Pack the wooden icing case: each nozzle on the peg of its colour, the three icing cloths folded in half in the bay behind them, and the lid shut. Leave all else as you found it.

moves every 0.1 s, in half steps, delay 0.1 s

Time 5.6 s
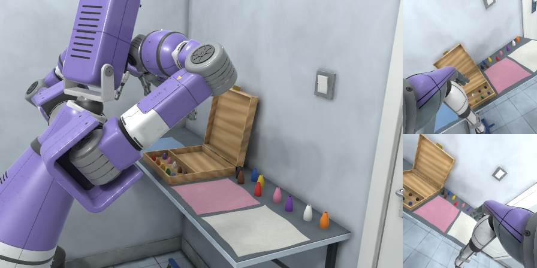C516 R481575556500600500590500544096t515488623i521606624m504606625r487607622e506529487 L441576632500600500410500456096t515512623i521394624m504394625r487393622e363577623

hold
B501501500
B502504500
B504507500
B506511500
B509516500
B511519500
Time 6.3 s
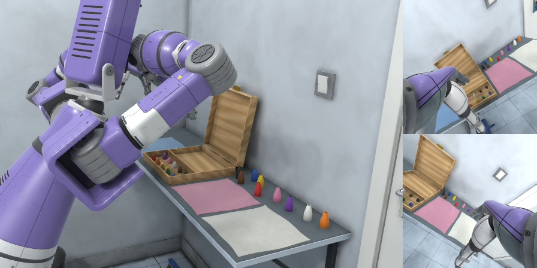C516 R481575560500600500590500544096t515488623i521606624m504606625r487607622e506529492 L441576635500600500410500456096t515512623i521394624m504394625r487393622e363577628

B513522500
B514525500
B516528500
B517531500
B519533500
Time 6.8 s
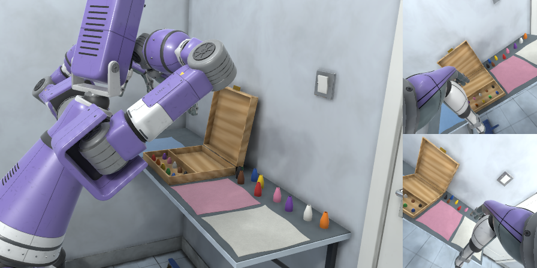C516 R482575575500600500590500544096t515488623i521606624m504606625r487607622e507529508 L442576651500600500410500456096t515512623i521394624m504394625r487393622e364577644

B520536500
B521537501
B522538501
B522538500
B522540500
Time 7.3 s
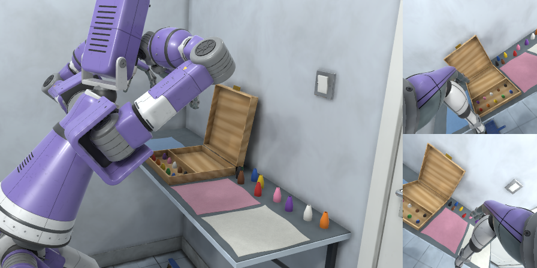C516 R483575598500600500590500544096t515488623i521606624m504606625r487607622e508529530 L443576673500600500411500455096t515512623i521394624m504394625r487393622e365577666

B523540500
B523539500
B522539500
B521539500
B521537500
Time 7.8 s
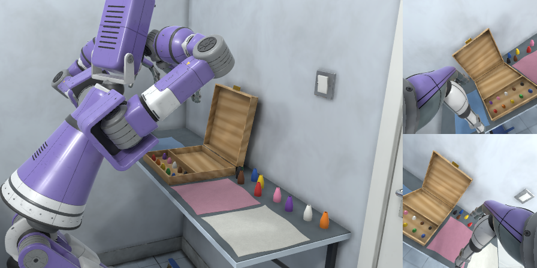C516 R484575619500600500590500544096t515488623i521606624m504606625r487607622e509529550 L444576694500600500410500455096t515512623i521394624m504394625r487393622e366577686

B520535500
B519534500
B518531500
B516528501
B515525501
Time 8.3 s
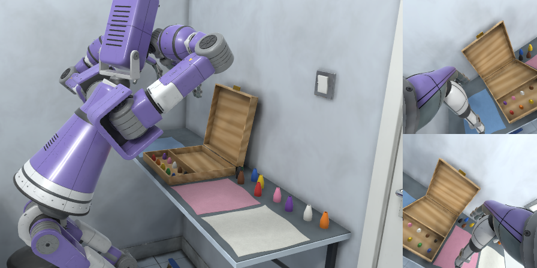C516 R485575640500600500590500544096t515488623i521606624m504606625r487607622e511529571 L445576716500600500410500455096t515512623i521394624m504394625r487393622e367577707

B513522500
B511519500
B508516500
B506512500
B505508500
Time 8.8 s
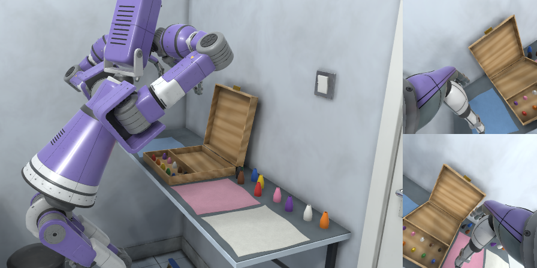C516 R486575654500600500590500544096t515488623i521606624m504606625r487607622e511529585 L446576729500600500411500455096t515512623i521394624m504394625r487393622e368577721

B503504500
hold
hold
hold
hold
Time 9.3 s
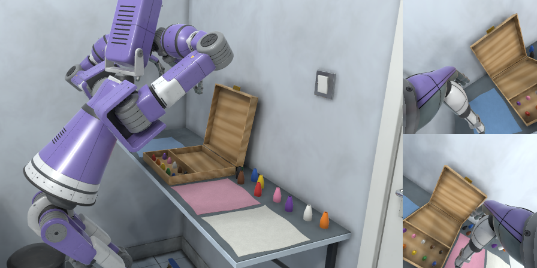C516 R486575655500600500590500544096t515488623i521606624m504606625r487607622e512529586 L446576731500600500411500455096t515512623i521394624m504394625r487393622e368577722

hold
E499501
E492506
E485511
E485512
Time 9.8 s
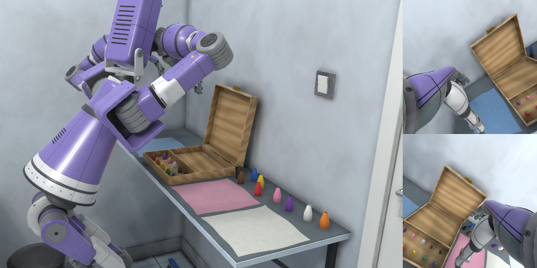C516 R486575656500600500590500544096t515488623i521606624m504606625r487607622e512529586 L446576731500600500411500455096t515512623i521394624m504394625r487393622e368577722

hold
hold
hold
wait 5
Ri501500500r500487501
Ri502500500m501500500r500460494
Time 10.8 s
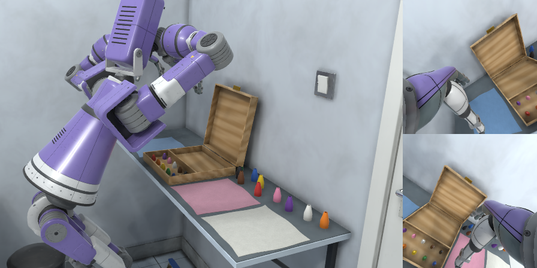C516 R486575656500600500590500544096t515488623i521606624m504606625r487606622e512529586 L446576731500600500411500455096t515512623i521394624m504394625r487393622e368577722

Rm502500500r502439468
Ri502500500m502500500r503448451
Rr503474452
hold
Rr500501490
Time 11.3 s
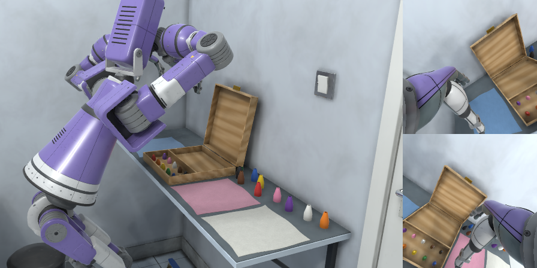C516 R486575656500600500590500544096t515488623i524605624m506606625r490540572e512529586 L446576731500600500411500455096t515512623i521394624m504394625r487393622e368577722

Rt500501500i500497501m500499500r500500497
R510510497t500506501i500490501m500493500
R525526492t500511501i500485501m500488500
R541544487t500515501i500488500m500488500
R553560482t500513501i500490500m500488500
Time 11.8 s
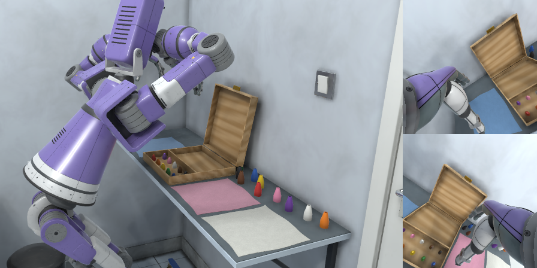C516 R489578655500600500590500545084t515496624i524593626m506598625r490540566e515532583 L446576731500600500411500455096t515512623i521394624m504394625r487393622e368577722

R562566480t500512500i500489500m500488500
R563568479t500513500i500489500m500488500
R562566480t500501500i500501500m500499500
R562568480t501514499i499495499m500494499r500500499
R562568480t500501500i500498500m500497500r499500500e521544457
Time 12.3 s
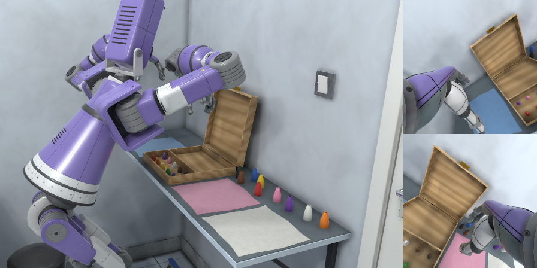C516 R504594650500600500590500544055t515512625i524581626m506583625r490540566e522543575 L446576731500600500411500455096t515512623i521394624m504394625r487393622e368577722

R562568480t500503500m500495500r500500501
R562566480t500506499i500496500m500496500r500501500
R560566479t501521496i499490499m500491498r500500497
R562568480t500499500i500500499m500499500r500500499
R562568480i500503500r500500501
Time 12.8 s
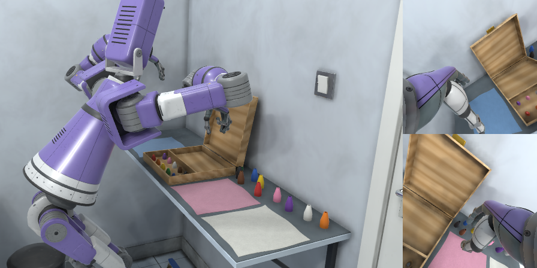C516 R521614644500600500590500545032t516527623i523573625m506575624r490541564e528558562 L446576731500600500411500455096t515512623i521394624m504394625r487393622e368577722

R559564480r500500502
R556560480
R545548486
R534536491
R519520495
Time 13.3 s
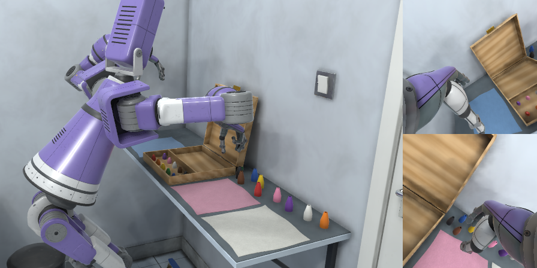C516 R535629640500600500590501545048t515515625i523578625m506578625r490540566e528568555 L446576731500600500411500455096t515512623i521394624m504394625r487393622e368577722

hold
hold
hold
E496503
E476518
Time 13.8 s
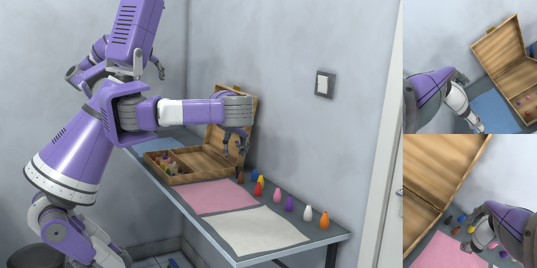C516 R537631639500600500590500544048t515515625i523578625m506578625r490540566e528568555 L446576731500600500411500455096t515512623i521394624m504394625r487393622e368577722

E446541
E416564
E402576
E409570
E437549
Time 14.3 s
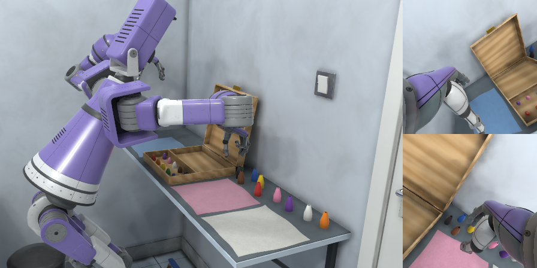C516 R537631639500600500590500544048t515515625i523578625m506578625r490540566e528568555 L446576731500600500411500455096t515512623i521394624m504394625r487393622e368577722

hold
hold
hold
hold
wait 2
R507510505t500503500i500499500m500499500
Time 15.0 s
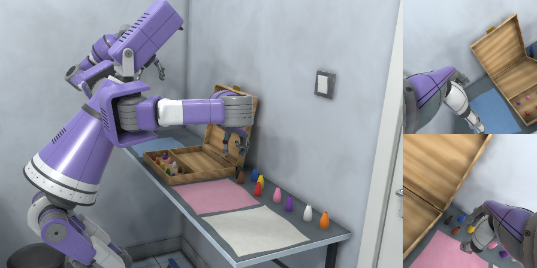C516 R537631639500600500590500544048t515515625i523578625m506578625r490540566e528568555 L446576731500600500411500455096t515512623i521394624m504394625r487393622e368577722

R516520513i501500500
R525530519t500512498i500495499m500495499r500500499
R530536523t500502500i500498500m500498500r501500500e505512521
R530538523t500506499i500497500m500497500r500500499
R528540522t501515497i499492499m500492498r500500498
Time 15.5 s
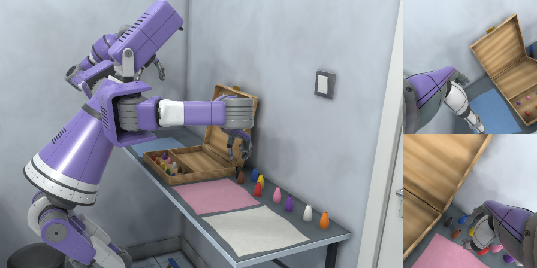C516 R542637643500600500590500544037t515522624i524575625m506575625r490540566e529572560 L446576731500600500411500455096t515512623i521394624m504394625r487393622e368577722

R520546514t500501500i500499500m500499500r499500500
R512550509t500494501r500500501
R505552504t499489502
R501546503
R500538500
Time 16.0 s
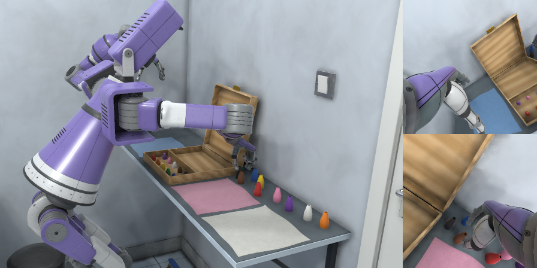C516 R546650646500600500590500544037t515521624i523574625m506574625r490540566e530579563 L446576731500600500411500455096t515512623i521394624m504394625r487393622e368577722

R500528500
R500514500
hold
hold
Rt500504500i500498500m500498500
Rt500506500i500496500m500496500
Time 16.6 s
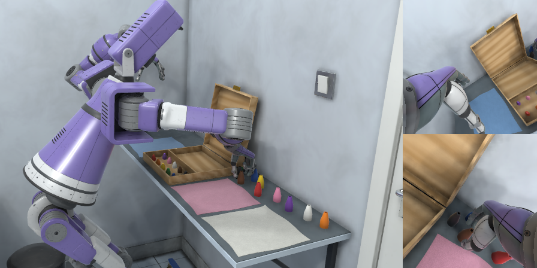C516 R546655647500600500590500544038t515520624i524574625m506574625r490540566e530581564 L446576731500600500411500455096t515512623i521394624m504394625r487393622e368577722

hold
Rt500505500i500496500m500496500
Rt500504500i500496500m500496500
Rt500504500m500496500
Rt500504500i500496500m500496500
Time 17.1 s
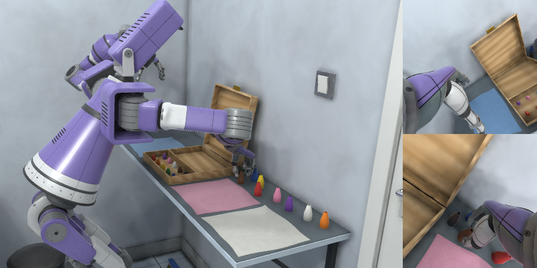C516 R546655647500600500590500544025t515528624i523568625m506568625r490540566e530581564 L446576731500600500411500455096t515512623i521394624m504394625r487393622e368577722

Rt500504500i500496500m500496500
Rt500504500m500496500
Rt500504500i500496500m500496500
Rt500499500i500496500m500501500
Ri500498500
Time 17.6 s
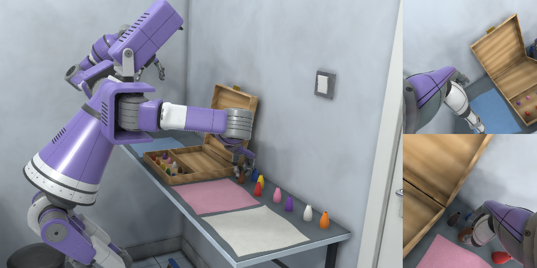C516 R546655647500600500590500544017t515531625i524563625m506563625r490540566e530581564 L446576731500600500411500455096t515512623i521394624m504394625r487393622e368577722

Rt500506498i500500499m500498499
Rt501511497i499498499m500495499r500500497
Rt500508498i500499499m500496499
Rt500505499r500500497
Rt500506499i500497500m500496499r500500497
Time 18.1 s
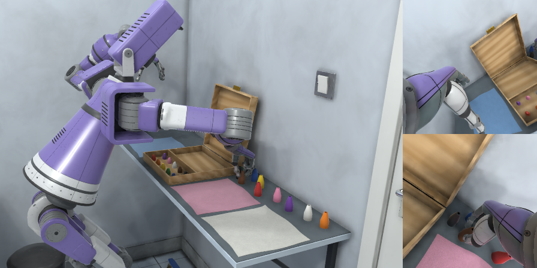C516 R546655647500600500590500544015t515533624i524562625m506563625r490540563e530581564 L446576731500600500411500455096t515512623i521394624m504394625r487393622e368577722

Rt500507498i499497499
Rr500500497
R500498500t500508498i499497499m500495498r500500497
R500480500
R500458500r500501497
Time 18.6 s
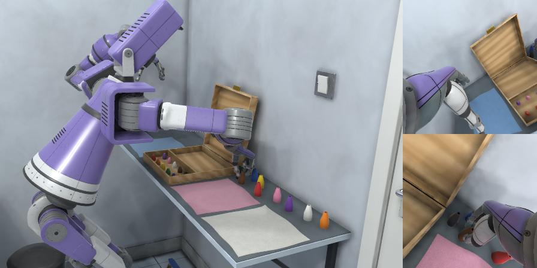C516 R546654646500600500590500544014t515533624i523562625m506563625r490541559e530580564 L446576731500600500411500455096t515512623i521394624m504394625r487393622e368577722

R500436500t501509498
R495424502
R478430506500494500500r500501499e499456497
R461450512500488500500t500509497i500496499m500494498
R441474519500480500500r500501499
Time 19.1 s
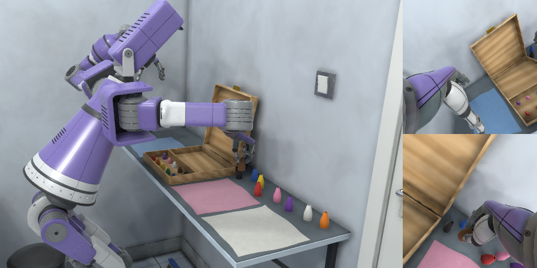C516 R543638647500600500588500547014t515533625i523562625m506563625r490542556e530571562 L446576731500600500411500455096t515512623i521394624m504394625r487393622e368577722

R425490526500476500500r500501499
R416500527500474500500t500510497
R414500528500472500500
R412500527499470502500t501510497
R416500527499472502500
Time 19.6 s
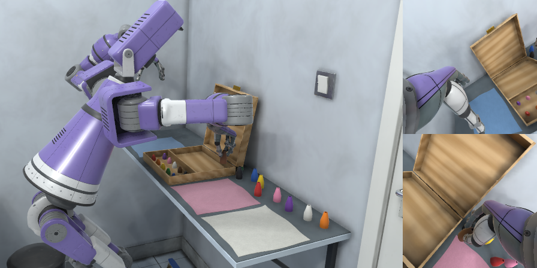C516 R523635654501600500575499566014t515533624i524561625m506563625r490543555e530570569 L446576731500600500411500455096t515512623i521394624m504394625r487393622e368577722

R414500528500472500500t501511497m500493497
R415500529500474500500e495494550
R413500530500472500500
R414502528500472500500
R417506525499472502500
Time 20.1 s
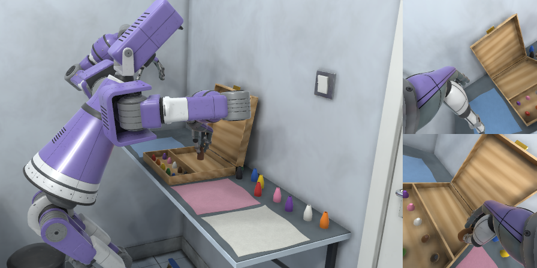C516 R500635662501600500556499583014t515533624i524561625m507563625r490543555e529570582 L446576731500600500411500455096t515512623i521394624m504394625r487393622e368576722

R422508523499474502500
R441522519502480501500
R463536513502488501500
R483540506
R495534502
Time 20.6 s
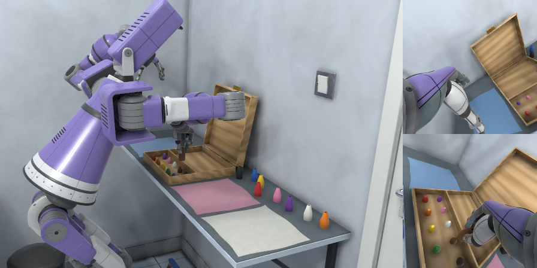C516 R484641667500600500541500591014t515533624i524561625m507563625r490543555e526575592 L446576731500600500411500455096t515512623i521394624m504394625r487393622e368576722

R498522499
R500508500
hold
hold
hold
R500504500
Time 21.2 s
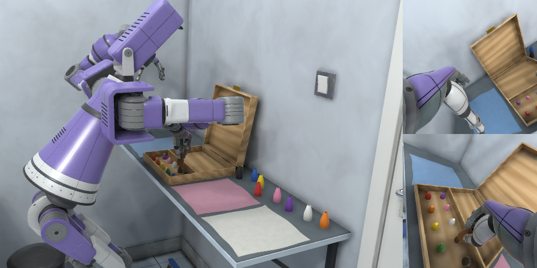C516 R484645667500600500541500591014t515533624i524561625m507563625r490543555e526578592 L446576731500600500411500455096t515512623i521394624m504394625r487393622e368576722

R500508500
R500512500
R498512499500498500500
R498512499
R500512500
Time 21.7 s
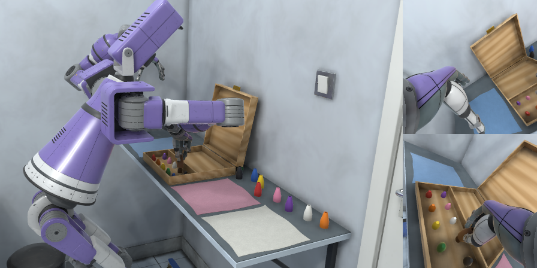C516 R484648667500600500540500592014t515533624i524561625m507563625r490543555e526579592 L446576731500600500411500455096t515512623i521394624m504394625r487393622e368576722

R500512500
R501512498
R499512497
R500512500
R500512500t502511497m499492497
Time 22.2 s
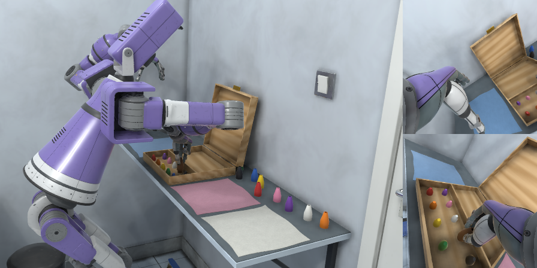C516 R484650666500600501540499592014t515533624i524561625m507563625r490543555e526581592 L446576731500600500411500455096t515512623i521394624m504394625r487393622e368576722

R498512499
R498512499
R500508500
R500506500
R500502500498500499500
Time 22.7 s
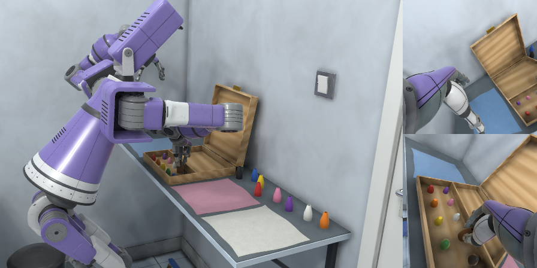C516 R484653666500600501540499592014t516533624i524561625m506562625r490543555e526584592 L446576731500600500411500455096t515512623i521394624m504394625r487393622e368576722

hold
hold
Rt500509497i499497499m500494497
Rt500504499i500499500m500498499
Rt500499500i500501500m500501500
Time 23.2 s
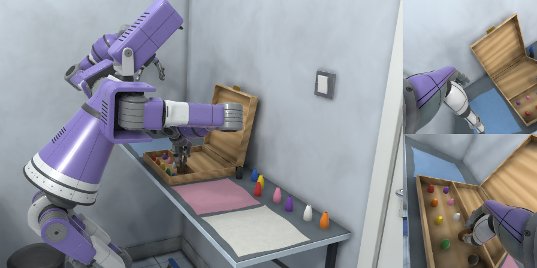C516 R484653666501600500540500592014t516533625i524562625m506562625r490543555e526583593 L446576731500600500411500455096t515512623i521394624m504394625r487393622e368576722

Rt500499500
Rt500498500i500502500m500502500
Rt500498500i500503500m500503500
Rt500496500i500504500m500505500
Rt500496500m500503500r500499501
Rm500501500r500499505
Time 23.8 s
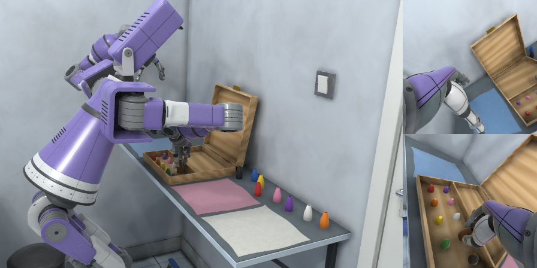C516 R484653666500600500540500592023t516529625i524566625m506567625r490543555e526583593 L446576731500600500411500455096t515512623i521394624m504394625r487393622e368576722

Rt499498500r500499505
Rr500499505
Rr500499505
Rr500499505
Rr500499504
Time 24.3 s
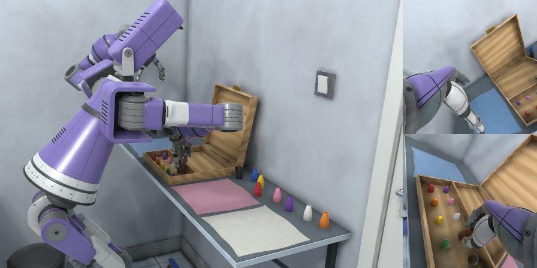C516 R484653666500600500540500592026t515526625i524567625m506567625r490541563e526583593 L446576731500600500411500455096t515512623i521394624m504394625r487393622e368576722

hold
Rt500499499i500502500m501501500
R500484500t500495499i500505500m501505500
R501462498t500495500
R510442497e506452491
R520436497500502500500e506444485
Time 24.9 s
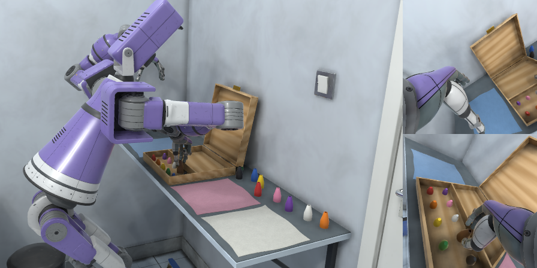C516 R484650666500600500540500592033t515523624i524571625m507571625r490540566e526581592 L446576731500600500411500455096t515512623i521394624m504394625r487393622e368576722

R545450494500512500500
R569474489499520502500
R588492485499524502500
R594500486500524500500
R597502485500524500500
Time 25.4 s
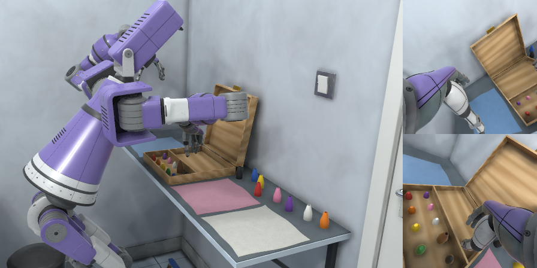C516 R500639664500600500553500585036t515521624i524572625m507572625r490540566e529572581 L446576731500600500411500455096t515512623i521394624m504394625r487393622e368577722

R597500485500526500500
R597500485501526498500
R597500485501526498500
R595502484500524500500
R594500486500524500500
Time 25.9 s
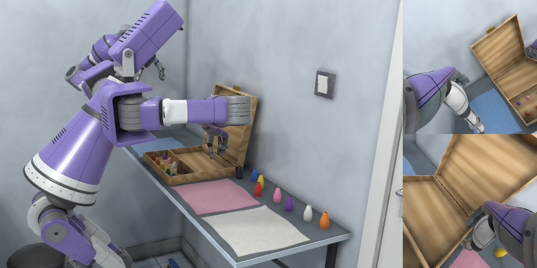C516 R523640660500600500569500572036t515521624i524572625m507572625r490540566e530572572 L446576731500600500411500455096t515512623i521394624m504394625r487393622e368577722

R594500486498526499500e500494489
R594500486498526499500e500494496
R592500485500524500500e500502494
R592504485501524498500e501508498
R578514488501520498500e500510504
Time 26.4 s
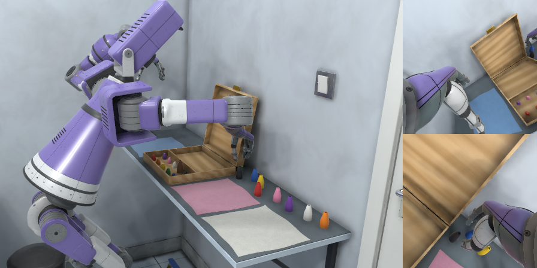C516 R548640656499600500584501555036t515521624i524572625m507572625r490540566e530572569 L446576731500600500411500455096t515512623i521394624m504394625r487393622e368577722

R558526491501516498500
R532534495
R512538498
R500536500500500500500
R498536499
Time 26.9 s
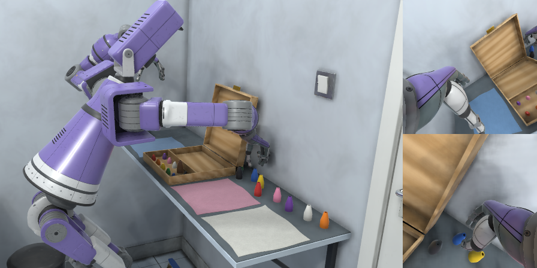C516 R561647654499600500589501545036t515521624i524572625m507572625r490540566e530577571 L446576731500600500411500455096t515512623i521394624m504394625r487393622e368577722

R498532499
R500528500
R500520500
R500514500
R500506500
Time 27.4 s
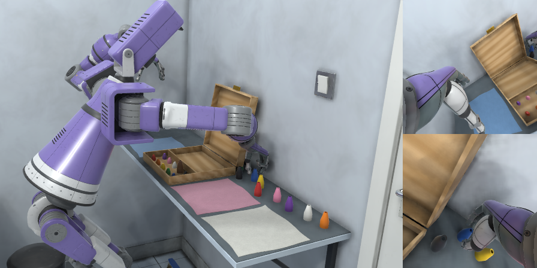C516 R560654654499600500589501545036t515521624i524572625m507572625r490540566e530581572 L446576731500600500411500455096t515512623i521394624m504394625r487393622e368577722

hold
hold
Rt500506500i500497500m500496500
Ri500496500m500495500
Rt500506500
Rt500505500i500496500m500495500
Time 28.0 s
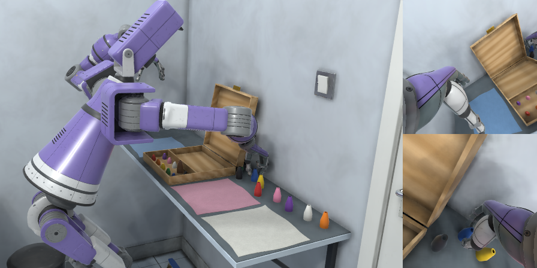C516 R560655654499600500589501545028t515526625i524569625m507568625r490540566e530581572 L446576731500600500411500455096t515512623i521394624m504394625r487393622e368577722

Rt500505500i500496500m500495500
Rt500504500i500496500m500495500
Rt500504500i500496500m500495500
Rt499500500i500496500m500495500
Ri500496500m499500500
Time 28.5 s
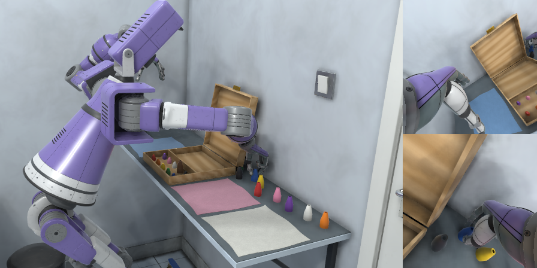C516 R560655654499600500589501545018t515531625i524564625m507563625r490540566e530581572 L446576731500600500411500455096t515512623i521394624m504394625r487393622e368577722

Ri500495500
Rt500501499i500497500
Rt501507498i499499499m500496499
Rt501510498i499499499m500495499r500500497
hold
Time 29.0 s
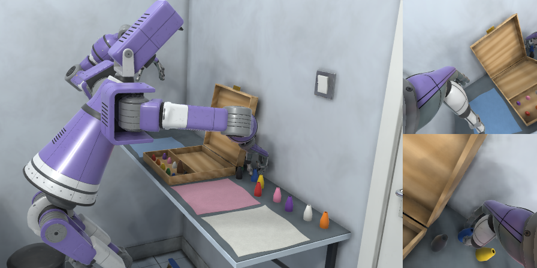C516 R560655654499600500589501545016t515530624i524561625m506561625r490540566e530581572 L446576731500600500411500455096t515512623i521394624m504394625r487393622e368577722

Ri499496499m500496498r500500497
R500502500t501508498m500495498r500500497
hold
Rr500500497
Rr500501497
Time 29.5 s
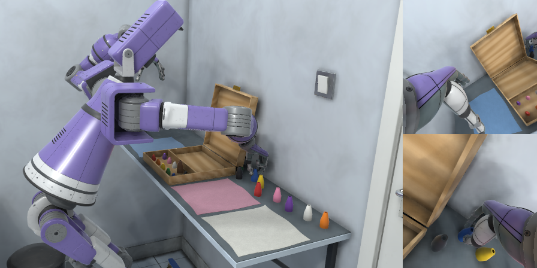C516 R560655654499600500589501545015t515531625i524561625m506561625r490540560e530581572 L446576731500600500411500455096t515512623i521394624m504394625r487393622e368577722

R500494500
R500472500
R500446500r500501498
R497424501
R487422499500498500500
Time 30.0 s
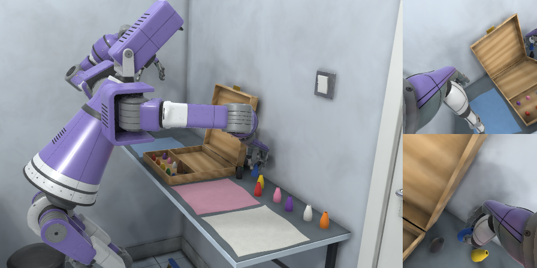C516 R560645654499600500590500545015t515531625i524561625m506561625r490542557e530576570 L446576731500600500411500455096t515512623i521394624m504394625r487393622e368577722

R467436497500492500500
R441460496500486500500
R421482494500480500500t501509498m500494498r500501500e498478484
R408496494500478500500t501510497i499495498e498488482
R406500493499476502500t501512497m500493497r500501499e498492488
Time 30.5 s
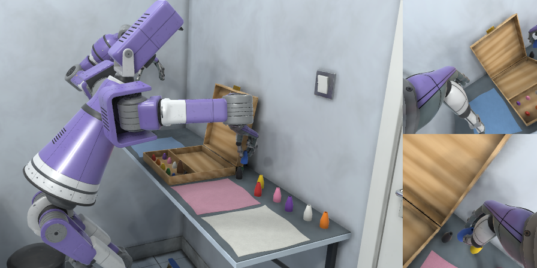C516 R544636653500600500583499556015t515531625i524561625m506561626r490543556e530570565 L446576731500600500411500455096t515512623i521394624m504394625r487393622e368577722

R403500494499476502500e499498491
R403500494500476500500e500496496
R402502493499476502500t500508498i500496499m500495498e500500500
R403500494499476502500e501500509 Le501500503
R404502492500478500500e500500515
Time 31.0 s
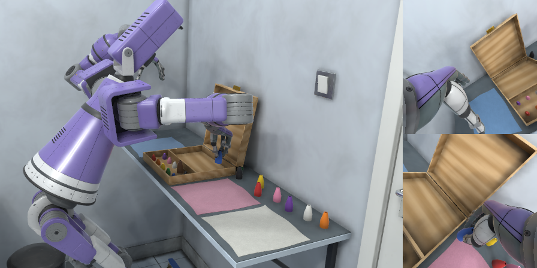C516 R518635651500600500568500573015t515531625i524561625m506561626r490543556e529569564 L446576731500600500411500455096t515512623i521394624m504394625r487393622e368576722

R400502491498476499500i499496499 Le504504501
R402496493500476500500
R402502493499476502500
R405500495499476502500t501510497m500494497
R410506494499478502500t501508498
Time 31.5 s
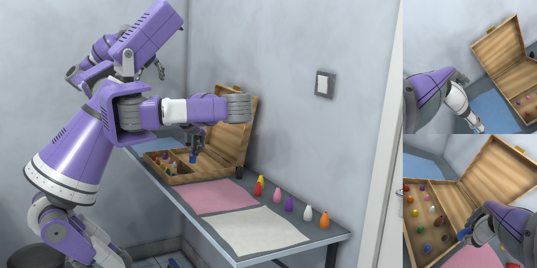C516 R492636649500600500551500586015t515531625i524561625m506561626r490543556e530570573 L446576731500600500411500455096t515512623i521394624m504394625r487393622e368577722

R434506498499482502500e497500540
R470502499e496498520
Rt500508498m499495498e499498504
Ri499497499
hold
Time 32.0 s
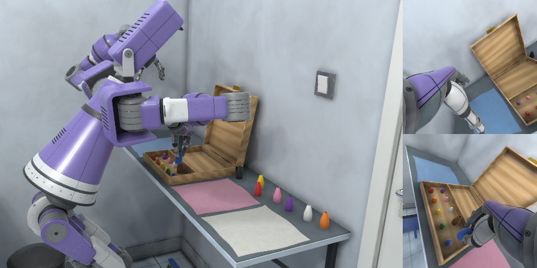C516 R484636648500600500544500590015t515531625i524561625m506561625r490543556e529571578 L446576731500600500411500455096t515512623i521394624m504394625r487393622e368577722

R499500502500498500500m500495498r500500501
R497502501501490498500
R496504500499480497500
R494506500500472496500
R492506499501468496500
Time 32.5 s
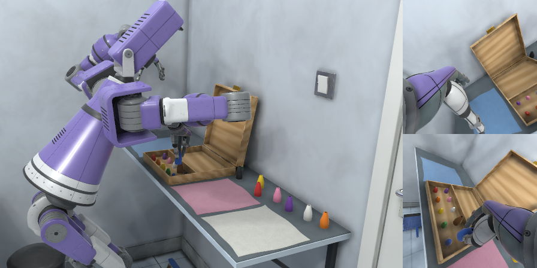C516 R483637649501600499535500594015t515531625i524561625m506561625r490543556e529570577 L446576731500600500411500455096t515512623i521394624m504394625r487393622e368577722

R491506496501466496500
R489504496501464496500
R488504497501464496500
R490506498501466496500
R492506499500466496500
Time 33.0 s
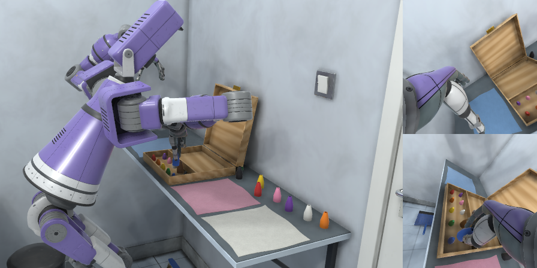C516 R480638648505600502504498600015t515531625i524561625m506561625r490543556e530569572 L446576731500600500411500455096t515512623i521394624m504394625r487393622e368577722

R493508497500468496500e497484497
R493516497501474498500e499492497
R494524498501482498500
R498528499
R500524500500498500500
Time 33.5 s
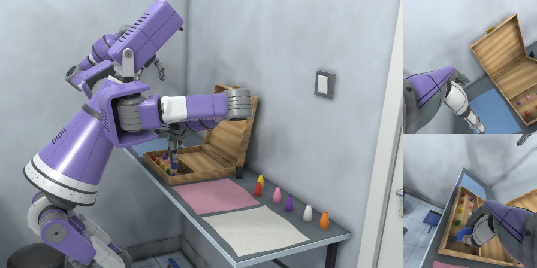C516 R479643648508600503480498598015t515531625i524561625m506561625r490543556e530569571 L446576731500600500411500455096t515512623i521394624m504394625r487393622e368577722

R500514500
hold
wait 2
R498504499
R498508499
R498512499
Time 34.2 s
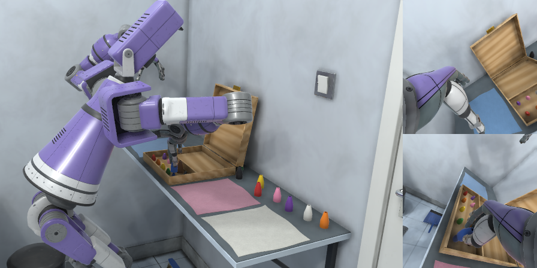C516 R479645648507600503481498598015t515531625i524561625m506561625r490543556e530571571 L446576731500600500411500455096t515512623i521394624m504394625r487393622e368577722

R498512499t499507498
R500512500
R500512500
R500512500
R500512500
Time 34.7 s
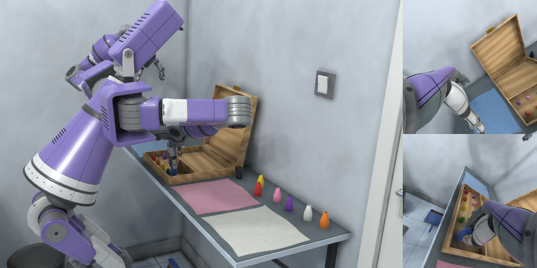C516 R478649647507600503481498598015t514531625i524561625m506561625r490543556e530575572 L446576731500600500411500455096t515512623i521394624m504394625r487393622e368577722

R500510500
R500512500
R500512500
R500512500
R500512500
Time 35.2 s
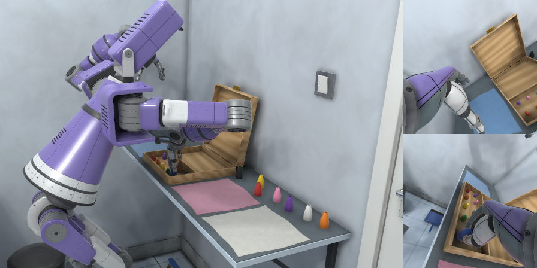C516 R478652648507600503481498598015t514531625i524561625m506561625r490543556e530577572 L446576731500600500411500455096t515512623i521394624m504394625r487393622e368577722

R500512500
R501508498
R501504498
hold
R500502500500500500500t501509498i500496499m500494497
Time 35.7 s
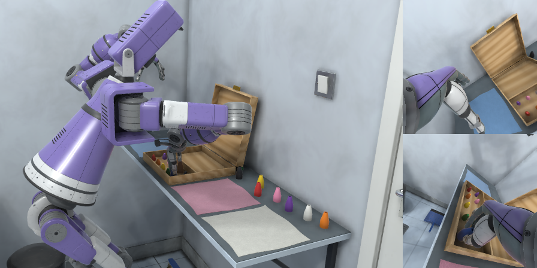C516 R478654648507600504481498598015t514531624i524561625m506561625r490543556e530579572 L446576731500600500411500455096t515512623i521394624m504394625r487393622e368577722

hold
Rt500504499i500498500m500497499
Rt500499500i499501500m500500501
Ri499502500m500501500
Rt500498500i500502500m500502500
Rt500498500i500503500m500503500
Rt500496500i500504500m500505500
hold
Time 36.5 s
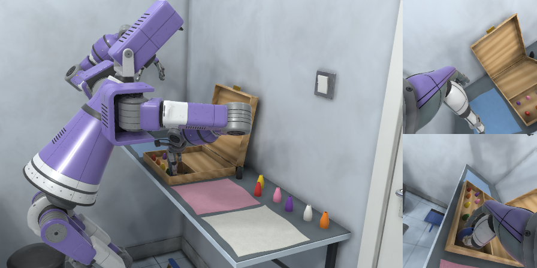C516 R478654647507600504481498598022t514528625i524565625m506564626r490543556e530579572 L446576731500600500411500455096t515512623i521394624m504394625r487393622e368577722

Rr500498503
Rr500498506
Rt501500500r500497507
Rr500499506
hold
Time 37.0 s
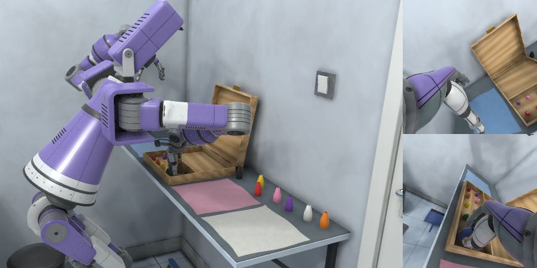C516 R478654648507600504481498598026t515526625i524567625m506567625r490540564e530579572 L446576731500600500411500455096t515512623i521394624m504394625r487393622e368577722

Rr500500502
hold
Ri500501500m500501500r500500501
R500482500t500496500i500505500m500505500
R501458498
R506438500500504500500
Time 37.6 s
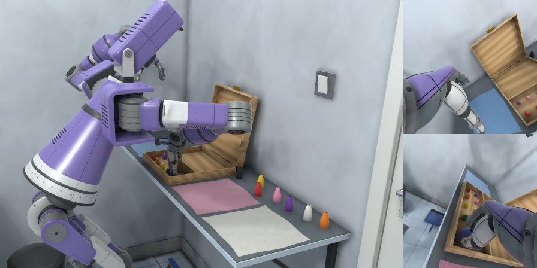C516 R479650647507600504481498598032t515523625i524571625m506571625r490540566e530576571 L446576731500600500411500455096t515512623i521394624m504394625r487393622e368577722

R513432501500508500500e500434485
R530448501501518503500e496452477
R545474501501528503500
R558492501501538503500
R561500503499540504500
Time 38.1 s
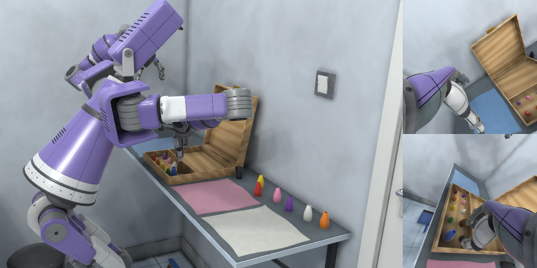C516 R487639648506600503501497600035t515522625i524572625m506572625r490540566e529567566 L446576731500600500411500455096t515512623i521394624m504394625r487393622e368577722

R561500505499538504500
R561502505501538503500
R559502502501538503500
R559500502499538502500
R561498503499540502500e501496498
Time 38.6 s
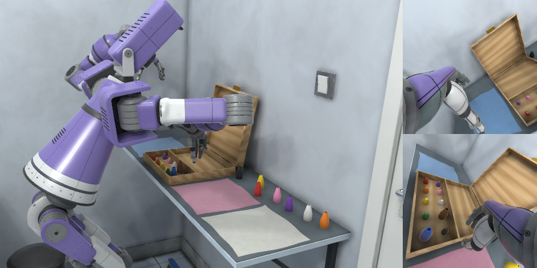C516 R503639648504600501535498594035t515522625i524572625m506572625r490540566e529570562 L446576731500600500411500455096t515512623i521394624m504394625r487393622e368577722

R561500503501540503500
R561500503501538503500
R561498503499538502500
R559500502499538502500
R559500502499538502500
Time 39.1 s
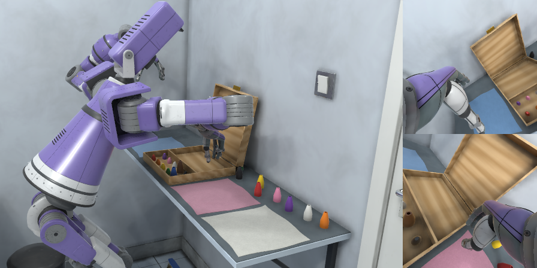C516 R519639649501600500565499576035t515522625i524572625m506572625r490540566e530570562 L446576731500600500411500455096t515512623i521394624m504394625r487393622e369578722

R562502507499540502500
R565500515502538501500
R571500528502538501500
R578500537500538500500e499500556
R570510541498534499500
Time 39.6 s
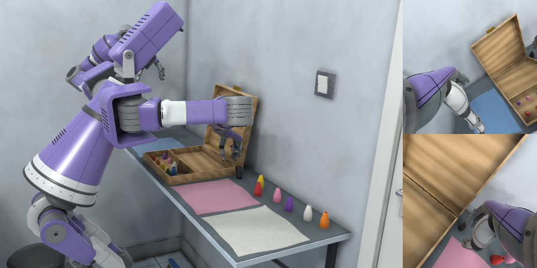C516 R537639654499600500587501549035t515522625i524572625m506572625r490540566e530571570 L446576731500600500411500455096t515512623i521394624m504394625r487393622e369577722

R557522536501528498500
R532536521501516498500
R514538508
R504538501
R498536499
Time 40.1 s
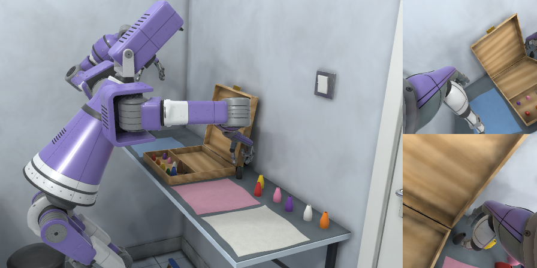C516 R545647659500600500593500536035t515522625i524572625m506572625r490540566e530577578 L446576731500600500411500455096t515512623i521394624m504394625r487393622e368577722

R497532501
R500528500
R500522500
R500516500
hold
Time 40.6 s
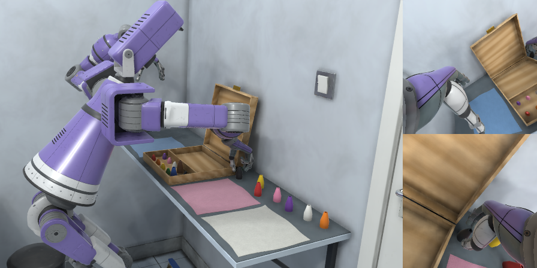C516 R545654659500600500593500537035t515522625i524572625m506572625r490540566e529580579 L446576731500600500411500455096t515512623i521394624m504394625r487393622e368577722

R500502500
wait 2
Rt500506500i500496500m500496500
Rt500507500i500495500m500495500
Rt500507500m500495500
Rt500506500i500495500m500495500
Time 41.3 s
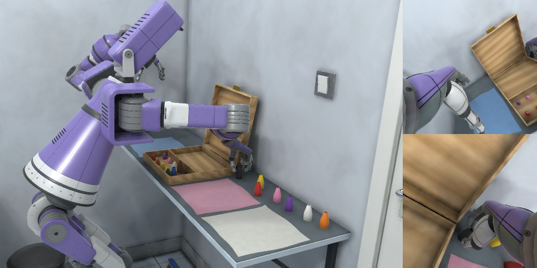C516 R545654659500600500593500537026t515527625i524568625m506568625r490540566e529581579 L446576731500600500411500455096t515512623i521394624m504394625r487393622e368577722

Rt500505500i500495500m500495500
Rt500505500i500495500m501495500
Rt500505500i500495500m501495500
Rt500500499i500499500m500495500
Rt500505498i500498499m500499499
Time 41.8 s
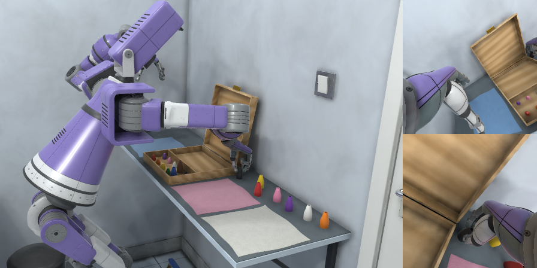C516 R545654659500600500593500537015t515532625i524563626m507562626r490540566e529581579 L446576731500600500411500455096t515512623i521394624m504394625r487393622e368577722

Rt501510497i499497499m499497498r500500498
Rt501512497i499496499r500500497
Rt501509498
Rm500496498r500500497
Rr500500497
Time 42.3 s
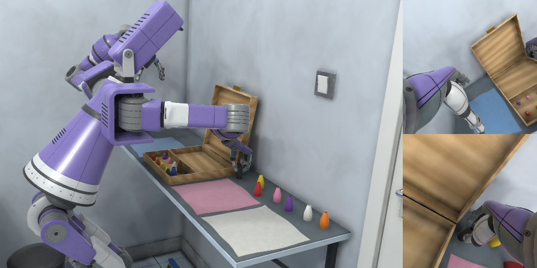C516 R545654659500600500593500537014t515534624i524563626m506562625r490540563e529581579 L446576731500600500411500455096t515512623i521394624m504394625r487393622e368577722

hold
Rt500509497r500500497
Ri499495498
R500494500r500501497
R500474500m500495498
R500448500t501510497r500501498
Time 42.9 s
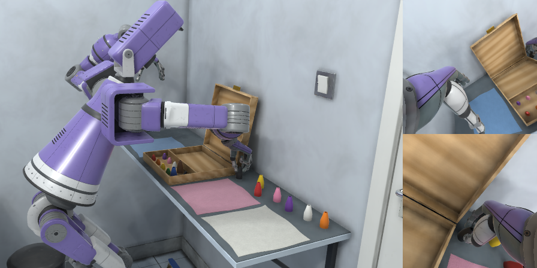C516 R545653659500600500593500537014t515534624i524562625m506562625r490541558e529579578 L446576731500600500411500455096t515512623i521394624m504394625r487393622e368577722

R496426499r500501498
R488422493500498500500
R466440482499492502500r500501499
R444464473499484502500t501511497i499494499m500494498e500470468
R422484469499478502500
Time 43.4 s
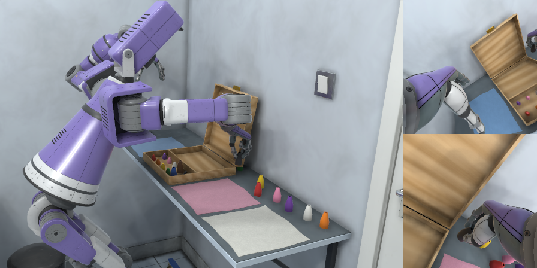C516 R540637657500600501592500540013t515534624i524562625m506562625r490542556e530570572 L446576731500600500411500455096t515512623i521394624m504394625r487393622e368577722

R410494473500474500500
R403502485498470499500i499494498
R402500498500466500500
R400500503499466502500
R398500502499466502500
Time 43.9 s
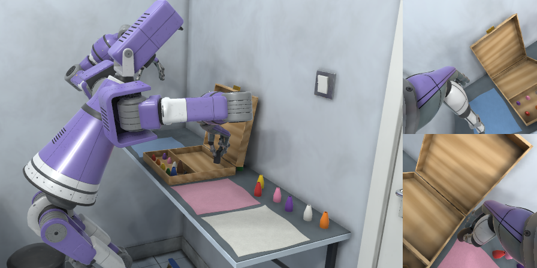C516 R516635652500600501578499563013t515534624i524562625m506562625r490543556e530569571 L446576731500600500411500455096t515512623i521394624m504394625r487393622e368577722

R397502504499466502500e496496537
R408506504499468502500e495496541
R423516504499474502500
R444526501500482500500
R470532501500490500500
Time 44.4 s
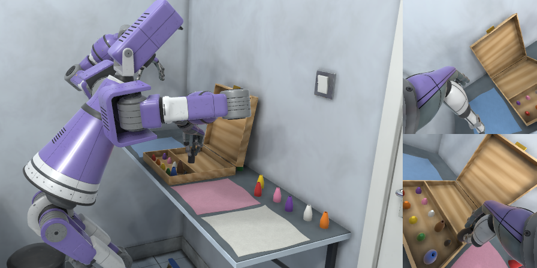C516 R493638653500600500558500581013t515534624i524562625m506562625r490543556e529570580 L446576731500600500411500455096t515512623i521394624m504394625r487393622e368577722

R489534500
R500520500
hold
hold
hold
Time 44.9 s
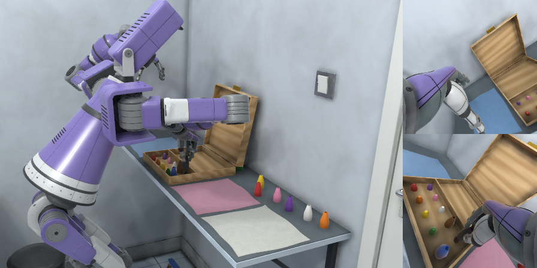C516 R490643653500600500556500583013t515534624i524562625m506562625r490543556e529574582 L446576731500600500411500455096t515512623i521394624m504394625r487393622e368577722

R500504500503500499500
R500510500503500497500
R499512497504500495500
R499512497505498493500
R498510499505498493500
R498512499503500497500
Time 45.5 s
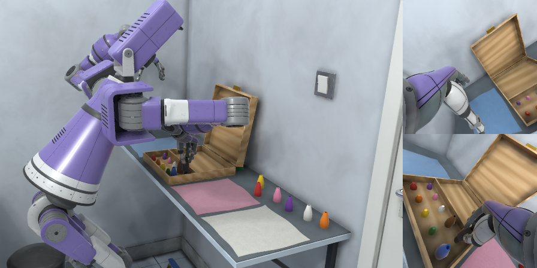C516 R490645653504600503555495583013t515534624i524562625m506562625r490543556e529577582 L446576731500600500411500455096t515512623i521394624m504394625r487393622e368577722

R500512500
R500512500
R500512500
R500512500
R500512500
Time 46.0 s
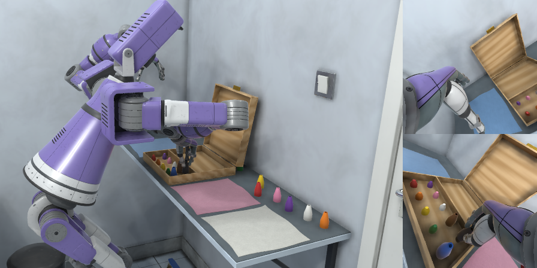C516 R490648653504600504555494583013t515534624i524562625m506562625r490543556e529580582 L446576731500600500411500455096t515512623i521394624m504394625r487393622e368577722

R500512500
R500512500
R500512500
R500512500
R500512500
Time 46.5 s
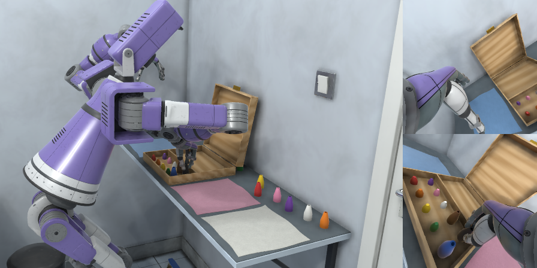C516 R490652653504600504555494583013t515534624i524562625m506562625r490543556e529582582 L446576731500600500411500455096t515512623i521394624m504394625r487393622e368577722

R500510500
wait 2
Rt501508498i499496499m500495498
Rt500503499i500498499m500498499
Rt500499500i500501500m500501500
Rt500499500i500501500
Rt500498500i500502500m500502500
Rt500498500i500502500m500503500
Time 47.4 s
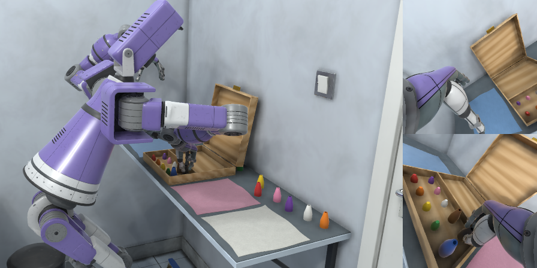C516 R490653653504600504555494583017t514531624i524564625m506563625r490543556e528583582 L446576731500600500411500455096t515512623i521394624m504394625r487393622e368577722

Rt500494500i500505500m500505500r500500501
Rr500499505
Rt501497500i500502500m500502500r500497506
Rr500497507
Rr500499505
Rr500500504
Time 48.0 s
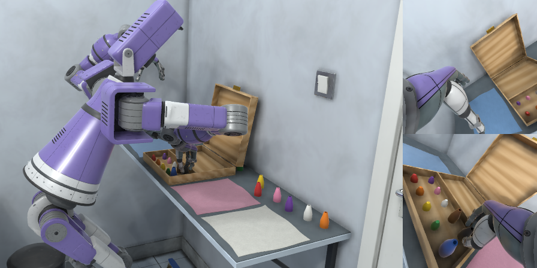C516 R490653653504600504555494583026t515526624i524568625m506568625r490540562e528583582 L446576731500600500411500455096t515512623i521394624m504394625r487393622e368577722

hold
hold
R500476500t500495500i500504500m500504500
R503452499
R514438497500502500500i500504500m500504500
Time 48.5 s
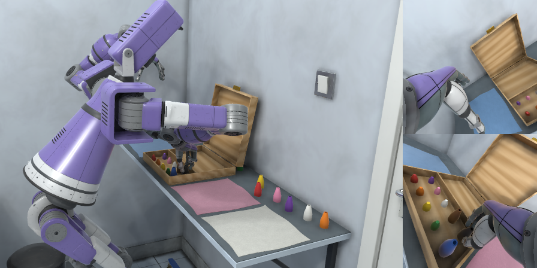C516 R490650653504600505555494583030t515525624i524569625m506569625r490540566e529580582 L446576731500600500411500455096t515512623i521394624m504394625r487393622e368577722

R531438493499506502500
R561456488499510502500
R585480482499514502500
R601496478497518501500e502478430
R603500479497518501500
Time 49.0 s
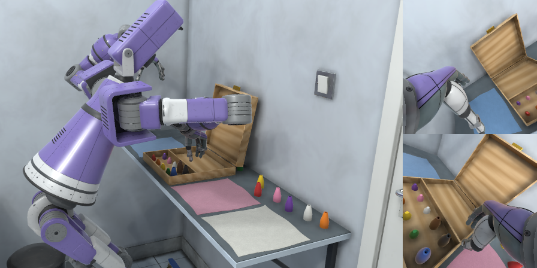C516 R502639651504600504561495579035t515522624i524572625m506572625r490540566e530572571 L446576731500600500411500455096t515512623i521394624m504394625r487393622e368577722

R603500479499518502500
R604500477499518502500
R604502477499518502500
R603500479499516502500
R603500479497518501500e495490474
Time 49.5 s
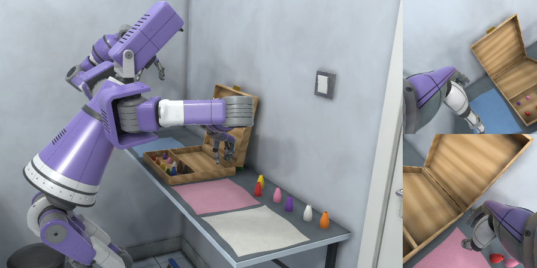C516 R529639645502600502573497568035t515522624i524572625m506572625r490540566e529570556 L446576731500600500411500455096t515512623i521394624m504394625r487393622e369578722

R603500479497518501500
R603498479499518502500
R599504479499518502500
R582514483500514500500
R558528489498510499500
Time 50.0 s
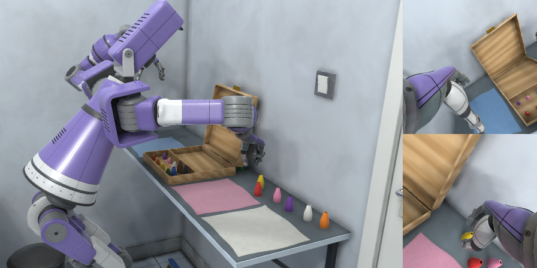C516 R558640638500600500584500555035t515522624i524572625m506572625r490540566e528570553 L446576731500600500411500455096t515512623i521394624m504394625r487393622e368577722

R533538492
R512540498
R501538498
R500534500
R500530500
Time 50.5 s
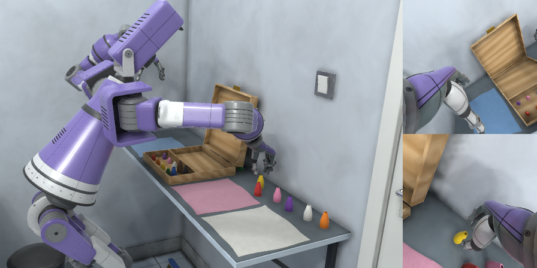C516 R564649637500600500585500552035t515522624i524572625m506572625r490540566e529575555 L446576731500600500411500455096t515512623i521394624m504394625r487393622e368577722

R497526501
R498518499
R500512500
hold
hold
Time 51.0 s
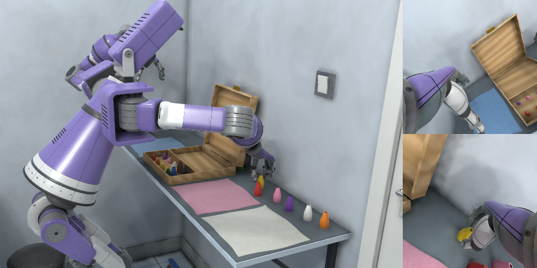C516 R564654637500600500585500552035t515522624i524572625m506572625r490540566e529577556 L446576731500600500411500455096t515512623i521394624m504394625r487393622e368577722

hold
Rt500506500i500495500m500495500
hold
Rt500506500i500495500m500495500
Rt500505500i500495500m500495500
Rt500504500i500495500m500495500
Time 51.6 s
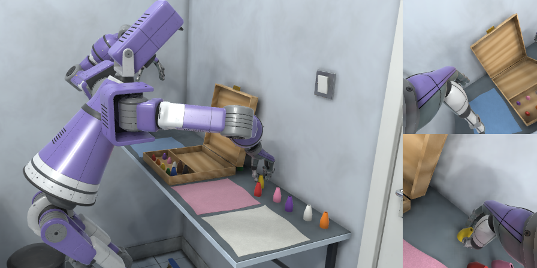C516 R564654637500600500585500552025t515527624i524567625m506567625r490540566e529577556 L446576731500600500411500455096t515512623i521394624m504394625r487393622e368577722

Rt500504500i500495500m500495500
Rt500504500i500495500m500495500
Rt500505500i500495500m500495500
R500502500t500499500i499500500m500497500
Rt500505499i499498499m500498499e500494500
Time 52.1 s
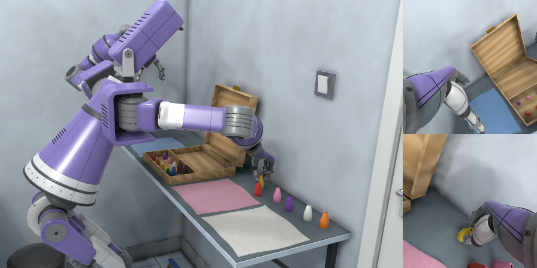C516 R564654637500600500585500552015t515531625i524561626m506561626r490540566e529577556 L446576731500600500411500455096t515512623i521394624m504394625r487393622e368577722

Rt501510497i499496498m500497498r500501498
Rt501514496i499494498m500495497r500500497
Rt501512496
Rr500500497
Rm500494497r500500497
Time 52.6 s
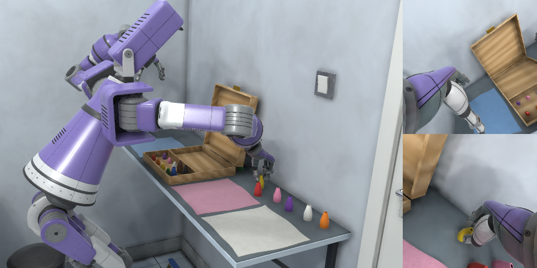C516 R564654637500600500585500552014t515533624i524561625m506561626r490540563e529577556 L446576731500600500411500455096t515512623i521394624m504394625r487393622e368577722

hold
Rr500500497
R500488500
R500468500
R499442502r500501498
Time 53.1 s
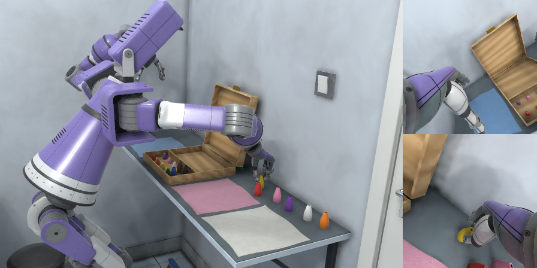C516 R564653637500600500585500552014t515533624i524561625m506561625r490540559e529575555 L446576731500600500411500455096t515512623i521394624m504394625r487393622e368577722

R497424503
R483424506500498500500
R463442513500494500500r500501499
R440466521499488502500
R424486530499486502500e501484513
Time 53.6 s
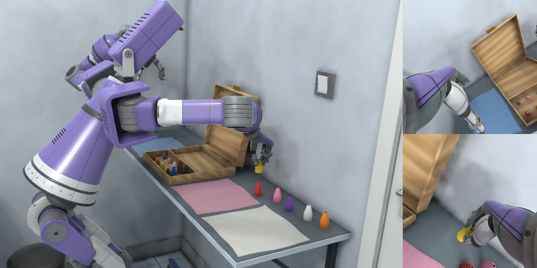C516 R558636639500600500584500555014t515533624i524561625m506561625r490542557e528568553 L446576731500600500411500455096t515512623i521394624m504394625r487393622e368577722

R411498534500484500500r500501499e503488520
R409500535500484500500
R409500533500484500500
R411500534499484502500
R409500535501484503500
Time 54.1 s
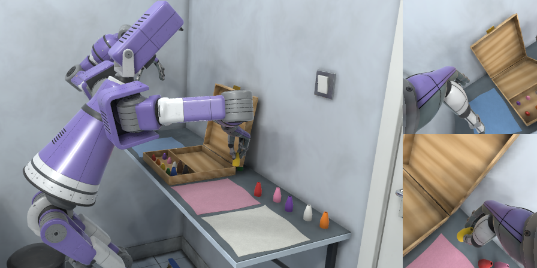C516 R535635648501600500575500566014t515533624i524561625m506561625r490543556e529566560 L446576731500600500411500455096t515512623i521394624m504394625r487393622e368577722

R407500534502484501500
R407500534500482500500
R409500535499482502500e500492560
R409500535499484502500 Le498498499
R409500533500484500500
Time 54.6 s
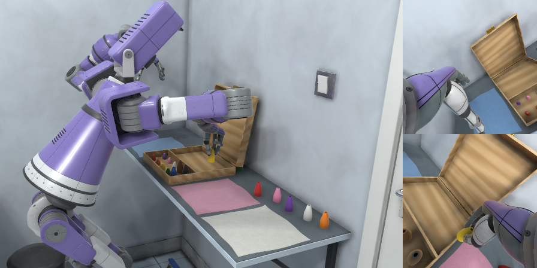C516 R511636657500600500564500577014t515533624i524561625m506561625r490543556e529565575 L446577731500600500411500455096t515512623i521394624m504394625r487393622e369577722

R409498535500484500500
R408502532499484502500
R407500534502482501500
R409500535502482501500
R411500534500484500500
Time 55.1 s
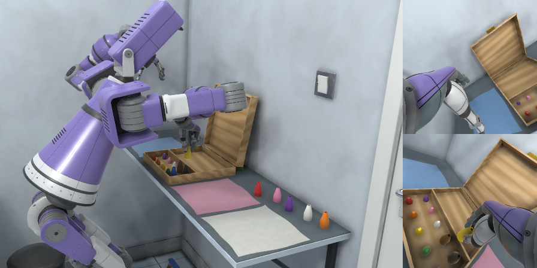C516 R487635666500600501552500586014t515533624i524561625m506561625r490543556e525566594 L446576731500600500411500455096t515512623i521394624m504394625r487393622e368577722

R409500533500484500500
R419508530500486500500
R437520524500488500500
R460530514
R483536506
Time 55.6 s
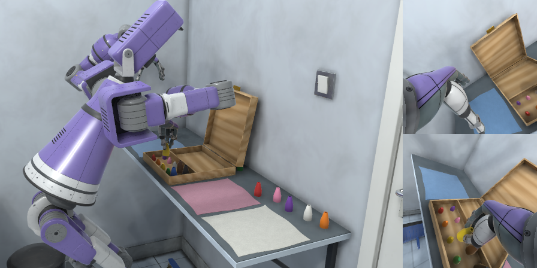C516 R467638673500600500541500591014t515533624i524561625m506561625r490543556e517570611 L446576731500600500411500455096t515512623i521394624m504394625r487393622e368577722

R496530500
R500516500
hold
hold
hold
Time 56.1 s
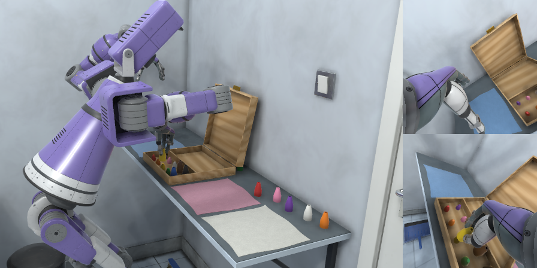C516 R466643674500600500541500591014t515533624i524561625m506561625r490543556e517573612 L446576731500600500411500455096t515512623i521394624m504394625r487393622e368577722

R500502500
R500506500501498498500e503514497
R501510498503498497500e501522498
R501512498503500497500e501526498
R501512498501500496500e500524500
R500512500e500520500
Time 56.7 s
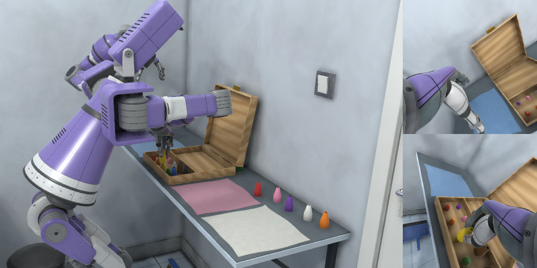C516 R466645673502600502540497592014t515533624i524561625m506561625r490543556e517578612 L446576731500600500411500455096t515512623i521394624m504394625r487393622e368577722

R500512500501500498500
R500512500
R500512500
R500512500
R500512500
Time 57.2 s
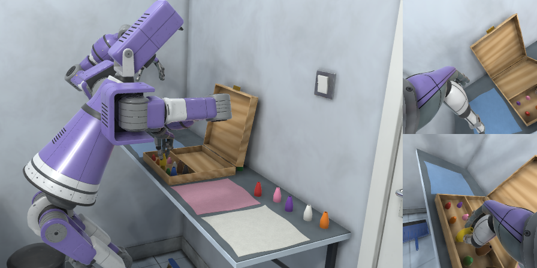C516 R466649674503600502540497592014t515533624i524561625m506561625r490543556e517580612 L446576731500600500411500455096t515512623i521394624m504394625r487393622e368577722

R500512500
R500512500e501520496
R498510499e502524494
R500512500e500524496
R500512500e500520496
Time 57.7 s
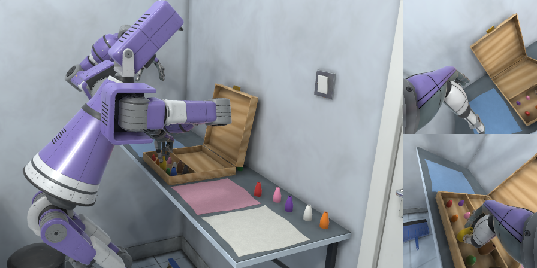C516 R466651674503600502540497592014t515533624i524561625m506561625r490543556e517584611 L446576731500600500411500455096t515512623i521394624m504394625r487393622e368577722

R500510500e500518496
hold
R500502500
hold
hold
Rt500506499i500497499m500496499
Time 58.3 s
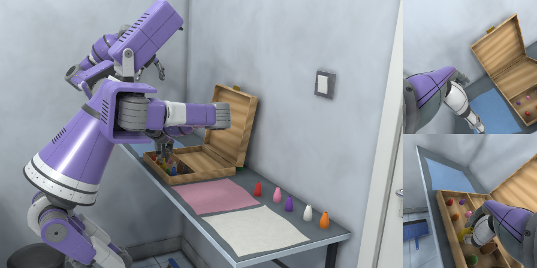C516 R466653674503600502540497592014t515533624i524561625m506561625r490543556e517587611 L446576731500600500411500455096t515512623i521394624m504394625r487393622e368577722

Rt500501500i500499500m500499500
Rt500499500i500501500m500501500
Rt500499500i500502500m500502500
Rt500498500i500502500m500503500
Rt500498500i500503500m500503500
Rt500496500i500504500m500504500
Rr500499504
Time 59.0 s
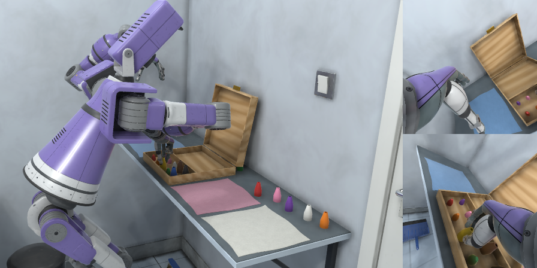C516 R466653674503600502540497592019t515530625i524564626m507564625r490543556e517587611 L446576731500600500411500455096t515512623i521394624m504394625r487393622e368577722

Rr500499505
Rm500501500r500499506
Rr500499506
Rr500499505
Rr500499504
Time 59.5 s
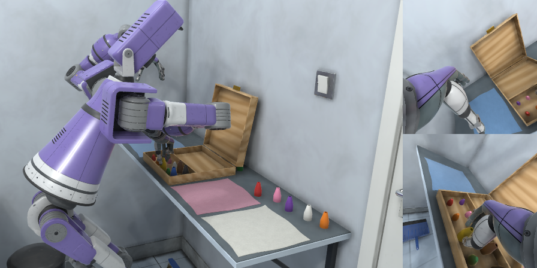C516 R466653674503600502540497592025t515527624i524567626m507567625r490541563e517587611 L446576731500600500411500455096t515512623i521394624m504394625r487393622e368577722

hold
hold
R500476500t500496500i500504500m500504500
R503452499t500495500m500505500
R512438492500502500500
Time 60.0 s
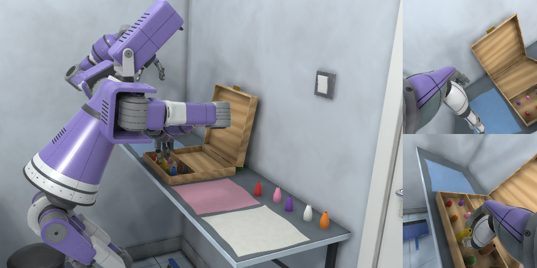C516 R466648674503600502540497592031t515524624i524570626m507570625r490540566e518584610 L446576731500600500411500455096t515512623i521394624m504394625r487393622e368577722

R528438483500506500500
R553458469499512502500
R575482457499516502500
R586496450499518502500
R589500449500518500500
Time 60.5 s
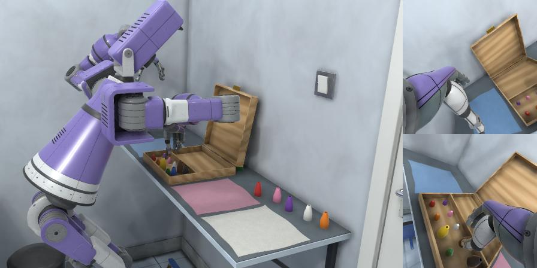C516 R479639666502600502548497587035t515522624i524571626m507572625r490540566e524578600 L446576731500600500411500455096t515512623i521394624m504394625r487393622e368577722

R589500449498520499500
R589500449498520499500
R590500447499520502500
R590502447499518502500
R590502447500520500500
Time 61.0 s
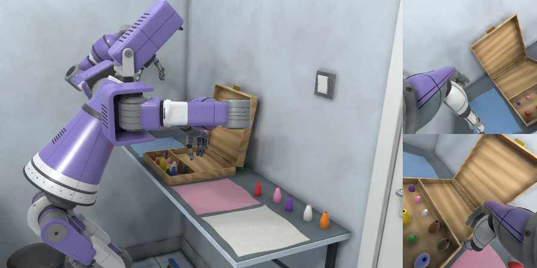C516 R505639651501600501564498576035t515522624i524571626m507572625r490540566e530576570 L446576731500600500411500455096t515512623i521394624m504394625r487393622e368577722

R589500449500520500500
R589498449498518499500
R589500449498518499500
R592500448499520502500e485490434
R592500446499520502500
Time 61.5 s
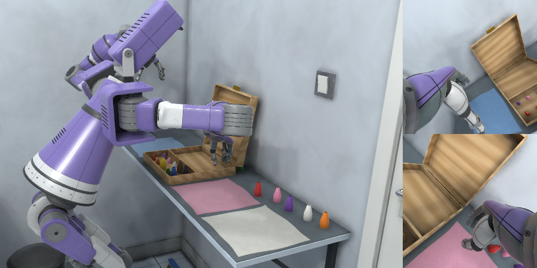C516 R528639637501600500577499564035t515522624i524571626m507572625r490540566e527574549 L446576731500600500411500455096t515512623i521394624m504394625r487393622e368577722

R590500447500520500500
R590500447500520500500
R590500447500520500500
R586502450500520500500
R575514459500516500500
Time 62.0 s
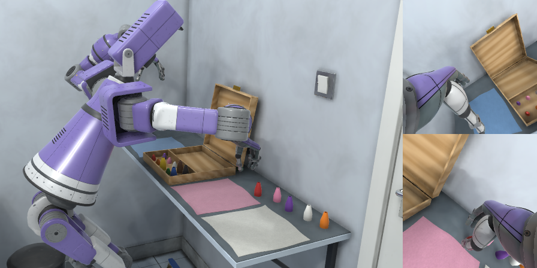C516 R552639623500600500587500549035t515522624i524571626m507572625r490540566e523574537 L446576731500600500411500455096t515512623i521394624m504394625r487393622e368577722

R553528469500512500500
R531538482e500510500
R511540494e502510505
R500538500
R498534499
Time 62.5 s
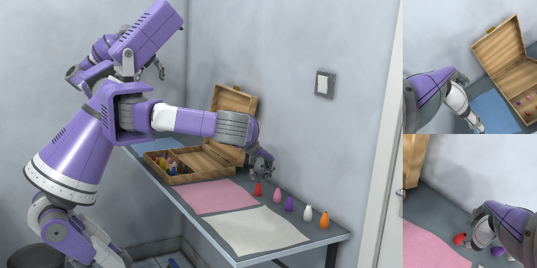C516 R559647619500600500590500544035t515522624i524571626m507572625r490540566e523576537 L446576731500600500411500455096t515512623i521394624m504394625r487393622e368577722

R500530500
R499526502
R499518502
R500512500
R501506498
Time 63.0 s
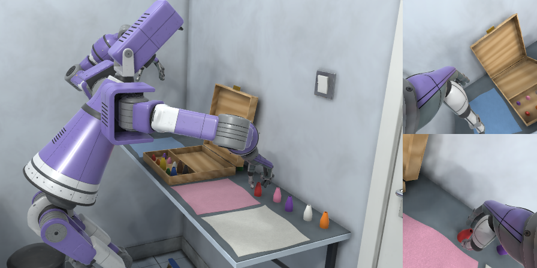C516 R559654619500600500590500544035t515522624i524571626m507572625r490540566e524580538 L446576731500600500411500455096t515512623i521394624m504394625r487393622e368577722

hold
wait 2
Rt500506500i500494500m500495500
hold
Rt500506500i499494500m500495500
Rt500505500i499494500m500494500
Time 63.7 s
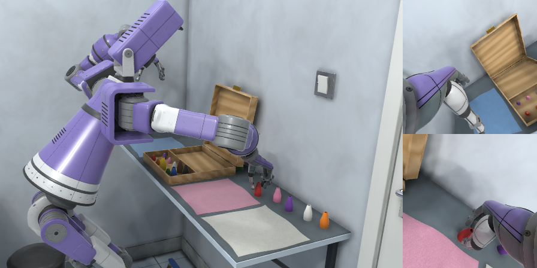C516 R559654619500600500590500544025t515527625i524566626m507568625r490540566e523580538 L446576731500600500411500455096t515512623i521394624m504394625r487393622e368577722

Rt500505500i500494500m500495500
Rt500504500i500494500m500494500
Rt500500499i500494500m500494500
Ri500499500m500494500
Rt500502499i500497499m500499499
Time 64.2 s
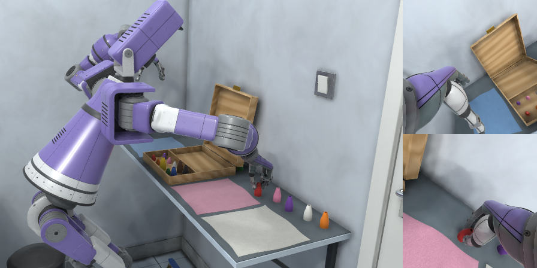C516 R559654619500600500590500544016t515529625i524560626m507560626r490540566e523580538 L446576731500600500411500455096t515512623i521394624m504394625r487393622e368577722

Rt501509499i499497499m500499499r500500499
Rt501513497i499495498m499498498r500500497
Rt501511498
Rr500500497
Rt501508498r500500497
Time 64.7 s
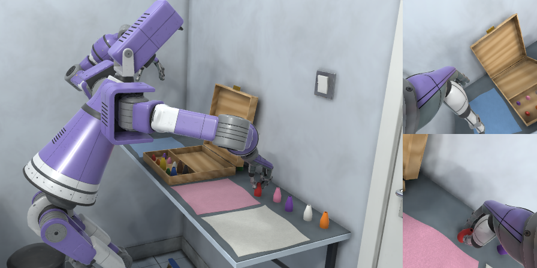C516 R559654619500600500590500544013t515531624i524559626m506560625r490541563e523580538 L446576731500600500411500455096t515512623i521394624m504394625r487393622e368577722

hold
Rr500500497
hold
R500488500r500501497
R500466500
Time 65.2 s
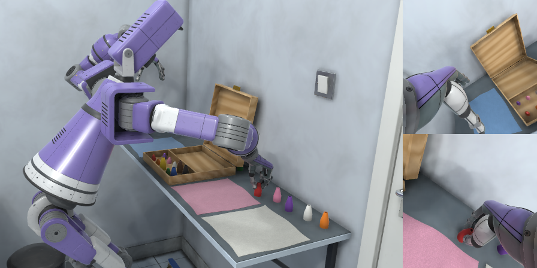C516 R559654619500600500590500544013t515531624i524559626m506560625r490541559e523580538 L446576731500600500411500455096t515512623i521394624m504394625r487393622e368577722

R499442502
R496422505t501509498r500501498
R481424516500496500500
R460444529498490499500t501510497i499494498m500496498e503470508
R442472544497484501500t501511497m500495498r500501499e510480523
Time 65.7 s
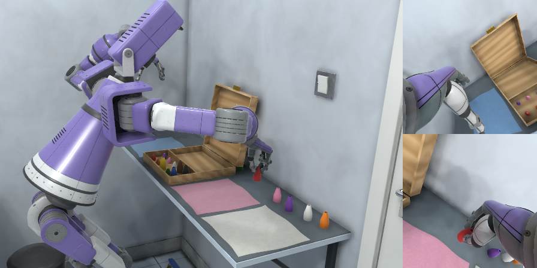C516 R555637622501600500588499547013t515532624i524559626m506560625r490542556e523573537 L446576731500600500411500455096t515512623i521394624m504394625r487393622e368577722

R428490556499480502500e514488536
R419498563500478500500
R420500561500480500500t501510497
R417502562499478502500
R420500561499478502500
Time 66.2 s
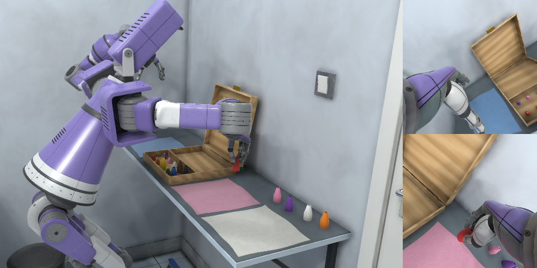C516 R535636638500600499578500563013t514532624i524559626m506560625r490543555e527572549 L446576731500600500411500455096t515512623i521394624m504394625r487393622e368577722

R419500563502480501500
R419500563502480501500e511496569
R417502562500478500500t501511497i498493498e509496575
R420500561500478500500e503500579
R418502560500480500500e500502582 Le506506502
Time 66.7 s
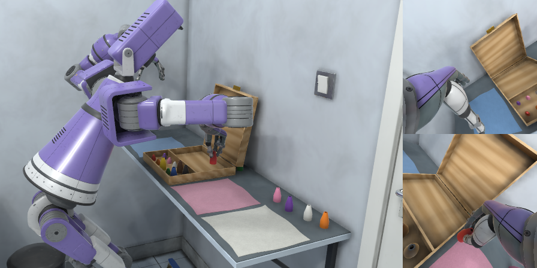C516 R513636654500600500564500577013t514532624i524559626m506560625r490543555e530572568 L446576731500600500411500455096t515512623i521394624m504394625r487393622e368577722

R420500561502480501500
R418502560499478502500
R417498562500478500500
R420500561500478500500
R419500563502478501500
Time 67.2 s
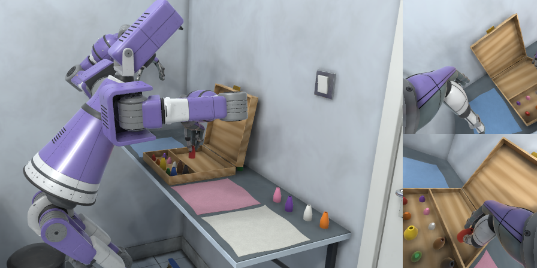C516 R492636670500600499548500588013t514532624i524559626m506560625r490543555e527573591 L446576731500600500411500455096t515512623i521394624m504394625r487393622e368577722

R417500562502480501500
R418500560502480501500
R420500561500478500500
R420500561500478500500e458516574
R418500560502480501500e456548567 Le496498499
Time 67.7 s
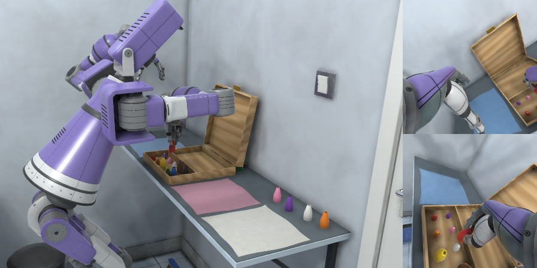C516 R473636685500600499532501595013t514532624i524559626m506560625r490543555e520574608 L446576731500600500411500455096t515512623i521394624m504394625r487393622e368577722

R420500561502480501500e453576559
R428506556502482501500e450572551
R444520542500484500500e455562538
R461530528500490500500e465554523
R482538512502496501500e481550505
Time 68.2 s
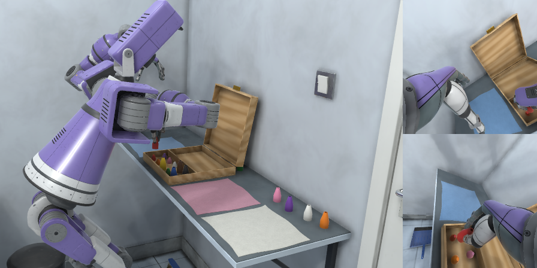C516 R454640699500600499516501599013t514532624i524559626m506560625r490543555e506592624 L446576731500600500411500455096t515512623i521394624m504394625r487393622e368577722

R495530502e491538496
R503516499e498520495
R500504500e498506499
hold
hold
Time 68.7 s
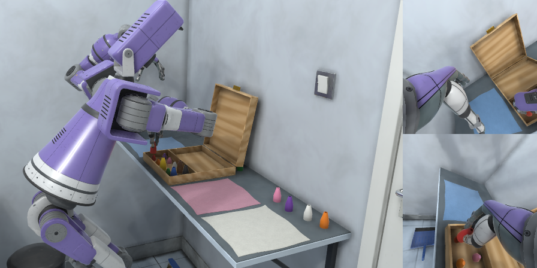C516 R453644700500600500515500599013t514532624i524559626m506560625r490543555e505597623 L446576731500600500411500455096t515512623i521394624m504394625r487393622e368577722

R500502500501500498500
R500506500503500497500e500514496
R500508500506498496500e496524494
R501510498506498496500e497526492
R500510500e496520494
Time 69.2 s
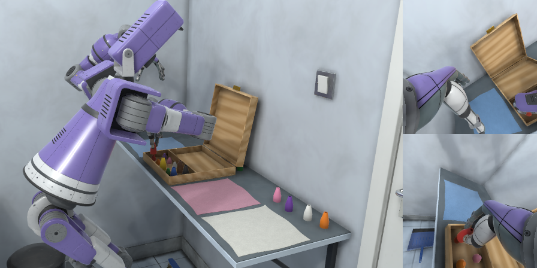C516 R453645700503600503515496599013t514532624i524559626m506560625r490543555e504601622 L446576731500600500411500455096t515512623i521394624m504394625r487393622e368577722

R498512499503500499500
R500512500
R500512500
R500512500e494514498
R500512500e493520497
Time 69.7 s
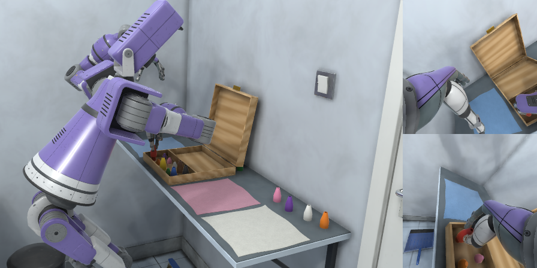C516 R453648700503600504514495599013t514532624i524559626m506560625r490543555e503604621 L446576731500600500411500455096t515512623i521394624m504394625r487393622e368577722

R500512500e493520495
R500512500e495518496
R500512500e495518496
R500512500e495514496
R500510500
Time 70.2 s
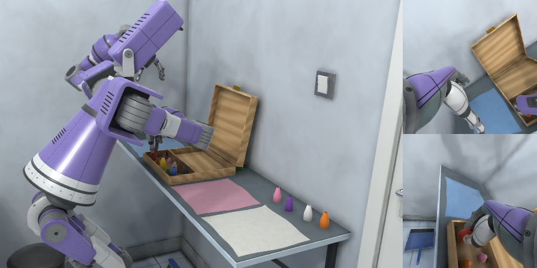C516 R453651700503600504515495599013t514532624i524559626m506560625r490543555e502608620 L446576731500600500411500455096t515512623i521394624m504394625r487393622e368577722

R500512500
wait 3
Rt500507499i499495499m500497499
Rt500501500i500499500m500499500
R500502500t500499500i500501500m500501500
Rt500499500i500502500m500502500
Rt500498500i500502500m500503500
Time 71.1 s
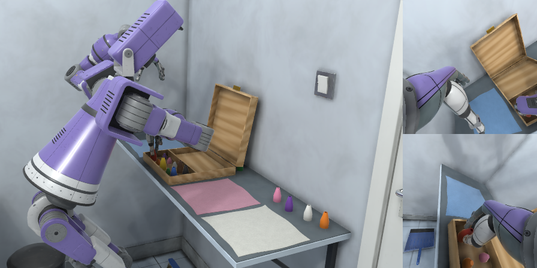C516 R453653700503600504515495599016t514530625i524561626m506561625r490543555e502609620 L446576731500600500411500455096t515512623i521394624m504394625r487393622e368577722

Rt500498500i500503500m500503500
Rt501494500i500508500m500505500r500499503
Rt501496500i500506500r500499505
Rt501498500r500499506
Ri500500499r500499505
Rr500499505
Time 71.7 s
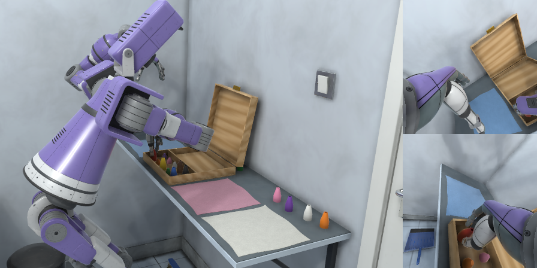C516 R453653700503600504515495599027t515525625i524568626m506567625r490542561e502609619 L446576731500600500411500455096t515512623i521394624m504394625r487393622e368577722

Rr500499504
Rr500499503
hold
hold
R500476500t500496500i500504500m501505500
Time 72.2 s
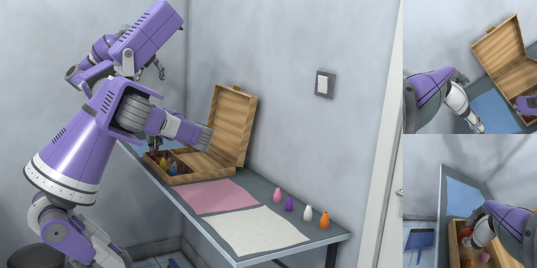C516 R453653700503600504515495599026t515526625i524567625m506567625r490540566e502609620 L446576731500600500411500455096t515512623i521394624m504394625r487393622e368577722

R503452499i500505500
R512436492500502500500
R525436480498506499500m500502500
R549460463498512499500e541472473
R570482448499516502500e554472450
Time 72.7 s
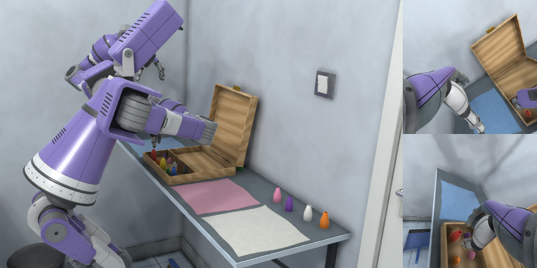C516 R458640696504600504519496598035t515522625i524572625m507572625r490540566e507602618 L446576731500600500411500455096t515512623i521394624m504394625r487393622e368577722

R582496440499518502500
R583500438499520502500
R583502438497520501500
R583500438498518499500
R583500436498518499500
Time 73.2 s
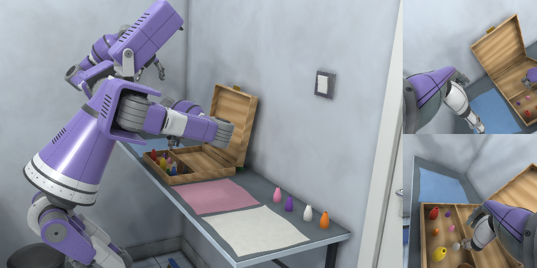C516 R480639679503600503536496593035t515522625i524572625m506572626r490540566e521599598 L446576731500600500411500455096t515512623i521394624m504394625r487393622e368577722

R585500437499520502500
R583500436499520502500
R585500437497520501500
R583500438498518499500
R583500436498518499500
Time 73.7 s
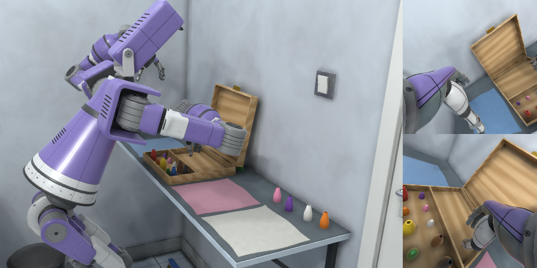C516 R503639662502600502551497586035t515522625i524572625m506572626r490540566e527597575 L446576731500600500411500455096t515512623i521394624m504394625r487393622e368577722

R583500438499518502500
R585500439499520502500
R583500438498520499500
R583500436498518499500
R583500436500518500500
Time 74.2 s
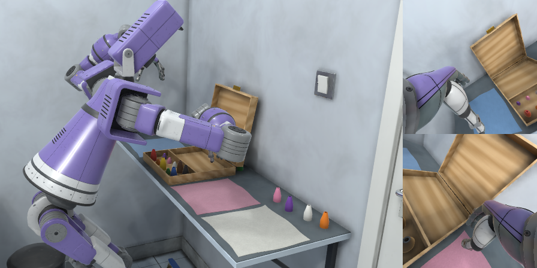C516 R524639646502600501565498576035t515522625i524572625m506572626r490540566e526593553 L446576731500600500411500455096t515512623i521394624m504394625r487393622e368577722

R583500438499520502500e483500435
R583500438499520502500
R583500438497518501500
R583500436498518499500
R583500438500520500500
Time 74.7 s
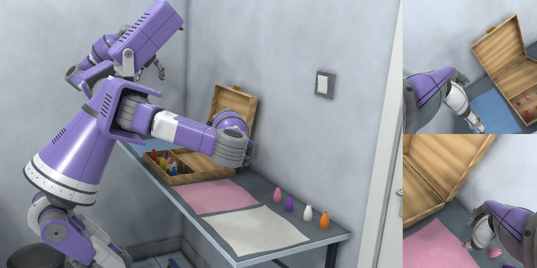C516 R546639629501600500577499563035t515522625i524572625m506572626r490540566e522592538 L446576731500600500411500455096t515512623i521394624m504394625r487393622e368577722

R585500437500520500500
R583500438500518500500
R583500438500518500500
R581502437500520500500
R566514449498516499500
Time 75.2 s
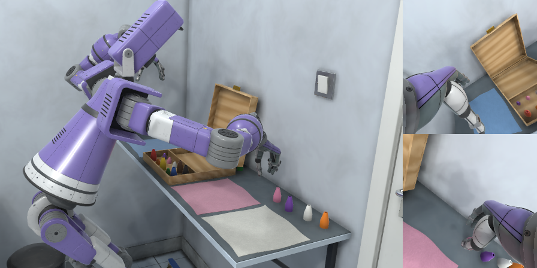C516 R566639614500600500586500550035t515522625i524572625m506572626r490540566e519590531 L446576731500600500411500455096t515512623i521394624m504394625r487393622e368577722

R549528463498512499500
R527538481
R509540493
R501538498
R499536502
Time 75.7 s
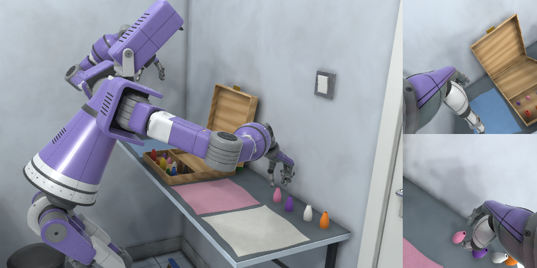C516 R575648607500600499590500544035t515522625i524572625m506572626r490540566e518592530 L446576731500600500411500455096t515512623i521394624m504394625r487393622e368577722

R499532502
R500528500
R501520498
R500512500
hold
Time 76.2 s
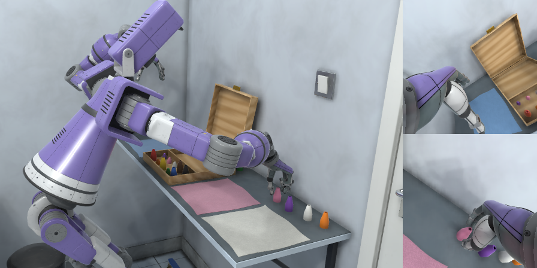C516 R575654607500600499590500544035t515522625i524572625m506572626r490540566e518595531 L446576731500600500411500455096t515512623i521394624m504394625r487393622e368577722

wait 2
Rt500506500i500496500m500495500
hold
Rt500506500i500496500m500494500
Rt500505500i500496500m500494500
Rt500505500i500496500m500494500
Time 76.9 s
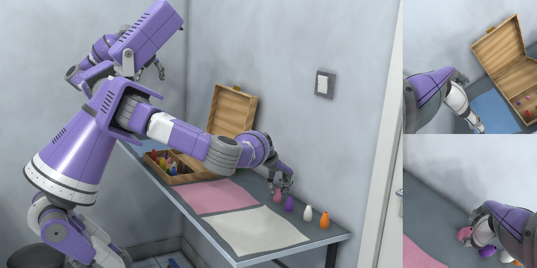C516 R575654607500600499590500544024t515528625i524568625m506567626r490540566e518595531 L446576731500600500411500455096t515512623i521394624m504394625r487393622e368577722

Ri500496500m500494500
R500502500t500505500i500496500m500494500
Rt500505500i500496500m500494500
Rt500500499i500495500m500500499
Rt500505498i499499499m500497498
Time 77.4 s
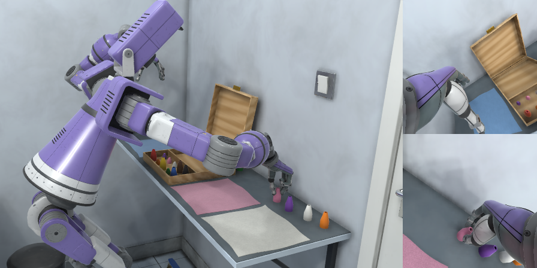C516 R575654607500600500590500544015t515532625i524563626m507560627r490540566e518595531 L446576731500600500411500455096t515512623i521394624m504394625r487393622e368577722

Rt501509497i499498499m499495497r500500498
Rt501512497i499497499r500500497
Rt501509497i500497499
R500500500t501508498r500500497
Rr500500497
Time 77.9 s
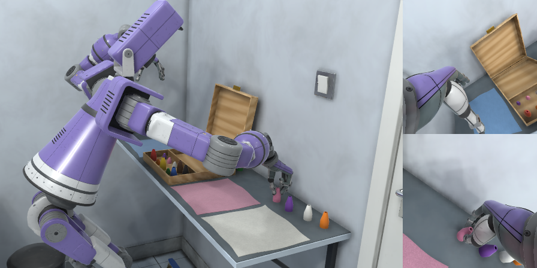C516 R575654607500600500590500544014t515533624i524563625m506560625r490540563e518595531 L446576731500600500411500455096t515512623i521394624m504394625r487393622e368577722

hold
Rr500500497
R500488500
R500466500
R499440502t500508498i499496499r500501498
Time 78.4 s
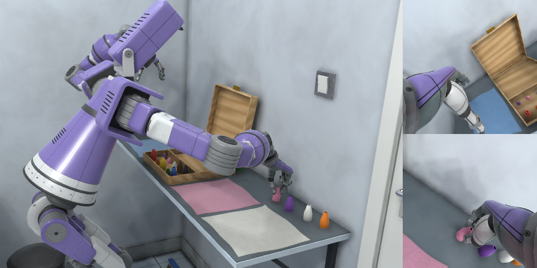C516 R575653607500600499590500544013t515533624i524563625m506560625r490540559e518594531 L446576731500600500411500455096t515512623i521394624m504394625r487393622e368577722

R497420503e506464496
R481424514500498500500
R462446530500492500500r500501499
R442472548499486502500
R429488560499484502500i499495499r499501499
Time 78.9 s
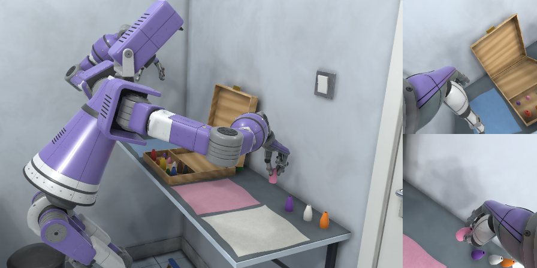C516 R568636613500600500587500549013t515533624i524563625m506559625r490542557e519588531 L446576731500600500411500455096t515512623i521394624m504394625r487393622e368577722

R423498564500484500500t500509498r499501499
R420500567500482500500t500509497
R420500565501482503500t501511497i499495498m500495498
R420500565501482503500i499494498
R420500565500482500500
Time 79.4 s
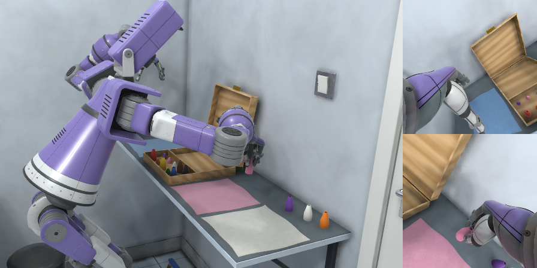C516 R547635630500600500579500562012t515534624i524563625m506559625r489543556e523591539 L446576731500600500411500455096t515512623i521394624m504394625r487393622e368577722

R420500567500482500500i499493498
R420500565500482500500
R421500563499482502500e515506564
R420500565500482500500e514506568
R422500566502484501500e510508573
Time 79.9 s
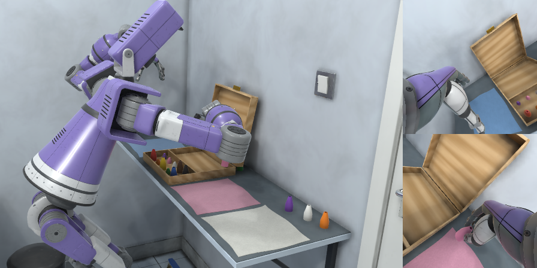C516 R526635647500600500568500574011t515535624i524563625m506557624r489543556e527593556 L446576731500600500411500455096t515512623i521394624m504394625r487393622e368577722

R418502566502482501500
R420500565500482500500
R420500565500482500500
R420498565500482500500i498492498m501498500
R420498565502482501500
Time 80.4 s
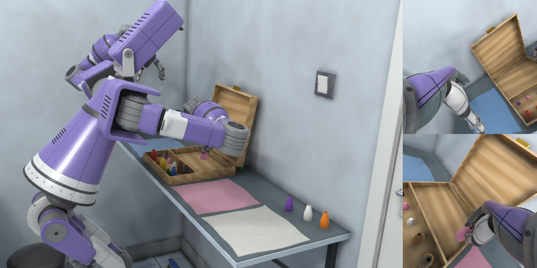C516 R505635665500600500555500583011t515535624i524563625m506557625r489543556e527596577 L446576731500600500411500455096t515512623i521394624m504394625r487393622e368577722

R420500567502484501500
R420500567500484500500
R423498564500482500500
R420500565500482500500
R421500563502482501500
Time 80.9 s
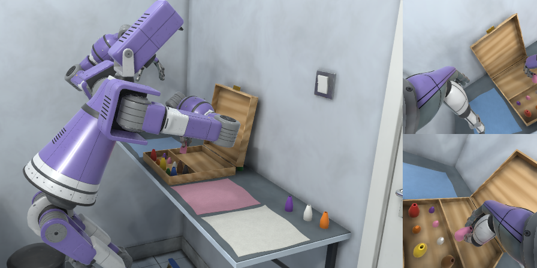C516 R484635682500600500541500591011t515535624i524563625m507558625r489543556e521596600 L446576731500600500411500455096t515512623i521394624m504394625r487393622e368577722

R430506556502484501500
R443518546502488501500
R461530532500492500500
R481538514
R497530503
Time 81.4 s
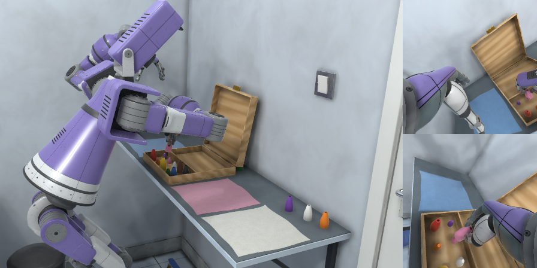C516 R472640693500600500532500595011t515535624i524563625m507558625r489543556e514597612 L446576731500600500411500455096t515512623i521394624m504394625r487393622e368577722

R501516498
R503504499502500501500
R500500500
hold
R500502500501500496500
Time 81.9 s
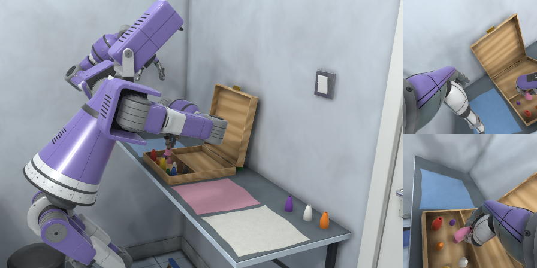C516 R471643693500600500532500595011t515535624i524563625m507558625r489543556e513599611 L446576731500600500411500455096t515512623i521394624m504394625r487393622e368577722

R501506498504500491500e496508500
R500510496506500485500
R500512496507500483500
R500512496506500485500
R501512498504500491500
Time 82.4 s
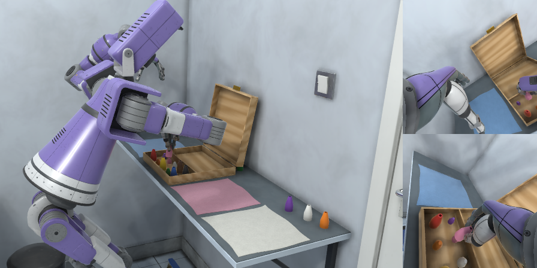C516 R472645692510599505532492594011t515535624i524563625m507558625r489543556e512601612 L446576731500600500411500455096t515512623i521394624m504394625r487393622e368577722

R501512498
R500512500
R500512500e497514497
R500512500e495520496
R500512500e496520494
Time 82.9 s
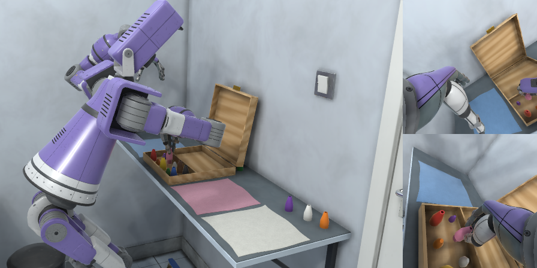C516 R472648692513599506532491594011t515535624i524563625m507558625r489543556e511604611 L446576731500600500411500455096t515512623i521394624m504394625r487393622e368577722

R500512500e495518496
R500512500e495518496
R500512500e496516494
R500512500
R500510500
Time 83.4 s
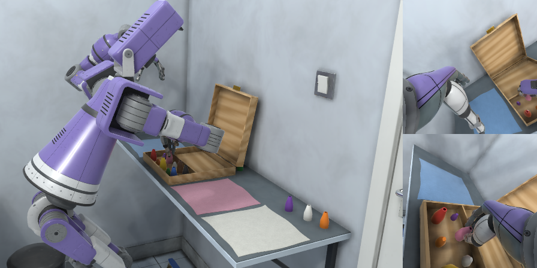C516 R472651692513599506532490594011t515535624i524563625m507557625r489543556e510608610 L446576731500600500411500455096t515512623i521394624m504394625r487393622e368577722

R500510500
hold
hold
Rt502508498i499494498m500499500
Rt501503499i500498499
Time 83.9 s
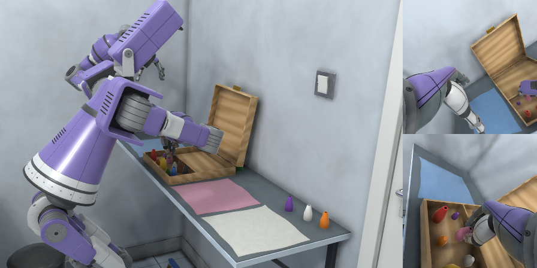C516 R472652692513599506532490594011t515535624i524563625m506557625r489543556e510608610 L446576731500600500411500455096t515512623i521394624m504394625r487393622e368577722

Rt500499500i500501500m500501500
Rt500499500i500501500
Rt500498500i500502500m500503500
Rt500498500i500502500m500503500
Rt500494500i500505500m500507500r500500501
Rt500494500m500508500r500499505
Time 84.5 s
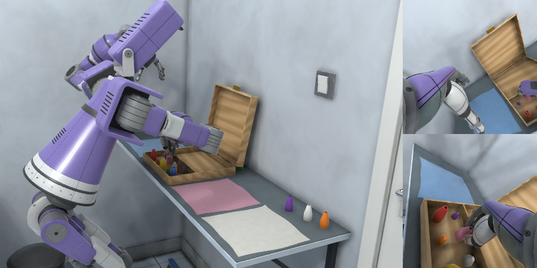C516 R472653692513599506532491594018t515531624i524567625m506561625r489543556e510608610 L446576731500600500411500455096t515512623i521394624m504394625r487393622e368577722

Ri500502500m500506500
Ri500499500r501499505
Rr501499505
Rr500499505
Rr500499504
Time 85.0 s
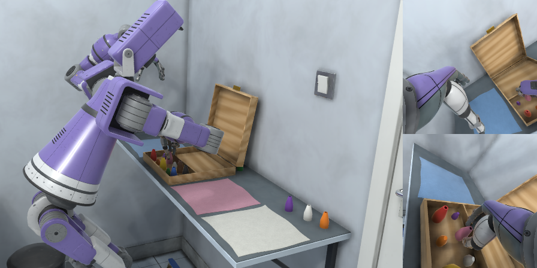C516 R472653692513599506532491594026t514526624i524568625m506567625r490541564e510608610 L446576731500600500411500455096t515512623i521394624m504394625r487393622e368577722

hold
hold
R500478500t501495500i500504500m500505500
R501454498
R511438489500502500500
R524440477500506500500
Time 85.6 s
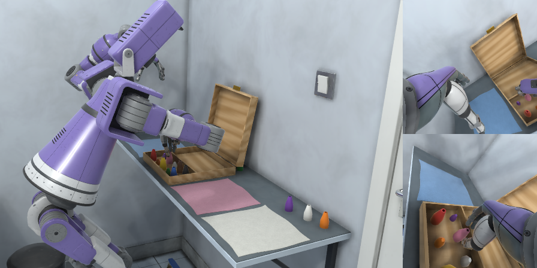C516 R472647692513599506532490594034t515522624i524571625m507571625r490540566e512604611 L446576731500600500411500455096t515512623i521394624m504394625r487393622e368577722

R546458460499512502500
R563482443501516503500e537498439
R574496433501518503500e537506422
R575500431499518502500e535504417
R574500433499518504500
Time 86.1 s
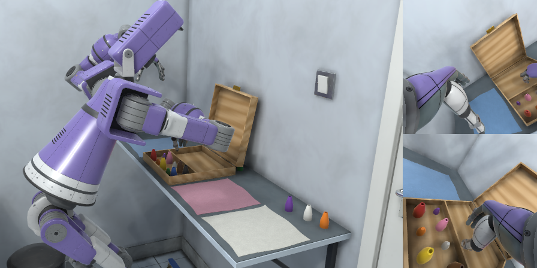C516 R487639678512599505543490590035t515521624i524572625m507572625r490540566e521602594 L446576731500600500411500455096t515512623i521394624m504394625r487393622e368577722

R576502433499520504500
R577500431499520502500
R577500430499520502500
R575500431499518502500
R575502431499518504500
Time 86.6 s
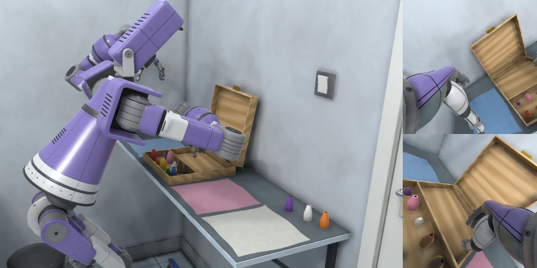C516 R507639660510599503559492581035t515521624i524572625m507572625r490540566e526600571 L446576731500600500411500455096t515512623i521394624m504394625r487393622e368577722

R577500431499518504500
R577500431501520503500
R576500429501520503500
R575500431499518502500
R577500431499518502500
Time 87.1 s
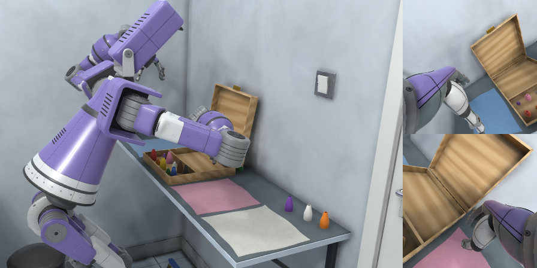C516 R526639641507600502572493569035t515521624i524572625m507572625r490540566e524596548 L446576731500600500411500455096t515512623i521394624m504394625r487393622e368577722

R575500431499518502500
R577500430500520504500
R577500430500520504500
R574500433499520502500
R577500431499520502500
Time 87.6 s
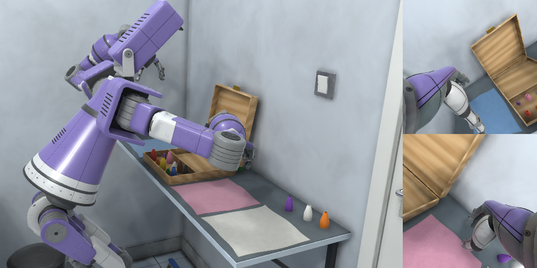C516 R544639625505600501582496558035t515521624i524572625m507572625r490540566e520592534 L446576731500600500411500455096t515512623i521394624m504394625r487393622e368577722

R575500431499518502500
R578500428501518503500
R576500429501518503500
R575500431499520502500
R577500431499520502500
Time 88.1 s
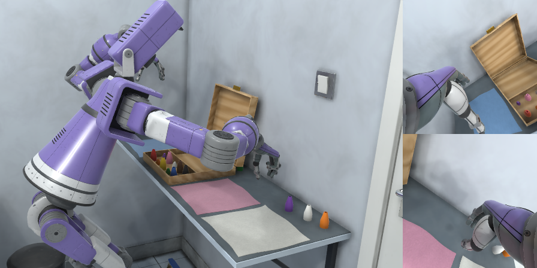C516 R566639605502600501591498542035t515521624i524572625m507572625r490540566e514589523 L446576731500600500411500455096t515512623i521394624m504394625r487393622e368577722

R574502433499518502500
R562512443499516502500
R547524456500512500500
R527534476500506500500
R510536491
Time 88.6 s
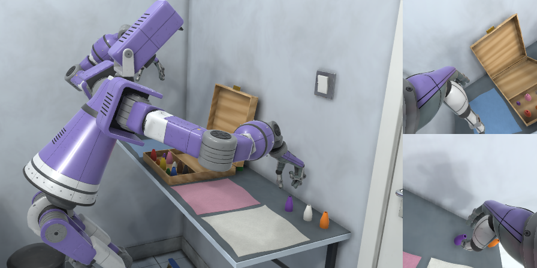C516 R582643590500600500596500529035t515521624i524572625m507572625r490540566e513589522 L446576731500600500411500455096t515512623i521394624m504394625r487393622e368577722

R500524500
hold
hold
hold
R500514500
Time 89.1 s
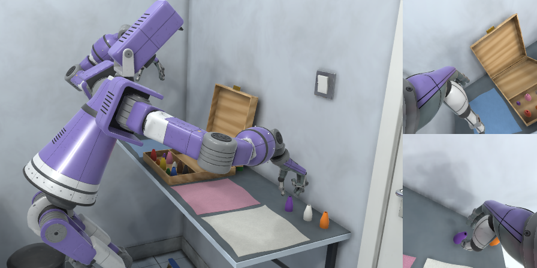C516 R582647590500600500596500528035t515521624i524572625m507572625r490540566e513590523 L446576731500600500411500455096t515512623i521394624m504394625r487393622e368577722

R500530500500502500500e501502503
R500536500
R500530500
R500522500
R500514500
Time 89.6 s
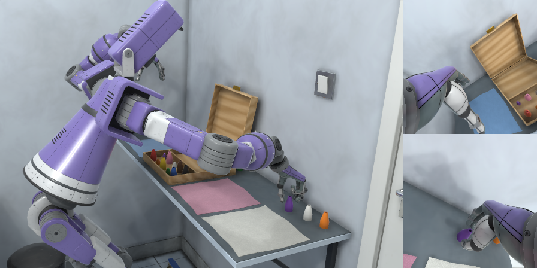C516 R582654590500600500596500527035t515521624i524572625m507572625r490540566e514592524 L446576731500600500411500455096t515512623i521394624m504394625r487393622e368577722

hold
hold
hold
Rt500505500i500495500m500495500
hold
Ri500495500m500495500
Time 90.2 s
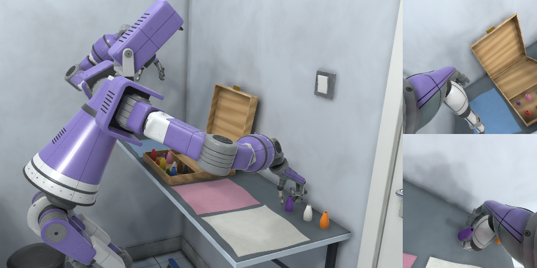C516 R582655590500600500596500528029t515525624i524568625m507569625r490540566e514592524 L446576731500600500411500455096t515512623i521394624m504394625r487393622e368577722

Rt500504500i500495500m500495500
Rt500504500i500495500m500495500
Ri500495500m500495500
Rt499504500i500495500m500495500
Rt499504500i500495500m500495500
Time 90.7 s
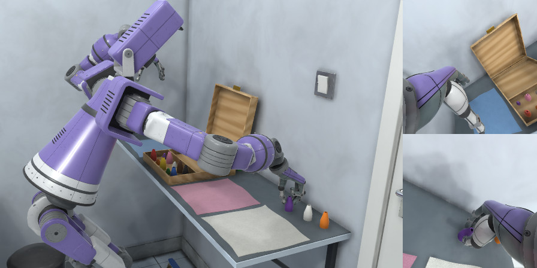C516 R582655590500600500596500527018t515529624i524562626m507562625r490540566e514592524 L446576731500600500411500455096t515512623i521394624m504394625r487393622e368577722

Rt500499500i499500500m500497500
Rt501504499i499498499m500498499
Rt501509497i499496498m499497498r500500497
Rt501511497
Rt500508498r500500497
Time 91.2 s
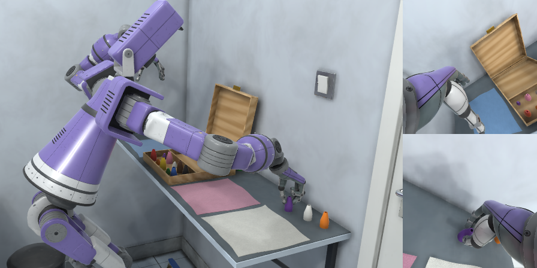C516 R582655590500600500596500527015t516530624i524560625m506560625r490540565e514592524 L446576731500600500411500455096t515512623i521394624m504394625r487393622e368577722

Rt500508498i499496499m500496498r500500497
hold
Rr500500497
Ri499495499r500500497
R500488500t500509498m500495498
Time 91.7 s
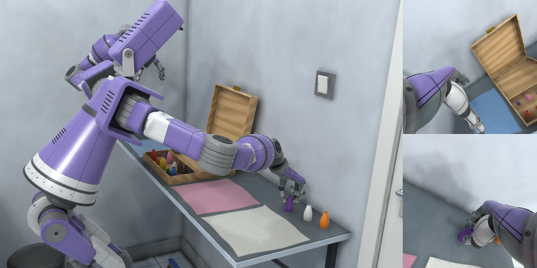C516 R582655590500600500596500527015t515531624i524560625m506561625r490541560e514592524 L446576731500600500411500455096t515512623i521394624m504394625r487393622e368577722

R500466500r500501497
R499440502
R497422503
R485422516500496500500r500501499
R468444532500490500500t500510497
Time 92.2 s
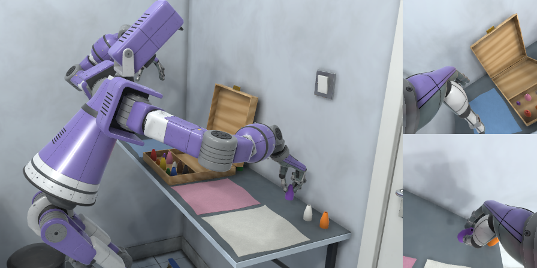C516 R581640591500600500596500528014t515531624i524560626m506560625r490542557e514587522 L446576731500600500411500455096t515512623i521394624m504394625r487393622e368577722

R450468549500486500500i499495498r500501499
R437488561500482500500r500501499
R429498571500480500500i499494498
R426502574499480502500t501510497m500494498
R426500574499480502500
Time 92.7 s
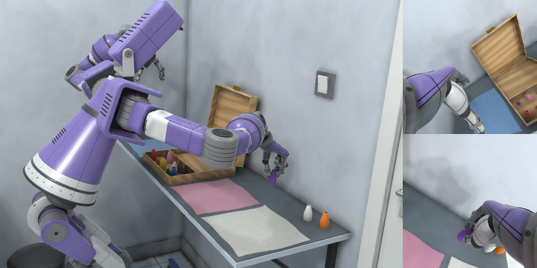C516 R565636607501600500590499543014t515531624i524560625m506560625r490543555e516588525 L446576731500600500411500455096t515512623i521394624m504394625r487393622e368577722

R426500572501480503500e520502532
R427500570502482501500
R429500571500482500500
R428500573499480502500
R426500574499480502500
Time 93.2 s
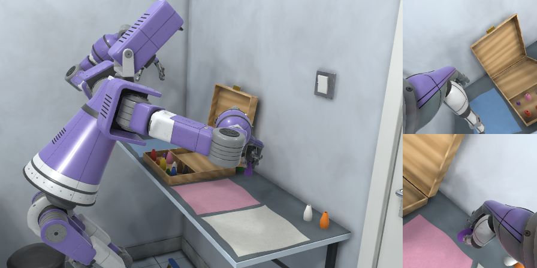C516 R545636626500600500581500558014t515531624i524560625m506560625r490543555e521590536 L446576731500600500411500455096t515512623i521394624m504394625r487393622e368577722

R430500569500480500500
R430500569502480501500
R427500570502480501500
R424502573500480500500
R426500572500482500500
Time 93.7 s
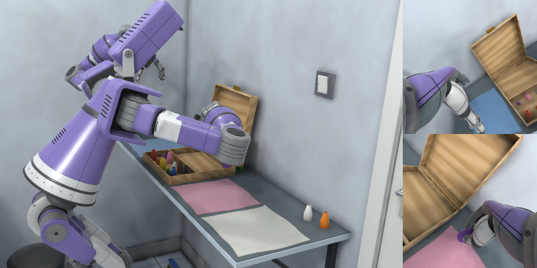C516 R526636645500600500569500572014t515531624i524560625m506560625r490543555e526594553 L446576731500600500411500455096t515512623i521394624m504394625r487393622e368577722

R428498573500482500500
R429500571500480500500
R427500570500480500500
R426500572500480500500
R426500572502480501500
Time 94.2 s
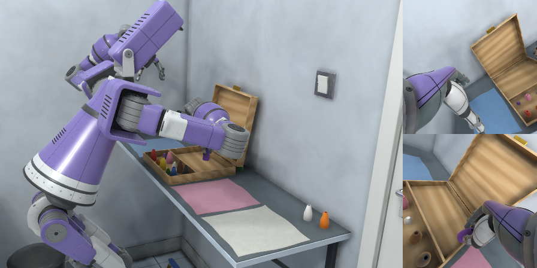C516 R507636664500600500556500583014t515531624i524560625m506560625r490543555e527597576 L446576731500600500411500455096t515512623i521394624m504394625r487393622e368577722

R429500571502480501500
R430498569500482500500
R426498572500480500500
R426500572500480500500
R426500572502480501500
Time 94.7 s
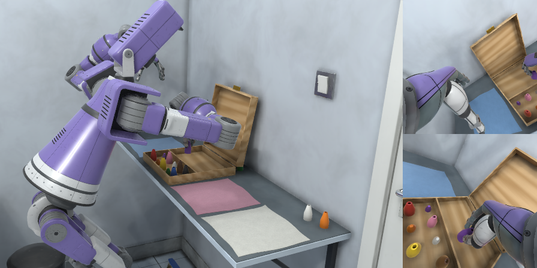C516 R490636681500600500542500591014t515531624i524560625m506560625r490543555e523597594 L446576731500600500411500455096t515512623i521394624m504394625r487393622e368577722

R426500572502480501500
R427500570502482501500e462478573
R427500570500480500500e457468575
R436508563502482501500
R450522549502486501500
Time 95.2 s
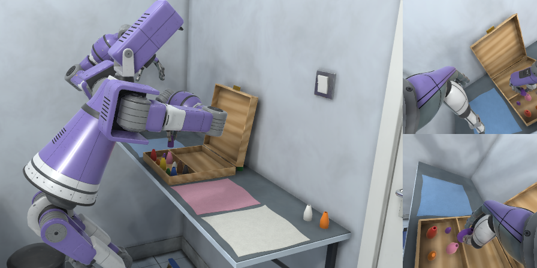C516 R471636700500600499525501597014t515531624i524560625m506560625r490543555e513593615 L446576731500600500411500455096t515512623i521394624m504394625r487393622e368577722

R469532531502492501500
R483538515e483526510
R497530503e492530499
R501516498e494522498
hold
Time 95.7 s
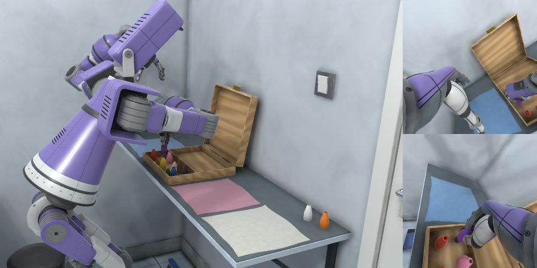C516 R465643705500600500520500598014t515531624i524560625m506560625r490543555e506598621 L446576731500600500411500455096t515512623i521394624m504394625r487393622e368577722

hold
hold
R500502500501500498500
R499508502503500497500
R499510502504500495500t500510497m500494497
R499512502504500495500
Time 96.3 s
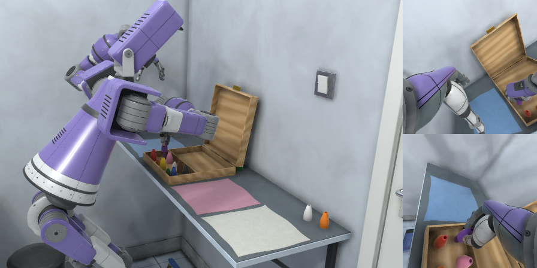C516 R465644705501600501520499598014t515531624i524560625m506560625r490543555e506599621 L446576731500600500411500455096t515512623i521394624m504394625r487393622e368577722

R499512502504500495500
R499512502
R500510500
R500512500
R500512500
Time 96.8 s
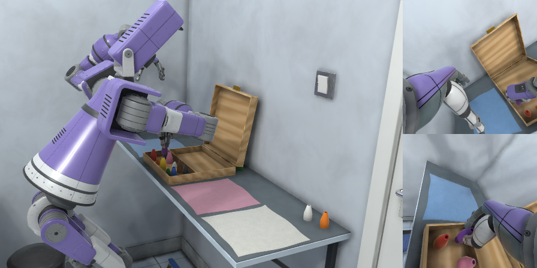C516 R465647706504600504520495598014t515531624i524560625m506560625r490543555e506600620 L446576731500600500411500455096t515512623i521394624m504394625r487393622e368577722

R500512500
R500512500
R500512500
R500512500
R500512500
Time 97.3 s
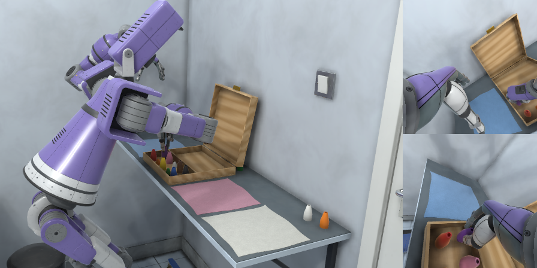C516 R465651706504600504520496598014t515531624i524560625m506560625r490543555e505602620 L446576731500600500411500455096t515512623i521394624m504394625r487393622e368577722

R500512500e497514497
R500512500e495518496
R501510498e495516496
hold
hold
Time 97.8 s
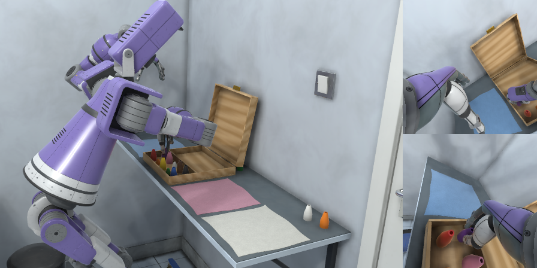C516 R465653706504600504520495598014t515531624i524560625m506560625r490543555e504605619 L446576731500600500411500455096t515512623i521394624m504394625r487393622e368577722

R500502500i499495498
Rt500505499i500498499m500497499
Rt500499500i500501500m500501500
hold
Rt500498500i500502500m500502500
Rt500498500i500502500m500502500
Rt500497500i500503500m500504500
Rt500497500i500503500
Rt500499500i500504500m500504500r500499502
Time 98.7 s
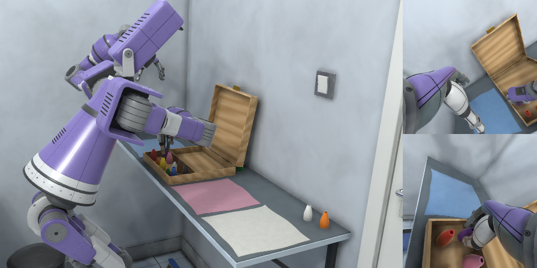C516 R465654706504600504520496598020t515528624i524563625m506563625r490543555e504605619 L446576731500600500411500455096t515512623i521394624m504394625r487393622e368577722

Rr500499505
Rr500499506
Ri500501500r500499505
Rr500499505
Rr500499504
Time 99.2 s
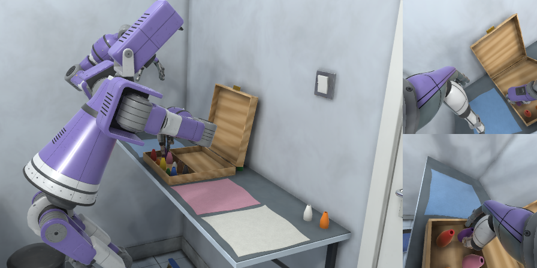C516 R465654706504600504520496598025t515527624i524567625m506567625r490541562e504605619 L446576731500600500411500455096t515512623i521394624m504394625r487393622e368577722

Rr500499503
Rt500499500i500501500m500501500r500499502
R500484500t500495500i500505500m500505500
R500462500
R507442494
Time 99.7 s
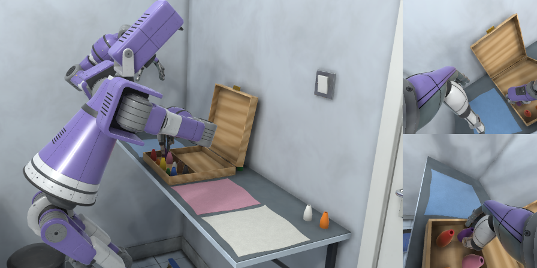C516 R465651706504600504520496598031t514524624i524570625m506570625r490540566e505603620 L446576731500600500411500455096t515512623i521394624m504394625r487393622e368577722

R514432486500504500500
R532446468500508500500
R554472446500514500500
R570490431499518502500e547504435
R574498428499520502500e543510429
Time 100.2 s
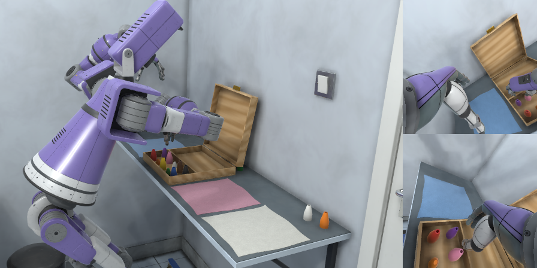C516 R473639697504600504527495596035t514522624i524572625m506572625r490540566e514598611 L446576731500600500411500455096t515512623i521394624m504394625r487393622e368577722

R574502426497520501500
R572502427498518499500
R573500426498518499500
R574500426499520502500
R574500426499520502500
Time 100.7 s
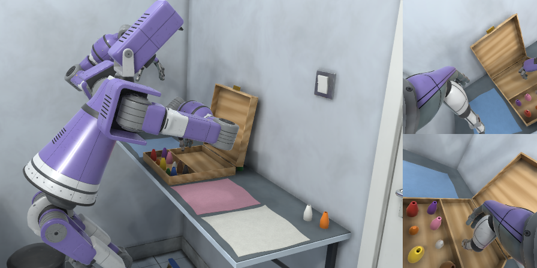C516 R493639678504600503544496590035t514522624i524572625m506572625r490540566e524598589 L446576731500600500411500455096t515512623i521394624m504394625r487393622e368577722

R572502427499518502500
R572500427498518499500
R572500427498518499500
R574500428499518502500
R574500426499520502500
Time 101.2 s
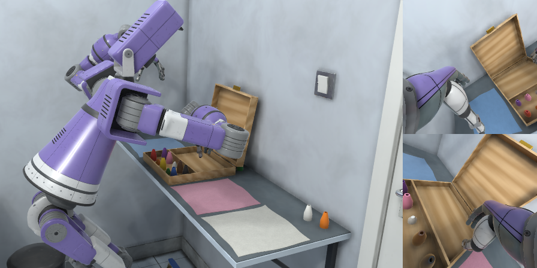C516 R512639658504600502559496581035t514522624i524572625m506572625r490540566e527596565 L446576731500600500411500455096t515512623i521394624m504394625r487393622e368577722

R572500427499520502500
R573500426498520499500
R573502426498518499500
R573500426499518502500
R574500426499520502500
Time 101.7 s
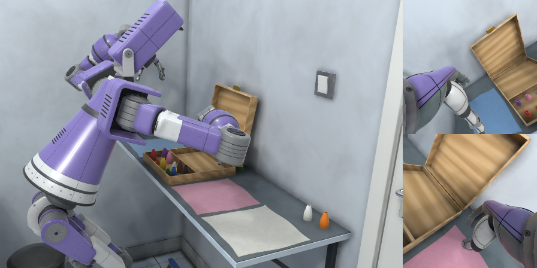C516 R531639638503600501572497570035t514522624i524572625m506572625r490540566e524593543 L446576731500600500411500455096t515512623i521394624m504394625r487393622e368577722

R574500426500520500500
R574500426500518500500
R575500424499518502500
R572500427499518502500
R572500427500520500500
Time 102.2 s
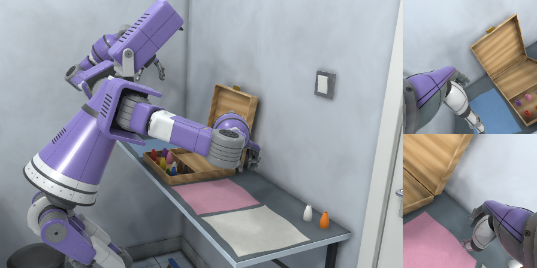C516 R549639621502600501582498558035t514522624i524572625m506572625r490540566e519590531 L446576731500600500411500455096t515512623i521394624m504394625r487393622e368577722

R573500426500520500500
R573500426500520500500
R572500427500520500500
R574500426498518499500
R575500424497518501500
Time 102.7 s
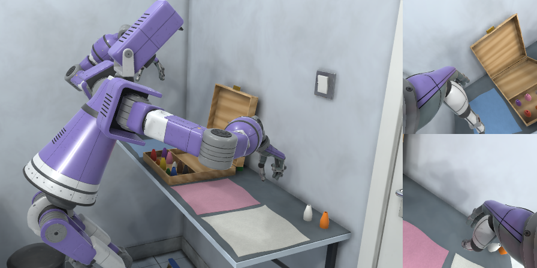C516 R568639601501600501591499542035t514522624i524572625m506572625r490540566e513587522 L446576731500600500411500455096t515512623i521394624m504394625r487393622e368577722

R575500424500520500500
R572500427500520500500
R570500427500518500500e502492501
R564506435500516500500e503496503
R553520448498514499500e507502509
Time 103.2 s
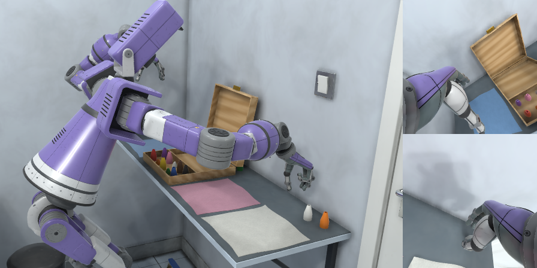C516 R589639580500600500597500525035t514522624i524572625m506572625r490540566e512585520 L446576731500600500411500455096t515512623i521394624m504394625r487393622e368577722

R532532468498510499500
R514534486
R503530497
hold
R499504502
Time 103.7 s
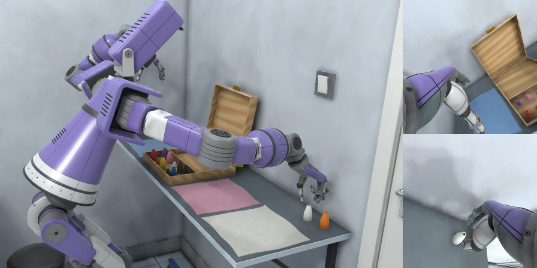C516 R595646574500600500598500519035t514522624i524572625m506572625r490540566e513587522 L446576731500600500411500455096t515512623i521394624m504394625r487393622e368577722

hold
hold
R500510500
R500526500500498500500
R500536500
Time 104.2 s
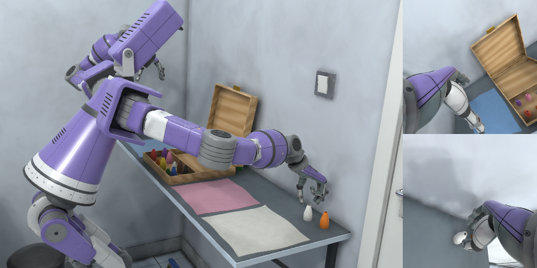C516 R595648574500600500598500519035t514522624i524572625m506572625r490540566e513588522 L446576731500600500411500455096t515512623i521394624m504394625r487393622e368577722

R500534500
R498526499
R499516502
R500508500
R500502500
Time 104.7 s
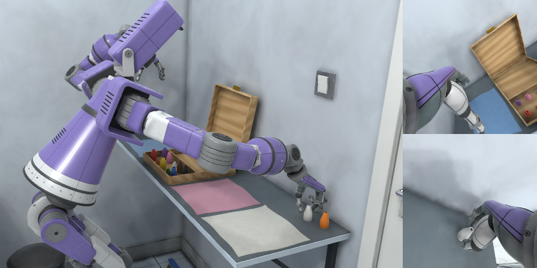C516 R595655574500600500598500520035t514522624i524572625m506572625r490540566e514590523 L446576731500600500411500455096t515512623i521394624m504394625r487393622e368577722

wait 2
R500500500m500499500
Rt501504500i500495500m500495500
hold
Ri500495500m500495500
Rt500503500i500495500m500495500
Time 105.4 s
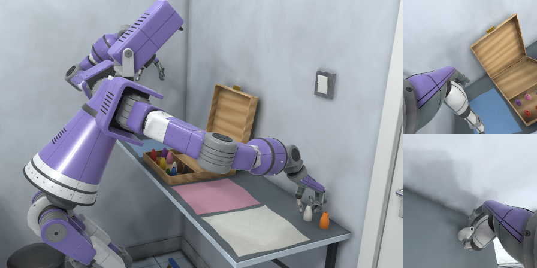C516 R595655574500600500598500520028t515525624i524568625m506568625r490540566e514590523 L446576731500600500411500455096t515512623i521394624m504394625r487393622e368577722

Rt500503500i500495500m500495500
Rt500503500i500495500m500495500
Rt500503500i500495500m500495500
Rt500503500i500495500m500495500
Rt500501500i500494500m500495500
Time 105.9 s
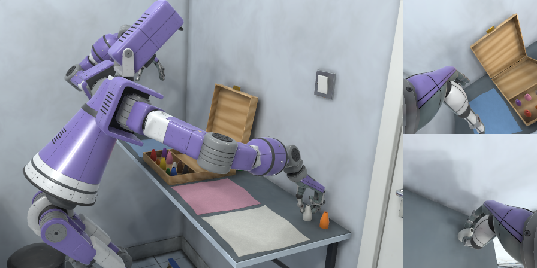C516 R595655574500600500598500520018t515528624i524561626m506561626r490540566e514590523 L446576731500600500411500455096t515512623i521394624m504394625r487393622e368577722

Rt500502499i499499499m500499499
Rt500507498i499498499m500498498r500501498
Rt501512497i499497498m500496497r500500497
Rt501512497
Ri499494499m500494498r500500497
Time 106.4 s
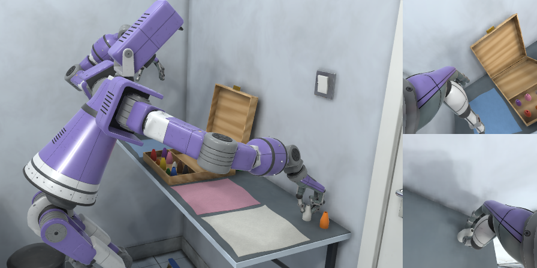C516 R595655574500600500598500520016t515529624i524560625m506560625r490541564e514590523 L446576731500600500411500455096t515512623i521394624m504394625r487393622e368577722

Rr500500497
Ri499494498
Rr500500497
R500488500
R500466500
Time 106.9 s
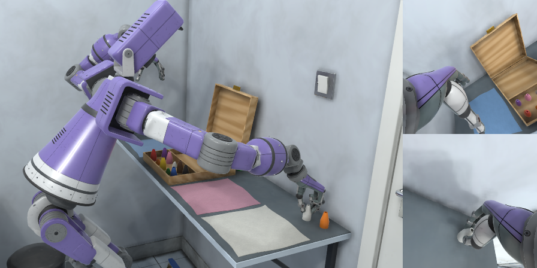C516 R595655574500600500598500520015t515530624i524559625m507560626r490540560e513590523 L446576731500600500411500455096t515512623i521394624m504394625r487393622e368577722

R500438500r500501498
R497420501
R486424514502498501500
R469444529502492501500m499494497r500501498
R451468543500488500500
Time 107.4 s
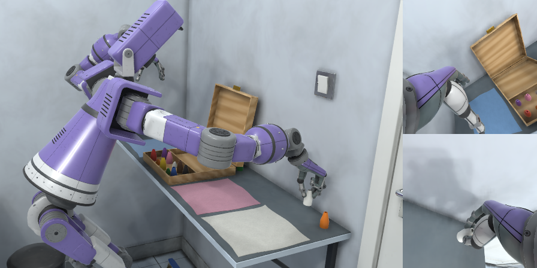C516 R593638576500600501598500521015t515530624i524559625m507560625r490541557e512585520 L446576731500600500411500455096t515512623i521394624m504394625r487393622e368577722

R437486557500484500500
R429498564499482502500
R427502566499482502500
R427500566500484500500
R427500566500484500500e506500507
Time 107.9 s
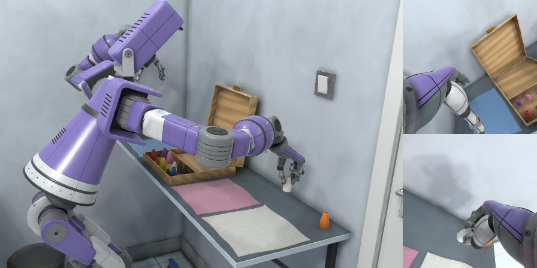C516 R575636591500600500594500535014t515530624i524559625m506559625r490542556e511585519 L446576731500600500411500455096t515512623i521394624m504394625r487393622e368577722

R426500567501482503500e510500513
R428500566501482503500e514502519
R427500566499482502500
R429500564500484500500
R429498564500484500500
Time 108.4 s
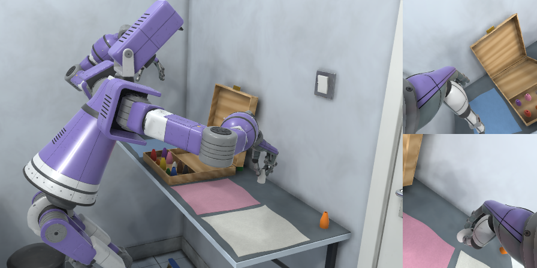C516 R556635609500600500587500550014t515530624i524559625m506559625r490542556e515586524 L446576731500600500411500455096t515512623i521394624m504394625r487393622e368577722

R427500566500482500500
R424500567501482503500
R426500567501482503500
R427500566500482500500
R427500566500482500500e525510562
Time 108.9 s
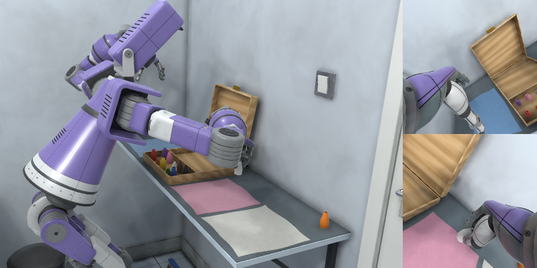C516 R537635626500600500578500562014t515530624i524559625m506559625r490542556e521590536 L446576731500600500411500455096t515512623i521394624m504394625r487393622e368577722

R426500567500482500500e525510566
R427500566500482500500e522510573
R427500564500484500500
R427498566502484501500
R429500564499482502500
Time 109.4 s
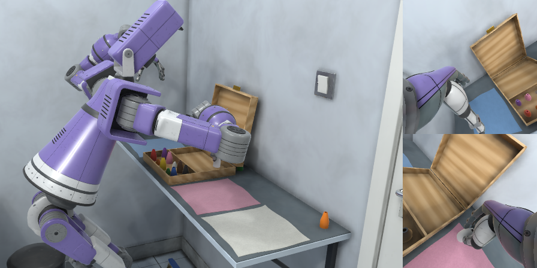C516 R517635644500600500567499574014t515530624i524559625m506559625r490542556e527593556 L446576731500600500411500455096t515512623i521394624m504394625r487393622e368577722

R427500566499482502500
R426500567500482500500
R426500567502484501500
R427500566502484501500
R427498566500482500500
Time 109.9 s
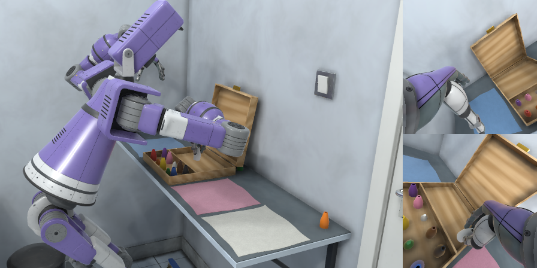C516 R498635661499600500555500584014t515530624i524559625m506559625r490542556e527596580 L446576731500600500411500455096t515512623i521394624m504394625r487393622e368577722

R427500564500482500500
R427502564502482501500
R437510555502486501500
R453522542500490500500
R470532527500492500500
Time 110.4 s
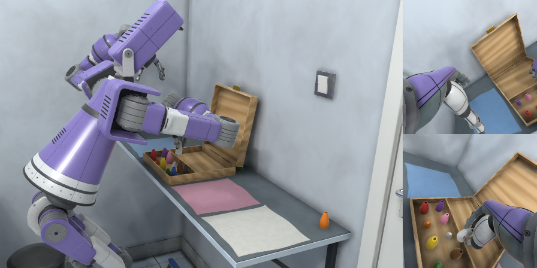C516 R480637677500600500542500591014t515530624i524559625m506559625r490542556e520598600 L446576731500600500411500455096t515512623i521394624m504394625r487393622e368577722

R487538510
R497528501
R501512498t500510497m500496498r500501500
hold
hold
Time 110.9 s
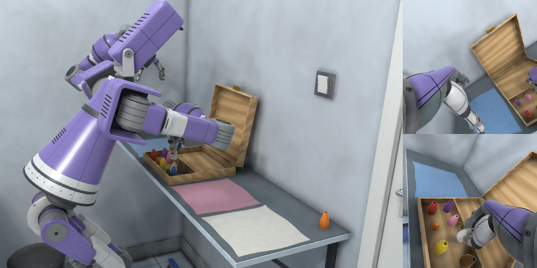C516 R478643679500600500540500592014t515530624i524559625m506559625r490543556e519600600 L446576731500600500411500455096t515512623i521394624m504394625r487393622e368577722

hold
R500504500501500498500
R499508502500502494500
R499510504501502492500
R499510504502500490500
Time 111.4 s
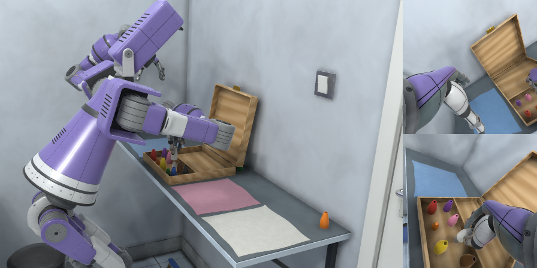C516 R477644679502600500541499591014t515530624i524559625m506560625r490543556e518601602 L446576731500600500411500455096t515512623i521394624m504394625r487393622e368577722

R499512502501500492500
R499512502500500494500
R500512500500500496500
R500512500
R500512500
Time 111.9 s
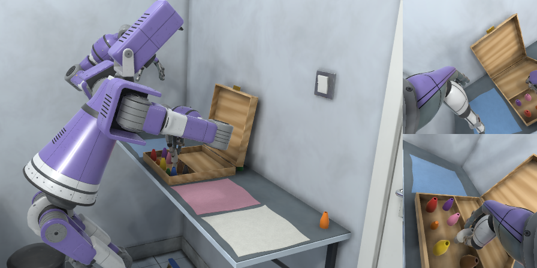C516 R478647680508600501540496591014t515530624i524559625m506560625r490543556e517602603 L446576731500600500411500455096t515512623i521394624m504394625r487393622e368577722

R500512500
R500512500
R500512500
R500512500
R500512500
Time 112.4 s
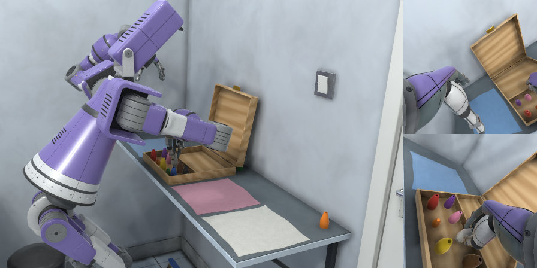C516 R478650680508600501540496591014t515530624i524559625m506560625r490543556e517603603 L446576731500600500411500455096t515512623i521394624m504394625r487393622e368577722

R500512500
R500512500
R500510500
R500508500
hold
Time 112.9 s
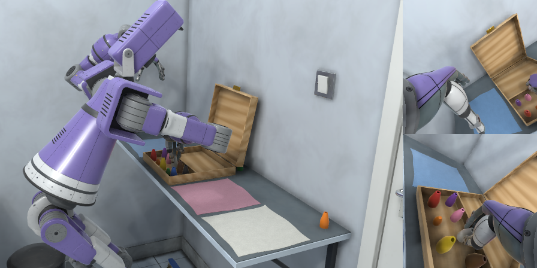C516 R478653680508600501540496591014t515530624i524559625m506560625r490543556e517605602 L446576731500600500411500455096t515512623i521394624m504394625r487393622e368577722

hold
Rt502509498m500496499
Rt501504499i499498499m500498499
Rt500499500i500501500m500501500
Ri500501500
Rt500498500i500502500m500502500
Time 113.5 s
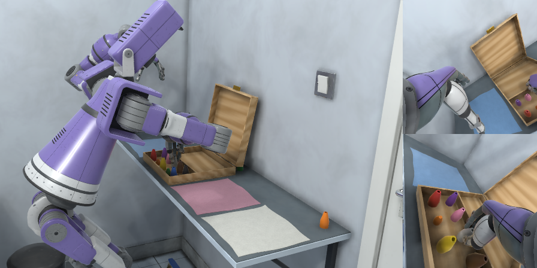C516 R478654680508600501540496591016t515529624i524560625m506560625r490543556e517605602 L446576731500600500411500455096t515512623i521394624m504394625r487393622e368577722

Rt500498500i500502500m500503500
Rt500497500i500503500m500504500
Ri500503500
Rt500499500i500505500m500504500r500498505
Rr500497506
Rr500497507
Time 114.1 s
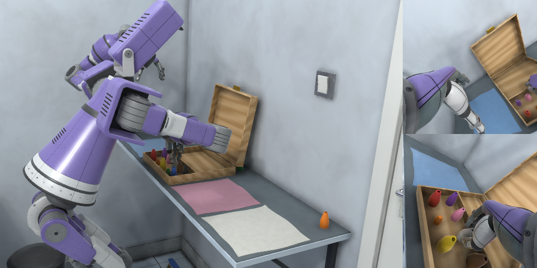C516 R478654680508600501540496591025t515526624i524565625m506566625r490542558e517605602 L446576731500600500411500455096t515512623i521394624m504394625r487393622e368577722

Rr500499506
Rt500500501
hold
hold
R500476500t501499500i500502500m500502500r500500501
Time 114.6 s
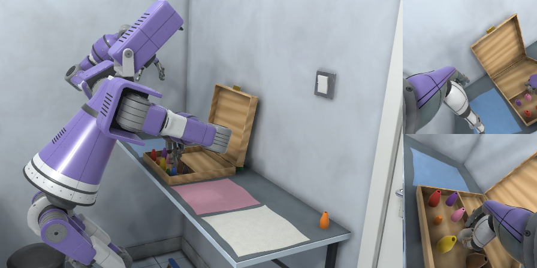C516 R478654680508600501540496591026t514526624i524567625m506567625r490540565e517605602 L446576731500600500411500455096t515512623i521394624m504394625r487393622e368577722

R503452499t501497500i500504500m500504500
R510436491500502500500
R521436480500504500500t500498500e520472482
R542454461500510500500e525482458
R562480443500516500500
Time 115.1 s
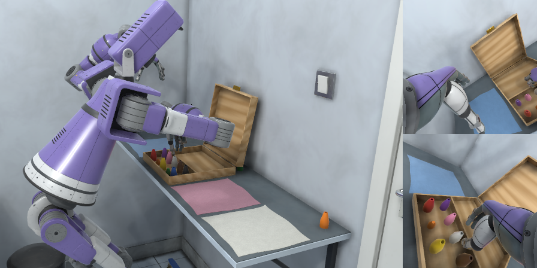C516 R480642678508600501542495591033t515523625i524571625m506571625r490540566e519599601 L446576731500600500411500455096t515512623i521394624m504394625r487393622e368577722

R574496433502518501500
R575500431502518501500
R576500429500518500500
R575500431500518500500
R577500430500518500500
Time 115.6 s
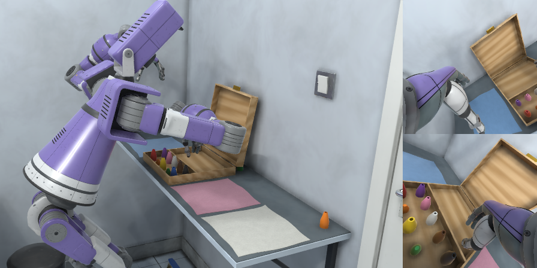C516 R500639659508600501556494582033t515523624i524571625m506571625r490540566e527596574 L446576731500600500411500455096t515512623i521394624m504394625r487393622e368577722

R576502429500518500500
R576502429500518500500
R575500431502518501500
R577500430502518501500
R578500428500518500500
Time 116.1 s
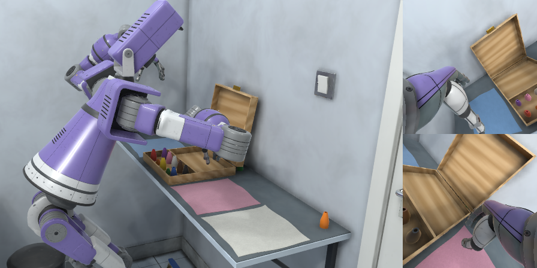C516 R520639641508600501569494572033t515523624i524571625m506571625r490540566e525593548 L446576731500600500411500455096t515512623i521394624m504394625r487393622e368577722

R578500428500518500500
R575500431500518500500
R576500429502518501500
R577500430502518501500
R575500431500518500500
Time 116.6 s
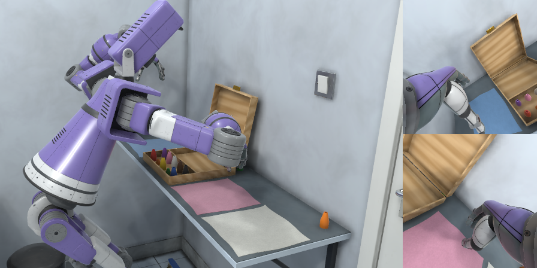C516 R538639623507600501579494561033t515523624i524571625m506571625r490540566e520589532 L446576731500600500411500455096t515512623i521394624m504394625r487393622e368577722

R577500430501518498500
R576500429503518499500
R576500427502518501500
R576500429500518500500
R577500430500518500500
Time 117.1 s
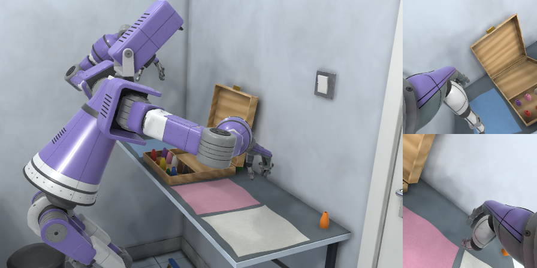C516 R560639603507600501589493546033t515523624i524571625m506571625r490540566e511585519 L446576731500600500411500455096t515512623i521394624m504394625r487393622e368577722

R577500430500518500500
R576500429503518499500
R575500431503518499500
R575500431500518500500e499490497
R575500431500518500500
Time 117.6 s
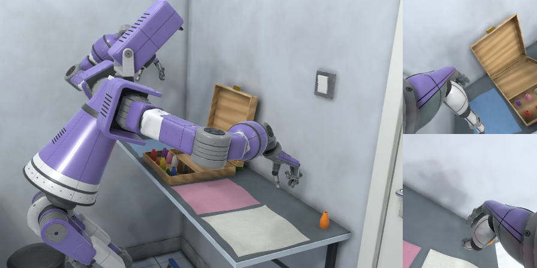C516 R580639584507600501595493531033t515523624i524571625m506571625r490540566e509584516 L446576731500600500411500455096t515512623i521394624m504394625r487393622e368577722

R575500431501518498500
R575500431501518498500
R572502432500518500500
R562512443500516500500
R549526457501512498500
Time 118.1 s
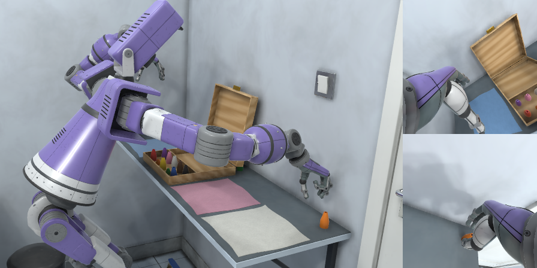C516 R600640566506600501599494515033t515523624i524571625m506571625r490540566e512584519 L446576731500600500411500455096t515512623i521394624m504394625r487393622e368577722

R528534479
R511534494
R503524499
hold
hold
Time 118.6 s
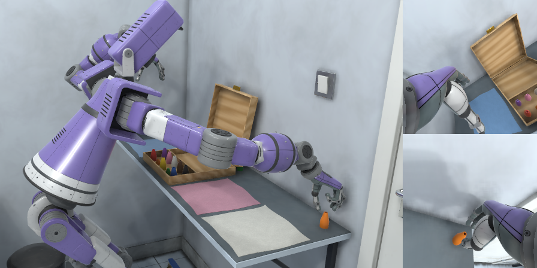C516 R605647562507600501599493511033t515523624i524571625m506571625r490540566e513587522 L446576731500600500411500455096t515512623i521394624m504394625r487393622e368577722

hold
R499514502
R501528503
R501534503
R500532500
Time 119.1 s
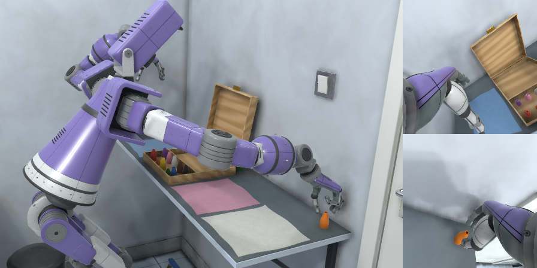C516 R605650562507600501599493511033t515523624i524571625m506571625r490540566e514588523 L446576731500600500411500455096t515512623i521394624m504394625r487393622e368577722

R500524500500502500500
R500514500
hold
hold
hold
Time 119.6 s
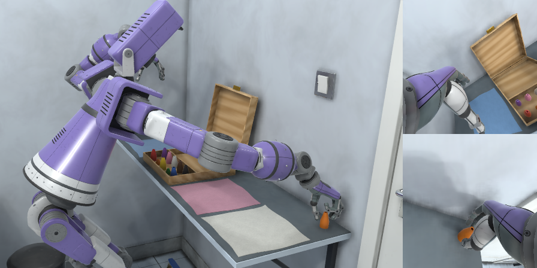C516 R605655562507600501599493510033t515523624i524571625m506571625r490540566e514590524 L446576731500600500411500455096t515512623i521394624m504394625r487393622e368577722

Rt500506500i500495500m500496500
hold
Ri500495500m500496500
Rt500505500i500495500m500496500
Rt500504500i500495500m500496500
Rt500504500i500495500m500496500
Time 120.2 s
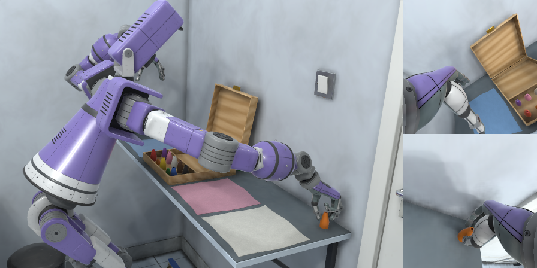C516 R605655562507600501599493510018t515531625i524564625m506565625r490540566e514590524 L446576731500600500411500455096t515512623i521394624m504394625r487393622e368577722

Rt500505500i499495500m500496500
Rt500500499i499500500m500495500
Rt500503499i499498500m500499500
Rt500508498i499496499m500498499r500500498
Rt501511497i500495498r500500497
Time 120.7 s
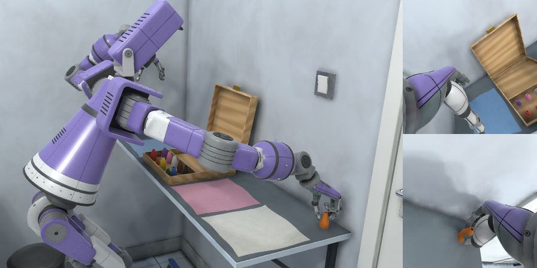C516 R605655562507600501599493510016t515531625i523562626m506562626r490540566e514590524 L446576731500600500411500455096t515512623i521394624m504394625r487393622e368577722

Rm500498498
Ri499495498m500496498r500500497
Rt501508498r500500497
Ri499494499
Rt501509498r500500497
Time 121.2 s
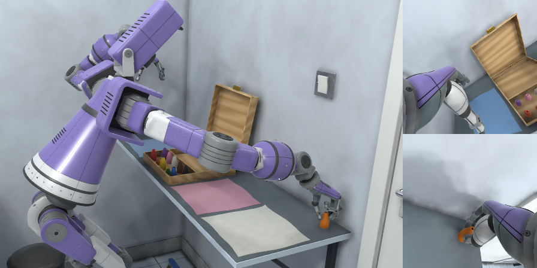C516 R605655562507600501599493510014t515533624i524561625m506563625r490540561e514590523 L446576731500600500411500455096t515512623i521394624m504394625r487393622e368577722

hold
R500488500r500501497
R500468500t501510497m500495498
R500442500r500501498
R497422503t502510497r500501498
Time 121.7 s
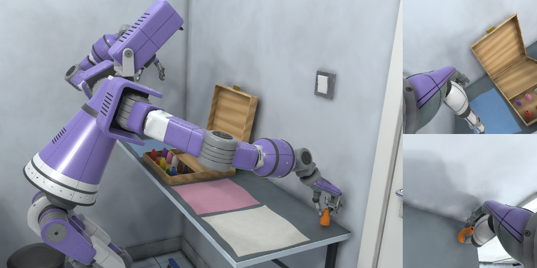C516 R605650562507600501599493510014t515533624i524561626m506563625r490541558e514589523 L446576731500600500411500455096t515512623i521394624m504394625r487393622e368577722

R487420512500496500500i498494498
R467442528499492502500t502511497r500501499
R449468542499488502500t502512497i498493498m500494498r500502499
R435484556499484502500e483486478
R426498561499482502500e484490481
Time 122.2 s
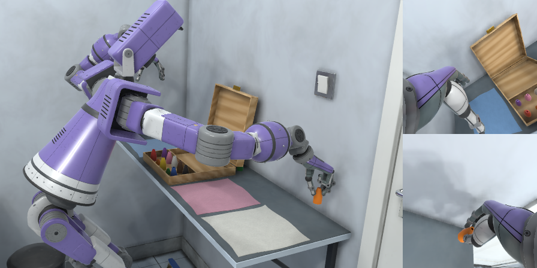C516 R595635571507600501598493519014t515533625i524561626m506562625r490543555e510583517 L446576731500600500411500455096t515512623i521394624m504394625r487393622e368577722

R425500565499482502500e490494487
R423502564501482503500
R424500567501482503500
R425500565499482502500
R425500563499482502500
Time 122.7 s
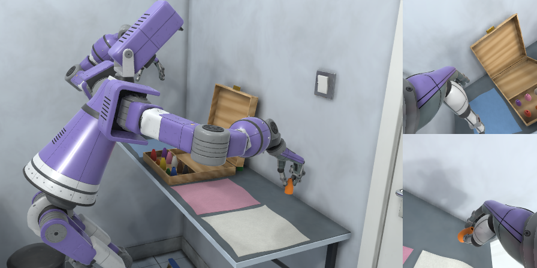C516 R575635588506600501594494534014t515533625i524561626m506562625r490544555e508582515 L446576731500600500411500455096t515512623i521394624m504394625r487393622e368577722

R425500565499482502500
R425500565501482503500
R425500563501482503500
R423500564499482504500
R425500565499482502500e523500529
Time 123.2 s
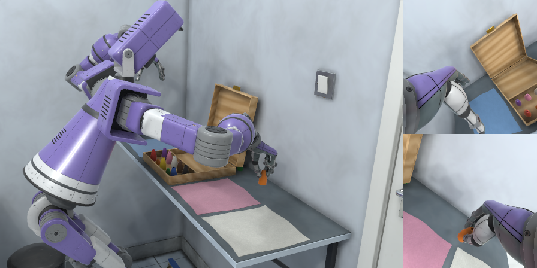C516 R555635604505600501587495549014t515533625i524561626m506562625r490544555e511584519 L446576731500600500411500455096t515512623i521394624m504394625r487393622e368577722

R425500565499482502500e525504534
R425498565499482502500e526510536
R425500565499482502500e529512542
R423500564499482502500
R425500563499482502500
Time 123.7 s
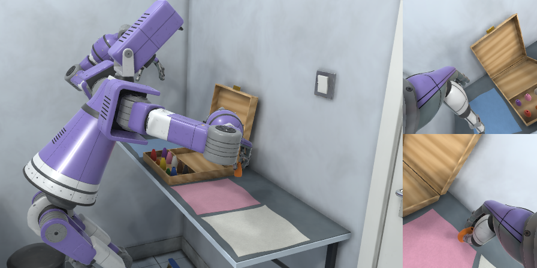C516 R537635620504600501579496561014t515533625i524561626m506562625r490544555e517586527 L446576731500600500411500455096t515512623i521394624m504394625r487393622e368577722

R425500565499482502500
R425500565499482502500
R422500566499482502500
R423500564499482502500
R426498563499482502500e520510585
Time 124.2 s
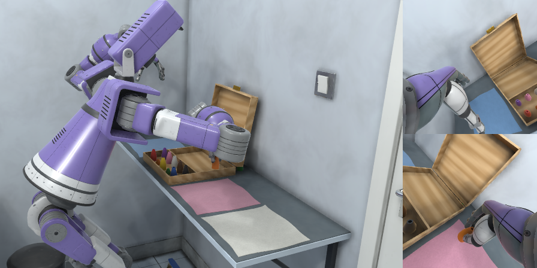C516 R515635639502600501567498574014t515533625i524561626m506562625r490544555e526591549 L446576731500600500411500455096t515512623i521394624m504394625r487393622e368577722

R423498564499482502500e517506593
R425500565500482500500
R425500565502482501500
R425498565501482503500
R425498565499482502500
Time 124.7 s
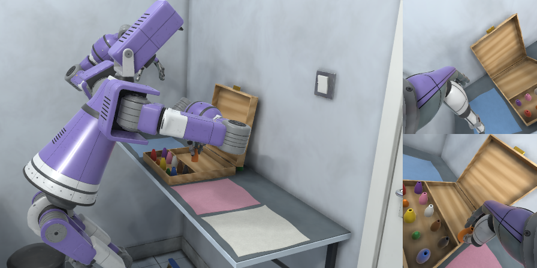C516 R497635654501600501555498584014t515533625i524561626m506562625r490544555e528593569 L446576731500600500411500455096t515512623i521394624m504394625r487393622e368577722

R423500564500482500500
R422500566500482500500
R425498563499482502500
R425498563499482502500
R423500564501482503500
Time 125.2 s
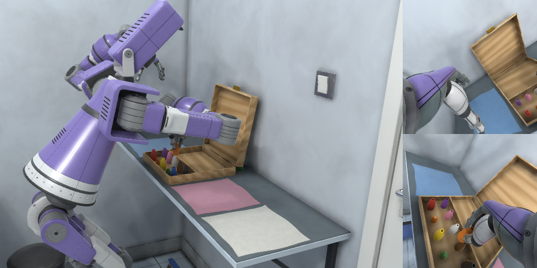C516 R477635671500600500540500591014t515533625i524561626m506562625r490544555e524594595 L446576731500600500411500455096t515512623i521394624m504394625r487393622e368577722

R426500563502482501500
R433508555502484501500
R446520545500486500500
R467532528
R487538512
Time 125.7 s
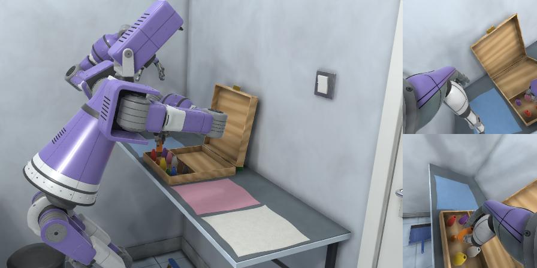C516 R459639686500600500527500596014t515533625i524561626m506562625r490544555e512595615 L446576731500600500411500455096t515512623i521394624m504394625r487393622e368577722

R497530501502500501500
hold
hold
hold
R502504501e500512496
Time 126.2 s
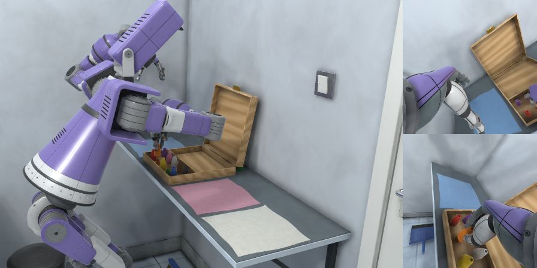C516 R459642686499600500527500596014t515533625i524561626m506562625r490544555e512597614 L446576731500600500411500455096t515512623i521394624m504394625r487393622e368577722

R502508501503500499500e498520493
R502510501505500498500e499520491
R500512500507500498500e497520490
R500512500507500498500e497522490
R500512500505500498500e497524490
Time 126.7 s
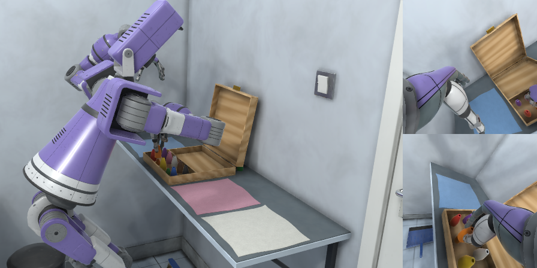C516 R459645686501600505527495596014t515533625i524561626m506562625r490544555e511603612 L446576731500600500411500455096t515512623i521394624m504394625r487393622e368577722

R502512501503500497500e498518493
R502512501503500499500
R502512501
R500512500
R500512500e495516496
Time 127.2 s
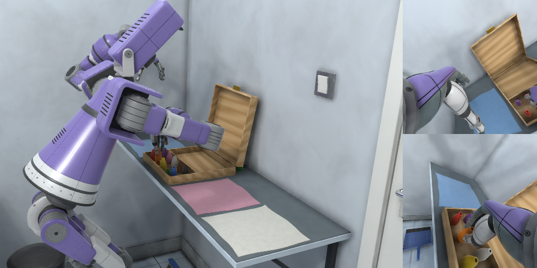C516 R459648686502600507527493596014t515533625i524561626m506562625r490544555e511606611 L446576731500600500411500455096t515512623i521394624m504394625r487393622e368577722

R500512500e494522493
R500512500e492522493
R500512500e494518493
R500512500e494516493
R500512500e495514496
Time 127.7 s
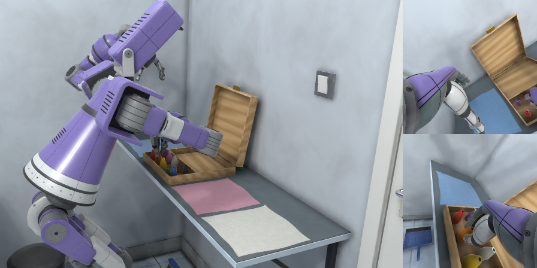C516 R459651686502600507527493596014t515533625i524561626m506562625r490544555e509611609 L446576731500600500411500455096t515512623i521394624m504394625r487393622e368577722

R500510500
R500512500
R500508500
hold
hold
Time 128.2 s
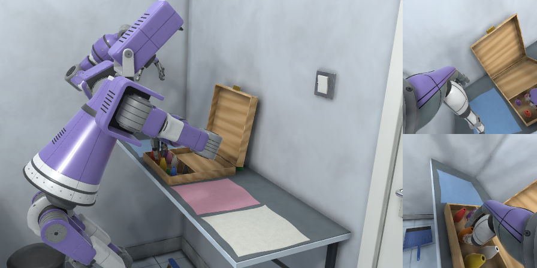C516 R459653687502600507527493596014t515533625i524561626m506562625r490544555e509612609 L446576731500600500411500455096t515512623i521394624m504394625r487393622e368577722

Rt501507498i500496499m500497499
Rt500501500i500499500m500499500
Rt500499500i500501500m500501500
Rt500499500i499502500m500502500
Rt500498500i499502500m500503500
Rt500497500i500503500m500503500
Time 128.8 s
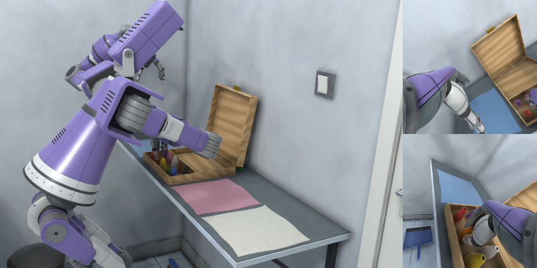C516 R459653686502600507527493596018t515531625i523563626m506564625r490544555e509612609 L446576731500600500411500455096t515512623i521394624m504394625r487393622e368577722

Rt500494499i500506499m500505500r500499503
Rt500496499i500504499m500503500r500499505
Rm500501500r500499505
Rr500499505
Ri500499500r500499505
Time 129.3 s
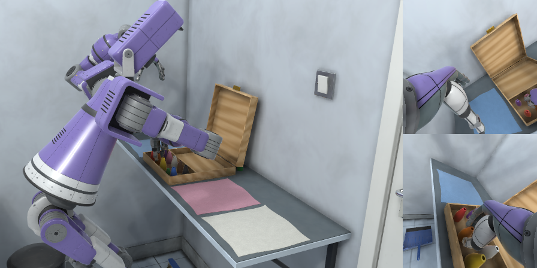C516 R459654686502600507527493596027t515526624i523568625m506568625r490542560e509612609 L446576731500600500411500455096t515512623i521394624m504394625r487393622e368577722

Rr500499504
Rr500498503
Rr500499502
hold
R500492500t500497500i500504500m500504500
R500470500
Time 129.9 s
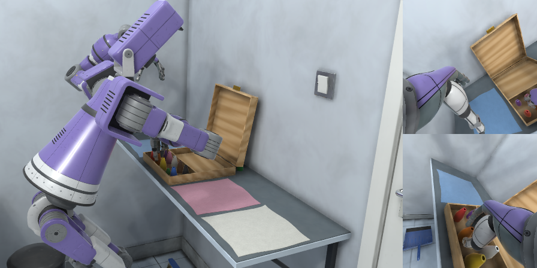C516 R459653686502600507527493596027t515526624i523568625m506568625r490540566e509612609 L446576731500600500411500455096t515512623i521394624m504394625r487393622e368577722

R503448499m500503500
R511430494
R526432484498504499500
R550454471497508501500
R572478460497512501500e538492442
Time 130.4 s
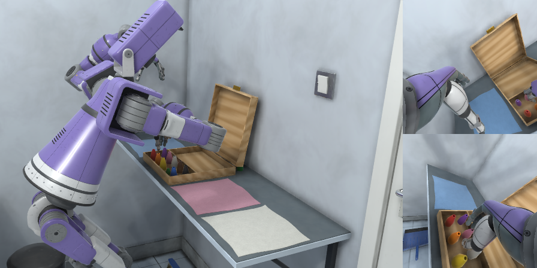C516 R465638683502600506529494595033t515523624i523571625m506571625r490540566e514604607 L446576731500600500411500455096t515512623i521394624m504394625r487393622e368577722

R586490452497514501500
R588494451497516501500
R589494449498516499500
R586494450498514499500
R589492449497514501500
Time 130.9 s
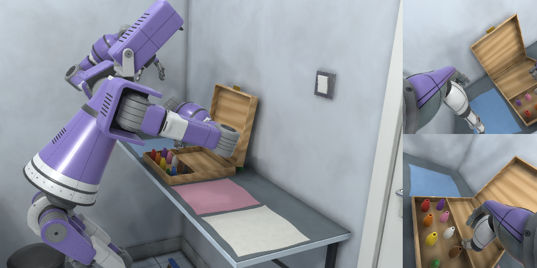C516 R486636671502600505541495591033t515523624i523571625m506571625r490540566e522603591 L446576731500600500411500455096t515512623i521394624m504394625r487393622e368577722

R589494449497514501500
R589494449497514501500
R586494450497514501500
R591494450497514501500
R589494449498514499500
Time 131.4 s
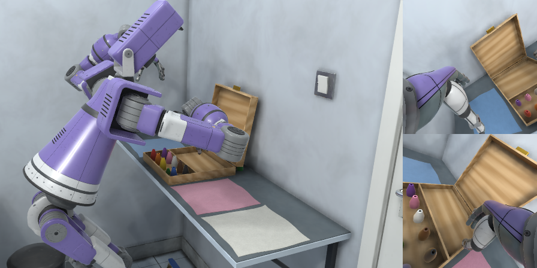C516 R511634657501600502553498585033t515523624i523571625m506571625r490540566e527597565 L446576731500600500411500455096t515512623i521394624m504394625r487393622e368577722

R589494449498514499500
R586494450497514501500
R586494450497514501500
R588494451499516502500
R583494453500514500500
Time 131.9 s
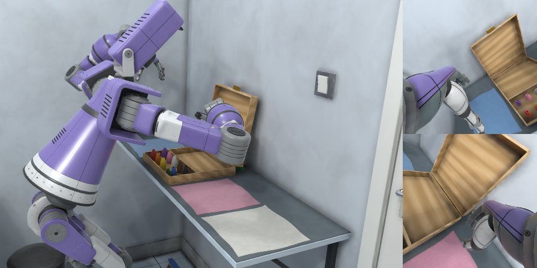C516 R534633643500600501564499577033t515523624i523571625m506571625r490540566e525593549 L446576731500600500411500455096t515512623i521394624m504394625r487393622e368577722

R571494457498512499500
R553496469498508499500
R535498482498506499500
R516500491
hold
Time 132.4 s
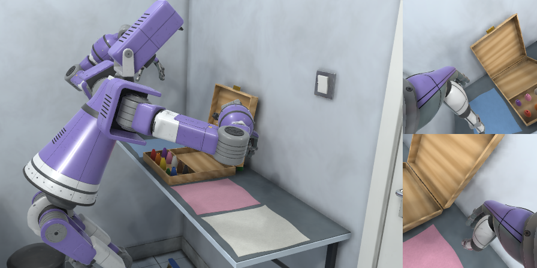C516 R547632636500600500569500572033t515523624i523571625m506571625r490540566e524591543 L446576731500600500411500455096t515512623i521394624m504394625r487393622e368577722

hold
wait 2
Li499500500m500513500r500505501
Li496500500m500539491r500528499
Li495500500m501557468r501560478
Li495500500m502547453r502560452
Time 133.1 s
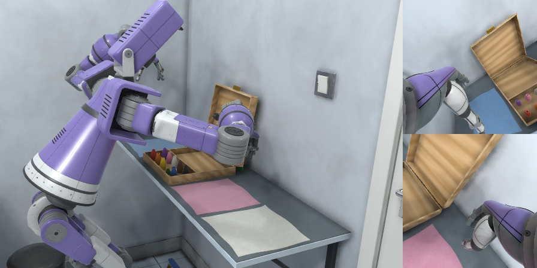C516 R547632636500600500569500572033t515523624i523571625m506571625r490540566e524591543 L446576731500600500411500455083t515512623i518394624m504432616r486424620e368577722

Lm502524459r504536447
Lr502508469
Lr500501490
Lr500500496
hold
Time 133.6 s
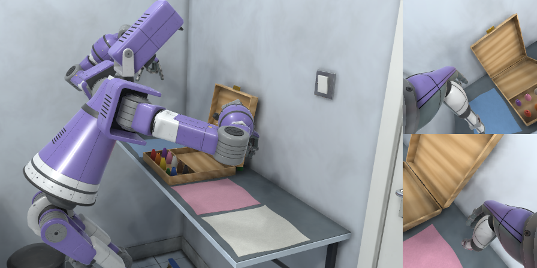C516 R547632636500600500569500572033t515523624i523571625m506571625r490540566e524591543 L446576731500600500411500455072t515512623i515395624m506456575r490460569e368577722

hold
hold
L500500500498500499500
L501500498
L501498496497502497500
L503498497495504496500
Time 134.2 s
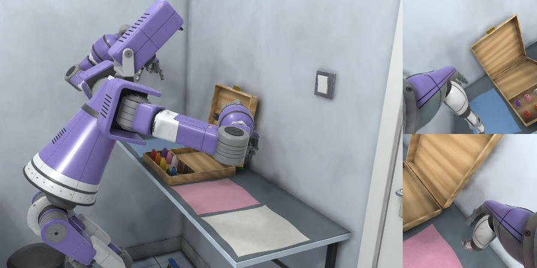C516 R547632636500600500569500572033t515523624i523571625m506571625r490540566e524591543 L446576731500600499411500455072t515512623i515395624m506456575r490460566e368577722

Re500500500 L503498497493504495500e506510502
L504496495493504495500
L505494493491504494500
Re500500500 L505496493490504494500e504510501
L505494493490504492500e506514502
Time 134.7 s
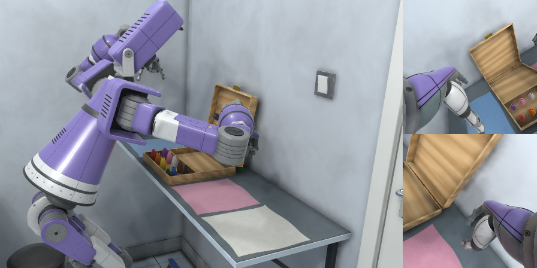C516 R547632636500600500569500572033t515523624i523571625m506571625r490540566e524591543 L448575729506599491409502459072t515512623i515395624m506456575r490460566e369579722

L506492491488506491500e504514501
L508492490487508490500e506514502
R500498500 L509490488487508489500e507516503
L509488488487510489500e507516503
L510484487485510488500e511512504
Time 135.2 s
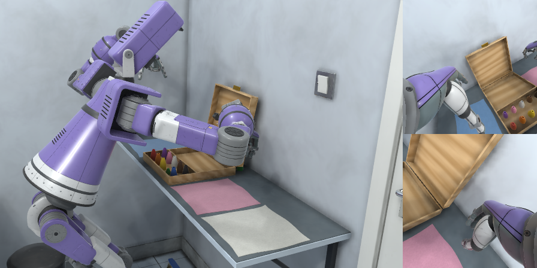C516 R547632636500600500569500572033t515523624i523571625m506571625r490540566e524591543 L450573726514597480407506465072t515512623i515395624m506456575r490460566e371583723

L512482485484512487500e515510506
L512482485484512487500e517510507
L513480484484512487500e517512507
L514478482484514485500e519514507
L514474482484516485500e520510508
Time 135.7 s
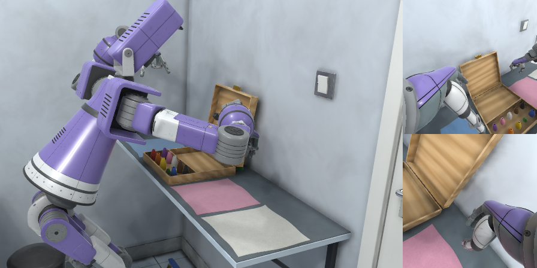C516 R547632636501600500569500572033t515523624i523571625m506571625r490540566e524591543 L454567721522591464404513475072t515512623i515395624m506456575r490460566e375586725

L512470481484516485500e522508509
L513468479484516485500e522506509
L514470480486518486500e524508510
L516472483489518485500e524506510
L519476486491520484500e526506510
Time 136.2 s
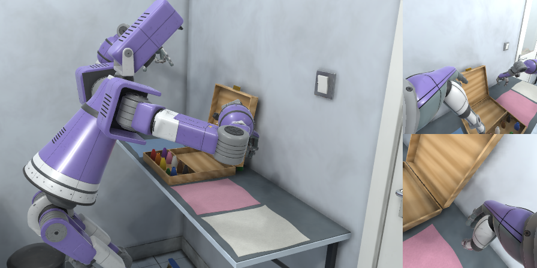C516 R547632636501600500569500572033t515523624i523571625m506571625r490540566e524591543 L457559715526582450404523488072t515512623i515395624m506456575r490460566e381587727

L525484491498522484500e532508511
L534492496505522483500e539510511
L546504499511522483500e545512511
L555514498516524483500e549512511
L562516495522526483500e554508511
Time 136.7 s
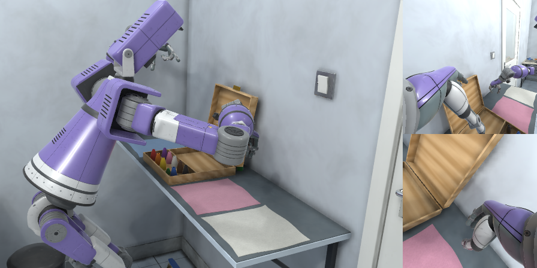C516 R547632636501600500569500572033t515523624i523571625m506571625r490540566e524591543 L467558714528581449408537509072t515512623i515395624m506456575r490460566e391589730

L566518492526524482500e552502510
L568518486528524483500e548496508
L565516483528524483500e551490507
L564512480530524484500e547484506
L565510478532524485500e550480505
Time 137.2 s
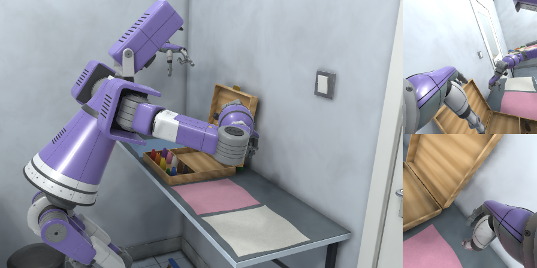C516 R547632636501600500569500572033t515523624i523571625m506571625r490540566e524591543 L485562711530588464420544541072t515512623i515395624m506456575r490460566e405587733

L561508477534522485500e546472503
L557508475533522487500e542470502
L553506476533520487500e539466500
L547504478532520489500e535466499
L544502481532518489500e529462498
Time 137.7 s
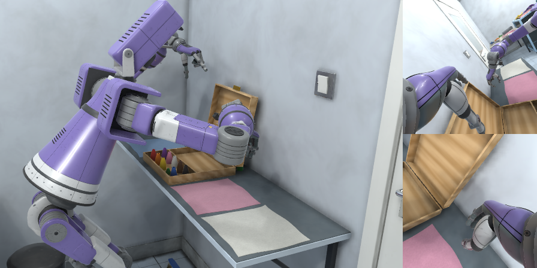C516 R547632636501600500569500572033t515523624i523571625m506571625r490540566e524591543 L500564705534593485435535568072t515512623i515395624m506456575r490460566e417579733

L542502482532518489500e525460497
L536502486532516491500e526464495
L532500489529514492500e524464494
L529502492528512494500e517466496
Re501502498 L524500493526510495500e513468494
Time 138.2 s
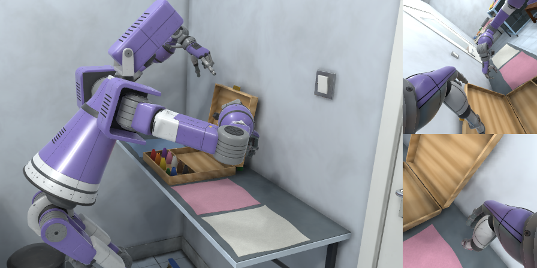C516 R547632636500600500569500572033t515523624i523571625m506571625r490540566e524591543 L510565702540591506448518584072t515512623i515395624m506456575r490460566e423569732

L521498495523510496500e511472494
L516498498521508495500e509476495
L515500500519506497500e504478495
L511500500514506497500e506482496
L509498499510504497500e503488497
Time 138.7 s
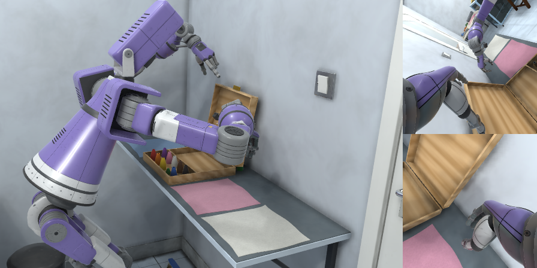C516 R547632636500600500569500572033t515523624i523571625m506571625r490540566e524591543 L514565702544588519455503589072t515512623i515395624m506456575r490460566e426562730

L506498500507504498500e503488497
L504500501504502500500
hold
hold
hold
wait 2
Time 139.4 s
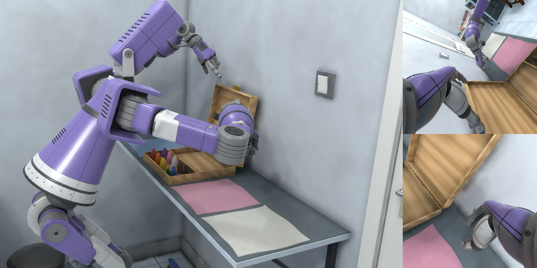C516 R547632636500600500569500572033t515523624i523571625m506571625r490540566e524591543 L515564703545587521457500590072t515512623i515395624m506456575r490460566e426561730

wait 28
L516504504t500499500i500504501
L533508509t500494502i500512502
L551512514502500501500t500489501i500515501
L562514518t500485501i500507501
L567516520t500489500i500504500
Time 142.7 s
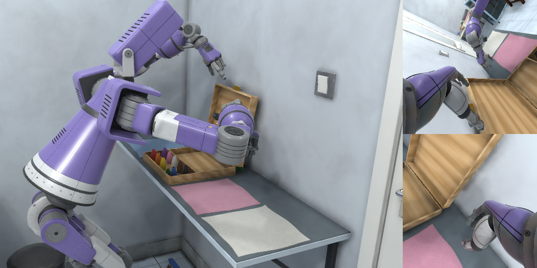C516 R547632636501600500569500572033t515523624i523571625m506571625r490540566e524591543 L525566705545587522457500590054t515502625i515409625m506456575r490460566e434561728

L567516520t500496500i500506500m500500499r500500499e547498480
L564520519t500486501i501521500m500500497r500500497e545496479
L555524518t500498500i500501500m500500499r500499500
L539526516t500501500i500495500m500500501r500500501
L522522509t500506499
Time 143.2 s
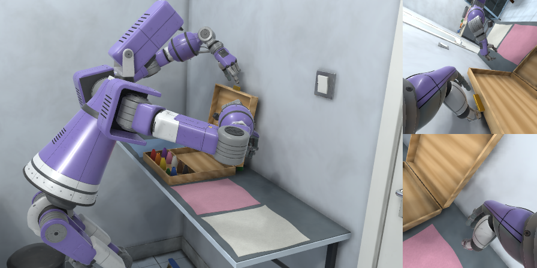C516 R547632636500600500569500572033t515523624i523571625m506571625r490540566e524591543 L540572710544587522457500590042t515492625i515415626m506456573r490459566e445561723

L509514504m500500501
hold
hold
hold
L500504500t500495500i500503500
L502510501
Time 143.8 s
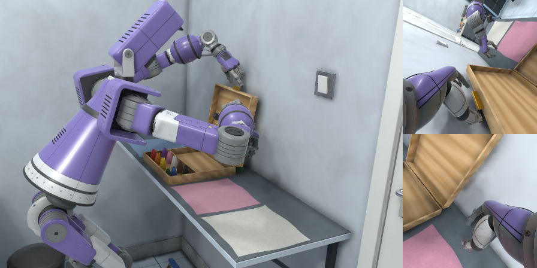C516 R547632636500600500569500572033t515523624i523571625m506571625r490540566e524591543 L541574711545587522457500590047t515496624i515411626m506456575r490460566e446562723

L504516501i500504500
L506520502t500497500
L506518502t500488499i500512499m500500497r500500498
L504512501t500498500i500501500m500500499r500500499
Lt500502500m500500501r500500501
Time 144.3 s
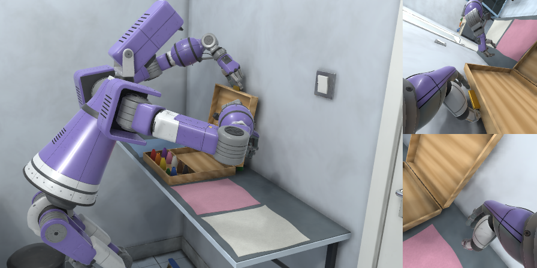C516 R547632636500600500569500572033t515523624i523571625m506571625r490540566e524591543 L542578711545587522457499590032t515486624i515420625m506456573r490460565e446565723

Lt500507500m500500502r500500501
Lt500504500m500500501
hold
Lt500496500i500502500
Lt500494500i500504500
hold
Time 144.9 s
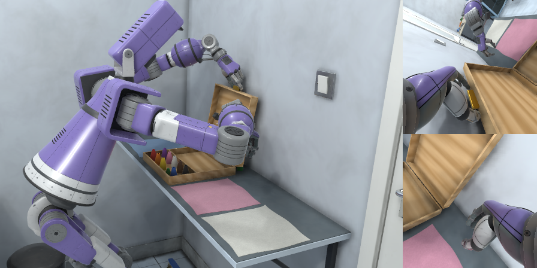C516 R547632636500600500569500572033t515523624i523571625m506571625r490540566e524591543 L542579711545587522457500590039t515491624i515416626m506456574r490460566e446565723

Lt500496500i500504500
Lt500497500i500505500
Lt500497500i500505500
Lt500501500i500506500
Lt500497500i500505499
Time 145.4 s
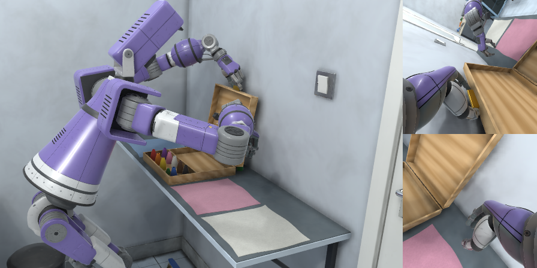C516 R547632636500600500569500572033t515523624i523571625m506571625r490540566e524591543 L542579711545587522457500590030t515486624i515424626m506456574r490460566e446565723

Lt500488499i501512498m500500497r500500498
Lt501480497i502518496r500500497
Lt501479496i502519496m500500497
Lt501478496i502521496m500500497r500500497
Lm500500497r500500497
Lm500500497
Li503521495m500500497r500500497
L498500499
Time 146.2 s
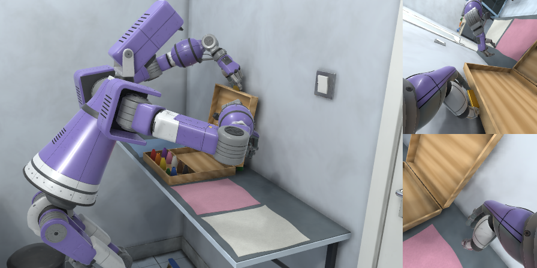C516 R547632636500600500569500572033t515523624i523571625m506571625r490540566e524591543 L542579711545587522457500590028t515484624i515424626m506456568r490460560e446565723

L491498496498500499500m500500497r500499497
L480496490497500501500
L465492484499500504500m500500497r500499498
L454490480498500506500
L451492476498500506500e466492515
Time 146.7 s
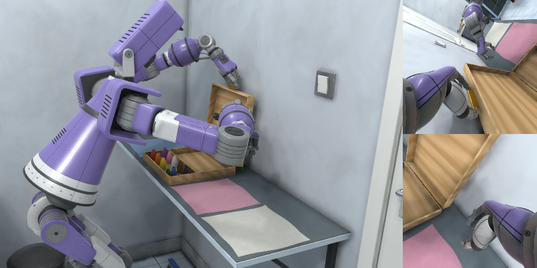C516 R547632636500600500569500572033t515523624i523571625m506571625r490540566e524591543 L536577708543588521456500590028t515483624i515424625m506456564r490459557e441565725

L451494476495502507500t502479496m500499499r500499499
L451496476495502507500
L451498476495500507500
L451500476497500507500
L451502478497502507500
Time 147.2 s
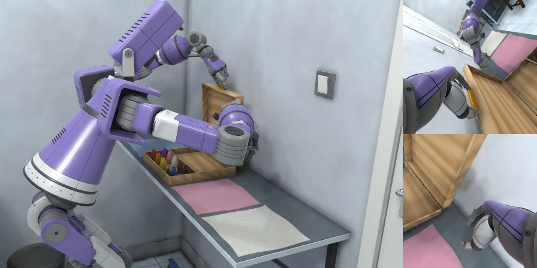C516 R547632636500600500569500572033t515523624i523571625m506571625r490540566e524591543 L523576702539590519456500590028t515484624i515424625m506455563r490458556e433565729

L451504478497502507500
L454506480498500506500e467496508
L462506483498500506500
L473506487
L485504494
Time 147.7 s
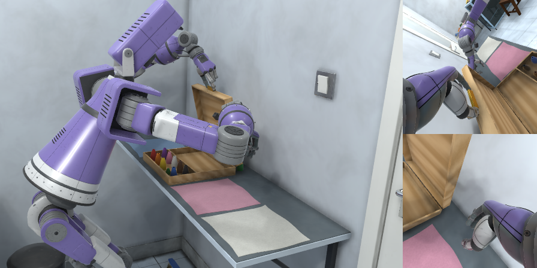C516 R547632636500600500569500572033t515523624i523571625m506571625r490540566e524591543 L512578696535592517457500590028t515483624i515424625m506455563r490458556e425565731

L494502498497500501500
hold
hold
L491502496501502503500
L480504492500502504500
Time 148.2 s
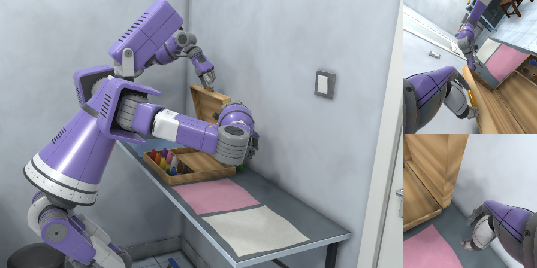C516 R547632636500600500569500572033t515523624i523571625m506571625r490540566e524591543 L511578696534593516456501590028t515483624i515424625m506455563r490458556e425565731

L465510484498500506500
L454514480495500507500
L449518477497500507500
L449520477497500507500
L449524477496500509500
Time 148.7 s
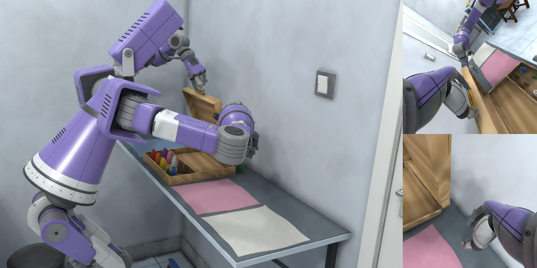C516 R547632636500600500569500572033t515523624i523571625m506571625r490540566e524591543 L499582690529595514457500590028t515483624i515424625m506455563r490458556e417567732

L451526478494500509500
L452528479495500507500
L454530480497500507500
L454532480497500507500
L456534480497500507500e463506500
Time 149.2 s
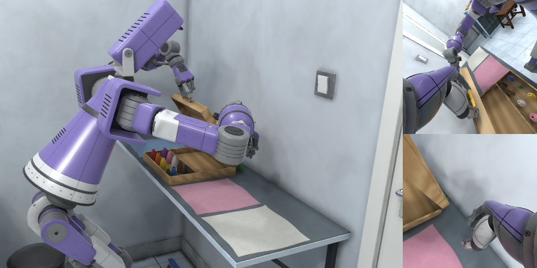C516 R547632636500600500569500572033t515523624i523571625m506571625r490540566e524591543 L488588685523597512457500590028t515483624i516424625m506455563r490458556e410569733

Re500506500 L456536480496500509500e462504498
L457538483494502509500
L459540484494502509500
L461542484497500507500
L464544483497500507500
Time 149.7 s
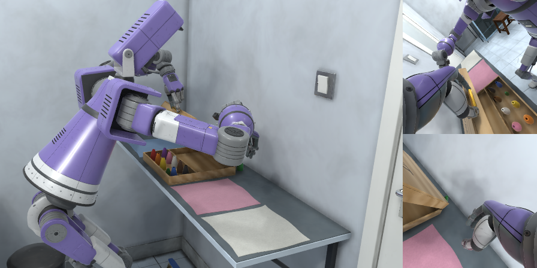C516 R547632636500600500569500572033t515523624i523571625m506571625r490540566e524592543 L475599679516598508457500590028t515482624i515423625m506455563r490458556e398572733

L465546486497500507500
L467548487497500507500
L468546487497500507500
L476538490496500505500
L483530493496500505500
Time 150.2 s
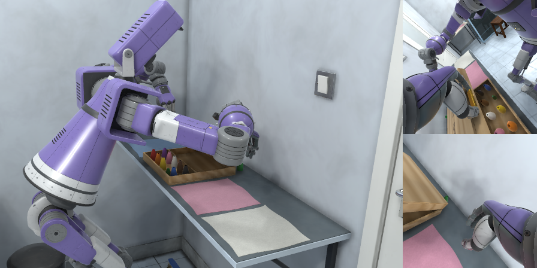C516 R547632636500600500569500572033t515523624i523571625m506571625r490540566e524592543 L467611675511599505457500590028t515482624i515423625m506455563r490458556e391575731

L490516498
hold
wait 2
R499500502502500501500
R500500511503498499500
R502502529507494498500e506494513
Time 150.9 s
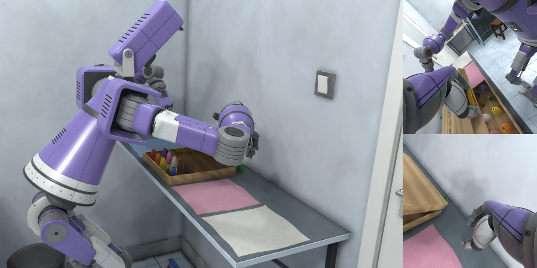C516 R547632636500600500569499572033t515523624i523571625m506571625r490540566e524592543 L465613674509599504457500590028t515482624i515423625m506455563r490458556e390575731

R502504548510490496500e510486523
R504504566516488493500e513482533
R502506582519482490500e514478540
R501506591522478487500e516472547
R497506594523474485500e515464549
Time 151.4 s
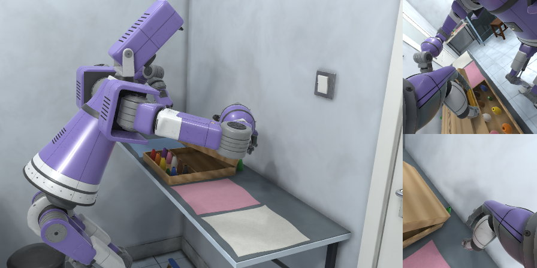C516 R548633650504599511561489578033t515523624i523571625m506571625r490540566e527588550 L465613674509599504457500590028t515482624i515423625m506455563r490458556e390575731

R495506593522468483500e514456557
R494504586520464482500e510450556
R493506572518460481500e507448559
R492506557514456482500e502444555
R495504539507456481500e498442555
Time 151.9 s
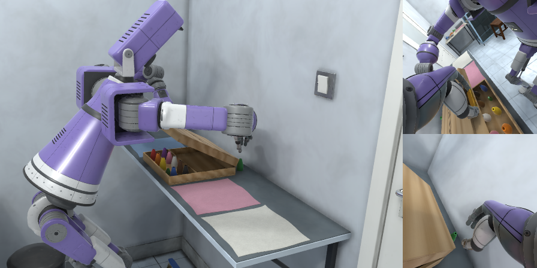C516 R547634674512594531533467588033t515523624i523571625m506571625r490540566e530576565 L465613674509600504457500590028t515482624i516423625m506455563r490458556e390575731

R499502523503456482500
R504500506498458484500
R507498492493462486500
R510494485490468487500e486450535
R512494481489474489500
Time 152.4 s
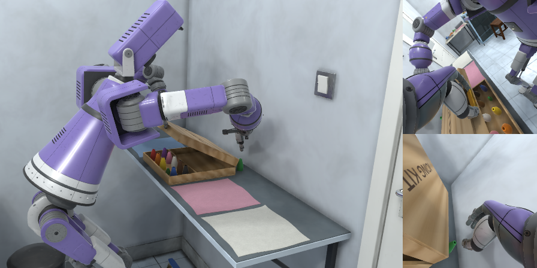C516 R548634678513592537488465593033t515523624i523571625m506571625r490540566e527558579 L465613674509600504457500590028t515482624i516423625m506455563r490458556e390575731

R512494481490480494500
R508492486493486495500
R504496491
R501500496498498499500
hold
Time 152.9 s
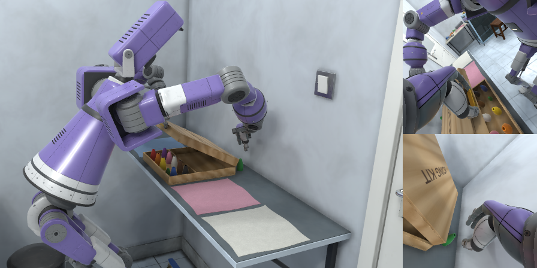C516 R550633674513594533475471592033t515523624i523571625m506571625r490540566e526554582 L465613674509599504457500590028t515482624i516423625m506455563r490458556e390576731

hold
hold
R500506506
R497516512
R496524520
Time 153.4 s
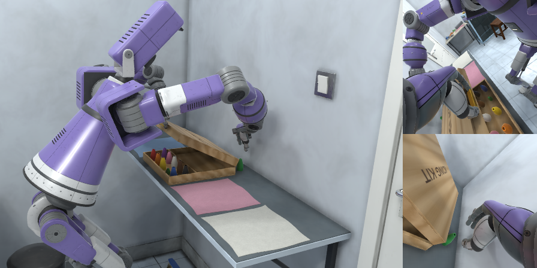C516 R550634675513594533474471592033t515523624i523571625m506571625r490540566e526554583 L465613674509599504457500590028t515482624i516423625m506455563r490458556e390576731

R495530524
R495532524
R496532522
R496534520 Lt503481496r500499500
R498536516500502500500
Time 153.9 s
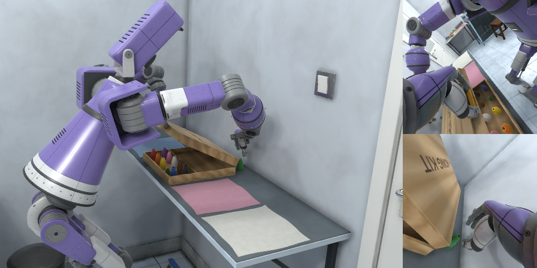C516 R549643681513594532474472592033t515523624i523571625m506571625r490540566e526563589 L465613674509599504457500590028t516482624i516423625m506455563r490457556e390576731

R499536508
R499538504
R497538501
R500534500
R500526500
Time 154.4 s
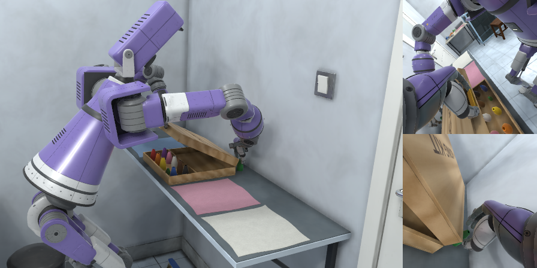C516 R548652682513594532475472593033t515523624i523571625m506571625r490540566e527569590 L465613674509599504457500590028t516482624i516423625m506455563r490457556e390576731

R500518500
R499508502
hold
R500502500
hold
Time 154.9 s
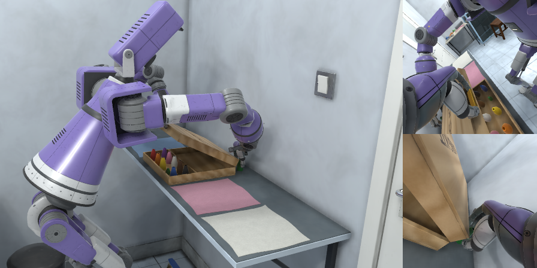C516 R548655682513594532475472593033t515523624i523571625m506571625r490540566e527573591 L465613674509599504457500590028t516482624i516423625m506455563r490457556e390576731

Rt500502500i500498500m500497500
Rt500504500i500496500m500495500
hold
Rt500504500i500496500m500495500
Ri500496500m500495500
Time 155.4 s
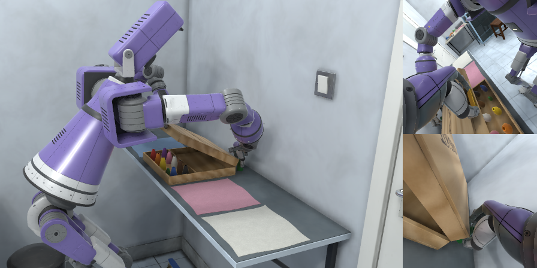C516 R548655682513594532475472593025t515527624i523567625m506566625r490540566e527573591 L465613674509599504457500590028t516482624i516423625m506455563r490457556e390576731

Rt500503500i500496500m500495500 Lt501481496
Rt500503500i500496500m500495500
Rt500503500i500496500m500495500
Rt501500500i501500500m500499500
Rt501504499i500499499m500498499r500500499
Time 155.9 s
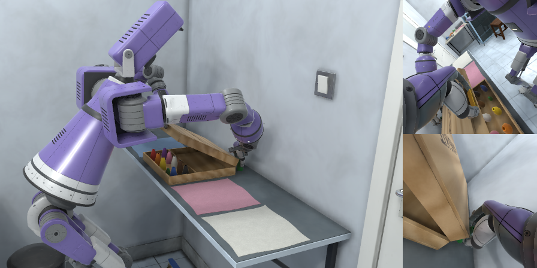C516 R548655682513594532475472593018t515528624i524563626m506561626r490540566e527573591 L465613674509599504457500590028t516482624i516423625m506455563r490457556e390576731

Rt501509498i499497499m500497498r500500497
Rt501511497i499495498m500495497
Ri499495499r500500497
Rt501511497i499494498m500495498r500500497
hold
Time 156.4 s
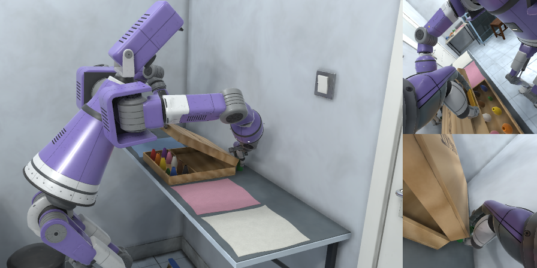C516 R548655682513594532475472593016t515530624i523563625m507560625r490541562e527573591 L465613674509599504457500590028t516482624i516423625m506455563r490457556e390576731

Ri499494499r500500497
Rr500501497
R499496502
R499482502r500501497
R500466500
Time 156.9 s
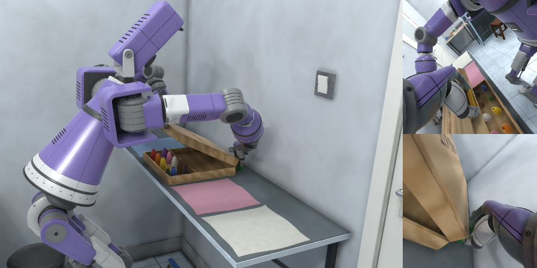C516 R548654682513594532475472593014t515532623i523562625m507559625r490542558e527572591 L465613674509599504457500590028t516482624i516423625m506455563r490457556e390576731

R503452493
R505444483t501506499i499493498m500497500r500501499
R508452464t501501500i500495498m500500501
R511466444t500499501i500496499m500501501r500501500
R513476434t501500500r500500502
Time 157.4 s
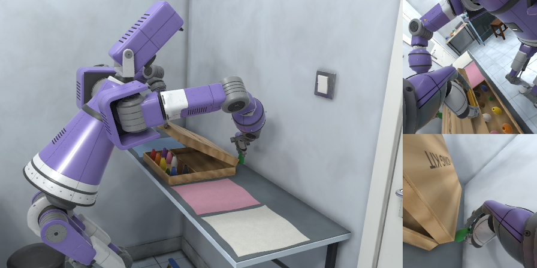C516 R550642675513594532475472593009t515533623i524560625m506555624r490543556e527561583 L465613674509599504457500590028t516482624i516423625m506455563r490457556e390576731

R512478432
R503482432t501503499i499498499r500499502
R492484432
R478484435m500499500r500499501
R466486439t501504499i500497499
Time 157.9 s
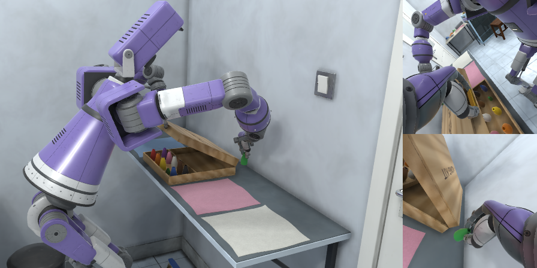C516 R550637659513594533475471593010t515533624i523560625m506556624r490542558e527556569 L465613674509599504457500590028t516482624i516423625m506455563r490457556e390576731

R458486443t501505499i500496499m500498499
R456488444t501506499i500495499r500501499
R455488441t501507498m500498499r500501498
R456488442t501508498i499494498
R463492453i498493498m499498500r500501498
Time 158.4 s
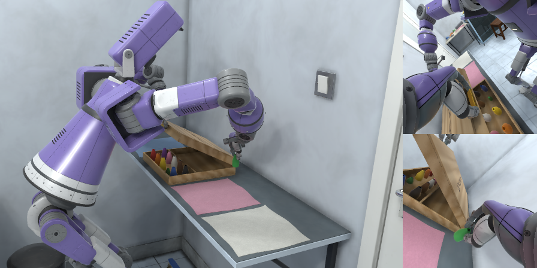C516 R538634641513594533475471593007t514535623i524560625m506554623r490542557e523551548 L465613674509599504457500590028t516482624i516423625m506455563r490457556e390576731

R480496479t502508498
Rt502506499m500499500
Rt502503500i499495499m500501501
Rt502501500r500499501
Rr500499502
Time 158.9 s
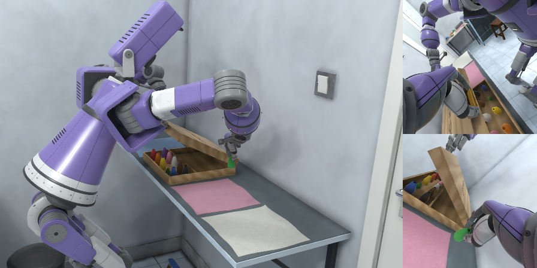C516 R535633639513594532475471593008t514534624i523560626m506553624r490543556e521551544 L466613674509599504457500590028t516482624i516423625m506455563r490457556e390576731

R502502501t501503499i500496499r500499503
R506504502497506501500t501505499i500496499m500499500
R509508504497512503500
R512512507495516502500
R516514509492520503500
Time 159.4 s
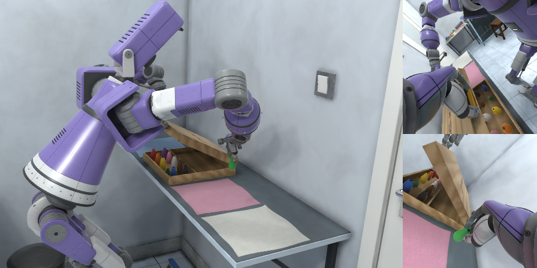C516 R537635639514595529482473595008t515534624i524560626m506553625r490542559e522551546 L466613674509599504457500590028t516482624i516423625m506455563r490457556e390576731

R516514509492520503500
R514512508495518502500
R512510507495516502500
R513512505492518503500
R517514507490520503500e506502517
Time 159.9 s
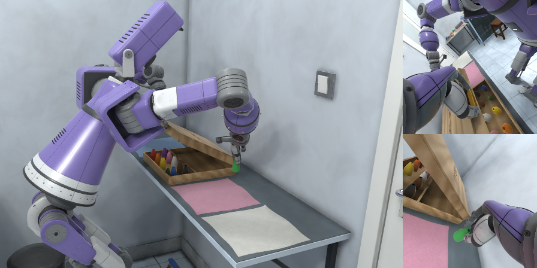C516 R541638641515597521499479598008t515534624i524560626m506553624r490542559e523551551 L466613674509599504457500590028t516482624i516423625m506455563r490457556e390576731

R519516507490522504500e509512516
R519518507490524504500
R520518508491524505500i499495499
R522516509492524503500e510526508
R520516510490524503500e510532506
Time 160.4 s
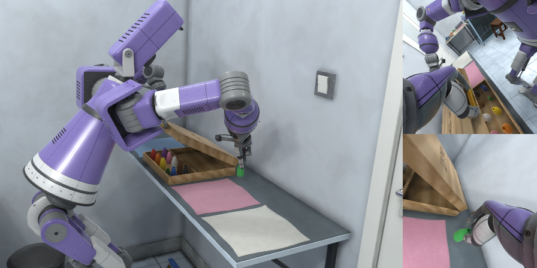C516 R546643642514599509521488597008t515534624i524560626m506553624r490542559e526555555 L466613674509599504457500590028t516482624i516423625m506455563r490457556e390575731

R519518507490524504500t502505499i499495498e510536506
R517522507492520503500e510536508
R511528504497512503500e509542504
R506530502e509540499
R502524501500502500500e504536495
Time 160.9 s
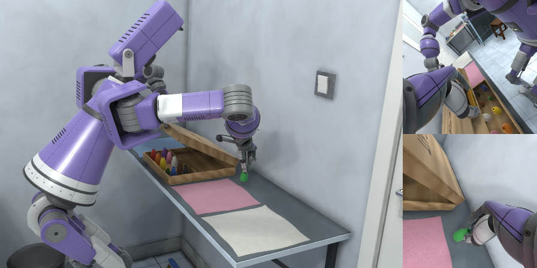C516 R550649643511599501535495594008t515534624i524560626m506553624r490542559e528565556 L466613674509599504457500590028t516482624i516423625m506455563r490457556e390575731

R500518500
hold
hold
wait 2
R500504500
R500508500
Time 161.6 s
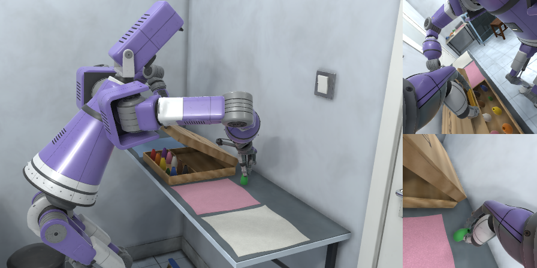C516 R550651643512599501535495594008t515534624i524560626m506553624r490542559e528568555 L466613674509599504457500590028t516482624i516423625m506455563r490457556e390576731

R499510502
R499506502
R500500500t502506498i499494498
Rm500499499
Rr500500499 L500500500
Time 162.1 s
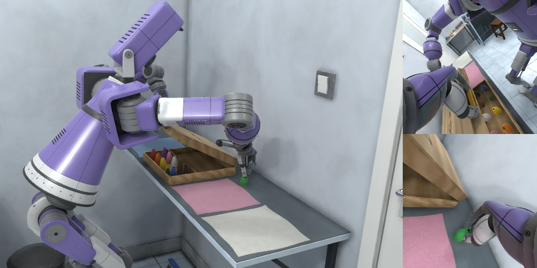C516 R550652643512599501535495594007t515534624i524559626m506552624r490542559e528568556 L466613674509599504457500590028t516482624i516423625m506455563r490457556e390576731

R500500500
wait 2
Rt502505499i499495498
Rt501502500i499498500
Rt500499500i500501500
Rt500499500i500501500m500502500
Rt500498500i500502500m500503500
Rt500497500i500502500m500504500
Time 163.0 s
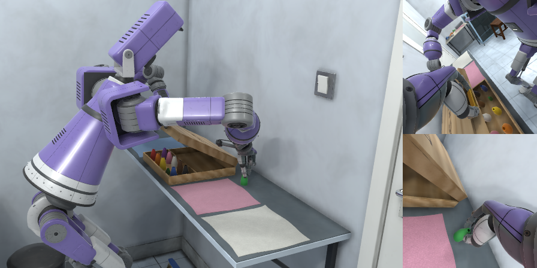C516 R550652643512599501535495594010t515532624i524561626m506554624r490542558e528568556 L466613674509599504457500590028t516482624i516423625m506455563r490457556e390576731

Rt500495500i500505500m500507501r500500501
Rt500490500i500509499m500515501r500499504
Rt500492500m500514501r500499505
Rr500499505
Rm500504501r500499504
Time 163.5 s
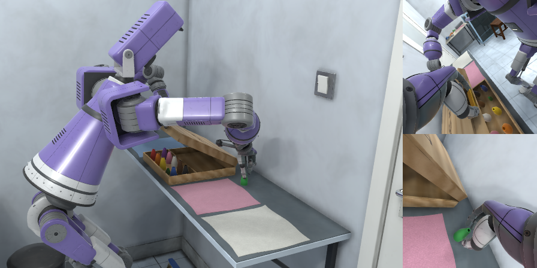C516 R550652643512599501535495594032t515523624i524570625m506570625r490541563e528568556 L466613674509599504457500590028t516482624i516423625m506455563r490457556e390576731

hold
Rr500500502
Rr500500501
hold
Lt501480496i502522496
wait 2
R500502500499502502500
R500506500500504506500e501506503
R498510499499506513500e501508503
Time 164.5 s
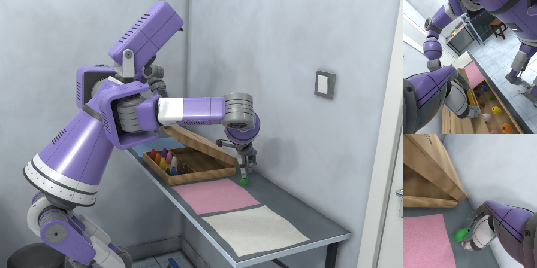C516 R550653643511599501536495593034t515522624i524571625m506571625r490540566e529569556 L465613674509599504457500590028t516482624i516423626m506455563r490457556e390576731

R498510499499506514500e501508503
R499508502499506513500e502504507
R497508501499504508500e502504507
hold
R500500500499500502500
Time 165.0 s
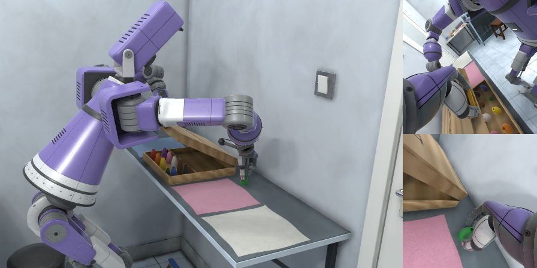C516 R549655643501600500540500591034t515522624i524571625m506571625r490540566e529570557 L465613674509599504457500590028t516482624i516423626m506455563r490457556e390576731

hold
hold
L506490502499500502500
L513480505499500504500
L520470510497500507500
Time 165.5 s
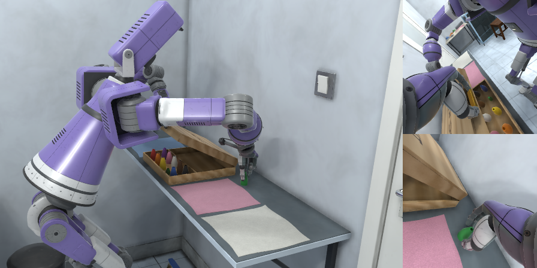C516 R549655643500600500540500591034t515522624i524571625m506571625r490540566e529570557 L466612675509600504457500590028t516482624i516423626m506455563r490457556e392575732

L525462512496500511500
L531458514496500511500
L533458515496500511500
L533460515496500511500
L535460516496500511500
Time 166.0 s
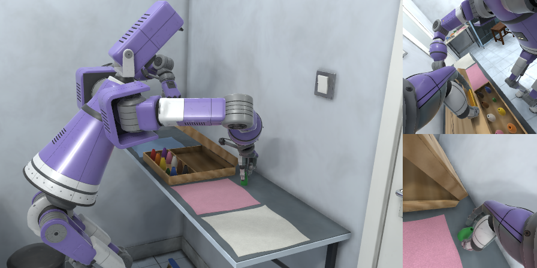C516 R549655643500600500540500592034t515522624i524571625m506571625r490540566e529570557 L473602678499600499457500590028t516482624i516423626m506455563r490457556e404574733

L535462516496500511500
L536464517496500511500
L538464517496500511500
L538466517496500511500
L538468517496500511500e545482494
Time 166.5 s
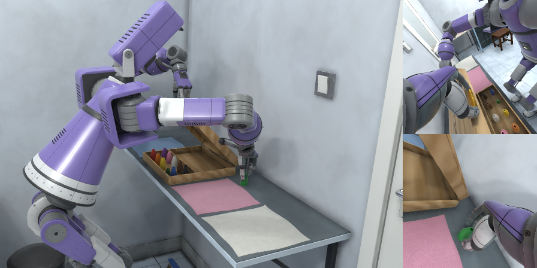C516 R549655643500600500540500591034t515522624i524571625m506571625r490540566e529570557 L482592682489599495457500590028t516483624i516424626m506455563r490457556e418571733

L538470517496498509500
L533476515497498507500
L523484511498500506500
L512490507499500504500
L504496501
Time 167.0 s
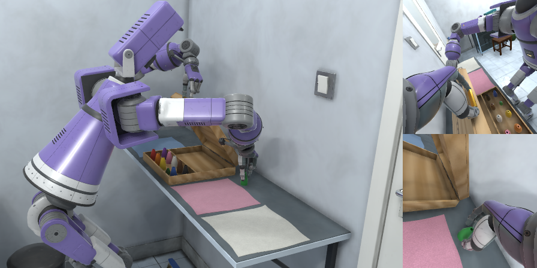C516 R549655643500600500540500592034t515522624i524571625m506571625r490540566e529570557 L490587686482598491457500590028t515483624i516424626m506455563r490457556e427568731

hold
hold
L509492504503502497500
L520486510504502495500
L533478515506500491500
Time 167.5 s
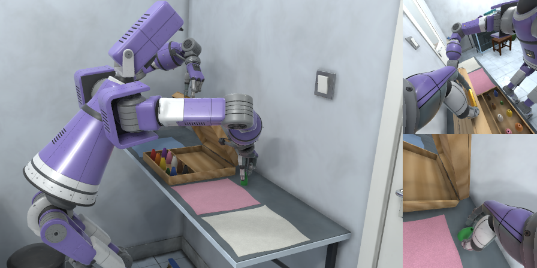C516 R549655643500600500540500592034t515522624i524571625m506571625r490540566e529570557 L492585687483598492457500590028t515483624i516424626m506455563r490457556e428568730

L542474519504500489500
L549472524505500487500
L549476524507500488500
L551478524507500488500e529482486
L551480523507500488500e530478484
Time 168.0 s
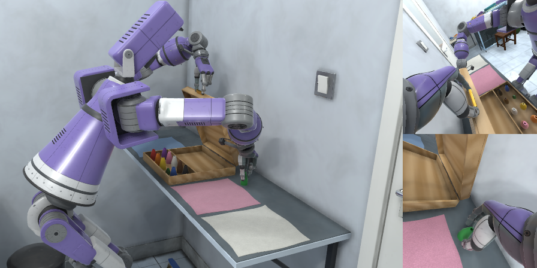C516 R549655643500600500540500591034t515522624i524571625m506571625r490540566e529570557 L505579693493600497457500590028t516483624i516424626m506455563r490457556e437564727

L553484523507500488500
L551486524507500488500
L542490519506500490500
L529494514503500493500
L517496507502500494500
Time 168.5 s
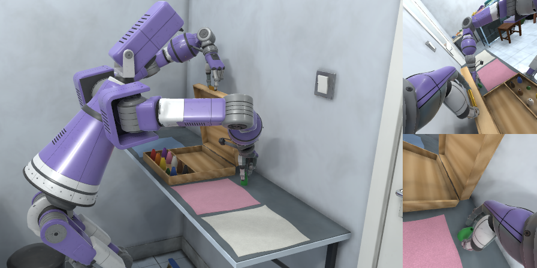C516 R549655643500600500540500592034t515522624i524571625m506571625r490540566e529570557 L517576699502600501457500590028t516483625i516424626m506455563r490457556e444561723

L506498502
hold
hold
L509498504501498498500
L518498509502498494500
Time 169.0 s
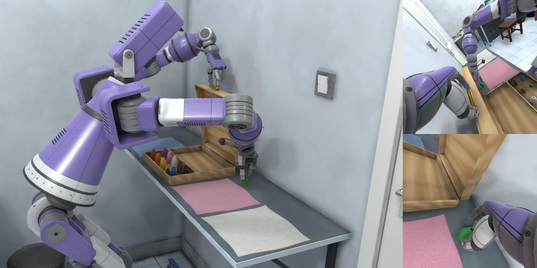C516 R549655643500600500540500592034t515522624i524571625m506571625r490540566e529570557 L518576700504600502457500590028t516483625i516424626m506455563r490457556e445561723

L531498514506498490500
L540500518508500486500
L545500522508500486500
L545502522508500486500
L543506521509500484500e514494491
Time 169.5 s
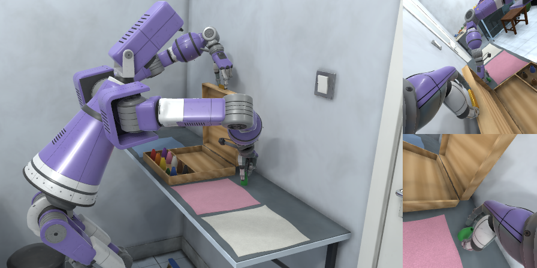C516 R549655643500600500540500591034t515522624i524571625m506571625r490540566e529570557 L529576705515599507457500590028t515483624i516424626m506455563r490457556e450561720

L543508521509500484500
L543508521508498486500
L543510521508498486500
L536510517505500487500
L525508512504500489500
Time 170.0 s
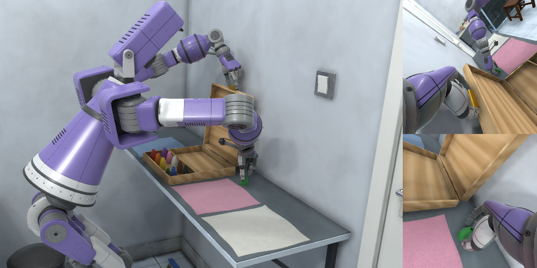C516 R549655643500600500540500592034t515522624i524571625m506571625r490540566e529570557 L540578710527595513456500590028t515483624i516424626m506455563r490457556e454561717

L512504507
hold
Lt503479495i501521495
hold
L500502500t502484497i501516497
Lt501494500i501505500
Lt500500501i501499500
Lt500501500i501499500
Lt500502500i500498500
Lt500502500i500498500
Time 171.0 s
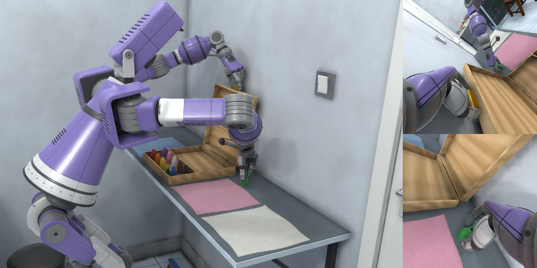C516 R549655643500600500540500592034t515522624i524571625m506571625r490540566e529570557 L542579711529595514456500590032t515486625i516421626m506455563r490457556e454561717

Lt500505500i500495500m500500502r500501501
Lt501508500i500491500m500501506r500501505
Lt501506500i500493500m500500506r500503507
Lm500500506r500502507
Lt500501500m500500505r500501505
Lm500501505r500500503
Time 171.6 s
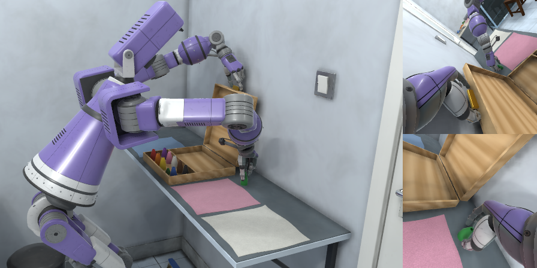C516 R549655643500600500540500592034t515522624i524571625m506571625r490540566e529570557 L542579711529595514456500590043t515493625i516413626m506456570r490460563e454561717

hold
hold
L493478497
L485458494
L475448492497494501500
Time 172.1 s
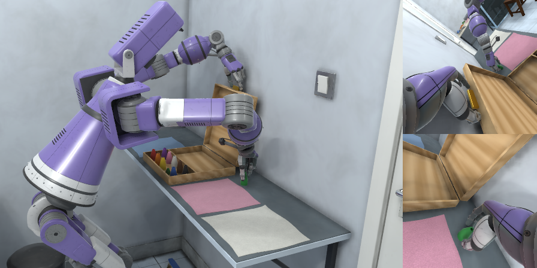C516 R549655643500600500540500592034t515522624i524571625m506571625r490540566e529570557 L541576711530594514456500590043t515493625i516413626m506457574r490460565e454559717

L465454497492486503500
L456468502485478505500e457490526
L452486507482472508500
L450496508480470507500
L450498508480468507500
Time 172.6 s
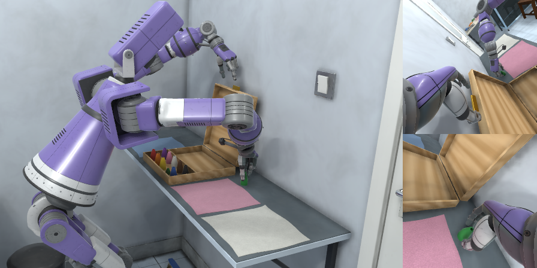C516 R549655643500600500540500592034t515522624i524571625m506571625r490540566e529570557 L530567710523597509441507580043t515493625i516413626m506457574r490460565e443558723

L449498510480468507500
L451496511480468507500
L449498510478468506500
L451500511480470507500
L448508512484468509500
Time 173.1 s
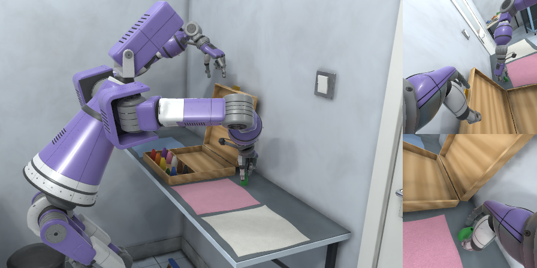C516 R549655643500600500540500592034t515522624i524571625m506571625r490540566e529570557 L517567712517598497420516557043t515493625i516413626m506457574r490460565e427562730

L451518511489466506500e432506514
L451532511495466507500
L449540510499464508500
L449544510501464509500
L451544511501464509500
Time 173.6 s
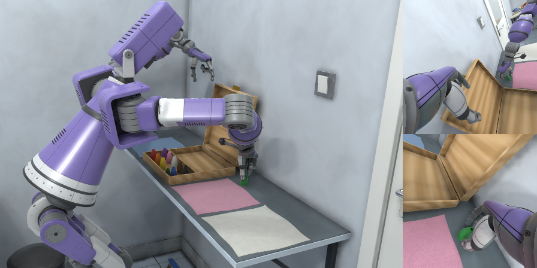C516 R549655643500600500540500592034t515522624i524571625m506571625r490540566e529570557 L503574715512599495405513528043t515493625i516413626m506457574r490460565e409565733

L451544511501464509500
L451544511501462509500
L451544511501462509500
L451546511501464509500
L451542511501466509500
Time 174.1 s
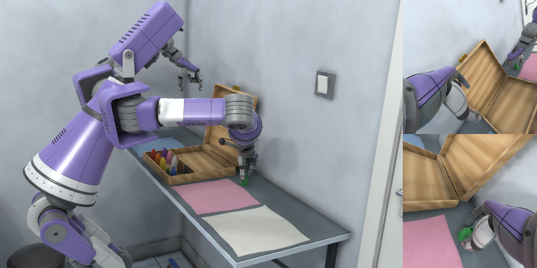C516 R549655643500600500540500592034t515522624i524571625m506571625r490540566e529570557 L491585718506600499400506498043t515493625i516413626m506457574r490460565e397569732

L456538508501468509500
L467530506500476506500
L478520506500484504500
L488510504
L496504500
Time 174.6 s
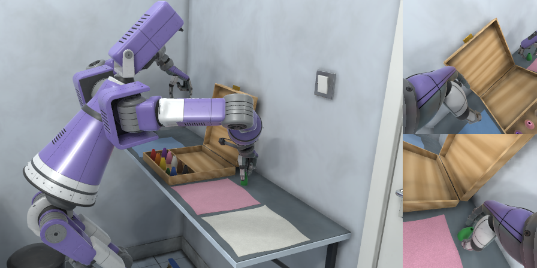C516 R549655643500600500540500592034t515522624i524571625m506571625r490540566e529570557 L480594720500600500404500472043t515493625i516413626m506457574r490460565e388572731

L500502500500500500500
hold
Rt500503500i500499501m501497500
Rt500505500i500496501m501495500
Rm500495500
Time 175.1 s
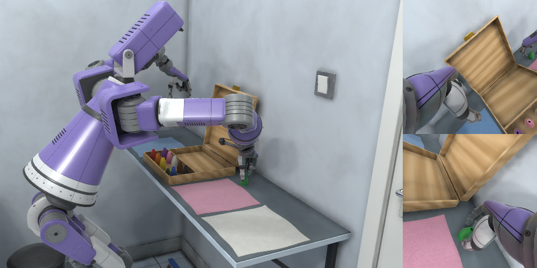C516 R549655643500600500540500592030t515524624i524570626m507569626r490540566e529570557 L480594720500600500404500472043t515493625i516413626m506457574r490460565e388572731

Rt500504500i499494500m500494500
Rt500504500i500493500m500494500
Rt500504500i500493500m500494500
Rt500504500i500493499m500494499
Rt500499500i500497499m500494499
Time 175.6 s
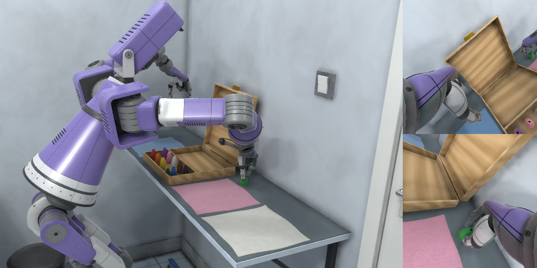C516 R549655643500600500540500592017t515529625i524561626m506561626r490540566e529570557 L480594720500600500404500472043t515493625i516413626m506457574r490460565e388572731

Rt501504499i499497499m500498499
Rt501509498i499496499m500498499r500500498
Rt502514496i499495499m499497498r500500497
Rt501513497i499494498
Rt501512497i499492498m499494498r500500497
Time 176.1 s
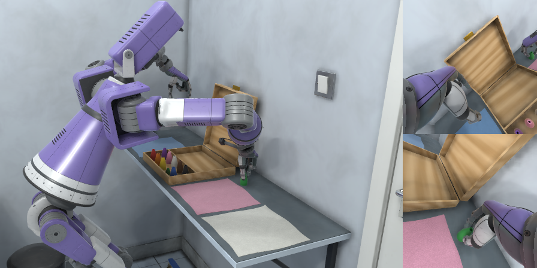C516 R549655643500600500540500592015t515530624i524561626m506560625r490540564e529570557 L480594720500600500404500472043t515493625i516413626m506457574r490460565e388572731

Rr500500497
Rm500494498
R500498500r500500497
R500478500
R500454500m500496498r500501497
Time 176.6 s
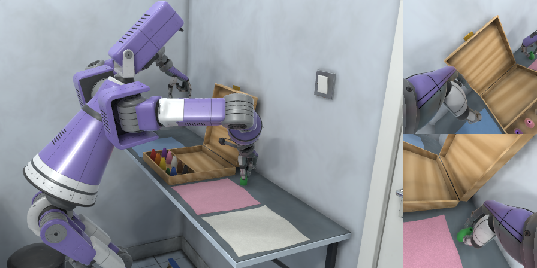C516 R549653643500600500540500591014t515531624i525560626m506558625r490540559e529569557 L480594720500600500404500472043t515493625i516413626m506457574r490460565e388572731

R497428501
R488418502
R467430506500498500500i498492497r500501499
R443454514500496500500e493466497
R419480520500496500500 L500500500
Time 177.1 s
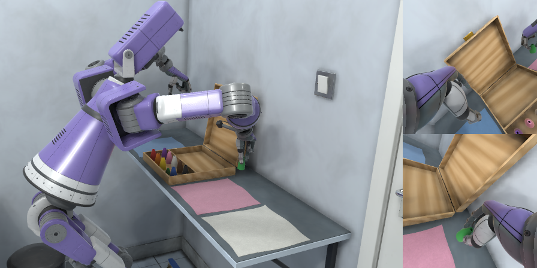C516 R542636645501600500539500592014t514531624i525560626m506558625r490542557e526559554 L480594720500600500404500472043t515493625i516413626m506457574r490460565e388572731

R408494521499496502500r499501499
R401502521499494502500
R401500523500494500500
R401500523500494500500
R401500523499494502500e506500545
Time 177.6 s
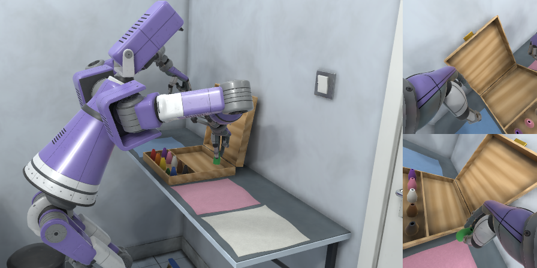C516 R517636651501600500535500594014t514531624i524560626m506558625r489543556e528560560 L480594720500600500404500472043t515493625i516413626m506457574r490460565e388572731

R401500521501494503500e502500555
R399500522502494501500e503508562
R399500522500494500500e502512572
R402500524e495508582
R399504522499496502500e491506587
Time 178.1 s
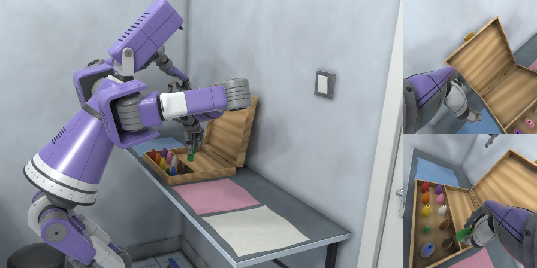C516 R490636656500600500531500595014t514531624i524560626m506558625r489543556e528561578 L480594720500600500404500472043t515493625i516413626m506457574r490460565e388571730

R404504520500494500500
R422512517500494500500
R441528513
R469536507
R488536502
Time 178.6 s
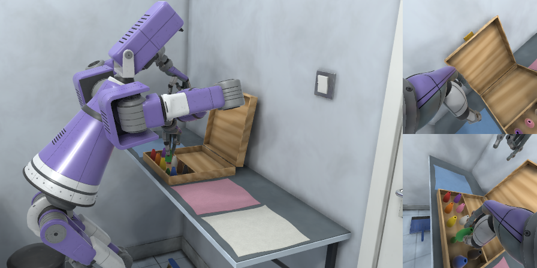C516 R472640660500600500527500596014t514531624i524560626m506558625r489543556e525565594 L480594720500600500404500472043t515493625i516413626m506457574r490460565e388572731

R500524500
Ri498491497m500498499
hold
hold
R500502500501500498500
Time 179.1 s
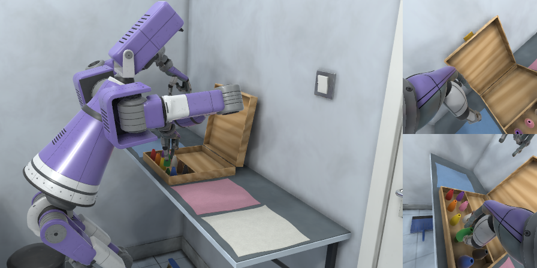C516 R472644661500600500527500596014t514531624i524560626m506558625r489543556e525569597 L480594720500600500404500472043t515493625i516413626m506457574r490460565e388572731

R500506500503500493500
R500510500502500490500
R502510501502500490500
R502510501501500492500
R500512500
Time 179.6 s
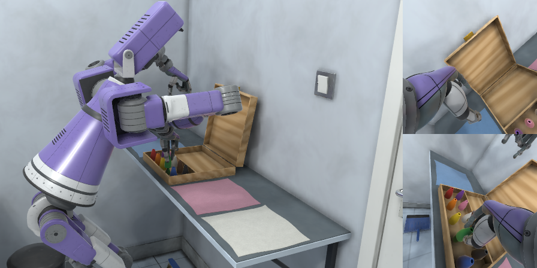C516 R473646661507600501527497596014t514531624i524560626m506558625r489543556e523571600 L480594720500600500404500472043t515493625i516413626m506457574r490460565e388572731

R500514500
R500512500
R500510500
R500512500
R500512500
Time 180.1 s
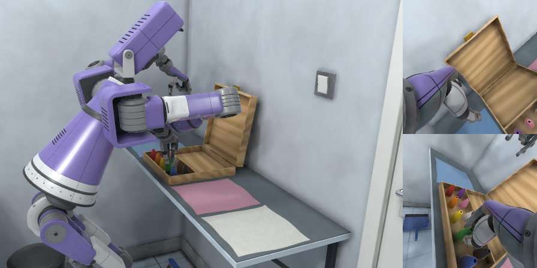C516 R473649661508600501527497596014t514531624i524560626m506558625r489543556e523573601 L480594720500600500404500472043t515493625i516413626m506457574r490460565e388572731

R500512500
R500512500
R500512500
R500512500
R500512500
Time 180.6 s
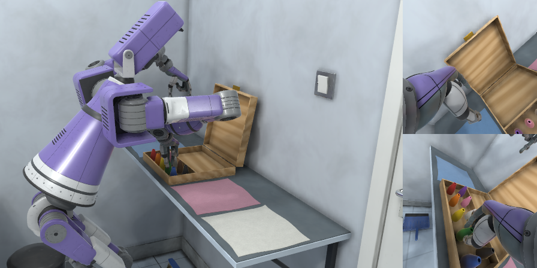C516 R473652661508600501527497596014t514531624i524560626m506558625r489543556e523576601 L480594720500600500404500472043t515493625i516413626m506457574r490460565e388572731

R500508500
hold
hold
Rt502507498i498494498m500499500
Rt500501500i500499500m500499500
Rt500499500i500501500m500501500
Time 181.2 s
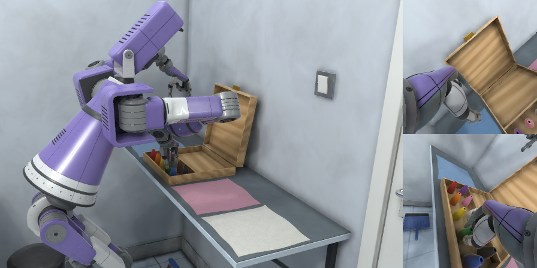C516 R473653661508600501527497596014t514530624i524561626m506559625r489543556e523577601 L480594720500600500404500472043t515493625i516413626m506457574r490460565e388572731

Rt500498500i500501500m500502500
Rt500498500i500502500m500503500
Rt500497500i500503500m500503500
Rt500496500i500507499m500507500r500499503
Rt501498500i499505499r501498506
Rr501497507
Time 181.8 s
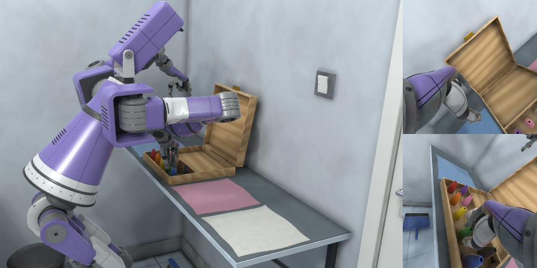C516 R473653661508600501527497596024t514526624i525566626m506564625r489542557e523577601 L480594720500600500404500472043t515493625i516413626m506457574r490460565e388572731

Rt501501500i499500500r501499506
Rr500500504
Rr500500503
hold
hold
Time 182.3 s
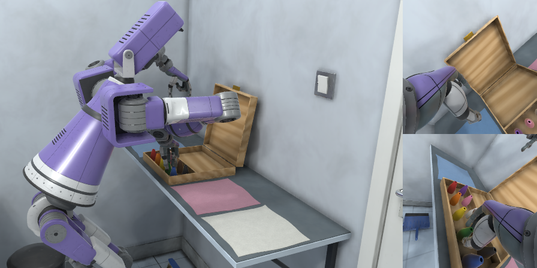C516 R473653661508600501527497596026t515526624i523567625m506567625r490540566e523577601 L480594720500600500404500472043t515493625i516413626m506457574r490460565e388572731

R500478500 L507510488500498500500
R501454498 L516520472499496502500
R508434497 L524532456499496502500
R518430492500502500500 L530540447500496500500
R543446485501512503500e511450451 L531544443501494498500e541494505
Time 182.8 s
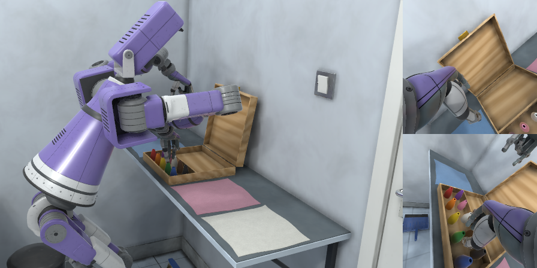C516 R474641660508600502528496596026t515526624i523567625m506567625r490540566e524567597 L485600712499600500405499470043t515493625i516413626m506457574r490460565e394572732

R566470475500524504500 L531544443500494500500
R583486469500530506500 L532544442500494500500
R591492465500530506500 L533546440500494500500
R591494467500528506500 L533542444500494500500
R591494465500530506500 L530544445500496500500
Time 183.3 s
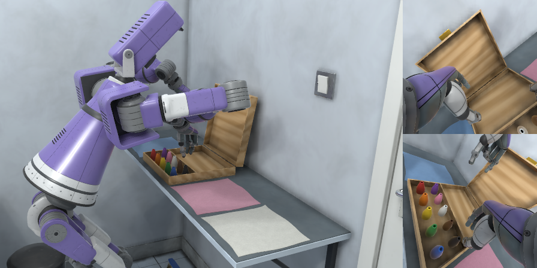C516 R493636653503600501548498588026t515526624i523567625m506567625r490540566e528563581 L492611698500600500406500465043t515493625i516413626m506457574r490460565e406571733

R586494463500530504500 L532544446500496500500
R581496459499532502500e498494435 L534546442e576508492
R568500454500534500500e495496447 L535544445500496500500e579508486
R563500450500536500500 L535546445e578514483
R557498447500536500500 L535546445498496499500e575520480
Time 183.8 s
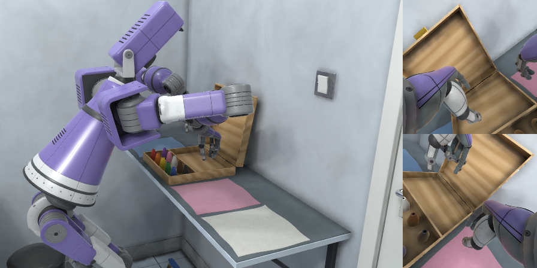C516 R515636641500600501573500568026t515526624i523567625m506567625r490540566e528562559 L502624682499600500408499461043t515493625i516413626m506457574r490460565e430575731

R557500447498534499500 L535544445
R554502450498532499500 L531544448500496500500
R547500456500530500500 L529536454
R538500464500524500500 L524530462501498498500
R526500474500516500500 L517522474
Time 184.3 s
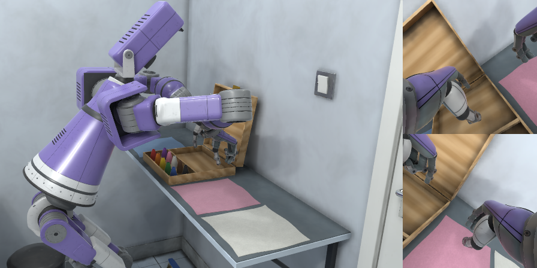C516 R528636628500600501589500545026t515526624i523567625m506567625r490540566e526564547 L510634670499600500409499459043t515493625i516413626m506457574r490460565e447581724

R513500488498508499500 L507512488
hold
hold
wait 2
Lt500502500i500497500m500500504r500501501
Lt500508500i502491500m499495523r500502514
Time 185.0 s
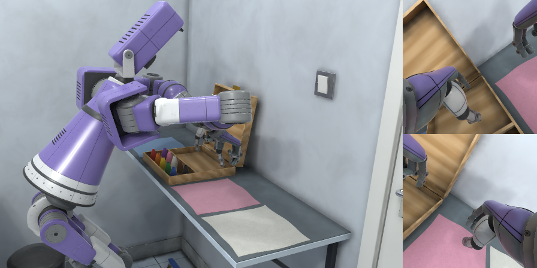C516 R530636627500600500591500542026t515526624i523567625m506567625r490540566e526564547 L511636668500600500409500459043t515493625i516413626m506457574r490460565e449582722

Lt500514499i504485499m498472544r498489540
Lt500516498i505488499m497448544r497453554
Lt500512498i504490498m498448528r497435541
Lm501466509r499451517
Lm501482500r501474500
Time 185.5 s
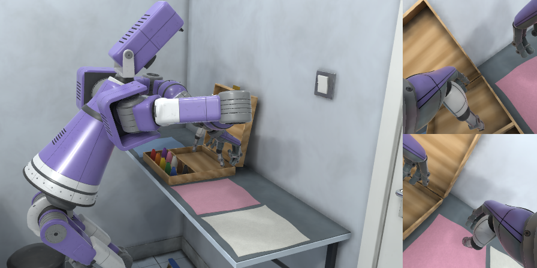C516 R530636627500600500591500542026t515526624i523567625m506567625r490540566e526564547 L511636668500600500409500459094t515511623i521396625m503406626r487411624e448582723

Lr501489498
Lm500494499r500492499
hold
Rt500498501i500503501m500501501
Rt500488502i500514503m500509502r500499508
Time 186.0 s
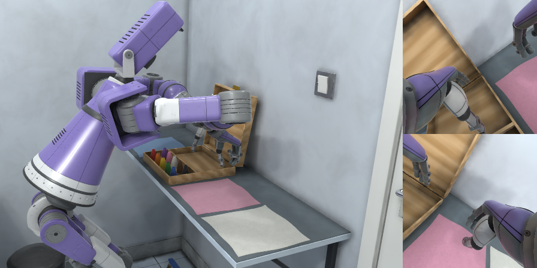C516 R529636627500600500591500542027t515526624i523568626m506567625r490540566e526564547 L511636668500600500409500459096t515512623i521395624m504394625r487393622e448582723

Rt500475501i499525501m500522502r499502529
Rt500467499i498529499m499530501r497531552
Rt500472497i498525496m498530498r496558547
Rr498559526
Rr500540504
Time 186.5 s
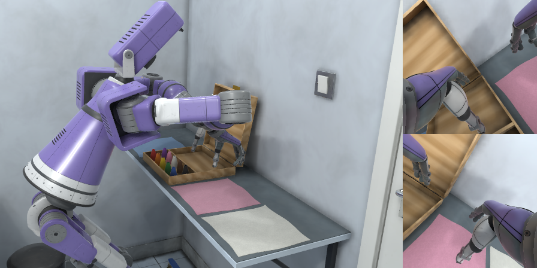C516 R529636627500600500591500542096t515489624i521604625m504603626r487588623e526564547 L511636668500600500409500459096t515512623i521395624m504394625r487393622e448582723

Rr501517498
Rr500508499
Rr500504500
B499498500
B496493500
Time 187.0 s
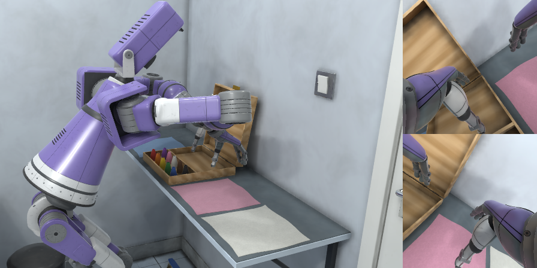C516 R529636627500600500591500542096t515488623i521606624m504606625r487607622e526564546 L511636668500600500409500459096t515512623i521395624m504394625r487393622e448582722

B492485500
B488478500
B485472500
B483468501
B483467501
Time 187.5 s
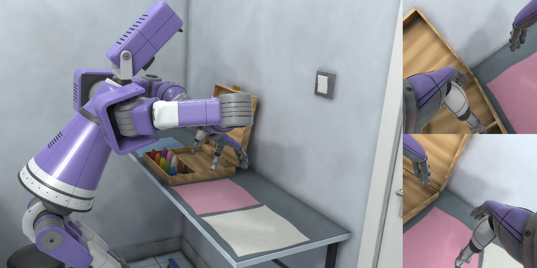C516 R529636615500600500591500542096t515488623i521606624m504606625r487607622e525564537 L510636656500600500409500459096t515512623i521395624m504394625r487393622e448582713

B483468500
B484471500
B487476500
B490482500
B495490500
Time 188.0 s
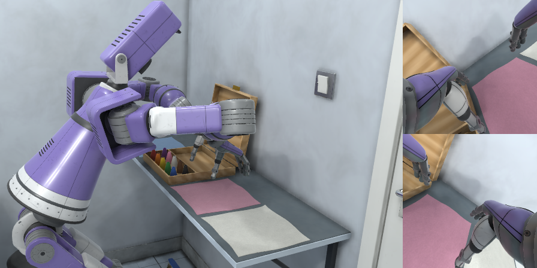C516 R529635598500600500591500542096t515488623i521606624m504606625r487607622e525564519 L510635639500600500409500458096t515512623i521395624m504394625r487393622e448582695

hold
hold
hold
hold
hold
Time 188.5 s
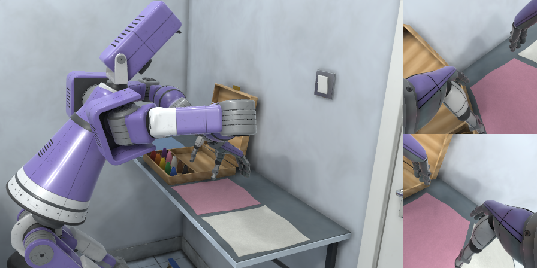C516 R529636597500600500591500542096t515488623i521606624m504606625r487607622e525564516 L510636638500600500409500458096t515512623i521395624m504394625r487393622e447582692

hold
L500500500
hold
hold
L500500500
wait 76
R500502500t500503501i500499501m500499500r500499500 L500502500t500498501i500501501m500502501r500501500
R500508500t500510501i500489501m500494500r500493500 L500508500t500488501i500511501m500507500r500506500
R500518500t500516501i500484501m500488500r500488500 L501518498t500483501i500516501m500513500r500512500
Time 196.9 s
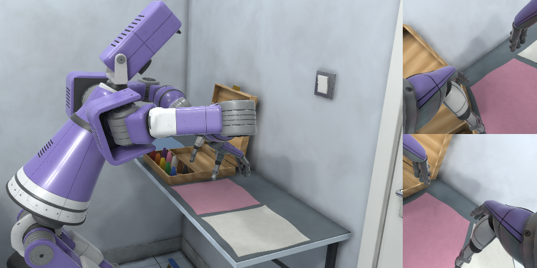C516 R529636596500600500591500542096t515491624i521603625m504604625r487605622e525564516 L510636637500600500409500458096t515509624i521397625m504396625r487395622e447582692

R500530500m500488500r500489500 L501530498t500486501m500512500r500512500
R501536498t500511500i500490500m500488500r500489500 L501536498t500488500i500511500m500512500r500511500
R499538497t500505500m500488500r500489500 L499540497t500495500i500506500m500512500r500512500
R498540499t500506500i500494500m500495500r500490500 L500540496t500496500i500506500m500505500r500505500
R498540499m500495500r500495500 L501538496t500498500m500505500r500505500
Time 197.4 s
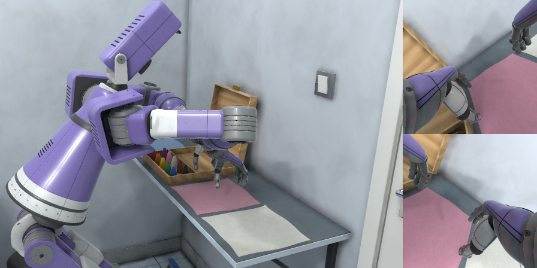C516 R529645596500600500591500542063t515507624i521585626m504586625r487587622e526570518 L510645637500600500409500458062t515492624i521415625m504415625r487413622e448588691

R498540499t500504500i500499500m500499500r500497500 L501538498t500494500i500504500m499500500r500503500e501516496
R500538500t501511500i500495500m500496500r500499500 L501540498t500499500i500500501m500502500r500502500e501516496
R501538498500502500500t500501500i500499500m500499500 L501538498t500495500i500503500m500502500r500502500e501518496
R499538497t500498500m500499500 L499538497t500502500i500499500m500501500
R499534497i500502500 L499534497
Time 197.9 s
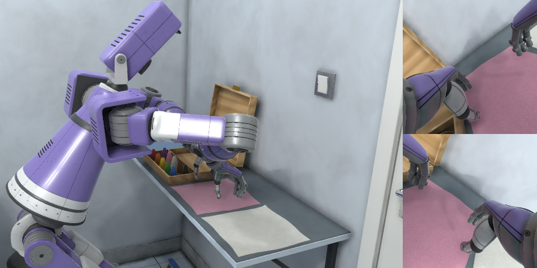C516 R528656596500600500591500541055t515513624i521582625m504583625r487584622e527576520 L510656636500600500409500458055t515487624i521419625m504417625r488416622e448593690

R500524500 L501526498
R500518500 L501518498t500501500i500499500
L500510500
hold
L500500500
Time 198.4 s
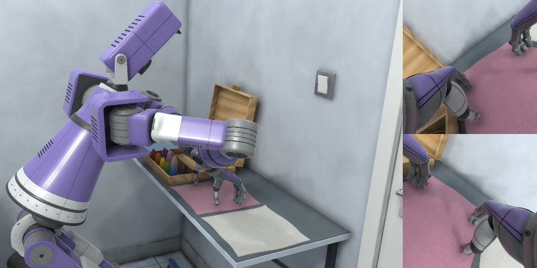C516 R528660596500600500591500541058t515510624i521583625m504583625r487584622e527579520 L510660636500600500409500458058t515490624i521417625m504416625r488416622e448596689

R500500500
hold
R500502500 L500502500
R500504500 L500504500
R500506500 L500506500
R500506500 L500506500
R500506500 L500506500
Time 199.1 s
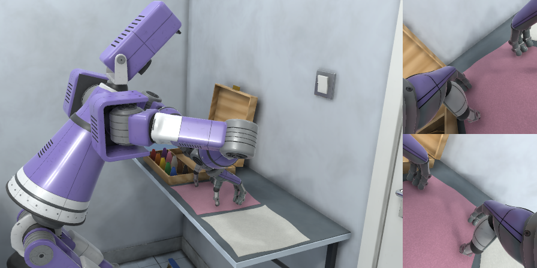C516 R528661596500600500591500541058t515510624i521583625m504583625r487584622e527580521 L510661636500600500409500458058t515490624i521417625m504416625r488416622e448596689

R500506500 L500506500
R500506500 L500506500
R500506500
Ri500501500
L500506500i500499500
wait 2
Rt500505500i500495500m500495500r500495500 Lt500495500i500505500m500505501r500505500
hold
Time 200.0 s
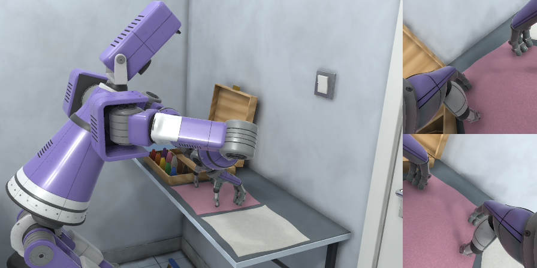C516 R528661596500600500591500541058t515510624i521583625m504583625r487584622e527580521 L510661636500600500409500458058t515490624i521417625m504417625r488416622e448597689

Rr500495500 Lr500505500
Ri500495500m500495500r500495500 L498506499t500495500i500505500m500505500r500505500
Ri500495500m500495500r500495500 Li500505500m500505500r500505500
Rt501500500i500495500m500495500r500495500 Lt500496500i500505500m501501500r500505500
Ri500495500m500495500r500494500 Lt500495500i500505500r500505500
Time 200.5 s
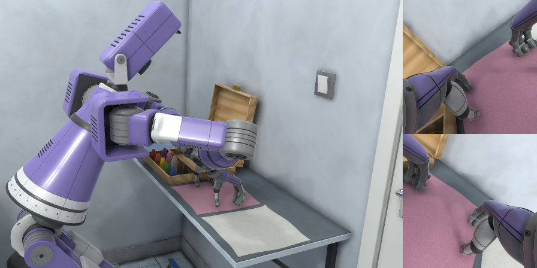C516 R529661596500600500591500541053t514511624i521579626m504579625r487576622e527580521 L511661636501600500409501458049t515486625i521425625m503418626r488425622e448597689

Ri500495500m500495500r500494500 Li500505500r500505500
R496504499i500495500m500495500r500494500 L498504499t500495500i500505500m500501500r500505500
R496506499i500494500m500495500r500494500 Lt500495500i500506500r500505500
Rt500501500i500494500m500494500r500494500 Lt500494500i500506500r500505500
Ri500494500r500494500 L498506499t500494500i500507500r500506500
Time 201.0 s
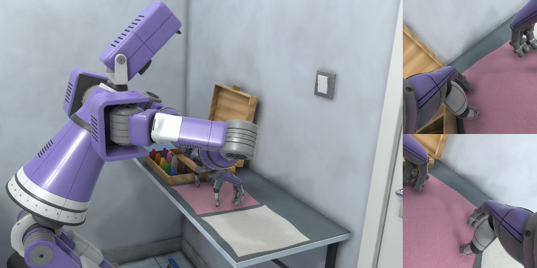C516 R529661596501600500591499541050t515510624i521574626m504576626r487567622e527580521 L511661636500600500409501458043t515482625i521429626m504418625r488432622e448597689

Ri500493499m500499499r500494500 Lt500494500i500503499r500506500
Ri500493499r500494500 Lt500495500r500506500
Ri500494499r500494500 Lt500494500r500506500
Rt500503500i500499500r500497500 Lt500494500r500506500
Rt501511499i500495499m500498500r500508500 Lt500494500r500506500
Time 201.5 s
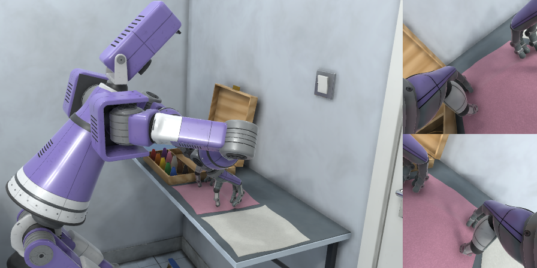C516 R529661596501600500591499541046t515511624i521569626m504575625r487558622e527580521 L510661636500600500409500458036t515476625i521432625m504417625r488441622e448597689

Rt501520497i499490497m500495499 Lt500493499r500506500
Rt502526495i499485496m500493498r500507500 L499504502t500492499r500506500
Rt501521495i499485496m500492498r500500499 Lt501489497i500504499m500503499r500484500
Rt501513497i500489497m500493499r500496500 Lt502482495i500509498m500506499
Rt501510498i500492499m500494500r500495500 Lt502478492i500513497m500508499r500485499
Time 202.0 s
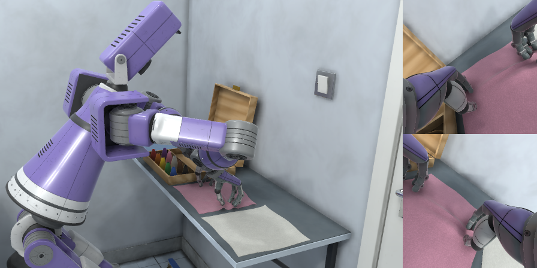C516 R528662596500600500591500541011t516536620i520556622m504567623r488564621e527580521 L510661636500600500409500459026t515467624i521434625m504418625r487441622e448597689

R500504500i500494499m500495500r500495500 L500504500
Rt501506499i500493499m500495500r500495500 Lt501489496i500506498m500506499r500501500
R498506499t501508498i500491498m500495500r500495500 L500504500t501492497i499507498m500504499r500503500
Rt501509497m500496500r500495500 L500506500
R498506499t501511497i499490497m500496500r500495500 Lt501492497i499508498m500502500
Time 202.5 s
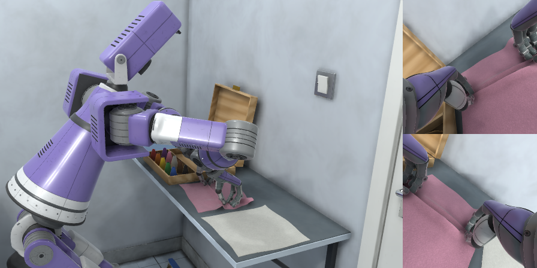C516 R529661596500600500591500541003t516538621i521553623m504559623r487557622e527580521 L510661636500600500409500458005t516454620i521441624m504427624r487433622e448597689

R498506499t501512496i499489497m500497500 Lr500501500
R498506499t501513496m500497500r500497500 Lt501491496i500509497m500502500r500501500
R498506499t501514495i499488496m501496499r500497500 Lr500502500
R498506499t501516495i499487496r500497500 Lm500502500
Rt501517494m500496499r500497500
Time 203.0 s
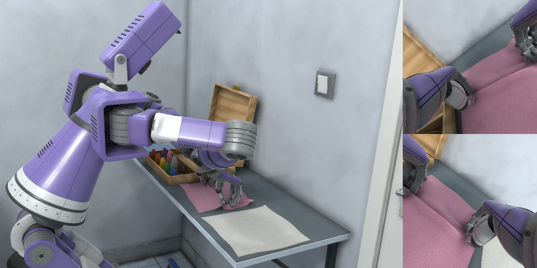C516 R529661596500600500591500541002t516537622i521552624m504555623r487552622e527580521 L510661636500600500409500458004t516454620i521441624m504428624r487435622e448597689

R498506499i499487495m500496499r500497500
Rt501519493i498486495m500496499
R498506499r500498499 Lt501490496
Rt501520492i498486494m500496499r500498499 Li499510497
R496506499t502522492i499486494m500496499
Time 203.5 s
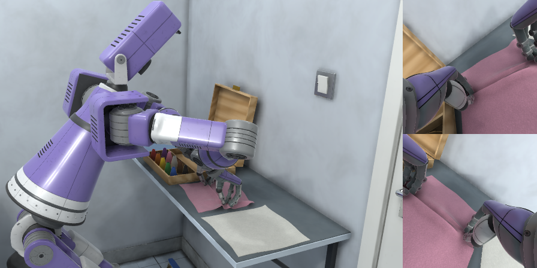C516 R529661596500600500591500541001t516535624i520549625m504552623r487548622e527580520 L510662636500600500409500458003t516453620i521441624m504430624r487436621e448597689

Rt502522492m500496499r500499500 Lm500501500
Ri502485494 Lr500501500
Rt504523492m500496499
Li500511497m500501500
Ri502485493
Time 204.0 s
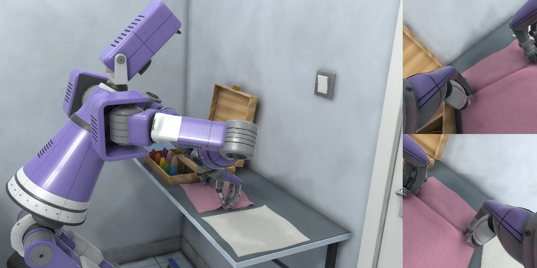C516 R528661596500600500591500541000t513535624i517549625m504550624r487547621e527580521 L510661635500600500409500459003t516453620i520441624m504430624r487437621e448597689

Rt504524491i502484493m501496498 Lt501489496
Lr500501500
L497504501i499511496m500501500
Lt501489495i499512496
L499506502t501488495r500501500
Ri497485493 Lm500501500
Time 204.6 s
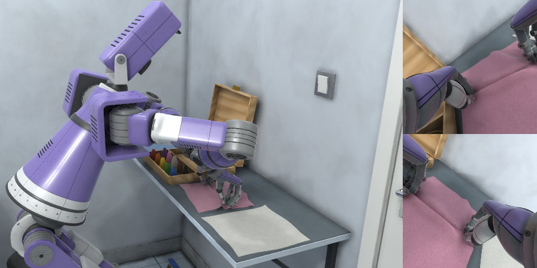C516 R529661596500600500591500541000t515536624i522549625m505550624r487547621e527580520 L510661636500600500409500458001t516452621i521440625m504432624r487438621e448597689

Li500513496
Lr500501500
Rt502524491 Lm500501500
Lt501487494i499514495r500501500
hold
Ri498484493 Lm500501500r500501500
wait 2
R499500502t502525490m500495498 L499498502
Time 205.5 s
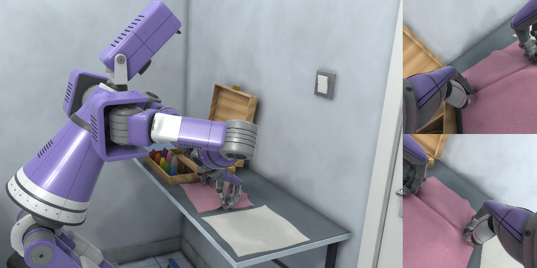C516 R529661596500600500591500541000t515535625i522548625m505550623r487547621e527580520 L510661636500600500409500458000t516453621i522440625m504434624r487440621e448597689

R499492502 L499492502
R498484499 L500482500
R498478499 L500474500i498514495
R500472500m500497499 L500472500
R500474500t504518492i498490495 L500474500
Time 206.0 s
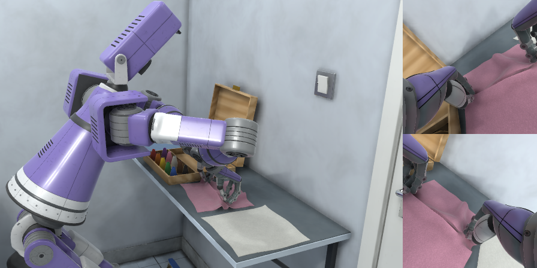C516 R528656596500600500591500541000t513542623i522545624m505548624r487547621e527577519 L510656636500600500409500458000t515452621i521441625m504434624r487440621e448595689

R502480501 L500478500
R502488501i498489495m500496498 L500486500
Ri500493496r500504500
Ri500493496
R500500500 L500500500
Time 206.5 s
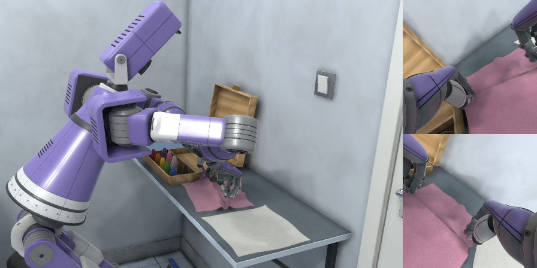C516 R528653596500600500591500541000t513543622i522546624m504549624r487550621e527576519 L510653636500600500409500458000t515452621i521441625m504434624r487440621e448593690

Rt504511496i498495498m500497499
Rt502502499i499500500m499500500
Rt502498501i499502501m499501501
Rt501496501i500503501m500504501r500502501
R498502499500502500500t501487502i501513503m499512502r500511501
R496502500t501476501i502524502m499526502r500521501
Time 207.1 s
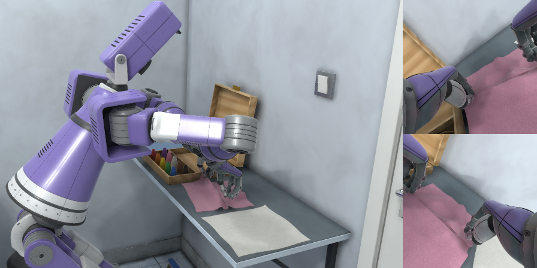C516 R528653596500600500591500541000t513540623i522550626m504552625r487552622e527576519 L510653636500600500409500458000t515452621i521441625m504434624r487440621e448593690

R494502500500504500500t501474501i500530501m500524501r500524500
R494502500500504500500i499519499m501516499
R494504500500504500500i498511498m501509499r500511499
R496504500500504500500t501498500i499502498r500506499
R496502500500504500500i499501499
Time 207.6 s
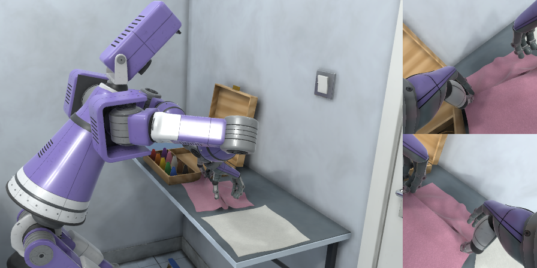C516 R527654596500600500593500538052t515513625i521580626m504579626r487579622e527577520 L510653636500600500409500458000t515452621i521441625m504434624r487440621e448593690

R494502500500504500500
R494504500500504500500
R494506500500504500500
R496506499
R496508499
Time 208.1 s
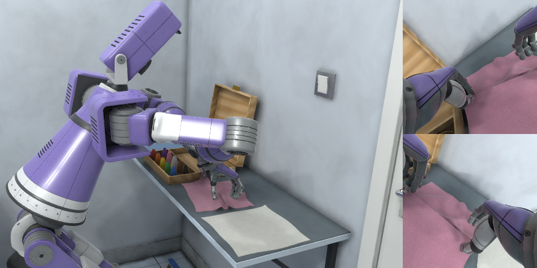C516 R525655595500600500594500535052t515513625i521580625m504580626r487581621e528578522 L510653636500600500409500458000t515452621i521441625m504434624r487440621e448593690

R496510499
R498512499
R498510499
R498510499
R498510499
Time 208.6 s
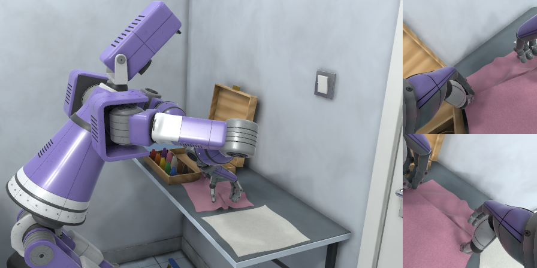C516 R525657595500600500594500535052t515513625i521580625m504580626r487581621e528579522 L510653636500600500409500458000t515452621i521441625m504434624r487440621e448593690

R497510501
R497506501
R498504499
hold
hold
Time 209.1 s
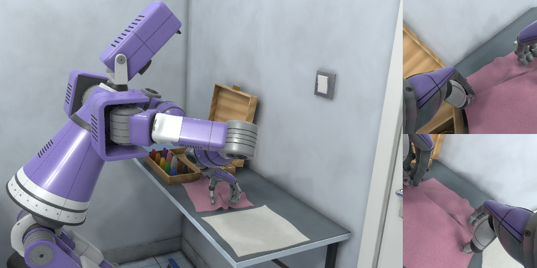C516 R524659595500600500594500535052t515513625i521580625m504580626r487581621e528581522 L510653636500600500409500458000t515452621i521441625m504434624r487440621e448593690

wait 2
R500504500
R500506500
R500508500
R500508500
R500508500
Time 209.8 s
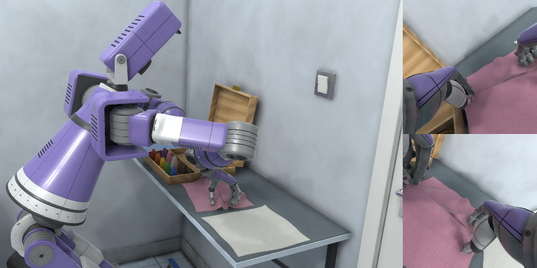C516 R524661595500600500594500535052t515513625i521580625m504580626r487581621e528582523 L510653636500600500409500458000t515452621i521441625m504434624r487440621e448593690

R500508500
R500508500
R500508500m501500500
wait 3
Rt500505500i500495500m500495500r500495500
hold
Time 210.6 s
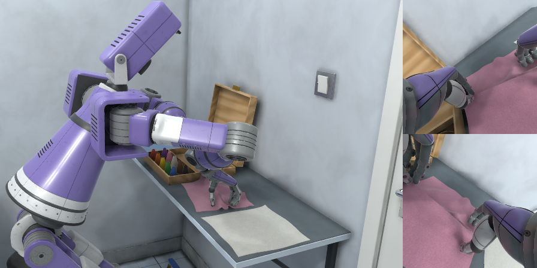C516 R524661595500600500594500535052t515513625i521579625m504579625r487580621e528582523 L510653636500600500409500458000t515452621i521441625m504434624r487440621e448593690

R500506500r500495500
Ri500495500m500495500r500495500
Ri500494500m500495500r500495500
Rt500501500r500495500
Ri501497500m500495500r500495500
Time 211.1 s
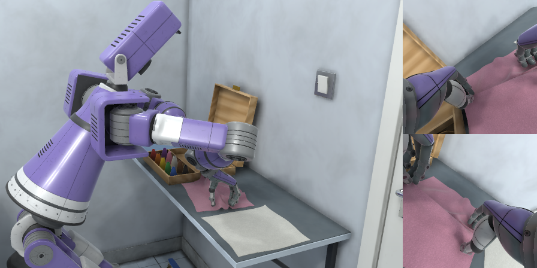C516 R525661595500600500594500535047t515513625i520578626m504572625r487572621e528582523 L510653636500600500409500458000t515452621i521441625m504434624r487440621e448593690

Ri501499499m500495500r500495500
Rr500495500
Rm500495500r500495500
Rm500495500r500495500
R499508497r500495500
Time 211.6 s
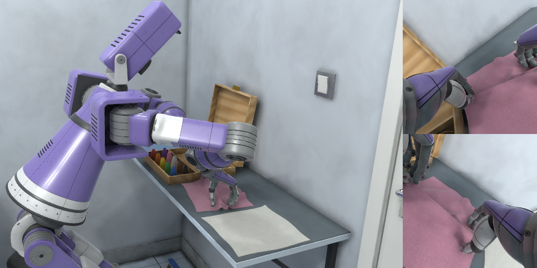C516 R525661596500600500594500535044t514513625i521577625m504567625r487564621e528582523 L510653636500600500409500458000t515452621i521441625m504434624r487440621e448593690

Rt501507499i500498500m500499499r500503500
R497506497t501517498i499493500m500497499r500504500
Rt502525496i499488499m501494498
R501506498t502526495i499488498m501492498r501500500
Rt502518495i500487497m500492498r500496500
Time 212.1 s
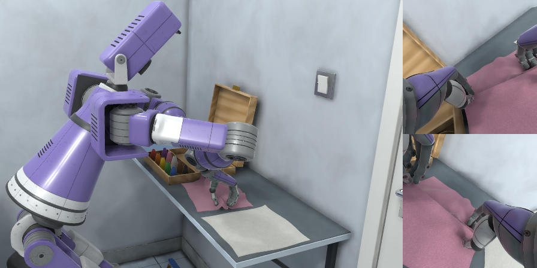C516 R525661596500600500594500535017t516534622i521571625m504562624r487566621e528582523 L510653636500600500409500458000t515452621i521441625m504434624r487440621e448593690

R497508497t501511497i500487497m500492499r500494500
Ri500490498m500494499r500494500
Rt500504500i500492499m500495500r500495500
R498506499t500505499i500492499m500495499r500495500
Rt500506498i500491498m500494499r500496500
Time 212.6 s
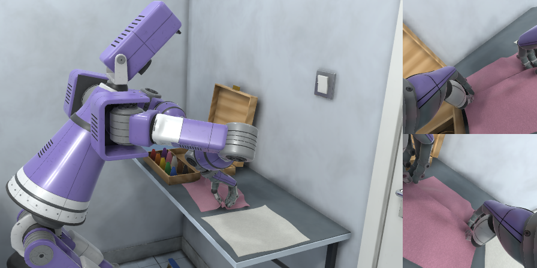C516 R525662595501600500594499535001t517542620i521562624m504555624r488558622e528582523 L510653636500600500409500458000t515452621i521441625m504434624r487440621e448593690

R496508499499500502500t500508498i500490498m500493499r500496500
Rt500509497r500497500
Ri499492498m501492498r500497500
Rt501511496i499491497m501491497r500497500
R497508497r500497500
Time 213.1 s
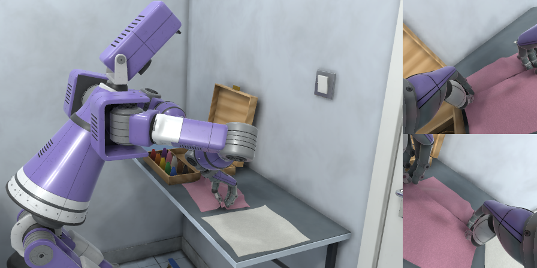C516 R525661596501600500594499535000t517542621i521558624m504554625r488553622e528582523 L510653636500600500409500458000t515452621i521441625m504434624r487440621e448593690

Ri500490497
Rt501512496
Rr500499500
Rm500491497
Rt500513495i499489496m500490497r500499500
R497508497r500499500
Rt501514494r500499500
Ri500488496m502490496r500498500
R497504497
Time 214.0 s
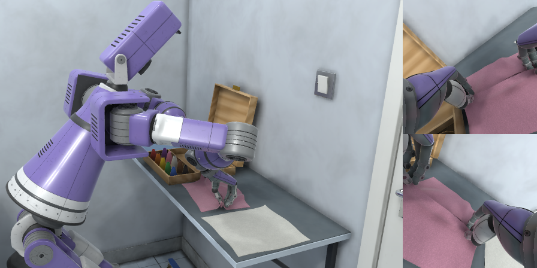C516 R525661596501600500594499535000t516541622i521558625m503552626r488550622e528582523 L510653636500600500409500458000t515452621i521441625m504434624r487440621e448593690

R499496497499500502500
R501488498499498502500t501515494
R504478501t500516494m501490496 L502500501
R506474502500498500500 L502500501500498500500
R507472503500498500500m500490495r500499500
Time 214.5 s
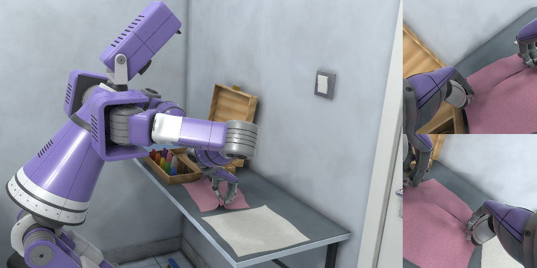C516 R525657596500600500593500536000t517540622i522557625m505552627r488548622e528580522 L510653636500600500409500458000t515452621i521441625m504434624r487440621e448593690

R506470502500496500500t500517493i499488495m500489494 L500494500
R506470502 L500482500
R506472502500498500500m501489495r500499500 L502474501
R506470502500498500500 L502470501
R506468502 L499468502
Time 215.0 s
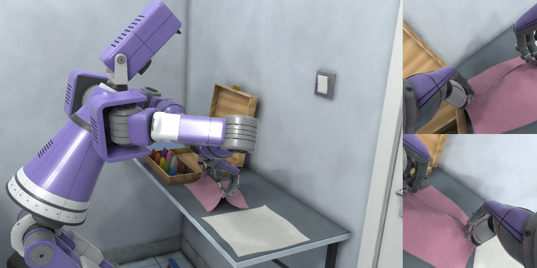C516 R527649596500600500592500538000t517540623i522557625m502550627r487547622e527575519 L511648636500600500409500458000t515452621i521441625m504434624r487440621e448591690

R506470502499498502500i499487496 L499468502500498500500
R506470502499496502500 L502470501
R506468502t500518493 L502470501
R506468502500498500500i498487495m503490495e496476494 L500468500e504476501
R505466504500498500500e497474497 L500466500r500501500
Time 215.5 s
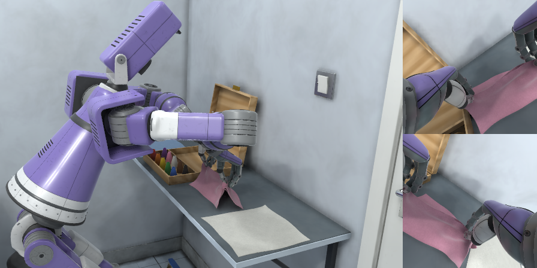C516 R528641597499600500591501540000t517540623i521557626m502550627r488547622e526570517 L511640636500600500410500457000t515452621i521441625m504434624r488440621e449587691

R504466501500498500500t500519492i499486494 L500466500
R506466502500496500500 L502466501
R506468502 L502468501500498500500
R506466502500498500500 L501466503
R506464502500498500500 L500464500
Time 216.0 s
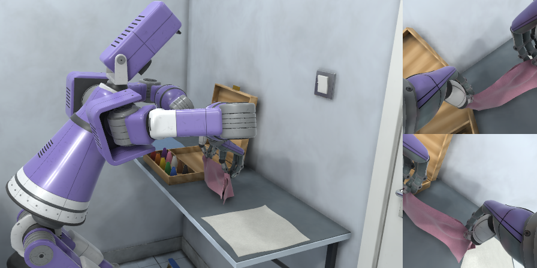C516 R530632597499600500590501543000t518540623i522556626m503550627r488547622e525565515 L511631636500600500410500456000t515452621i521441625m504434624r488441621e449582691

R506466502500498500500 L500466500
R504472501500498500500 L500472500
R502486501 L502486501
hold
L500500500
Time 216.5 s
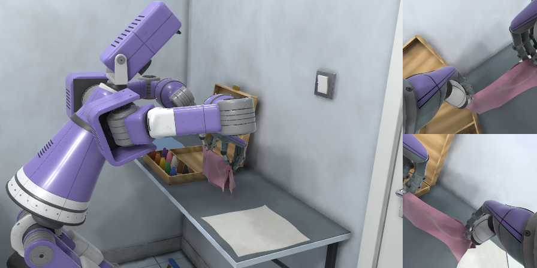C516 R530627598499600500590501544000t518540623i522556626m503550627r488547622e524562514 L511625636500600500410500456000t514452621i521441625m504434624r488441621e449579691

hold
hold
hold
hold
hold
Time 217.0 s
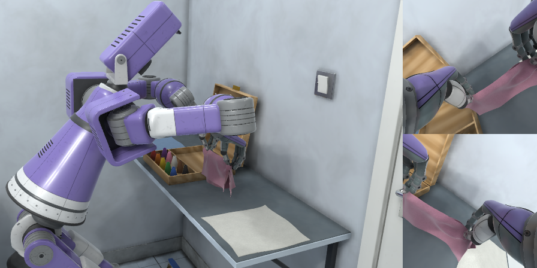C516 R530627598499600500590501544000t518540623i522556626m503550627r488547622e524562514 L511625636500600500410500456000t514451621i521441625m504434624r488441621e449579691

hold
hold
hold
Lm500501500
hold
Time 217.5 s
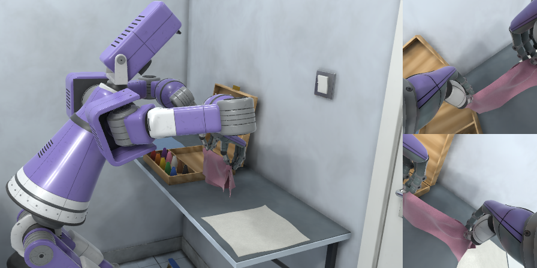C516 R530627598499600500590501544000t518540623i522556626m503550627r488547622e524562514 L511625636500600500410500456000t514451621i521441625m504434624r488441621e449579691

hold
Lt504488495i499514495
hold
hold
Lt504487495
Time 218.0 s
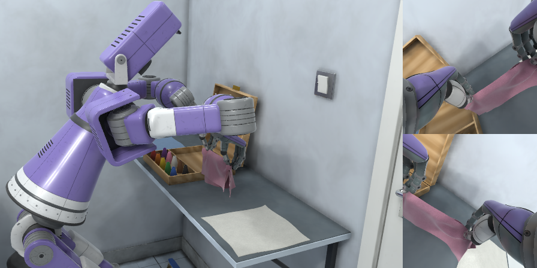C516 R530627598499600500590501544000t518540623i522556626m503550627r488547622e524562514 L511625636500600500410500456000t513451621i520441626m504435624r488441621e449579691

Li500515495r500501500
Lt504487494m500501499
Lt504487494m500502500
Li498516494r500501500
Lm500501500
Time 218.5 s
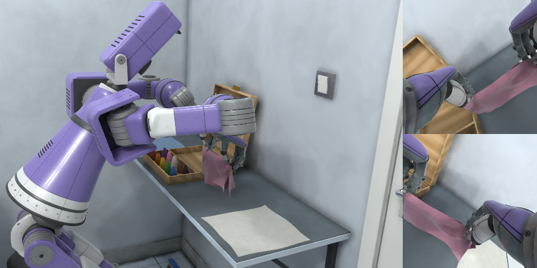C516 R530627598499600500590501544000t518540623i522556626m503550627r488547622e524562514 L511625636500600500410500456000t514450621i522442626m504436623r488442621e449579691

Lt504486494m500501500r500501500
Li499516494r500501500
hold
Lr500501500
Lt505486493m500501499
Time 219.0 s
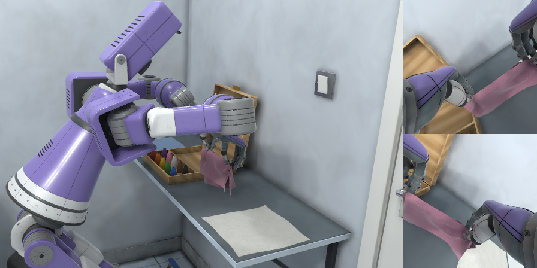C516 R530627598499600500590501544000t518540623i522556626m503550627r488547622e524562514 L511625636500600500410500456000t513450621i521442626m504437624r488443621e449579691

hold
hold
hold
hold
hold
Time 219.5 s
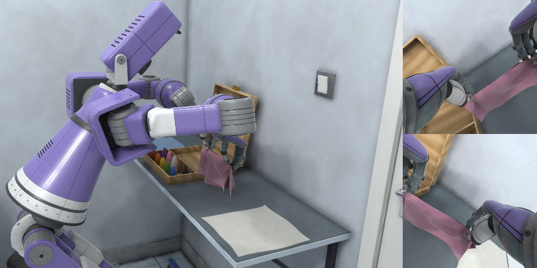C516 R530627598499600500590501544000t518540623i522556626m503550627r488547622e524562514 L511625636500600500410500456000t513450621i521442626m504437623r488444621e449579691

hold
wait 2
R504488506 L504488506
R506474511 L507476514
R510462519 L510464523e486474509
R509456525 L510460530
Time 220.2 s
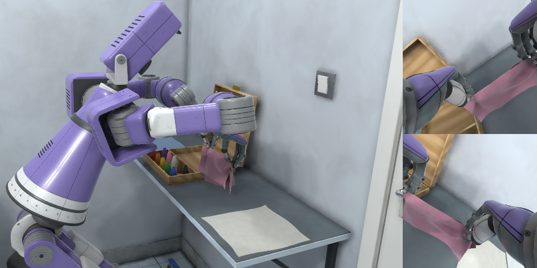C516 R531624599499600500590501544000t518540623i522556626m503550627r488547622e524561515 L512623638500600500410500456000t513450621i521442626m504437623r488444621e449578691

R508458533501500498500e501472530 L509462536
R504470538e502474538 L504472543
R500482548 L500484549
R496490554 L497494557
R493496555 L493498560
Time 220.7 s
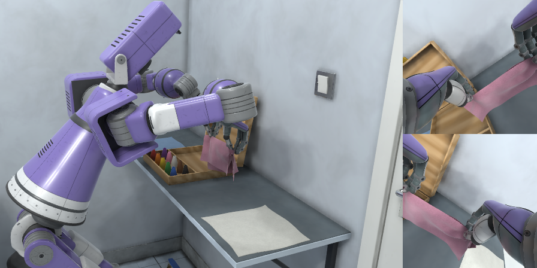C516 R532615610500600500590500544000t518540623i522556626m503550627r488547622e525554527 L513615649500600500410500456000t513450621i521442626m504437623r488444621e440574696

R492500557 L491498559
R491500559 L491500559
R491500559 L491500559
R491500559 L491500561
R492500557 L492500559e457498511
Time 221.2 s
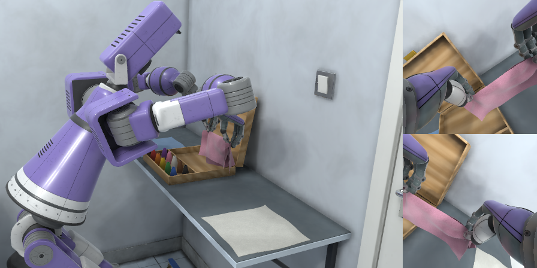C516 R530615625500600500590500544000t518540623i522556626m503550627r488547622e526554543 L511615665500600500410500456000t513450621i521442626m504437623r488444621e428575700

R493500560 L491500559e460494508
R493500560 L491500559
R491500559 L491500559
R491500559 L491500561
R491500559 L491500559
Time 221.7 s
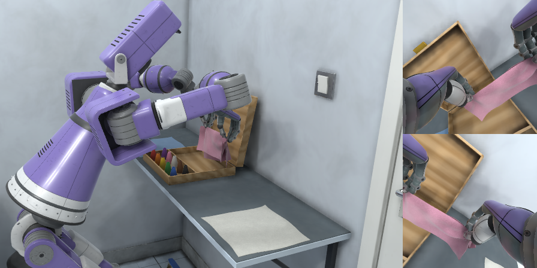C516 R528615641500600500590500544000t518540623i522556626m503550627r488547622e523554559 L509615680500600500410500456000t513450621i521442626m504437623r488444621e418575702

R491500559 L492500557
R491500559 L491500559
R491500559 L491500559
R492500559 L492500559
R491498559 L491500559
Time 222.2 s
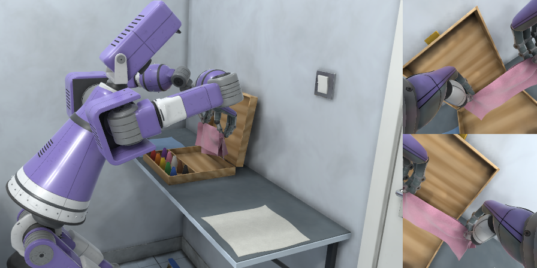C516 R526615657500600500590500544000t518540623i522556626m503550627r488547622e518557573 L507615696500600500410500456000t513450621i521442626m504437623r488444621e411576703

R493500560 L491500561
R493500560e474524550 L491498559
R492502557e476540551 L492500557503500499500
R494504553e474540550 L496504554
R500512548e474540543 L500512548e500496500
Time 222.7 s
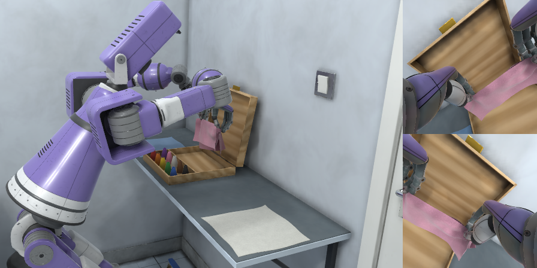C516 R524615672500600500590501544000t518540623i522556626m503550627r488547622e511564587 L505615712500600500410500456000t513450621i521442626m504437623r488444621e408577703

R506522539e477540536 L506522539
R512532529e483538527 L512528529
R516536519 L514538519
R515532510 L514532512
R510524506 L512524507
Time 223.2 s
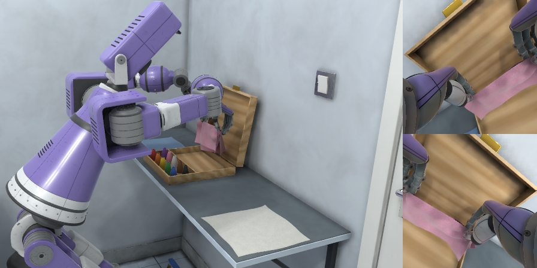C516 R527622681500600500590500544000t518540623i522556626m503550627r488547622e506572594 L507622720500600501410500456000t513450621i521442626m504437623r488444621e411578703

R506512502 L506512500500500500500
L502504501
hold
hold
hold
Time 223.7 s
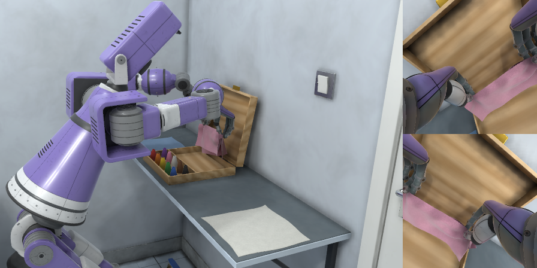C516 R528624681500600500590500544000t518540623i522556626m503550627r488547622e506573594 L508624720500600501410500456000t513450621i521442626m504437623r488444621e411579703

hold
hold
hold
hold
hold
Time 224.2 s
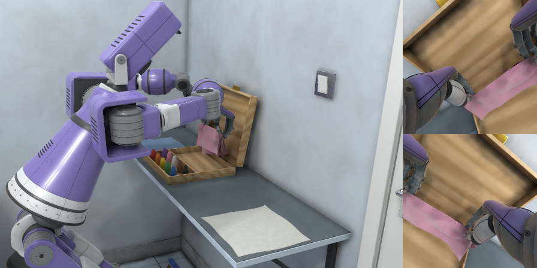C516 R528624681500600500590500544000t518540623i522556626m503550627r488547622e506573594 L508624720500600501410500456000t513450621i521442626m504437623r488444621e411579703

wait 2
R491502494500502500500 L491498494
R480504490 L480496490
R469504486 L469494486
R462506483e512504486 L462494483
R458506481e512514486 L458494481
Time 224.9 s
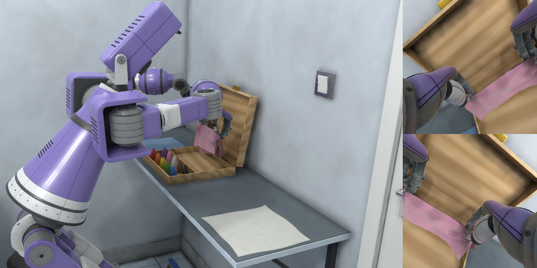C516 R524625679500600500590500543000t518540623i522556626m503550627r488547622e508573592 L505623718500600501410501456000t513450621i521442626m504437623r488444621e407579703

R458506481e509518493 L459494479497500501500i499517494
R458508481 L457496478
R460508482 L459498479
R458506481 L458500481
R459508479 L456504480t505489495
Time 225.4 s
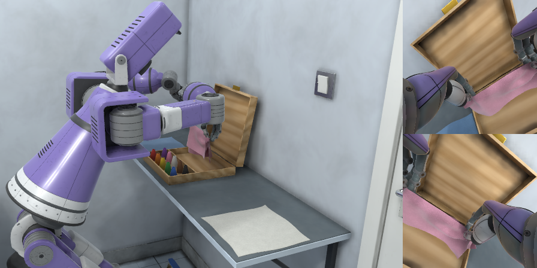C516 R512627674500600501590499543000t518540623i522556626m503550627r488547622e510576590 L493622713500600500410500456000t512447620i523445626m504437623r488444621e394578702

R459508479 L457506478
R461508480 L459506479
R462508483 L462504481
R465506484 L465504484m500501500
R473506487 L473504487r500501500
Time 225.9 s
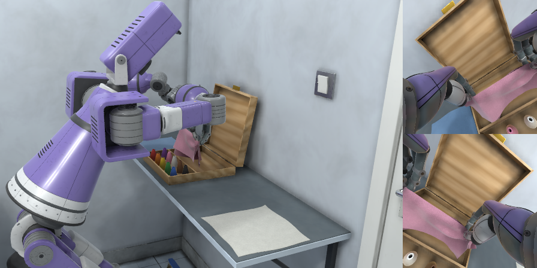C516 R501629669500600500590499543000t518540623i522556626m503550627r488547622e511576589 L482623707500600500410500456000t512447620i523445626m504437623r488444621e383578699

R480504490 L480502490
hold
Lt505488495
hold
R500500500 L500500500
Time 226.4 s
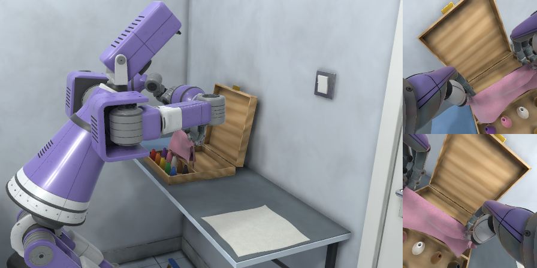C516 R498629667500600500590500543000t518540623i522556625m503550627r488547622e511576589 L478624706500600500410500456000t511446620i523445626m504437623r488445621e381578698

Lm501502500
Ri498487495
hold
Lt503511505i500497502m500501501r500503500
Lt503514505m500503501r500505500
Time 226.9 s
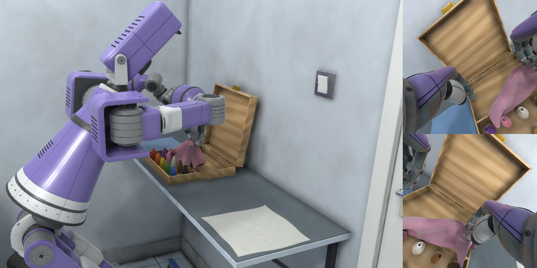C516 R498629667500600500590500543000t518540623i521557626m504550627r488547622e511576589 L478624706500600500410500456000t512443619i521452623m504435624r488445621e381577698

Lt503513505m500504501r500504500
Lm500505500
Lm500506499
Lm500506499
Li501497502m500506500
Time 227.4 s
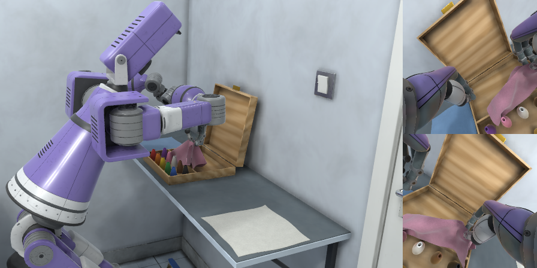C516 R498629667500600500590500543000t518540623i521557626m504550627r488547622e511576589 L478624706500600500410500456000t511449621i521453624m504440626r488449621e381577698

Lm500506500
Lt503507502i501496502m500507499
Lt503505501i501498501m500504498
Lt503502500i501499501
R502494494 Lm500503498
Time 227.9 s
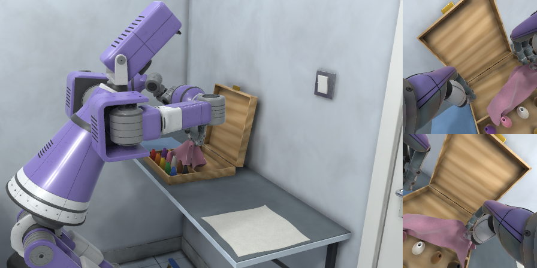C516 R498629667500600500590500543000t518540623i521557626m504550627r488547622e511576589 L478624706500600500410500456000t511454622i522451625m504444626r488449621e381577698

R506490491
R505492493
hold
Lt502501500
hold
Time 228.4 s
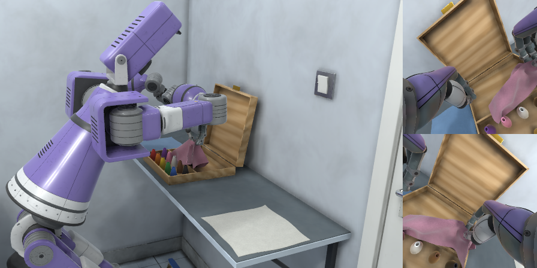C516 R499628666500600500590500543000t518540623i521557626m504550627r488547622e512576588 L478624705500600500410500456000t511453622i523452625m504444626r488449621e381577698

hold
hold
hold
hold
hold
R505492493 Li501498501m500502499
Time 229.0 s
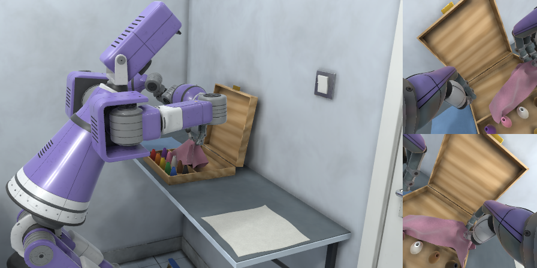C516 R499628666500600500590500543000t518540623i521557626m504550627r488547622e512576588 L478624706500600500410500456000t511454622i522452625m504445626r488449621e381577698

R510484487 L501498498t501511503i502490503m500493501r499490502
R515476478500498500500 L503496497t501531503i503472504m500482501r499475502
R518474471 L504496495t501540501i501461501m500471500r499465500
R522478466 L504498495t501534500i500469500r501474499
R522484466 L504498495t501520499i498480497m500482499
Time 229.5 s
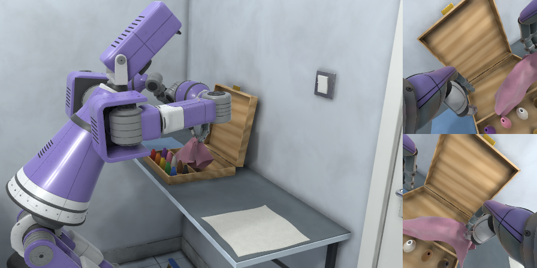C516 R502623661500600500590500544000t518540623i521557626m504550627r488547622e515573584 L479623705500600500410500456047t513485625i525422629m504423627r486421623e381577698

R525492465 L503496497i497491497m500490499r501492499
R526500461 L501496496t501502500i498496498
R527506459 L501496496
R527508459 L503496497i499500500
R526506461 L503498497t501499500i499501500
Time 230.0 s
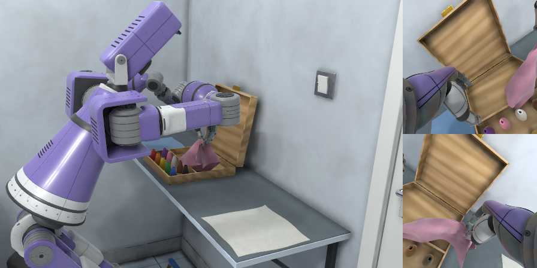C516 R509622650500600500590500544000t518540623i521557626m504550627r488547622e522572571 L480622704500600500410500456073t514498624i522409626m503409625r488409622e382577698

R527506459 L503498497
R527508459 L504496495
R527508459 L504496495
R529508460 L503496497
R526508461 L503496497
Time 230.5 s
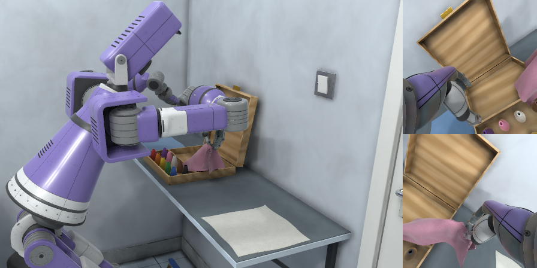C516 R517624639500600500590500544000t518540623i521557626m504550627r488547622e527573559 L481621703500600500410500456072t515497624i521409626m503409625r488409622e383577699

R526508461 L501496496
R527510459 L502498494
R527512459 L504498495
R526514461 L503496497
R526516461 L503496497
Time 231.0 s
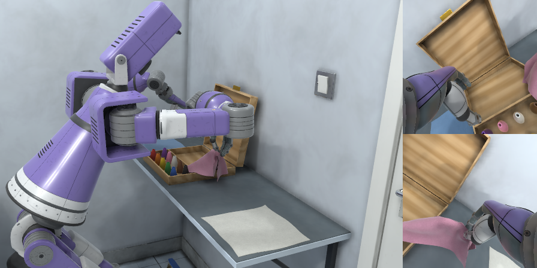C516 R524627628500600500590500544000t518540623i521557626m504550627r488547622e529575547 L481620702500600500410500456072t515497624i521409626m503409625r488409622e384577699

R526518461 L503496497
R526518463 L504496495
R526516463 L503496497
R524516462 L503498497
R524518462 L501498496
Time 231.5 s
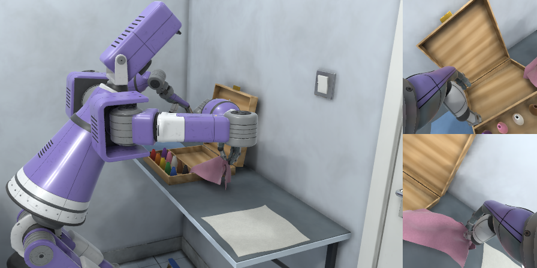C516 R530632618500600500590500544000t518540623i521557626m504550627r488547622e529577534 L482619701500600500410500456072t515497624i521409626m503409625r488409622e385577699

R526520461 L501496496
R526518461 L504496495
R526516463 L504496495
R526518463 L503498497
R523518464 L503498497
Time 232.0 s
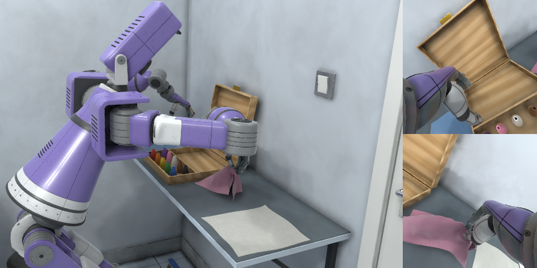C516 R537636608500600500590500544000t518540623i521556626m504550627r488547622e528580522 L483619700500600500410500456072t515497624i521409626m503409625r488409622e386577700

R522516468 L503498497
R517512474 L501496496
R512508481 L501498498
R506504490
hold
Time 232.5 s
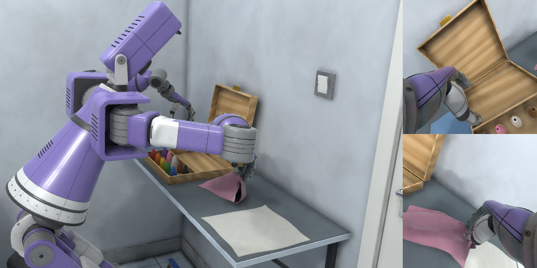C516 R541639602500600500590500544000t518540623i521556626m504550627r488547622e526581516 L484618699500600500410500456072t515497624i521409626m503409625r488409622e387577700

hold
L500500500
hold
L501500498t500496500i500501500m501503500r500502500
R498500499 L505504487t500490500i500507500m501508500r500508500
R496500499 L512510475t500487500i500511500m500512500r500512500
R494500498 L521516459t500488500i500510500m500512500r500512500
R494500498 L527520448t500489500i500511500m500512500r500512500
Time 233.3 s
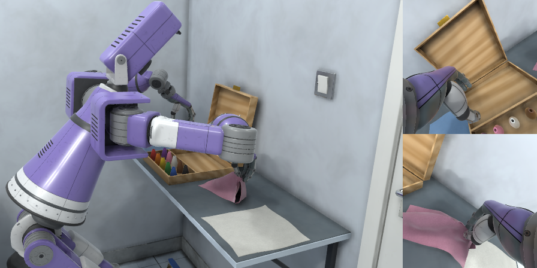C516 R540639602500600500590500544000t518540623i521556626m504550627r488547622e526581516 L485619696500600500410500456053t515487624i521418626m504418625r488418622e390578701

R494500498 L529522445t500491500i500512500m500512500r500512500
R494500498 L527522442t500491500i500513500m500512500r500512500
R493500497 L527522444t500491500i500514500m500512500r500512500
R493500497 L527522444t500491500m500507500r500506500e550508505
R493500497 L527522444t500491500i500507499m500506499r500506500e555504503
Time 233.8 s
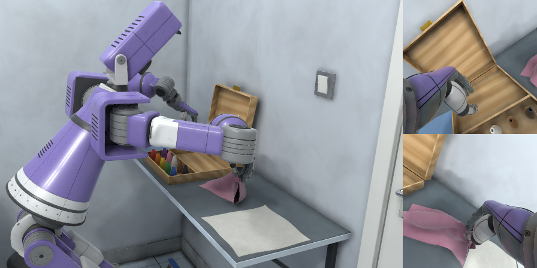C516 R539639601500600500590500544000t518540623i521556626m504550627r488547622e526581515 L493625681500600500410500456021t515473624i521436626m504437626r487436622e403581703

R494500498 L527520444t500499500i500504499m500502500r500504500
R493500497 L527522442t501493498i499508498m500505499
R494498498 L529522445t500497500i500501500m500502500
R493500497 L529522445t501493498i500502499m500501499
R493500497 L529522445t500502501i500497501m500499500
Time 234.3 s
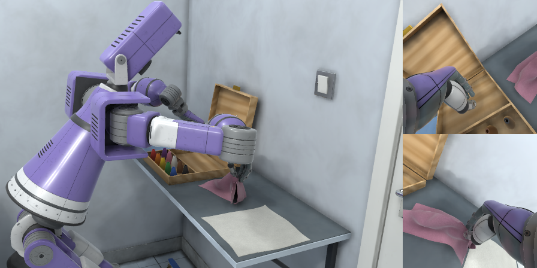C516 R537639601500600500590500544000t518540623i521556626m504550627r488547622e526581515 L499630668500600500410500456006t515465623i521445624m504442625r488441622e415583702

R493500495 L527522442t500499500i500501500m500501500
R495500496 L527522444t500493498i500505499m500503500e565512483
R493500497 L527522444t500500501i500499501m500500501
R492500499 L527522444500498500500i500497501
R493500497 L522526444
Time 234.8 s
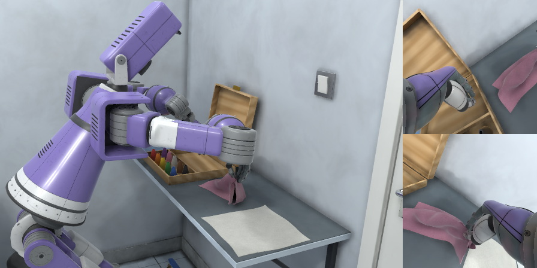C516 R535639600500600500590500544000t518540623i521556626m504550627r488547622e526581514 L507637651500600500410500456002t515461623i521444625m504443625r488441622e436588697

R494502498 L516532444m500499500
R494500498 L511534446t500501500
R493500497 L510536448
R493500497 L507542460e534522475
R493500497 L506550470
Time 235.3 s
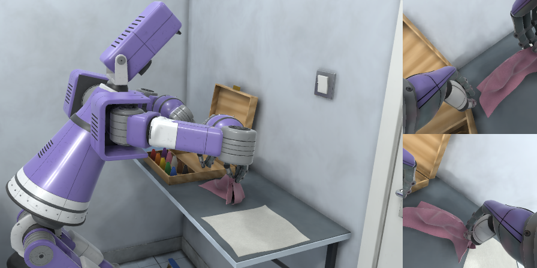C516 R533639599500600500590500544000t518540623i521556626m504550627r488547622e525581514 L511645637500600500410500455008t515465625i521441626m504442625r488441622e448595690

R493500497 L502554484
R494500498 L500554496
R496500499 L500544500
L500530500
R498500499 L500516500
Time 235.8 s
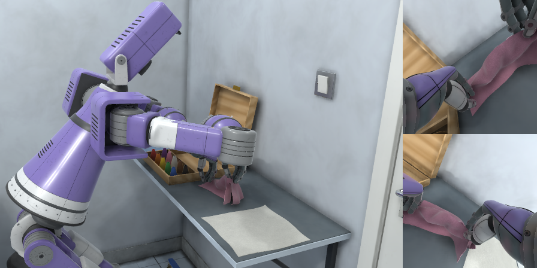C516 R532639598500600500590500544000t518540623i521556626m504550627r488547622e525582513 L511658634500600500411500455008t515465625i521441626m504442625r488441622e448602687

hold
L500500500
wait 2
L500502500
hold
L500504500
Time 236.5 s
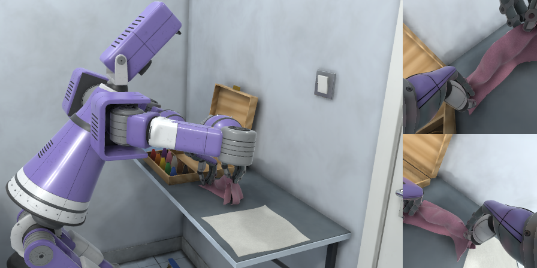C516 R532639598500600500590500544000t518540623i521556626m504550627r488547622e525582513 L511660634500600500410500455008t515465625i521441626m504442625r488441622e448603687

L500504500
L500504500
L500504500
L500504500
L500504500
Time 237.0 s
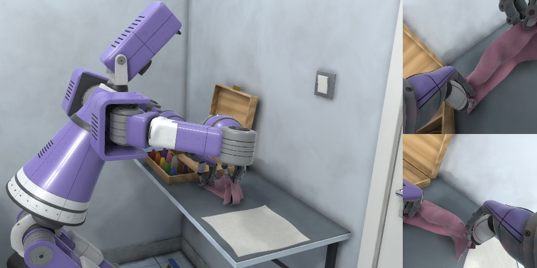C516 R532639598500600500590500544000t518540623i521556626m504550627r488547622e525582513 L511661634500600500410500455008t515465625i521441626m504442625r488441622e448603687

L500504500
L500504500
hold
L498504499
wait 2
R498500499 L494504498
R496502499 L489504496
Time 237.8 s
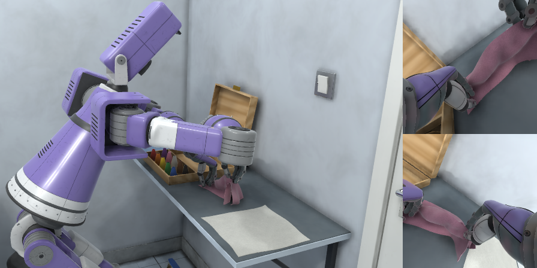C516 R532639598500600500590500544000t518540623i521556626m504550627r488547622e525582513 L511661634500600500410500455008t515465625i521441626m504442625r488441622e448604687

R494506498 L483504493
R494508498500498500500 L478504489i500501499
R495506496 L478504489i500502499
R493506495 L477504489
R494508498 L477502489
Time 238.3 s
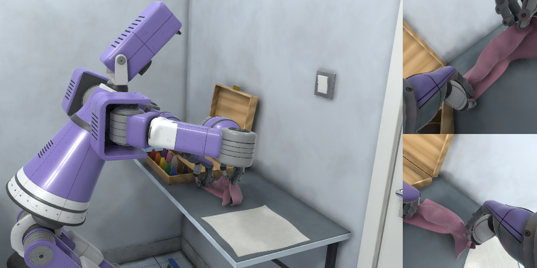C516 R530641598500600500589500545000t518540623i521556626m504550627r488547622e525582513 L507661632500600500410500455009t515465624i521441625m504440626r488441622e447605687

R496510499 L477504489
R496510499 L478504491m500502499
R494510498 L477504489
R494510498 L477504489m500503499e501500498
R496510499 L477502489
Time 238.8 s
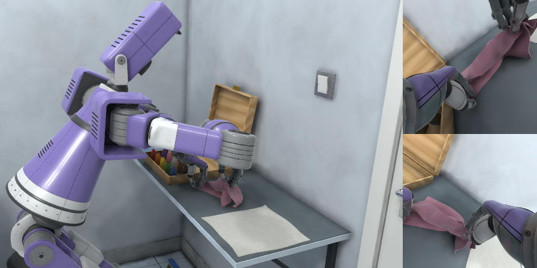C516 R529643597500600500589500545000t518540623i521556626m504550627r488547622e525584513 L501661629500600500410500455009t515465624i521441625m504440625r488441622e446606687

R496508499 L477502489
R496510499 L478502491
R499510497 L478502489i500501500
R498510499 L478502489m500500501
R498510499 L477502489m500499501
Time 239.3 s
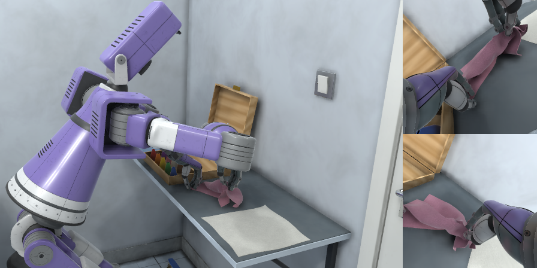C516 R528646597500600500589500545000t518540623i521556626m504550627r488547622e525585513 L496661627500600500411500455008t515465624i521440626m504443625r488441622e445608686

R498510499 L478504489
R498510499 L478504489i500503500
R498508499 L478504489
R498506499 L482504491i500505499m500500499
R498506499 L486506492i499508498
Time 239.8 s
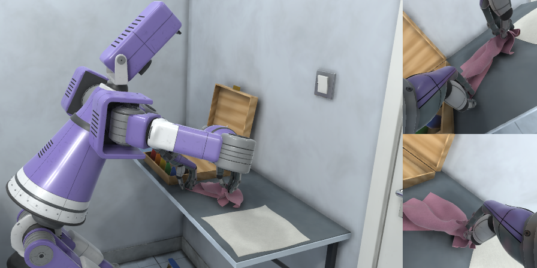C516 R528648596500600500589500545000t518540623i521556626m504550627r488547622e525586513 L491661625501600500411501455011t515465624i521436627m504441626r488441622e445609686

Li499509497
Li499509497
hold
Li500505498
Lm500500501
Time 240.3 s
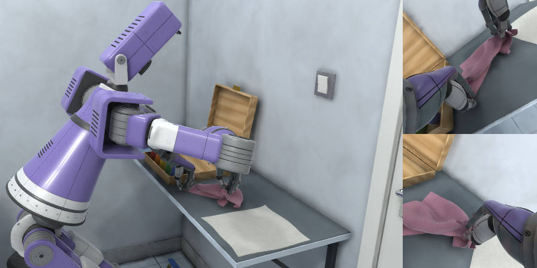C516 R528649596500600500589500545000t518540623i521556626m504550627r488547622e525587513 L490661624500600500410500455005t515464624i520446624m504441625r488441622e445610685

L500498500i500497501
L500484500i500495502e508488501
L500468500e512480503
L504448501502502501500e516472504
L511442504e516470504
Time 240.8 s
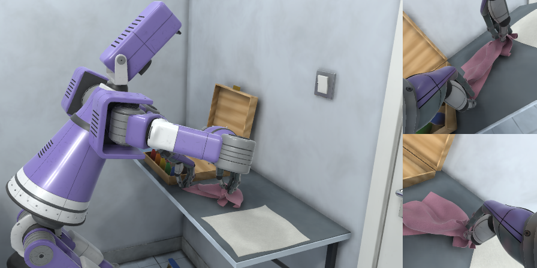C516 R528649596500600500589500545000t518540623i521556626m504550627r488547622e525587513 L490655624500600500410500456008t515465624i521442625m504441626r488441622e447607686

L530456512e513470505
L551478518e509476506
L564494523e505482504
L571498526e506484500
L569500526e509488499
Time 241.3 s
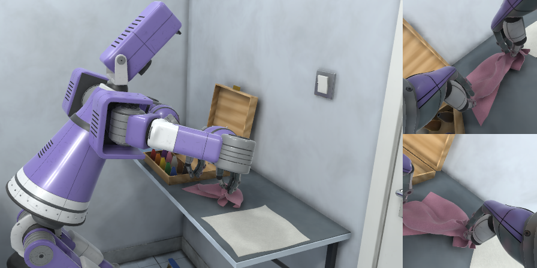C516 R528649596500600500589500545000t518540623i521556626m504550627r488547622e525587513 L503649629499600501410499456008t515465624i521442625m504441626r488441622e450601687

L571498526e512488498
L571500526e513490494
L570500524e514492491
L565506521e514496491
L555516520e513502490
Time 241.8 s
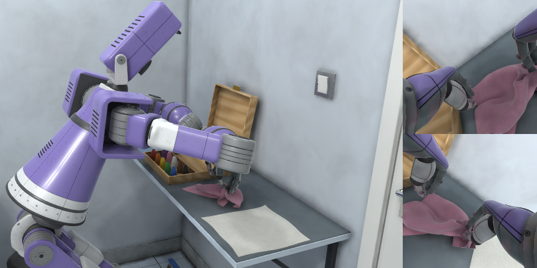C516 R528649596500600500589500545000t518540623i521556626m504550627r488547622e525587513 L522649635499600500410499456008t515465624i521442625m504441626r488441622e454598685

L533534513e506514491
L515548506e499522493
L504546501
L500534500
L500520500
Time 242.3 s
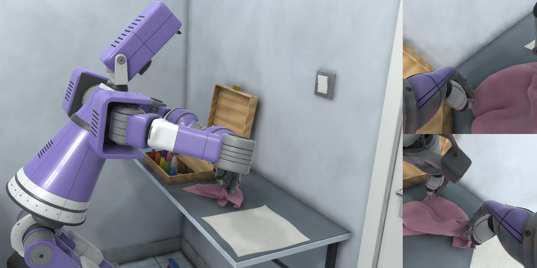C516 R528649596500600500589500545000t518540623i521556626m504550627r488547622e525587513 L526659637499600501410500456008t515465624i521442625m504441626r488441622e454602683

hold
L500500500
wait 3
L500502500
L500504500
L500506500
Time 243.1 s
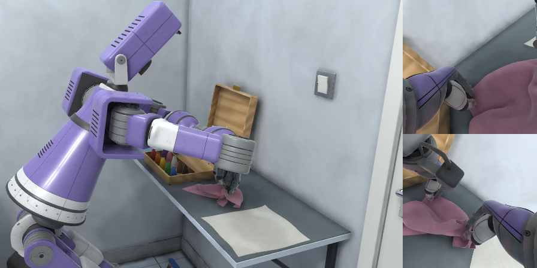C516 R528649596500600500589500545000t518540623i521556626m504550627r488547622e525587513 L526661637499600501410500456008t515465624i521442625m504441626r488441622e454603683

L500504500
L500504500
hold
L500504500
hold
Li501499500
hold
L498504499m500500499
Li500499500
Li500499500
L500504500
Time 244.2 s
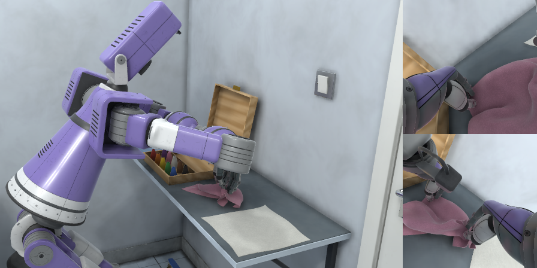C516 R528649596500600500589500545000t518540623i521556626m504550627r488547622e525587513 L526661637500600501410500456008t515465624i521441625m504442624r488441622e454604682

L506504502t499500500m500500501
L510504506
L515504510
L520504514
R502500501 L523504518
L523504518t501494498
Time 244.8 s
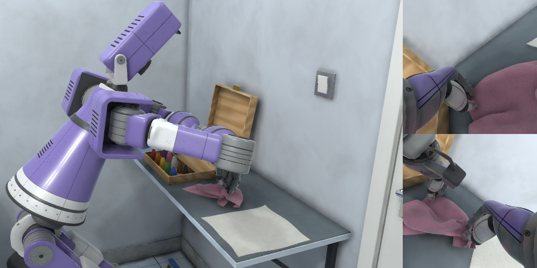C516 R528649596500600500589500545000t518540623i521556626m504550627r488547622e525587513 L530661639499600500410499456013t514470625i521441625m504442625r488441622e455603682

L521504517t501493498
L524502516t501492498
L524502516m500499500
L522502515t500498500
L521502513t500502501i499498501m500498501
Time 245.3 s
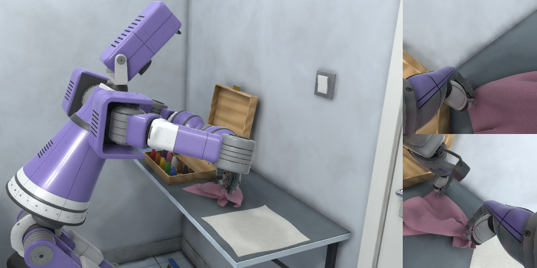C516 R528649596500600500589500545000t518540623i521556626m504550627r488547622e525587513 L535661643499600501410500456004t515462623i521443625m504443625r488441622e456603681

L519502512m500498501
L513502510m500497501
L510504508t500501500i500497501
hold
L503504503i501497501
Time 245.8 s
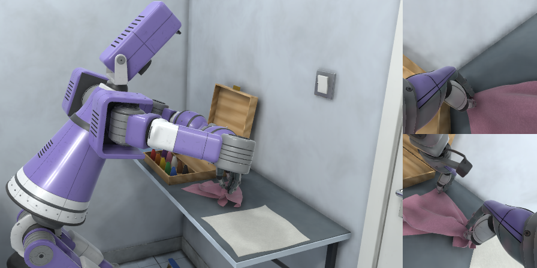C516 R528649596500600500589500545000t518540623i521556626m504550627r488547622e525587513 L539661645499600500410500456010t515467625i520443625m504441625r488441622e457603680

Lt500497499
hold
Lt500496499
L500500500t500499499i500495501m500498500r500498500
L500492500t500506499i500488501m499491500r500493500
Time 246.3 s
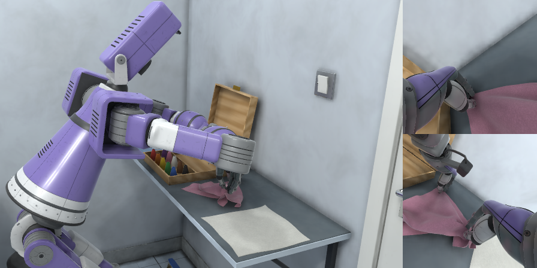C516 R528649596500600500589500545000t518540623i521556626m504550627r488547622e525587513 L539661645500600501410500456008t515464624i521442625m504441625r488441622e457603680

L499482502t500513500i500481500m499485500r500490500
L493470501t500518501i500483500m500484500r500486500
L484462498t500519501i500485499m500484500r500484500
L473460493t500519500i500486500m501484500r500480500
L462462491t500518500i500485500m500484500r500481500
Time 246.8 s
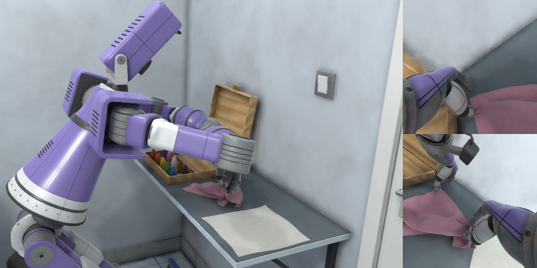C516 R528649596500600500589500545000t518540623i521556626m504550627r488547622e525587513 L536653644500600501410500456054t515487625i521417625m504418625r487420622e456600683

L458466492r500486500
L456466491t500507500m500494500e481482520
L459470490498498499500e484482517
L462472491
L470478494
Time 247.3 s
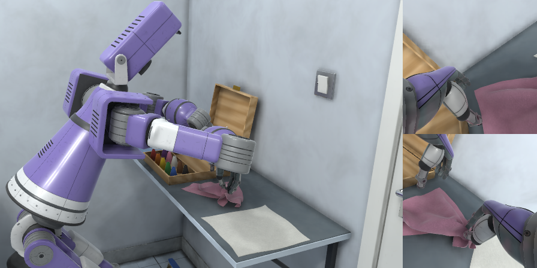C516 R528649596500600500589500545000t518540623i521556626m504550627r488547622e525587513 L525645642501600500410501455078t515500624i521407626m504407625r487406622e451596687

L477482497
L486490497
hold
hold
L495506496
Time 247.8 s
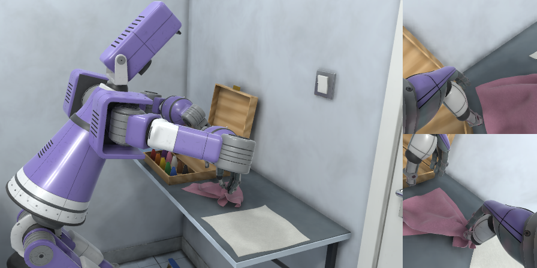C516 R528649596500600500589500545000t518540623i521556626m504550627r488547622e525587513 L522642642500600500410500455078t515500624i521407626m504407625r487406622e450595688

R503502499 L489514489
R505502498 L481522482
R508502497 L478526478
R507502499 L477528478500498500500
R505502498 L477528478
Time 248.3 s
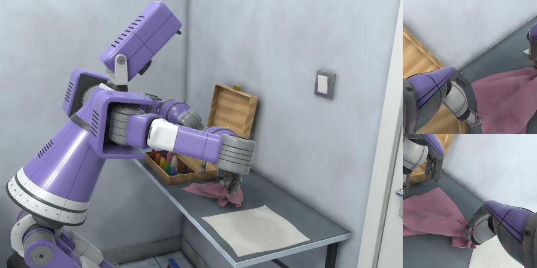C516 R529649596500600500589500545000t518540623i521556626m504550627r488547622e524587512 L517648637501600500411500455078t515500624i521407626m504407625r487406622e449599687

R505502498 L480534481
R507502499500502500500 L486534488
R507502499 L492536493e500514494
R504502500 L497534497e500510494
R503502497 L500528500
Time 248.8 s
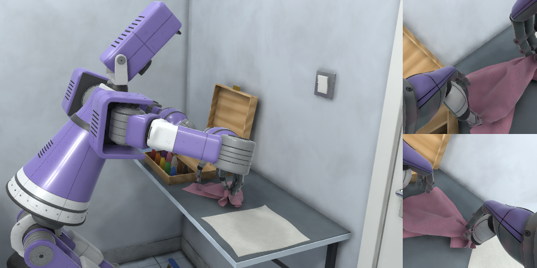C516 R531650595500600500590500544000t518540623i521556626m504550627r488547622e524587511 L514656634500600500411500455078t515500624i521407626m504407625r487406622e449604686

R503502499 L498522499499500502500
L500512500
hold
hold
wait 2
L500504500
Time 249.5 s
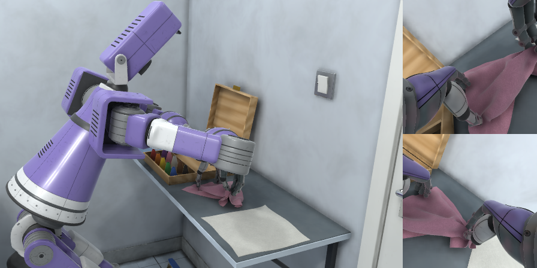C516 R531650595500600500590500544000t518540623i521556626m504550627r488547622e524587511 L514660634500600500411499455078t515500624i521407626m504407625r487406622e449605685

L500508500
L500508500
L500508500
L500508500
L498508499
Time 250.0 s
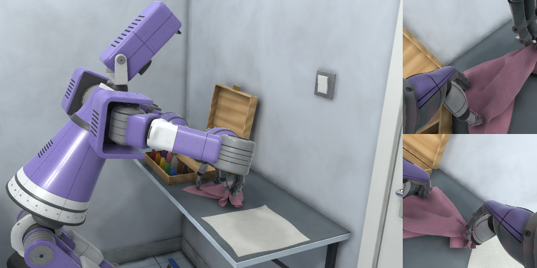C516 R531650595500600500590500544000t518540623i521556626m504550627r488547622e524587511 L514661634500600500411500455078t515500624i521407626m504407625r487406622e448606685

L498510499
hold
hold
L500506500
L500506500499500502500i500500499
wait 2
Lm500499501
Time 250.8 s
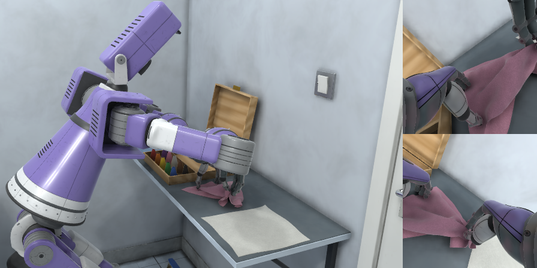C516 R531650595500600500590500544000t518540623i521556626m504550627r488547622e524587511 L514661634501600500411501454078t515500624i521407625m504407625r487406622e448606685

Lt500495500i500507501m500505501r500504500
L498508499
Lt500495500i500507500m500505500
Lt500495500i500504500m500505500r500504500
Lt500495500i500504500
Lt500494500i500505500m500501500r500504500
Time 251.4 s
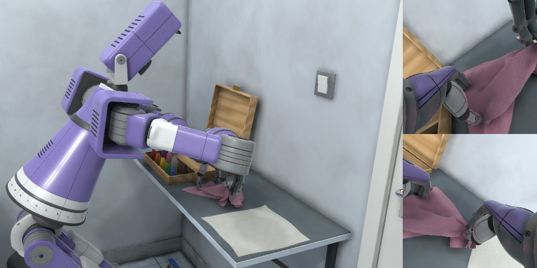C516 R531650595500600500590500544000t518540623i521556626m504550627r488547622e524587511 L514661634501600500411501454070t515496624i521414625m504408625r487412622e448606685

Lt500494500r500504500
Lt500494500r500504500
Li500505500m500501500r500505500
Lt500494500r500505500
Lr500505500
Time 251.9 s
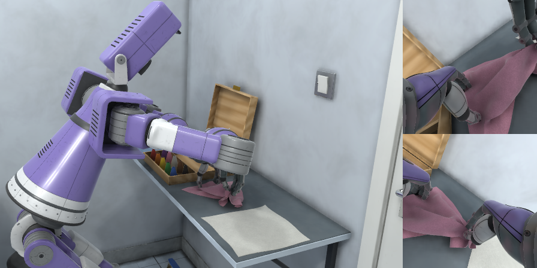C516 R531650595500600500590500544000t518540623i521556626m504550627r488547622e524587511 L514661634501600500411501454067t514493624i521415625m504408625r488419622e448606685

Lt501494500r500505500
Lt501494500r500505500
Lt501494500r500506500
Lt500494500i500501500r500506499
Lr500506499
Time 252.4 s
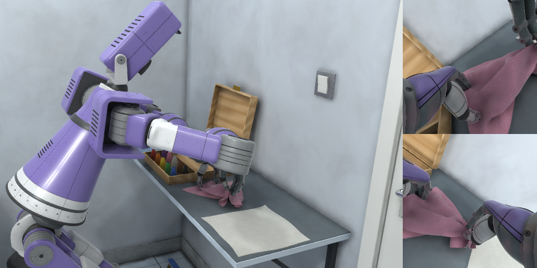C516 R531650595500600500590500544000t518540623i521556626m504550627r488547622e524587511 L514661634501600500411501454065t515491624i521415625m504408625r488427622e448606685

L498506499t500494500r500506500
Li500501500
L498508499t501494500m500501500r500504500
Lr500505500
Lr500506500
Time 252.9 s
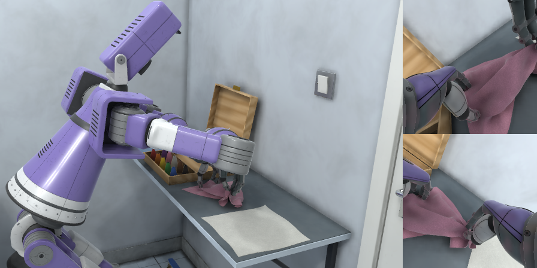C516 R531650595500600500590500544000t518540623i521556626m504550627r488547622e524587511 L514661634500600500411500454063t514489624i521414625m503407625r488434622e448606685

Li500501500r500505500
Lt501495500m501501501r500505500
L499506502r500505500
Lr500505500
Lt501492499i500506500m500504500r500477500
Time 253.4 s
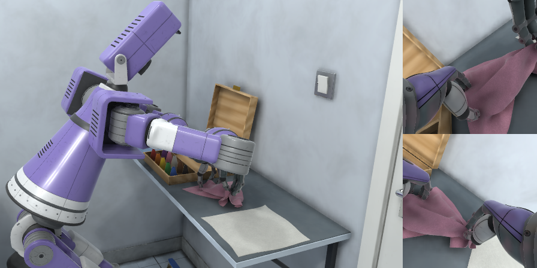C516 R531650595500600500590500544000t518540623i521556626m504550627r488547622e524587511 L514661634500600500411500454061t515487624i521414625m504407625r488442622e448606685

L498508499t501483498i500511500m500506500r500475500
Lt502476496i500515499m500509500
Lt501479496i500515499m500510500r500494499
Lt501485496i500515498m500510499r500503500
Lt500491498i500513498m500510499r500507500
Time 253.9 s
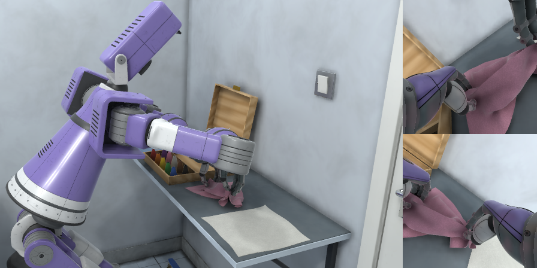C516 R531650595500600500590500544000t518540623i521556626m504550627r488547622e524587511 L514661634501600500411501454026t517462620i521426625m504416625r487419622e448606685

Lt500494499i500512498m500509500r500507500
L496508499t500495499i499511498m500508500r500506500
Lt500495499i499509499m500507500r500505500
L496508499t500495499i500506499m500508499r500505500
hold
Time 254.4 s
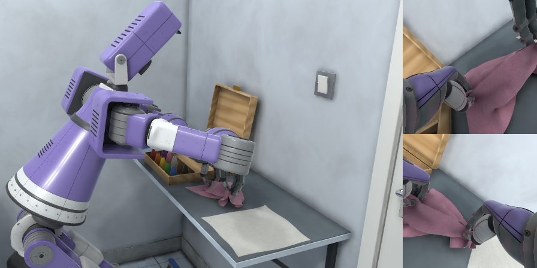C516 R531650595500600500590500544000t518540623i521556626m504550627r488547622e524587511 L514662634501600500411501454009t517455619i520438623m504422624r487429622e448607685

Lt500496499i500505499m500508499r500504500
Lt500495499m500507500
Lt500495498i500506499m500507500
L496510499t500494498m500506500r500502500
Li500507498r500502500
L494508498t500493497i500507498m500506499r500502500
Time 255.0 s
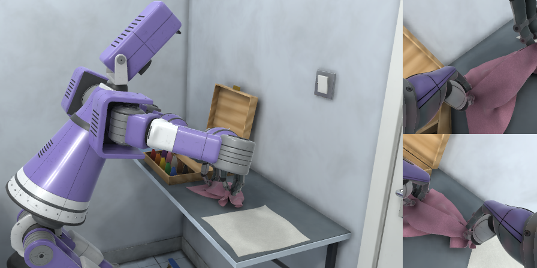C516 R531650595500600500590500544000t518540623i521556626m504550627r488547622e524587511 L514662634501600500411501454005t517454620i521439624m504428624r488433622e448607685

Lr500502500
Li500508498
Lm500503500
Lt500492497m500502500r500501500
Li499509497r500501500
L497510497m500502500r500502500
Lt501492497i499510497
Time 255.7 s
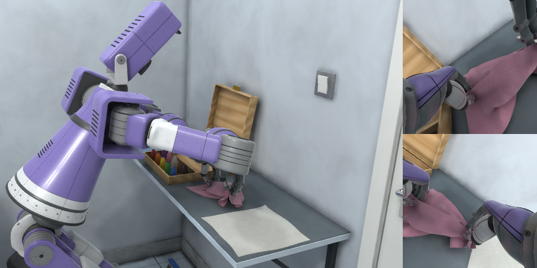C516 R531650595500600500590500544000t518540623i521556626m504550627r488547622e524587511 L514662634501600500411501454002t517453620i521439624m504434623r488436622e448607685

hold
hold
R502490501 L496498499500502504500t501491496m500502499r500501500
R504480501 L496486499500504504500i500511497
R504474501 L500474500
R504474501 L500468500m500501500
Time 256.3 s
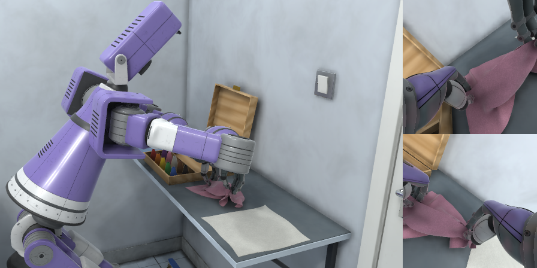C516 R531647595500600500590500544000t518540623i521556626m504550627r488547622e524585511 L514660634499600500410499456001t516453620i520439624m504436623r488438622e449605685

R503474503 L500464500t501490496r500501500
R503474503 L502464501
R504474501 L502464501i500511497m500501500
R504474501 L500466500e507478505
R504476501 L500464500i500512496m500502500r500501500
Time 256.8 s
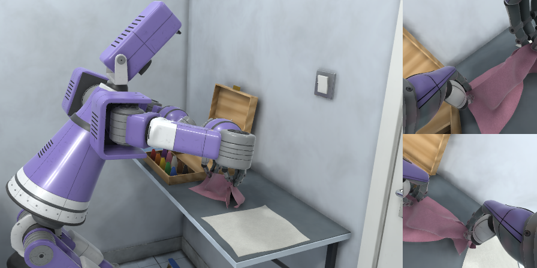C516 R532640596500600500590500544000t518540623i521556626m504550627r488547622e524582511 L514651634499600500410499456000t516453620i521439625m504436623r488439622e450601686

R503476503 L500462500t501489495
R504474501 L502462501
R506474502 L502462501i499512496r500501500
R504476501 L500464500
R503474503 L500462500
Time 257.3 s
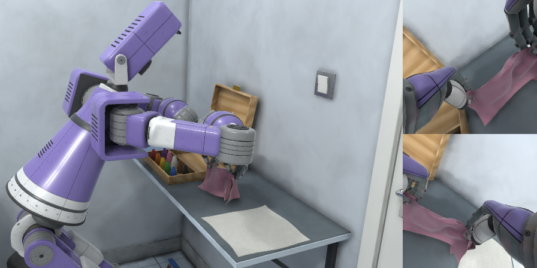C516 R533634596500600500590500544000t518540623i521556626m504550627r488547622e524580511 L514642634499600500410499456000t516453621i521440625m504437624r488440622e451597687

R503474503 L500462500t501488495
R504476501 L500462500m500502500e506474502
R504476501 L502460501
R504476501 L502460501i500513495m500502499r500501500
R503474503 L500462500t501488495m500502499
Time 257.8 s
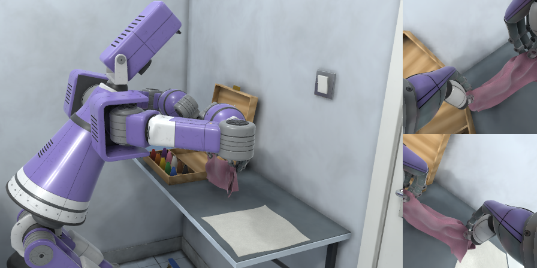C516 R534627597500600500590500544000t518540623i521556626m504550627r488547622e524576511 L514630634499600500410499456000t516453621i521439625m504437624r488441622e453590687

R504476501 L500464500
R502486501 L500478500
hold
hold
Lt501488494
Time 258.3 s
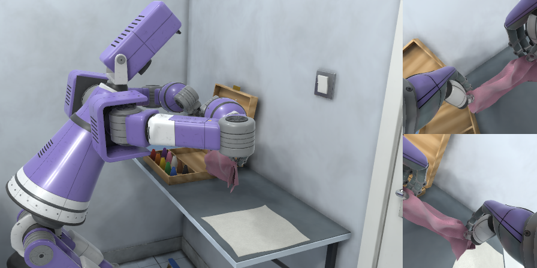C516 R535623597500600500590500544000t518540623i521556626m504550627r488547622e525574511 L514624634499600500410499456000t517452621i522439625m504437624r488442622e453588687

hold
R500500500
hold
L500498500
hold
hold
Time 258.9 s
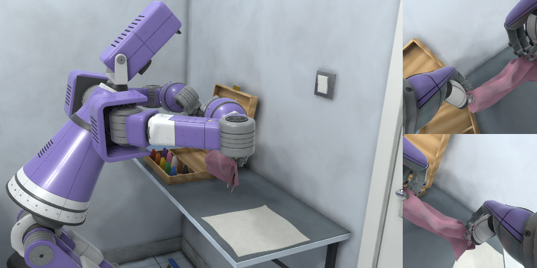C516 R535623597500600500590500544000t518540623i521556626m504550627r488547622e525574511 L514624634499600500410499456000t517452621i522439625m504437624r488442622e453588687

hold
hold
hold
hold
hold
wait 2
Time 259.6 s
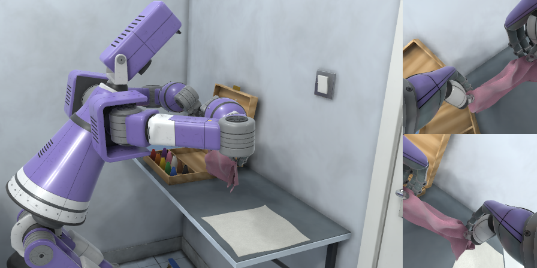C516 R535623597500600500590500544000t518540623i521556626m504550627r488547622e525574511 L514624634499600500410499456000t517452621i522439625m504437624r488442622e453588687

hold
hold
hold
hold
hold
hold
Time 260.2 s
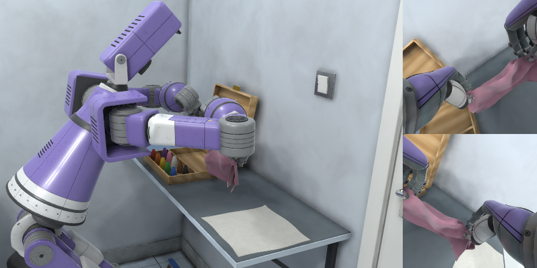C516 R535623597500600500590500544000t518540623i521557626m504550627r488547622e525574511 L514624634499600500410499456000t517452621i522439625m504437624r488442622e453588687

R501488507 L501490507
R500478517 L501480518
R494474530e509480536 L497474533499502497500
R490478541e512478546 L493474545e461482528
R483484549 L486482551
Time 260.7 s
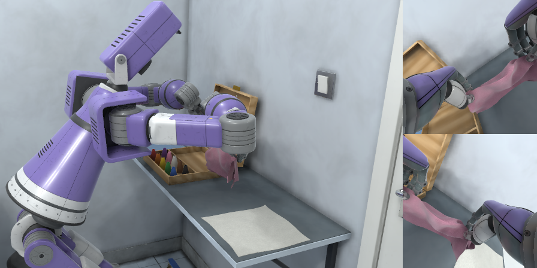C516 R534619602500600500590500544000t518540623i521557626m504550627r488547622e526571517 L514620639500600500410500456000t517452621i522439625m504437624r488442622e449585691

R479492552 L481488553
R477500553 L477498553
R474502554 L475500557
R473502556 L475502557
R473502556 L473500556
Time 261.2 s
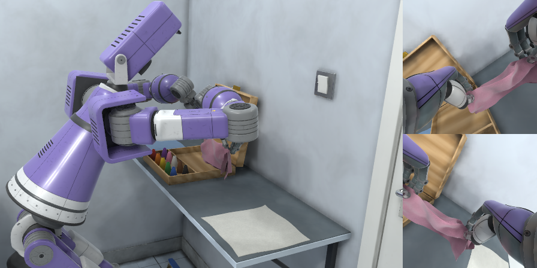C516 R528618615500600500590500544000t518540623i521557626m504550627r488547622e529570534 L509618653500600500410500457000t517452621i522439625m504437624r488442622e434585698

R475502557 L473500556
R476502555 L473502556
R475502552 L475502557e439490512
R474500554 L475502557
R474500554 L475500557
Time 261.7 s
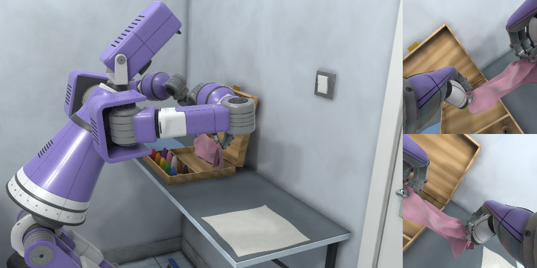C516 R522618630500600500590500544000t518540623i521557626m504550627r488547622e528570550 L502618668500600500410500457000t517452621i522439625m504437624r488442622e418583702

R474502554 L473500556
R474502554 L473500556
R476502555 L475502557
R476502555 L475500557
R474502554 L474502554
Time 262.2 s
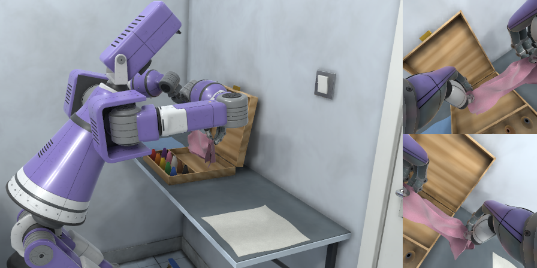C516 R515619645500600500590500544000t518540623i521557626m504550627r488547622e524570566 L495619683500600500410500457000t517452621i522439625m504437624r488442622e403582702

R475502552 L474500554
R475500552 L476500555
R476500555 L476500555
R476502555 L476502555
R476504551 L474504554
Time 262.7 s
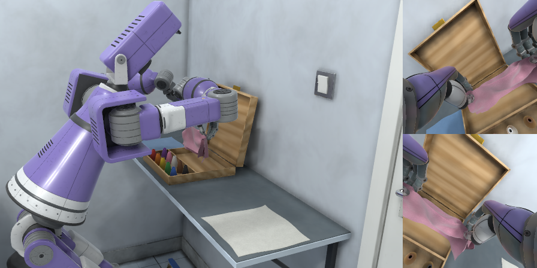C516 R508619659500600500590500544000t518540623i521557626m504550627r488547622e517570580 L489619697500600500410500457000t517452621i522439625m504437624r488442622e392580701

R475508546 L476506551
R477518536 L477516540
R481528527 L480526529
R484536513 L484538513
R487542501 L488542504
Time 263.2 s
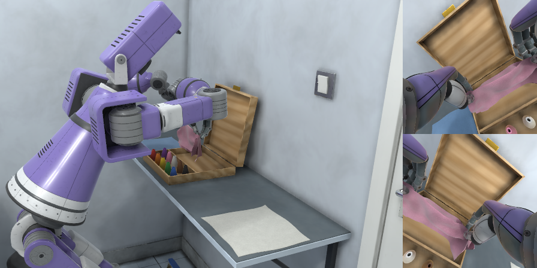C516 R503624669500600500590500544000t518540623i521557626m504550627r488547622e511573589 L483623708500600500410500457000t517452621i522439625m504437624r488442622e385579699

R491536496 L492536499
R493528497e499524502 L494528498
R496514499e499518502 L496516499
hold
L501500498
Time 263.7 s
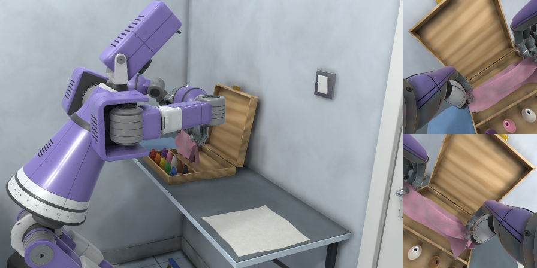C516 R501631669500600500590500544000t518540623i521557626m504550627r488547622e511577589 L481631708500600500410500457000t517452621i522439625m504437624r488442622e383579699

hold
hold
hold
hold
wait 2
R495500496 L494500498
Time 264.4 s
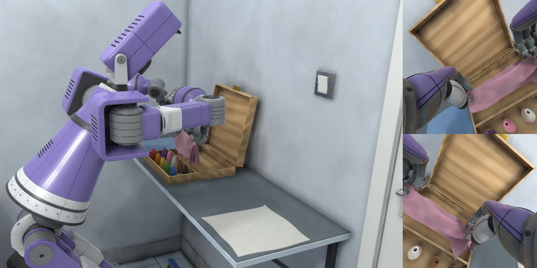C516 R501631669500600500590500544000t518540623i521557626m504550627r488547622e511577589 L481630708500600500410500457000t517452621i522439625m504437624r488442622e384579699

R488502493499502502500 L487502495
R486508492 L483506493
R487514495 L483514493
R494524498 L491524496
R500530500e501530498 L496530499
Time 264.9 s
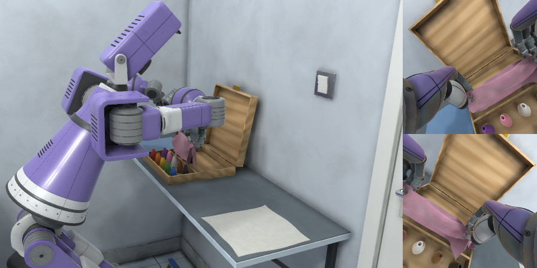C516 R498634667499600500590501543000t518540623i521557626m504550627r488547622e511579589 L478633707500600500410500457000t517452621i522439625m504437624r488442622e381579698

R504530501e498544499 L504530501
R507528503 L509528504
R512528507 L514526508
R514528508 L518528509
R516526509 L518526509
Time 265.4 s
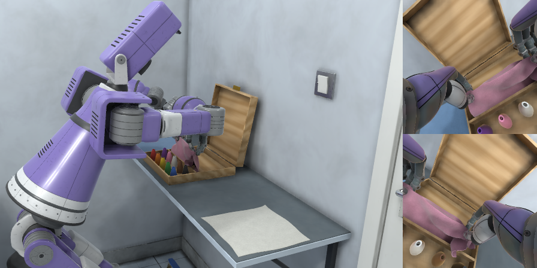C516 R500641668499600499590501543000t518540623i521556626m504550627r488547622e510586589 L480641708500600500410500457000t517452621i522439625m504437624r488442622e384581699

R518522509e500524496 L519524507
R520522510e497534497 L522522511
R520520510e496528499 L523520511e525508503
R522518511 L523518511
R523520511 L523518511
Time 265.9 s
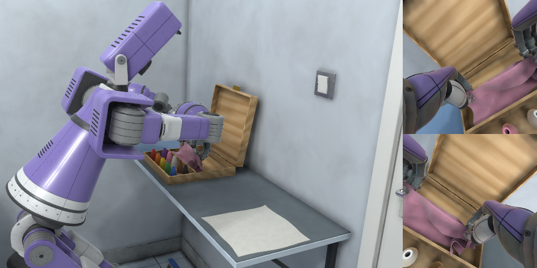C516 R505646671499600499590501543000t518540623i521557626m504550627r488547622e509591589 L486646710500600500410500457000t517452621i522439625m504437624r488442622e389584700

R523520511 L523520511
R522518511 L523518511
R522518511 L523518511
R522518509 L523518511
R522520511 L523520511
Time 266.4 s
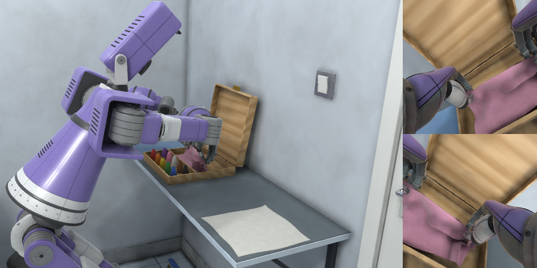C516 R511652674499600499590501543000t518540623i521557626m504550627r488547622e508594590 L492651714500600500410500457000t517452621i522439625m504437624r488442622e397588701

R523518511 L523520511
R522518511 L522518511
R520516510 L522516511
R515512506 L516512509
R511508504 L510508506
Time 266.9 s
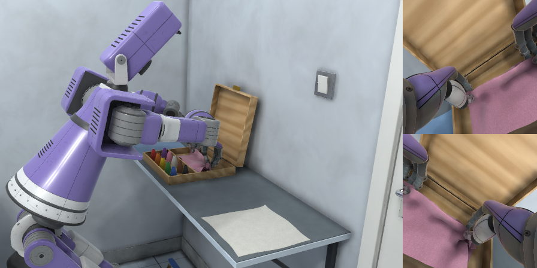C516 R517656676499600500590501543000t518540623i521557626m504550627r488547622e506596591 L498656716500600500410500457000t517453621i522439625m504437624r488442622e403591701

L506504502
R502502501
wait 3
Rt500518493i499487495m501491495r500501500 Lt500489495i499513496
Rt499509497i499495497m501499497r499507501 Lt500499499i499506498m500499500r500496500
Rt498494500i499506499m500511498r499518502 Lt499515502i499497499m500495501r500491500
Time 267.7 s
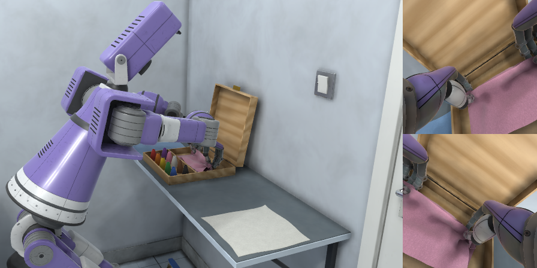C516 R517657677499600500590501543000t518540623i521557626m503550627r488547622e506596592 L499657717500600500410500457000t517453621i522439625m504437624r488442622e403591701

Rt497485501i500512500m501517499r500519500 Lt498523503i499491500m500493501r500490500
Rt497482501i500512500m500515499r501513499 Lt499524503i500489500m500494501r500491500
Rt498488501m500511500r501508499 Lt499513502i500492501
Ri500502500 Li500498500
Rm500502500
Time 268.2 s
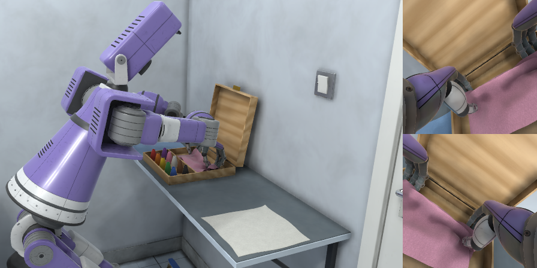C516 R517657677499600500590501543029t515525624i521569625m504568625r488568622e506596592 L499657717500600500410500457032t515477624i521430625m504430625r488430622e403591701

hold
Rt500501500
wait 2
R506500502 L506500502
R512500507 L512500507
R520498510 L520498510
R523496511501500498500 L522496511
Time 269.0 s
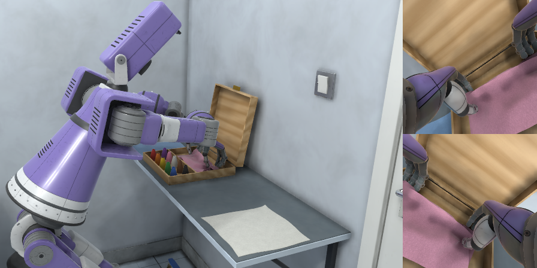C516 R519657678499600500590501543029t515525624i521569625m504569625r488569622e505596592 L500657718500600500410500457031t515477625i521430625m504430625r488429622e406592701

R519492512 L520490510
R518488509 L516484509
R512480507 L510480506502500501500
R509476506 L507476503
R503472503 L504472501
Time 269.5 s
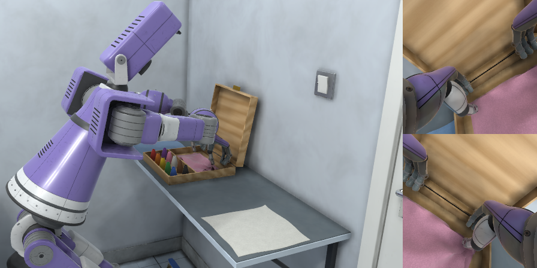C516 R524654680500600500590500543029t515525624i521569625m504569625r488569622e504594594 L504654720500600500410500457031t515477625i521430625m504430625r488429622e409592701

R500472500 L500472500e495484502
R497472497 L494472498
R495472496 L493472497
R493470495 L493472495
R491472496 L493474497
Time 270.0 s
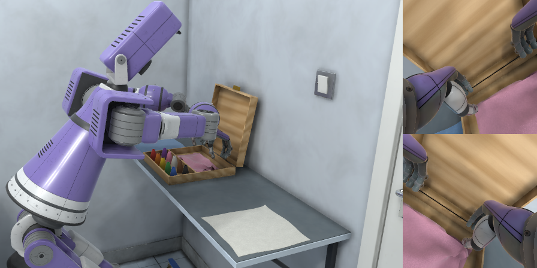C516 R523646680500600500590500543029t515525624i521569625m504569625r488569622e506589593 L504646719500600501410500457031t515477625i521430625m504430625r488429622e407588702

R493474497 L493476497
R493476497 L493478497
R494482498 L494480498
R496488499 L496486499
R499494497
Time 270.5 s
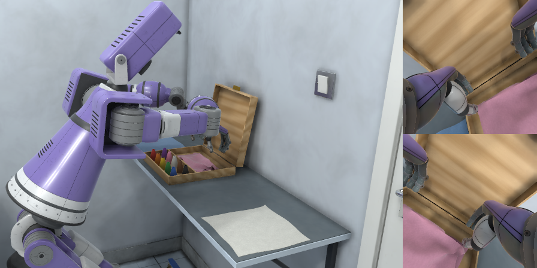C516 R521640679500600500590500543029t515525624i521569625m504569625r488569622e507586592 L502640719500600501410500457031t515477625i521430625m504430625r488429622e405586702

R500496500 L500498500
hold
R500500500
R497500497t500497500i500503500m500503500r500503500 L499500497t500502499i500498500m500498500r500498500
R490494483t500491500i500509500m500509500r500509500 L490494483t500507499i500492500m500492500r500492500
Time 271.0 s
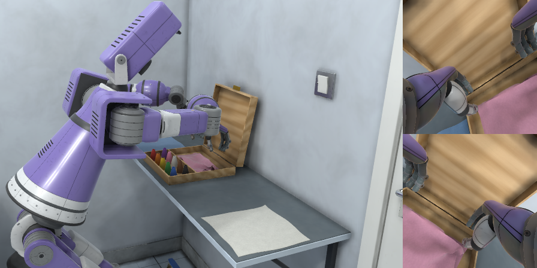C516 R521639679500600500590500543029t515525624i521569625m504569625r488569622e507586592 L502639719500600500410500457031t515477625i521430625m504430625r488429622e405586702

R479486466t500486500i500514500m500514500r500513500 L478488463t500513500i500487500m500487500r500487500
R468480444t500482500i500517500m500517500r500514500e537500457 L467480442t500517500i500483500m500483500r500485500
R464478429t500483500i500517500m500516500r500516500 L464476429498500499500t500517500i500483500m500484500r500484500
R472480418i500511500r500512499 L474480421i500489500m500489500
R488486416 L490486418
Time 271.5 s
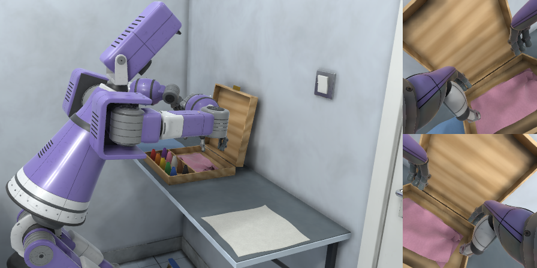C516 R514635666501600501590499543071t514504624i521590626m504590625r488589622e517585581 L495635706500600500410500456071t515496624i521410625m504410625r488410622e397584702

R508494415 L509494413
R522500412r500501500 L522500412e542508504
R529502410 L529502410e557508503
R532504409 L532502409e566512501
R534506408 L534504408500502500500e574518497
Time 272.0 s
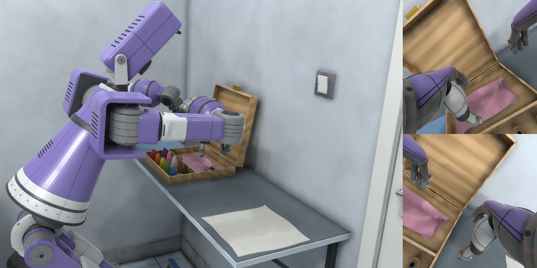C516 R518634643501600501590499543077t514500624i521593626m504593625r488594621e526585560 L499634682500600500410500457077t515500624i521407625m504407625r488407622e409587702

R534506410 L534504410e578518493
R534504410 L534504410
R533504412 L533504412
R532504409 L532504409
R531504411 L531504411
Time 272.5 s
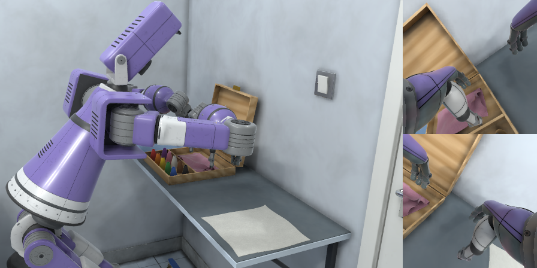C516 R527635619500600500590500543077t514500624i521593625m504593625r488594621e529585533 L508635659500600500410500457077t515500624i521407625m504407625r488407622e431592698

R533504412 L533504412e588512462
R534504410 L534504410e589508456
R534504408 L534504410e587508449
R534504408 L532504409500502500500
R534504410 L532502409
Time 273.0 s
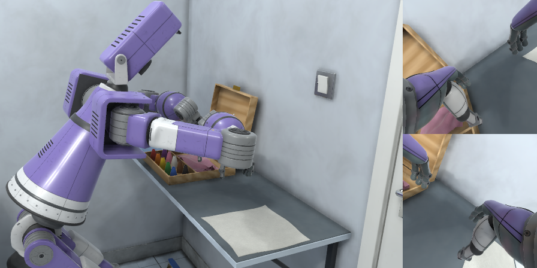C516 R535636595500600500590500543077t514500624i521593625m504593625r488594621e522583506 L516636635500600500410500457077t515500624i521407625m504407625r488407622e453595686

R533504412500502500500 L533502412
R530504413 L533504412e565506433
R532504409 L532504409e564502426
R534504410 L531502411e558500424
R534504410 L532504409e553500420
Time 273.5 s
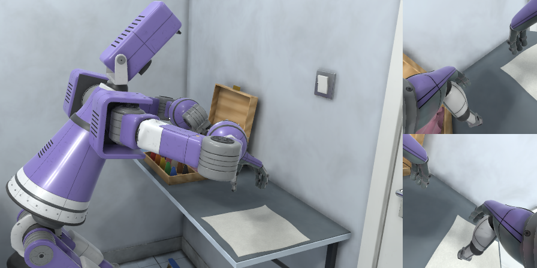C516 R544637572500600500590500543077t514500624i521593625m504593625r488594621e508581484 L525637611500600500409500458077t515500624i521407625m504407625r488407622e471597667

R533504412 L533504412
R532508414 L532508414
R532516414 L532516416e534492421
R530524419 L530524419500502500500e530482426
R529532428500502500500 L528532429e521492431
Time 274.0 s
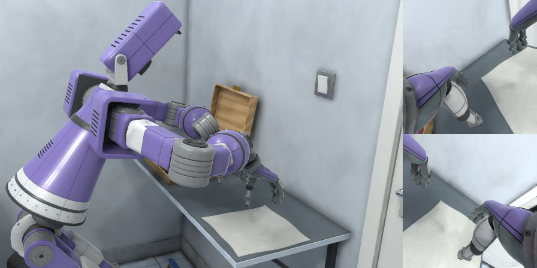C516 R552640549500600500590500543077t514500624i521593625m504593625r488594621e493579472 L533639588500600500409500458077t515500624i521407625m504407625r488407622e481595645

R526540435 L527538438
R521534452 L520534454
R513528467 L515528467e500524463
R507514483 L509514484
hold
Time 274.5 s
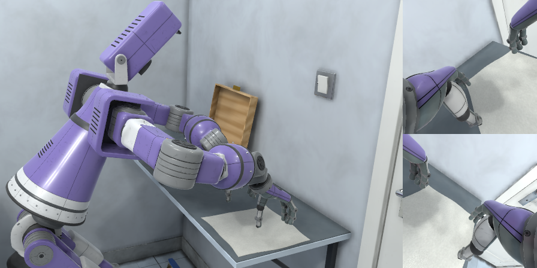C516 R558648535500600500591500542077t514500624i521593625m504593625r488594621e489579470 L539648575499600500409500459077t515500624i521407625m504407625r488407622e483599633

hold
hold
R500506500 L500508500
R500512500 L500514500
R498520499 L500522500
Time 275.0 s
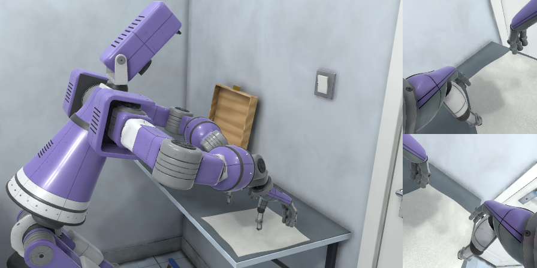C516 R558649535500600500591500542077t514500624i521593625m504593625r488594621e489579470 L539649575500600500409500459077t515500624i521407625m504407625r488407622e483600633

R497524501499502502500 L500526500498502499500
R497528501 L500528500
R498528499 L501528503
R498526499498500499500 L501528503
R498524499 L500526500
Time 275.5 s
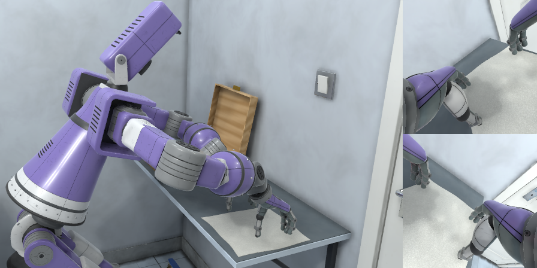C516 R557656535499600500591501541077t514500624i521593625m504593625r488594621e491580471 L539656575500600499409500460077t515500624i521407625m504407625r488407622e481603633

R498520499 L500522500e491524496
R500514500500502500500 L500514500e491524496
R500508500 L500508500
hold
L500500500
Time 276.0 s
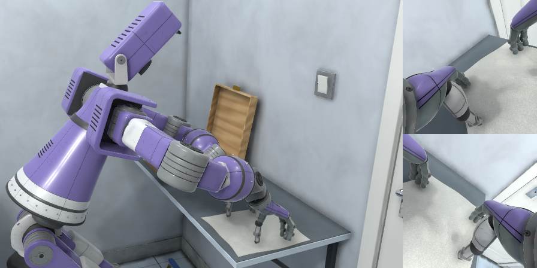C516 R557660535499600499592501540077t514500624i521593625m504593625r488594621e492581472 L539660575500600499409500459077t515500624i521407625m504407625r488407622e480607632

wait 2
R500502500 L500504500
R500506500 L500506500
R500508500 L500508500
R500508500 L500508500
R500508500 L500508500
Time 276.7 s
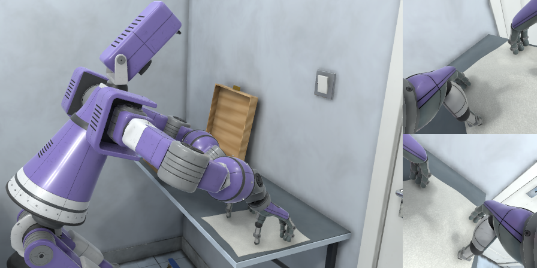C516 R557661535499600499592501540077t514500624i521593625m504593625r488594621e492581472 L539661575500600499409500459077t515500624i521407625m504407625r488407622e480608632

R500508500 L500508500
R500508500500500500500
hold
R498508499 L500508500
Rm501501501 Lm501500501
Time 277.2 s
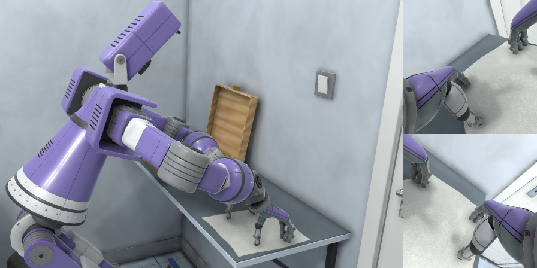C516 R557661535501600500592500540077t514500624i521593626m504592625r488594621e493581472 L539661575501600500409501459078t515500624i521407625m504407625r488407622e480608632

Rt501500500m501502501
hold
R500508500 Lt500500501
Lm501499502
Rt500504500i500498500m500497501r500497500 Lt500495500i500503500m500503501r500502500
Rt500506500i500495500m500495500r500495500 Lt500497500i500505500m500505501r500504500
Rr500495500 L500508500i500505500m500505500
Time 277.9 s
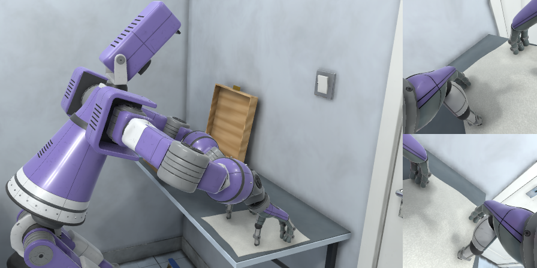C516 R557661535501600500592499540076t515502624i521592625m504592625r488593621e493581472 L539661575501600500409501459075t515498625i521408625m504407625r488407622e480608632

Rt500506500i500495500m500495500r500495500 Lt500495500i500505500m500505500r500504500
Rt500507500i500495500m500495500r500495500 Lt500495500i500505500m500505500r500504500
Ri500495500r500495500 Li500505500m500501500r500504500
Rt500507500i500495500m500495500r500495500 Lt500495500i500505500r500505500
Ri500494500r500495500 Lt500495500i500505500r500505500
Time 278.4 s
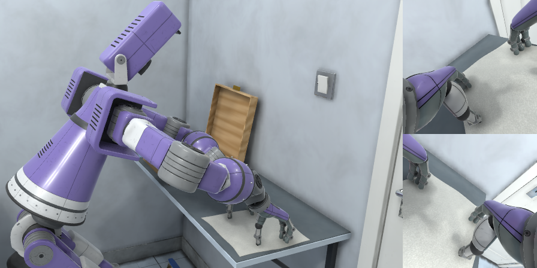C516 R558661535501600500591500540070t515505624i521589625m503591625r488585621e493581472 L539661575501600500409501460069t515496624i521416625m504408625r488414622e480608632

Rt501507500m501495500r500495500 L500506500i500505500m501501501r500505500
Ri500494501m501495501r500495500 Lt500495500i500505500r500505500
Rt501507501m500500501r500495500 Lt500495500i500505500r500505500
Ri500494500r500495500 L498508499t500495500i500505500r500505500
Rt500505500i500496499r500495500 Lt500495500i500505500r500505500
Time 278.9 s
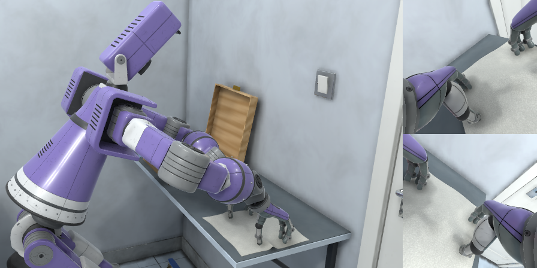C516 R558661535501600500591499540063t515510624i521586626m504589625r488577621e493581472 L540661575501600500409501459063t515492624i521420625m504408625r488422622e480608632

Ri500497500r500495500 Lt500495500i500505500r500505500
R499508497i500495500r500495500 Lt500495500i500505500m500501500r500506500
Rt500505500i500495500r500495500 Lt500495500i500505500r500506500
Rt500505500r500495500 Lt500495500r500506500
Ri500495500r500495500 Lt501495500i500506500r500506500
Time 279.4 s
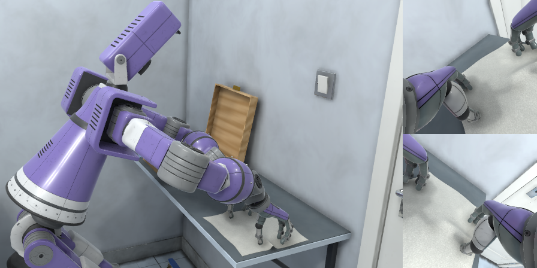C516 R557661535501600500591500540058t515513624i521581625m504590625r488569621e492581472 L539661575501600500409501459059t514489624i521423626m504407625r488430622e480608632

Rt500505500i500495500r500495500 Lt501495500i500501500r500506500
Ri500495500r500495500 L500508500t501495500r500506500
Rt500505500r500495500 Lt500495500r500506500
Ri500495500r500495500 Lr500506500
Rt500501500i500495500r500495500 Lt500495500r500506500
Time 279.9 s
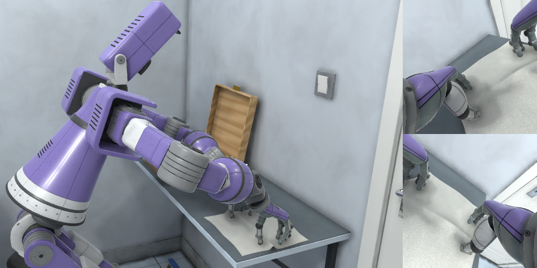C516 R557661535500600500591500540055t515514624i521577625m504591625r488562622e492581472 L539661575501600500409501459056t515486624i521423626m504407625r488439622e480608632

Ri500495500r500495500 Lt500495500r500506500
Rr500495500 Lt500495500r500506500
Ri500494500r500495500 L500506500t500494500r500506500
Rr500495500 Lr500506499
Rt500503500i500498500r499504501 L500508500t500494500r500506499
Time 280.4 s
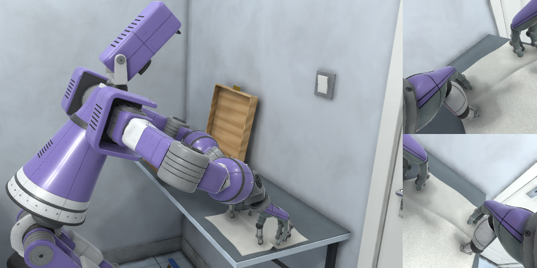C516 R557661535501600500591500540055t515513625i521576626m504590625r488554622e493581472 L539661575501600499409501459054t514484625i521423626m504407625r488448622e480608632

Rt501512499i500493499m500497500r500523500 Lt501494500
Rt501520497i500488498m501494500 Lt501493499
Rt502525495i500484497m501492499r501516499 Lt501497499r499493502
Rt502520495i500484497m500490499r500503499 Lt501488498i500507499m500504500r500468500
Rt501513496i500489497m500488499r500496500 Lt501482496i500512498m500506500
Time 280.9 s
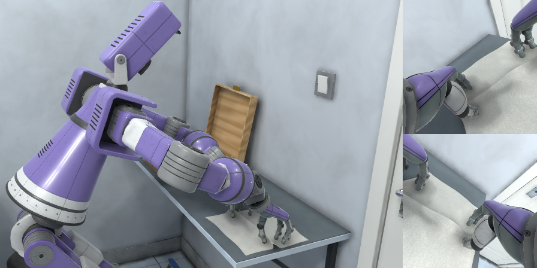C516 R558661535501600500591499540026t516534621i521564624m504588625r488575622e493581472 L540661575501600499409501459050t515480624i521423626m504408625r487449622e480608632

R496508499t500507498m500488499r500495500 L498506499t502477494i500514497m500508500r501478499
Rt500505499i499495499m500489499r500494500 Lt502482495i500514497m500509500r501494499
L496508499t501489497i500509498m500510500r500502500
R497508497t500504499i500495499m500491499r500496500 Lm501511500r500504500
Rt500505499i500494499m500492500r500497500 Lt500497500i500504500r500504500
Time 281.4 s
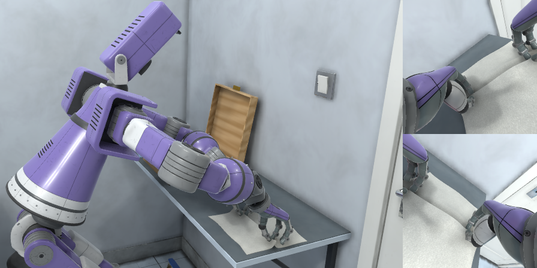C516 R558661535501600500591499541010t517543619i520557623m504579624r488568621e493581472 L540661575502600500409501459016t517456618i521439622m504410625r488424622e480608632

R497510497 Lt500497500i500503500m500511500r500503500
Rt500506498i500493498m500493499r500498500 Li500503500r500502500
Rt500507497m500493499r500497500 Lt500496499i500504499m500511499r500503500
R495508496i500492497 Lt500496498i500505499m500511499r500503500
Rt500507498i499492498 Lt500495498m500511499
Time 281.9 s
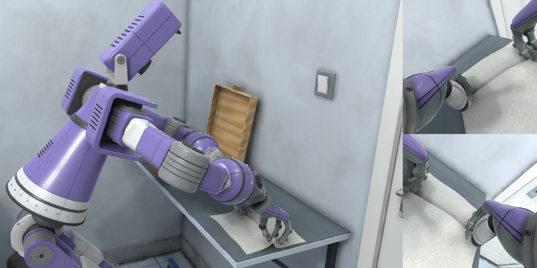C516 R558661535501600500591500541007t517543620i521556623m504574624r488564621e493581472 L540661575502600500409501460010t517454619i521440623m504417624r488429622e480608632

Rt500507498m501495500 Li499506498r500502500
Rt501508498i499491498r500499500 L498508499t500495498i499507498r500502500
R499510497t501509497i500490497m500495500r500498500 Lt500495498m500505500r500502500
Rm500495499 Lm500505500
R497508497t501510496i500489496m500495499r500498500 L496508499t501494498i500508498r500501500
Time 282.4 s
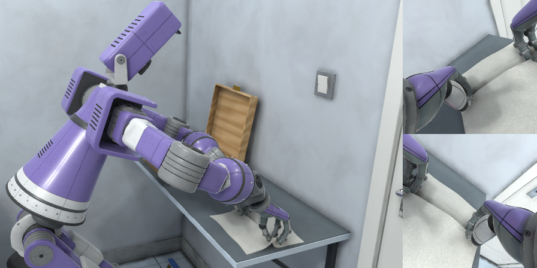C516 R558661535500600500591500541005t516543621i521556624m504571625r488562621e493581472 L540661575501600500409501460007t517454619i520440624m504421624r488432622e480608632

Rt501511496 Lm500505500r500501500
Rm500496499r500499500
Rr500499500 Lt501494497i500509497m500506499r500501500
Rt501511496i498488496m500497499 Lr500501500
Rr500499501 Lt501494498
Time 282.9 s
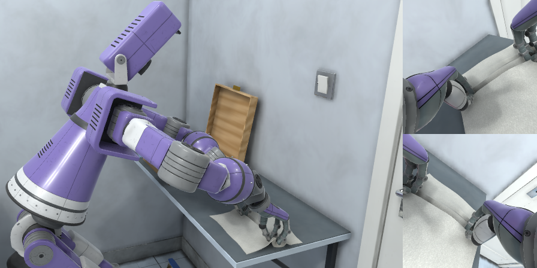C516 R557661535500600500591500541003t516544621i521556625m504568624r488559621e493581472 L540661575501600500409501460004t517452619i521440624m504425624r488433621e480608632

R499508497m500497499 Lr500501500
Rt501512495i500487495m500497499r500499500 Lt501494498i499510497r500501500
Rr500499500 Lt500493498m500502500r500502500
R500508496 Li499511497
Rt501512495m500498500
Rr500499500 Lt501493497i499512496m500502500r500501500
Ri498487495 Lt501492497i499513496r500502500
R499508497m500498500 Lm500502500
Rt501513495i498486495
R499504497 L497506501t501491496i499514496m500502500r500501500
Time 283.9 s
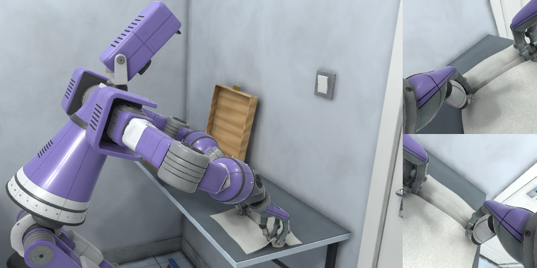C516 R557661535500600500591500540001t516544621i521556625m504564624r488557622e493581472 L540661575501600499409501459001t516451620i521440625m504430624r488437621e480608632

R499500497r500499500 L497502501
R499496497t502514494i499485494m500498499 L497498501501500503500i499514495r500501500
R500490500r500498500 L499494502t502490496i499514495m500502500r500502500
R500486500 L500488500
R500484500 L500486500
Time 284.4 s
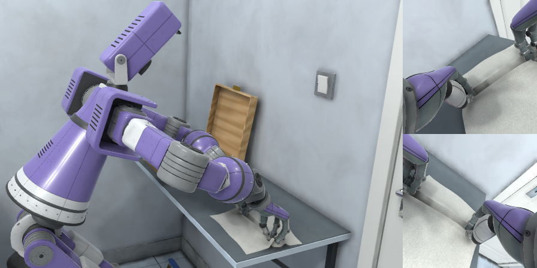C516 R557659535500600499591501540000t515545621i520555626m504563623r488556622e492581471 L539660575500600500409500459000t514448619i521445624m504432624r488439621e480608632

R500484500m500499500 L501484498t503492497m500501500r500501500
R500486500 L500486500501500503500r500501500
R500488500i500484494 L500488500i499510496r500501500
L500492500t503509505i500502501m500502501r500504500
R500498500t502514494 Lt503509505r500505500
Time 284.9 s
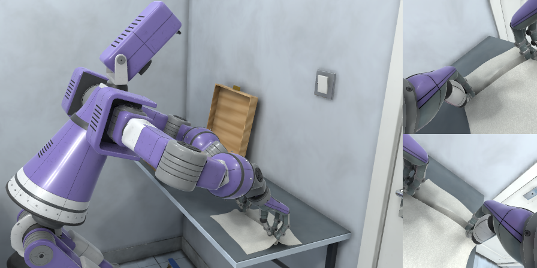C516 R557656535500600499591501540000t515546621i521555626m504562623r488555622e491580471 L539656575499600500409499459000t512447619i521446624m504434624r488441621e481606632

Rm500499500 Lt503509504i500503500m500502501
Rr500499500 L500500500t503505502i500504500m500504501r500505500
Lr500504500
Rt503488505i499502501m500502502 Lm500505500
Rt503491505i499501501m500499502r500497500 Lm500505500
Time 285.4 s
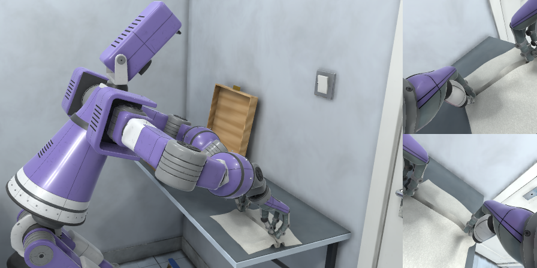C516 R557656535500600499591501540000t512551619i522549624m504561623r488554622e491580471 L539656575499600500409499460000t513457624i521448626m504438626r488448622e481606632

Rt503493505 Lm500505500
R500500500m500496501 Lt502506500i500495499m500502500r500494500
R500496500m500495500 L502498501t502512500i500489500m500495500r500492499
R498492499m500495500 L502496501t501517500i501484500m500489500r500487500
R498490499m500494500 L502492501t500519500i500481500m500485500r500485500
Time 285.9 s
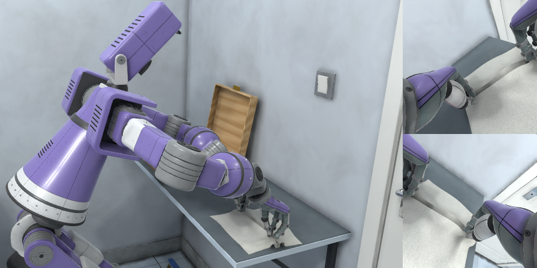C516 R557655535500600499591501540000t513543624i521552626m504558625r488551622e490580471 L540656575499600500409499460008t515464624i521442626m504440625r488443621e481606632

R498488499m500495500 L503492499t500519500i499481499m500484500r500483501
R498486499i500499500m500497500 L504492500501500498500t500516500i499484499m500484500r500481500
R498484499t503505498i500496499m500500499 L504492500
R498486499m500500499 L502490501i500495500
R496488499 L502492501
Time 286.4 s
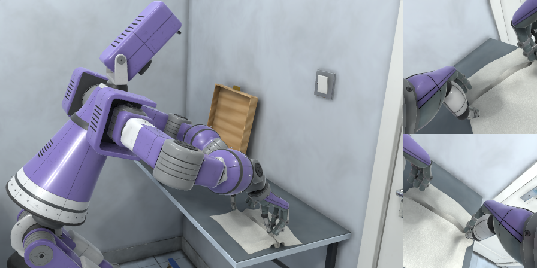C516 R556651535500600499591501540000t513543624i522551626m504554625r488551622e489579470 L541654575500600500409500460055t515488624i521418625m504418625r488418621e481605632

R499490497501500498500 L502494501
R501494498t502504499 L502496501
R500498500
hold
hold
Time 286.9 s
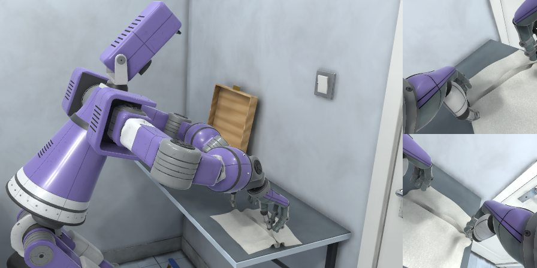C516 R556650535501600500591500540000t513543624i522551626m504554625r488551622e488579469 L541652575500600500409500460056t515489624i521417625m504417625r488417621e481604632

R506500502 L507500503t500497500i500501500m500501500r500501500
R514502508t502502499i499499499m500500499r500501500 L517500507t500491500i500507500m500507500r500507500
R522504511t501495500i500506500m500504500r499506500 L523500511498500499500t500487500i500512500m500512500r500512500
R525506512t501489500i500512501m500507500r500509500 L529502514t500488500i500512500m500512500r500512500
R529504514t501488501i500510500m500507501r500509500 L533502515t500490500i500512500m500512500r500512500
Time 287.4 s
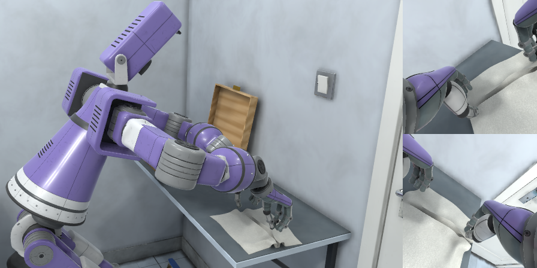C516 R560650537500600500591500540002t514540624i522556626m504557625r487556621e492580471 L545652577500600500409500459035t515478624i521428625m504428626r488427621e481604631

R529504514t501492501r500507500 L533500513t500491500i500510500m500506500r500510500
R529504514502500501500m500502500 L533500515t500498500i500505500m500506500r500505500
R529506514m500501500 L532502517t500497500i500504500m500504500r500504500
R525510512 L531504514i500501500m500502500
R520514510 L527506513t501490498i500505499m500502499r500501500
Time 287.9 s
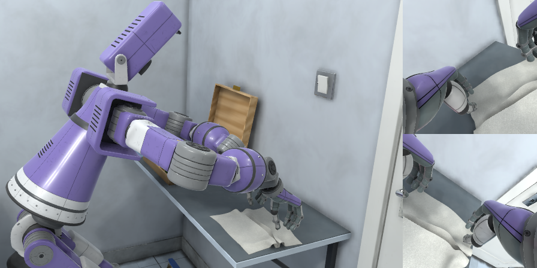C516 R568652540500600500591500540015t515532625i521562626m504562625r487563621e498582476 L554653581500600500409500459019t515471624i521437625m504437626r488437621e482602630

R516518509 L522512509t500499500i500501500m500501500
R512522507 L518518509t501493498i500504499m500503499e500498494
R507524505 L512522507501498498500t500503501i500499501m500501500
R504524501 L509524504
R502522501 L504522501
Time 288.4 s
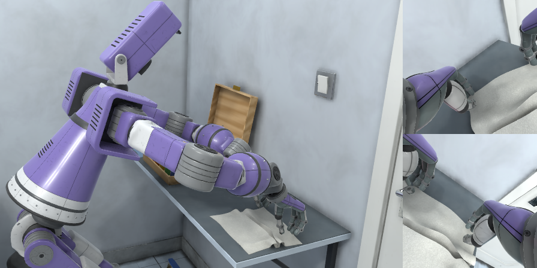C516 R570657542500600500591500540015t515532625i521562626m504562625r487563621e501584478 L558657583500600500409500459011t516466624i521439625m504439625r488437621e482602628

R502516501 L502514501i500499500
L502508501m500499500
R500502500
hold
hold
L500502500
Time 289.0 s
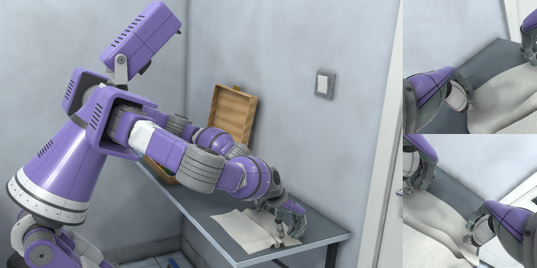C516 R571660542500600501591500540015t515532625i521562626m504562625r487563621e502585479 L559660583500600500409500459015t515468624i521438626m504438625r488437621e482604626

R500502500 L500504500
R500504500
R500504500 L500504500
R500504500 L500504500
R500504500 L500504500
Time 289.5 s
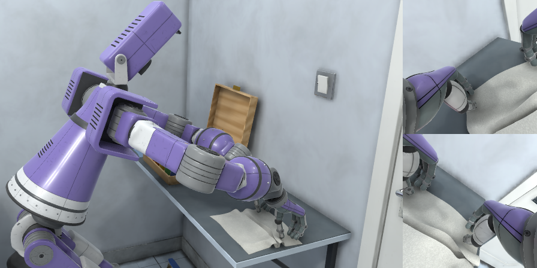C516 R571660542500600501591500540015t515532625i521562626m504562625r487563621e502585479 L559660583501600500409500459015t515468624i521438626m504438625r488437621e482604626

R500504500 L500504500
L499504502
R504504501 L501504503
R509504504 L505504504
R513504505t500501499 L509504504
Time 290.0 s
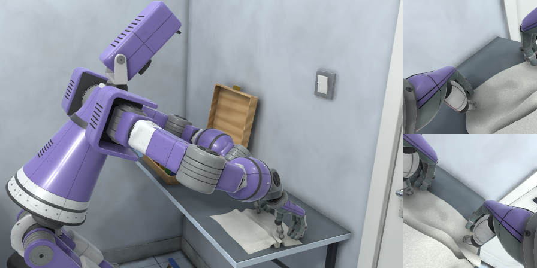C516 R571661542500600501591500540017t515530625i521562625m504562625r487563621e502585480 L559661583501600500409501459015t515469625i521439625m504438625r488437621e481604626

R515504506 L513504505
R517504507 L514504508
R517502507t500505499 L514504508t500496499
R517502507 L512504507i500498500
R517502507m500501500 L512504507t500493498
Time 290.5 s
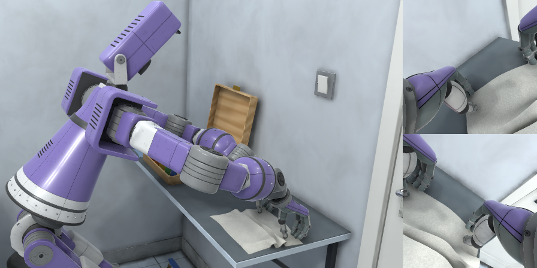C516 R575661544500600500591500540014t515532624i521561625m504561625r487563621e505586482 L562661584500600500409500459019t515473625i521439625m504438625r488437621e482604624

R514502508t500501500 L512502507t500492498
R514504508m500502500 L514502508
R515502506i499503501m500502501 L513502505t501496499i500499500r500505500
R517504507m500501501 L511502504t501495499i500502500m500501500
R517504507 L511502504t501492498i500504499m500502499
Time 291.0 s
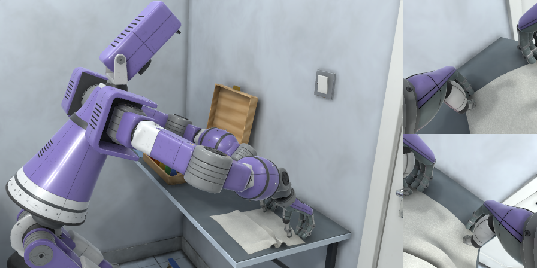C516 R578661545500600500591500541018t514530625i520561625m504563626r487563621e507587484 L564661586500600500409500459010t515465623i521440624m504439625r488441622e482603622

R515504506t501503499i500503500 L513504505t500503501i500498501m500499501r500499500
R515504506t501504499 L513502505t499506502r500496500
R517502507i501503500m500499499 L511502504i500494502
R517502507t501505499i501501500 L511504504t500505501
R515502506t501505499i500499500 L509504506t500504501i500499500r500499500
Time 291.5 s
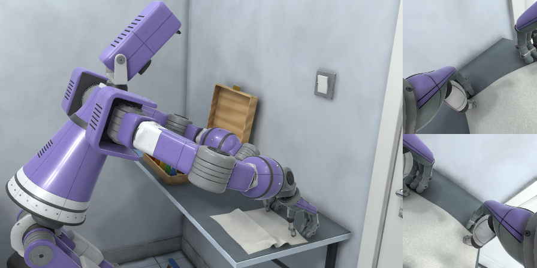C516 R582661547500600500591500540018t515530624i521564625m504562625r487563621e509588487 L567661587500600500409500459015t515468624i521437626m504438625r488438621e482602619

R511502504i500498500 L506506507
Li500501500
R504502501
Lt499499500
Lt499498500
R500496500t500494500i500506500m500506500r500506500 L500500500t499503500i500495500m500495500r500494500e501492507
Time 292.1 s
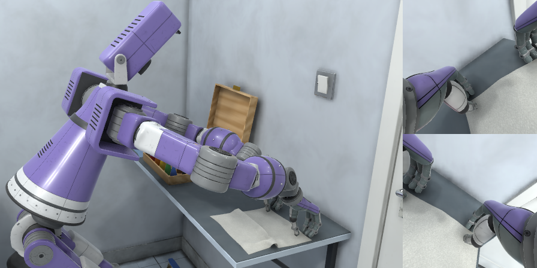C516 R583661547500600500591500540014t516533624i521562625m504562625r487563621e510588488 L568661588500600500409500459018t516471625i521438626m504438625r488438621e482602619

R496484499t500489500i500510500m500510500r500509500 L496488499t499509499i500491500m500491500r500490500
R491472496498500499500t500488500 L491476496500502500500t499511499i500491500
R483466493r500505500 L480466492t500506500
R472470489t500497500 L470468488t500501500r500499500
R464482483 L460482482
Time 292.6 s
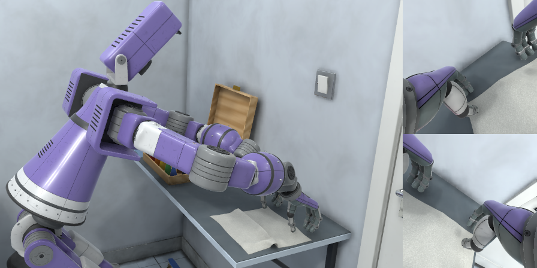C516 R581655546500600500591500540035t515522624i521572625m504572625r487572622e507586484 L565656586501600500409500460036t515480624i521429626m504429626r488428622e483599625

R457492478 L455494478
R454496475 L451498478t500499500
R454498475 L451498476
R453498477 L451498478e499502513
R453500477 L451500476
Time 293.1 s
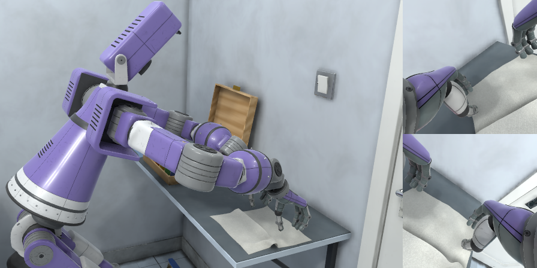C516 R569653541501600500591500540036t515521624i521572625m504572625r487573622e498582476 L553654581501600500409501460034t515478624i521428626m504429626r488428622e482602631

R456504476 L452504479
R466514482 L462512483
R478526489 L477526489
R490532494 L488532493
R495528496 L495528496
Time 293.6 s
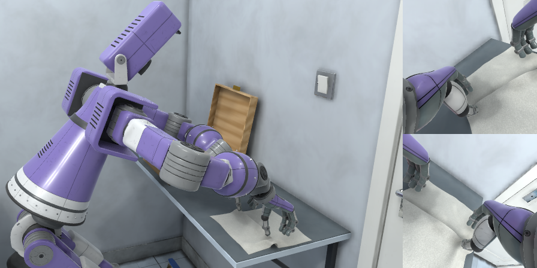C516 R560657536500600500591500541036t515521624i521572625m504572625r487573622e493581472 L543658576500600500409500460034t515478624i521428626m504429626r488428622e481606632

R498518499 L498518499
hold
L500502500
hold
hold
R500502500 L500502500
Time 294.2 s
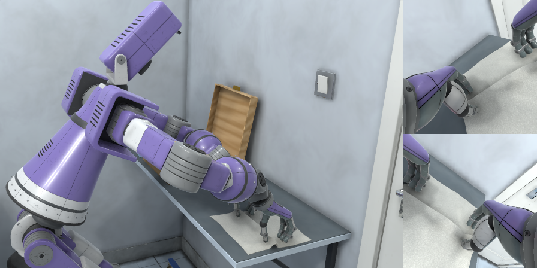C516 R560660536500600500591500540036t515521624i521572625m504572625r487573622e494582473 L543661576500600500409500460034t515478624i521428626m504429626r488428622e480607631

R500506500 L500506500
R500508500 L500508500
R500508500 L500510500
R500510500 Lm500499500
R500510500
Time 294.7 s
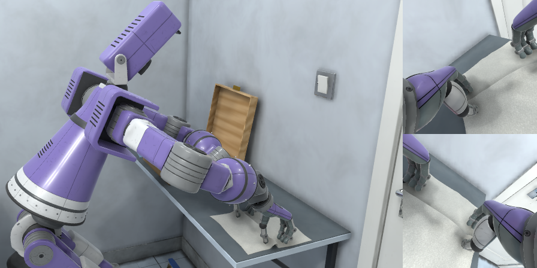C516 R560661536501600500591499540036t515521624i521572625m504572625r487573622e494582473 L543661576501600500409500460034t515478624i521429626m504429625r488428622e480607631

R498512499
hold
R498510499t500501501 Lt501500500
hold
Rt500503500i500499500r500495500
Rt501507499i500496500m500498500r500494500 Lm501499501
R501510498 Lt501499500
Rt501505499
Rr500498500
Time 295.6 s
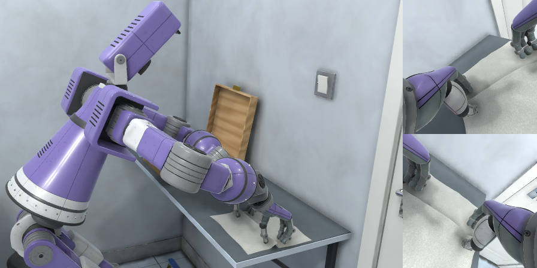C516 R560661536501600500591499540031t515525624i521571625m504570625r487567622e494582473 L543661576501600500409501460034t515478624i521428626m504429625r488428622e480607631

Rm500499500r500498500 Li500500499
R497510497t500507499i500494499m500497500 L498508499t500494500i500506500m500505500r500505500
R495510496t501518495i500488497m500494498 L496508499t500490500
R493510495t503528489i500481494m500491497r500499500 L494508498t500495500i500509500r500505500
R490510494t503525490i499480494m500491497r500498500 L493510497t500495500i500506500m500499500r500505500
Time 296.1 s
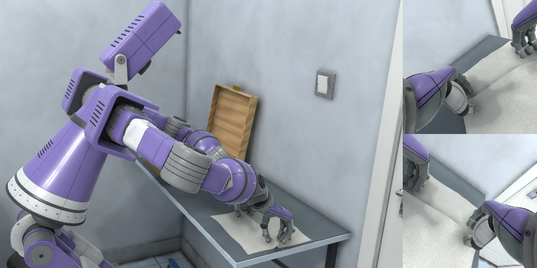C516 R560661536501600500591499541014t516537621i521567625m504566624r487565621e494582473 L543661576501600500409501460026t515473625i521433626m504430626r488432622e480607631

R489508496i499485496m500493499r500497500 L491510496t500495499i500503499m500503499r500505500
R491506496t501508498i499490498m500495500r500496500 L489510496t502483495i500508497m500507498
R493510495t501507497i500487496m500496499r500496500 L491508496t503472489i499514494m500513497
R491510494t501506498i500487496m500497500r500495500 L491508494t503472487i499515494m500514496r500501500
Rt500502500i500489497r500495500 L493508495t502481491i499511496m500511497r500502500
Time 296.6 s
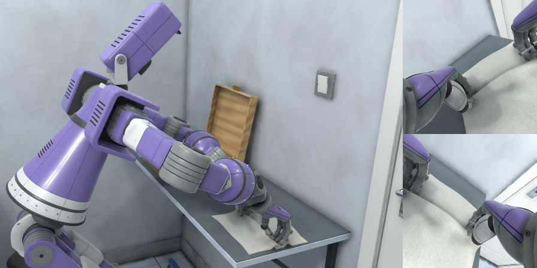C516 R559662536501600500591499540000t517552616i520559624m504556622r487560622e493582472 L541661576501600500409501460002t516455620i521442623m504434624r488438621e480608631

R491512494t500497503i500492499m500501502 Lt502485493i500512496m500507498
R493512495t500494504i500494499r500497500 Lt502487494r500502500
Rt499493504r500498500 Lt502489495i500511496m500505499r500503500
Rt499493503i500495499m500501501r500498500 Lt501493497i499509497m500503500
Rt499493503i500496500 Lt500498500i499507499m500501501r500503500
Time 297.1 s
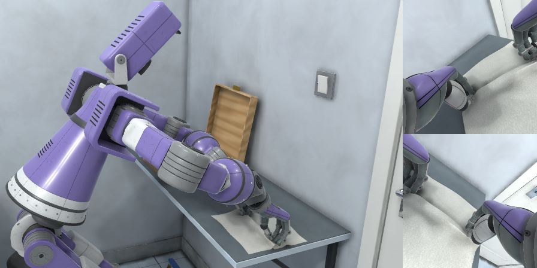C516 R558661535502600501591498540000t516546621i521559625m504556624r487555622e493581472 L541661575501600500409501460000t516453619i521442624m504440623r488441622e480608631

Rt499493502i500497500m500501501r500499500 Lt500501501i500505499m500499501
Rr500499500 Lt500504502i500504500m500499501
Rr500499500 Lt500505502m500499501r500501500
Rt500494502i500498500 Lt500507503i500502500m500499501r500501500
Li500501500
Lt500506503m500498501
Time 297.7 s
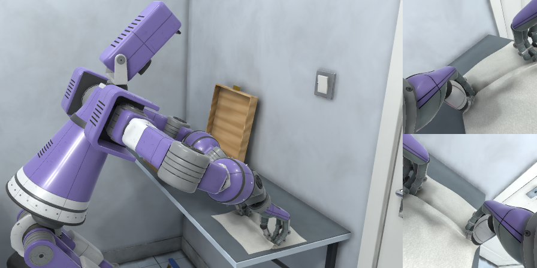C516 R558661535502600501591498540001t516542622i520559626m504558625r487553622e493581472 L541661575501600500409501460001t515457621i521443625m504439624r488444622e480608631

Lt500506502r500501500
Lm500499501
hold
Lt500505502i499500500
Rt500494502
R495510496t499491502i501502500m500504501r500504501 L498504499t500508502i500496501m500496501r500496500
R495504496t499483502i501511500m500512501r500510501 L498498499t500516502i501488501m500489501r499487501
R495494496498500506500t500477502i500517500m500516501r500521500 L500488500t500521501i500482500m500485501r500482500
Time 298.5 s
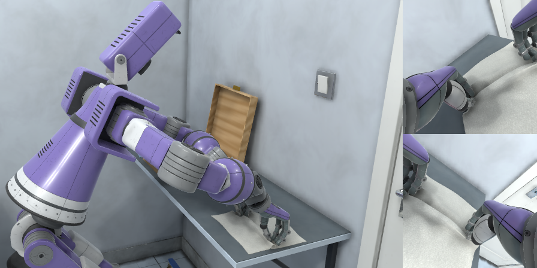C516 R558661535501600500591499540003t515541623i521559626m504558625r487554622e493581472 L541661575501600500408500460006t515462623i521442625m504439624r488444622e480608631

R496482499t501478501i500517500m500517500 L500478500502500501500t500518500i500483500m500486501r500486500
R500474500t501486500i500512499 L500472500m500492500r500489499
R500474500t500494500i500504500r500508500 L501472498i500496500r500493500
R502478501499500502500t500499500i500501500m500501500 L500478500499500502500
R502484501 L500486500
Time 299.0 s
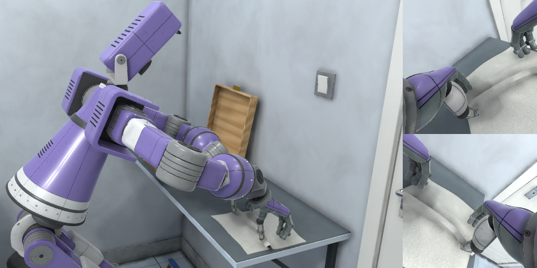C516 R557656535499600499591501540048t515515624i521578625m504578625r487576622e491580471 L541655575500600500409500460047t515484624i521422626m504422625r487423622e481605631

L500494500
hold
R500500500
hold
R500500500
R496500499 L500502500
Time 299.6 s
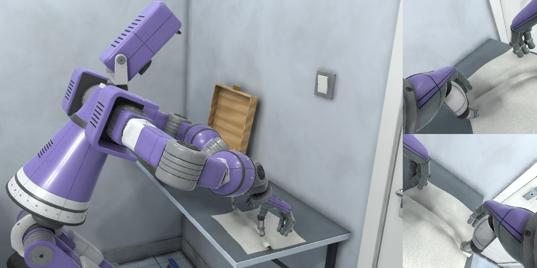C516 R558654535498600499591502540047t515516624i521578625m504578625r487578622e491580471 L540654575499600500409499460047t515484624i521422626m504422625r487422622e481605631

R493500495 L498504499
R488502493501500498500 L498508499
R483502493 L498510499501500498500
R483502493 L498512499
R484502491501500498500 L498512499
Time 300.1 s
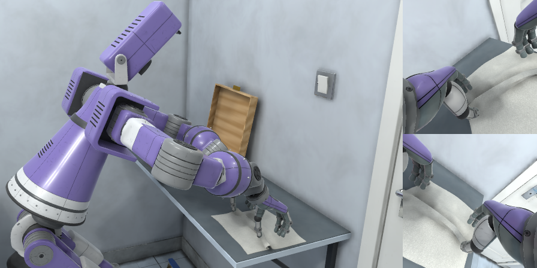C516 R554654533499600500591501540047t515516624i521578625m504578625r487578622e488578469 L540656575500600500408500460047t515484624i521422626m504422625r487422622e481606631

R488508493 L500512500
R491512494 L500512500
R494516498 L500512500
R498518499 L500512500
R500518500 L500512500
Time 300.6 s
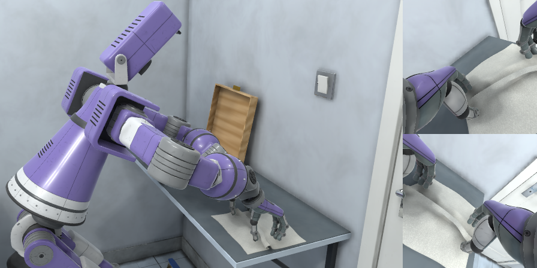C516 R552657532500600500591500540047t515516624i521578625m504578625r487578622e487578469 L540658575500600500408500460047t515484624i521422626m504422625r487422622e480607631

R500516500 L500510500
R500514500 L500508500
R500510500 L500506500
R500506500
hold
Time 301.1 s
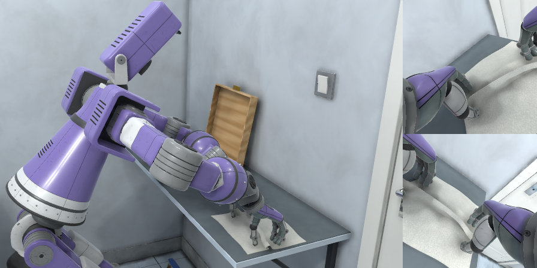C516 R552661532500600500591500540047t515516624i521578625m504578625r487578622e488579469 L540661575500600500409500460047t515484624i521422626m504422625r487422622e480608631

hold
R504500501t500502500i500498500m500498500r500498500 Lt500497500i500502500m500502500r500502500
R505500504t500506500i500495500m500495500r500494500 L502500501t500494500i500508500m500507500r500508500
R509500506i500495500m500495500 L504502501i500510500m500510500r500507500e502494501
R509500504i500495500m500495500r500494500 L504500501498498499500t500495500i500506500m500505500r500506500e504494501
R511500504t500499500i500499500m500499500r500495500 L502500501t500496500i500504500m500505500r500505500
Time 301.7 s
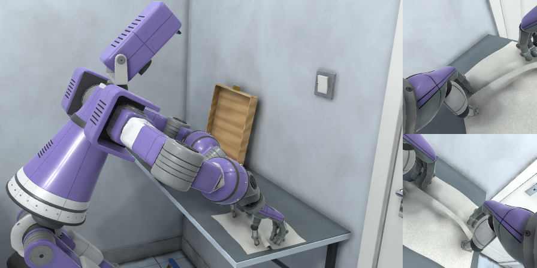C516 R554661533500600500591500540037t515521624i521573625m504573625r487573622e490580470 L541661575500600500409500460034t515479624i521430626m504430625r487428622e480608631

R510500506t500508498i500495499m500497499r500495500 L502500501
R510500506t500501500i500498500m500498500r500499500 L504500501t500496500
R509500506t500504500i500497500r500498500 L504500501t501494499i500505499r500505500
R509500504t501511498i500493499m500496499r500497500 L504500501t502483495i500511497m500505498r500506500
R509500504t502521495i500488497m500493498r500495500 Lt502478493i500515496m500507498r500506500
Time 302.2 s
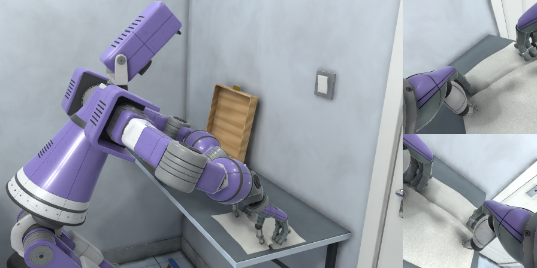C516 R556661534500600500591500541030t515524624i521569625m504570625r487568622e492581471 L541661575500600500409500459024t515473624i521435625m504433625r487434622e480608631

R507500503t501514497i500491498m500494499r500496500 Lt499504501i500496501m500499500r500497500
R505500504t500502500i500497500m500497500r500496500 L501502503
Rt499494502i500502501m500499501r500496500
Rt499493502i500502501r500496500
Rt499495502r500496500 L500500500
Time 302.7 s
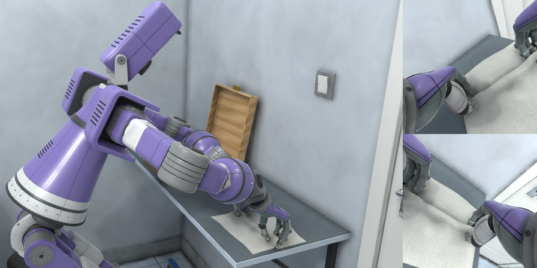C516 R558661535500600500591500540011t516536622i521561624m504564624r487562622e492581472 L542661576500600500409500459024t515473624i521434625m504433625r487433622e480608631

Rt499496501i500501501
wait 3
Rt500499500
Rt500502500i500498500m500498500
Rt501510498i500494499m500496500
Rt502518495i499490497m500494499
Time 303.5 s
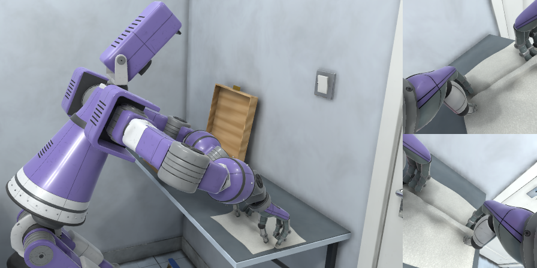C516 R558661535500600500591500540015t515532623i521561625m504562625r487558622e492581472 L542661576500600500409500459026t515474624i521433625m504433625r487433622e480608631

Rt502519493i499490496m500494498r500498500
Rt501514495i499492497m500494498r500497500
hold
hold
Rt502512495i500490497m500496499r500498500
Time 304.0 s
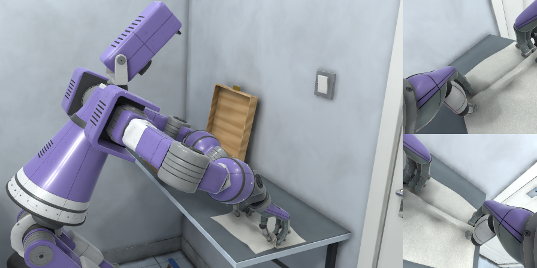C516 R558661535500600500591500540000t516542622i520556624m504557624r487555622e492581472 L542661576500600500409500459026t515474624i521433625m504433625r487433622e480608631

Rt502513495
Rm500495499r500498500
Rt502514494i500489496r500498499
Rt502515494m501495498
Rm501495498r500498500
Rt501515494
Ri499488496
R500500500 L500498500t500505500i500495500m500495500r500495500
R500496500m500495498 L500496500t500510500i500489500m500489500r500489500
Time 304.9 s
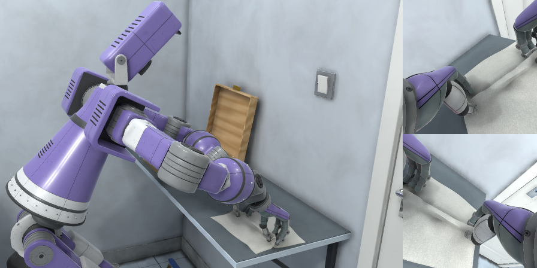C516 R558661535500600500591500540000t516542622i521556625m504555625r487552622e492581472 L542661576500600500409500459026t515474624i521433626m504433625r487433622e480608631

R501490503t501516494m500494498r500499500 L500492500
R501486503t501517493 L500488500
R501482503i500488495 L499486497
R501480503i499487495m500495498r500499500 L499484497
R501480503t501517493i499487495 L499484497
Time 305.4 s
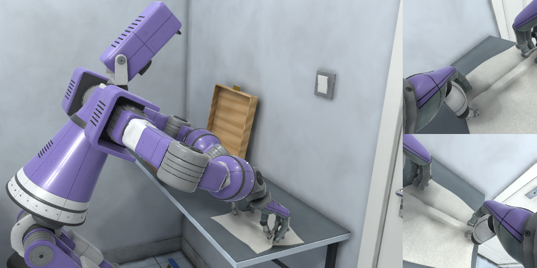C516 R558657536500600500591500541000t516542622i521556625m504553624r487551622e492580471 L541658575500600500409500459046t515484624i521422626m504422625r487422622e481606631

R502482501 L500484500
R502482501 L500486500
R501482503i500486495m501495498 L500486500
R501482503r500499500 L499486497
R501482503t502517493 L499486497
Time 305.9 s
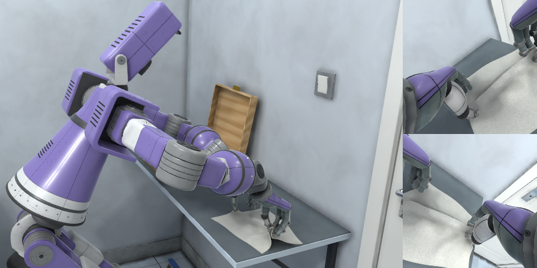C516 R558653536500600500591500540000t516542623i521556625m504553624r487550622e491580471 L541654575500600500409500459047t515484624i521422626m504422625r487422622e481605631

R502484501 L501488498500502500500
R502488501t501518492 L500490500
L500494500
R500496500
hold
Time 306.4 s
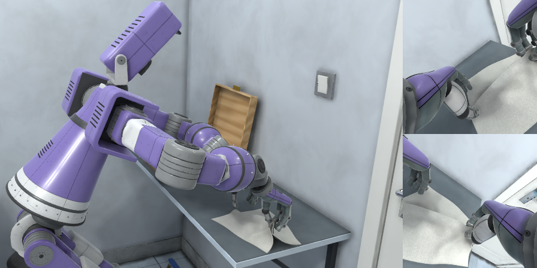C516 R558650536500600500591500540000t516542623i522555626m504553625r487549622e491579471 L541652575500600500409500460047t515484624i521422626m504422625r487422622e481604632

hold
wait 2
L500504500t500505500i500496500m500496500r500496500
L503508499i500495500r500495500
L503514497i500496500
L503518497
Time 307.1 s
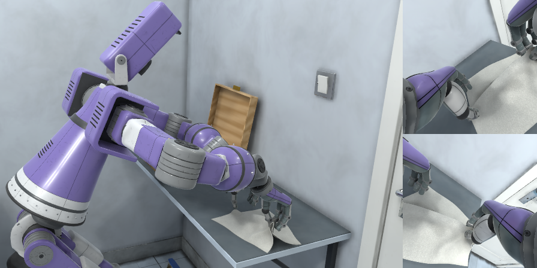C516 R558649536500600500591500540000t516542623i522555626m504553625r487549622e490579471 L542653575500600500409500460054t514488624i521418626m504419625r487418622e481605631

L503520497
L503520497
L503520497502500501500
L503520497
L501514498
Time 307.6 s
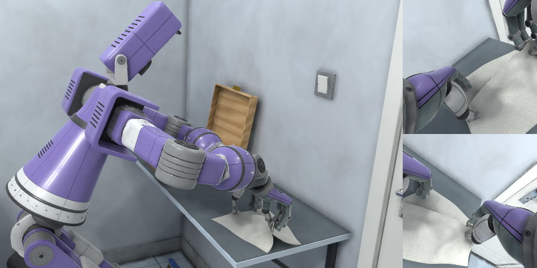C516 R558649536500600500591500540000t516542623i522555626m504553625r487549622e490579471 L542658574500600500409500460055t514489624i521418626m504418625r487417622e481606629

L501510498
Le503496499
hold
R500500500
hold
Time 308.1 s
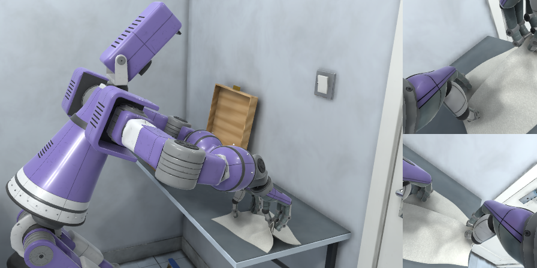C516 R558649536500600500591500540000t516542623i522555626m504553625r487549622e490579471 L543660574500600501409500460055t514489624i521418626m504418625r487417622e481607628

hold
L502502501
L500506500
L500506500
L500506500
L500506500
L500506500
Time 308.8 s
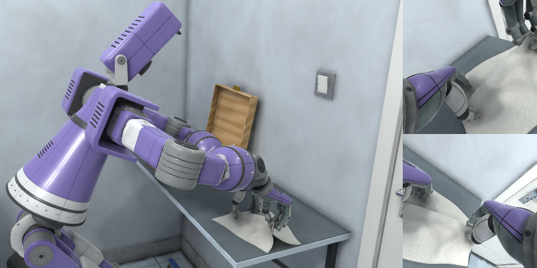C516 R558649536500600500591500540000t516542623i522555626m504553625r487549622e490579471 L543661574500600501409500460055t514489624i521418626m504418625r487417622e481607628

hold
hold
Lt501494500i500506500m500505500r500506500
Li500511500m500511500r500511500
L500506500
Lt500495500i500505499m500504500
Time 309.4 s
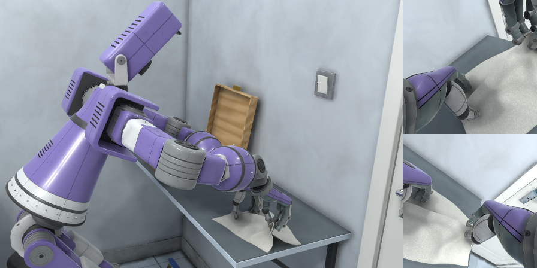C516 R558649536500600500591500540000t516542623i522555626m504553625r487549622e490579471 L543661574501600501409501460045t515485624i521422626m504427625r487426622e481607628

L496506499t500496500i500499499m500502500
hold
Lt500496500
Lt500495500
hold
Lt501499500m501500500r500502500
L501504503500498500500t501486498i500508500m500504500
L501506503t503474493i500515498m500507498
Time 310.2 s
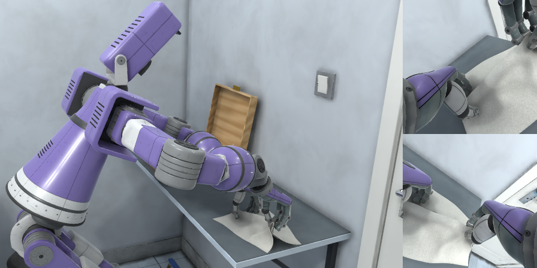C516 R558649536500600500591500540000t516542623i522555626m504553625r487549622e490579471 L543661573500600500408500460042t514482624i521421625m504428625r487428622e480607628

Lt503465489i499520496m500510497r500501500
Lt502475491i499517496m500510497r500504500
Lt500494499i500508499m500506500r500506500
Lt499506504i500501501r500507500
L500504500t499509505i501500501m500502501r500506499
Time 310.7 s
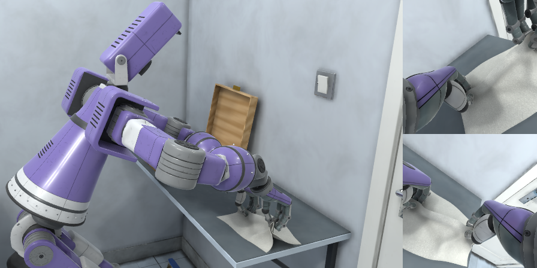C516 R558649536500600500591500540000t516542623i522555626m504553625r487549622e490579471 L543662574500600500409500459000t517453617i520438623m504438623r487434622e480608628

Lt499509505i500499501m500502501r500505499
L498506499t499508503r500504500
Li500498501r500503500
Lt500504501
L498506499t500504501i501497501m500501501
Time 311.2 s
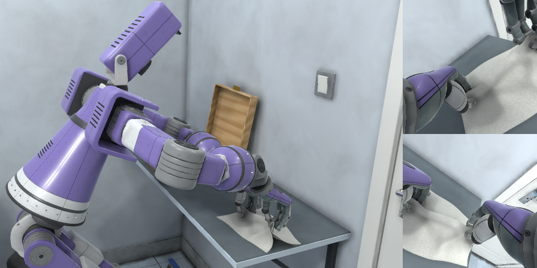C516 R558649536500600500591500540000t516542623i522555626m504553625r487549622e490579471 L543662574501600501409501459010t515464622i520438624m504440624r487441622e480608628

Lr500501500
Lt500503501
L498504499t500503501i500497501
hold
L498506499
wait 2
L500500500t500496499i500501500m500502500
L498500499t501489497i500505499m500504499
Lt502481493i500510497m501506497
Lt502482494i500510497m501506498r500501500
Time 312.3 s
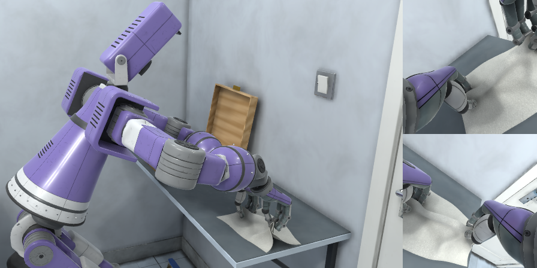C516 R558649536500600500591500540000t516542623i522555626m504553625r487549622e490579471 L543661574500600500409500459005t516461622i521439624m504442624r487442622e480608628

Lt499509503i500497502m500500501r500502500
Li500495502m500502502r500505500
Lt499502501i499500500m499500500r500501500
Lt501487496i499507498m500503499r500501500
Lt502478492i499512496m500505497
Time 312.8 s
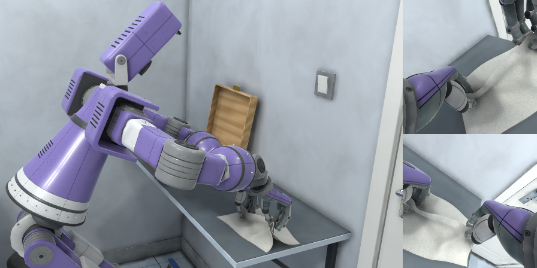C516 R558649536500600500591500540000t516542623i522555626m504553625r487549622e490579471 L543661574500600500409500459007t515463623i521439625m504444625r487445622e480608628

L500500500i500510497
Lr500501500
Lt502485494
Li500509497
Lm501505498r500501500
Lt501484493i499510496
Lm500506498
hold
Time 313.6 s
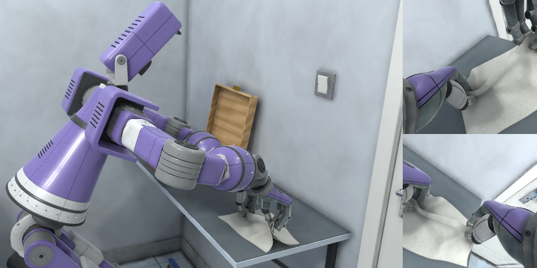C516 R558649536500600500591500540000t516542623i522555626m504553625r487549622e490579471 L543661574500600500409500459000t516457622i520441624m504445625r487446622e480608628

hold
Lt502484493
Lr500501500
R500494500e502490501 L499488502e499488504
R502484501504498501500 L497468501496500499500e500482511
R504472501506498502500 L497442503493500497500e504476521
R504462500507498503500 L494424504493498497500e507474526
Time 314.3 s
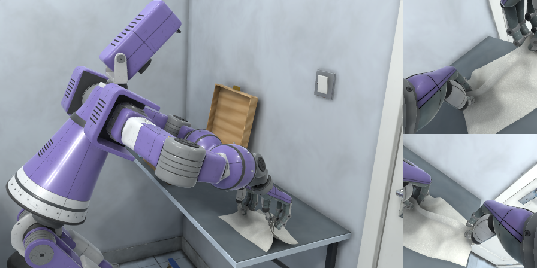C516 R559647537499600502591500541000t516542623i522555626m504553625r487549622e490577470 L542657574501600499409500459000t516457622i520442624m503445625r487447622e481604630

R504454500509498504500 L493410506493498497500i500510497e512454529
R504448500509498504500 L492406503491498496500e514440529
R500448504506498502500 L493418508e514428529
R497446514 L492432514i500511496m501506497e509436525
R491450522 L490444524t502483493e505438530
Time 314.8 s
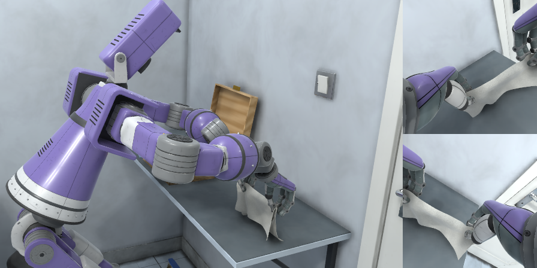C516 R559635537497600508590500543000t516542623i522555626m504553625r487549622e488575469 L541635575504600492409500458000t516457622i520442625m503445625r487447622e484590638

R487454532 L487454532e500442539
R481464542 L484464541e494448547
R477472551 L478470549e487460555
R475480557 L475480557e481480559
R473484562 L473486562e477490564
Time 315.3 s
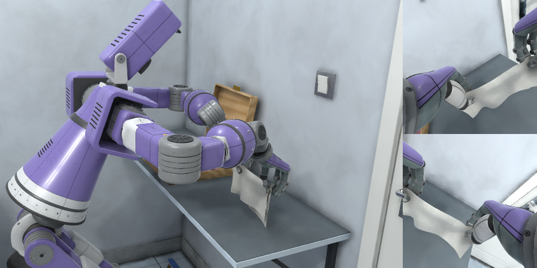C516 R555625546497600508590499543000t516542623i522555626m504553625r487549622e491576471 L537625584504600492409500458000t516457623i521442625m504445625r487447622e483579647

R472490564501500503500 L472492564e474496565
R471492566e540510529 L471492566e470498565
R471492566 L472492564e467498562
R470494565 L471494566e462498562
R470500564 L472498564e462500558
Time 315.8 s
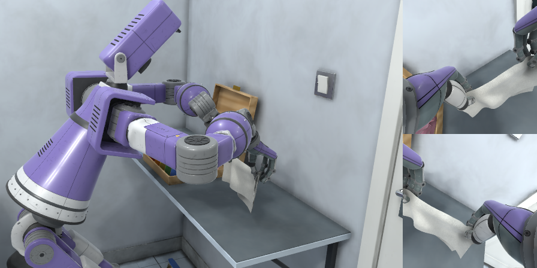C516 R547622565496600508590500543000t516542623i522555626m504553625r487549622e503579480 L529622602504600492409500458000t516457623i521442625m504445625r487447622e473578667

R470500565 L470500564e457500558
R470500565 L470502565e454502557
R470500565 L470500565e450500555
R468500565 L470500564e446500554
R468500565 L470500564e442506552
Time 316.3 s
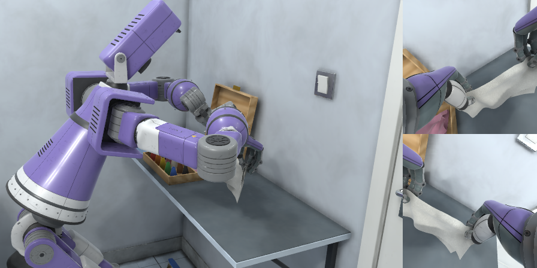C516 R539622582496600508590500543000t516542623i522555626m504553625r487549622e515582493 L521622620504600492409500458000t516457623i521442625m504445625r487447622e461578682

R470500565 L470500565e439514549
R470502564 L470502565e440512543
R470500564 L472500564e436504541
R468500565 L470500564e432500540
R467500567 L470500565e426498539
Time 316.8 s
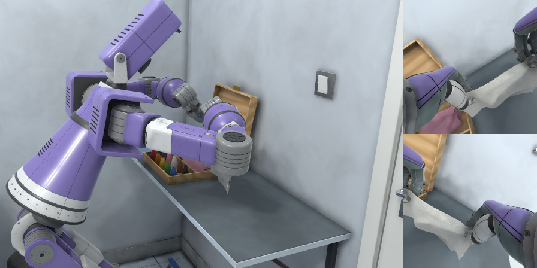C516 R531622599496600508590500543000t516542623i522555626m504553625r487549622e524585512 L513622637504600492409500458000t516457623i521442625m504445625r487447622e444580694

R470500565 L470500565
R470498564 L470500564
R470500564 L470500564
R470500564 L470500565
R470500565 L470500565
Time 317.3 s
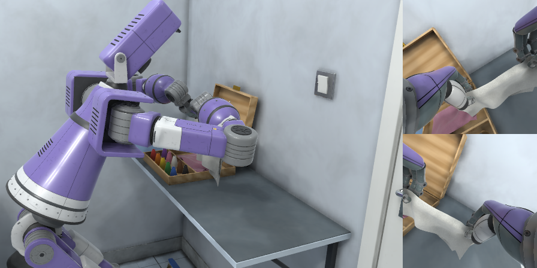C516 R523622616496600508590500543000t516542623i522555626m504553625r487549622e529586533 L505622654503600492409500458000t516457623i521442625m504445625r487447622e425580701

R468500565 L470500565
R467500567 L470500565
R468500565 L470500565
R470500565 L470500565
R470500565 L470500565
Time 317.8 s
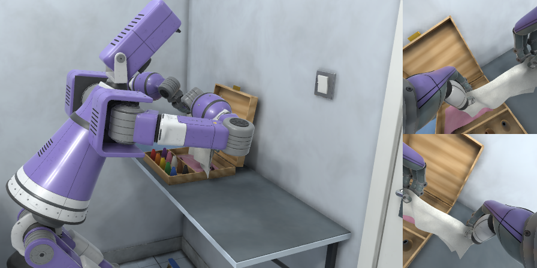C516 R515622633496600508590500543000t516542623i522555626m504553625r487549622e527586554 L497622671503600492409500458000t516457623i521442625m504445625r487447622e406579703

R470500565 L470500565
R468500563e483472564 L470500565
R468502563e479472563 L470502565
R470504564 L470504564
R468506563 L470506564
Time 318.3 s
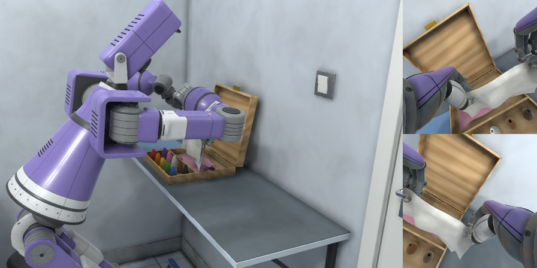C516 R507622650496600507590500543000t516542623i522555626m504553625r487549622e522582572 L489622688503600492409500458000t516457623i521442625m504445625r487447622e391578701

R469508561 L471510562
R473508558 L473510558
R476510549e471488545 L476510549
R481508536e478482532 L481508536
R489504522e489484517 L489504522
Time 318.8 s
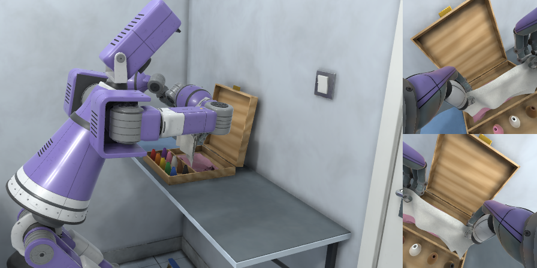C516 R500624665496600507590500543000t516542623i522555626m504553625r487549622e514580584 L482625703503600492409500458000t516457623i521442625m504445625r487447622e383577698

hold
hold
hold
L500500500
hold
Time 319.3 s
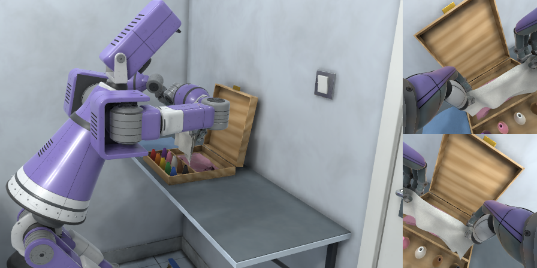C516 R499625667496600508590500543000t516542623i522555626m504553625r487549622e514579585 L481625705503600492409500458000t516457623i521442625m504445625r487447622e382577698

hold
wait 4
R502506501 L500506500
R503514499 L501514498
R505522498 L503522499
R507526499 L503524497
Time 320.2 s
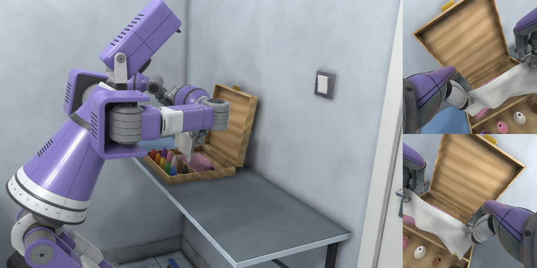C516 R499627667496600508590500543000t516542623i522555626m504553625r487549622e514580585 L481627705503600492409500458000t516457623i521442625m504445625r487447622e382577698

R509528499 L503528499498500499500
R509526499 L504528500
R510526502 L509526504
R513524505 L514524503
R516524509501500498500 L515522506
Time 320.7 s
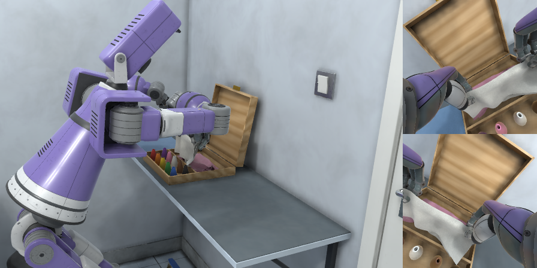C516 R502634667496600508590500543000t516542623i522555626m504553625r487549622e514583584 L483634705504600491409500458000t516457623i521442625m504445625r487447622e384579699

R516522509 L516522509
R516520509 L518522509
R518520509 L519522507e521502506
R518520509 L518520509
R519520507 L518518509
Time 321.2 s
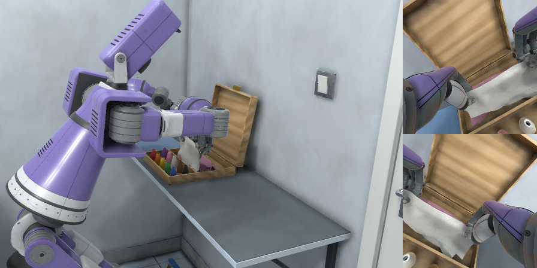C516 R507640670497600508590500543000t516542623i522555626m504553625r487549622e513586584 L488640707504600492409500458000t516457623i521442625m504445625r487447622e390580700

R519520507 L516522509
R518522509 L519520507
R516522509 L518520509
R518522509 L516522509
R518520509 L516522509
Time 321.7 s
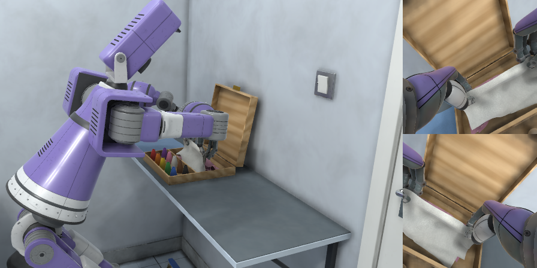C516 R511645672497600508590500543000t516542623i522555626m504553625r487549622e513589585 L492645709503600491409499458000t516457623i521442625m504445625r487447622e395582701

R516520509 L519520507
R516522509 L519520507
R518522509 L518522509
R518520509 L518522509
R519518507 L518520509
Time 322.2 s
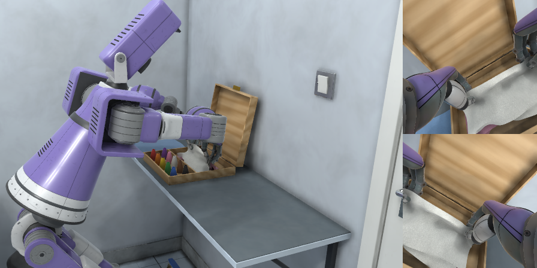C516 R515651674497600508590500543000t516542623i522555626m504553625r487549622e511591586 L497651711504600491409500458000t516457623i521442625m504445625r487447622e399584702

R517518507e494520500 L516518509
R514518508e492522503 L514516508501498498500
R512514507e492522503 L513514505
R509510504e496514500 L509510506
Re497508501
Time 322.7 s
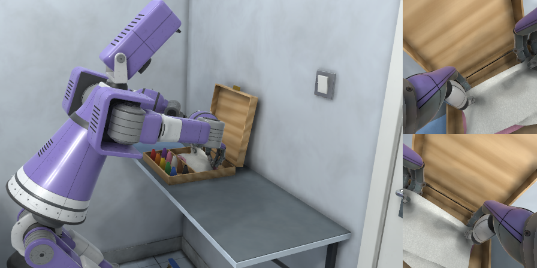C516 R519655676497600508590500543000t516542623i522555626m504553625r487549622e510595587 L501655713504600492410500457000t516457623i521442625m504445625r487447622e404587702

hold
hold
hold
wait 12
R496492499 L494492498
R493482497 L490482494500496500500
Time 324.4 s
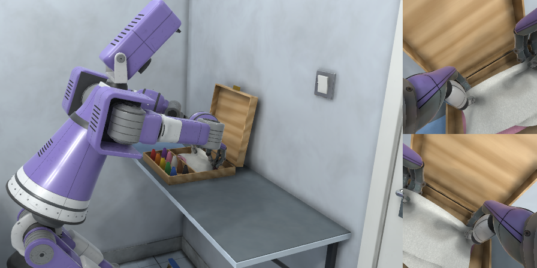C516 R519655676497600508590499543000t516542623i522555626m504553625r487549622e509596586 L501655713504600492410500457000t516457623i521442625m504445625r487447622e404587702

R489472496 L482472491500494500500
R486468492 L478468489500492500500
R484464491 L477464489499492502500
R484466491499500502500 L477464489499492502500
R483464493 L477464489498492499500
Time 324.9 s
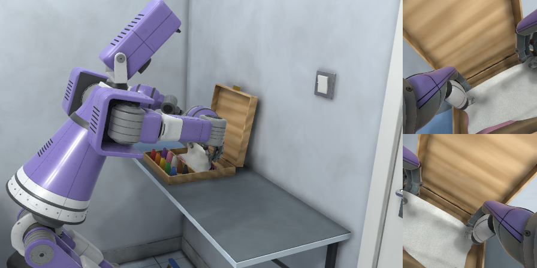C516 R516647674497600508590499543000t516542623i522555626m504553625r487549622e511593585 L496647711504600492412500452000t516457623i521442625m504445625r487447622e399584702

R483462493 L477464489498492499500
R483466493 L477466489499492502500
R484466491 L475464488500492500500
R482468491 L473466487500492500500
R480468490 L473468487500492500500
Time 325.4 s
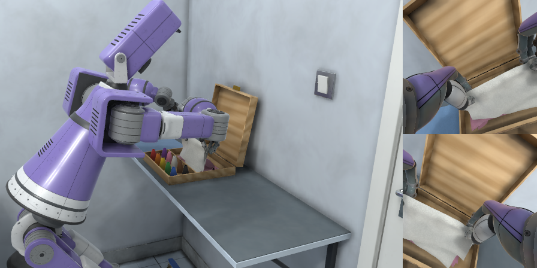C516 R512638672496600508590500543000t516542623i522555626m504553625r487549622e513588585 L489638708506600492416500445000t516457623i521442625m504445625r487447622e392581701

R478468489 L473470487499492502500
R478468489e503490499 L473470487497492501500
R480470490e499496502 L475472486
R480474490e499492502 L477474489500498500500
R483480493e501482503 L482478491
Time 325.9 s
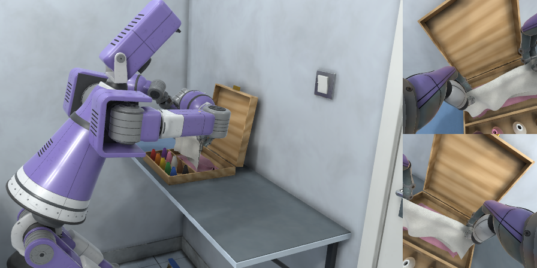C516 R506630669496600508590500543000t516542623i522555626m504553625r487549622e514585584 L482630704506599492420500440000t516457623i521442625m504445625r487447622e385578699

R487486495e502480501 L488484493
Re499490502
hold
hold
R500500500
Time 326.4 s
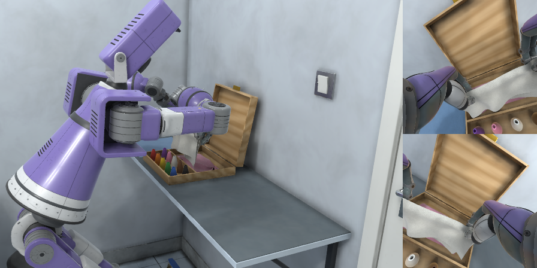C516 R504627668496600508590500543000t516542623i522555626m504553625r487549622e514582584 L480627703506599492420500440000t516457623i521442625m504445625r487447622e382577698

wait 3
R502504501 L493508497
R503510503500498500500 L488518493
R505516504 L486522492
R507516505500496500500 L490522494
R507518505 L493524495
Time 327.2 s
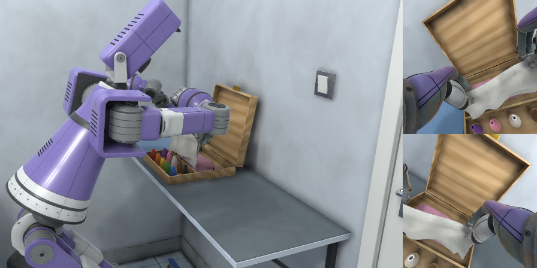C516 R505629669496600508590500544000t516542623i522555626m504553625r487549622e514583584 L478631702506599492420500440000t516457623i521442625m504445625r487447622e380577697

R505518504500496500500 L497526497
R504520506 L498528499
R507522505500498500500 L500530500
R507522505500496500500 L502524501
R507520503 L502518501
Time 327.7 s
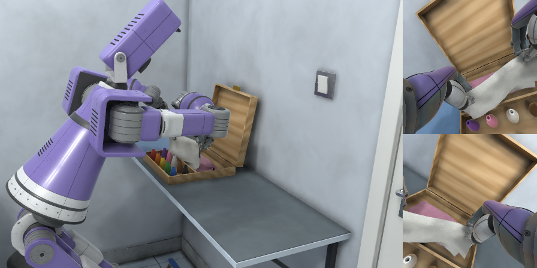C516 R506635670496600508589500547000t516542623i522555626m504553625r487549622e514586584 L477638701506599492420500440000t516457623i521442625m504445625r487447622e380578698

R509518504500498500500 L509510506
R509516504500498500500 L518506509
R512514503500496500500 L525502514
R512514503 L526502517
R510514502500498500500 L526504515
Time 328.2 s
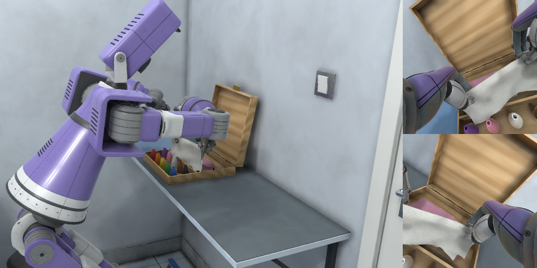C516 R509639671496600507587500549000t516542623i522555626m504553625r487549622e514588583 L481640704506599492420500440000t516457623i521442625m504445625r487447622e385579699

R509514504 L525504514
R511514504 L523506513501502498500
R511514504 L523506513501506498500
R509514504500502500500 L523506511500506500500
R511514504500504500500 L523506511500506500500e526500506
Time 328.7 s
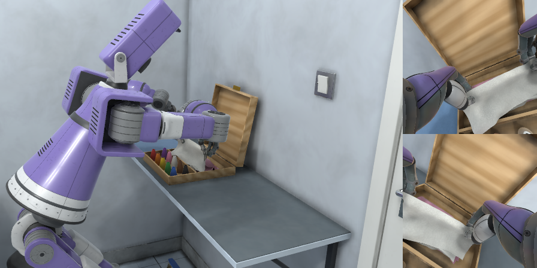C516 R512643672495600507587500549000t516542623i522555626m504553625r487549622e513589584 L488641707506599492418500442000t516457623i521442625m504445625r487447622e391581701

R511514504 L522508511500506500500
R511512504 L519508512500506500500
R511512504501502498500 L520510510502506501500
R511514504501504498500 L520512510503506499500
R511516504500504500500 L520514510501506498500
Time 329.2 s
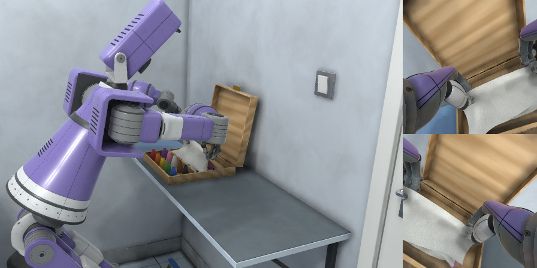C516 R514646673496600507588500547000t516542623i522555626m504553625r487549622e512591584 L493644710505600492416500446000t516457623i521442625m504445625r487447622e396582702

R511514504 L518516509500506500500
R511514504500502500500 L518518509500506500500
R509514506 L519520507500506500500
R509516506500502500500 L514520508502506501500
R509516504500504500500 L514520508502506501500
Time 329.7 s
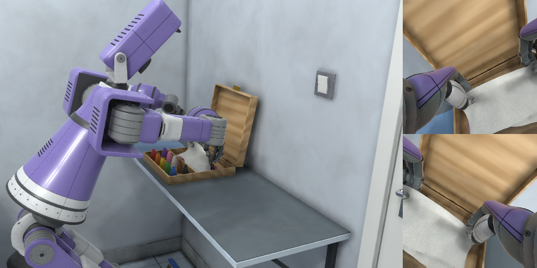C516 R517650675496600507589500545000t516542623i522555626m504553625r487549622e511593586 L498648713505600492413500451000t516457623i521442625m504445625r487447622e401584702

R509516504 L512520507500506500500
R509514504502502501500 L513522505500506500500
R509516504502502501500 L510524506500506500500
R507516503500504500500 L509522506500506500500
R503510503 L506514502
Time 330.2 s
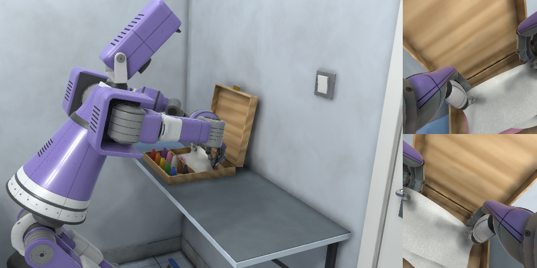C516 R519654676496600508590500543000t516542623i522555626m504553625r487549622e510595586 L501653714504600492410500456000t516457623i521442625m504445625r487447622e405586702

hold
hold
hold
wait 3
R500498500500498500500 L500500500500498500500
R499498502 L500498500
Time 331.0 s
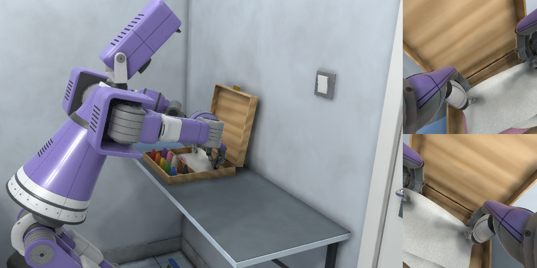C516 R520655676496600508590500543000t516542623i522555626m504553625r487549622e509595587 L501655714504600492410500457000t516457623i521442625m504445625r487447622e406587702

R497494501 L498496499502496501500
R498492499 L496492499
R496490499500498500500 L494490498500498500500
R496488499 L494490498500496500500
R494486498500498500500 L494488498
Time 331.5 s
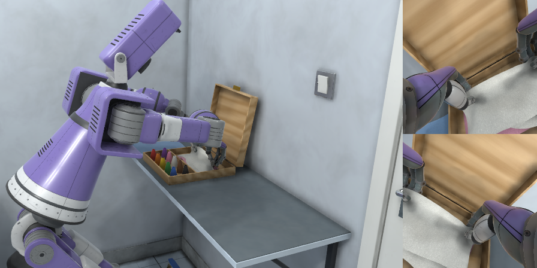C516 R519653676496600508590500544000t516542623i522555626m504553625r487549622e510594587 L500653714504600493411500454000t516457623i521442625m504445625r487447622e404586702

R494484498 L493486497500498500500
R493482497500498500500 L491486496500496500500
R491480496 L489484496
R491478496 L489480496502498501500
R491476496500498500500 L489478496502498501500
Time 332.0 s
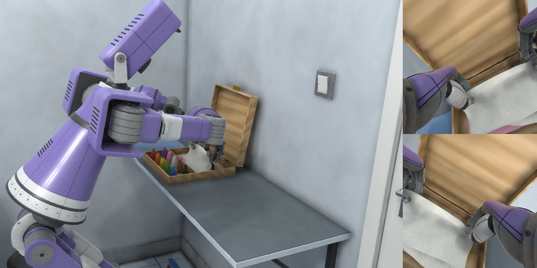C516 R517648675496600508589500545000t516542623i522555626m504553625r487549622e511591586 L498649713504600493412500452000t516457623i521442625m504445625r487447622e401585702

R491474496 L487478495500496500500
R488472497 L485478494
R486472497500498500500 L483478493499496502500
R484470496 L483476493
R484470496 L481474493500498500500
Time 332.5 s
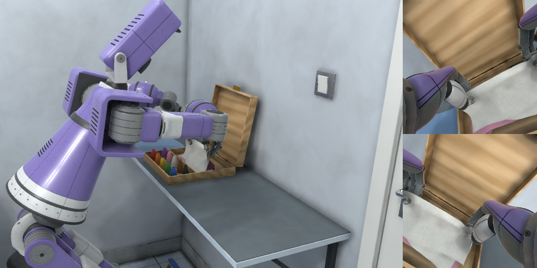C516 R514642674496600508589500546000t516542623i522555626m504553625r487549622e512588585 L494644712504600494414500449000t516457623i521442625m504445625r487447622e398583702

R484470496 L481472494500498500500
R484468496500498500500 L479472494502496501500
R482466497 L477472493502496501500
R471460502500496500500 L467468497503492503500
R458456509498492499500 L453464505505486504500
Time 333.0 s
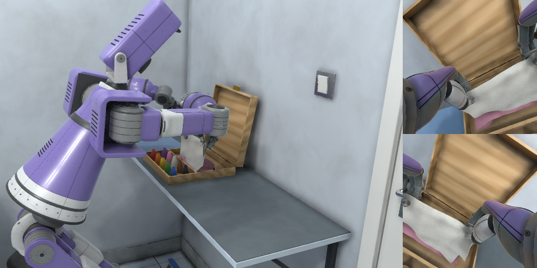C516 R510633673496600508588500547000t516542623i522555626m504553625r487549622e513584585 L489636710504600495415500447000t516457623i521442625m504445625r487447622e392580701

R440450521498490499500 L435458513507482505500
R432454529500490500500 L424466519508480507500
R446476528496492499500 L441512513508486507500
R468502520494496498500 L467560502506494507500
R489512511497500497500 L490556498
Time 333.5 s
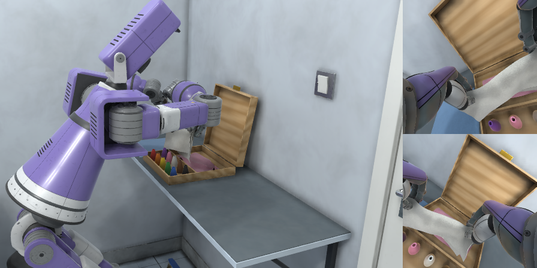C516 R495624679497600505584500554000t516542623i522555626m504553625r487549622e506578593 L473635713499600502424500435000t516457623i521442625m504445625r487447622e379577697

hold
R500500500 L501502498502500501500
hold
hold
hold
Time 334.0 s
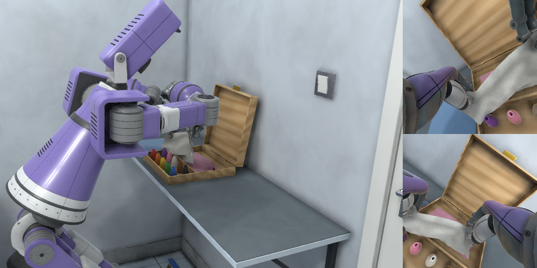C516 R495625680498600505584499554000t516542623i522555626m504553625r487549622e506578594 L472638713498600503424500435000t516457623i521442625m504445625r487447622e380578698

hold
hold
hold
hold
hold
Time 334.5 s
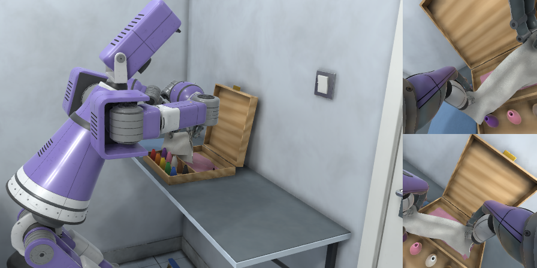C516 R495625680498600505584499554000t516542623i522555626m504553625r487549622e506578594 L472638713498600503424500435000t516457623i521442625m504445625r487447622e380578698

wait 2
R501500498
R504502491e507510494 L505502493
R507506481499502502500 L510506485498502499500
R510508476 L514506480
R510506476499502502500 L514506480499502497500
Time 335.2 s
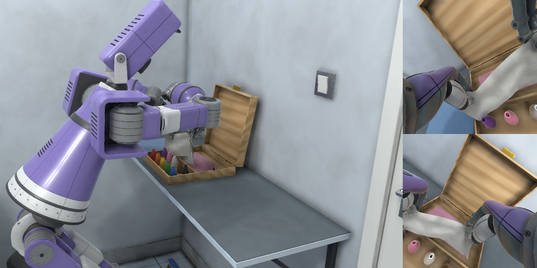C516 R496626676497600505585500553000t516542623i522555626m504553625r487549622e508580592 L474639710498600502423500436000t516457623i521442625m504445625r487447622e381579698

R511506478498502499500 L516504483499502497500
R511506478498502499500 L516504483498502499500
R511508477500504500500 L518504481498504499500
R512508475 L520504482496504499500
R514508475501504503500 L522504483
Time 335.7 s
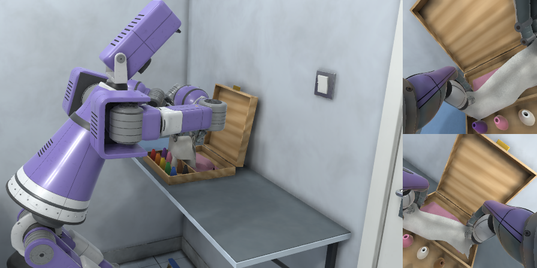C516 R499628670497600505586500551000t516542623i522555626m504553625r487549622e512581587 L479640705500600501422500438000t516457623i521442625m504445625r487447622e385580699

R513508477501504503500 L521504485498502499500e520496508
R512510481500506500500 L522504487499504497500e517498505
R511512483500506500500 L520500493
R506514490 L517506496496504499500
R507514494502504501500 L516504502497504497500
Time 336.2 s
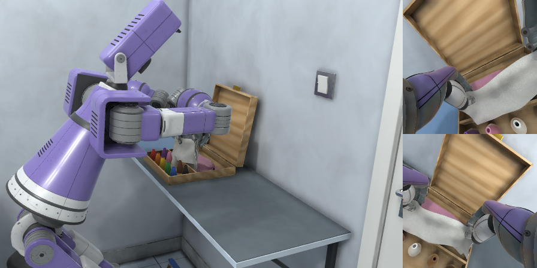C516 R502630665496600506588501547000t516542623i522555626m504553625r487549622e515583583 L484641703501600499420500440000t516457623i521442625m504445625r487447622e390580701

R508516497502506501500 L516506504497506497500
R509520499 L515506506497506497500
R510522502500504500500 L516506509496506499500
R511526500500506500500 L516506509496506499500
R510528502502506501500 L516506509497506497500
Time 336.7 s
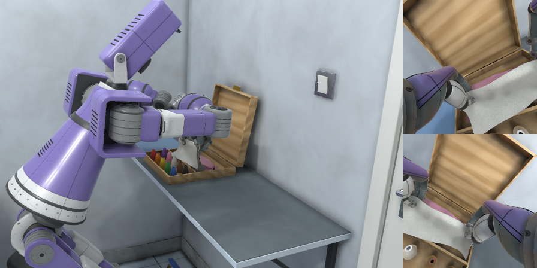C516 R504636665496600507590501543000t516542623i522555626m504553625r487549622e515585582 L489642704503600495417500444000t516457623i521442625m504445625r487447622e393581701

R510526502502504501500 L516506509497506497500
R508516501 L511504504
R504506500500502500500
R500500500
hold
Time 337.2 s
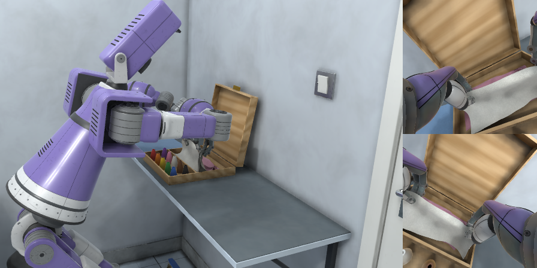C516 R506639666496600507591501541000t516542623i522555626m504553625r487549622e515587582 L491643705504600494415500447000t516457623i521442625m504445625r487447622e394582701

hold
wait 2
R507508505 L506504502500502500500
R512514507 L510508506500504500500
R516518509500498500500 L514510508498506499500
R517518507 L514510508
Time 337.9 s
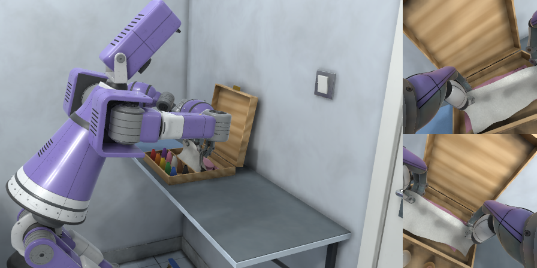C516 R508642667496600507591501541000t516542623i522555626m504553625r487549622e515588582 L493645706504600493414500449000t516457623i521442625m504445625r487447622e395582701

R515518506503498499500 L514512508500504500500
R515518506 L513512505500504500500
R515518506 L512512507498504499500
R514518508 L510514506498504499500
R514518508 L510514506500504500500
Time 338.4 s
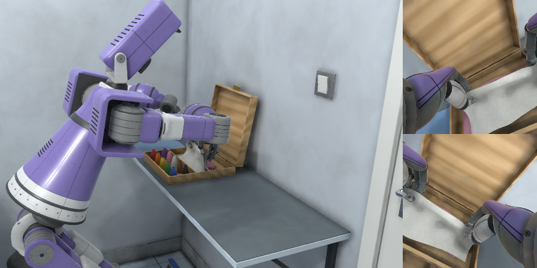C516 R512646669496600508591500542000t516542623i522555626m504553625r487549622e514591582 L496648708504600492412500452000t516457623i521442625m504445625r487447622e399584702

R512518507500498500500 L511514504500504500500
R513520505 L511514504501504498500
R513520505 L509514504501504498500
R513520505 L509516506500504500500
R512520507 L509518506500504500500
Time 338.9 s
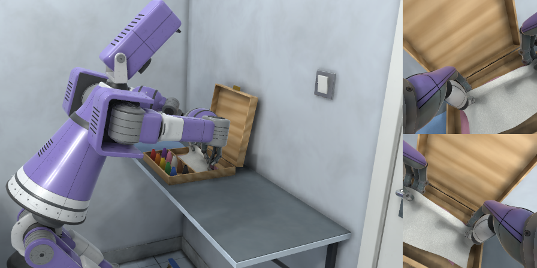C516 R515652670496600508590500543000t516542623i522555626m504553625r487549622e513593583 L499652709504600492410500455000t516457623i521442625m504445625r487447622e402585702

R512520507 L509518504500504500500
R510518506 L507518503
R507512503 L503510503500502500500
L500504500
R500500500
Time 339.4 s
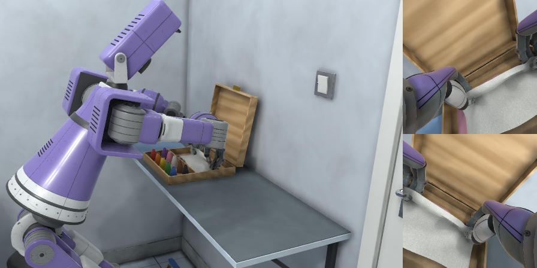C516 R518655671496600508590500543000t516542623i522555626m504553625r487549622e512595583 L500655710504600492409500458000t516457623i521442625m504445625r487447622e404586702

L500500500
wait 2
R504500501 L504500501
R509498504 L507498503
R512498507 L509498506
R512498507 L509498506e508492501
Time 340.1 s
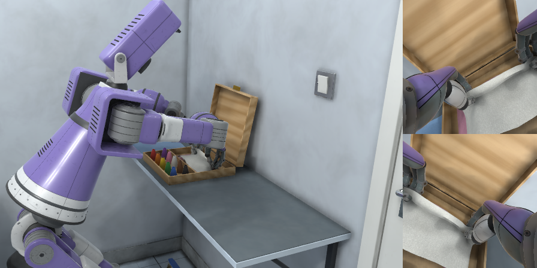C516 R519655672496600508590500543000t516542623i522555626m504553625r487549622e512594584 L501655710504600492409500458000t516457623i521442625m504445625r487447622e405587702

hold
hold
L500500500
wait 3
Rt501512495i498491496m500498498r500503500 Lt501489495i500507497m500503498r500498500
Rt500497500i498502499m500507500r500508500 Lt500503500i500498500m500495500r500490500
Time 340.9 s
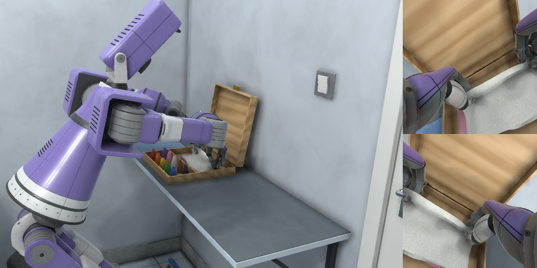C516 R520655673496600508590500543000t516542623i522555626m504553625r487550622e512594584 L502655711504600492409500458000t516457623i521442625m504444625r487447622e406586702

Rt499485502i499512500m500515501r500518500 Lt499516502i500491501m500488501r500486500
Rt499481502i499513500m500515501r500514500 Lt499518502i500489501m500487501r500490500
Ri500512501m500511501 Lt499516502r500491500
Rt500493500i500505500m500504500r500506500 Lt500507500i500496500m500496500
Lt500502500
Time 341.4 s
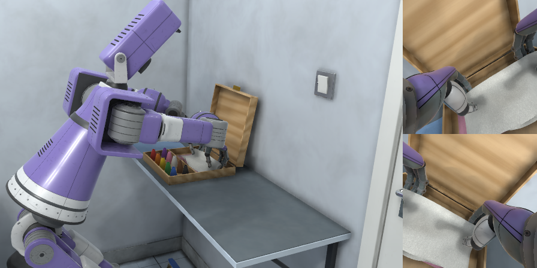C516 R520655673496600508590500543029t515525624i521569626m504569625r487566622e512594584 L502655711504600492409500458029t515475625i521431625m504431626r487431622e406586702

Lr500499500
hold
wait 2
R507500503 L507500503
R515500506 L512500507
R520500510 L520500510
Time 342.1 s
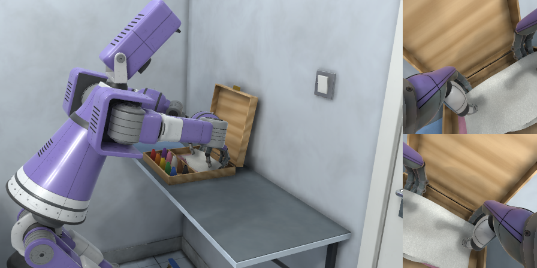C516 R521655673496600508590500543029t515525624i521569625m504569625r487570622e512594584 L503655711504600492409500458029t515475624i521431625m504431626r487430622e407586702

R523498511 L523498511
R522492511 L522492511
R520486510500502500500 L518486509500498500500
R514480508 L512480507
R509476504 L507476505
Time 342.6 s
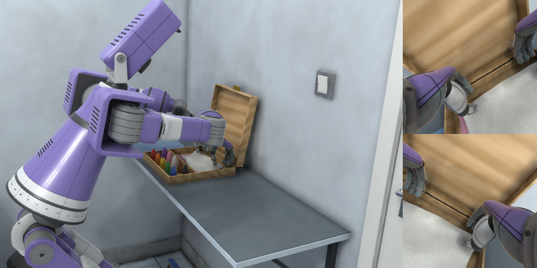C516 R527652676496600508591500542029t515525624i521569625m504569625r487570622e511593586 L508652714504600492410500457029t515475624i521431625m504431626r487430622e411586702

R504472501 L502472501
R499472497 L496474499
R493472495 L493474497
R491472494 L489474496
R489474496 L490472494
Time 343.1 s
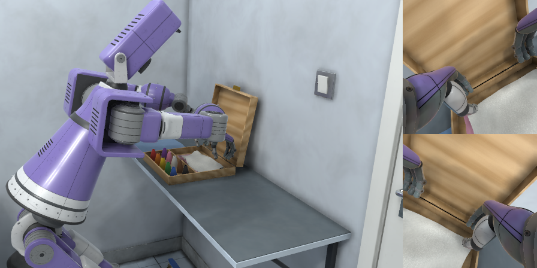C516 R526645675496600508591500542029t515525624i521569625m504569625r487570622e512589585 L507645714504600492410500457029t515475624i521431625m504431626r487430622e409584702

R489474496 L490472494
R489476496 L489474496
R491476496e503494497 L491478496
R493482497 L493484497
R495488496 L494488498
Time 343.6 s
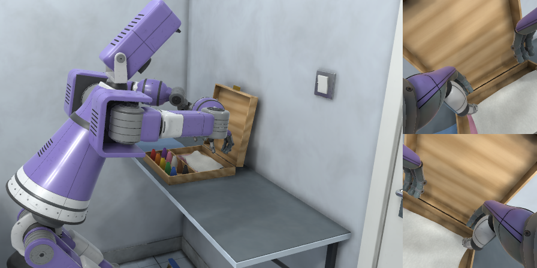C516 R523639674496600508591500542029t515525624i521569625m504569625r487570622e513586584 L504639712504600492410500457029t515475624i521431625m504431626r487430622e406582702

hold
R500498500
hold
hold
hold
hold
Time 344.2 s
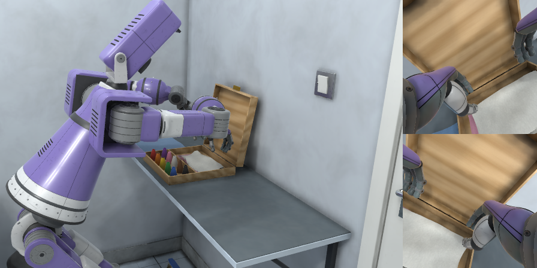C516 R523638674496600508591500542029t515525624i521569625m504569625r487570622e514586584 L504638712504600492410500457029t515475624i521431625m504431626r487430622e406582702

B500501501
B500503502
B501504503
B501504503
B501505504
B501506504
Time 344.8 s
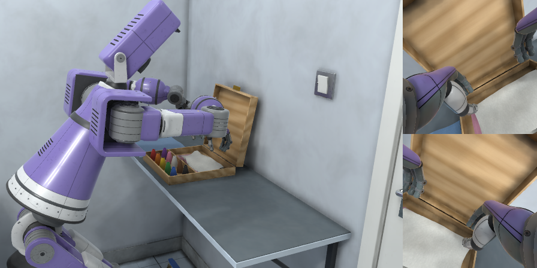C516 R522638677496600508590500543029t515525624i521569625m504569625r487570622e513586587 L502638715504600492410500456029t515475624i521431625m504431626r487430622e404582704

B501507505
B501508506
B501509506
B501509506
B502509507
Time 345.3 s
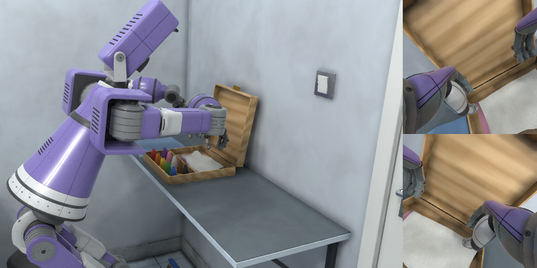C516 R518638683496600508589500545029t515525624i521569625m504569625r487570622e511586593 L498638721504600492411500454029t515475624i521431625m504431626r487430622e400582708

B502510508
B502511508
B501511508
B501511508
B502511508
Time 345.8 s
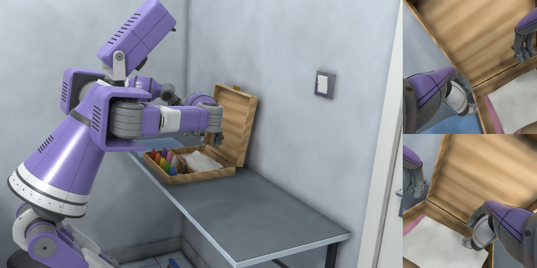C516 R513638691496600508588500547029t515525624i521569625m504569625r487570622e509586601 L492638729504600492413500451029t515475624i521431625m504431626r487430622e394582713

B502510508
B502511508
B502511508
B501510507
B501510507
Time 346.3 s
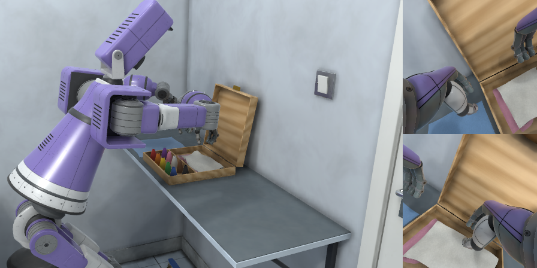C516 R508638700496600508587500550029t515525624i521569625m504569625r487570622e506586610 L485638736504600492414500449029t515475624i521431625m504431626r487430622e388582718

B501510507
B502509507
B502508506
B501508506
B501507505
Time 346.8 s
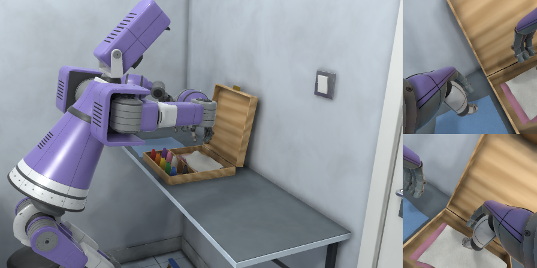C516 R503638706495600508585500552029t515525624i521569625m504569625r487570622e504586616 L480638742505600492415500447029t515475624i521431625m504431626r487430622e383582722

B501506505
B501506504
B501505503
B501504502
B500502502
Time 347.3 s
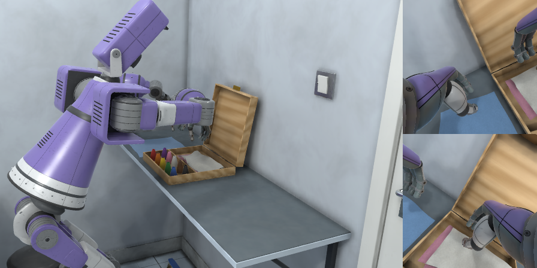C516 R501638710495600507585500553029t515525624i521569625m504569625r487570622e503586620 L477638746505600492416500446029t515475624i521431625m504431626r487430622e381582724

B500501502
hold
hold
hold
hold
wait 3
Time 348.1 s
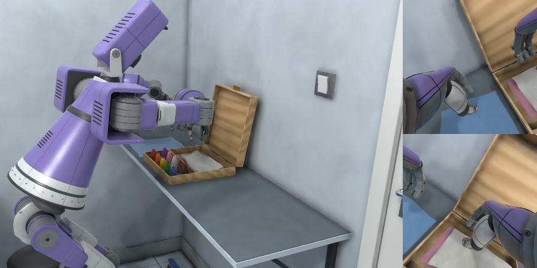C516 R500638711495600507585500553029t515525624i521569625m504569625r487570622e502586621 L476638747505600493416500446029t515475624i521431625m504431626r487430622e380582724

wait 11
B500500504
B500500517
B500499535
B500498551
B500498562
B500498566
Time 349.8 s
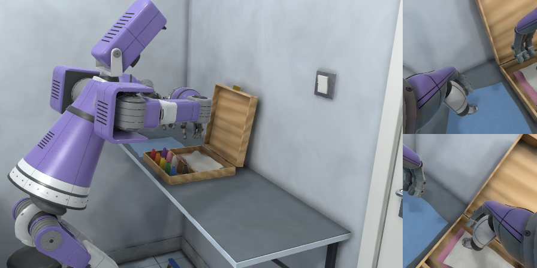C516 R490638719494600507579500561029t515525624i521569625m504569625r487570622e500586629 L463638752505600493421500438029t515475624i521431625m504431626r487430622e369582721

B501499562
B501499552
B500499537
B500499520
hold
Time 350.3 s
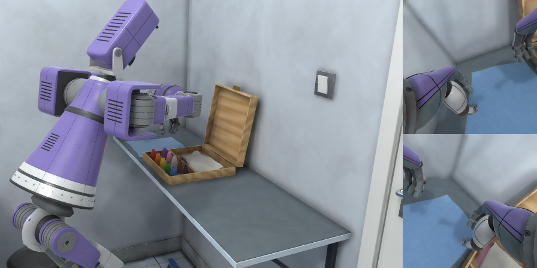C516 R463638734493600506565500576029t515525624i521569625m504569625r487570622e491586649 L429638761507600494436500423029t515475624i521431625m504431626r487430622e344582710

hold
hold
hold
hold
hold
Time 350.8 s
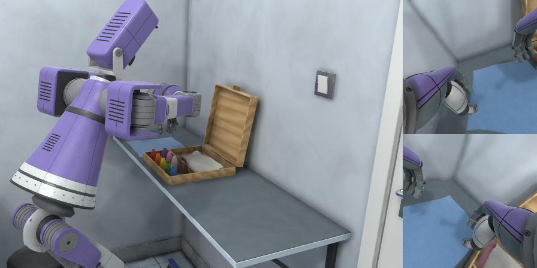C516 R463638734493600506565500576029t515525624i521569625m504569625r487570622e492586648 L429638761507600494436500423029t515475624i521431625m504431626r487430622e344582710

hold
R499506499499506499500t500496500i500504500m500504500r500504500 L507506507501506501500t500504500i500496500m500496500r500496500
R499510496499514499500t500490500i500510500m500510500r500510500 L517510515501514501500t500509500i500491500m500491500r500491500
R497518494497522497500t500485500i500515500m500515500r500513500 L526518522504524502500t500515500i500486500m500486500r500486500
R499522493494528497500t500484500i500516500m500516500r500514500 L530520526506528503500t500516500i500484500m500484500r500485500
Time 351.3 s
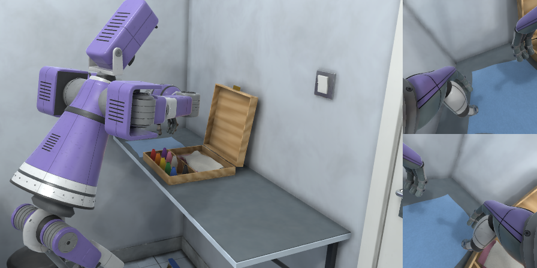C516 R463640733495600505572500570047t515516624i521578625m504578625r487578622e489586649 L432640763505600495429500430045t515483625i521423625m504422626r487422622e348583712

R497524491494530497500r500511500 L530524529506532503500t500512500r500489500
R497524491496530496500i500505500 L530522529506532503500
R497524491494532494500 L533524529506530503500
R499524493494530494500t500499500 L533524529506530503500
R500524494494522497500 L525526523506524503500
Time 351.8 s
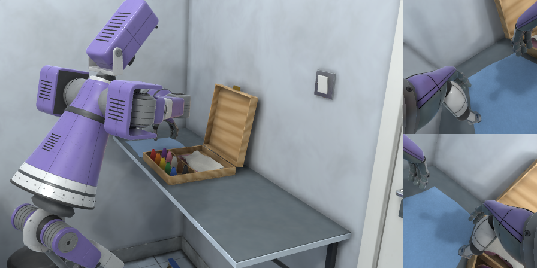C516 R462646731499600501588500547068t515505624i521588625m504589625r487589622e479589653 L441646771501600498412500452069t515495625i521411625m504411626r487411622e361587716

R503526497497514497500 L519526517504516502500
R503526500500508500500 L510526510
R501528501 L504528504501502501500
R500528503500500500500 L501528501
R500530500 L500530500
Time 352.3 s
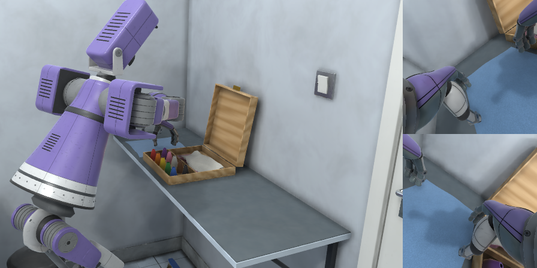C516 R463654731500600500591500541069t515505624i521588625m504589625r487589622e475593654 L444654773500600500409500459069t515495625i521411625m504411626r487411622e367591716

R500528500 L499528501
R500526500 L500524500
R500520500 L501520499e506502500
R500514500 L500514500
L500506500
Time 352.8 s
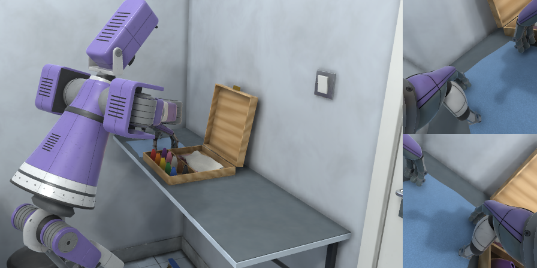C516 R463659731500600500591500541069t515505624i521588625m504589625r487589622e473596654 L443659773500600500409500459069t515495625i521411625m504411626r487411622e369593716

R500502500
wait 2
R500502500 L500502500
R500504500 L500504500
R500506500 L500506500
R500506500 L500506500
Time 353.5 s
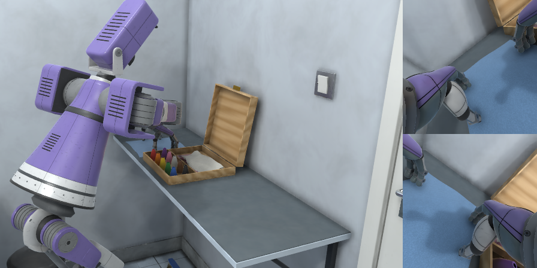C516 R463660731500600500591500541069t515505624i521588625m504589625r487589622e473596654 L443660773500600500409500459069t515495625i521411625m504411626r487411622e369594716

R500506500 L500506500
R500506500 L500508500
R500508500 L500508500
L500510500
hold
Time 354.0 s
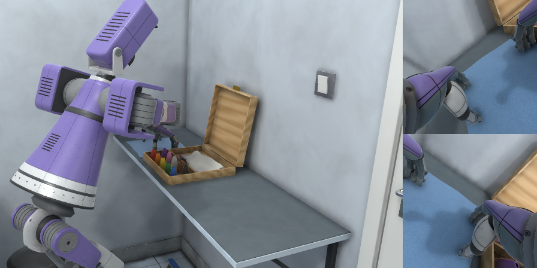C516 R463661731500600500591499541069t515505624i521588625m504589625r487589622e472597654 L444661773500600501409501459068t515495624i521411625m504412625r487411622e369594716

hold
Rt500504500i500498500m500497501r500498500 Lt500497500i500503500m500503500r500503500
Rt500510500i500492500m500491500r500492500 Lt500492500i500508500m500508500r500508500
Rt500513500i500488500m500488500r500489500 Lt500488500i500512500m500512500r500512500
Rt500513500i500488500m500492500r500489500 Li500512500r500512500
Rt500507500i500494500m500502500r500495500 Lt500488500i500507500m500498500r500505500
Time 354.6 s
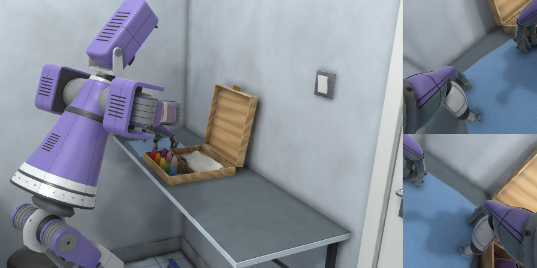C516 R463661731500600500591500541054t515511624i521578626m504583625r487579622e472597654 L444661774500600501409501459055t514490625i521422626m504419625r487422622e370594716

Rt501509500i500496500m500498500r500497500 Lt501489500i500505500r500505500
Rt501517498i500492499m500495500 Lt501498500i500501500m500501500
Rt502524496i500487498m500492499r500498500 Lt501493499i500506499m500506500
Rt502524495i500487497m500491499r500497499 Lt501484498i500511498m500510499
Rt501517496i500489498m500489499r500494499 L497508500t502476496i500515497m500510498
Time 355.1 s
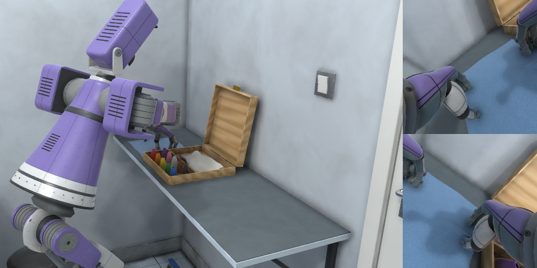C516 R463661731500600500591499541025t516533621i521566624m504580624r487575622e472597654 L444661774500600501409501459047t515485624i521427625m504419625r487427622e370594716

R496504498t500509497i500492498m500488499r500493500 Lt502478496i500513498m500511499r500503500
R496506498t500502500i500496500r500493500 Lt502480495i499510498m500509499r500505500
R497506500t500497502r500494500 L500506500t501490498i499507499m500509500r500507500
Rt499493503i500502501m500495500r500495500 Lt499499500i500503500r500507500
R496506498t499493503i500502502r500496500 L496508498t499505502i500500501r500506500
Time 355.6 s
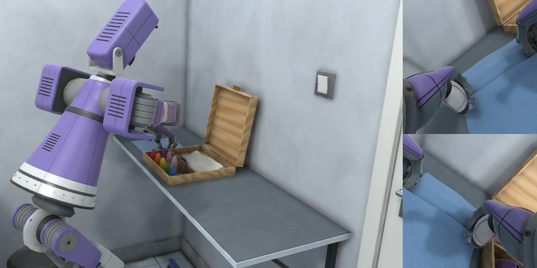C516 R464661731501600500591499541014t516537621i521560623m504572624r487566621e472597654 L444662774500600501409501459010t517461620i520443622m504431624r487434622e370594716

R496508498t499494502r500497500 Lt499507503i500498502r500505500
Rt500495501i500502501 L496510498t499507503i500498502m500504501r500504500
Rt500496501r500498500 Lt499506502
Rt500496501m500496500 Lr500503500
Lm501505500r500503500
Rt499496502m500497501
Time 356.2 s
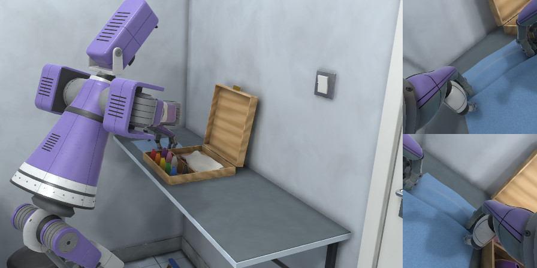C516 R464661731501600501591499541020t516532623i521562624m504571625r487562622e472597654 L444661774501600501409501459019t515471623i521441625m504432625r487441622e370595716

Lt500502501m500504500
R493508498t499495501
Rt500496501m500497500r500499500
hold
R494504497 L493508498r500501500
R494500497 L493504498
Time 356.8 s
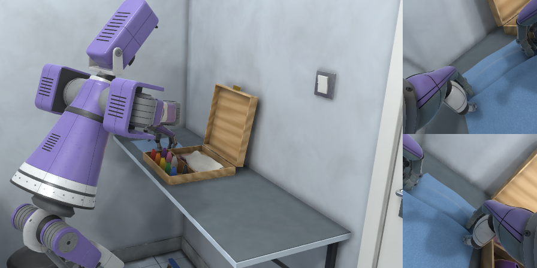C516 R464661731501600501591499541021t515531624i521563625m504571625r487561622e472597654 L444661774501600501409501459019t515471624i521440625m503432625r487443622e369594716

R496496498 L494498500
R497492500m500497500 L494496500
R500492500r500499500 L497494500m501503500
Rt500494500i500508501m500503500r500509500 Li500493501m500498500r500490500
Rt500493500i500509501m500504500 Lt500506500i500488501m500492500r500484500
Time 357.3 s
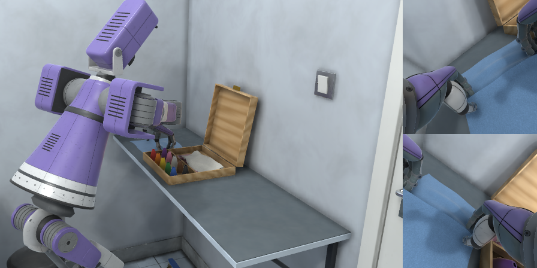C516 R463660730500600500591500541022t515529624i521563625m504568625r487561622e473596654 L443660773500600500409500459019t515472624i521440625m504436625r487443622e369594716

Rr500509500
Rr500506500
R500500500
Ri500499500r500501500 Lt500499500i501500500m500501500r500501500
R500498500t500494500i500505500m500505500r500505500 L500498500t500505500i500495500m500495500r500495500
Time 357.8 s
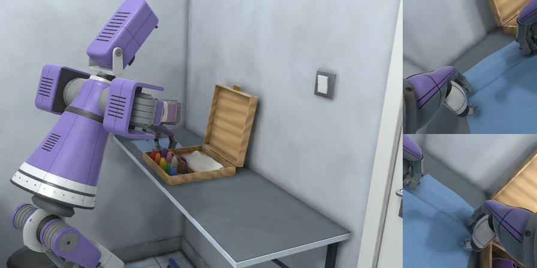C516 R463660730500600500591500541035t515522624i521572626m504572625r487572622e473596654 L443660773500600500409500459034t515478624i521429626m504428625r487428622e369594716

R500496500t500489500i500511500m500511500r500511500 L500494500t500510500i500490500m500490500r500490500
R501492501 L500490500t500511500i500489500m500489500r500489500
R501488501 L501488501t500508500
R503488500 L503486500
R503488500 L503486500
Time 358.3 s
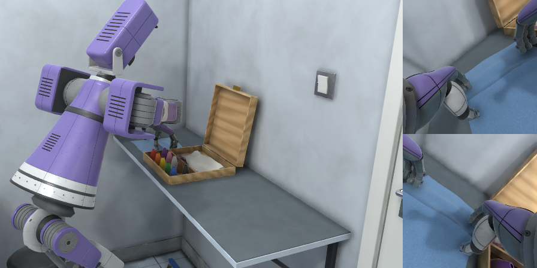C516 R463658731500600500591500541055t515512624i521582626m504582626r487583622e474595654 L443658774500600500409500459055t515488624i521418626m504418625r487417622e369593716

R503488500t500499500 L501486501
R501486501 L501486501
R501490501 L501488501
R500494500 L501492499
R500496500 L501496499
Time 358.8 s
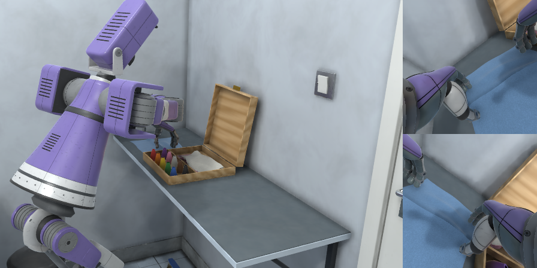C516 R463655731500600500591500541057t515511624i521583626m504583625r487583622e475593654 L444655774500600500409500459057t515489624i521417626m504417625r487417622e368591717

R500498500
hold
hold
R497504497 L497504500
R494508497 L496506498
R492510497 L494510497499500499500
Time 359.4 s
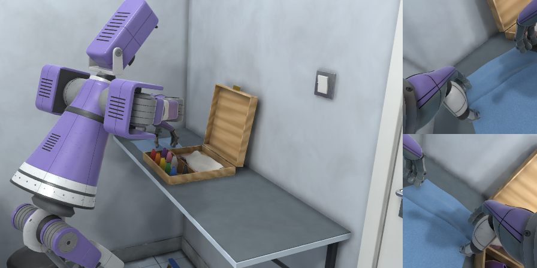C516 R463655731500600500591500541057t515511624i521583626m504583625r487583622e475593654 L444655774500600500409500459057t515489624i521417626m504417625r487417622e368592716

R490512496 L494514497
R493516496 L493516498
R494518497 L494518497
R497518500 L496518498
R499516499 L497518500
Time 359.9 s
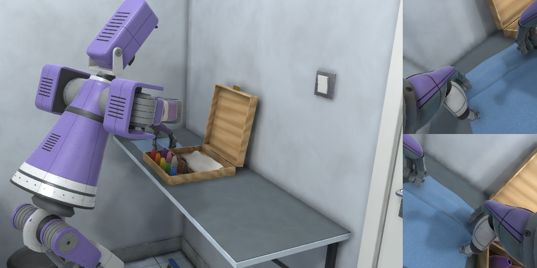C516 R461658730500600500591500541057t515511624i521583626m504583625r487583622e474595654 L443658773501600500409500459057t515489624i521417626m504417625r487417622e367593716

R499512499 L500512500
R500508500e497514497 L501510499
R500504500
R500502500
hold
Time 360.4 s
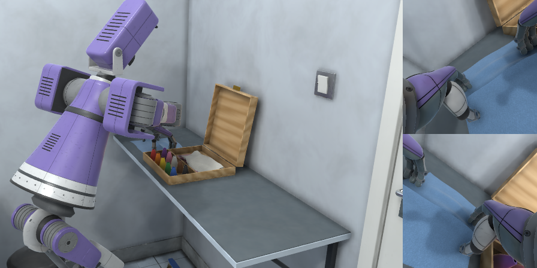C516 R461661730500600500591500541057t515511624i521583626m504583625r487583622e473598653 L442661773500600500409500459057t515489624i521417626m504417625r487417622e368595716

hold
Rt500503500i500498500m500497500r500497500 Lt500496500i500502500m500503500r500503500
Rt500509500i500492500m500491500r500492500 Lt500491500i500508500m500508500r500508500
Rt500512500i500488500m500488500r500488500 Lt500487500i500511500m500512500r500512500
Rt500511500i500488500m500488500r500488500 Lt500489500i500512500m500512500r500512500
Rt500502500i500498500m500499500r500494500 Lt500498500i500502500m500501500r500506500
Rt500510498i500494499m500497499r500494500 Lt501491498i500506498m500503499r500505500
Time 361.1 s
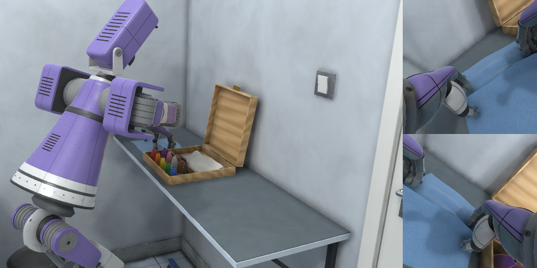C516 R461661730500600500591500541036t515521625i521572626m504572626r487572622e473598653 L442661773500600500409500459035t515478624i521427626m504428625r487428622e368595716

Rt501518495i500490497m500494498r500495500 Lt500498500i500503500m500502500r500501500
Rt502523494i500486497m500491498 Lt500495499i500506499r500505500
Ri499489497m500493498r500497500 Lt501490497i500508498m500504499r500504500
Rt501507498m500495499r500496500 Lt500499500i500501500m500501500r500501500
Rt499498501i500499500m500497500r500495500 Lt500494499i500503500m500502499r500497500
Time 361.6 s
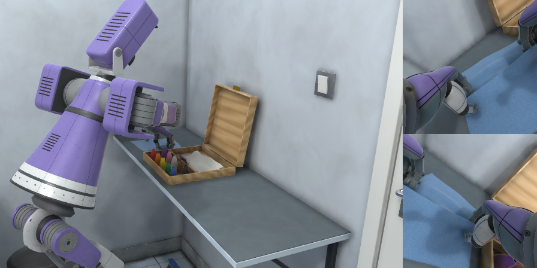C516 R461661730500600500591500541003t517543619i521558623m504563623r487565622e473598653 L442661773500600500409500459019t516469622i521437624m504433625r487435622e368595716

Rt499495502i500501501m500499501 Lt499507502i500495502m500499501
Rt499493503i501502502r500497500
Rt499493503r500498500
Ri500502501m500500501r500498500 Li500499500
Rt500497502r500498500
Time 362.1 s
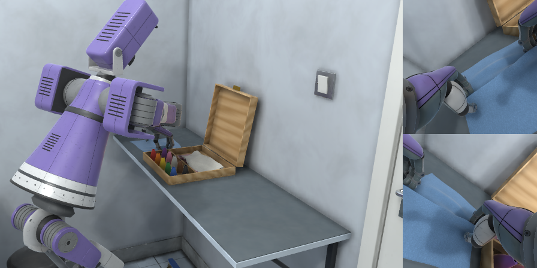C516 R461661730500600500591500541011t515535623i521560624m504562624r487559622e473598653 L442661773500600500409500459027t515474624i521432626m504432625r487431622e368595716

Rt500500501i500499500m500499500r500498500
Rt501508498i500495499m500497499
Rt502516494i500490497m500494498r500498500
Rt502519492i499489496m500493498
Rt501513495r500498500
hold
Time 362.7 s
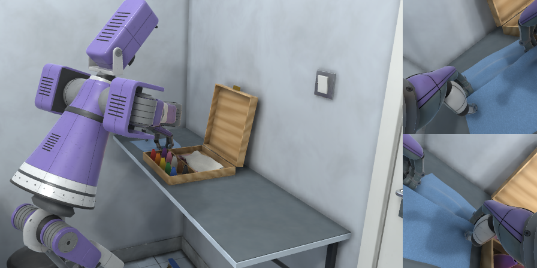C516 R461661730500600500591500541000t516542621i520556623m504557624r487556622e473598653 L442661773500600500409500459027t515474624i521432626m504432625r487431622e368595716

Rt501513495i500492497m500496499
Ri500491497r500499500
Rr500499500
Rt501513495i500490497m500495499r500498500
Rt501514495
Rt501514494i499489496
Rt501515494m501495498r500498500
Ri499488496m501494498
hold
Rt501516494
Rt501517493r500499500 Lt500501500i500499500m500499500r500499500
R500498500i499488495m500494497 Lt500507500i500493500m500493500r500494500
R500494500i499487495 Lt500512500i500488500m500488500r500488500
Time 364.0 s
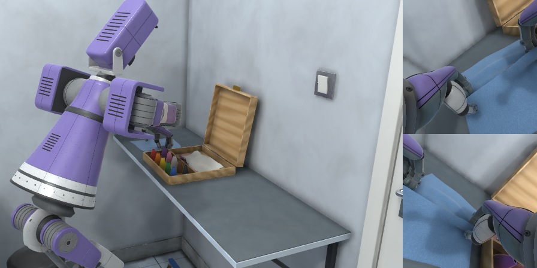C516 R461661730500600500591500541000t516542623i521555625m504555625r487551622e473597653 L442661773500600500409500459028t515475624i521432626m504432625r487431622e368595716

R501490501 L503498500t500513500i500487500m500487500r500487500
R500486503 L504498502
R500482503 L506498500
R500480503r500499500 L506498500
R501480501 L506498500
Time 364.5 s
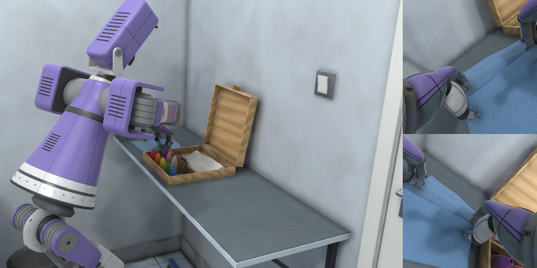C516 R461657730500600500591500541000t516542623i520555625m504555625r487551622e473595654 L443661773500600500409500459055t515488624i521418626m504418625r487417622e368594716

R501484501 L504498502
R501484501 L503498500
R501484501499500499500 L503498500501500501500
R501486501
R500490503 L503500500
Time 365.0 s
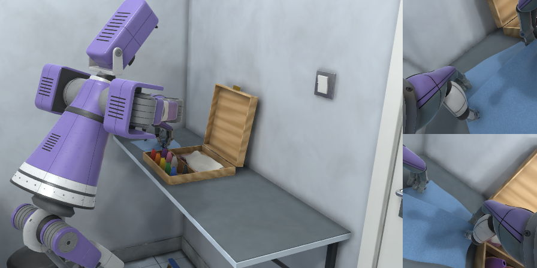C516 R462653730500600500591500541000t516542623i520555625m504555625r487550622e474593654 L444660773500600500409500459056t515489624i521418626m504418625r487417622e369594716

L503500500
hold
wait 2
L500502500
L500504500
L500506500
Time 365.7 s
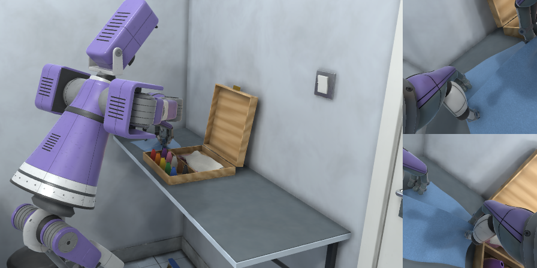C516 R462652731500600500591500541000t516542623i520555625m504555625r487550622e474593654 L445660773500600500409500459056t515489624i521418626m504418625r487417622e370594716

L500506500
L500506500
L500506500
L499506499
hold
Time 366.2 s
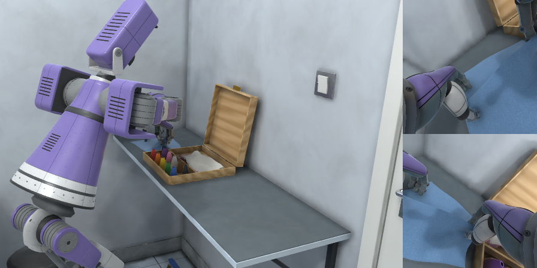C516 R461652731500600500591500541000t516542623i520555625m504555625r487550622e474593654 L445661773500600501409500459056t515489624i521418626m504418625r487417622e370595716

hold
Lm501500500
Lt500498500i500501500m501501500r500501500
Lt500492500i500507500m500507500r500507500
L499506499i500508500m500508500r500508500
Lt501490500i500505500m500503500r500505500
L499508499t502482497i500510498m500505499r500504500
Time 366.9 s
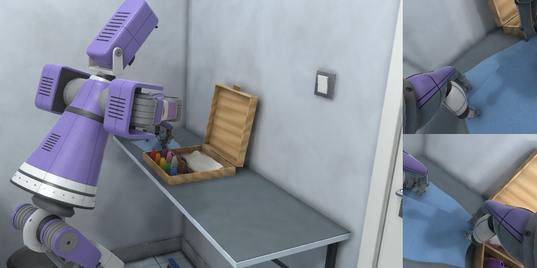C516 R462652731500600500591500541000t516542623i520555625m504555625r487550622e474593654 L445661773500600501409501459045t515483624i521422626m504423625r487424622e370595716

Lt502476495i500514498m500506499r500504500
Li499514498m500507499
Lt501486496i499512498m500508499r500505500
Lt500494499i500510498m500507499r500506500
Lt499501501i500506499m500505500r500507500
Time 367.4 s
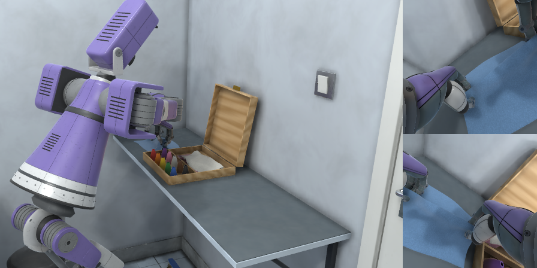C516 R462652731500600500591500541000t516542623i520555625m504555625r487550622e474593654 L445662773500600501409501459009t517458619i520436624m504431624r487430622e370595716

L497506500t499506503i500501501r500506500
L497506500t499508503i500499501m500501501r500504500
L496508498t499508503i500498501r500503500
Lm500501501r500503500
Lt500504501
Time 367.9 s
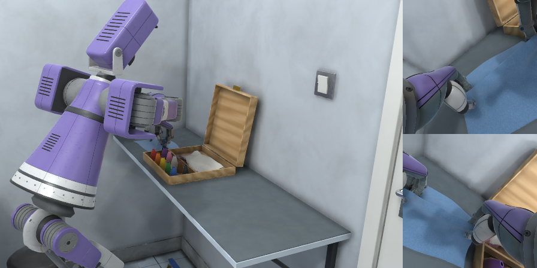C516 R461652731500600500591500541000t516542623i520555625m504555625r487550622e474593654 L445662773501600501409501459016t515466623i521437624m504433624r487437622e370595716

Lt500503501
Lt500503501
L500500500500500500500
L497500500t500497499i500502500m500503500
L494502500499500501500t501488496i500507498m500505499
L493502498t502481493i500511497m500507498r500501500
L496502498499500501500
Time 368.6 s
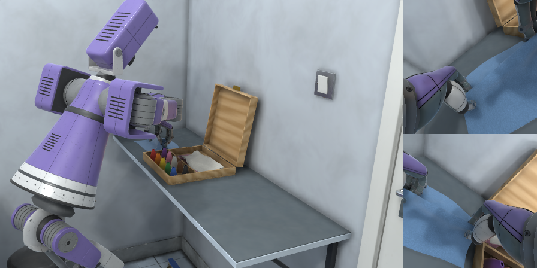C516 R461652731500600500591500541000t516542623i520555625m504555625r487550622e474593654 L445661773500600501409501459008t516461621i521440624m504436624r487439622e369595716

Li500507498m500504499r500502500
Lt501492498i500508498m500503500
Lr500502500
Lt501492497i499509497m500503499r500502500
Lt501490496i499510497m500504499r500503500
Li499511497
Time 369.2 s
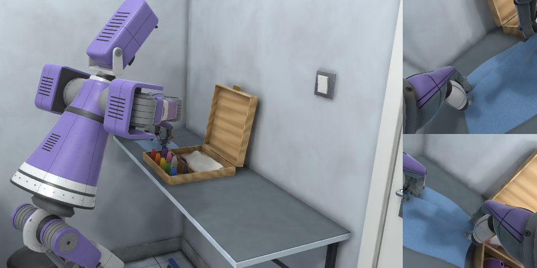C516 R461652731500600500591500541000t516542623i520555625m504555625r487550622e474593654 L444661773500600500409500459000t516455620i521441624m504441624r487442622e369595716

hold
Li500511496m501503499r500502500
Lt501489496i500512496m501503499
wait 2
R503492500 L499494499t501488495m500504499r500501500
R503482500501498501500 L499482499501500501500
R503474500 L499466499503498503500
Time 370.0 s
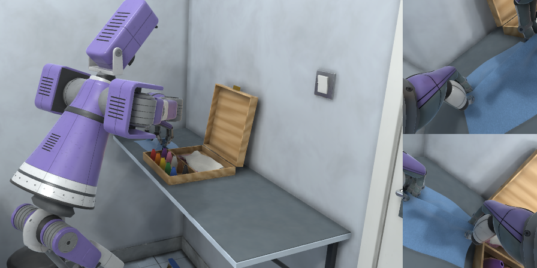C516 R462651731500600500591500541000t516542623i520555625m504555625r487550622e475592654 L444660773500600500409500459000t517455621i521441625m504443624r487446622e368594716

R504468499503498500500 L499456499504498502500i499513495m500504498
R504464499503498500500 L499452499504498502500r500501500
R504466502501498501500 L497454500t501487494
R504464502501498501500 L499452499503498503500t501487495
R504466502501498501500 L497454497503498503500
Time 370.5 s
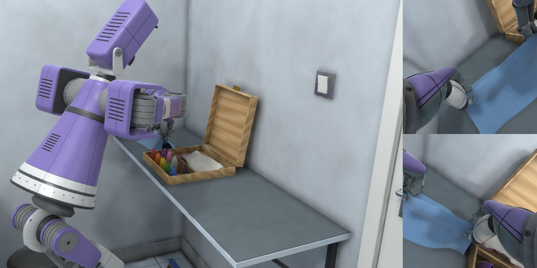C516 R463642731499600502590500543000t516542623i520555625m504555625r487550622e479587654 L444649773498600503410500457000t517455621i521442625m504444624r487447622e365589716

R506464500t502518493 L497452500504498502500
R504464499501498501500 L497454500504498502500t501487494i499514495m500504499e490474501
R504462499 L499454499
R503462497m501494498 L502458496
R503462494 L506460494m500505498r500501500
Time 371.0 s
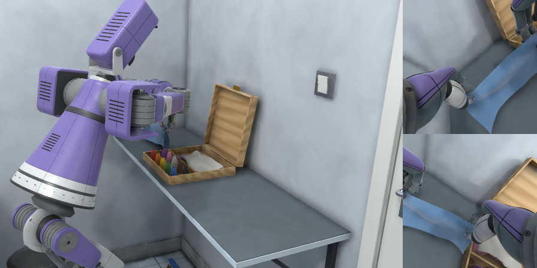C516 R464633731499600503590500545000t516542623i520556625m504555625r487550622e482582653 L443637772497600506410500456000t517455622i521441625m504444624r487447622e362583717

R504462493 L507462493t501486494
R507464490i500486495m500493497e516468493 L507464490
R510468488t501518492e517468495 L507470487i499515495
R509476489r500499500 L506476489
R504486493t501519492i498486494 L506484492
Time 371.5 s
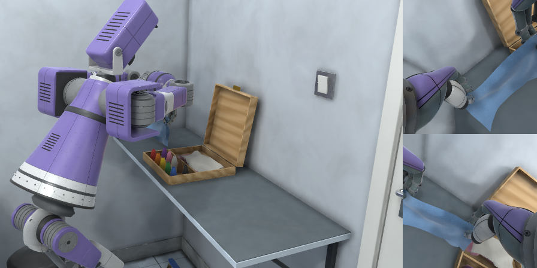C516 R465624729499600503590500545000t517542623i522555626m504554625r487550622e485576652 L444628770497600506410500456000t517455622i521441626m503445624r487448622e362580717

R502490496m501493497 Lr500501500
L501498499t501485493
hold
hold
hold
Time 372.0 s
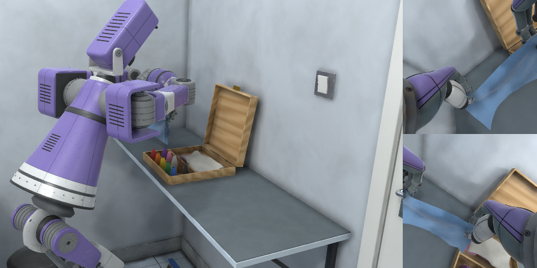C516 R466622728499600503590500544000t516542623i521556626m504554625r487549622e486575652 L445626769497600506410500456000t516455622i521442626m503445624r487449622e362580717

hold
hold
hold
hold
hold
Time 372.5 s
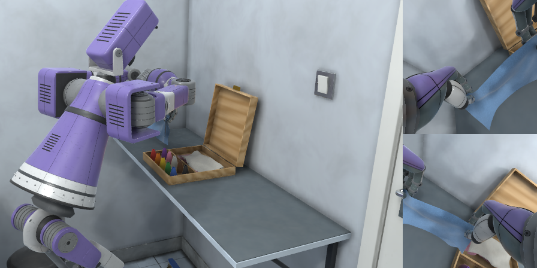C516 R466622728499600503590500545000t516542623i521556626m504554625r487549622e486575652 L445626769497600506410500456000t516455622i521442626m503445624r487449622e362580717

hold
hold
hold
hold
hold
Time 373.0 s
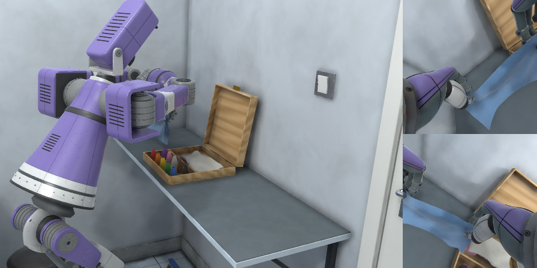C516 R466622728499600503590500545000t516542623i521556626m504554625r487549622e486575652 L445626769497600506410500456000t516455622i521442626m503445624r487449622e362580717

hold
hold
hold
hold
R507500487 L507500485500498500500
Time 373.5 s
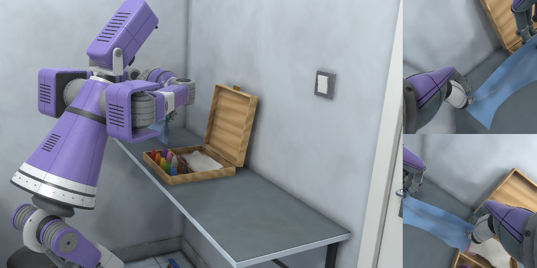C516 R466622728499600503590500545000t516542623i521556626m504554625r487549622e486575652 L445626769497600506410500456000t516455622i521442626m503445624r487449622e362580717

R515500475 L514500471
R521500467 L518500464500498500500
R519500465 L518500464
R519500465500498500500 L518500464499498499500e496492498
R519500465 L518500464
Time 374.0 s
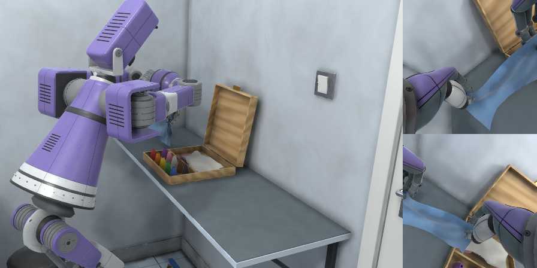C516 R470622720499600503589500545000t516542623i521556626m504554625r487549622e495575647 L449626761497600506411500455000t516455622i521442626m503445624r487449622e361579717

R521500467 L518500467500498500500
R521500467 L516504465499498501500
R521500467 L518500464
R519500468 L518500464499498499500
R521500467500498500500e530482474 L518500464
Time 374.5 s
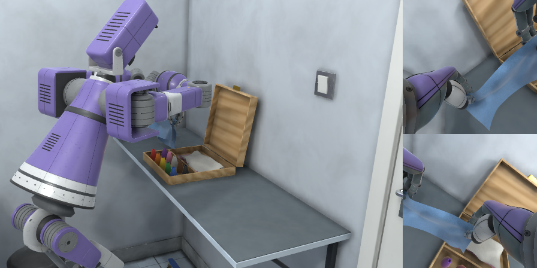C516 R475622711499600504589500545000t516542623i521556626m504554625r487549622e504575641 L454626752497600505412500453000t516455622i521442626m503445624r487449622e362579717

R519500465e529476472 L518502467500498500500
R518500467e528488474 L518500467500498500500m501505498
R519500468 L518502467
R521500467 L516502465500498500500
R521498467 L516498465500498500500
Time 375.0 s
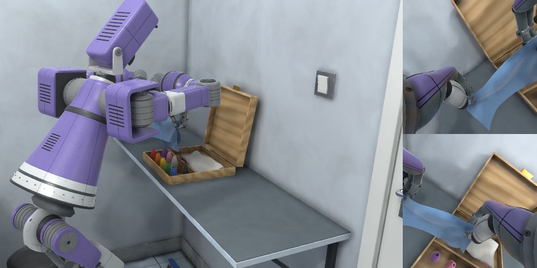C516 R480622703499600504589499546000t516542623i521556626m504554625r487549622e511572634 L458627743497600505413500451000t516455622i521442626m504445624r487449622e364579717

R521500467499498501500 L518502464499498499500
R519502468 L518502467
R519500468 L518502467500496500500
R519500468499498499500 L516502465499496501500e517494503
R522500468 L516506465499496501500
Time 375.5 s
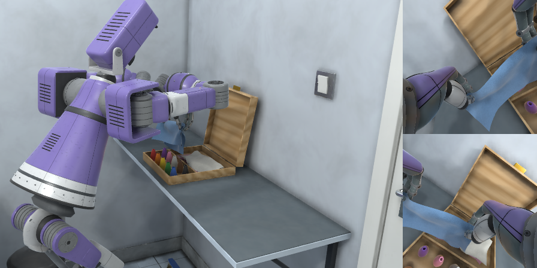C516 R485622694498600504588500547000t516542623i521556626m504554625r487549622e517572626 L463627734498600505414500449000t516455622i521442626m504445624r487449622e368579718

R522502468497498500500 L516508465499496499500
R522504471497496500500 L516512468499496499500
R521506472 L516516468499496499500
R518506472499498499500 L516518468497496500500
R515504475 L515518469497496500500
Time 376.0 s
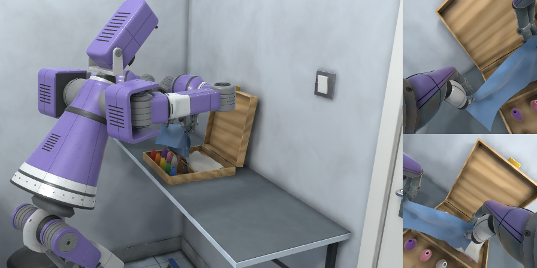C516 R490623687499600502587500550000t516542623i521556626m504554625r487549622e522572619 L467629726498600503416500446000t516455622i521442626m504445624r487449622e372581718

R515506478497500500500 L515524472497496497500
R513508479 L512528475497498497500
R515508478499500499500 L513524473497498497500i499515494
R513508473499500499500 L515520472
R515510469 L519514471499500499500e524504499
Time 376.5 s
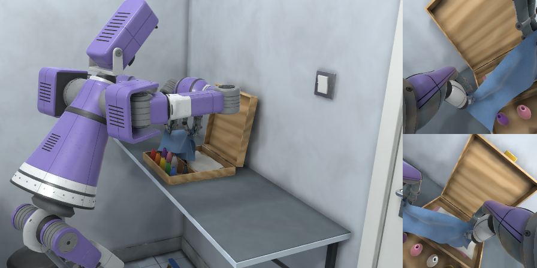C516 R495625680500600501587500550000t516542623i521556626m504554625r487549622e526573611 L471636717500600501417500444000t516455622i521442626m504445624r487449622e377585718

R518512467500502500500 L522508468
R519514465 L525506471
R519516465500504500500 L528506474501502501500
R519518468501504501500 L533506480501504501500
R521524472501504501500 L536506485501506501500
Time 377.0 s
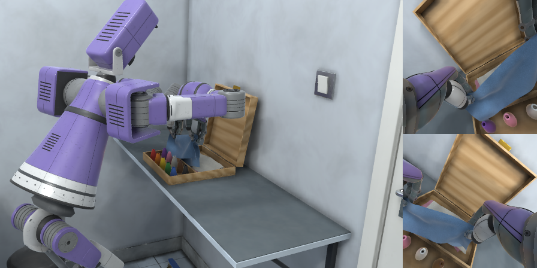C516 R499628671500600501588500548000t516542623i521556626m504554625r487549622e529575602 L478638710500600501417500445000t516455622i520442626m504445624r487449622e385586718

R519528482501504501500 L536508494501508501500
R516532493504506502500 L532510505504508502500
R516536499506508503500 L532514511503510500500
R516534502504506502500 L528516512503510500500
R510524502503504500500 L518510508
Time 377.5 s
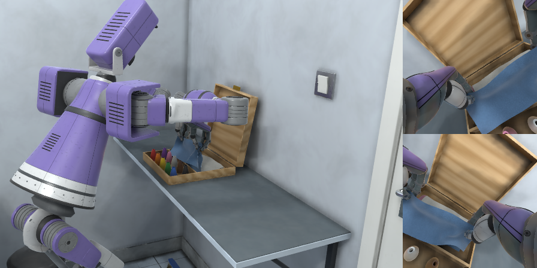C516 R503635668498600504590500544000t516542623i521556626m504554625r487549622e530579597 L486640710499600503413500450000t516455622i520442626m504445624r487449622e392587717

hold
hold
R500498500
hold
hold
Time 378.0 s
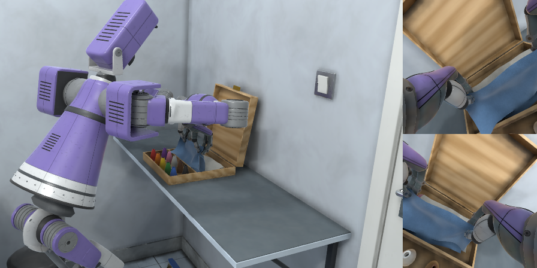C516 R505638668498600505591500542000t516542623i521556626m504554625r487549622e530581597 L488642711499600503412501452000t516455622i520442626m504445624r487449622e393588716

hold
R506508503 L508504503499502501500
R513514505500502500500 L517508509497504500500e510496499
R515518507 L519510512497506500500
R514518509499502501500 L518508510499506499500
R514518509 L517510509499506499500
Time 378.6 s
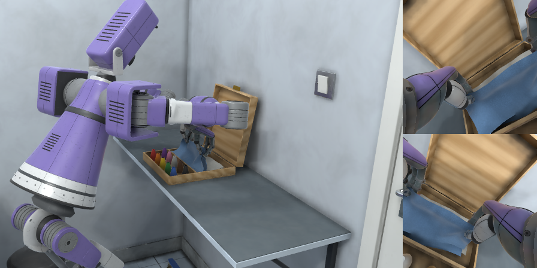C516 R507642669498600505591500541000t516542623i521556626m504554625r487549622e530582597 L491643713499600502410500456000t516455622i520442626m504445624r487449622e396588716

R513518507500502500500 L517512509496506498500
R514518506 L517512509496506498500
R514518506500502500500 L515512507499506499500
R514518506500502500500 L515514507499504499500
R513518507500502500500 L514516506499504499500
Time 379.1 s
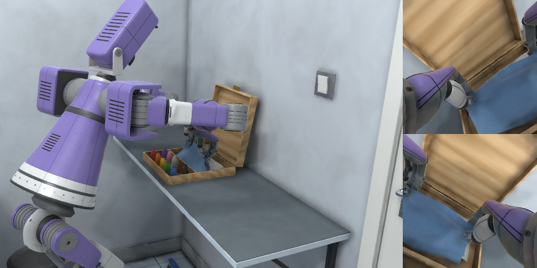C516 R511646671498600504592500540000t516542623i521556626m504554625r487549622e530584597 L496647715500600499408500460000t516455622i520442626m504445624r487449622e399590715

R515518507500504500500 L513518507499502499500
R513518507 L511518509499502499500
R513518507501502499500 L513518507499502499500
R513518507501502499500 L513520505497502500500
R514518506 L513522505497502500500
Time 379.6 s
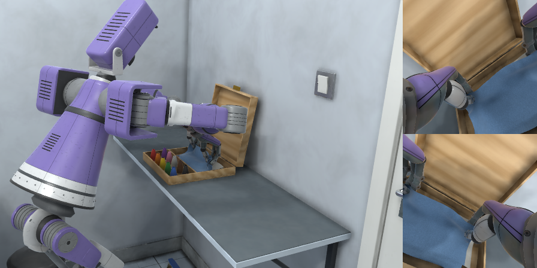C516 R514651673498600505593500538000t516542623i521556626m504554625r487549622e530586597 L499651716501600498407500462000t516455622i520442626m504445624r487449622e401592714

R513516505500502500500 L508520506499502499500
R508510503 L506512503
R501504501
L500502500
hold
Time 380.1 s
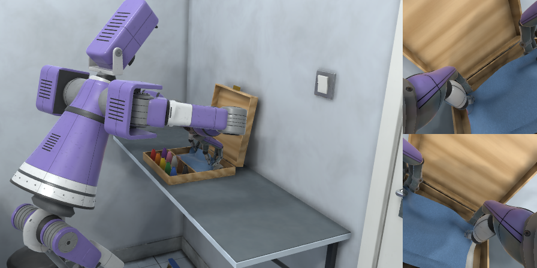C516 R516653674498600505593500537000t516542623i521556626m504554625r487549622e529588598 L501654717501600497407500463000t516455622i520442626m504446624r487449622e403594713

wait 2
Rt501516493i499488495m500495497r500502500 Lt501488495i500513495m500503499r500499500
Rt500503498i500498498m500503499r500509501 Lt500500499i500503498m500496500r500492500
Rt499488501i500509500m500512500r500516500 Lt499515502i500493499m500488501r500483501
Rt499483501i500513500m500514500r500519501 Lt498520503i500489500m500486501r501487500
Rt499482501i500514500m500512500r500512499 Lt499520503i500488501m500489501r501491499
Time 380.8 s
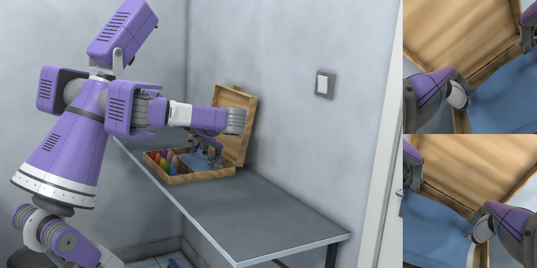C516 R516654674498600505593500537007t516538623i521559625m504561625r487560622e529588598 L500655717501600497407500463007t516461623i521440625m504439625r487438623e403594713

Rt499490501i500507500m500505500r500506499 Lt500510501i500494500r500495499
Rt500497500 Lt500503500m500499500
hold
hold
hold
hold
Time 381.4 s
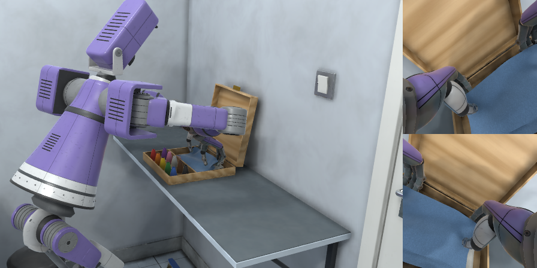C516 R516653674498600505593500537029t515525624i521569625m504569625r487569621e529588598 L500655717501600497407500463029t515476625i521431625m504431625r487430622e403594713

hold
R511500506 L508498503
R525498512 L514498506
R529498513501498501500 L517496509497498500500
R525496512 L514496509
R521492510 L513490507
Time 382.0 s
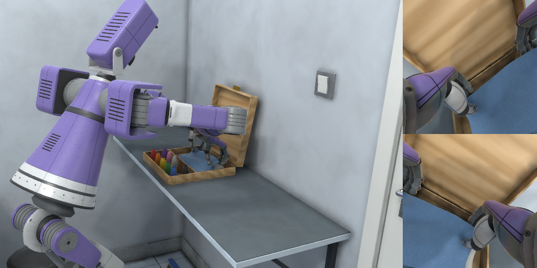C516 R521653676497600505593501537029t515525624i521569625m504569625r487569621e530587597 L503654718501600496407499463029t515475625i521431625m504431625r487430622e406594712

R518486508 L510486504
R515478507 L508478503
R511472506 L507474502e507480502
R507472504 L504474502
R503474500 L500476500
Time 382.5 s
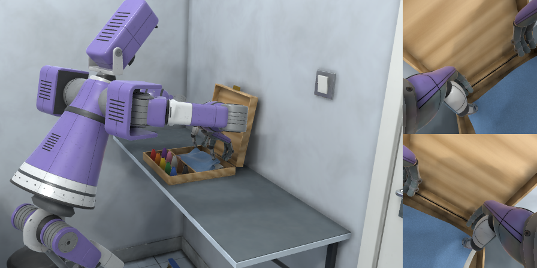C516 R525647678498600505593500538029t515525624i521569625m504569625r487569621e530584597 L505648719501600496407500463029t515475625i521431625m504431625r487430622e408591712

R497476497 L496476498
R494476497 L494474497
R492476497 L490476495
R490476495 L487476495
R487476493 L485476495
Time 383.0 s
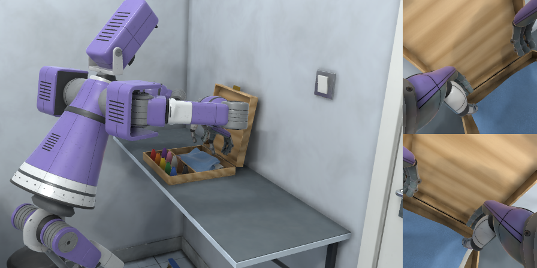C516 R523641677498600505593500537029t515525624i521569625m504569625r487569621e530581596 L503642719501600496407500463029t515475625i521431625m504431625r487430622e405588713

R483478491e501482499 L483474491
R478478488 L479476490
R476480489 L478478488
R483486494 L485486493
L494494497
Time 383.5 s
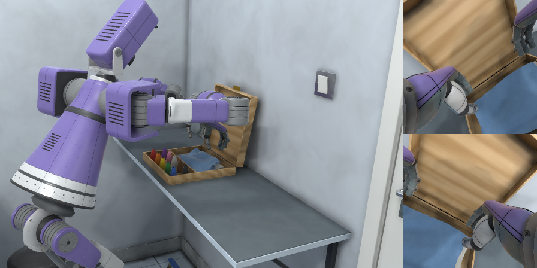C516 R518636675498600505593500537029t515525624i521569625m504569625r487569621e531578596 L499636716501600496407500463029t515475625i521431625m504431625r487430622e400585715

R500500500
hold
R500504500497498500500 L500498500
R501522499493496498500 L497490497504504499500
R503542500490496496500 L494480494509510497500
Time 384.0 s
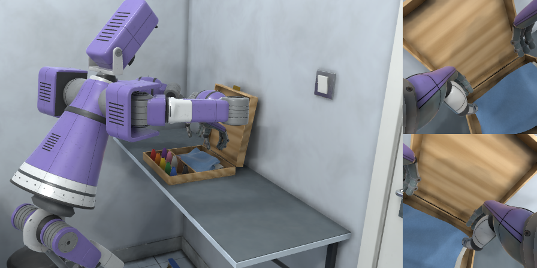C516 R519637675498600503592501539029t515525624i521569625m504569625r487569621e530579596 L498635716501600497407500464029t515475625i521431625m504431625r487430622e400585715

R503556500493498496500 L490468490513516496500
R500560500 L488458487514520495500e480474508
R500554500 L488454484514522495500
R500546500 L488456484514522495500
R500536500 L488456487514522495500
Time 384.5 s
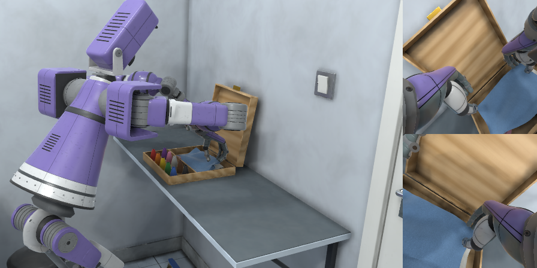C516 R519651675500600500592500540029t515525624i521569625m504569625r487569621e529585599 L496625713507599509402508481029t515475625i521431625m504431625r487430622e395580717

R501526499 L488458487514522495500
R500518500 L489456486514522495500
R500512500 L492458486514522495500
L495456486514522495500
R500500500 L496456487514522495500
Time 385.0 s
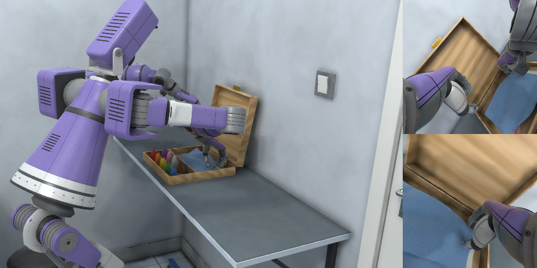C516 R519656675500600500592500539029t515525624i521569625m504569625r487569621e529588599 L493614710515597520401514502029t515475625i521431625m504431625r487430622e390575718

R500488500 L502456487516522493500e492474500
R500474500 L505458487514522495500
R500458500 L506460489514522495500
R500450500 L509458489514522495500
R503454497 L510458488514520495500
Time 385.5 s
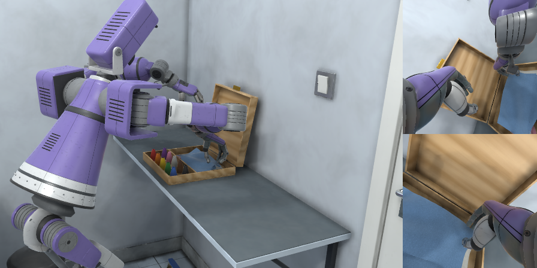C516 R519648675500600500592500539029t515525624i521569625m504569625r487569621e530584599 L495602707525592529405518524029t515475625i521431625m504431625r487430622e389570718

R504462493 L510458488514522495500
R510466488 L510458488516522493500
R515464481 L512458489516522493500
R519468474 L512458489514522495500
R522474468 L512458489514522495500
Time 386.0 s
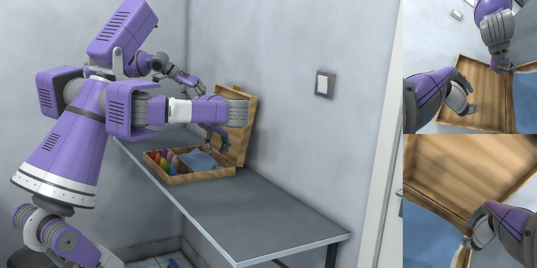C516 R522638670500600500592500539029t515525624i521569625m504569625r487569621e531579593 L498590704536586536413518545029t515475625i521431625m504431625r487430622e390566717

R524486464 L512458489514520495500
R527492458 L512458489516522493500
R528496454 L512458489516522493500
R530496453 L513460490514522495500
R531496454 L517464492514522495500
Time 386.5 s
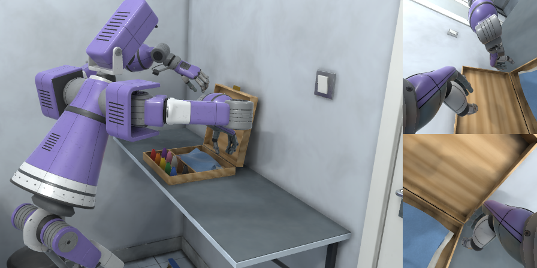C516 R528636661500600500592500539029t515525624i521569625m504569625r487569621e532578582 L501580702547579539423515562029t515475625i521431625m504431625r487430622e392564717

R531498454 L521468496514522495500e516488493
R529500456e494496448 L526474498514520495500
R529500455e493492446 L531478501513516493500
R534498457 L538482502511516495500
R535504456497500500500 L542490507510516496500
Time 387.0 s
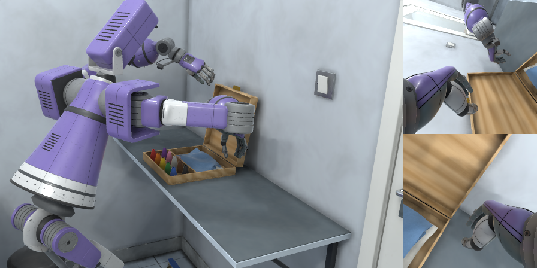C516 R537636648500600500592500540029t515525624i521569625m504569625r487569621e531577564 L510572701559571539437509577029t515475625i521431625m504431625r487430622e399561714

R535502458 L546490508510516496500
R534502457500500500500 L549496511510514496500
R534502457 L551496513511514495500
R532502458 L551498513511514495500
R532502461 L548498513510514496500
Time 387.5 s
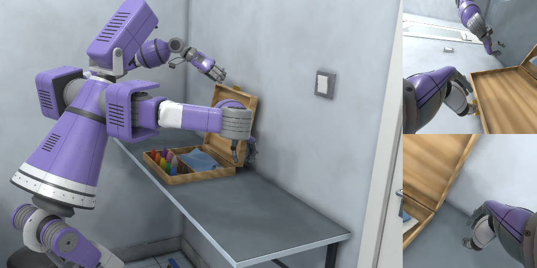C516 R545636637500600500592500540029t515525624i521569625m504569625r487569621e528577554 L521571703566566537448504585029t515475625i521431625m504431625r487430622e410563711

R529502464 L544496511510514496500
R522502471 L534496507507510496500
R516502479 L524498505506506497500
R509500489 L513500505
hold
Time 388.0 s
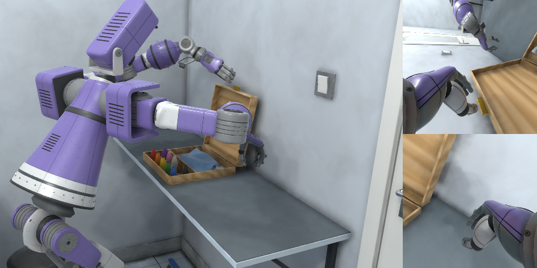C516 R551637630500600500592500540029t515525624i521569625m504569625r487569621e524578545 L531570705571562534457499590029t515475625i521431625m504431625r487430622e421564705

hold
hold
Lt500501500i500498501
Lt500508501i499489502m500509494r500505498
Lt500521502i497476502m501522477r501521485
Lt500531500i495469499m502524461r502528467
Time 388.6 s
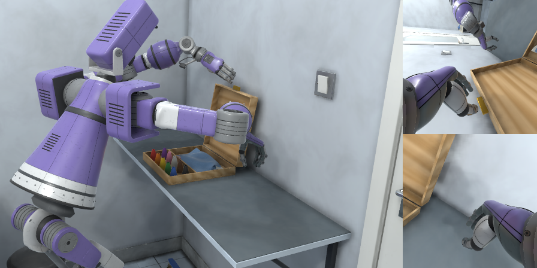C516 R551637630500600500592500540029t515525624i521569625m504569625r487569621e524578545 L531570706571562535456499590037t515483626i520420627m505441618r487438618e421564705

Lt500529497i495474496m501513460r503524453
Li498486496m501505475r501508462
Li499495498m501502489r501502480
Lm500501494r500501494
Lm500500496r500500496
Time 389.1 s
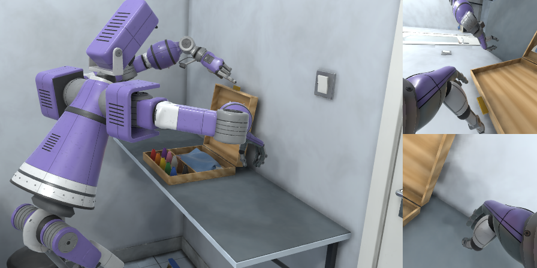C516 R551637630500600500592500540029t515525624i521569625m504569625r487569621e524578545 L531570706571562535456499590071t515512623i516395624m506457577r490461569e421564705

hold
hold
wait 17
L503502500t500491502i499510502
L507506502t500486502i499516502
L511510506t500484501i500510501
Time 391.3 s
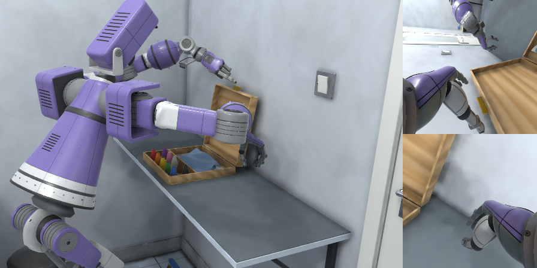C516 R551637630500600500592500540029t515525624i521569625m504569625r487569621e524578545 L531570706571562535456499590065t515508624i515400625m506457575r490460566e421564705

L513512507i500505500
L514512506t500498500i500503500
L514512506t500499500i500504500
L515512507i500503500
L514512506
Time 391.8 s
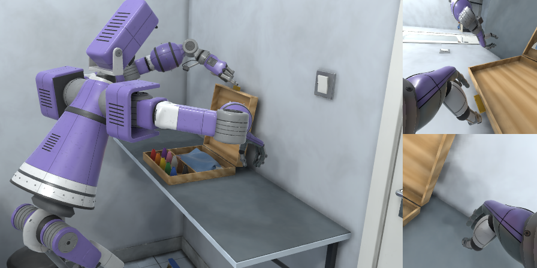C516 R551637630500600500592500540029t515525624i521569625m504569625r487569621e524578545 L535574708571562534457500590047t515496625i515411625m506457575r490460566e425566703

L514512506
L511510506
L510508504499502499500
L506504503
L503502503500500500500
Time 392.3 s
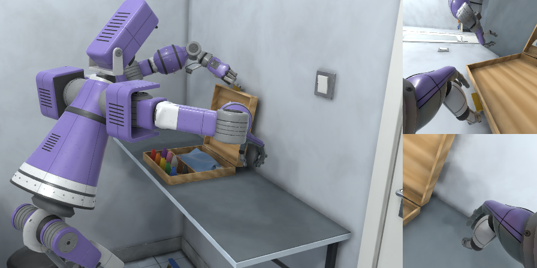C516 R551637630500600500592500540029t515525624i521569625m504569625r487569621e524578545 L538576709571562533457500590046t515495625i515411625m506457575r490460566e428567700

hold
hold
hold
L503502500t500496500i500504500
L504504502
L506506503
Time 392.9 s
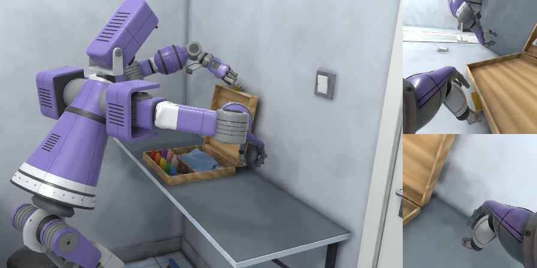C516 R551637630500600500592500540029t515525624i521569625m504569625r487569621e524578545 L539576709571562534457500590042t515493625i515414625m506457575r490460566e429567700

L506506503t500498500i500504500m500500499
L507508504t501491500i501511500m500500497r500500498
L507508504t500500499i500502500m501500500r501500500
L508506503t500501500i500497500m500500501
L507506502r500500501
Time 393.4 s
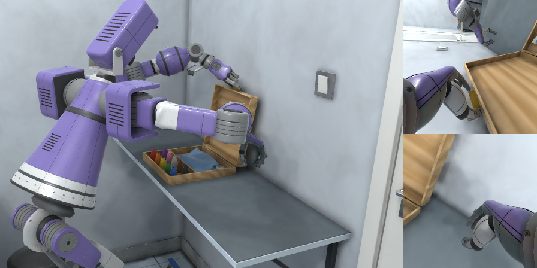C516 R551637630500600500592500540029t515525624i521569625m504569625r487569621e524578545 L540578710571562534457500590036t515489624i515419625m507457574r491460566e431567698

L506504500
L503504503
hold
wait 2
Lt500495500i500505500
hold
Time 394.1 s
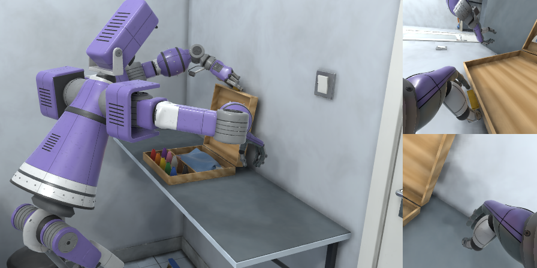C516 R551637630500600500592500540029t515525624i521569625m504569625r487569621e524578545 L541579710571562534457500590040t515491625i515416625m506457574r490460566e432568697

Lt500495500i500505500
Lt500496500i500505500
Lt500497500i500505500
Lt500501500i500505500
Lt500498500
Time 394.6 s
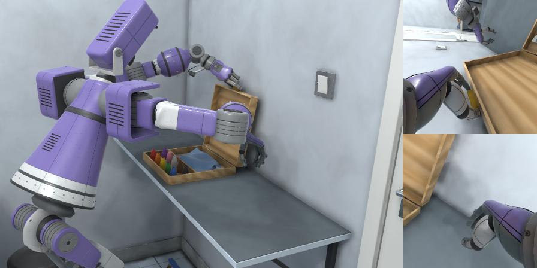C516 R551637630500600500592500540029t515525624i521569625m504569625r487569621e524578545 L541579710571562534457500590031t515486625i515424626m506457574r490460566e432568697

Lt501489498i501511498m500500498r500500498
Lt501479496i502518496m500500497r500500497
Lt501478496i502520496m500500497
Lt501477496i502522495m500500497r500500497
Lm500500497r500500497
Li503522495m500500497
Lm500500497r500500497
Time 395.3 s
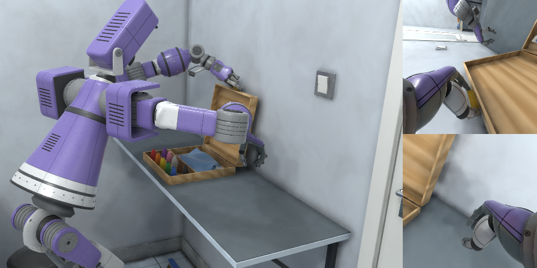C516 R551637630500600500592500540029t515525624i521569625m504569625r487569621e524578545 L541579710571562534457500590028t515484624i515425625m506456568r490460560e432568697

hold
Lm500500497r500499497
hold
L497498497m500500497r500499498
L489496494499498501500
L478494488498498504500e474494522
L468492484498500504500m500499499r500499499e464490529
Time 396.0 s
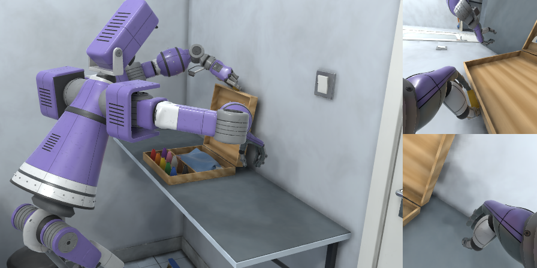C516 R551637630500600500592500540029t515525624i521569625m504569625r487569621e524578545 L541579710571562534457500590028t515484624i516425625m506456564r490458557e431568698

L461492482497500506500e460492530
L459494481497500506500
L459494481497502506500
L461494482498502507500
L461496482497500508500
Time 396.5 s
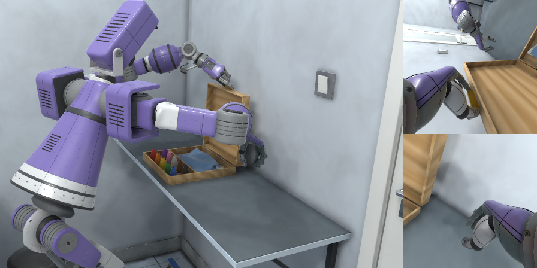C516 R551637630500600500592500540029t515525624i521569625m504569625r487569621e524578545 L530577705568566533457500590029t515484624i515425625m506455563r490458556e419566707

L459498481496500507500
L459500481496500507500
L459502481497500506500
L462502481498500507500
L462504481498502507500
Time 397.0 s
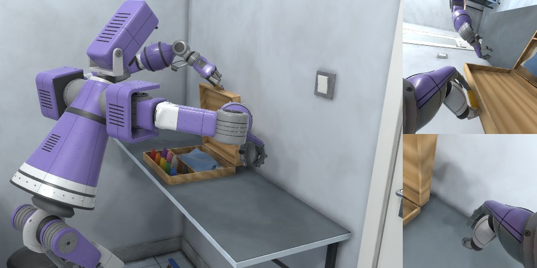C516 R551637630500600500592500540029t515525624i521569625m504569625r487569621e524578545 L520577700564570531456500590029t515484624i515425625m506455563r490458556e412566710

L461506482496502507500
L461506482496500507500
L462508481496500507500t503477495m500499499r500499500e473492509
L464510482497500506500
L462510481497500506500
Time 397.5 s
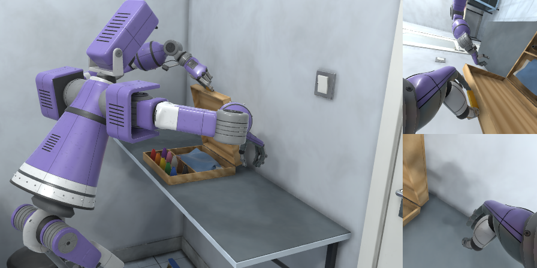C516 R551636630500600500592500540029t515525624i521569625m504569625r487569621e524577545 L509578695560575529456500590029t515484624i516425625m506455563r490457556e403565714

L461512482497502508500
R500500500 L462512481497502508500
L465514484497500506500
L465516484497500506500
L464518482496500507500
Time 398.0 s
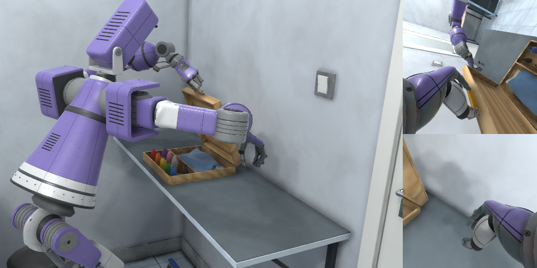C516 R551637630500600500592500540029t515525624i521569625m504569625r487569621e524577545 L499582690556578527456500590029t515484624i516425625m506454562r490457556e396566716

L464518482496500507500
L466518485498500507500e474500505
L468520484498500507500e476496504
L468522484496500507500
L468522484496500507500
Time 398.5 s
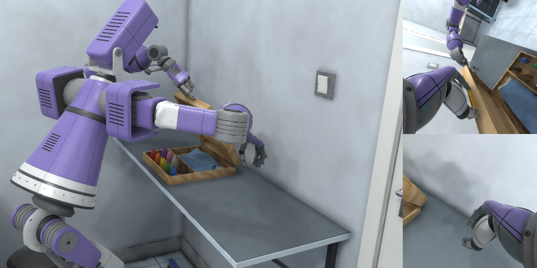C516 R551637630500600500592500540029t515525624i521569625m504569625r487569621e524577545 L490587686552582526456500590029t516484624i516425625m506454562r490457556e390566717

L468524484496500507500
L469526485497500506500
L469526485497500506500
L473524487498502507500
L479520490
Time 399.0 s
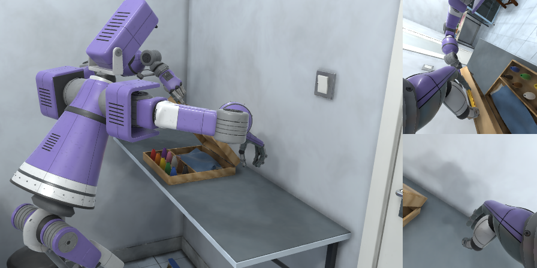C516 R551637630500600500592500540029t515525624i521569625m504569625r487569621e524577545 L481594681547585523456500590029t516484624i516425625m506454562r490457556e383569718

L487512493498500504500
L494506497
hold
hold
L496504498499500501500
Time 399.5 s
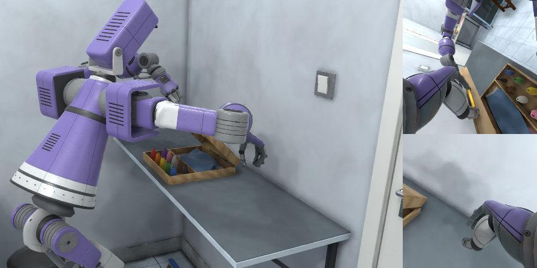C516 R551637630500600500592500540029t515525624i521569625m504569625r487569621e524577545 L478596680545587522457500590029t516484624i516425625m506454562r490457556e382570718

L489510497497500503500
L483518494496500507500
L478524491496500510500
L476528489496500510500
L476530489496500510500e487506501
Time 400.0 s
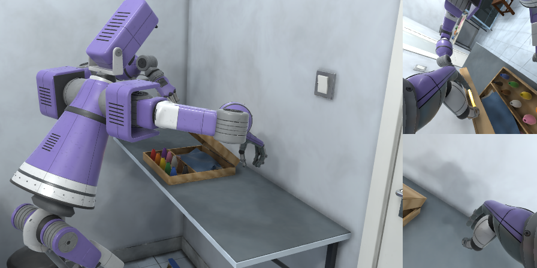C516 R551637630500600500592500540029t515525624i521569625m504569625r487569621e524577545 L474601678540590519457500590029t516484624i516425625m506454562r490457556e380572719

L478530491496500510500t501478496e487506501
L478530491496500510500e487508501
L478532491496500510500e492512500
L479534492496500510500e492510500
L482532492496500510500
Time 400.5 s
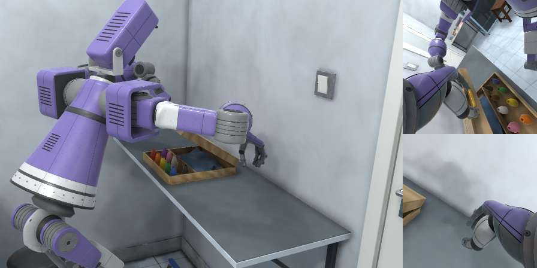C516 R551637630500600500592500540029t515525624i521569625m504569625r487569621e524577545 L468609675532593515457500590029t516483624i516424625m506454562r490457556e377574719

L482534492496500510500
L482534492496500510500
L482536492496500510500
L483536494495500510500
L486536494496500510500
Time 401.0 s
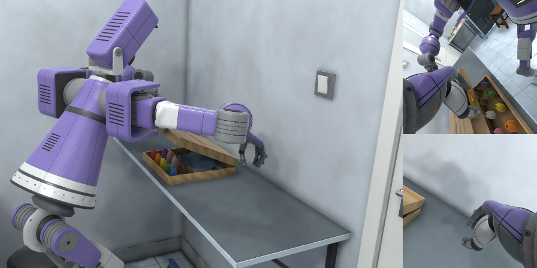C516 R551637630500600500592500540029t515525624i521569625m504569625r487569621e524577545 L463619673524596511457500590029t516483624i516424625m506454562r490457556e376578719

L486536494496500510500
L487536495497500508500
L487538495497500508500
L489538497495500510500
L490538495495500510500e503510500
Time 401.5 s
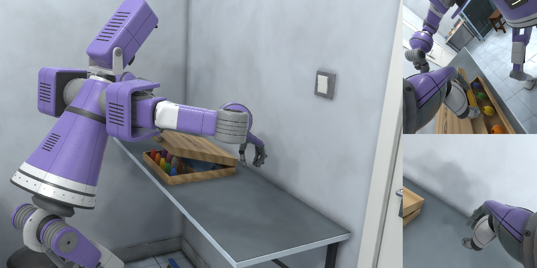C516 R551637630500600500592500540029t515525624i521569625m504569625r487569621e524577545 L459629671516598507457500590029t516483624i516424625m506454562r490457556e376583718

L492538497496500510500
L492538497496500510500
L493538498495500510500
L494540497495502510500
L496538498497500508500
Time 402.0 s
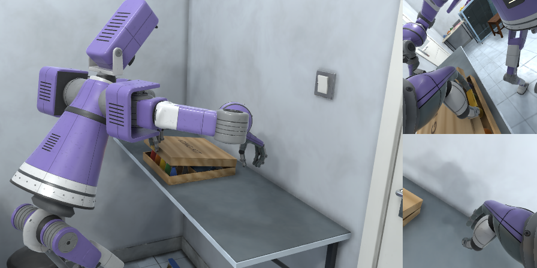C516 R551637630500600500592500540029t515525624i521569625m504569625r487569621e524578545 L457639670507600503457500590029t516483625i516424625m506454562r490457556e377587718

L496532498496500507500
L497522500497500506500t500479496
L499512501
L500504500
hold
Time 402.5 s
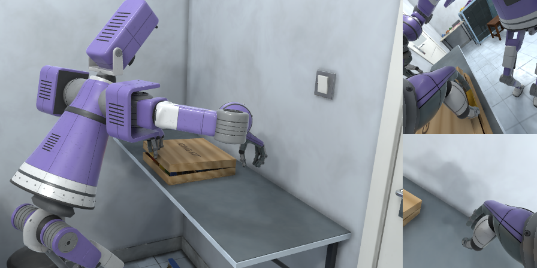C516 R551637630500600500592500540029t515525624i521569625m504569625r487569621e524578545 L456644669503600501457500590029t516483625i516424625m506454562r490457556e378590718

hold
L500500500
L499504501
L499508501500500503500
L499510501
L499508501
L500508503499500501500
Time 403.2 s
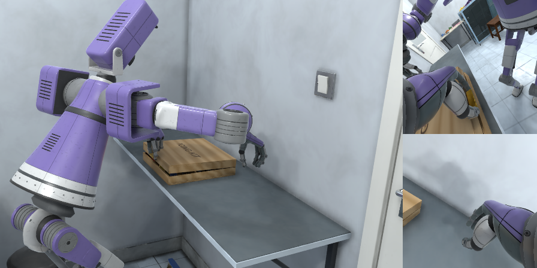C516 R551637630500600500592500540029t515525624i521569625m504569625r487569621e524578545 L456646669502600501457500590029t516483624i516424625m506454562r490457556e378591717

L500506503
L500506503
L500506500500500503500
L500506500
L500504503
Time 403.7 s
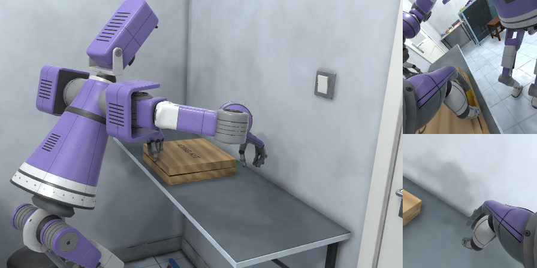C516 R551637630500600500592500540029t515525624i521569625m504569625r487569621e524578545 L455648669501600500457500590029t516483625i516424625m506454562r490457556e379592717

L500504503
hold
L499504501e503494500
hold
L501504501
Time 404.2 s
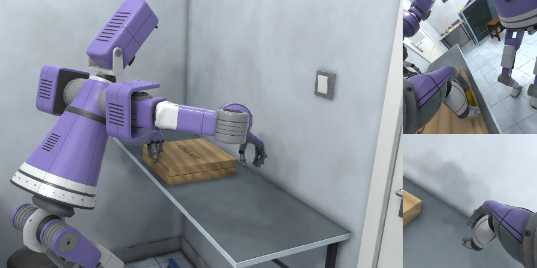C516 R551637630500600500592500540029t515525624i521569625m504569625r487569621e524577545 L455649669500600500457500590029t516483624i516424625m506454562r490457556e379591717

L500504503
L500500500
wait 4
Lt499479495i502523494
Lt499480496i502522495
L500500503t500490499i501511499
Lt501500500i501500500
Lt500501500i500499500
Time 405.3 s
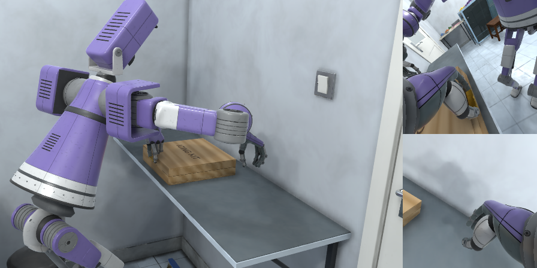C516 R551637630500600500592500540029t515525624i521569625m504569625r487569621e524577545 L455649669501600500457500590030t516484625i515423626m506454562r490457556e379591717

Lt500502500i500499500
Lt500502500i500499500
Lt500504500i500498500
Lt500507500i500492500m500501505r500502504
Lm500502507r500501505
Li500495500m500501508r500501505
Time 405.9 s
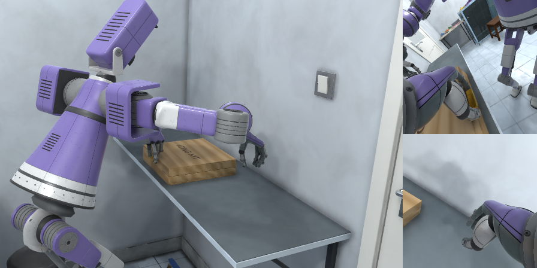C516 R551637630500600500592500540029t515525624i521569625m504569625r487569621e524577545 L455649670500600500457500590039t516490625i515417626m506455565r490458558e379591717

Li500499500m500501507r500501505
Lr500501505
Li500501500m500500503r500501504
Lt499499500
Lr500501501
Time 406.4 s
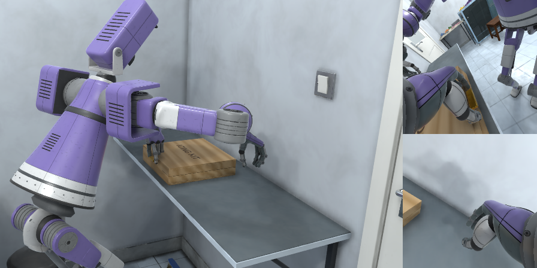C516 R551637630500600500592500540029t515525624i521569625m504569625r487569621e524577545 L455649670500600500457500590041t515492625i515415626m506456574r490459566e379591717

Rt500499500i500501500m500501500r500502500 Lt500501500i500498500
Rt500493500i500506500m500507500r500507500 L499494499t500507500i500492500
R499498499t500488500i500512500m500512500r500513500 L499482499t500513500i500487500
R499494496t500483500i500516500m500516500r500515501 L496466498t500517499i500484498
R497492494t500482500i500518500m500518500r500517500 L493454498t500514498i500488498
R497492494t500481500i500518500m500518500r500518500 L489450500i500493498
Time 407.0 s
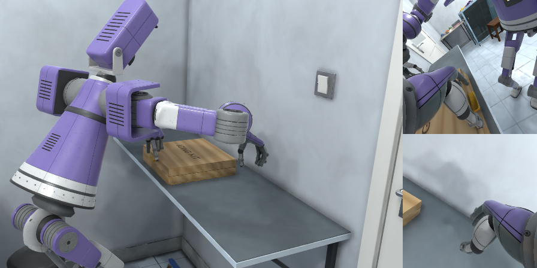C516 R551636629500600500592500540062t515508624i521586626m504586625r487586622e523577544 L455643669501600501457500590067t515509624i515397624m506456574r490460566e378588718

R499492496t500482500i500516500m500518500r500517500 L484450501
R499492496t500485499i500511499m500515500r500515500 L479454504
R497492494i500508499 L476454504
R497490494 L473454504e473472501
R500490494 L473454504
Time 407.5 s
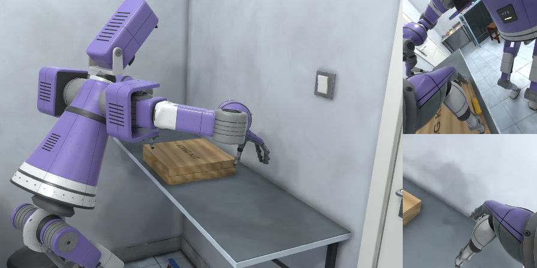C516 R550634628500600500592500540096t515489623i521603625m504606625r487606622e523577543 L450631670501600501457500590069t515512623i515398625m506456574r490460566e374584718

R500492494 L474458505
R499494496 L476460506
R497494497 L479466504
R497496497 L486474502
L492486500
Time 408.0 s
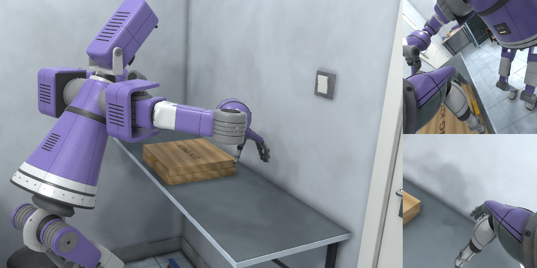C516 R550632627500600500592500540096t515488623i521606624m504606625r487606622e522577541 L443620671501600500457500590069t515512623i515398625m506456574r490460566e366578718

L497494500
hold
hold
hold
hold
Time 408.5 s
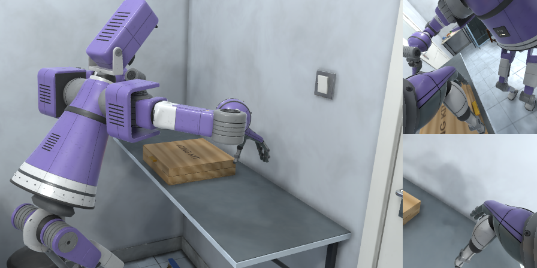C516 R550632626500600500592500540096t515488623i521606624m504606625r487606622e522577541 L443619671500600500457500590070t515512623i515398625m506456574r490460566e366578718

hold
hold
hold
hold
hold
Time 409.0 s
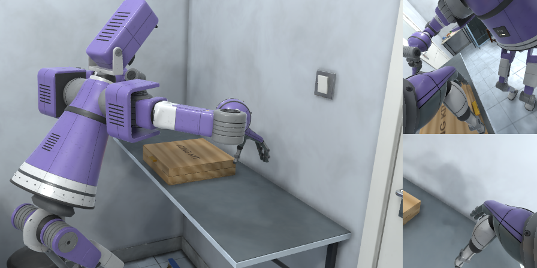C516 R550632626500600500592500540096t515488623i521606624m504606625r487606622e522577541 L443619671500600500457500590070t515512623i515398625m506456574r490460566e366578718

hold
hold
hold
hold
hold
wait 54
done
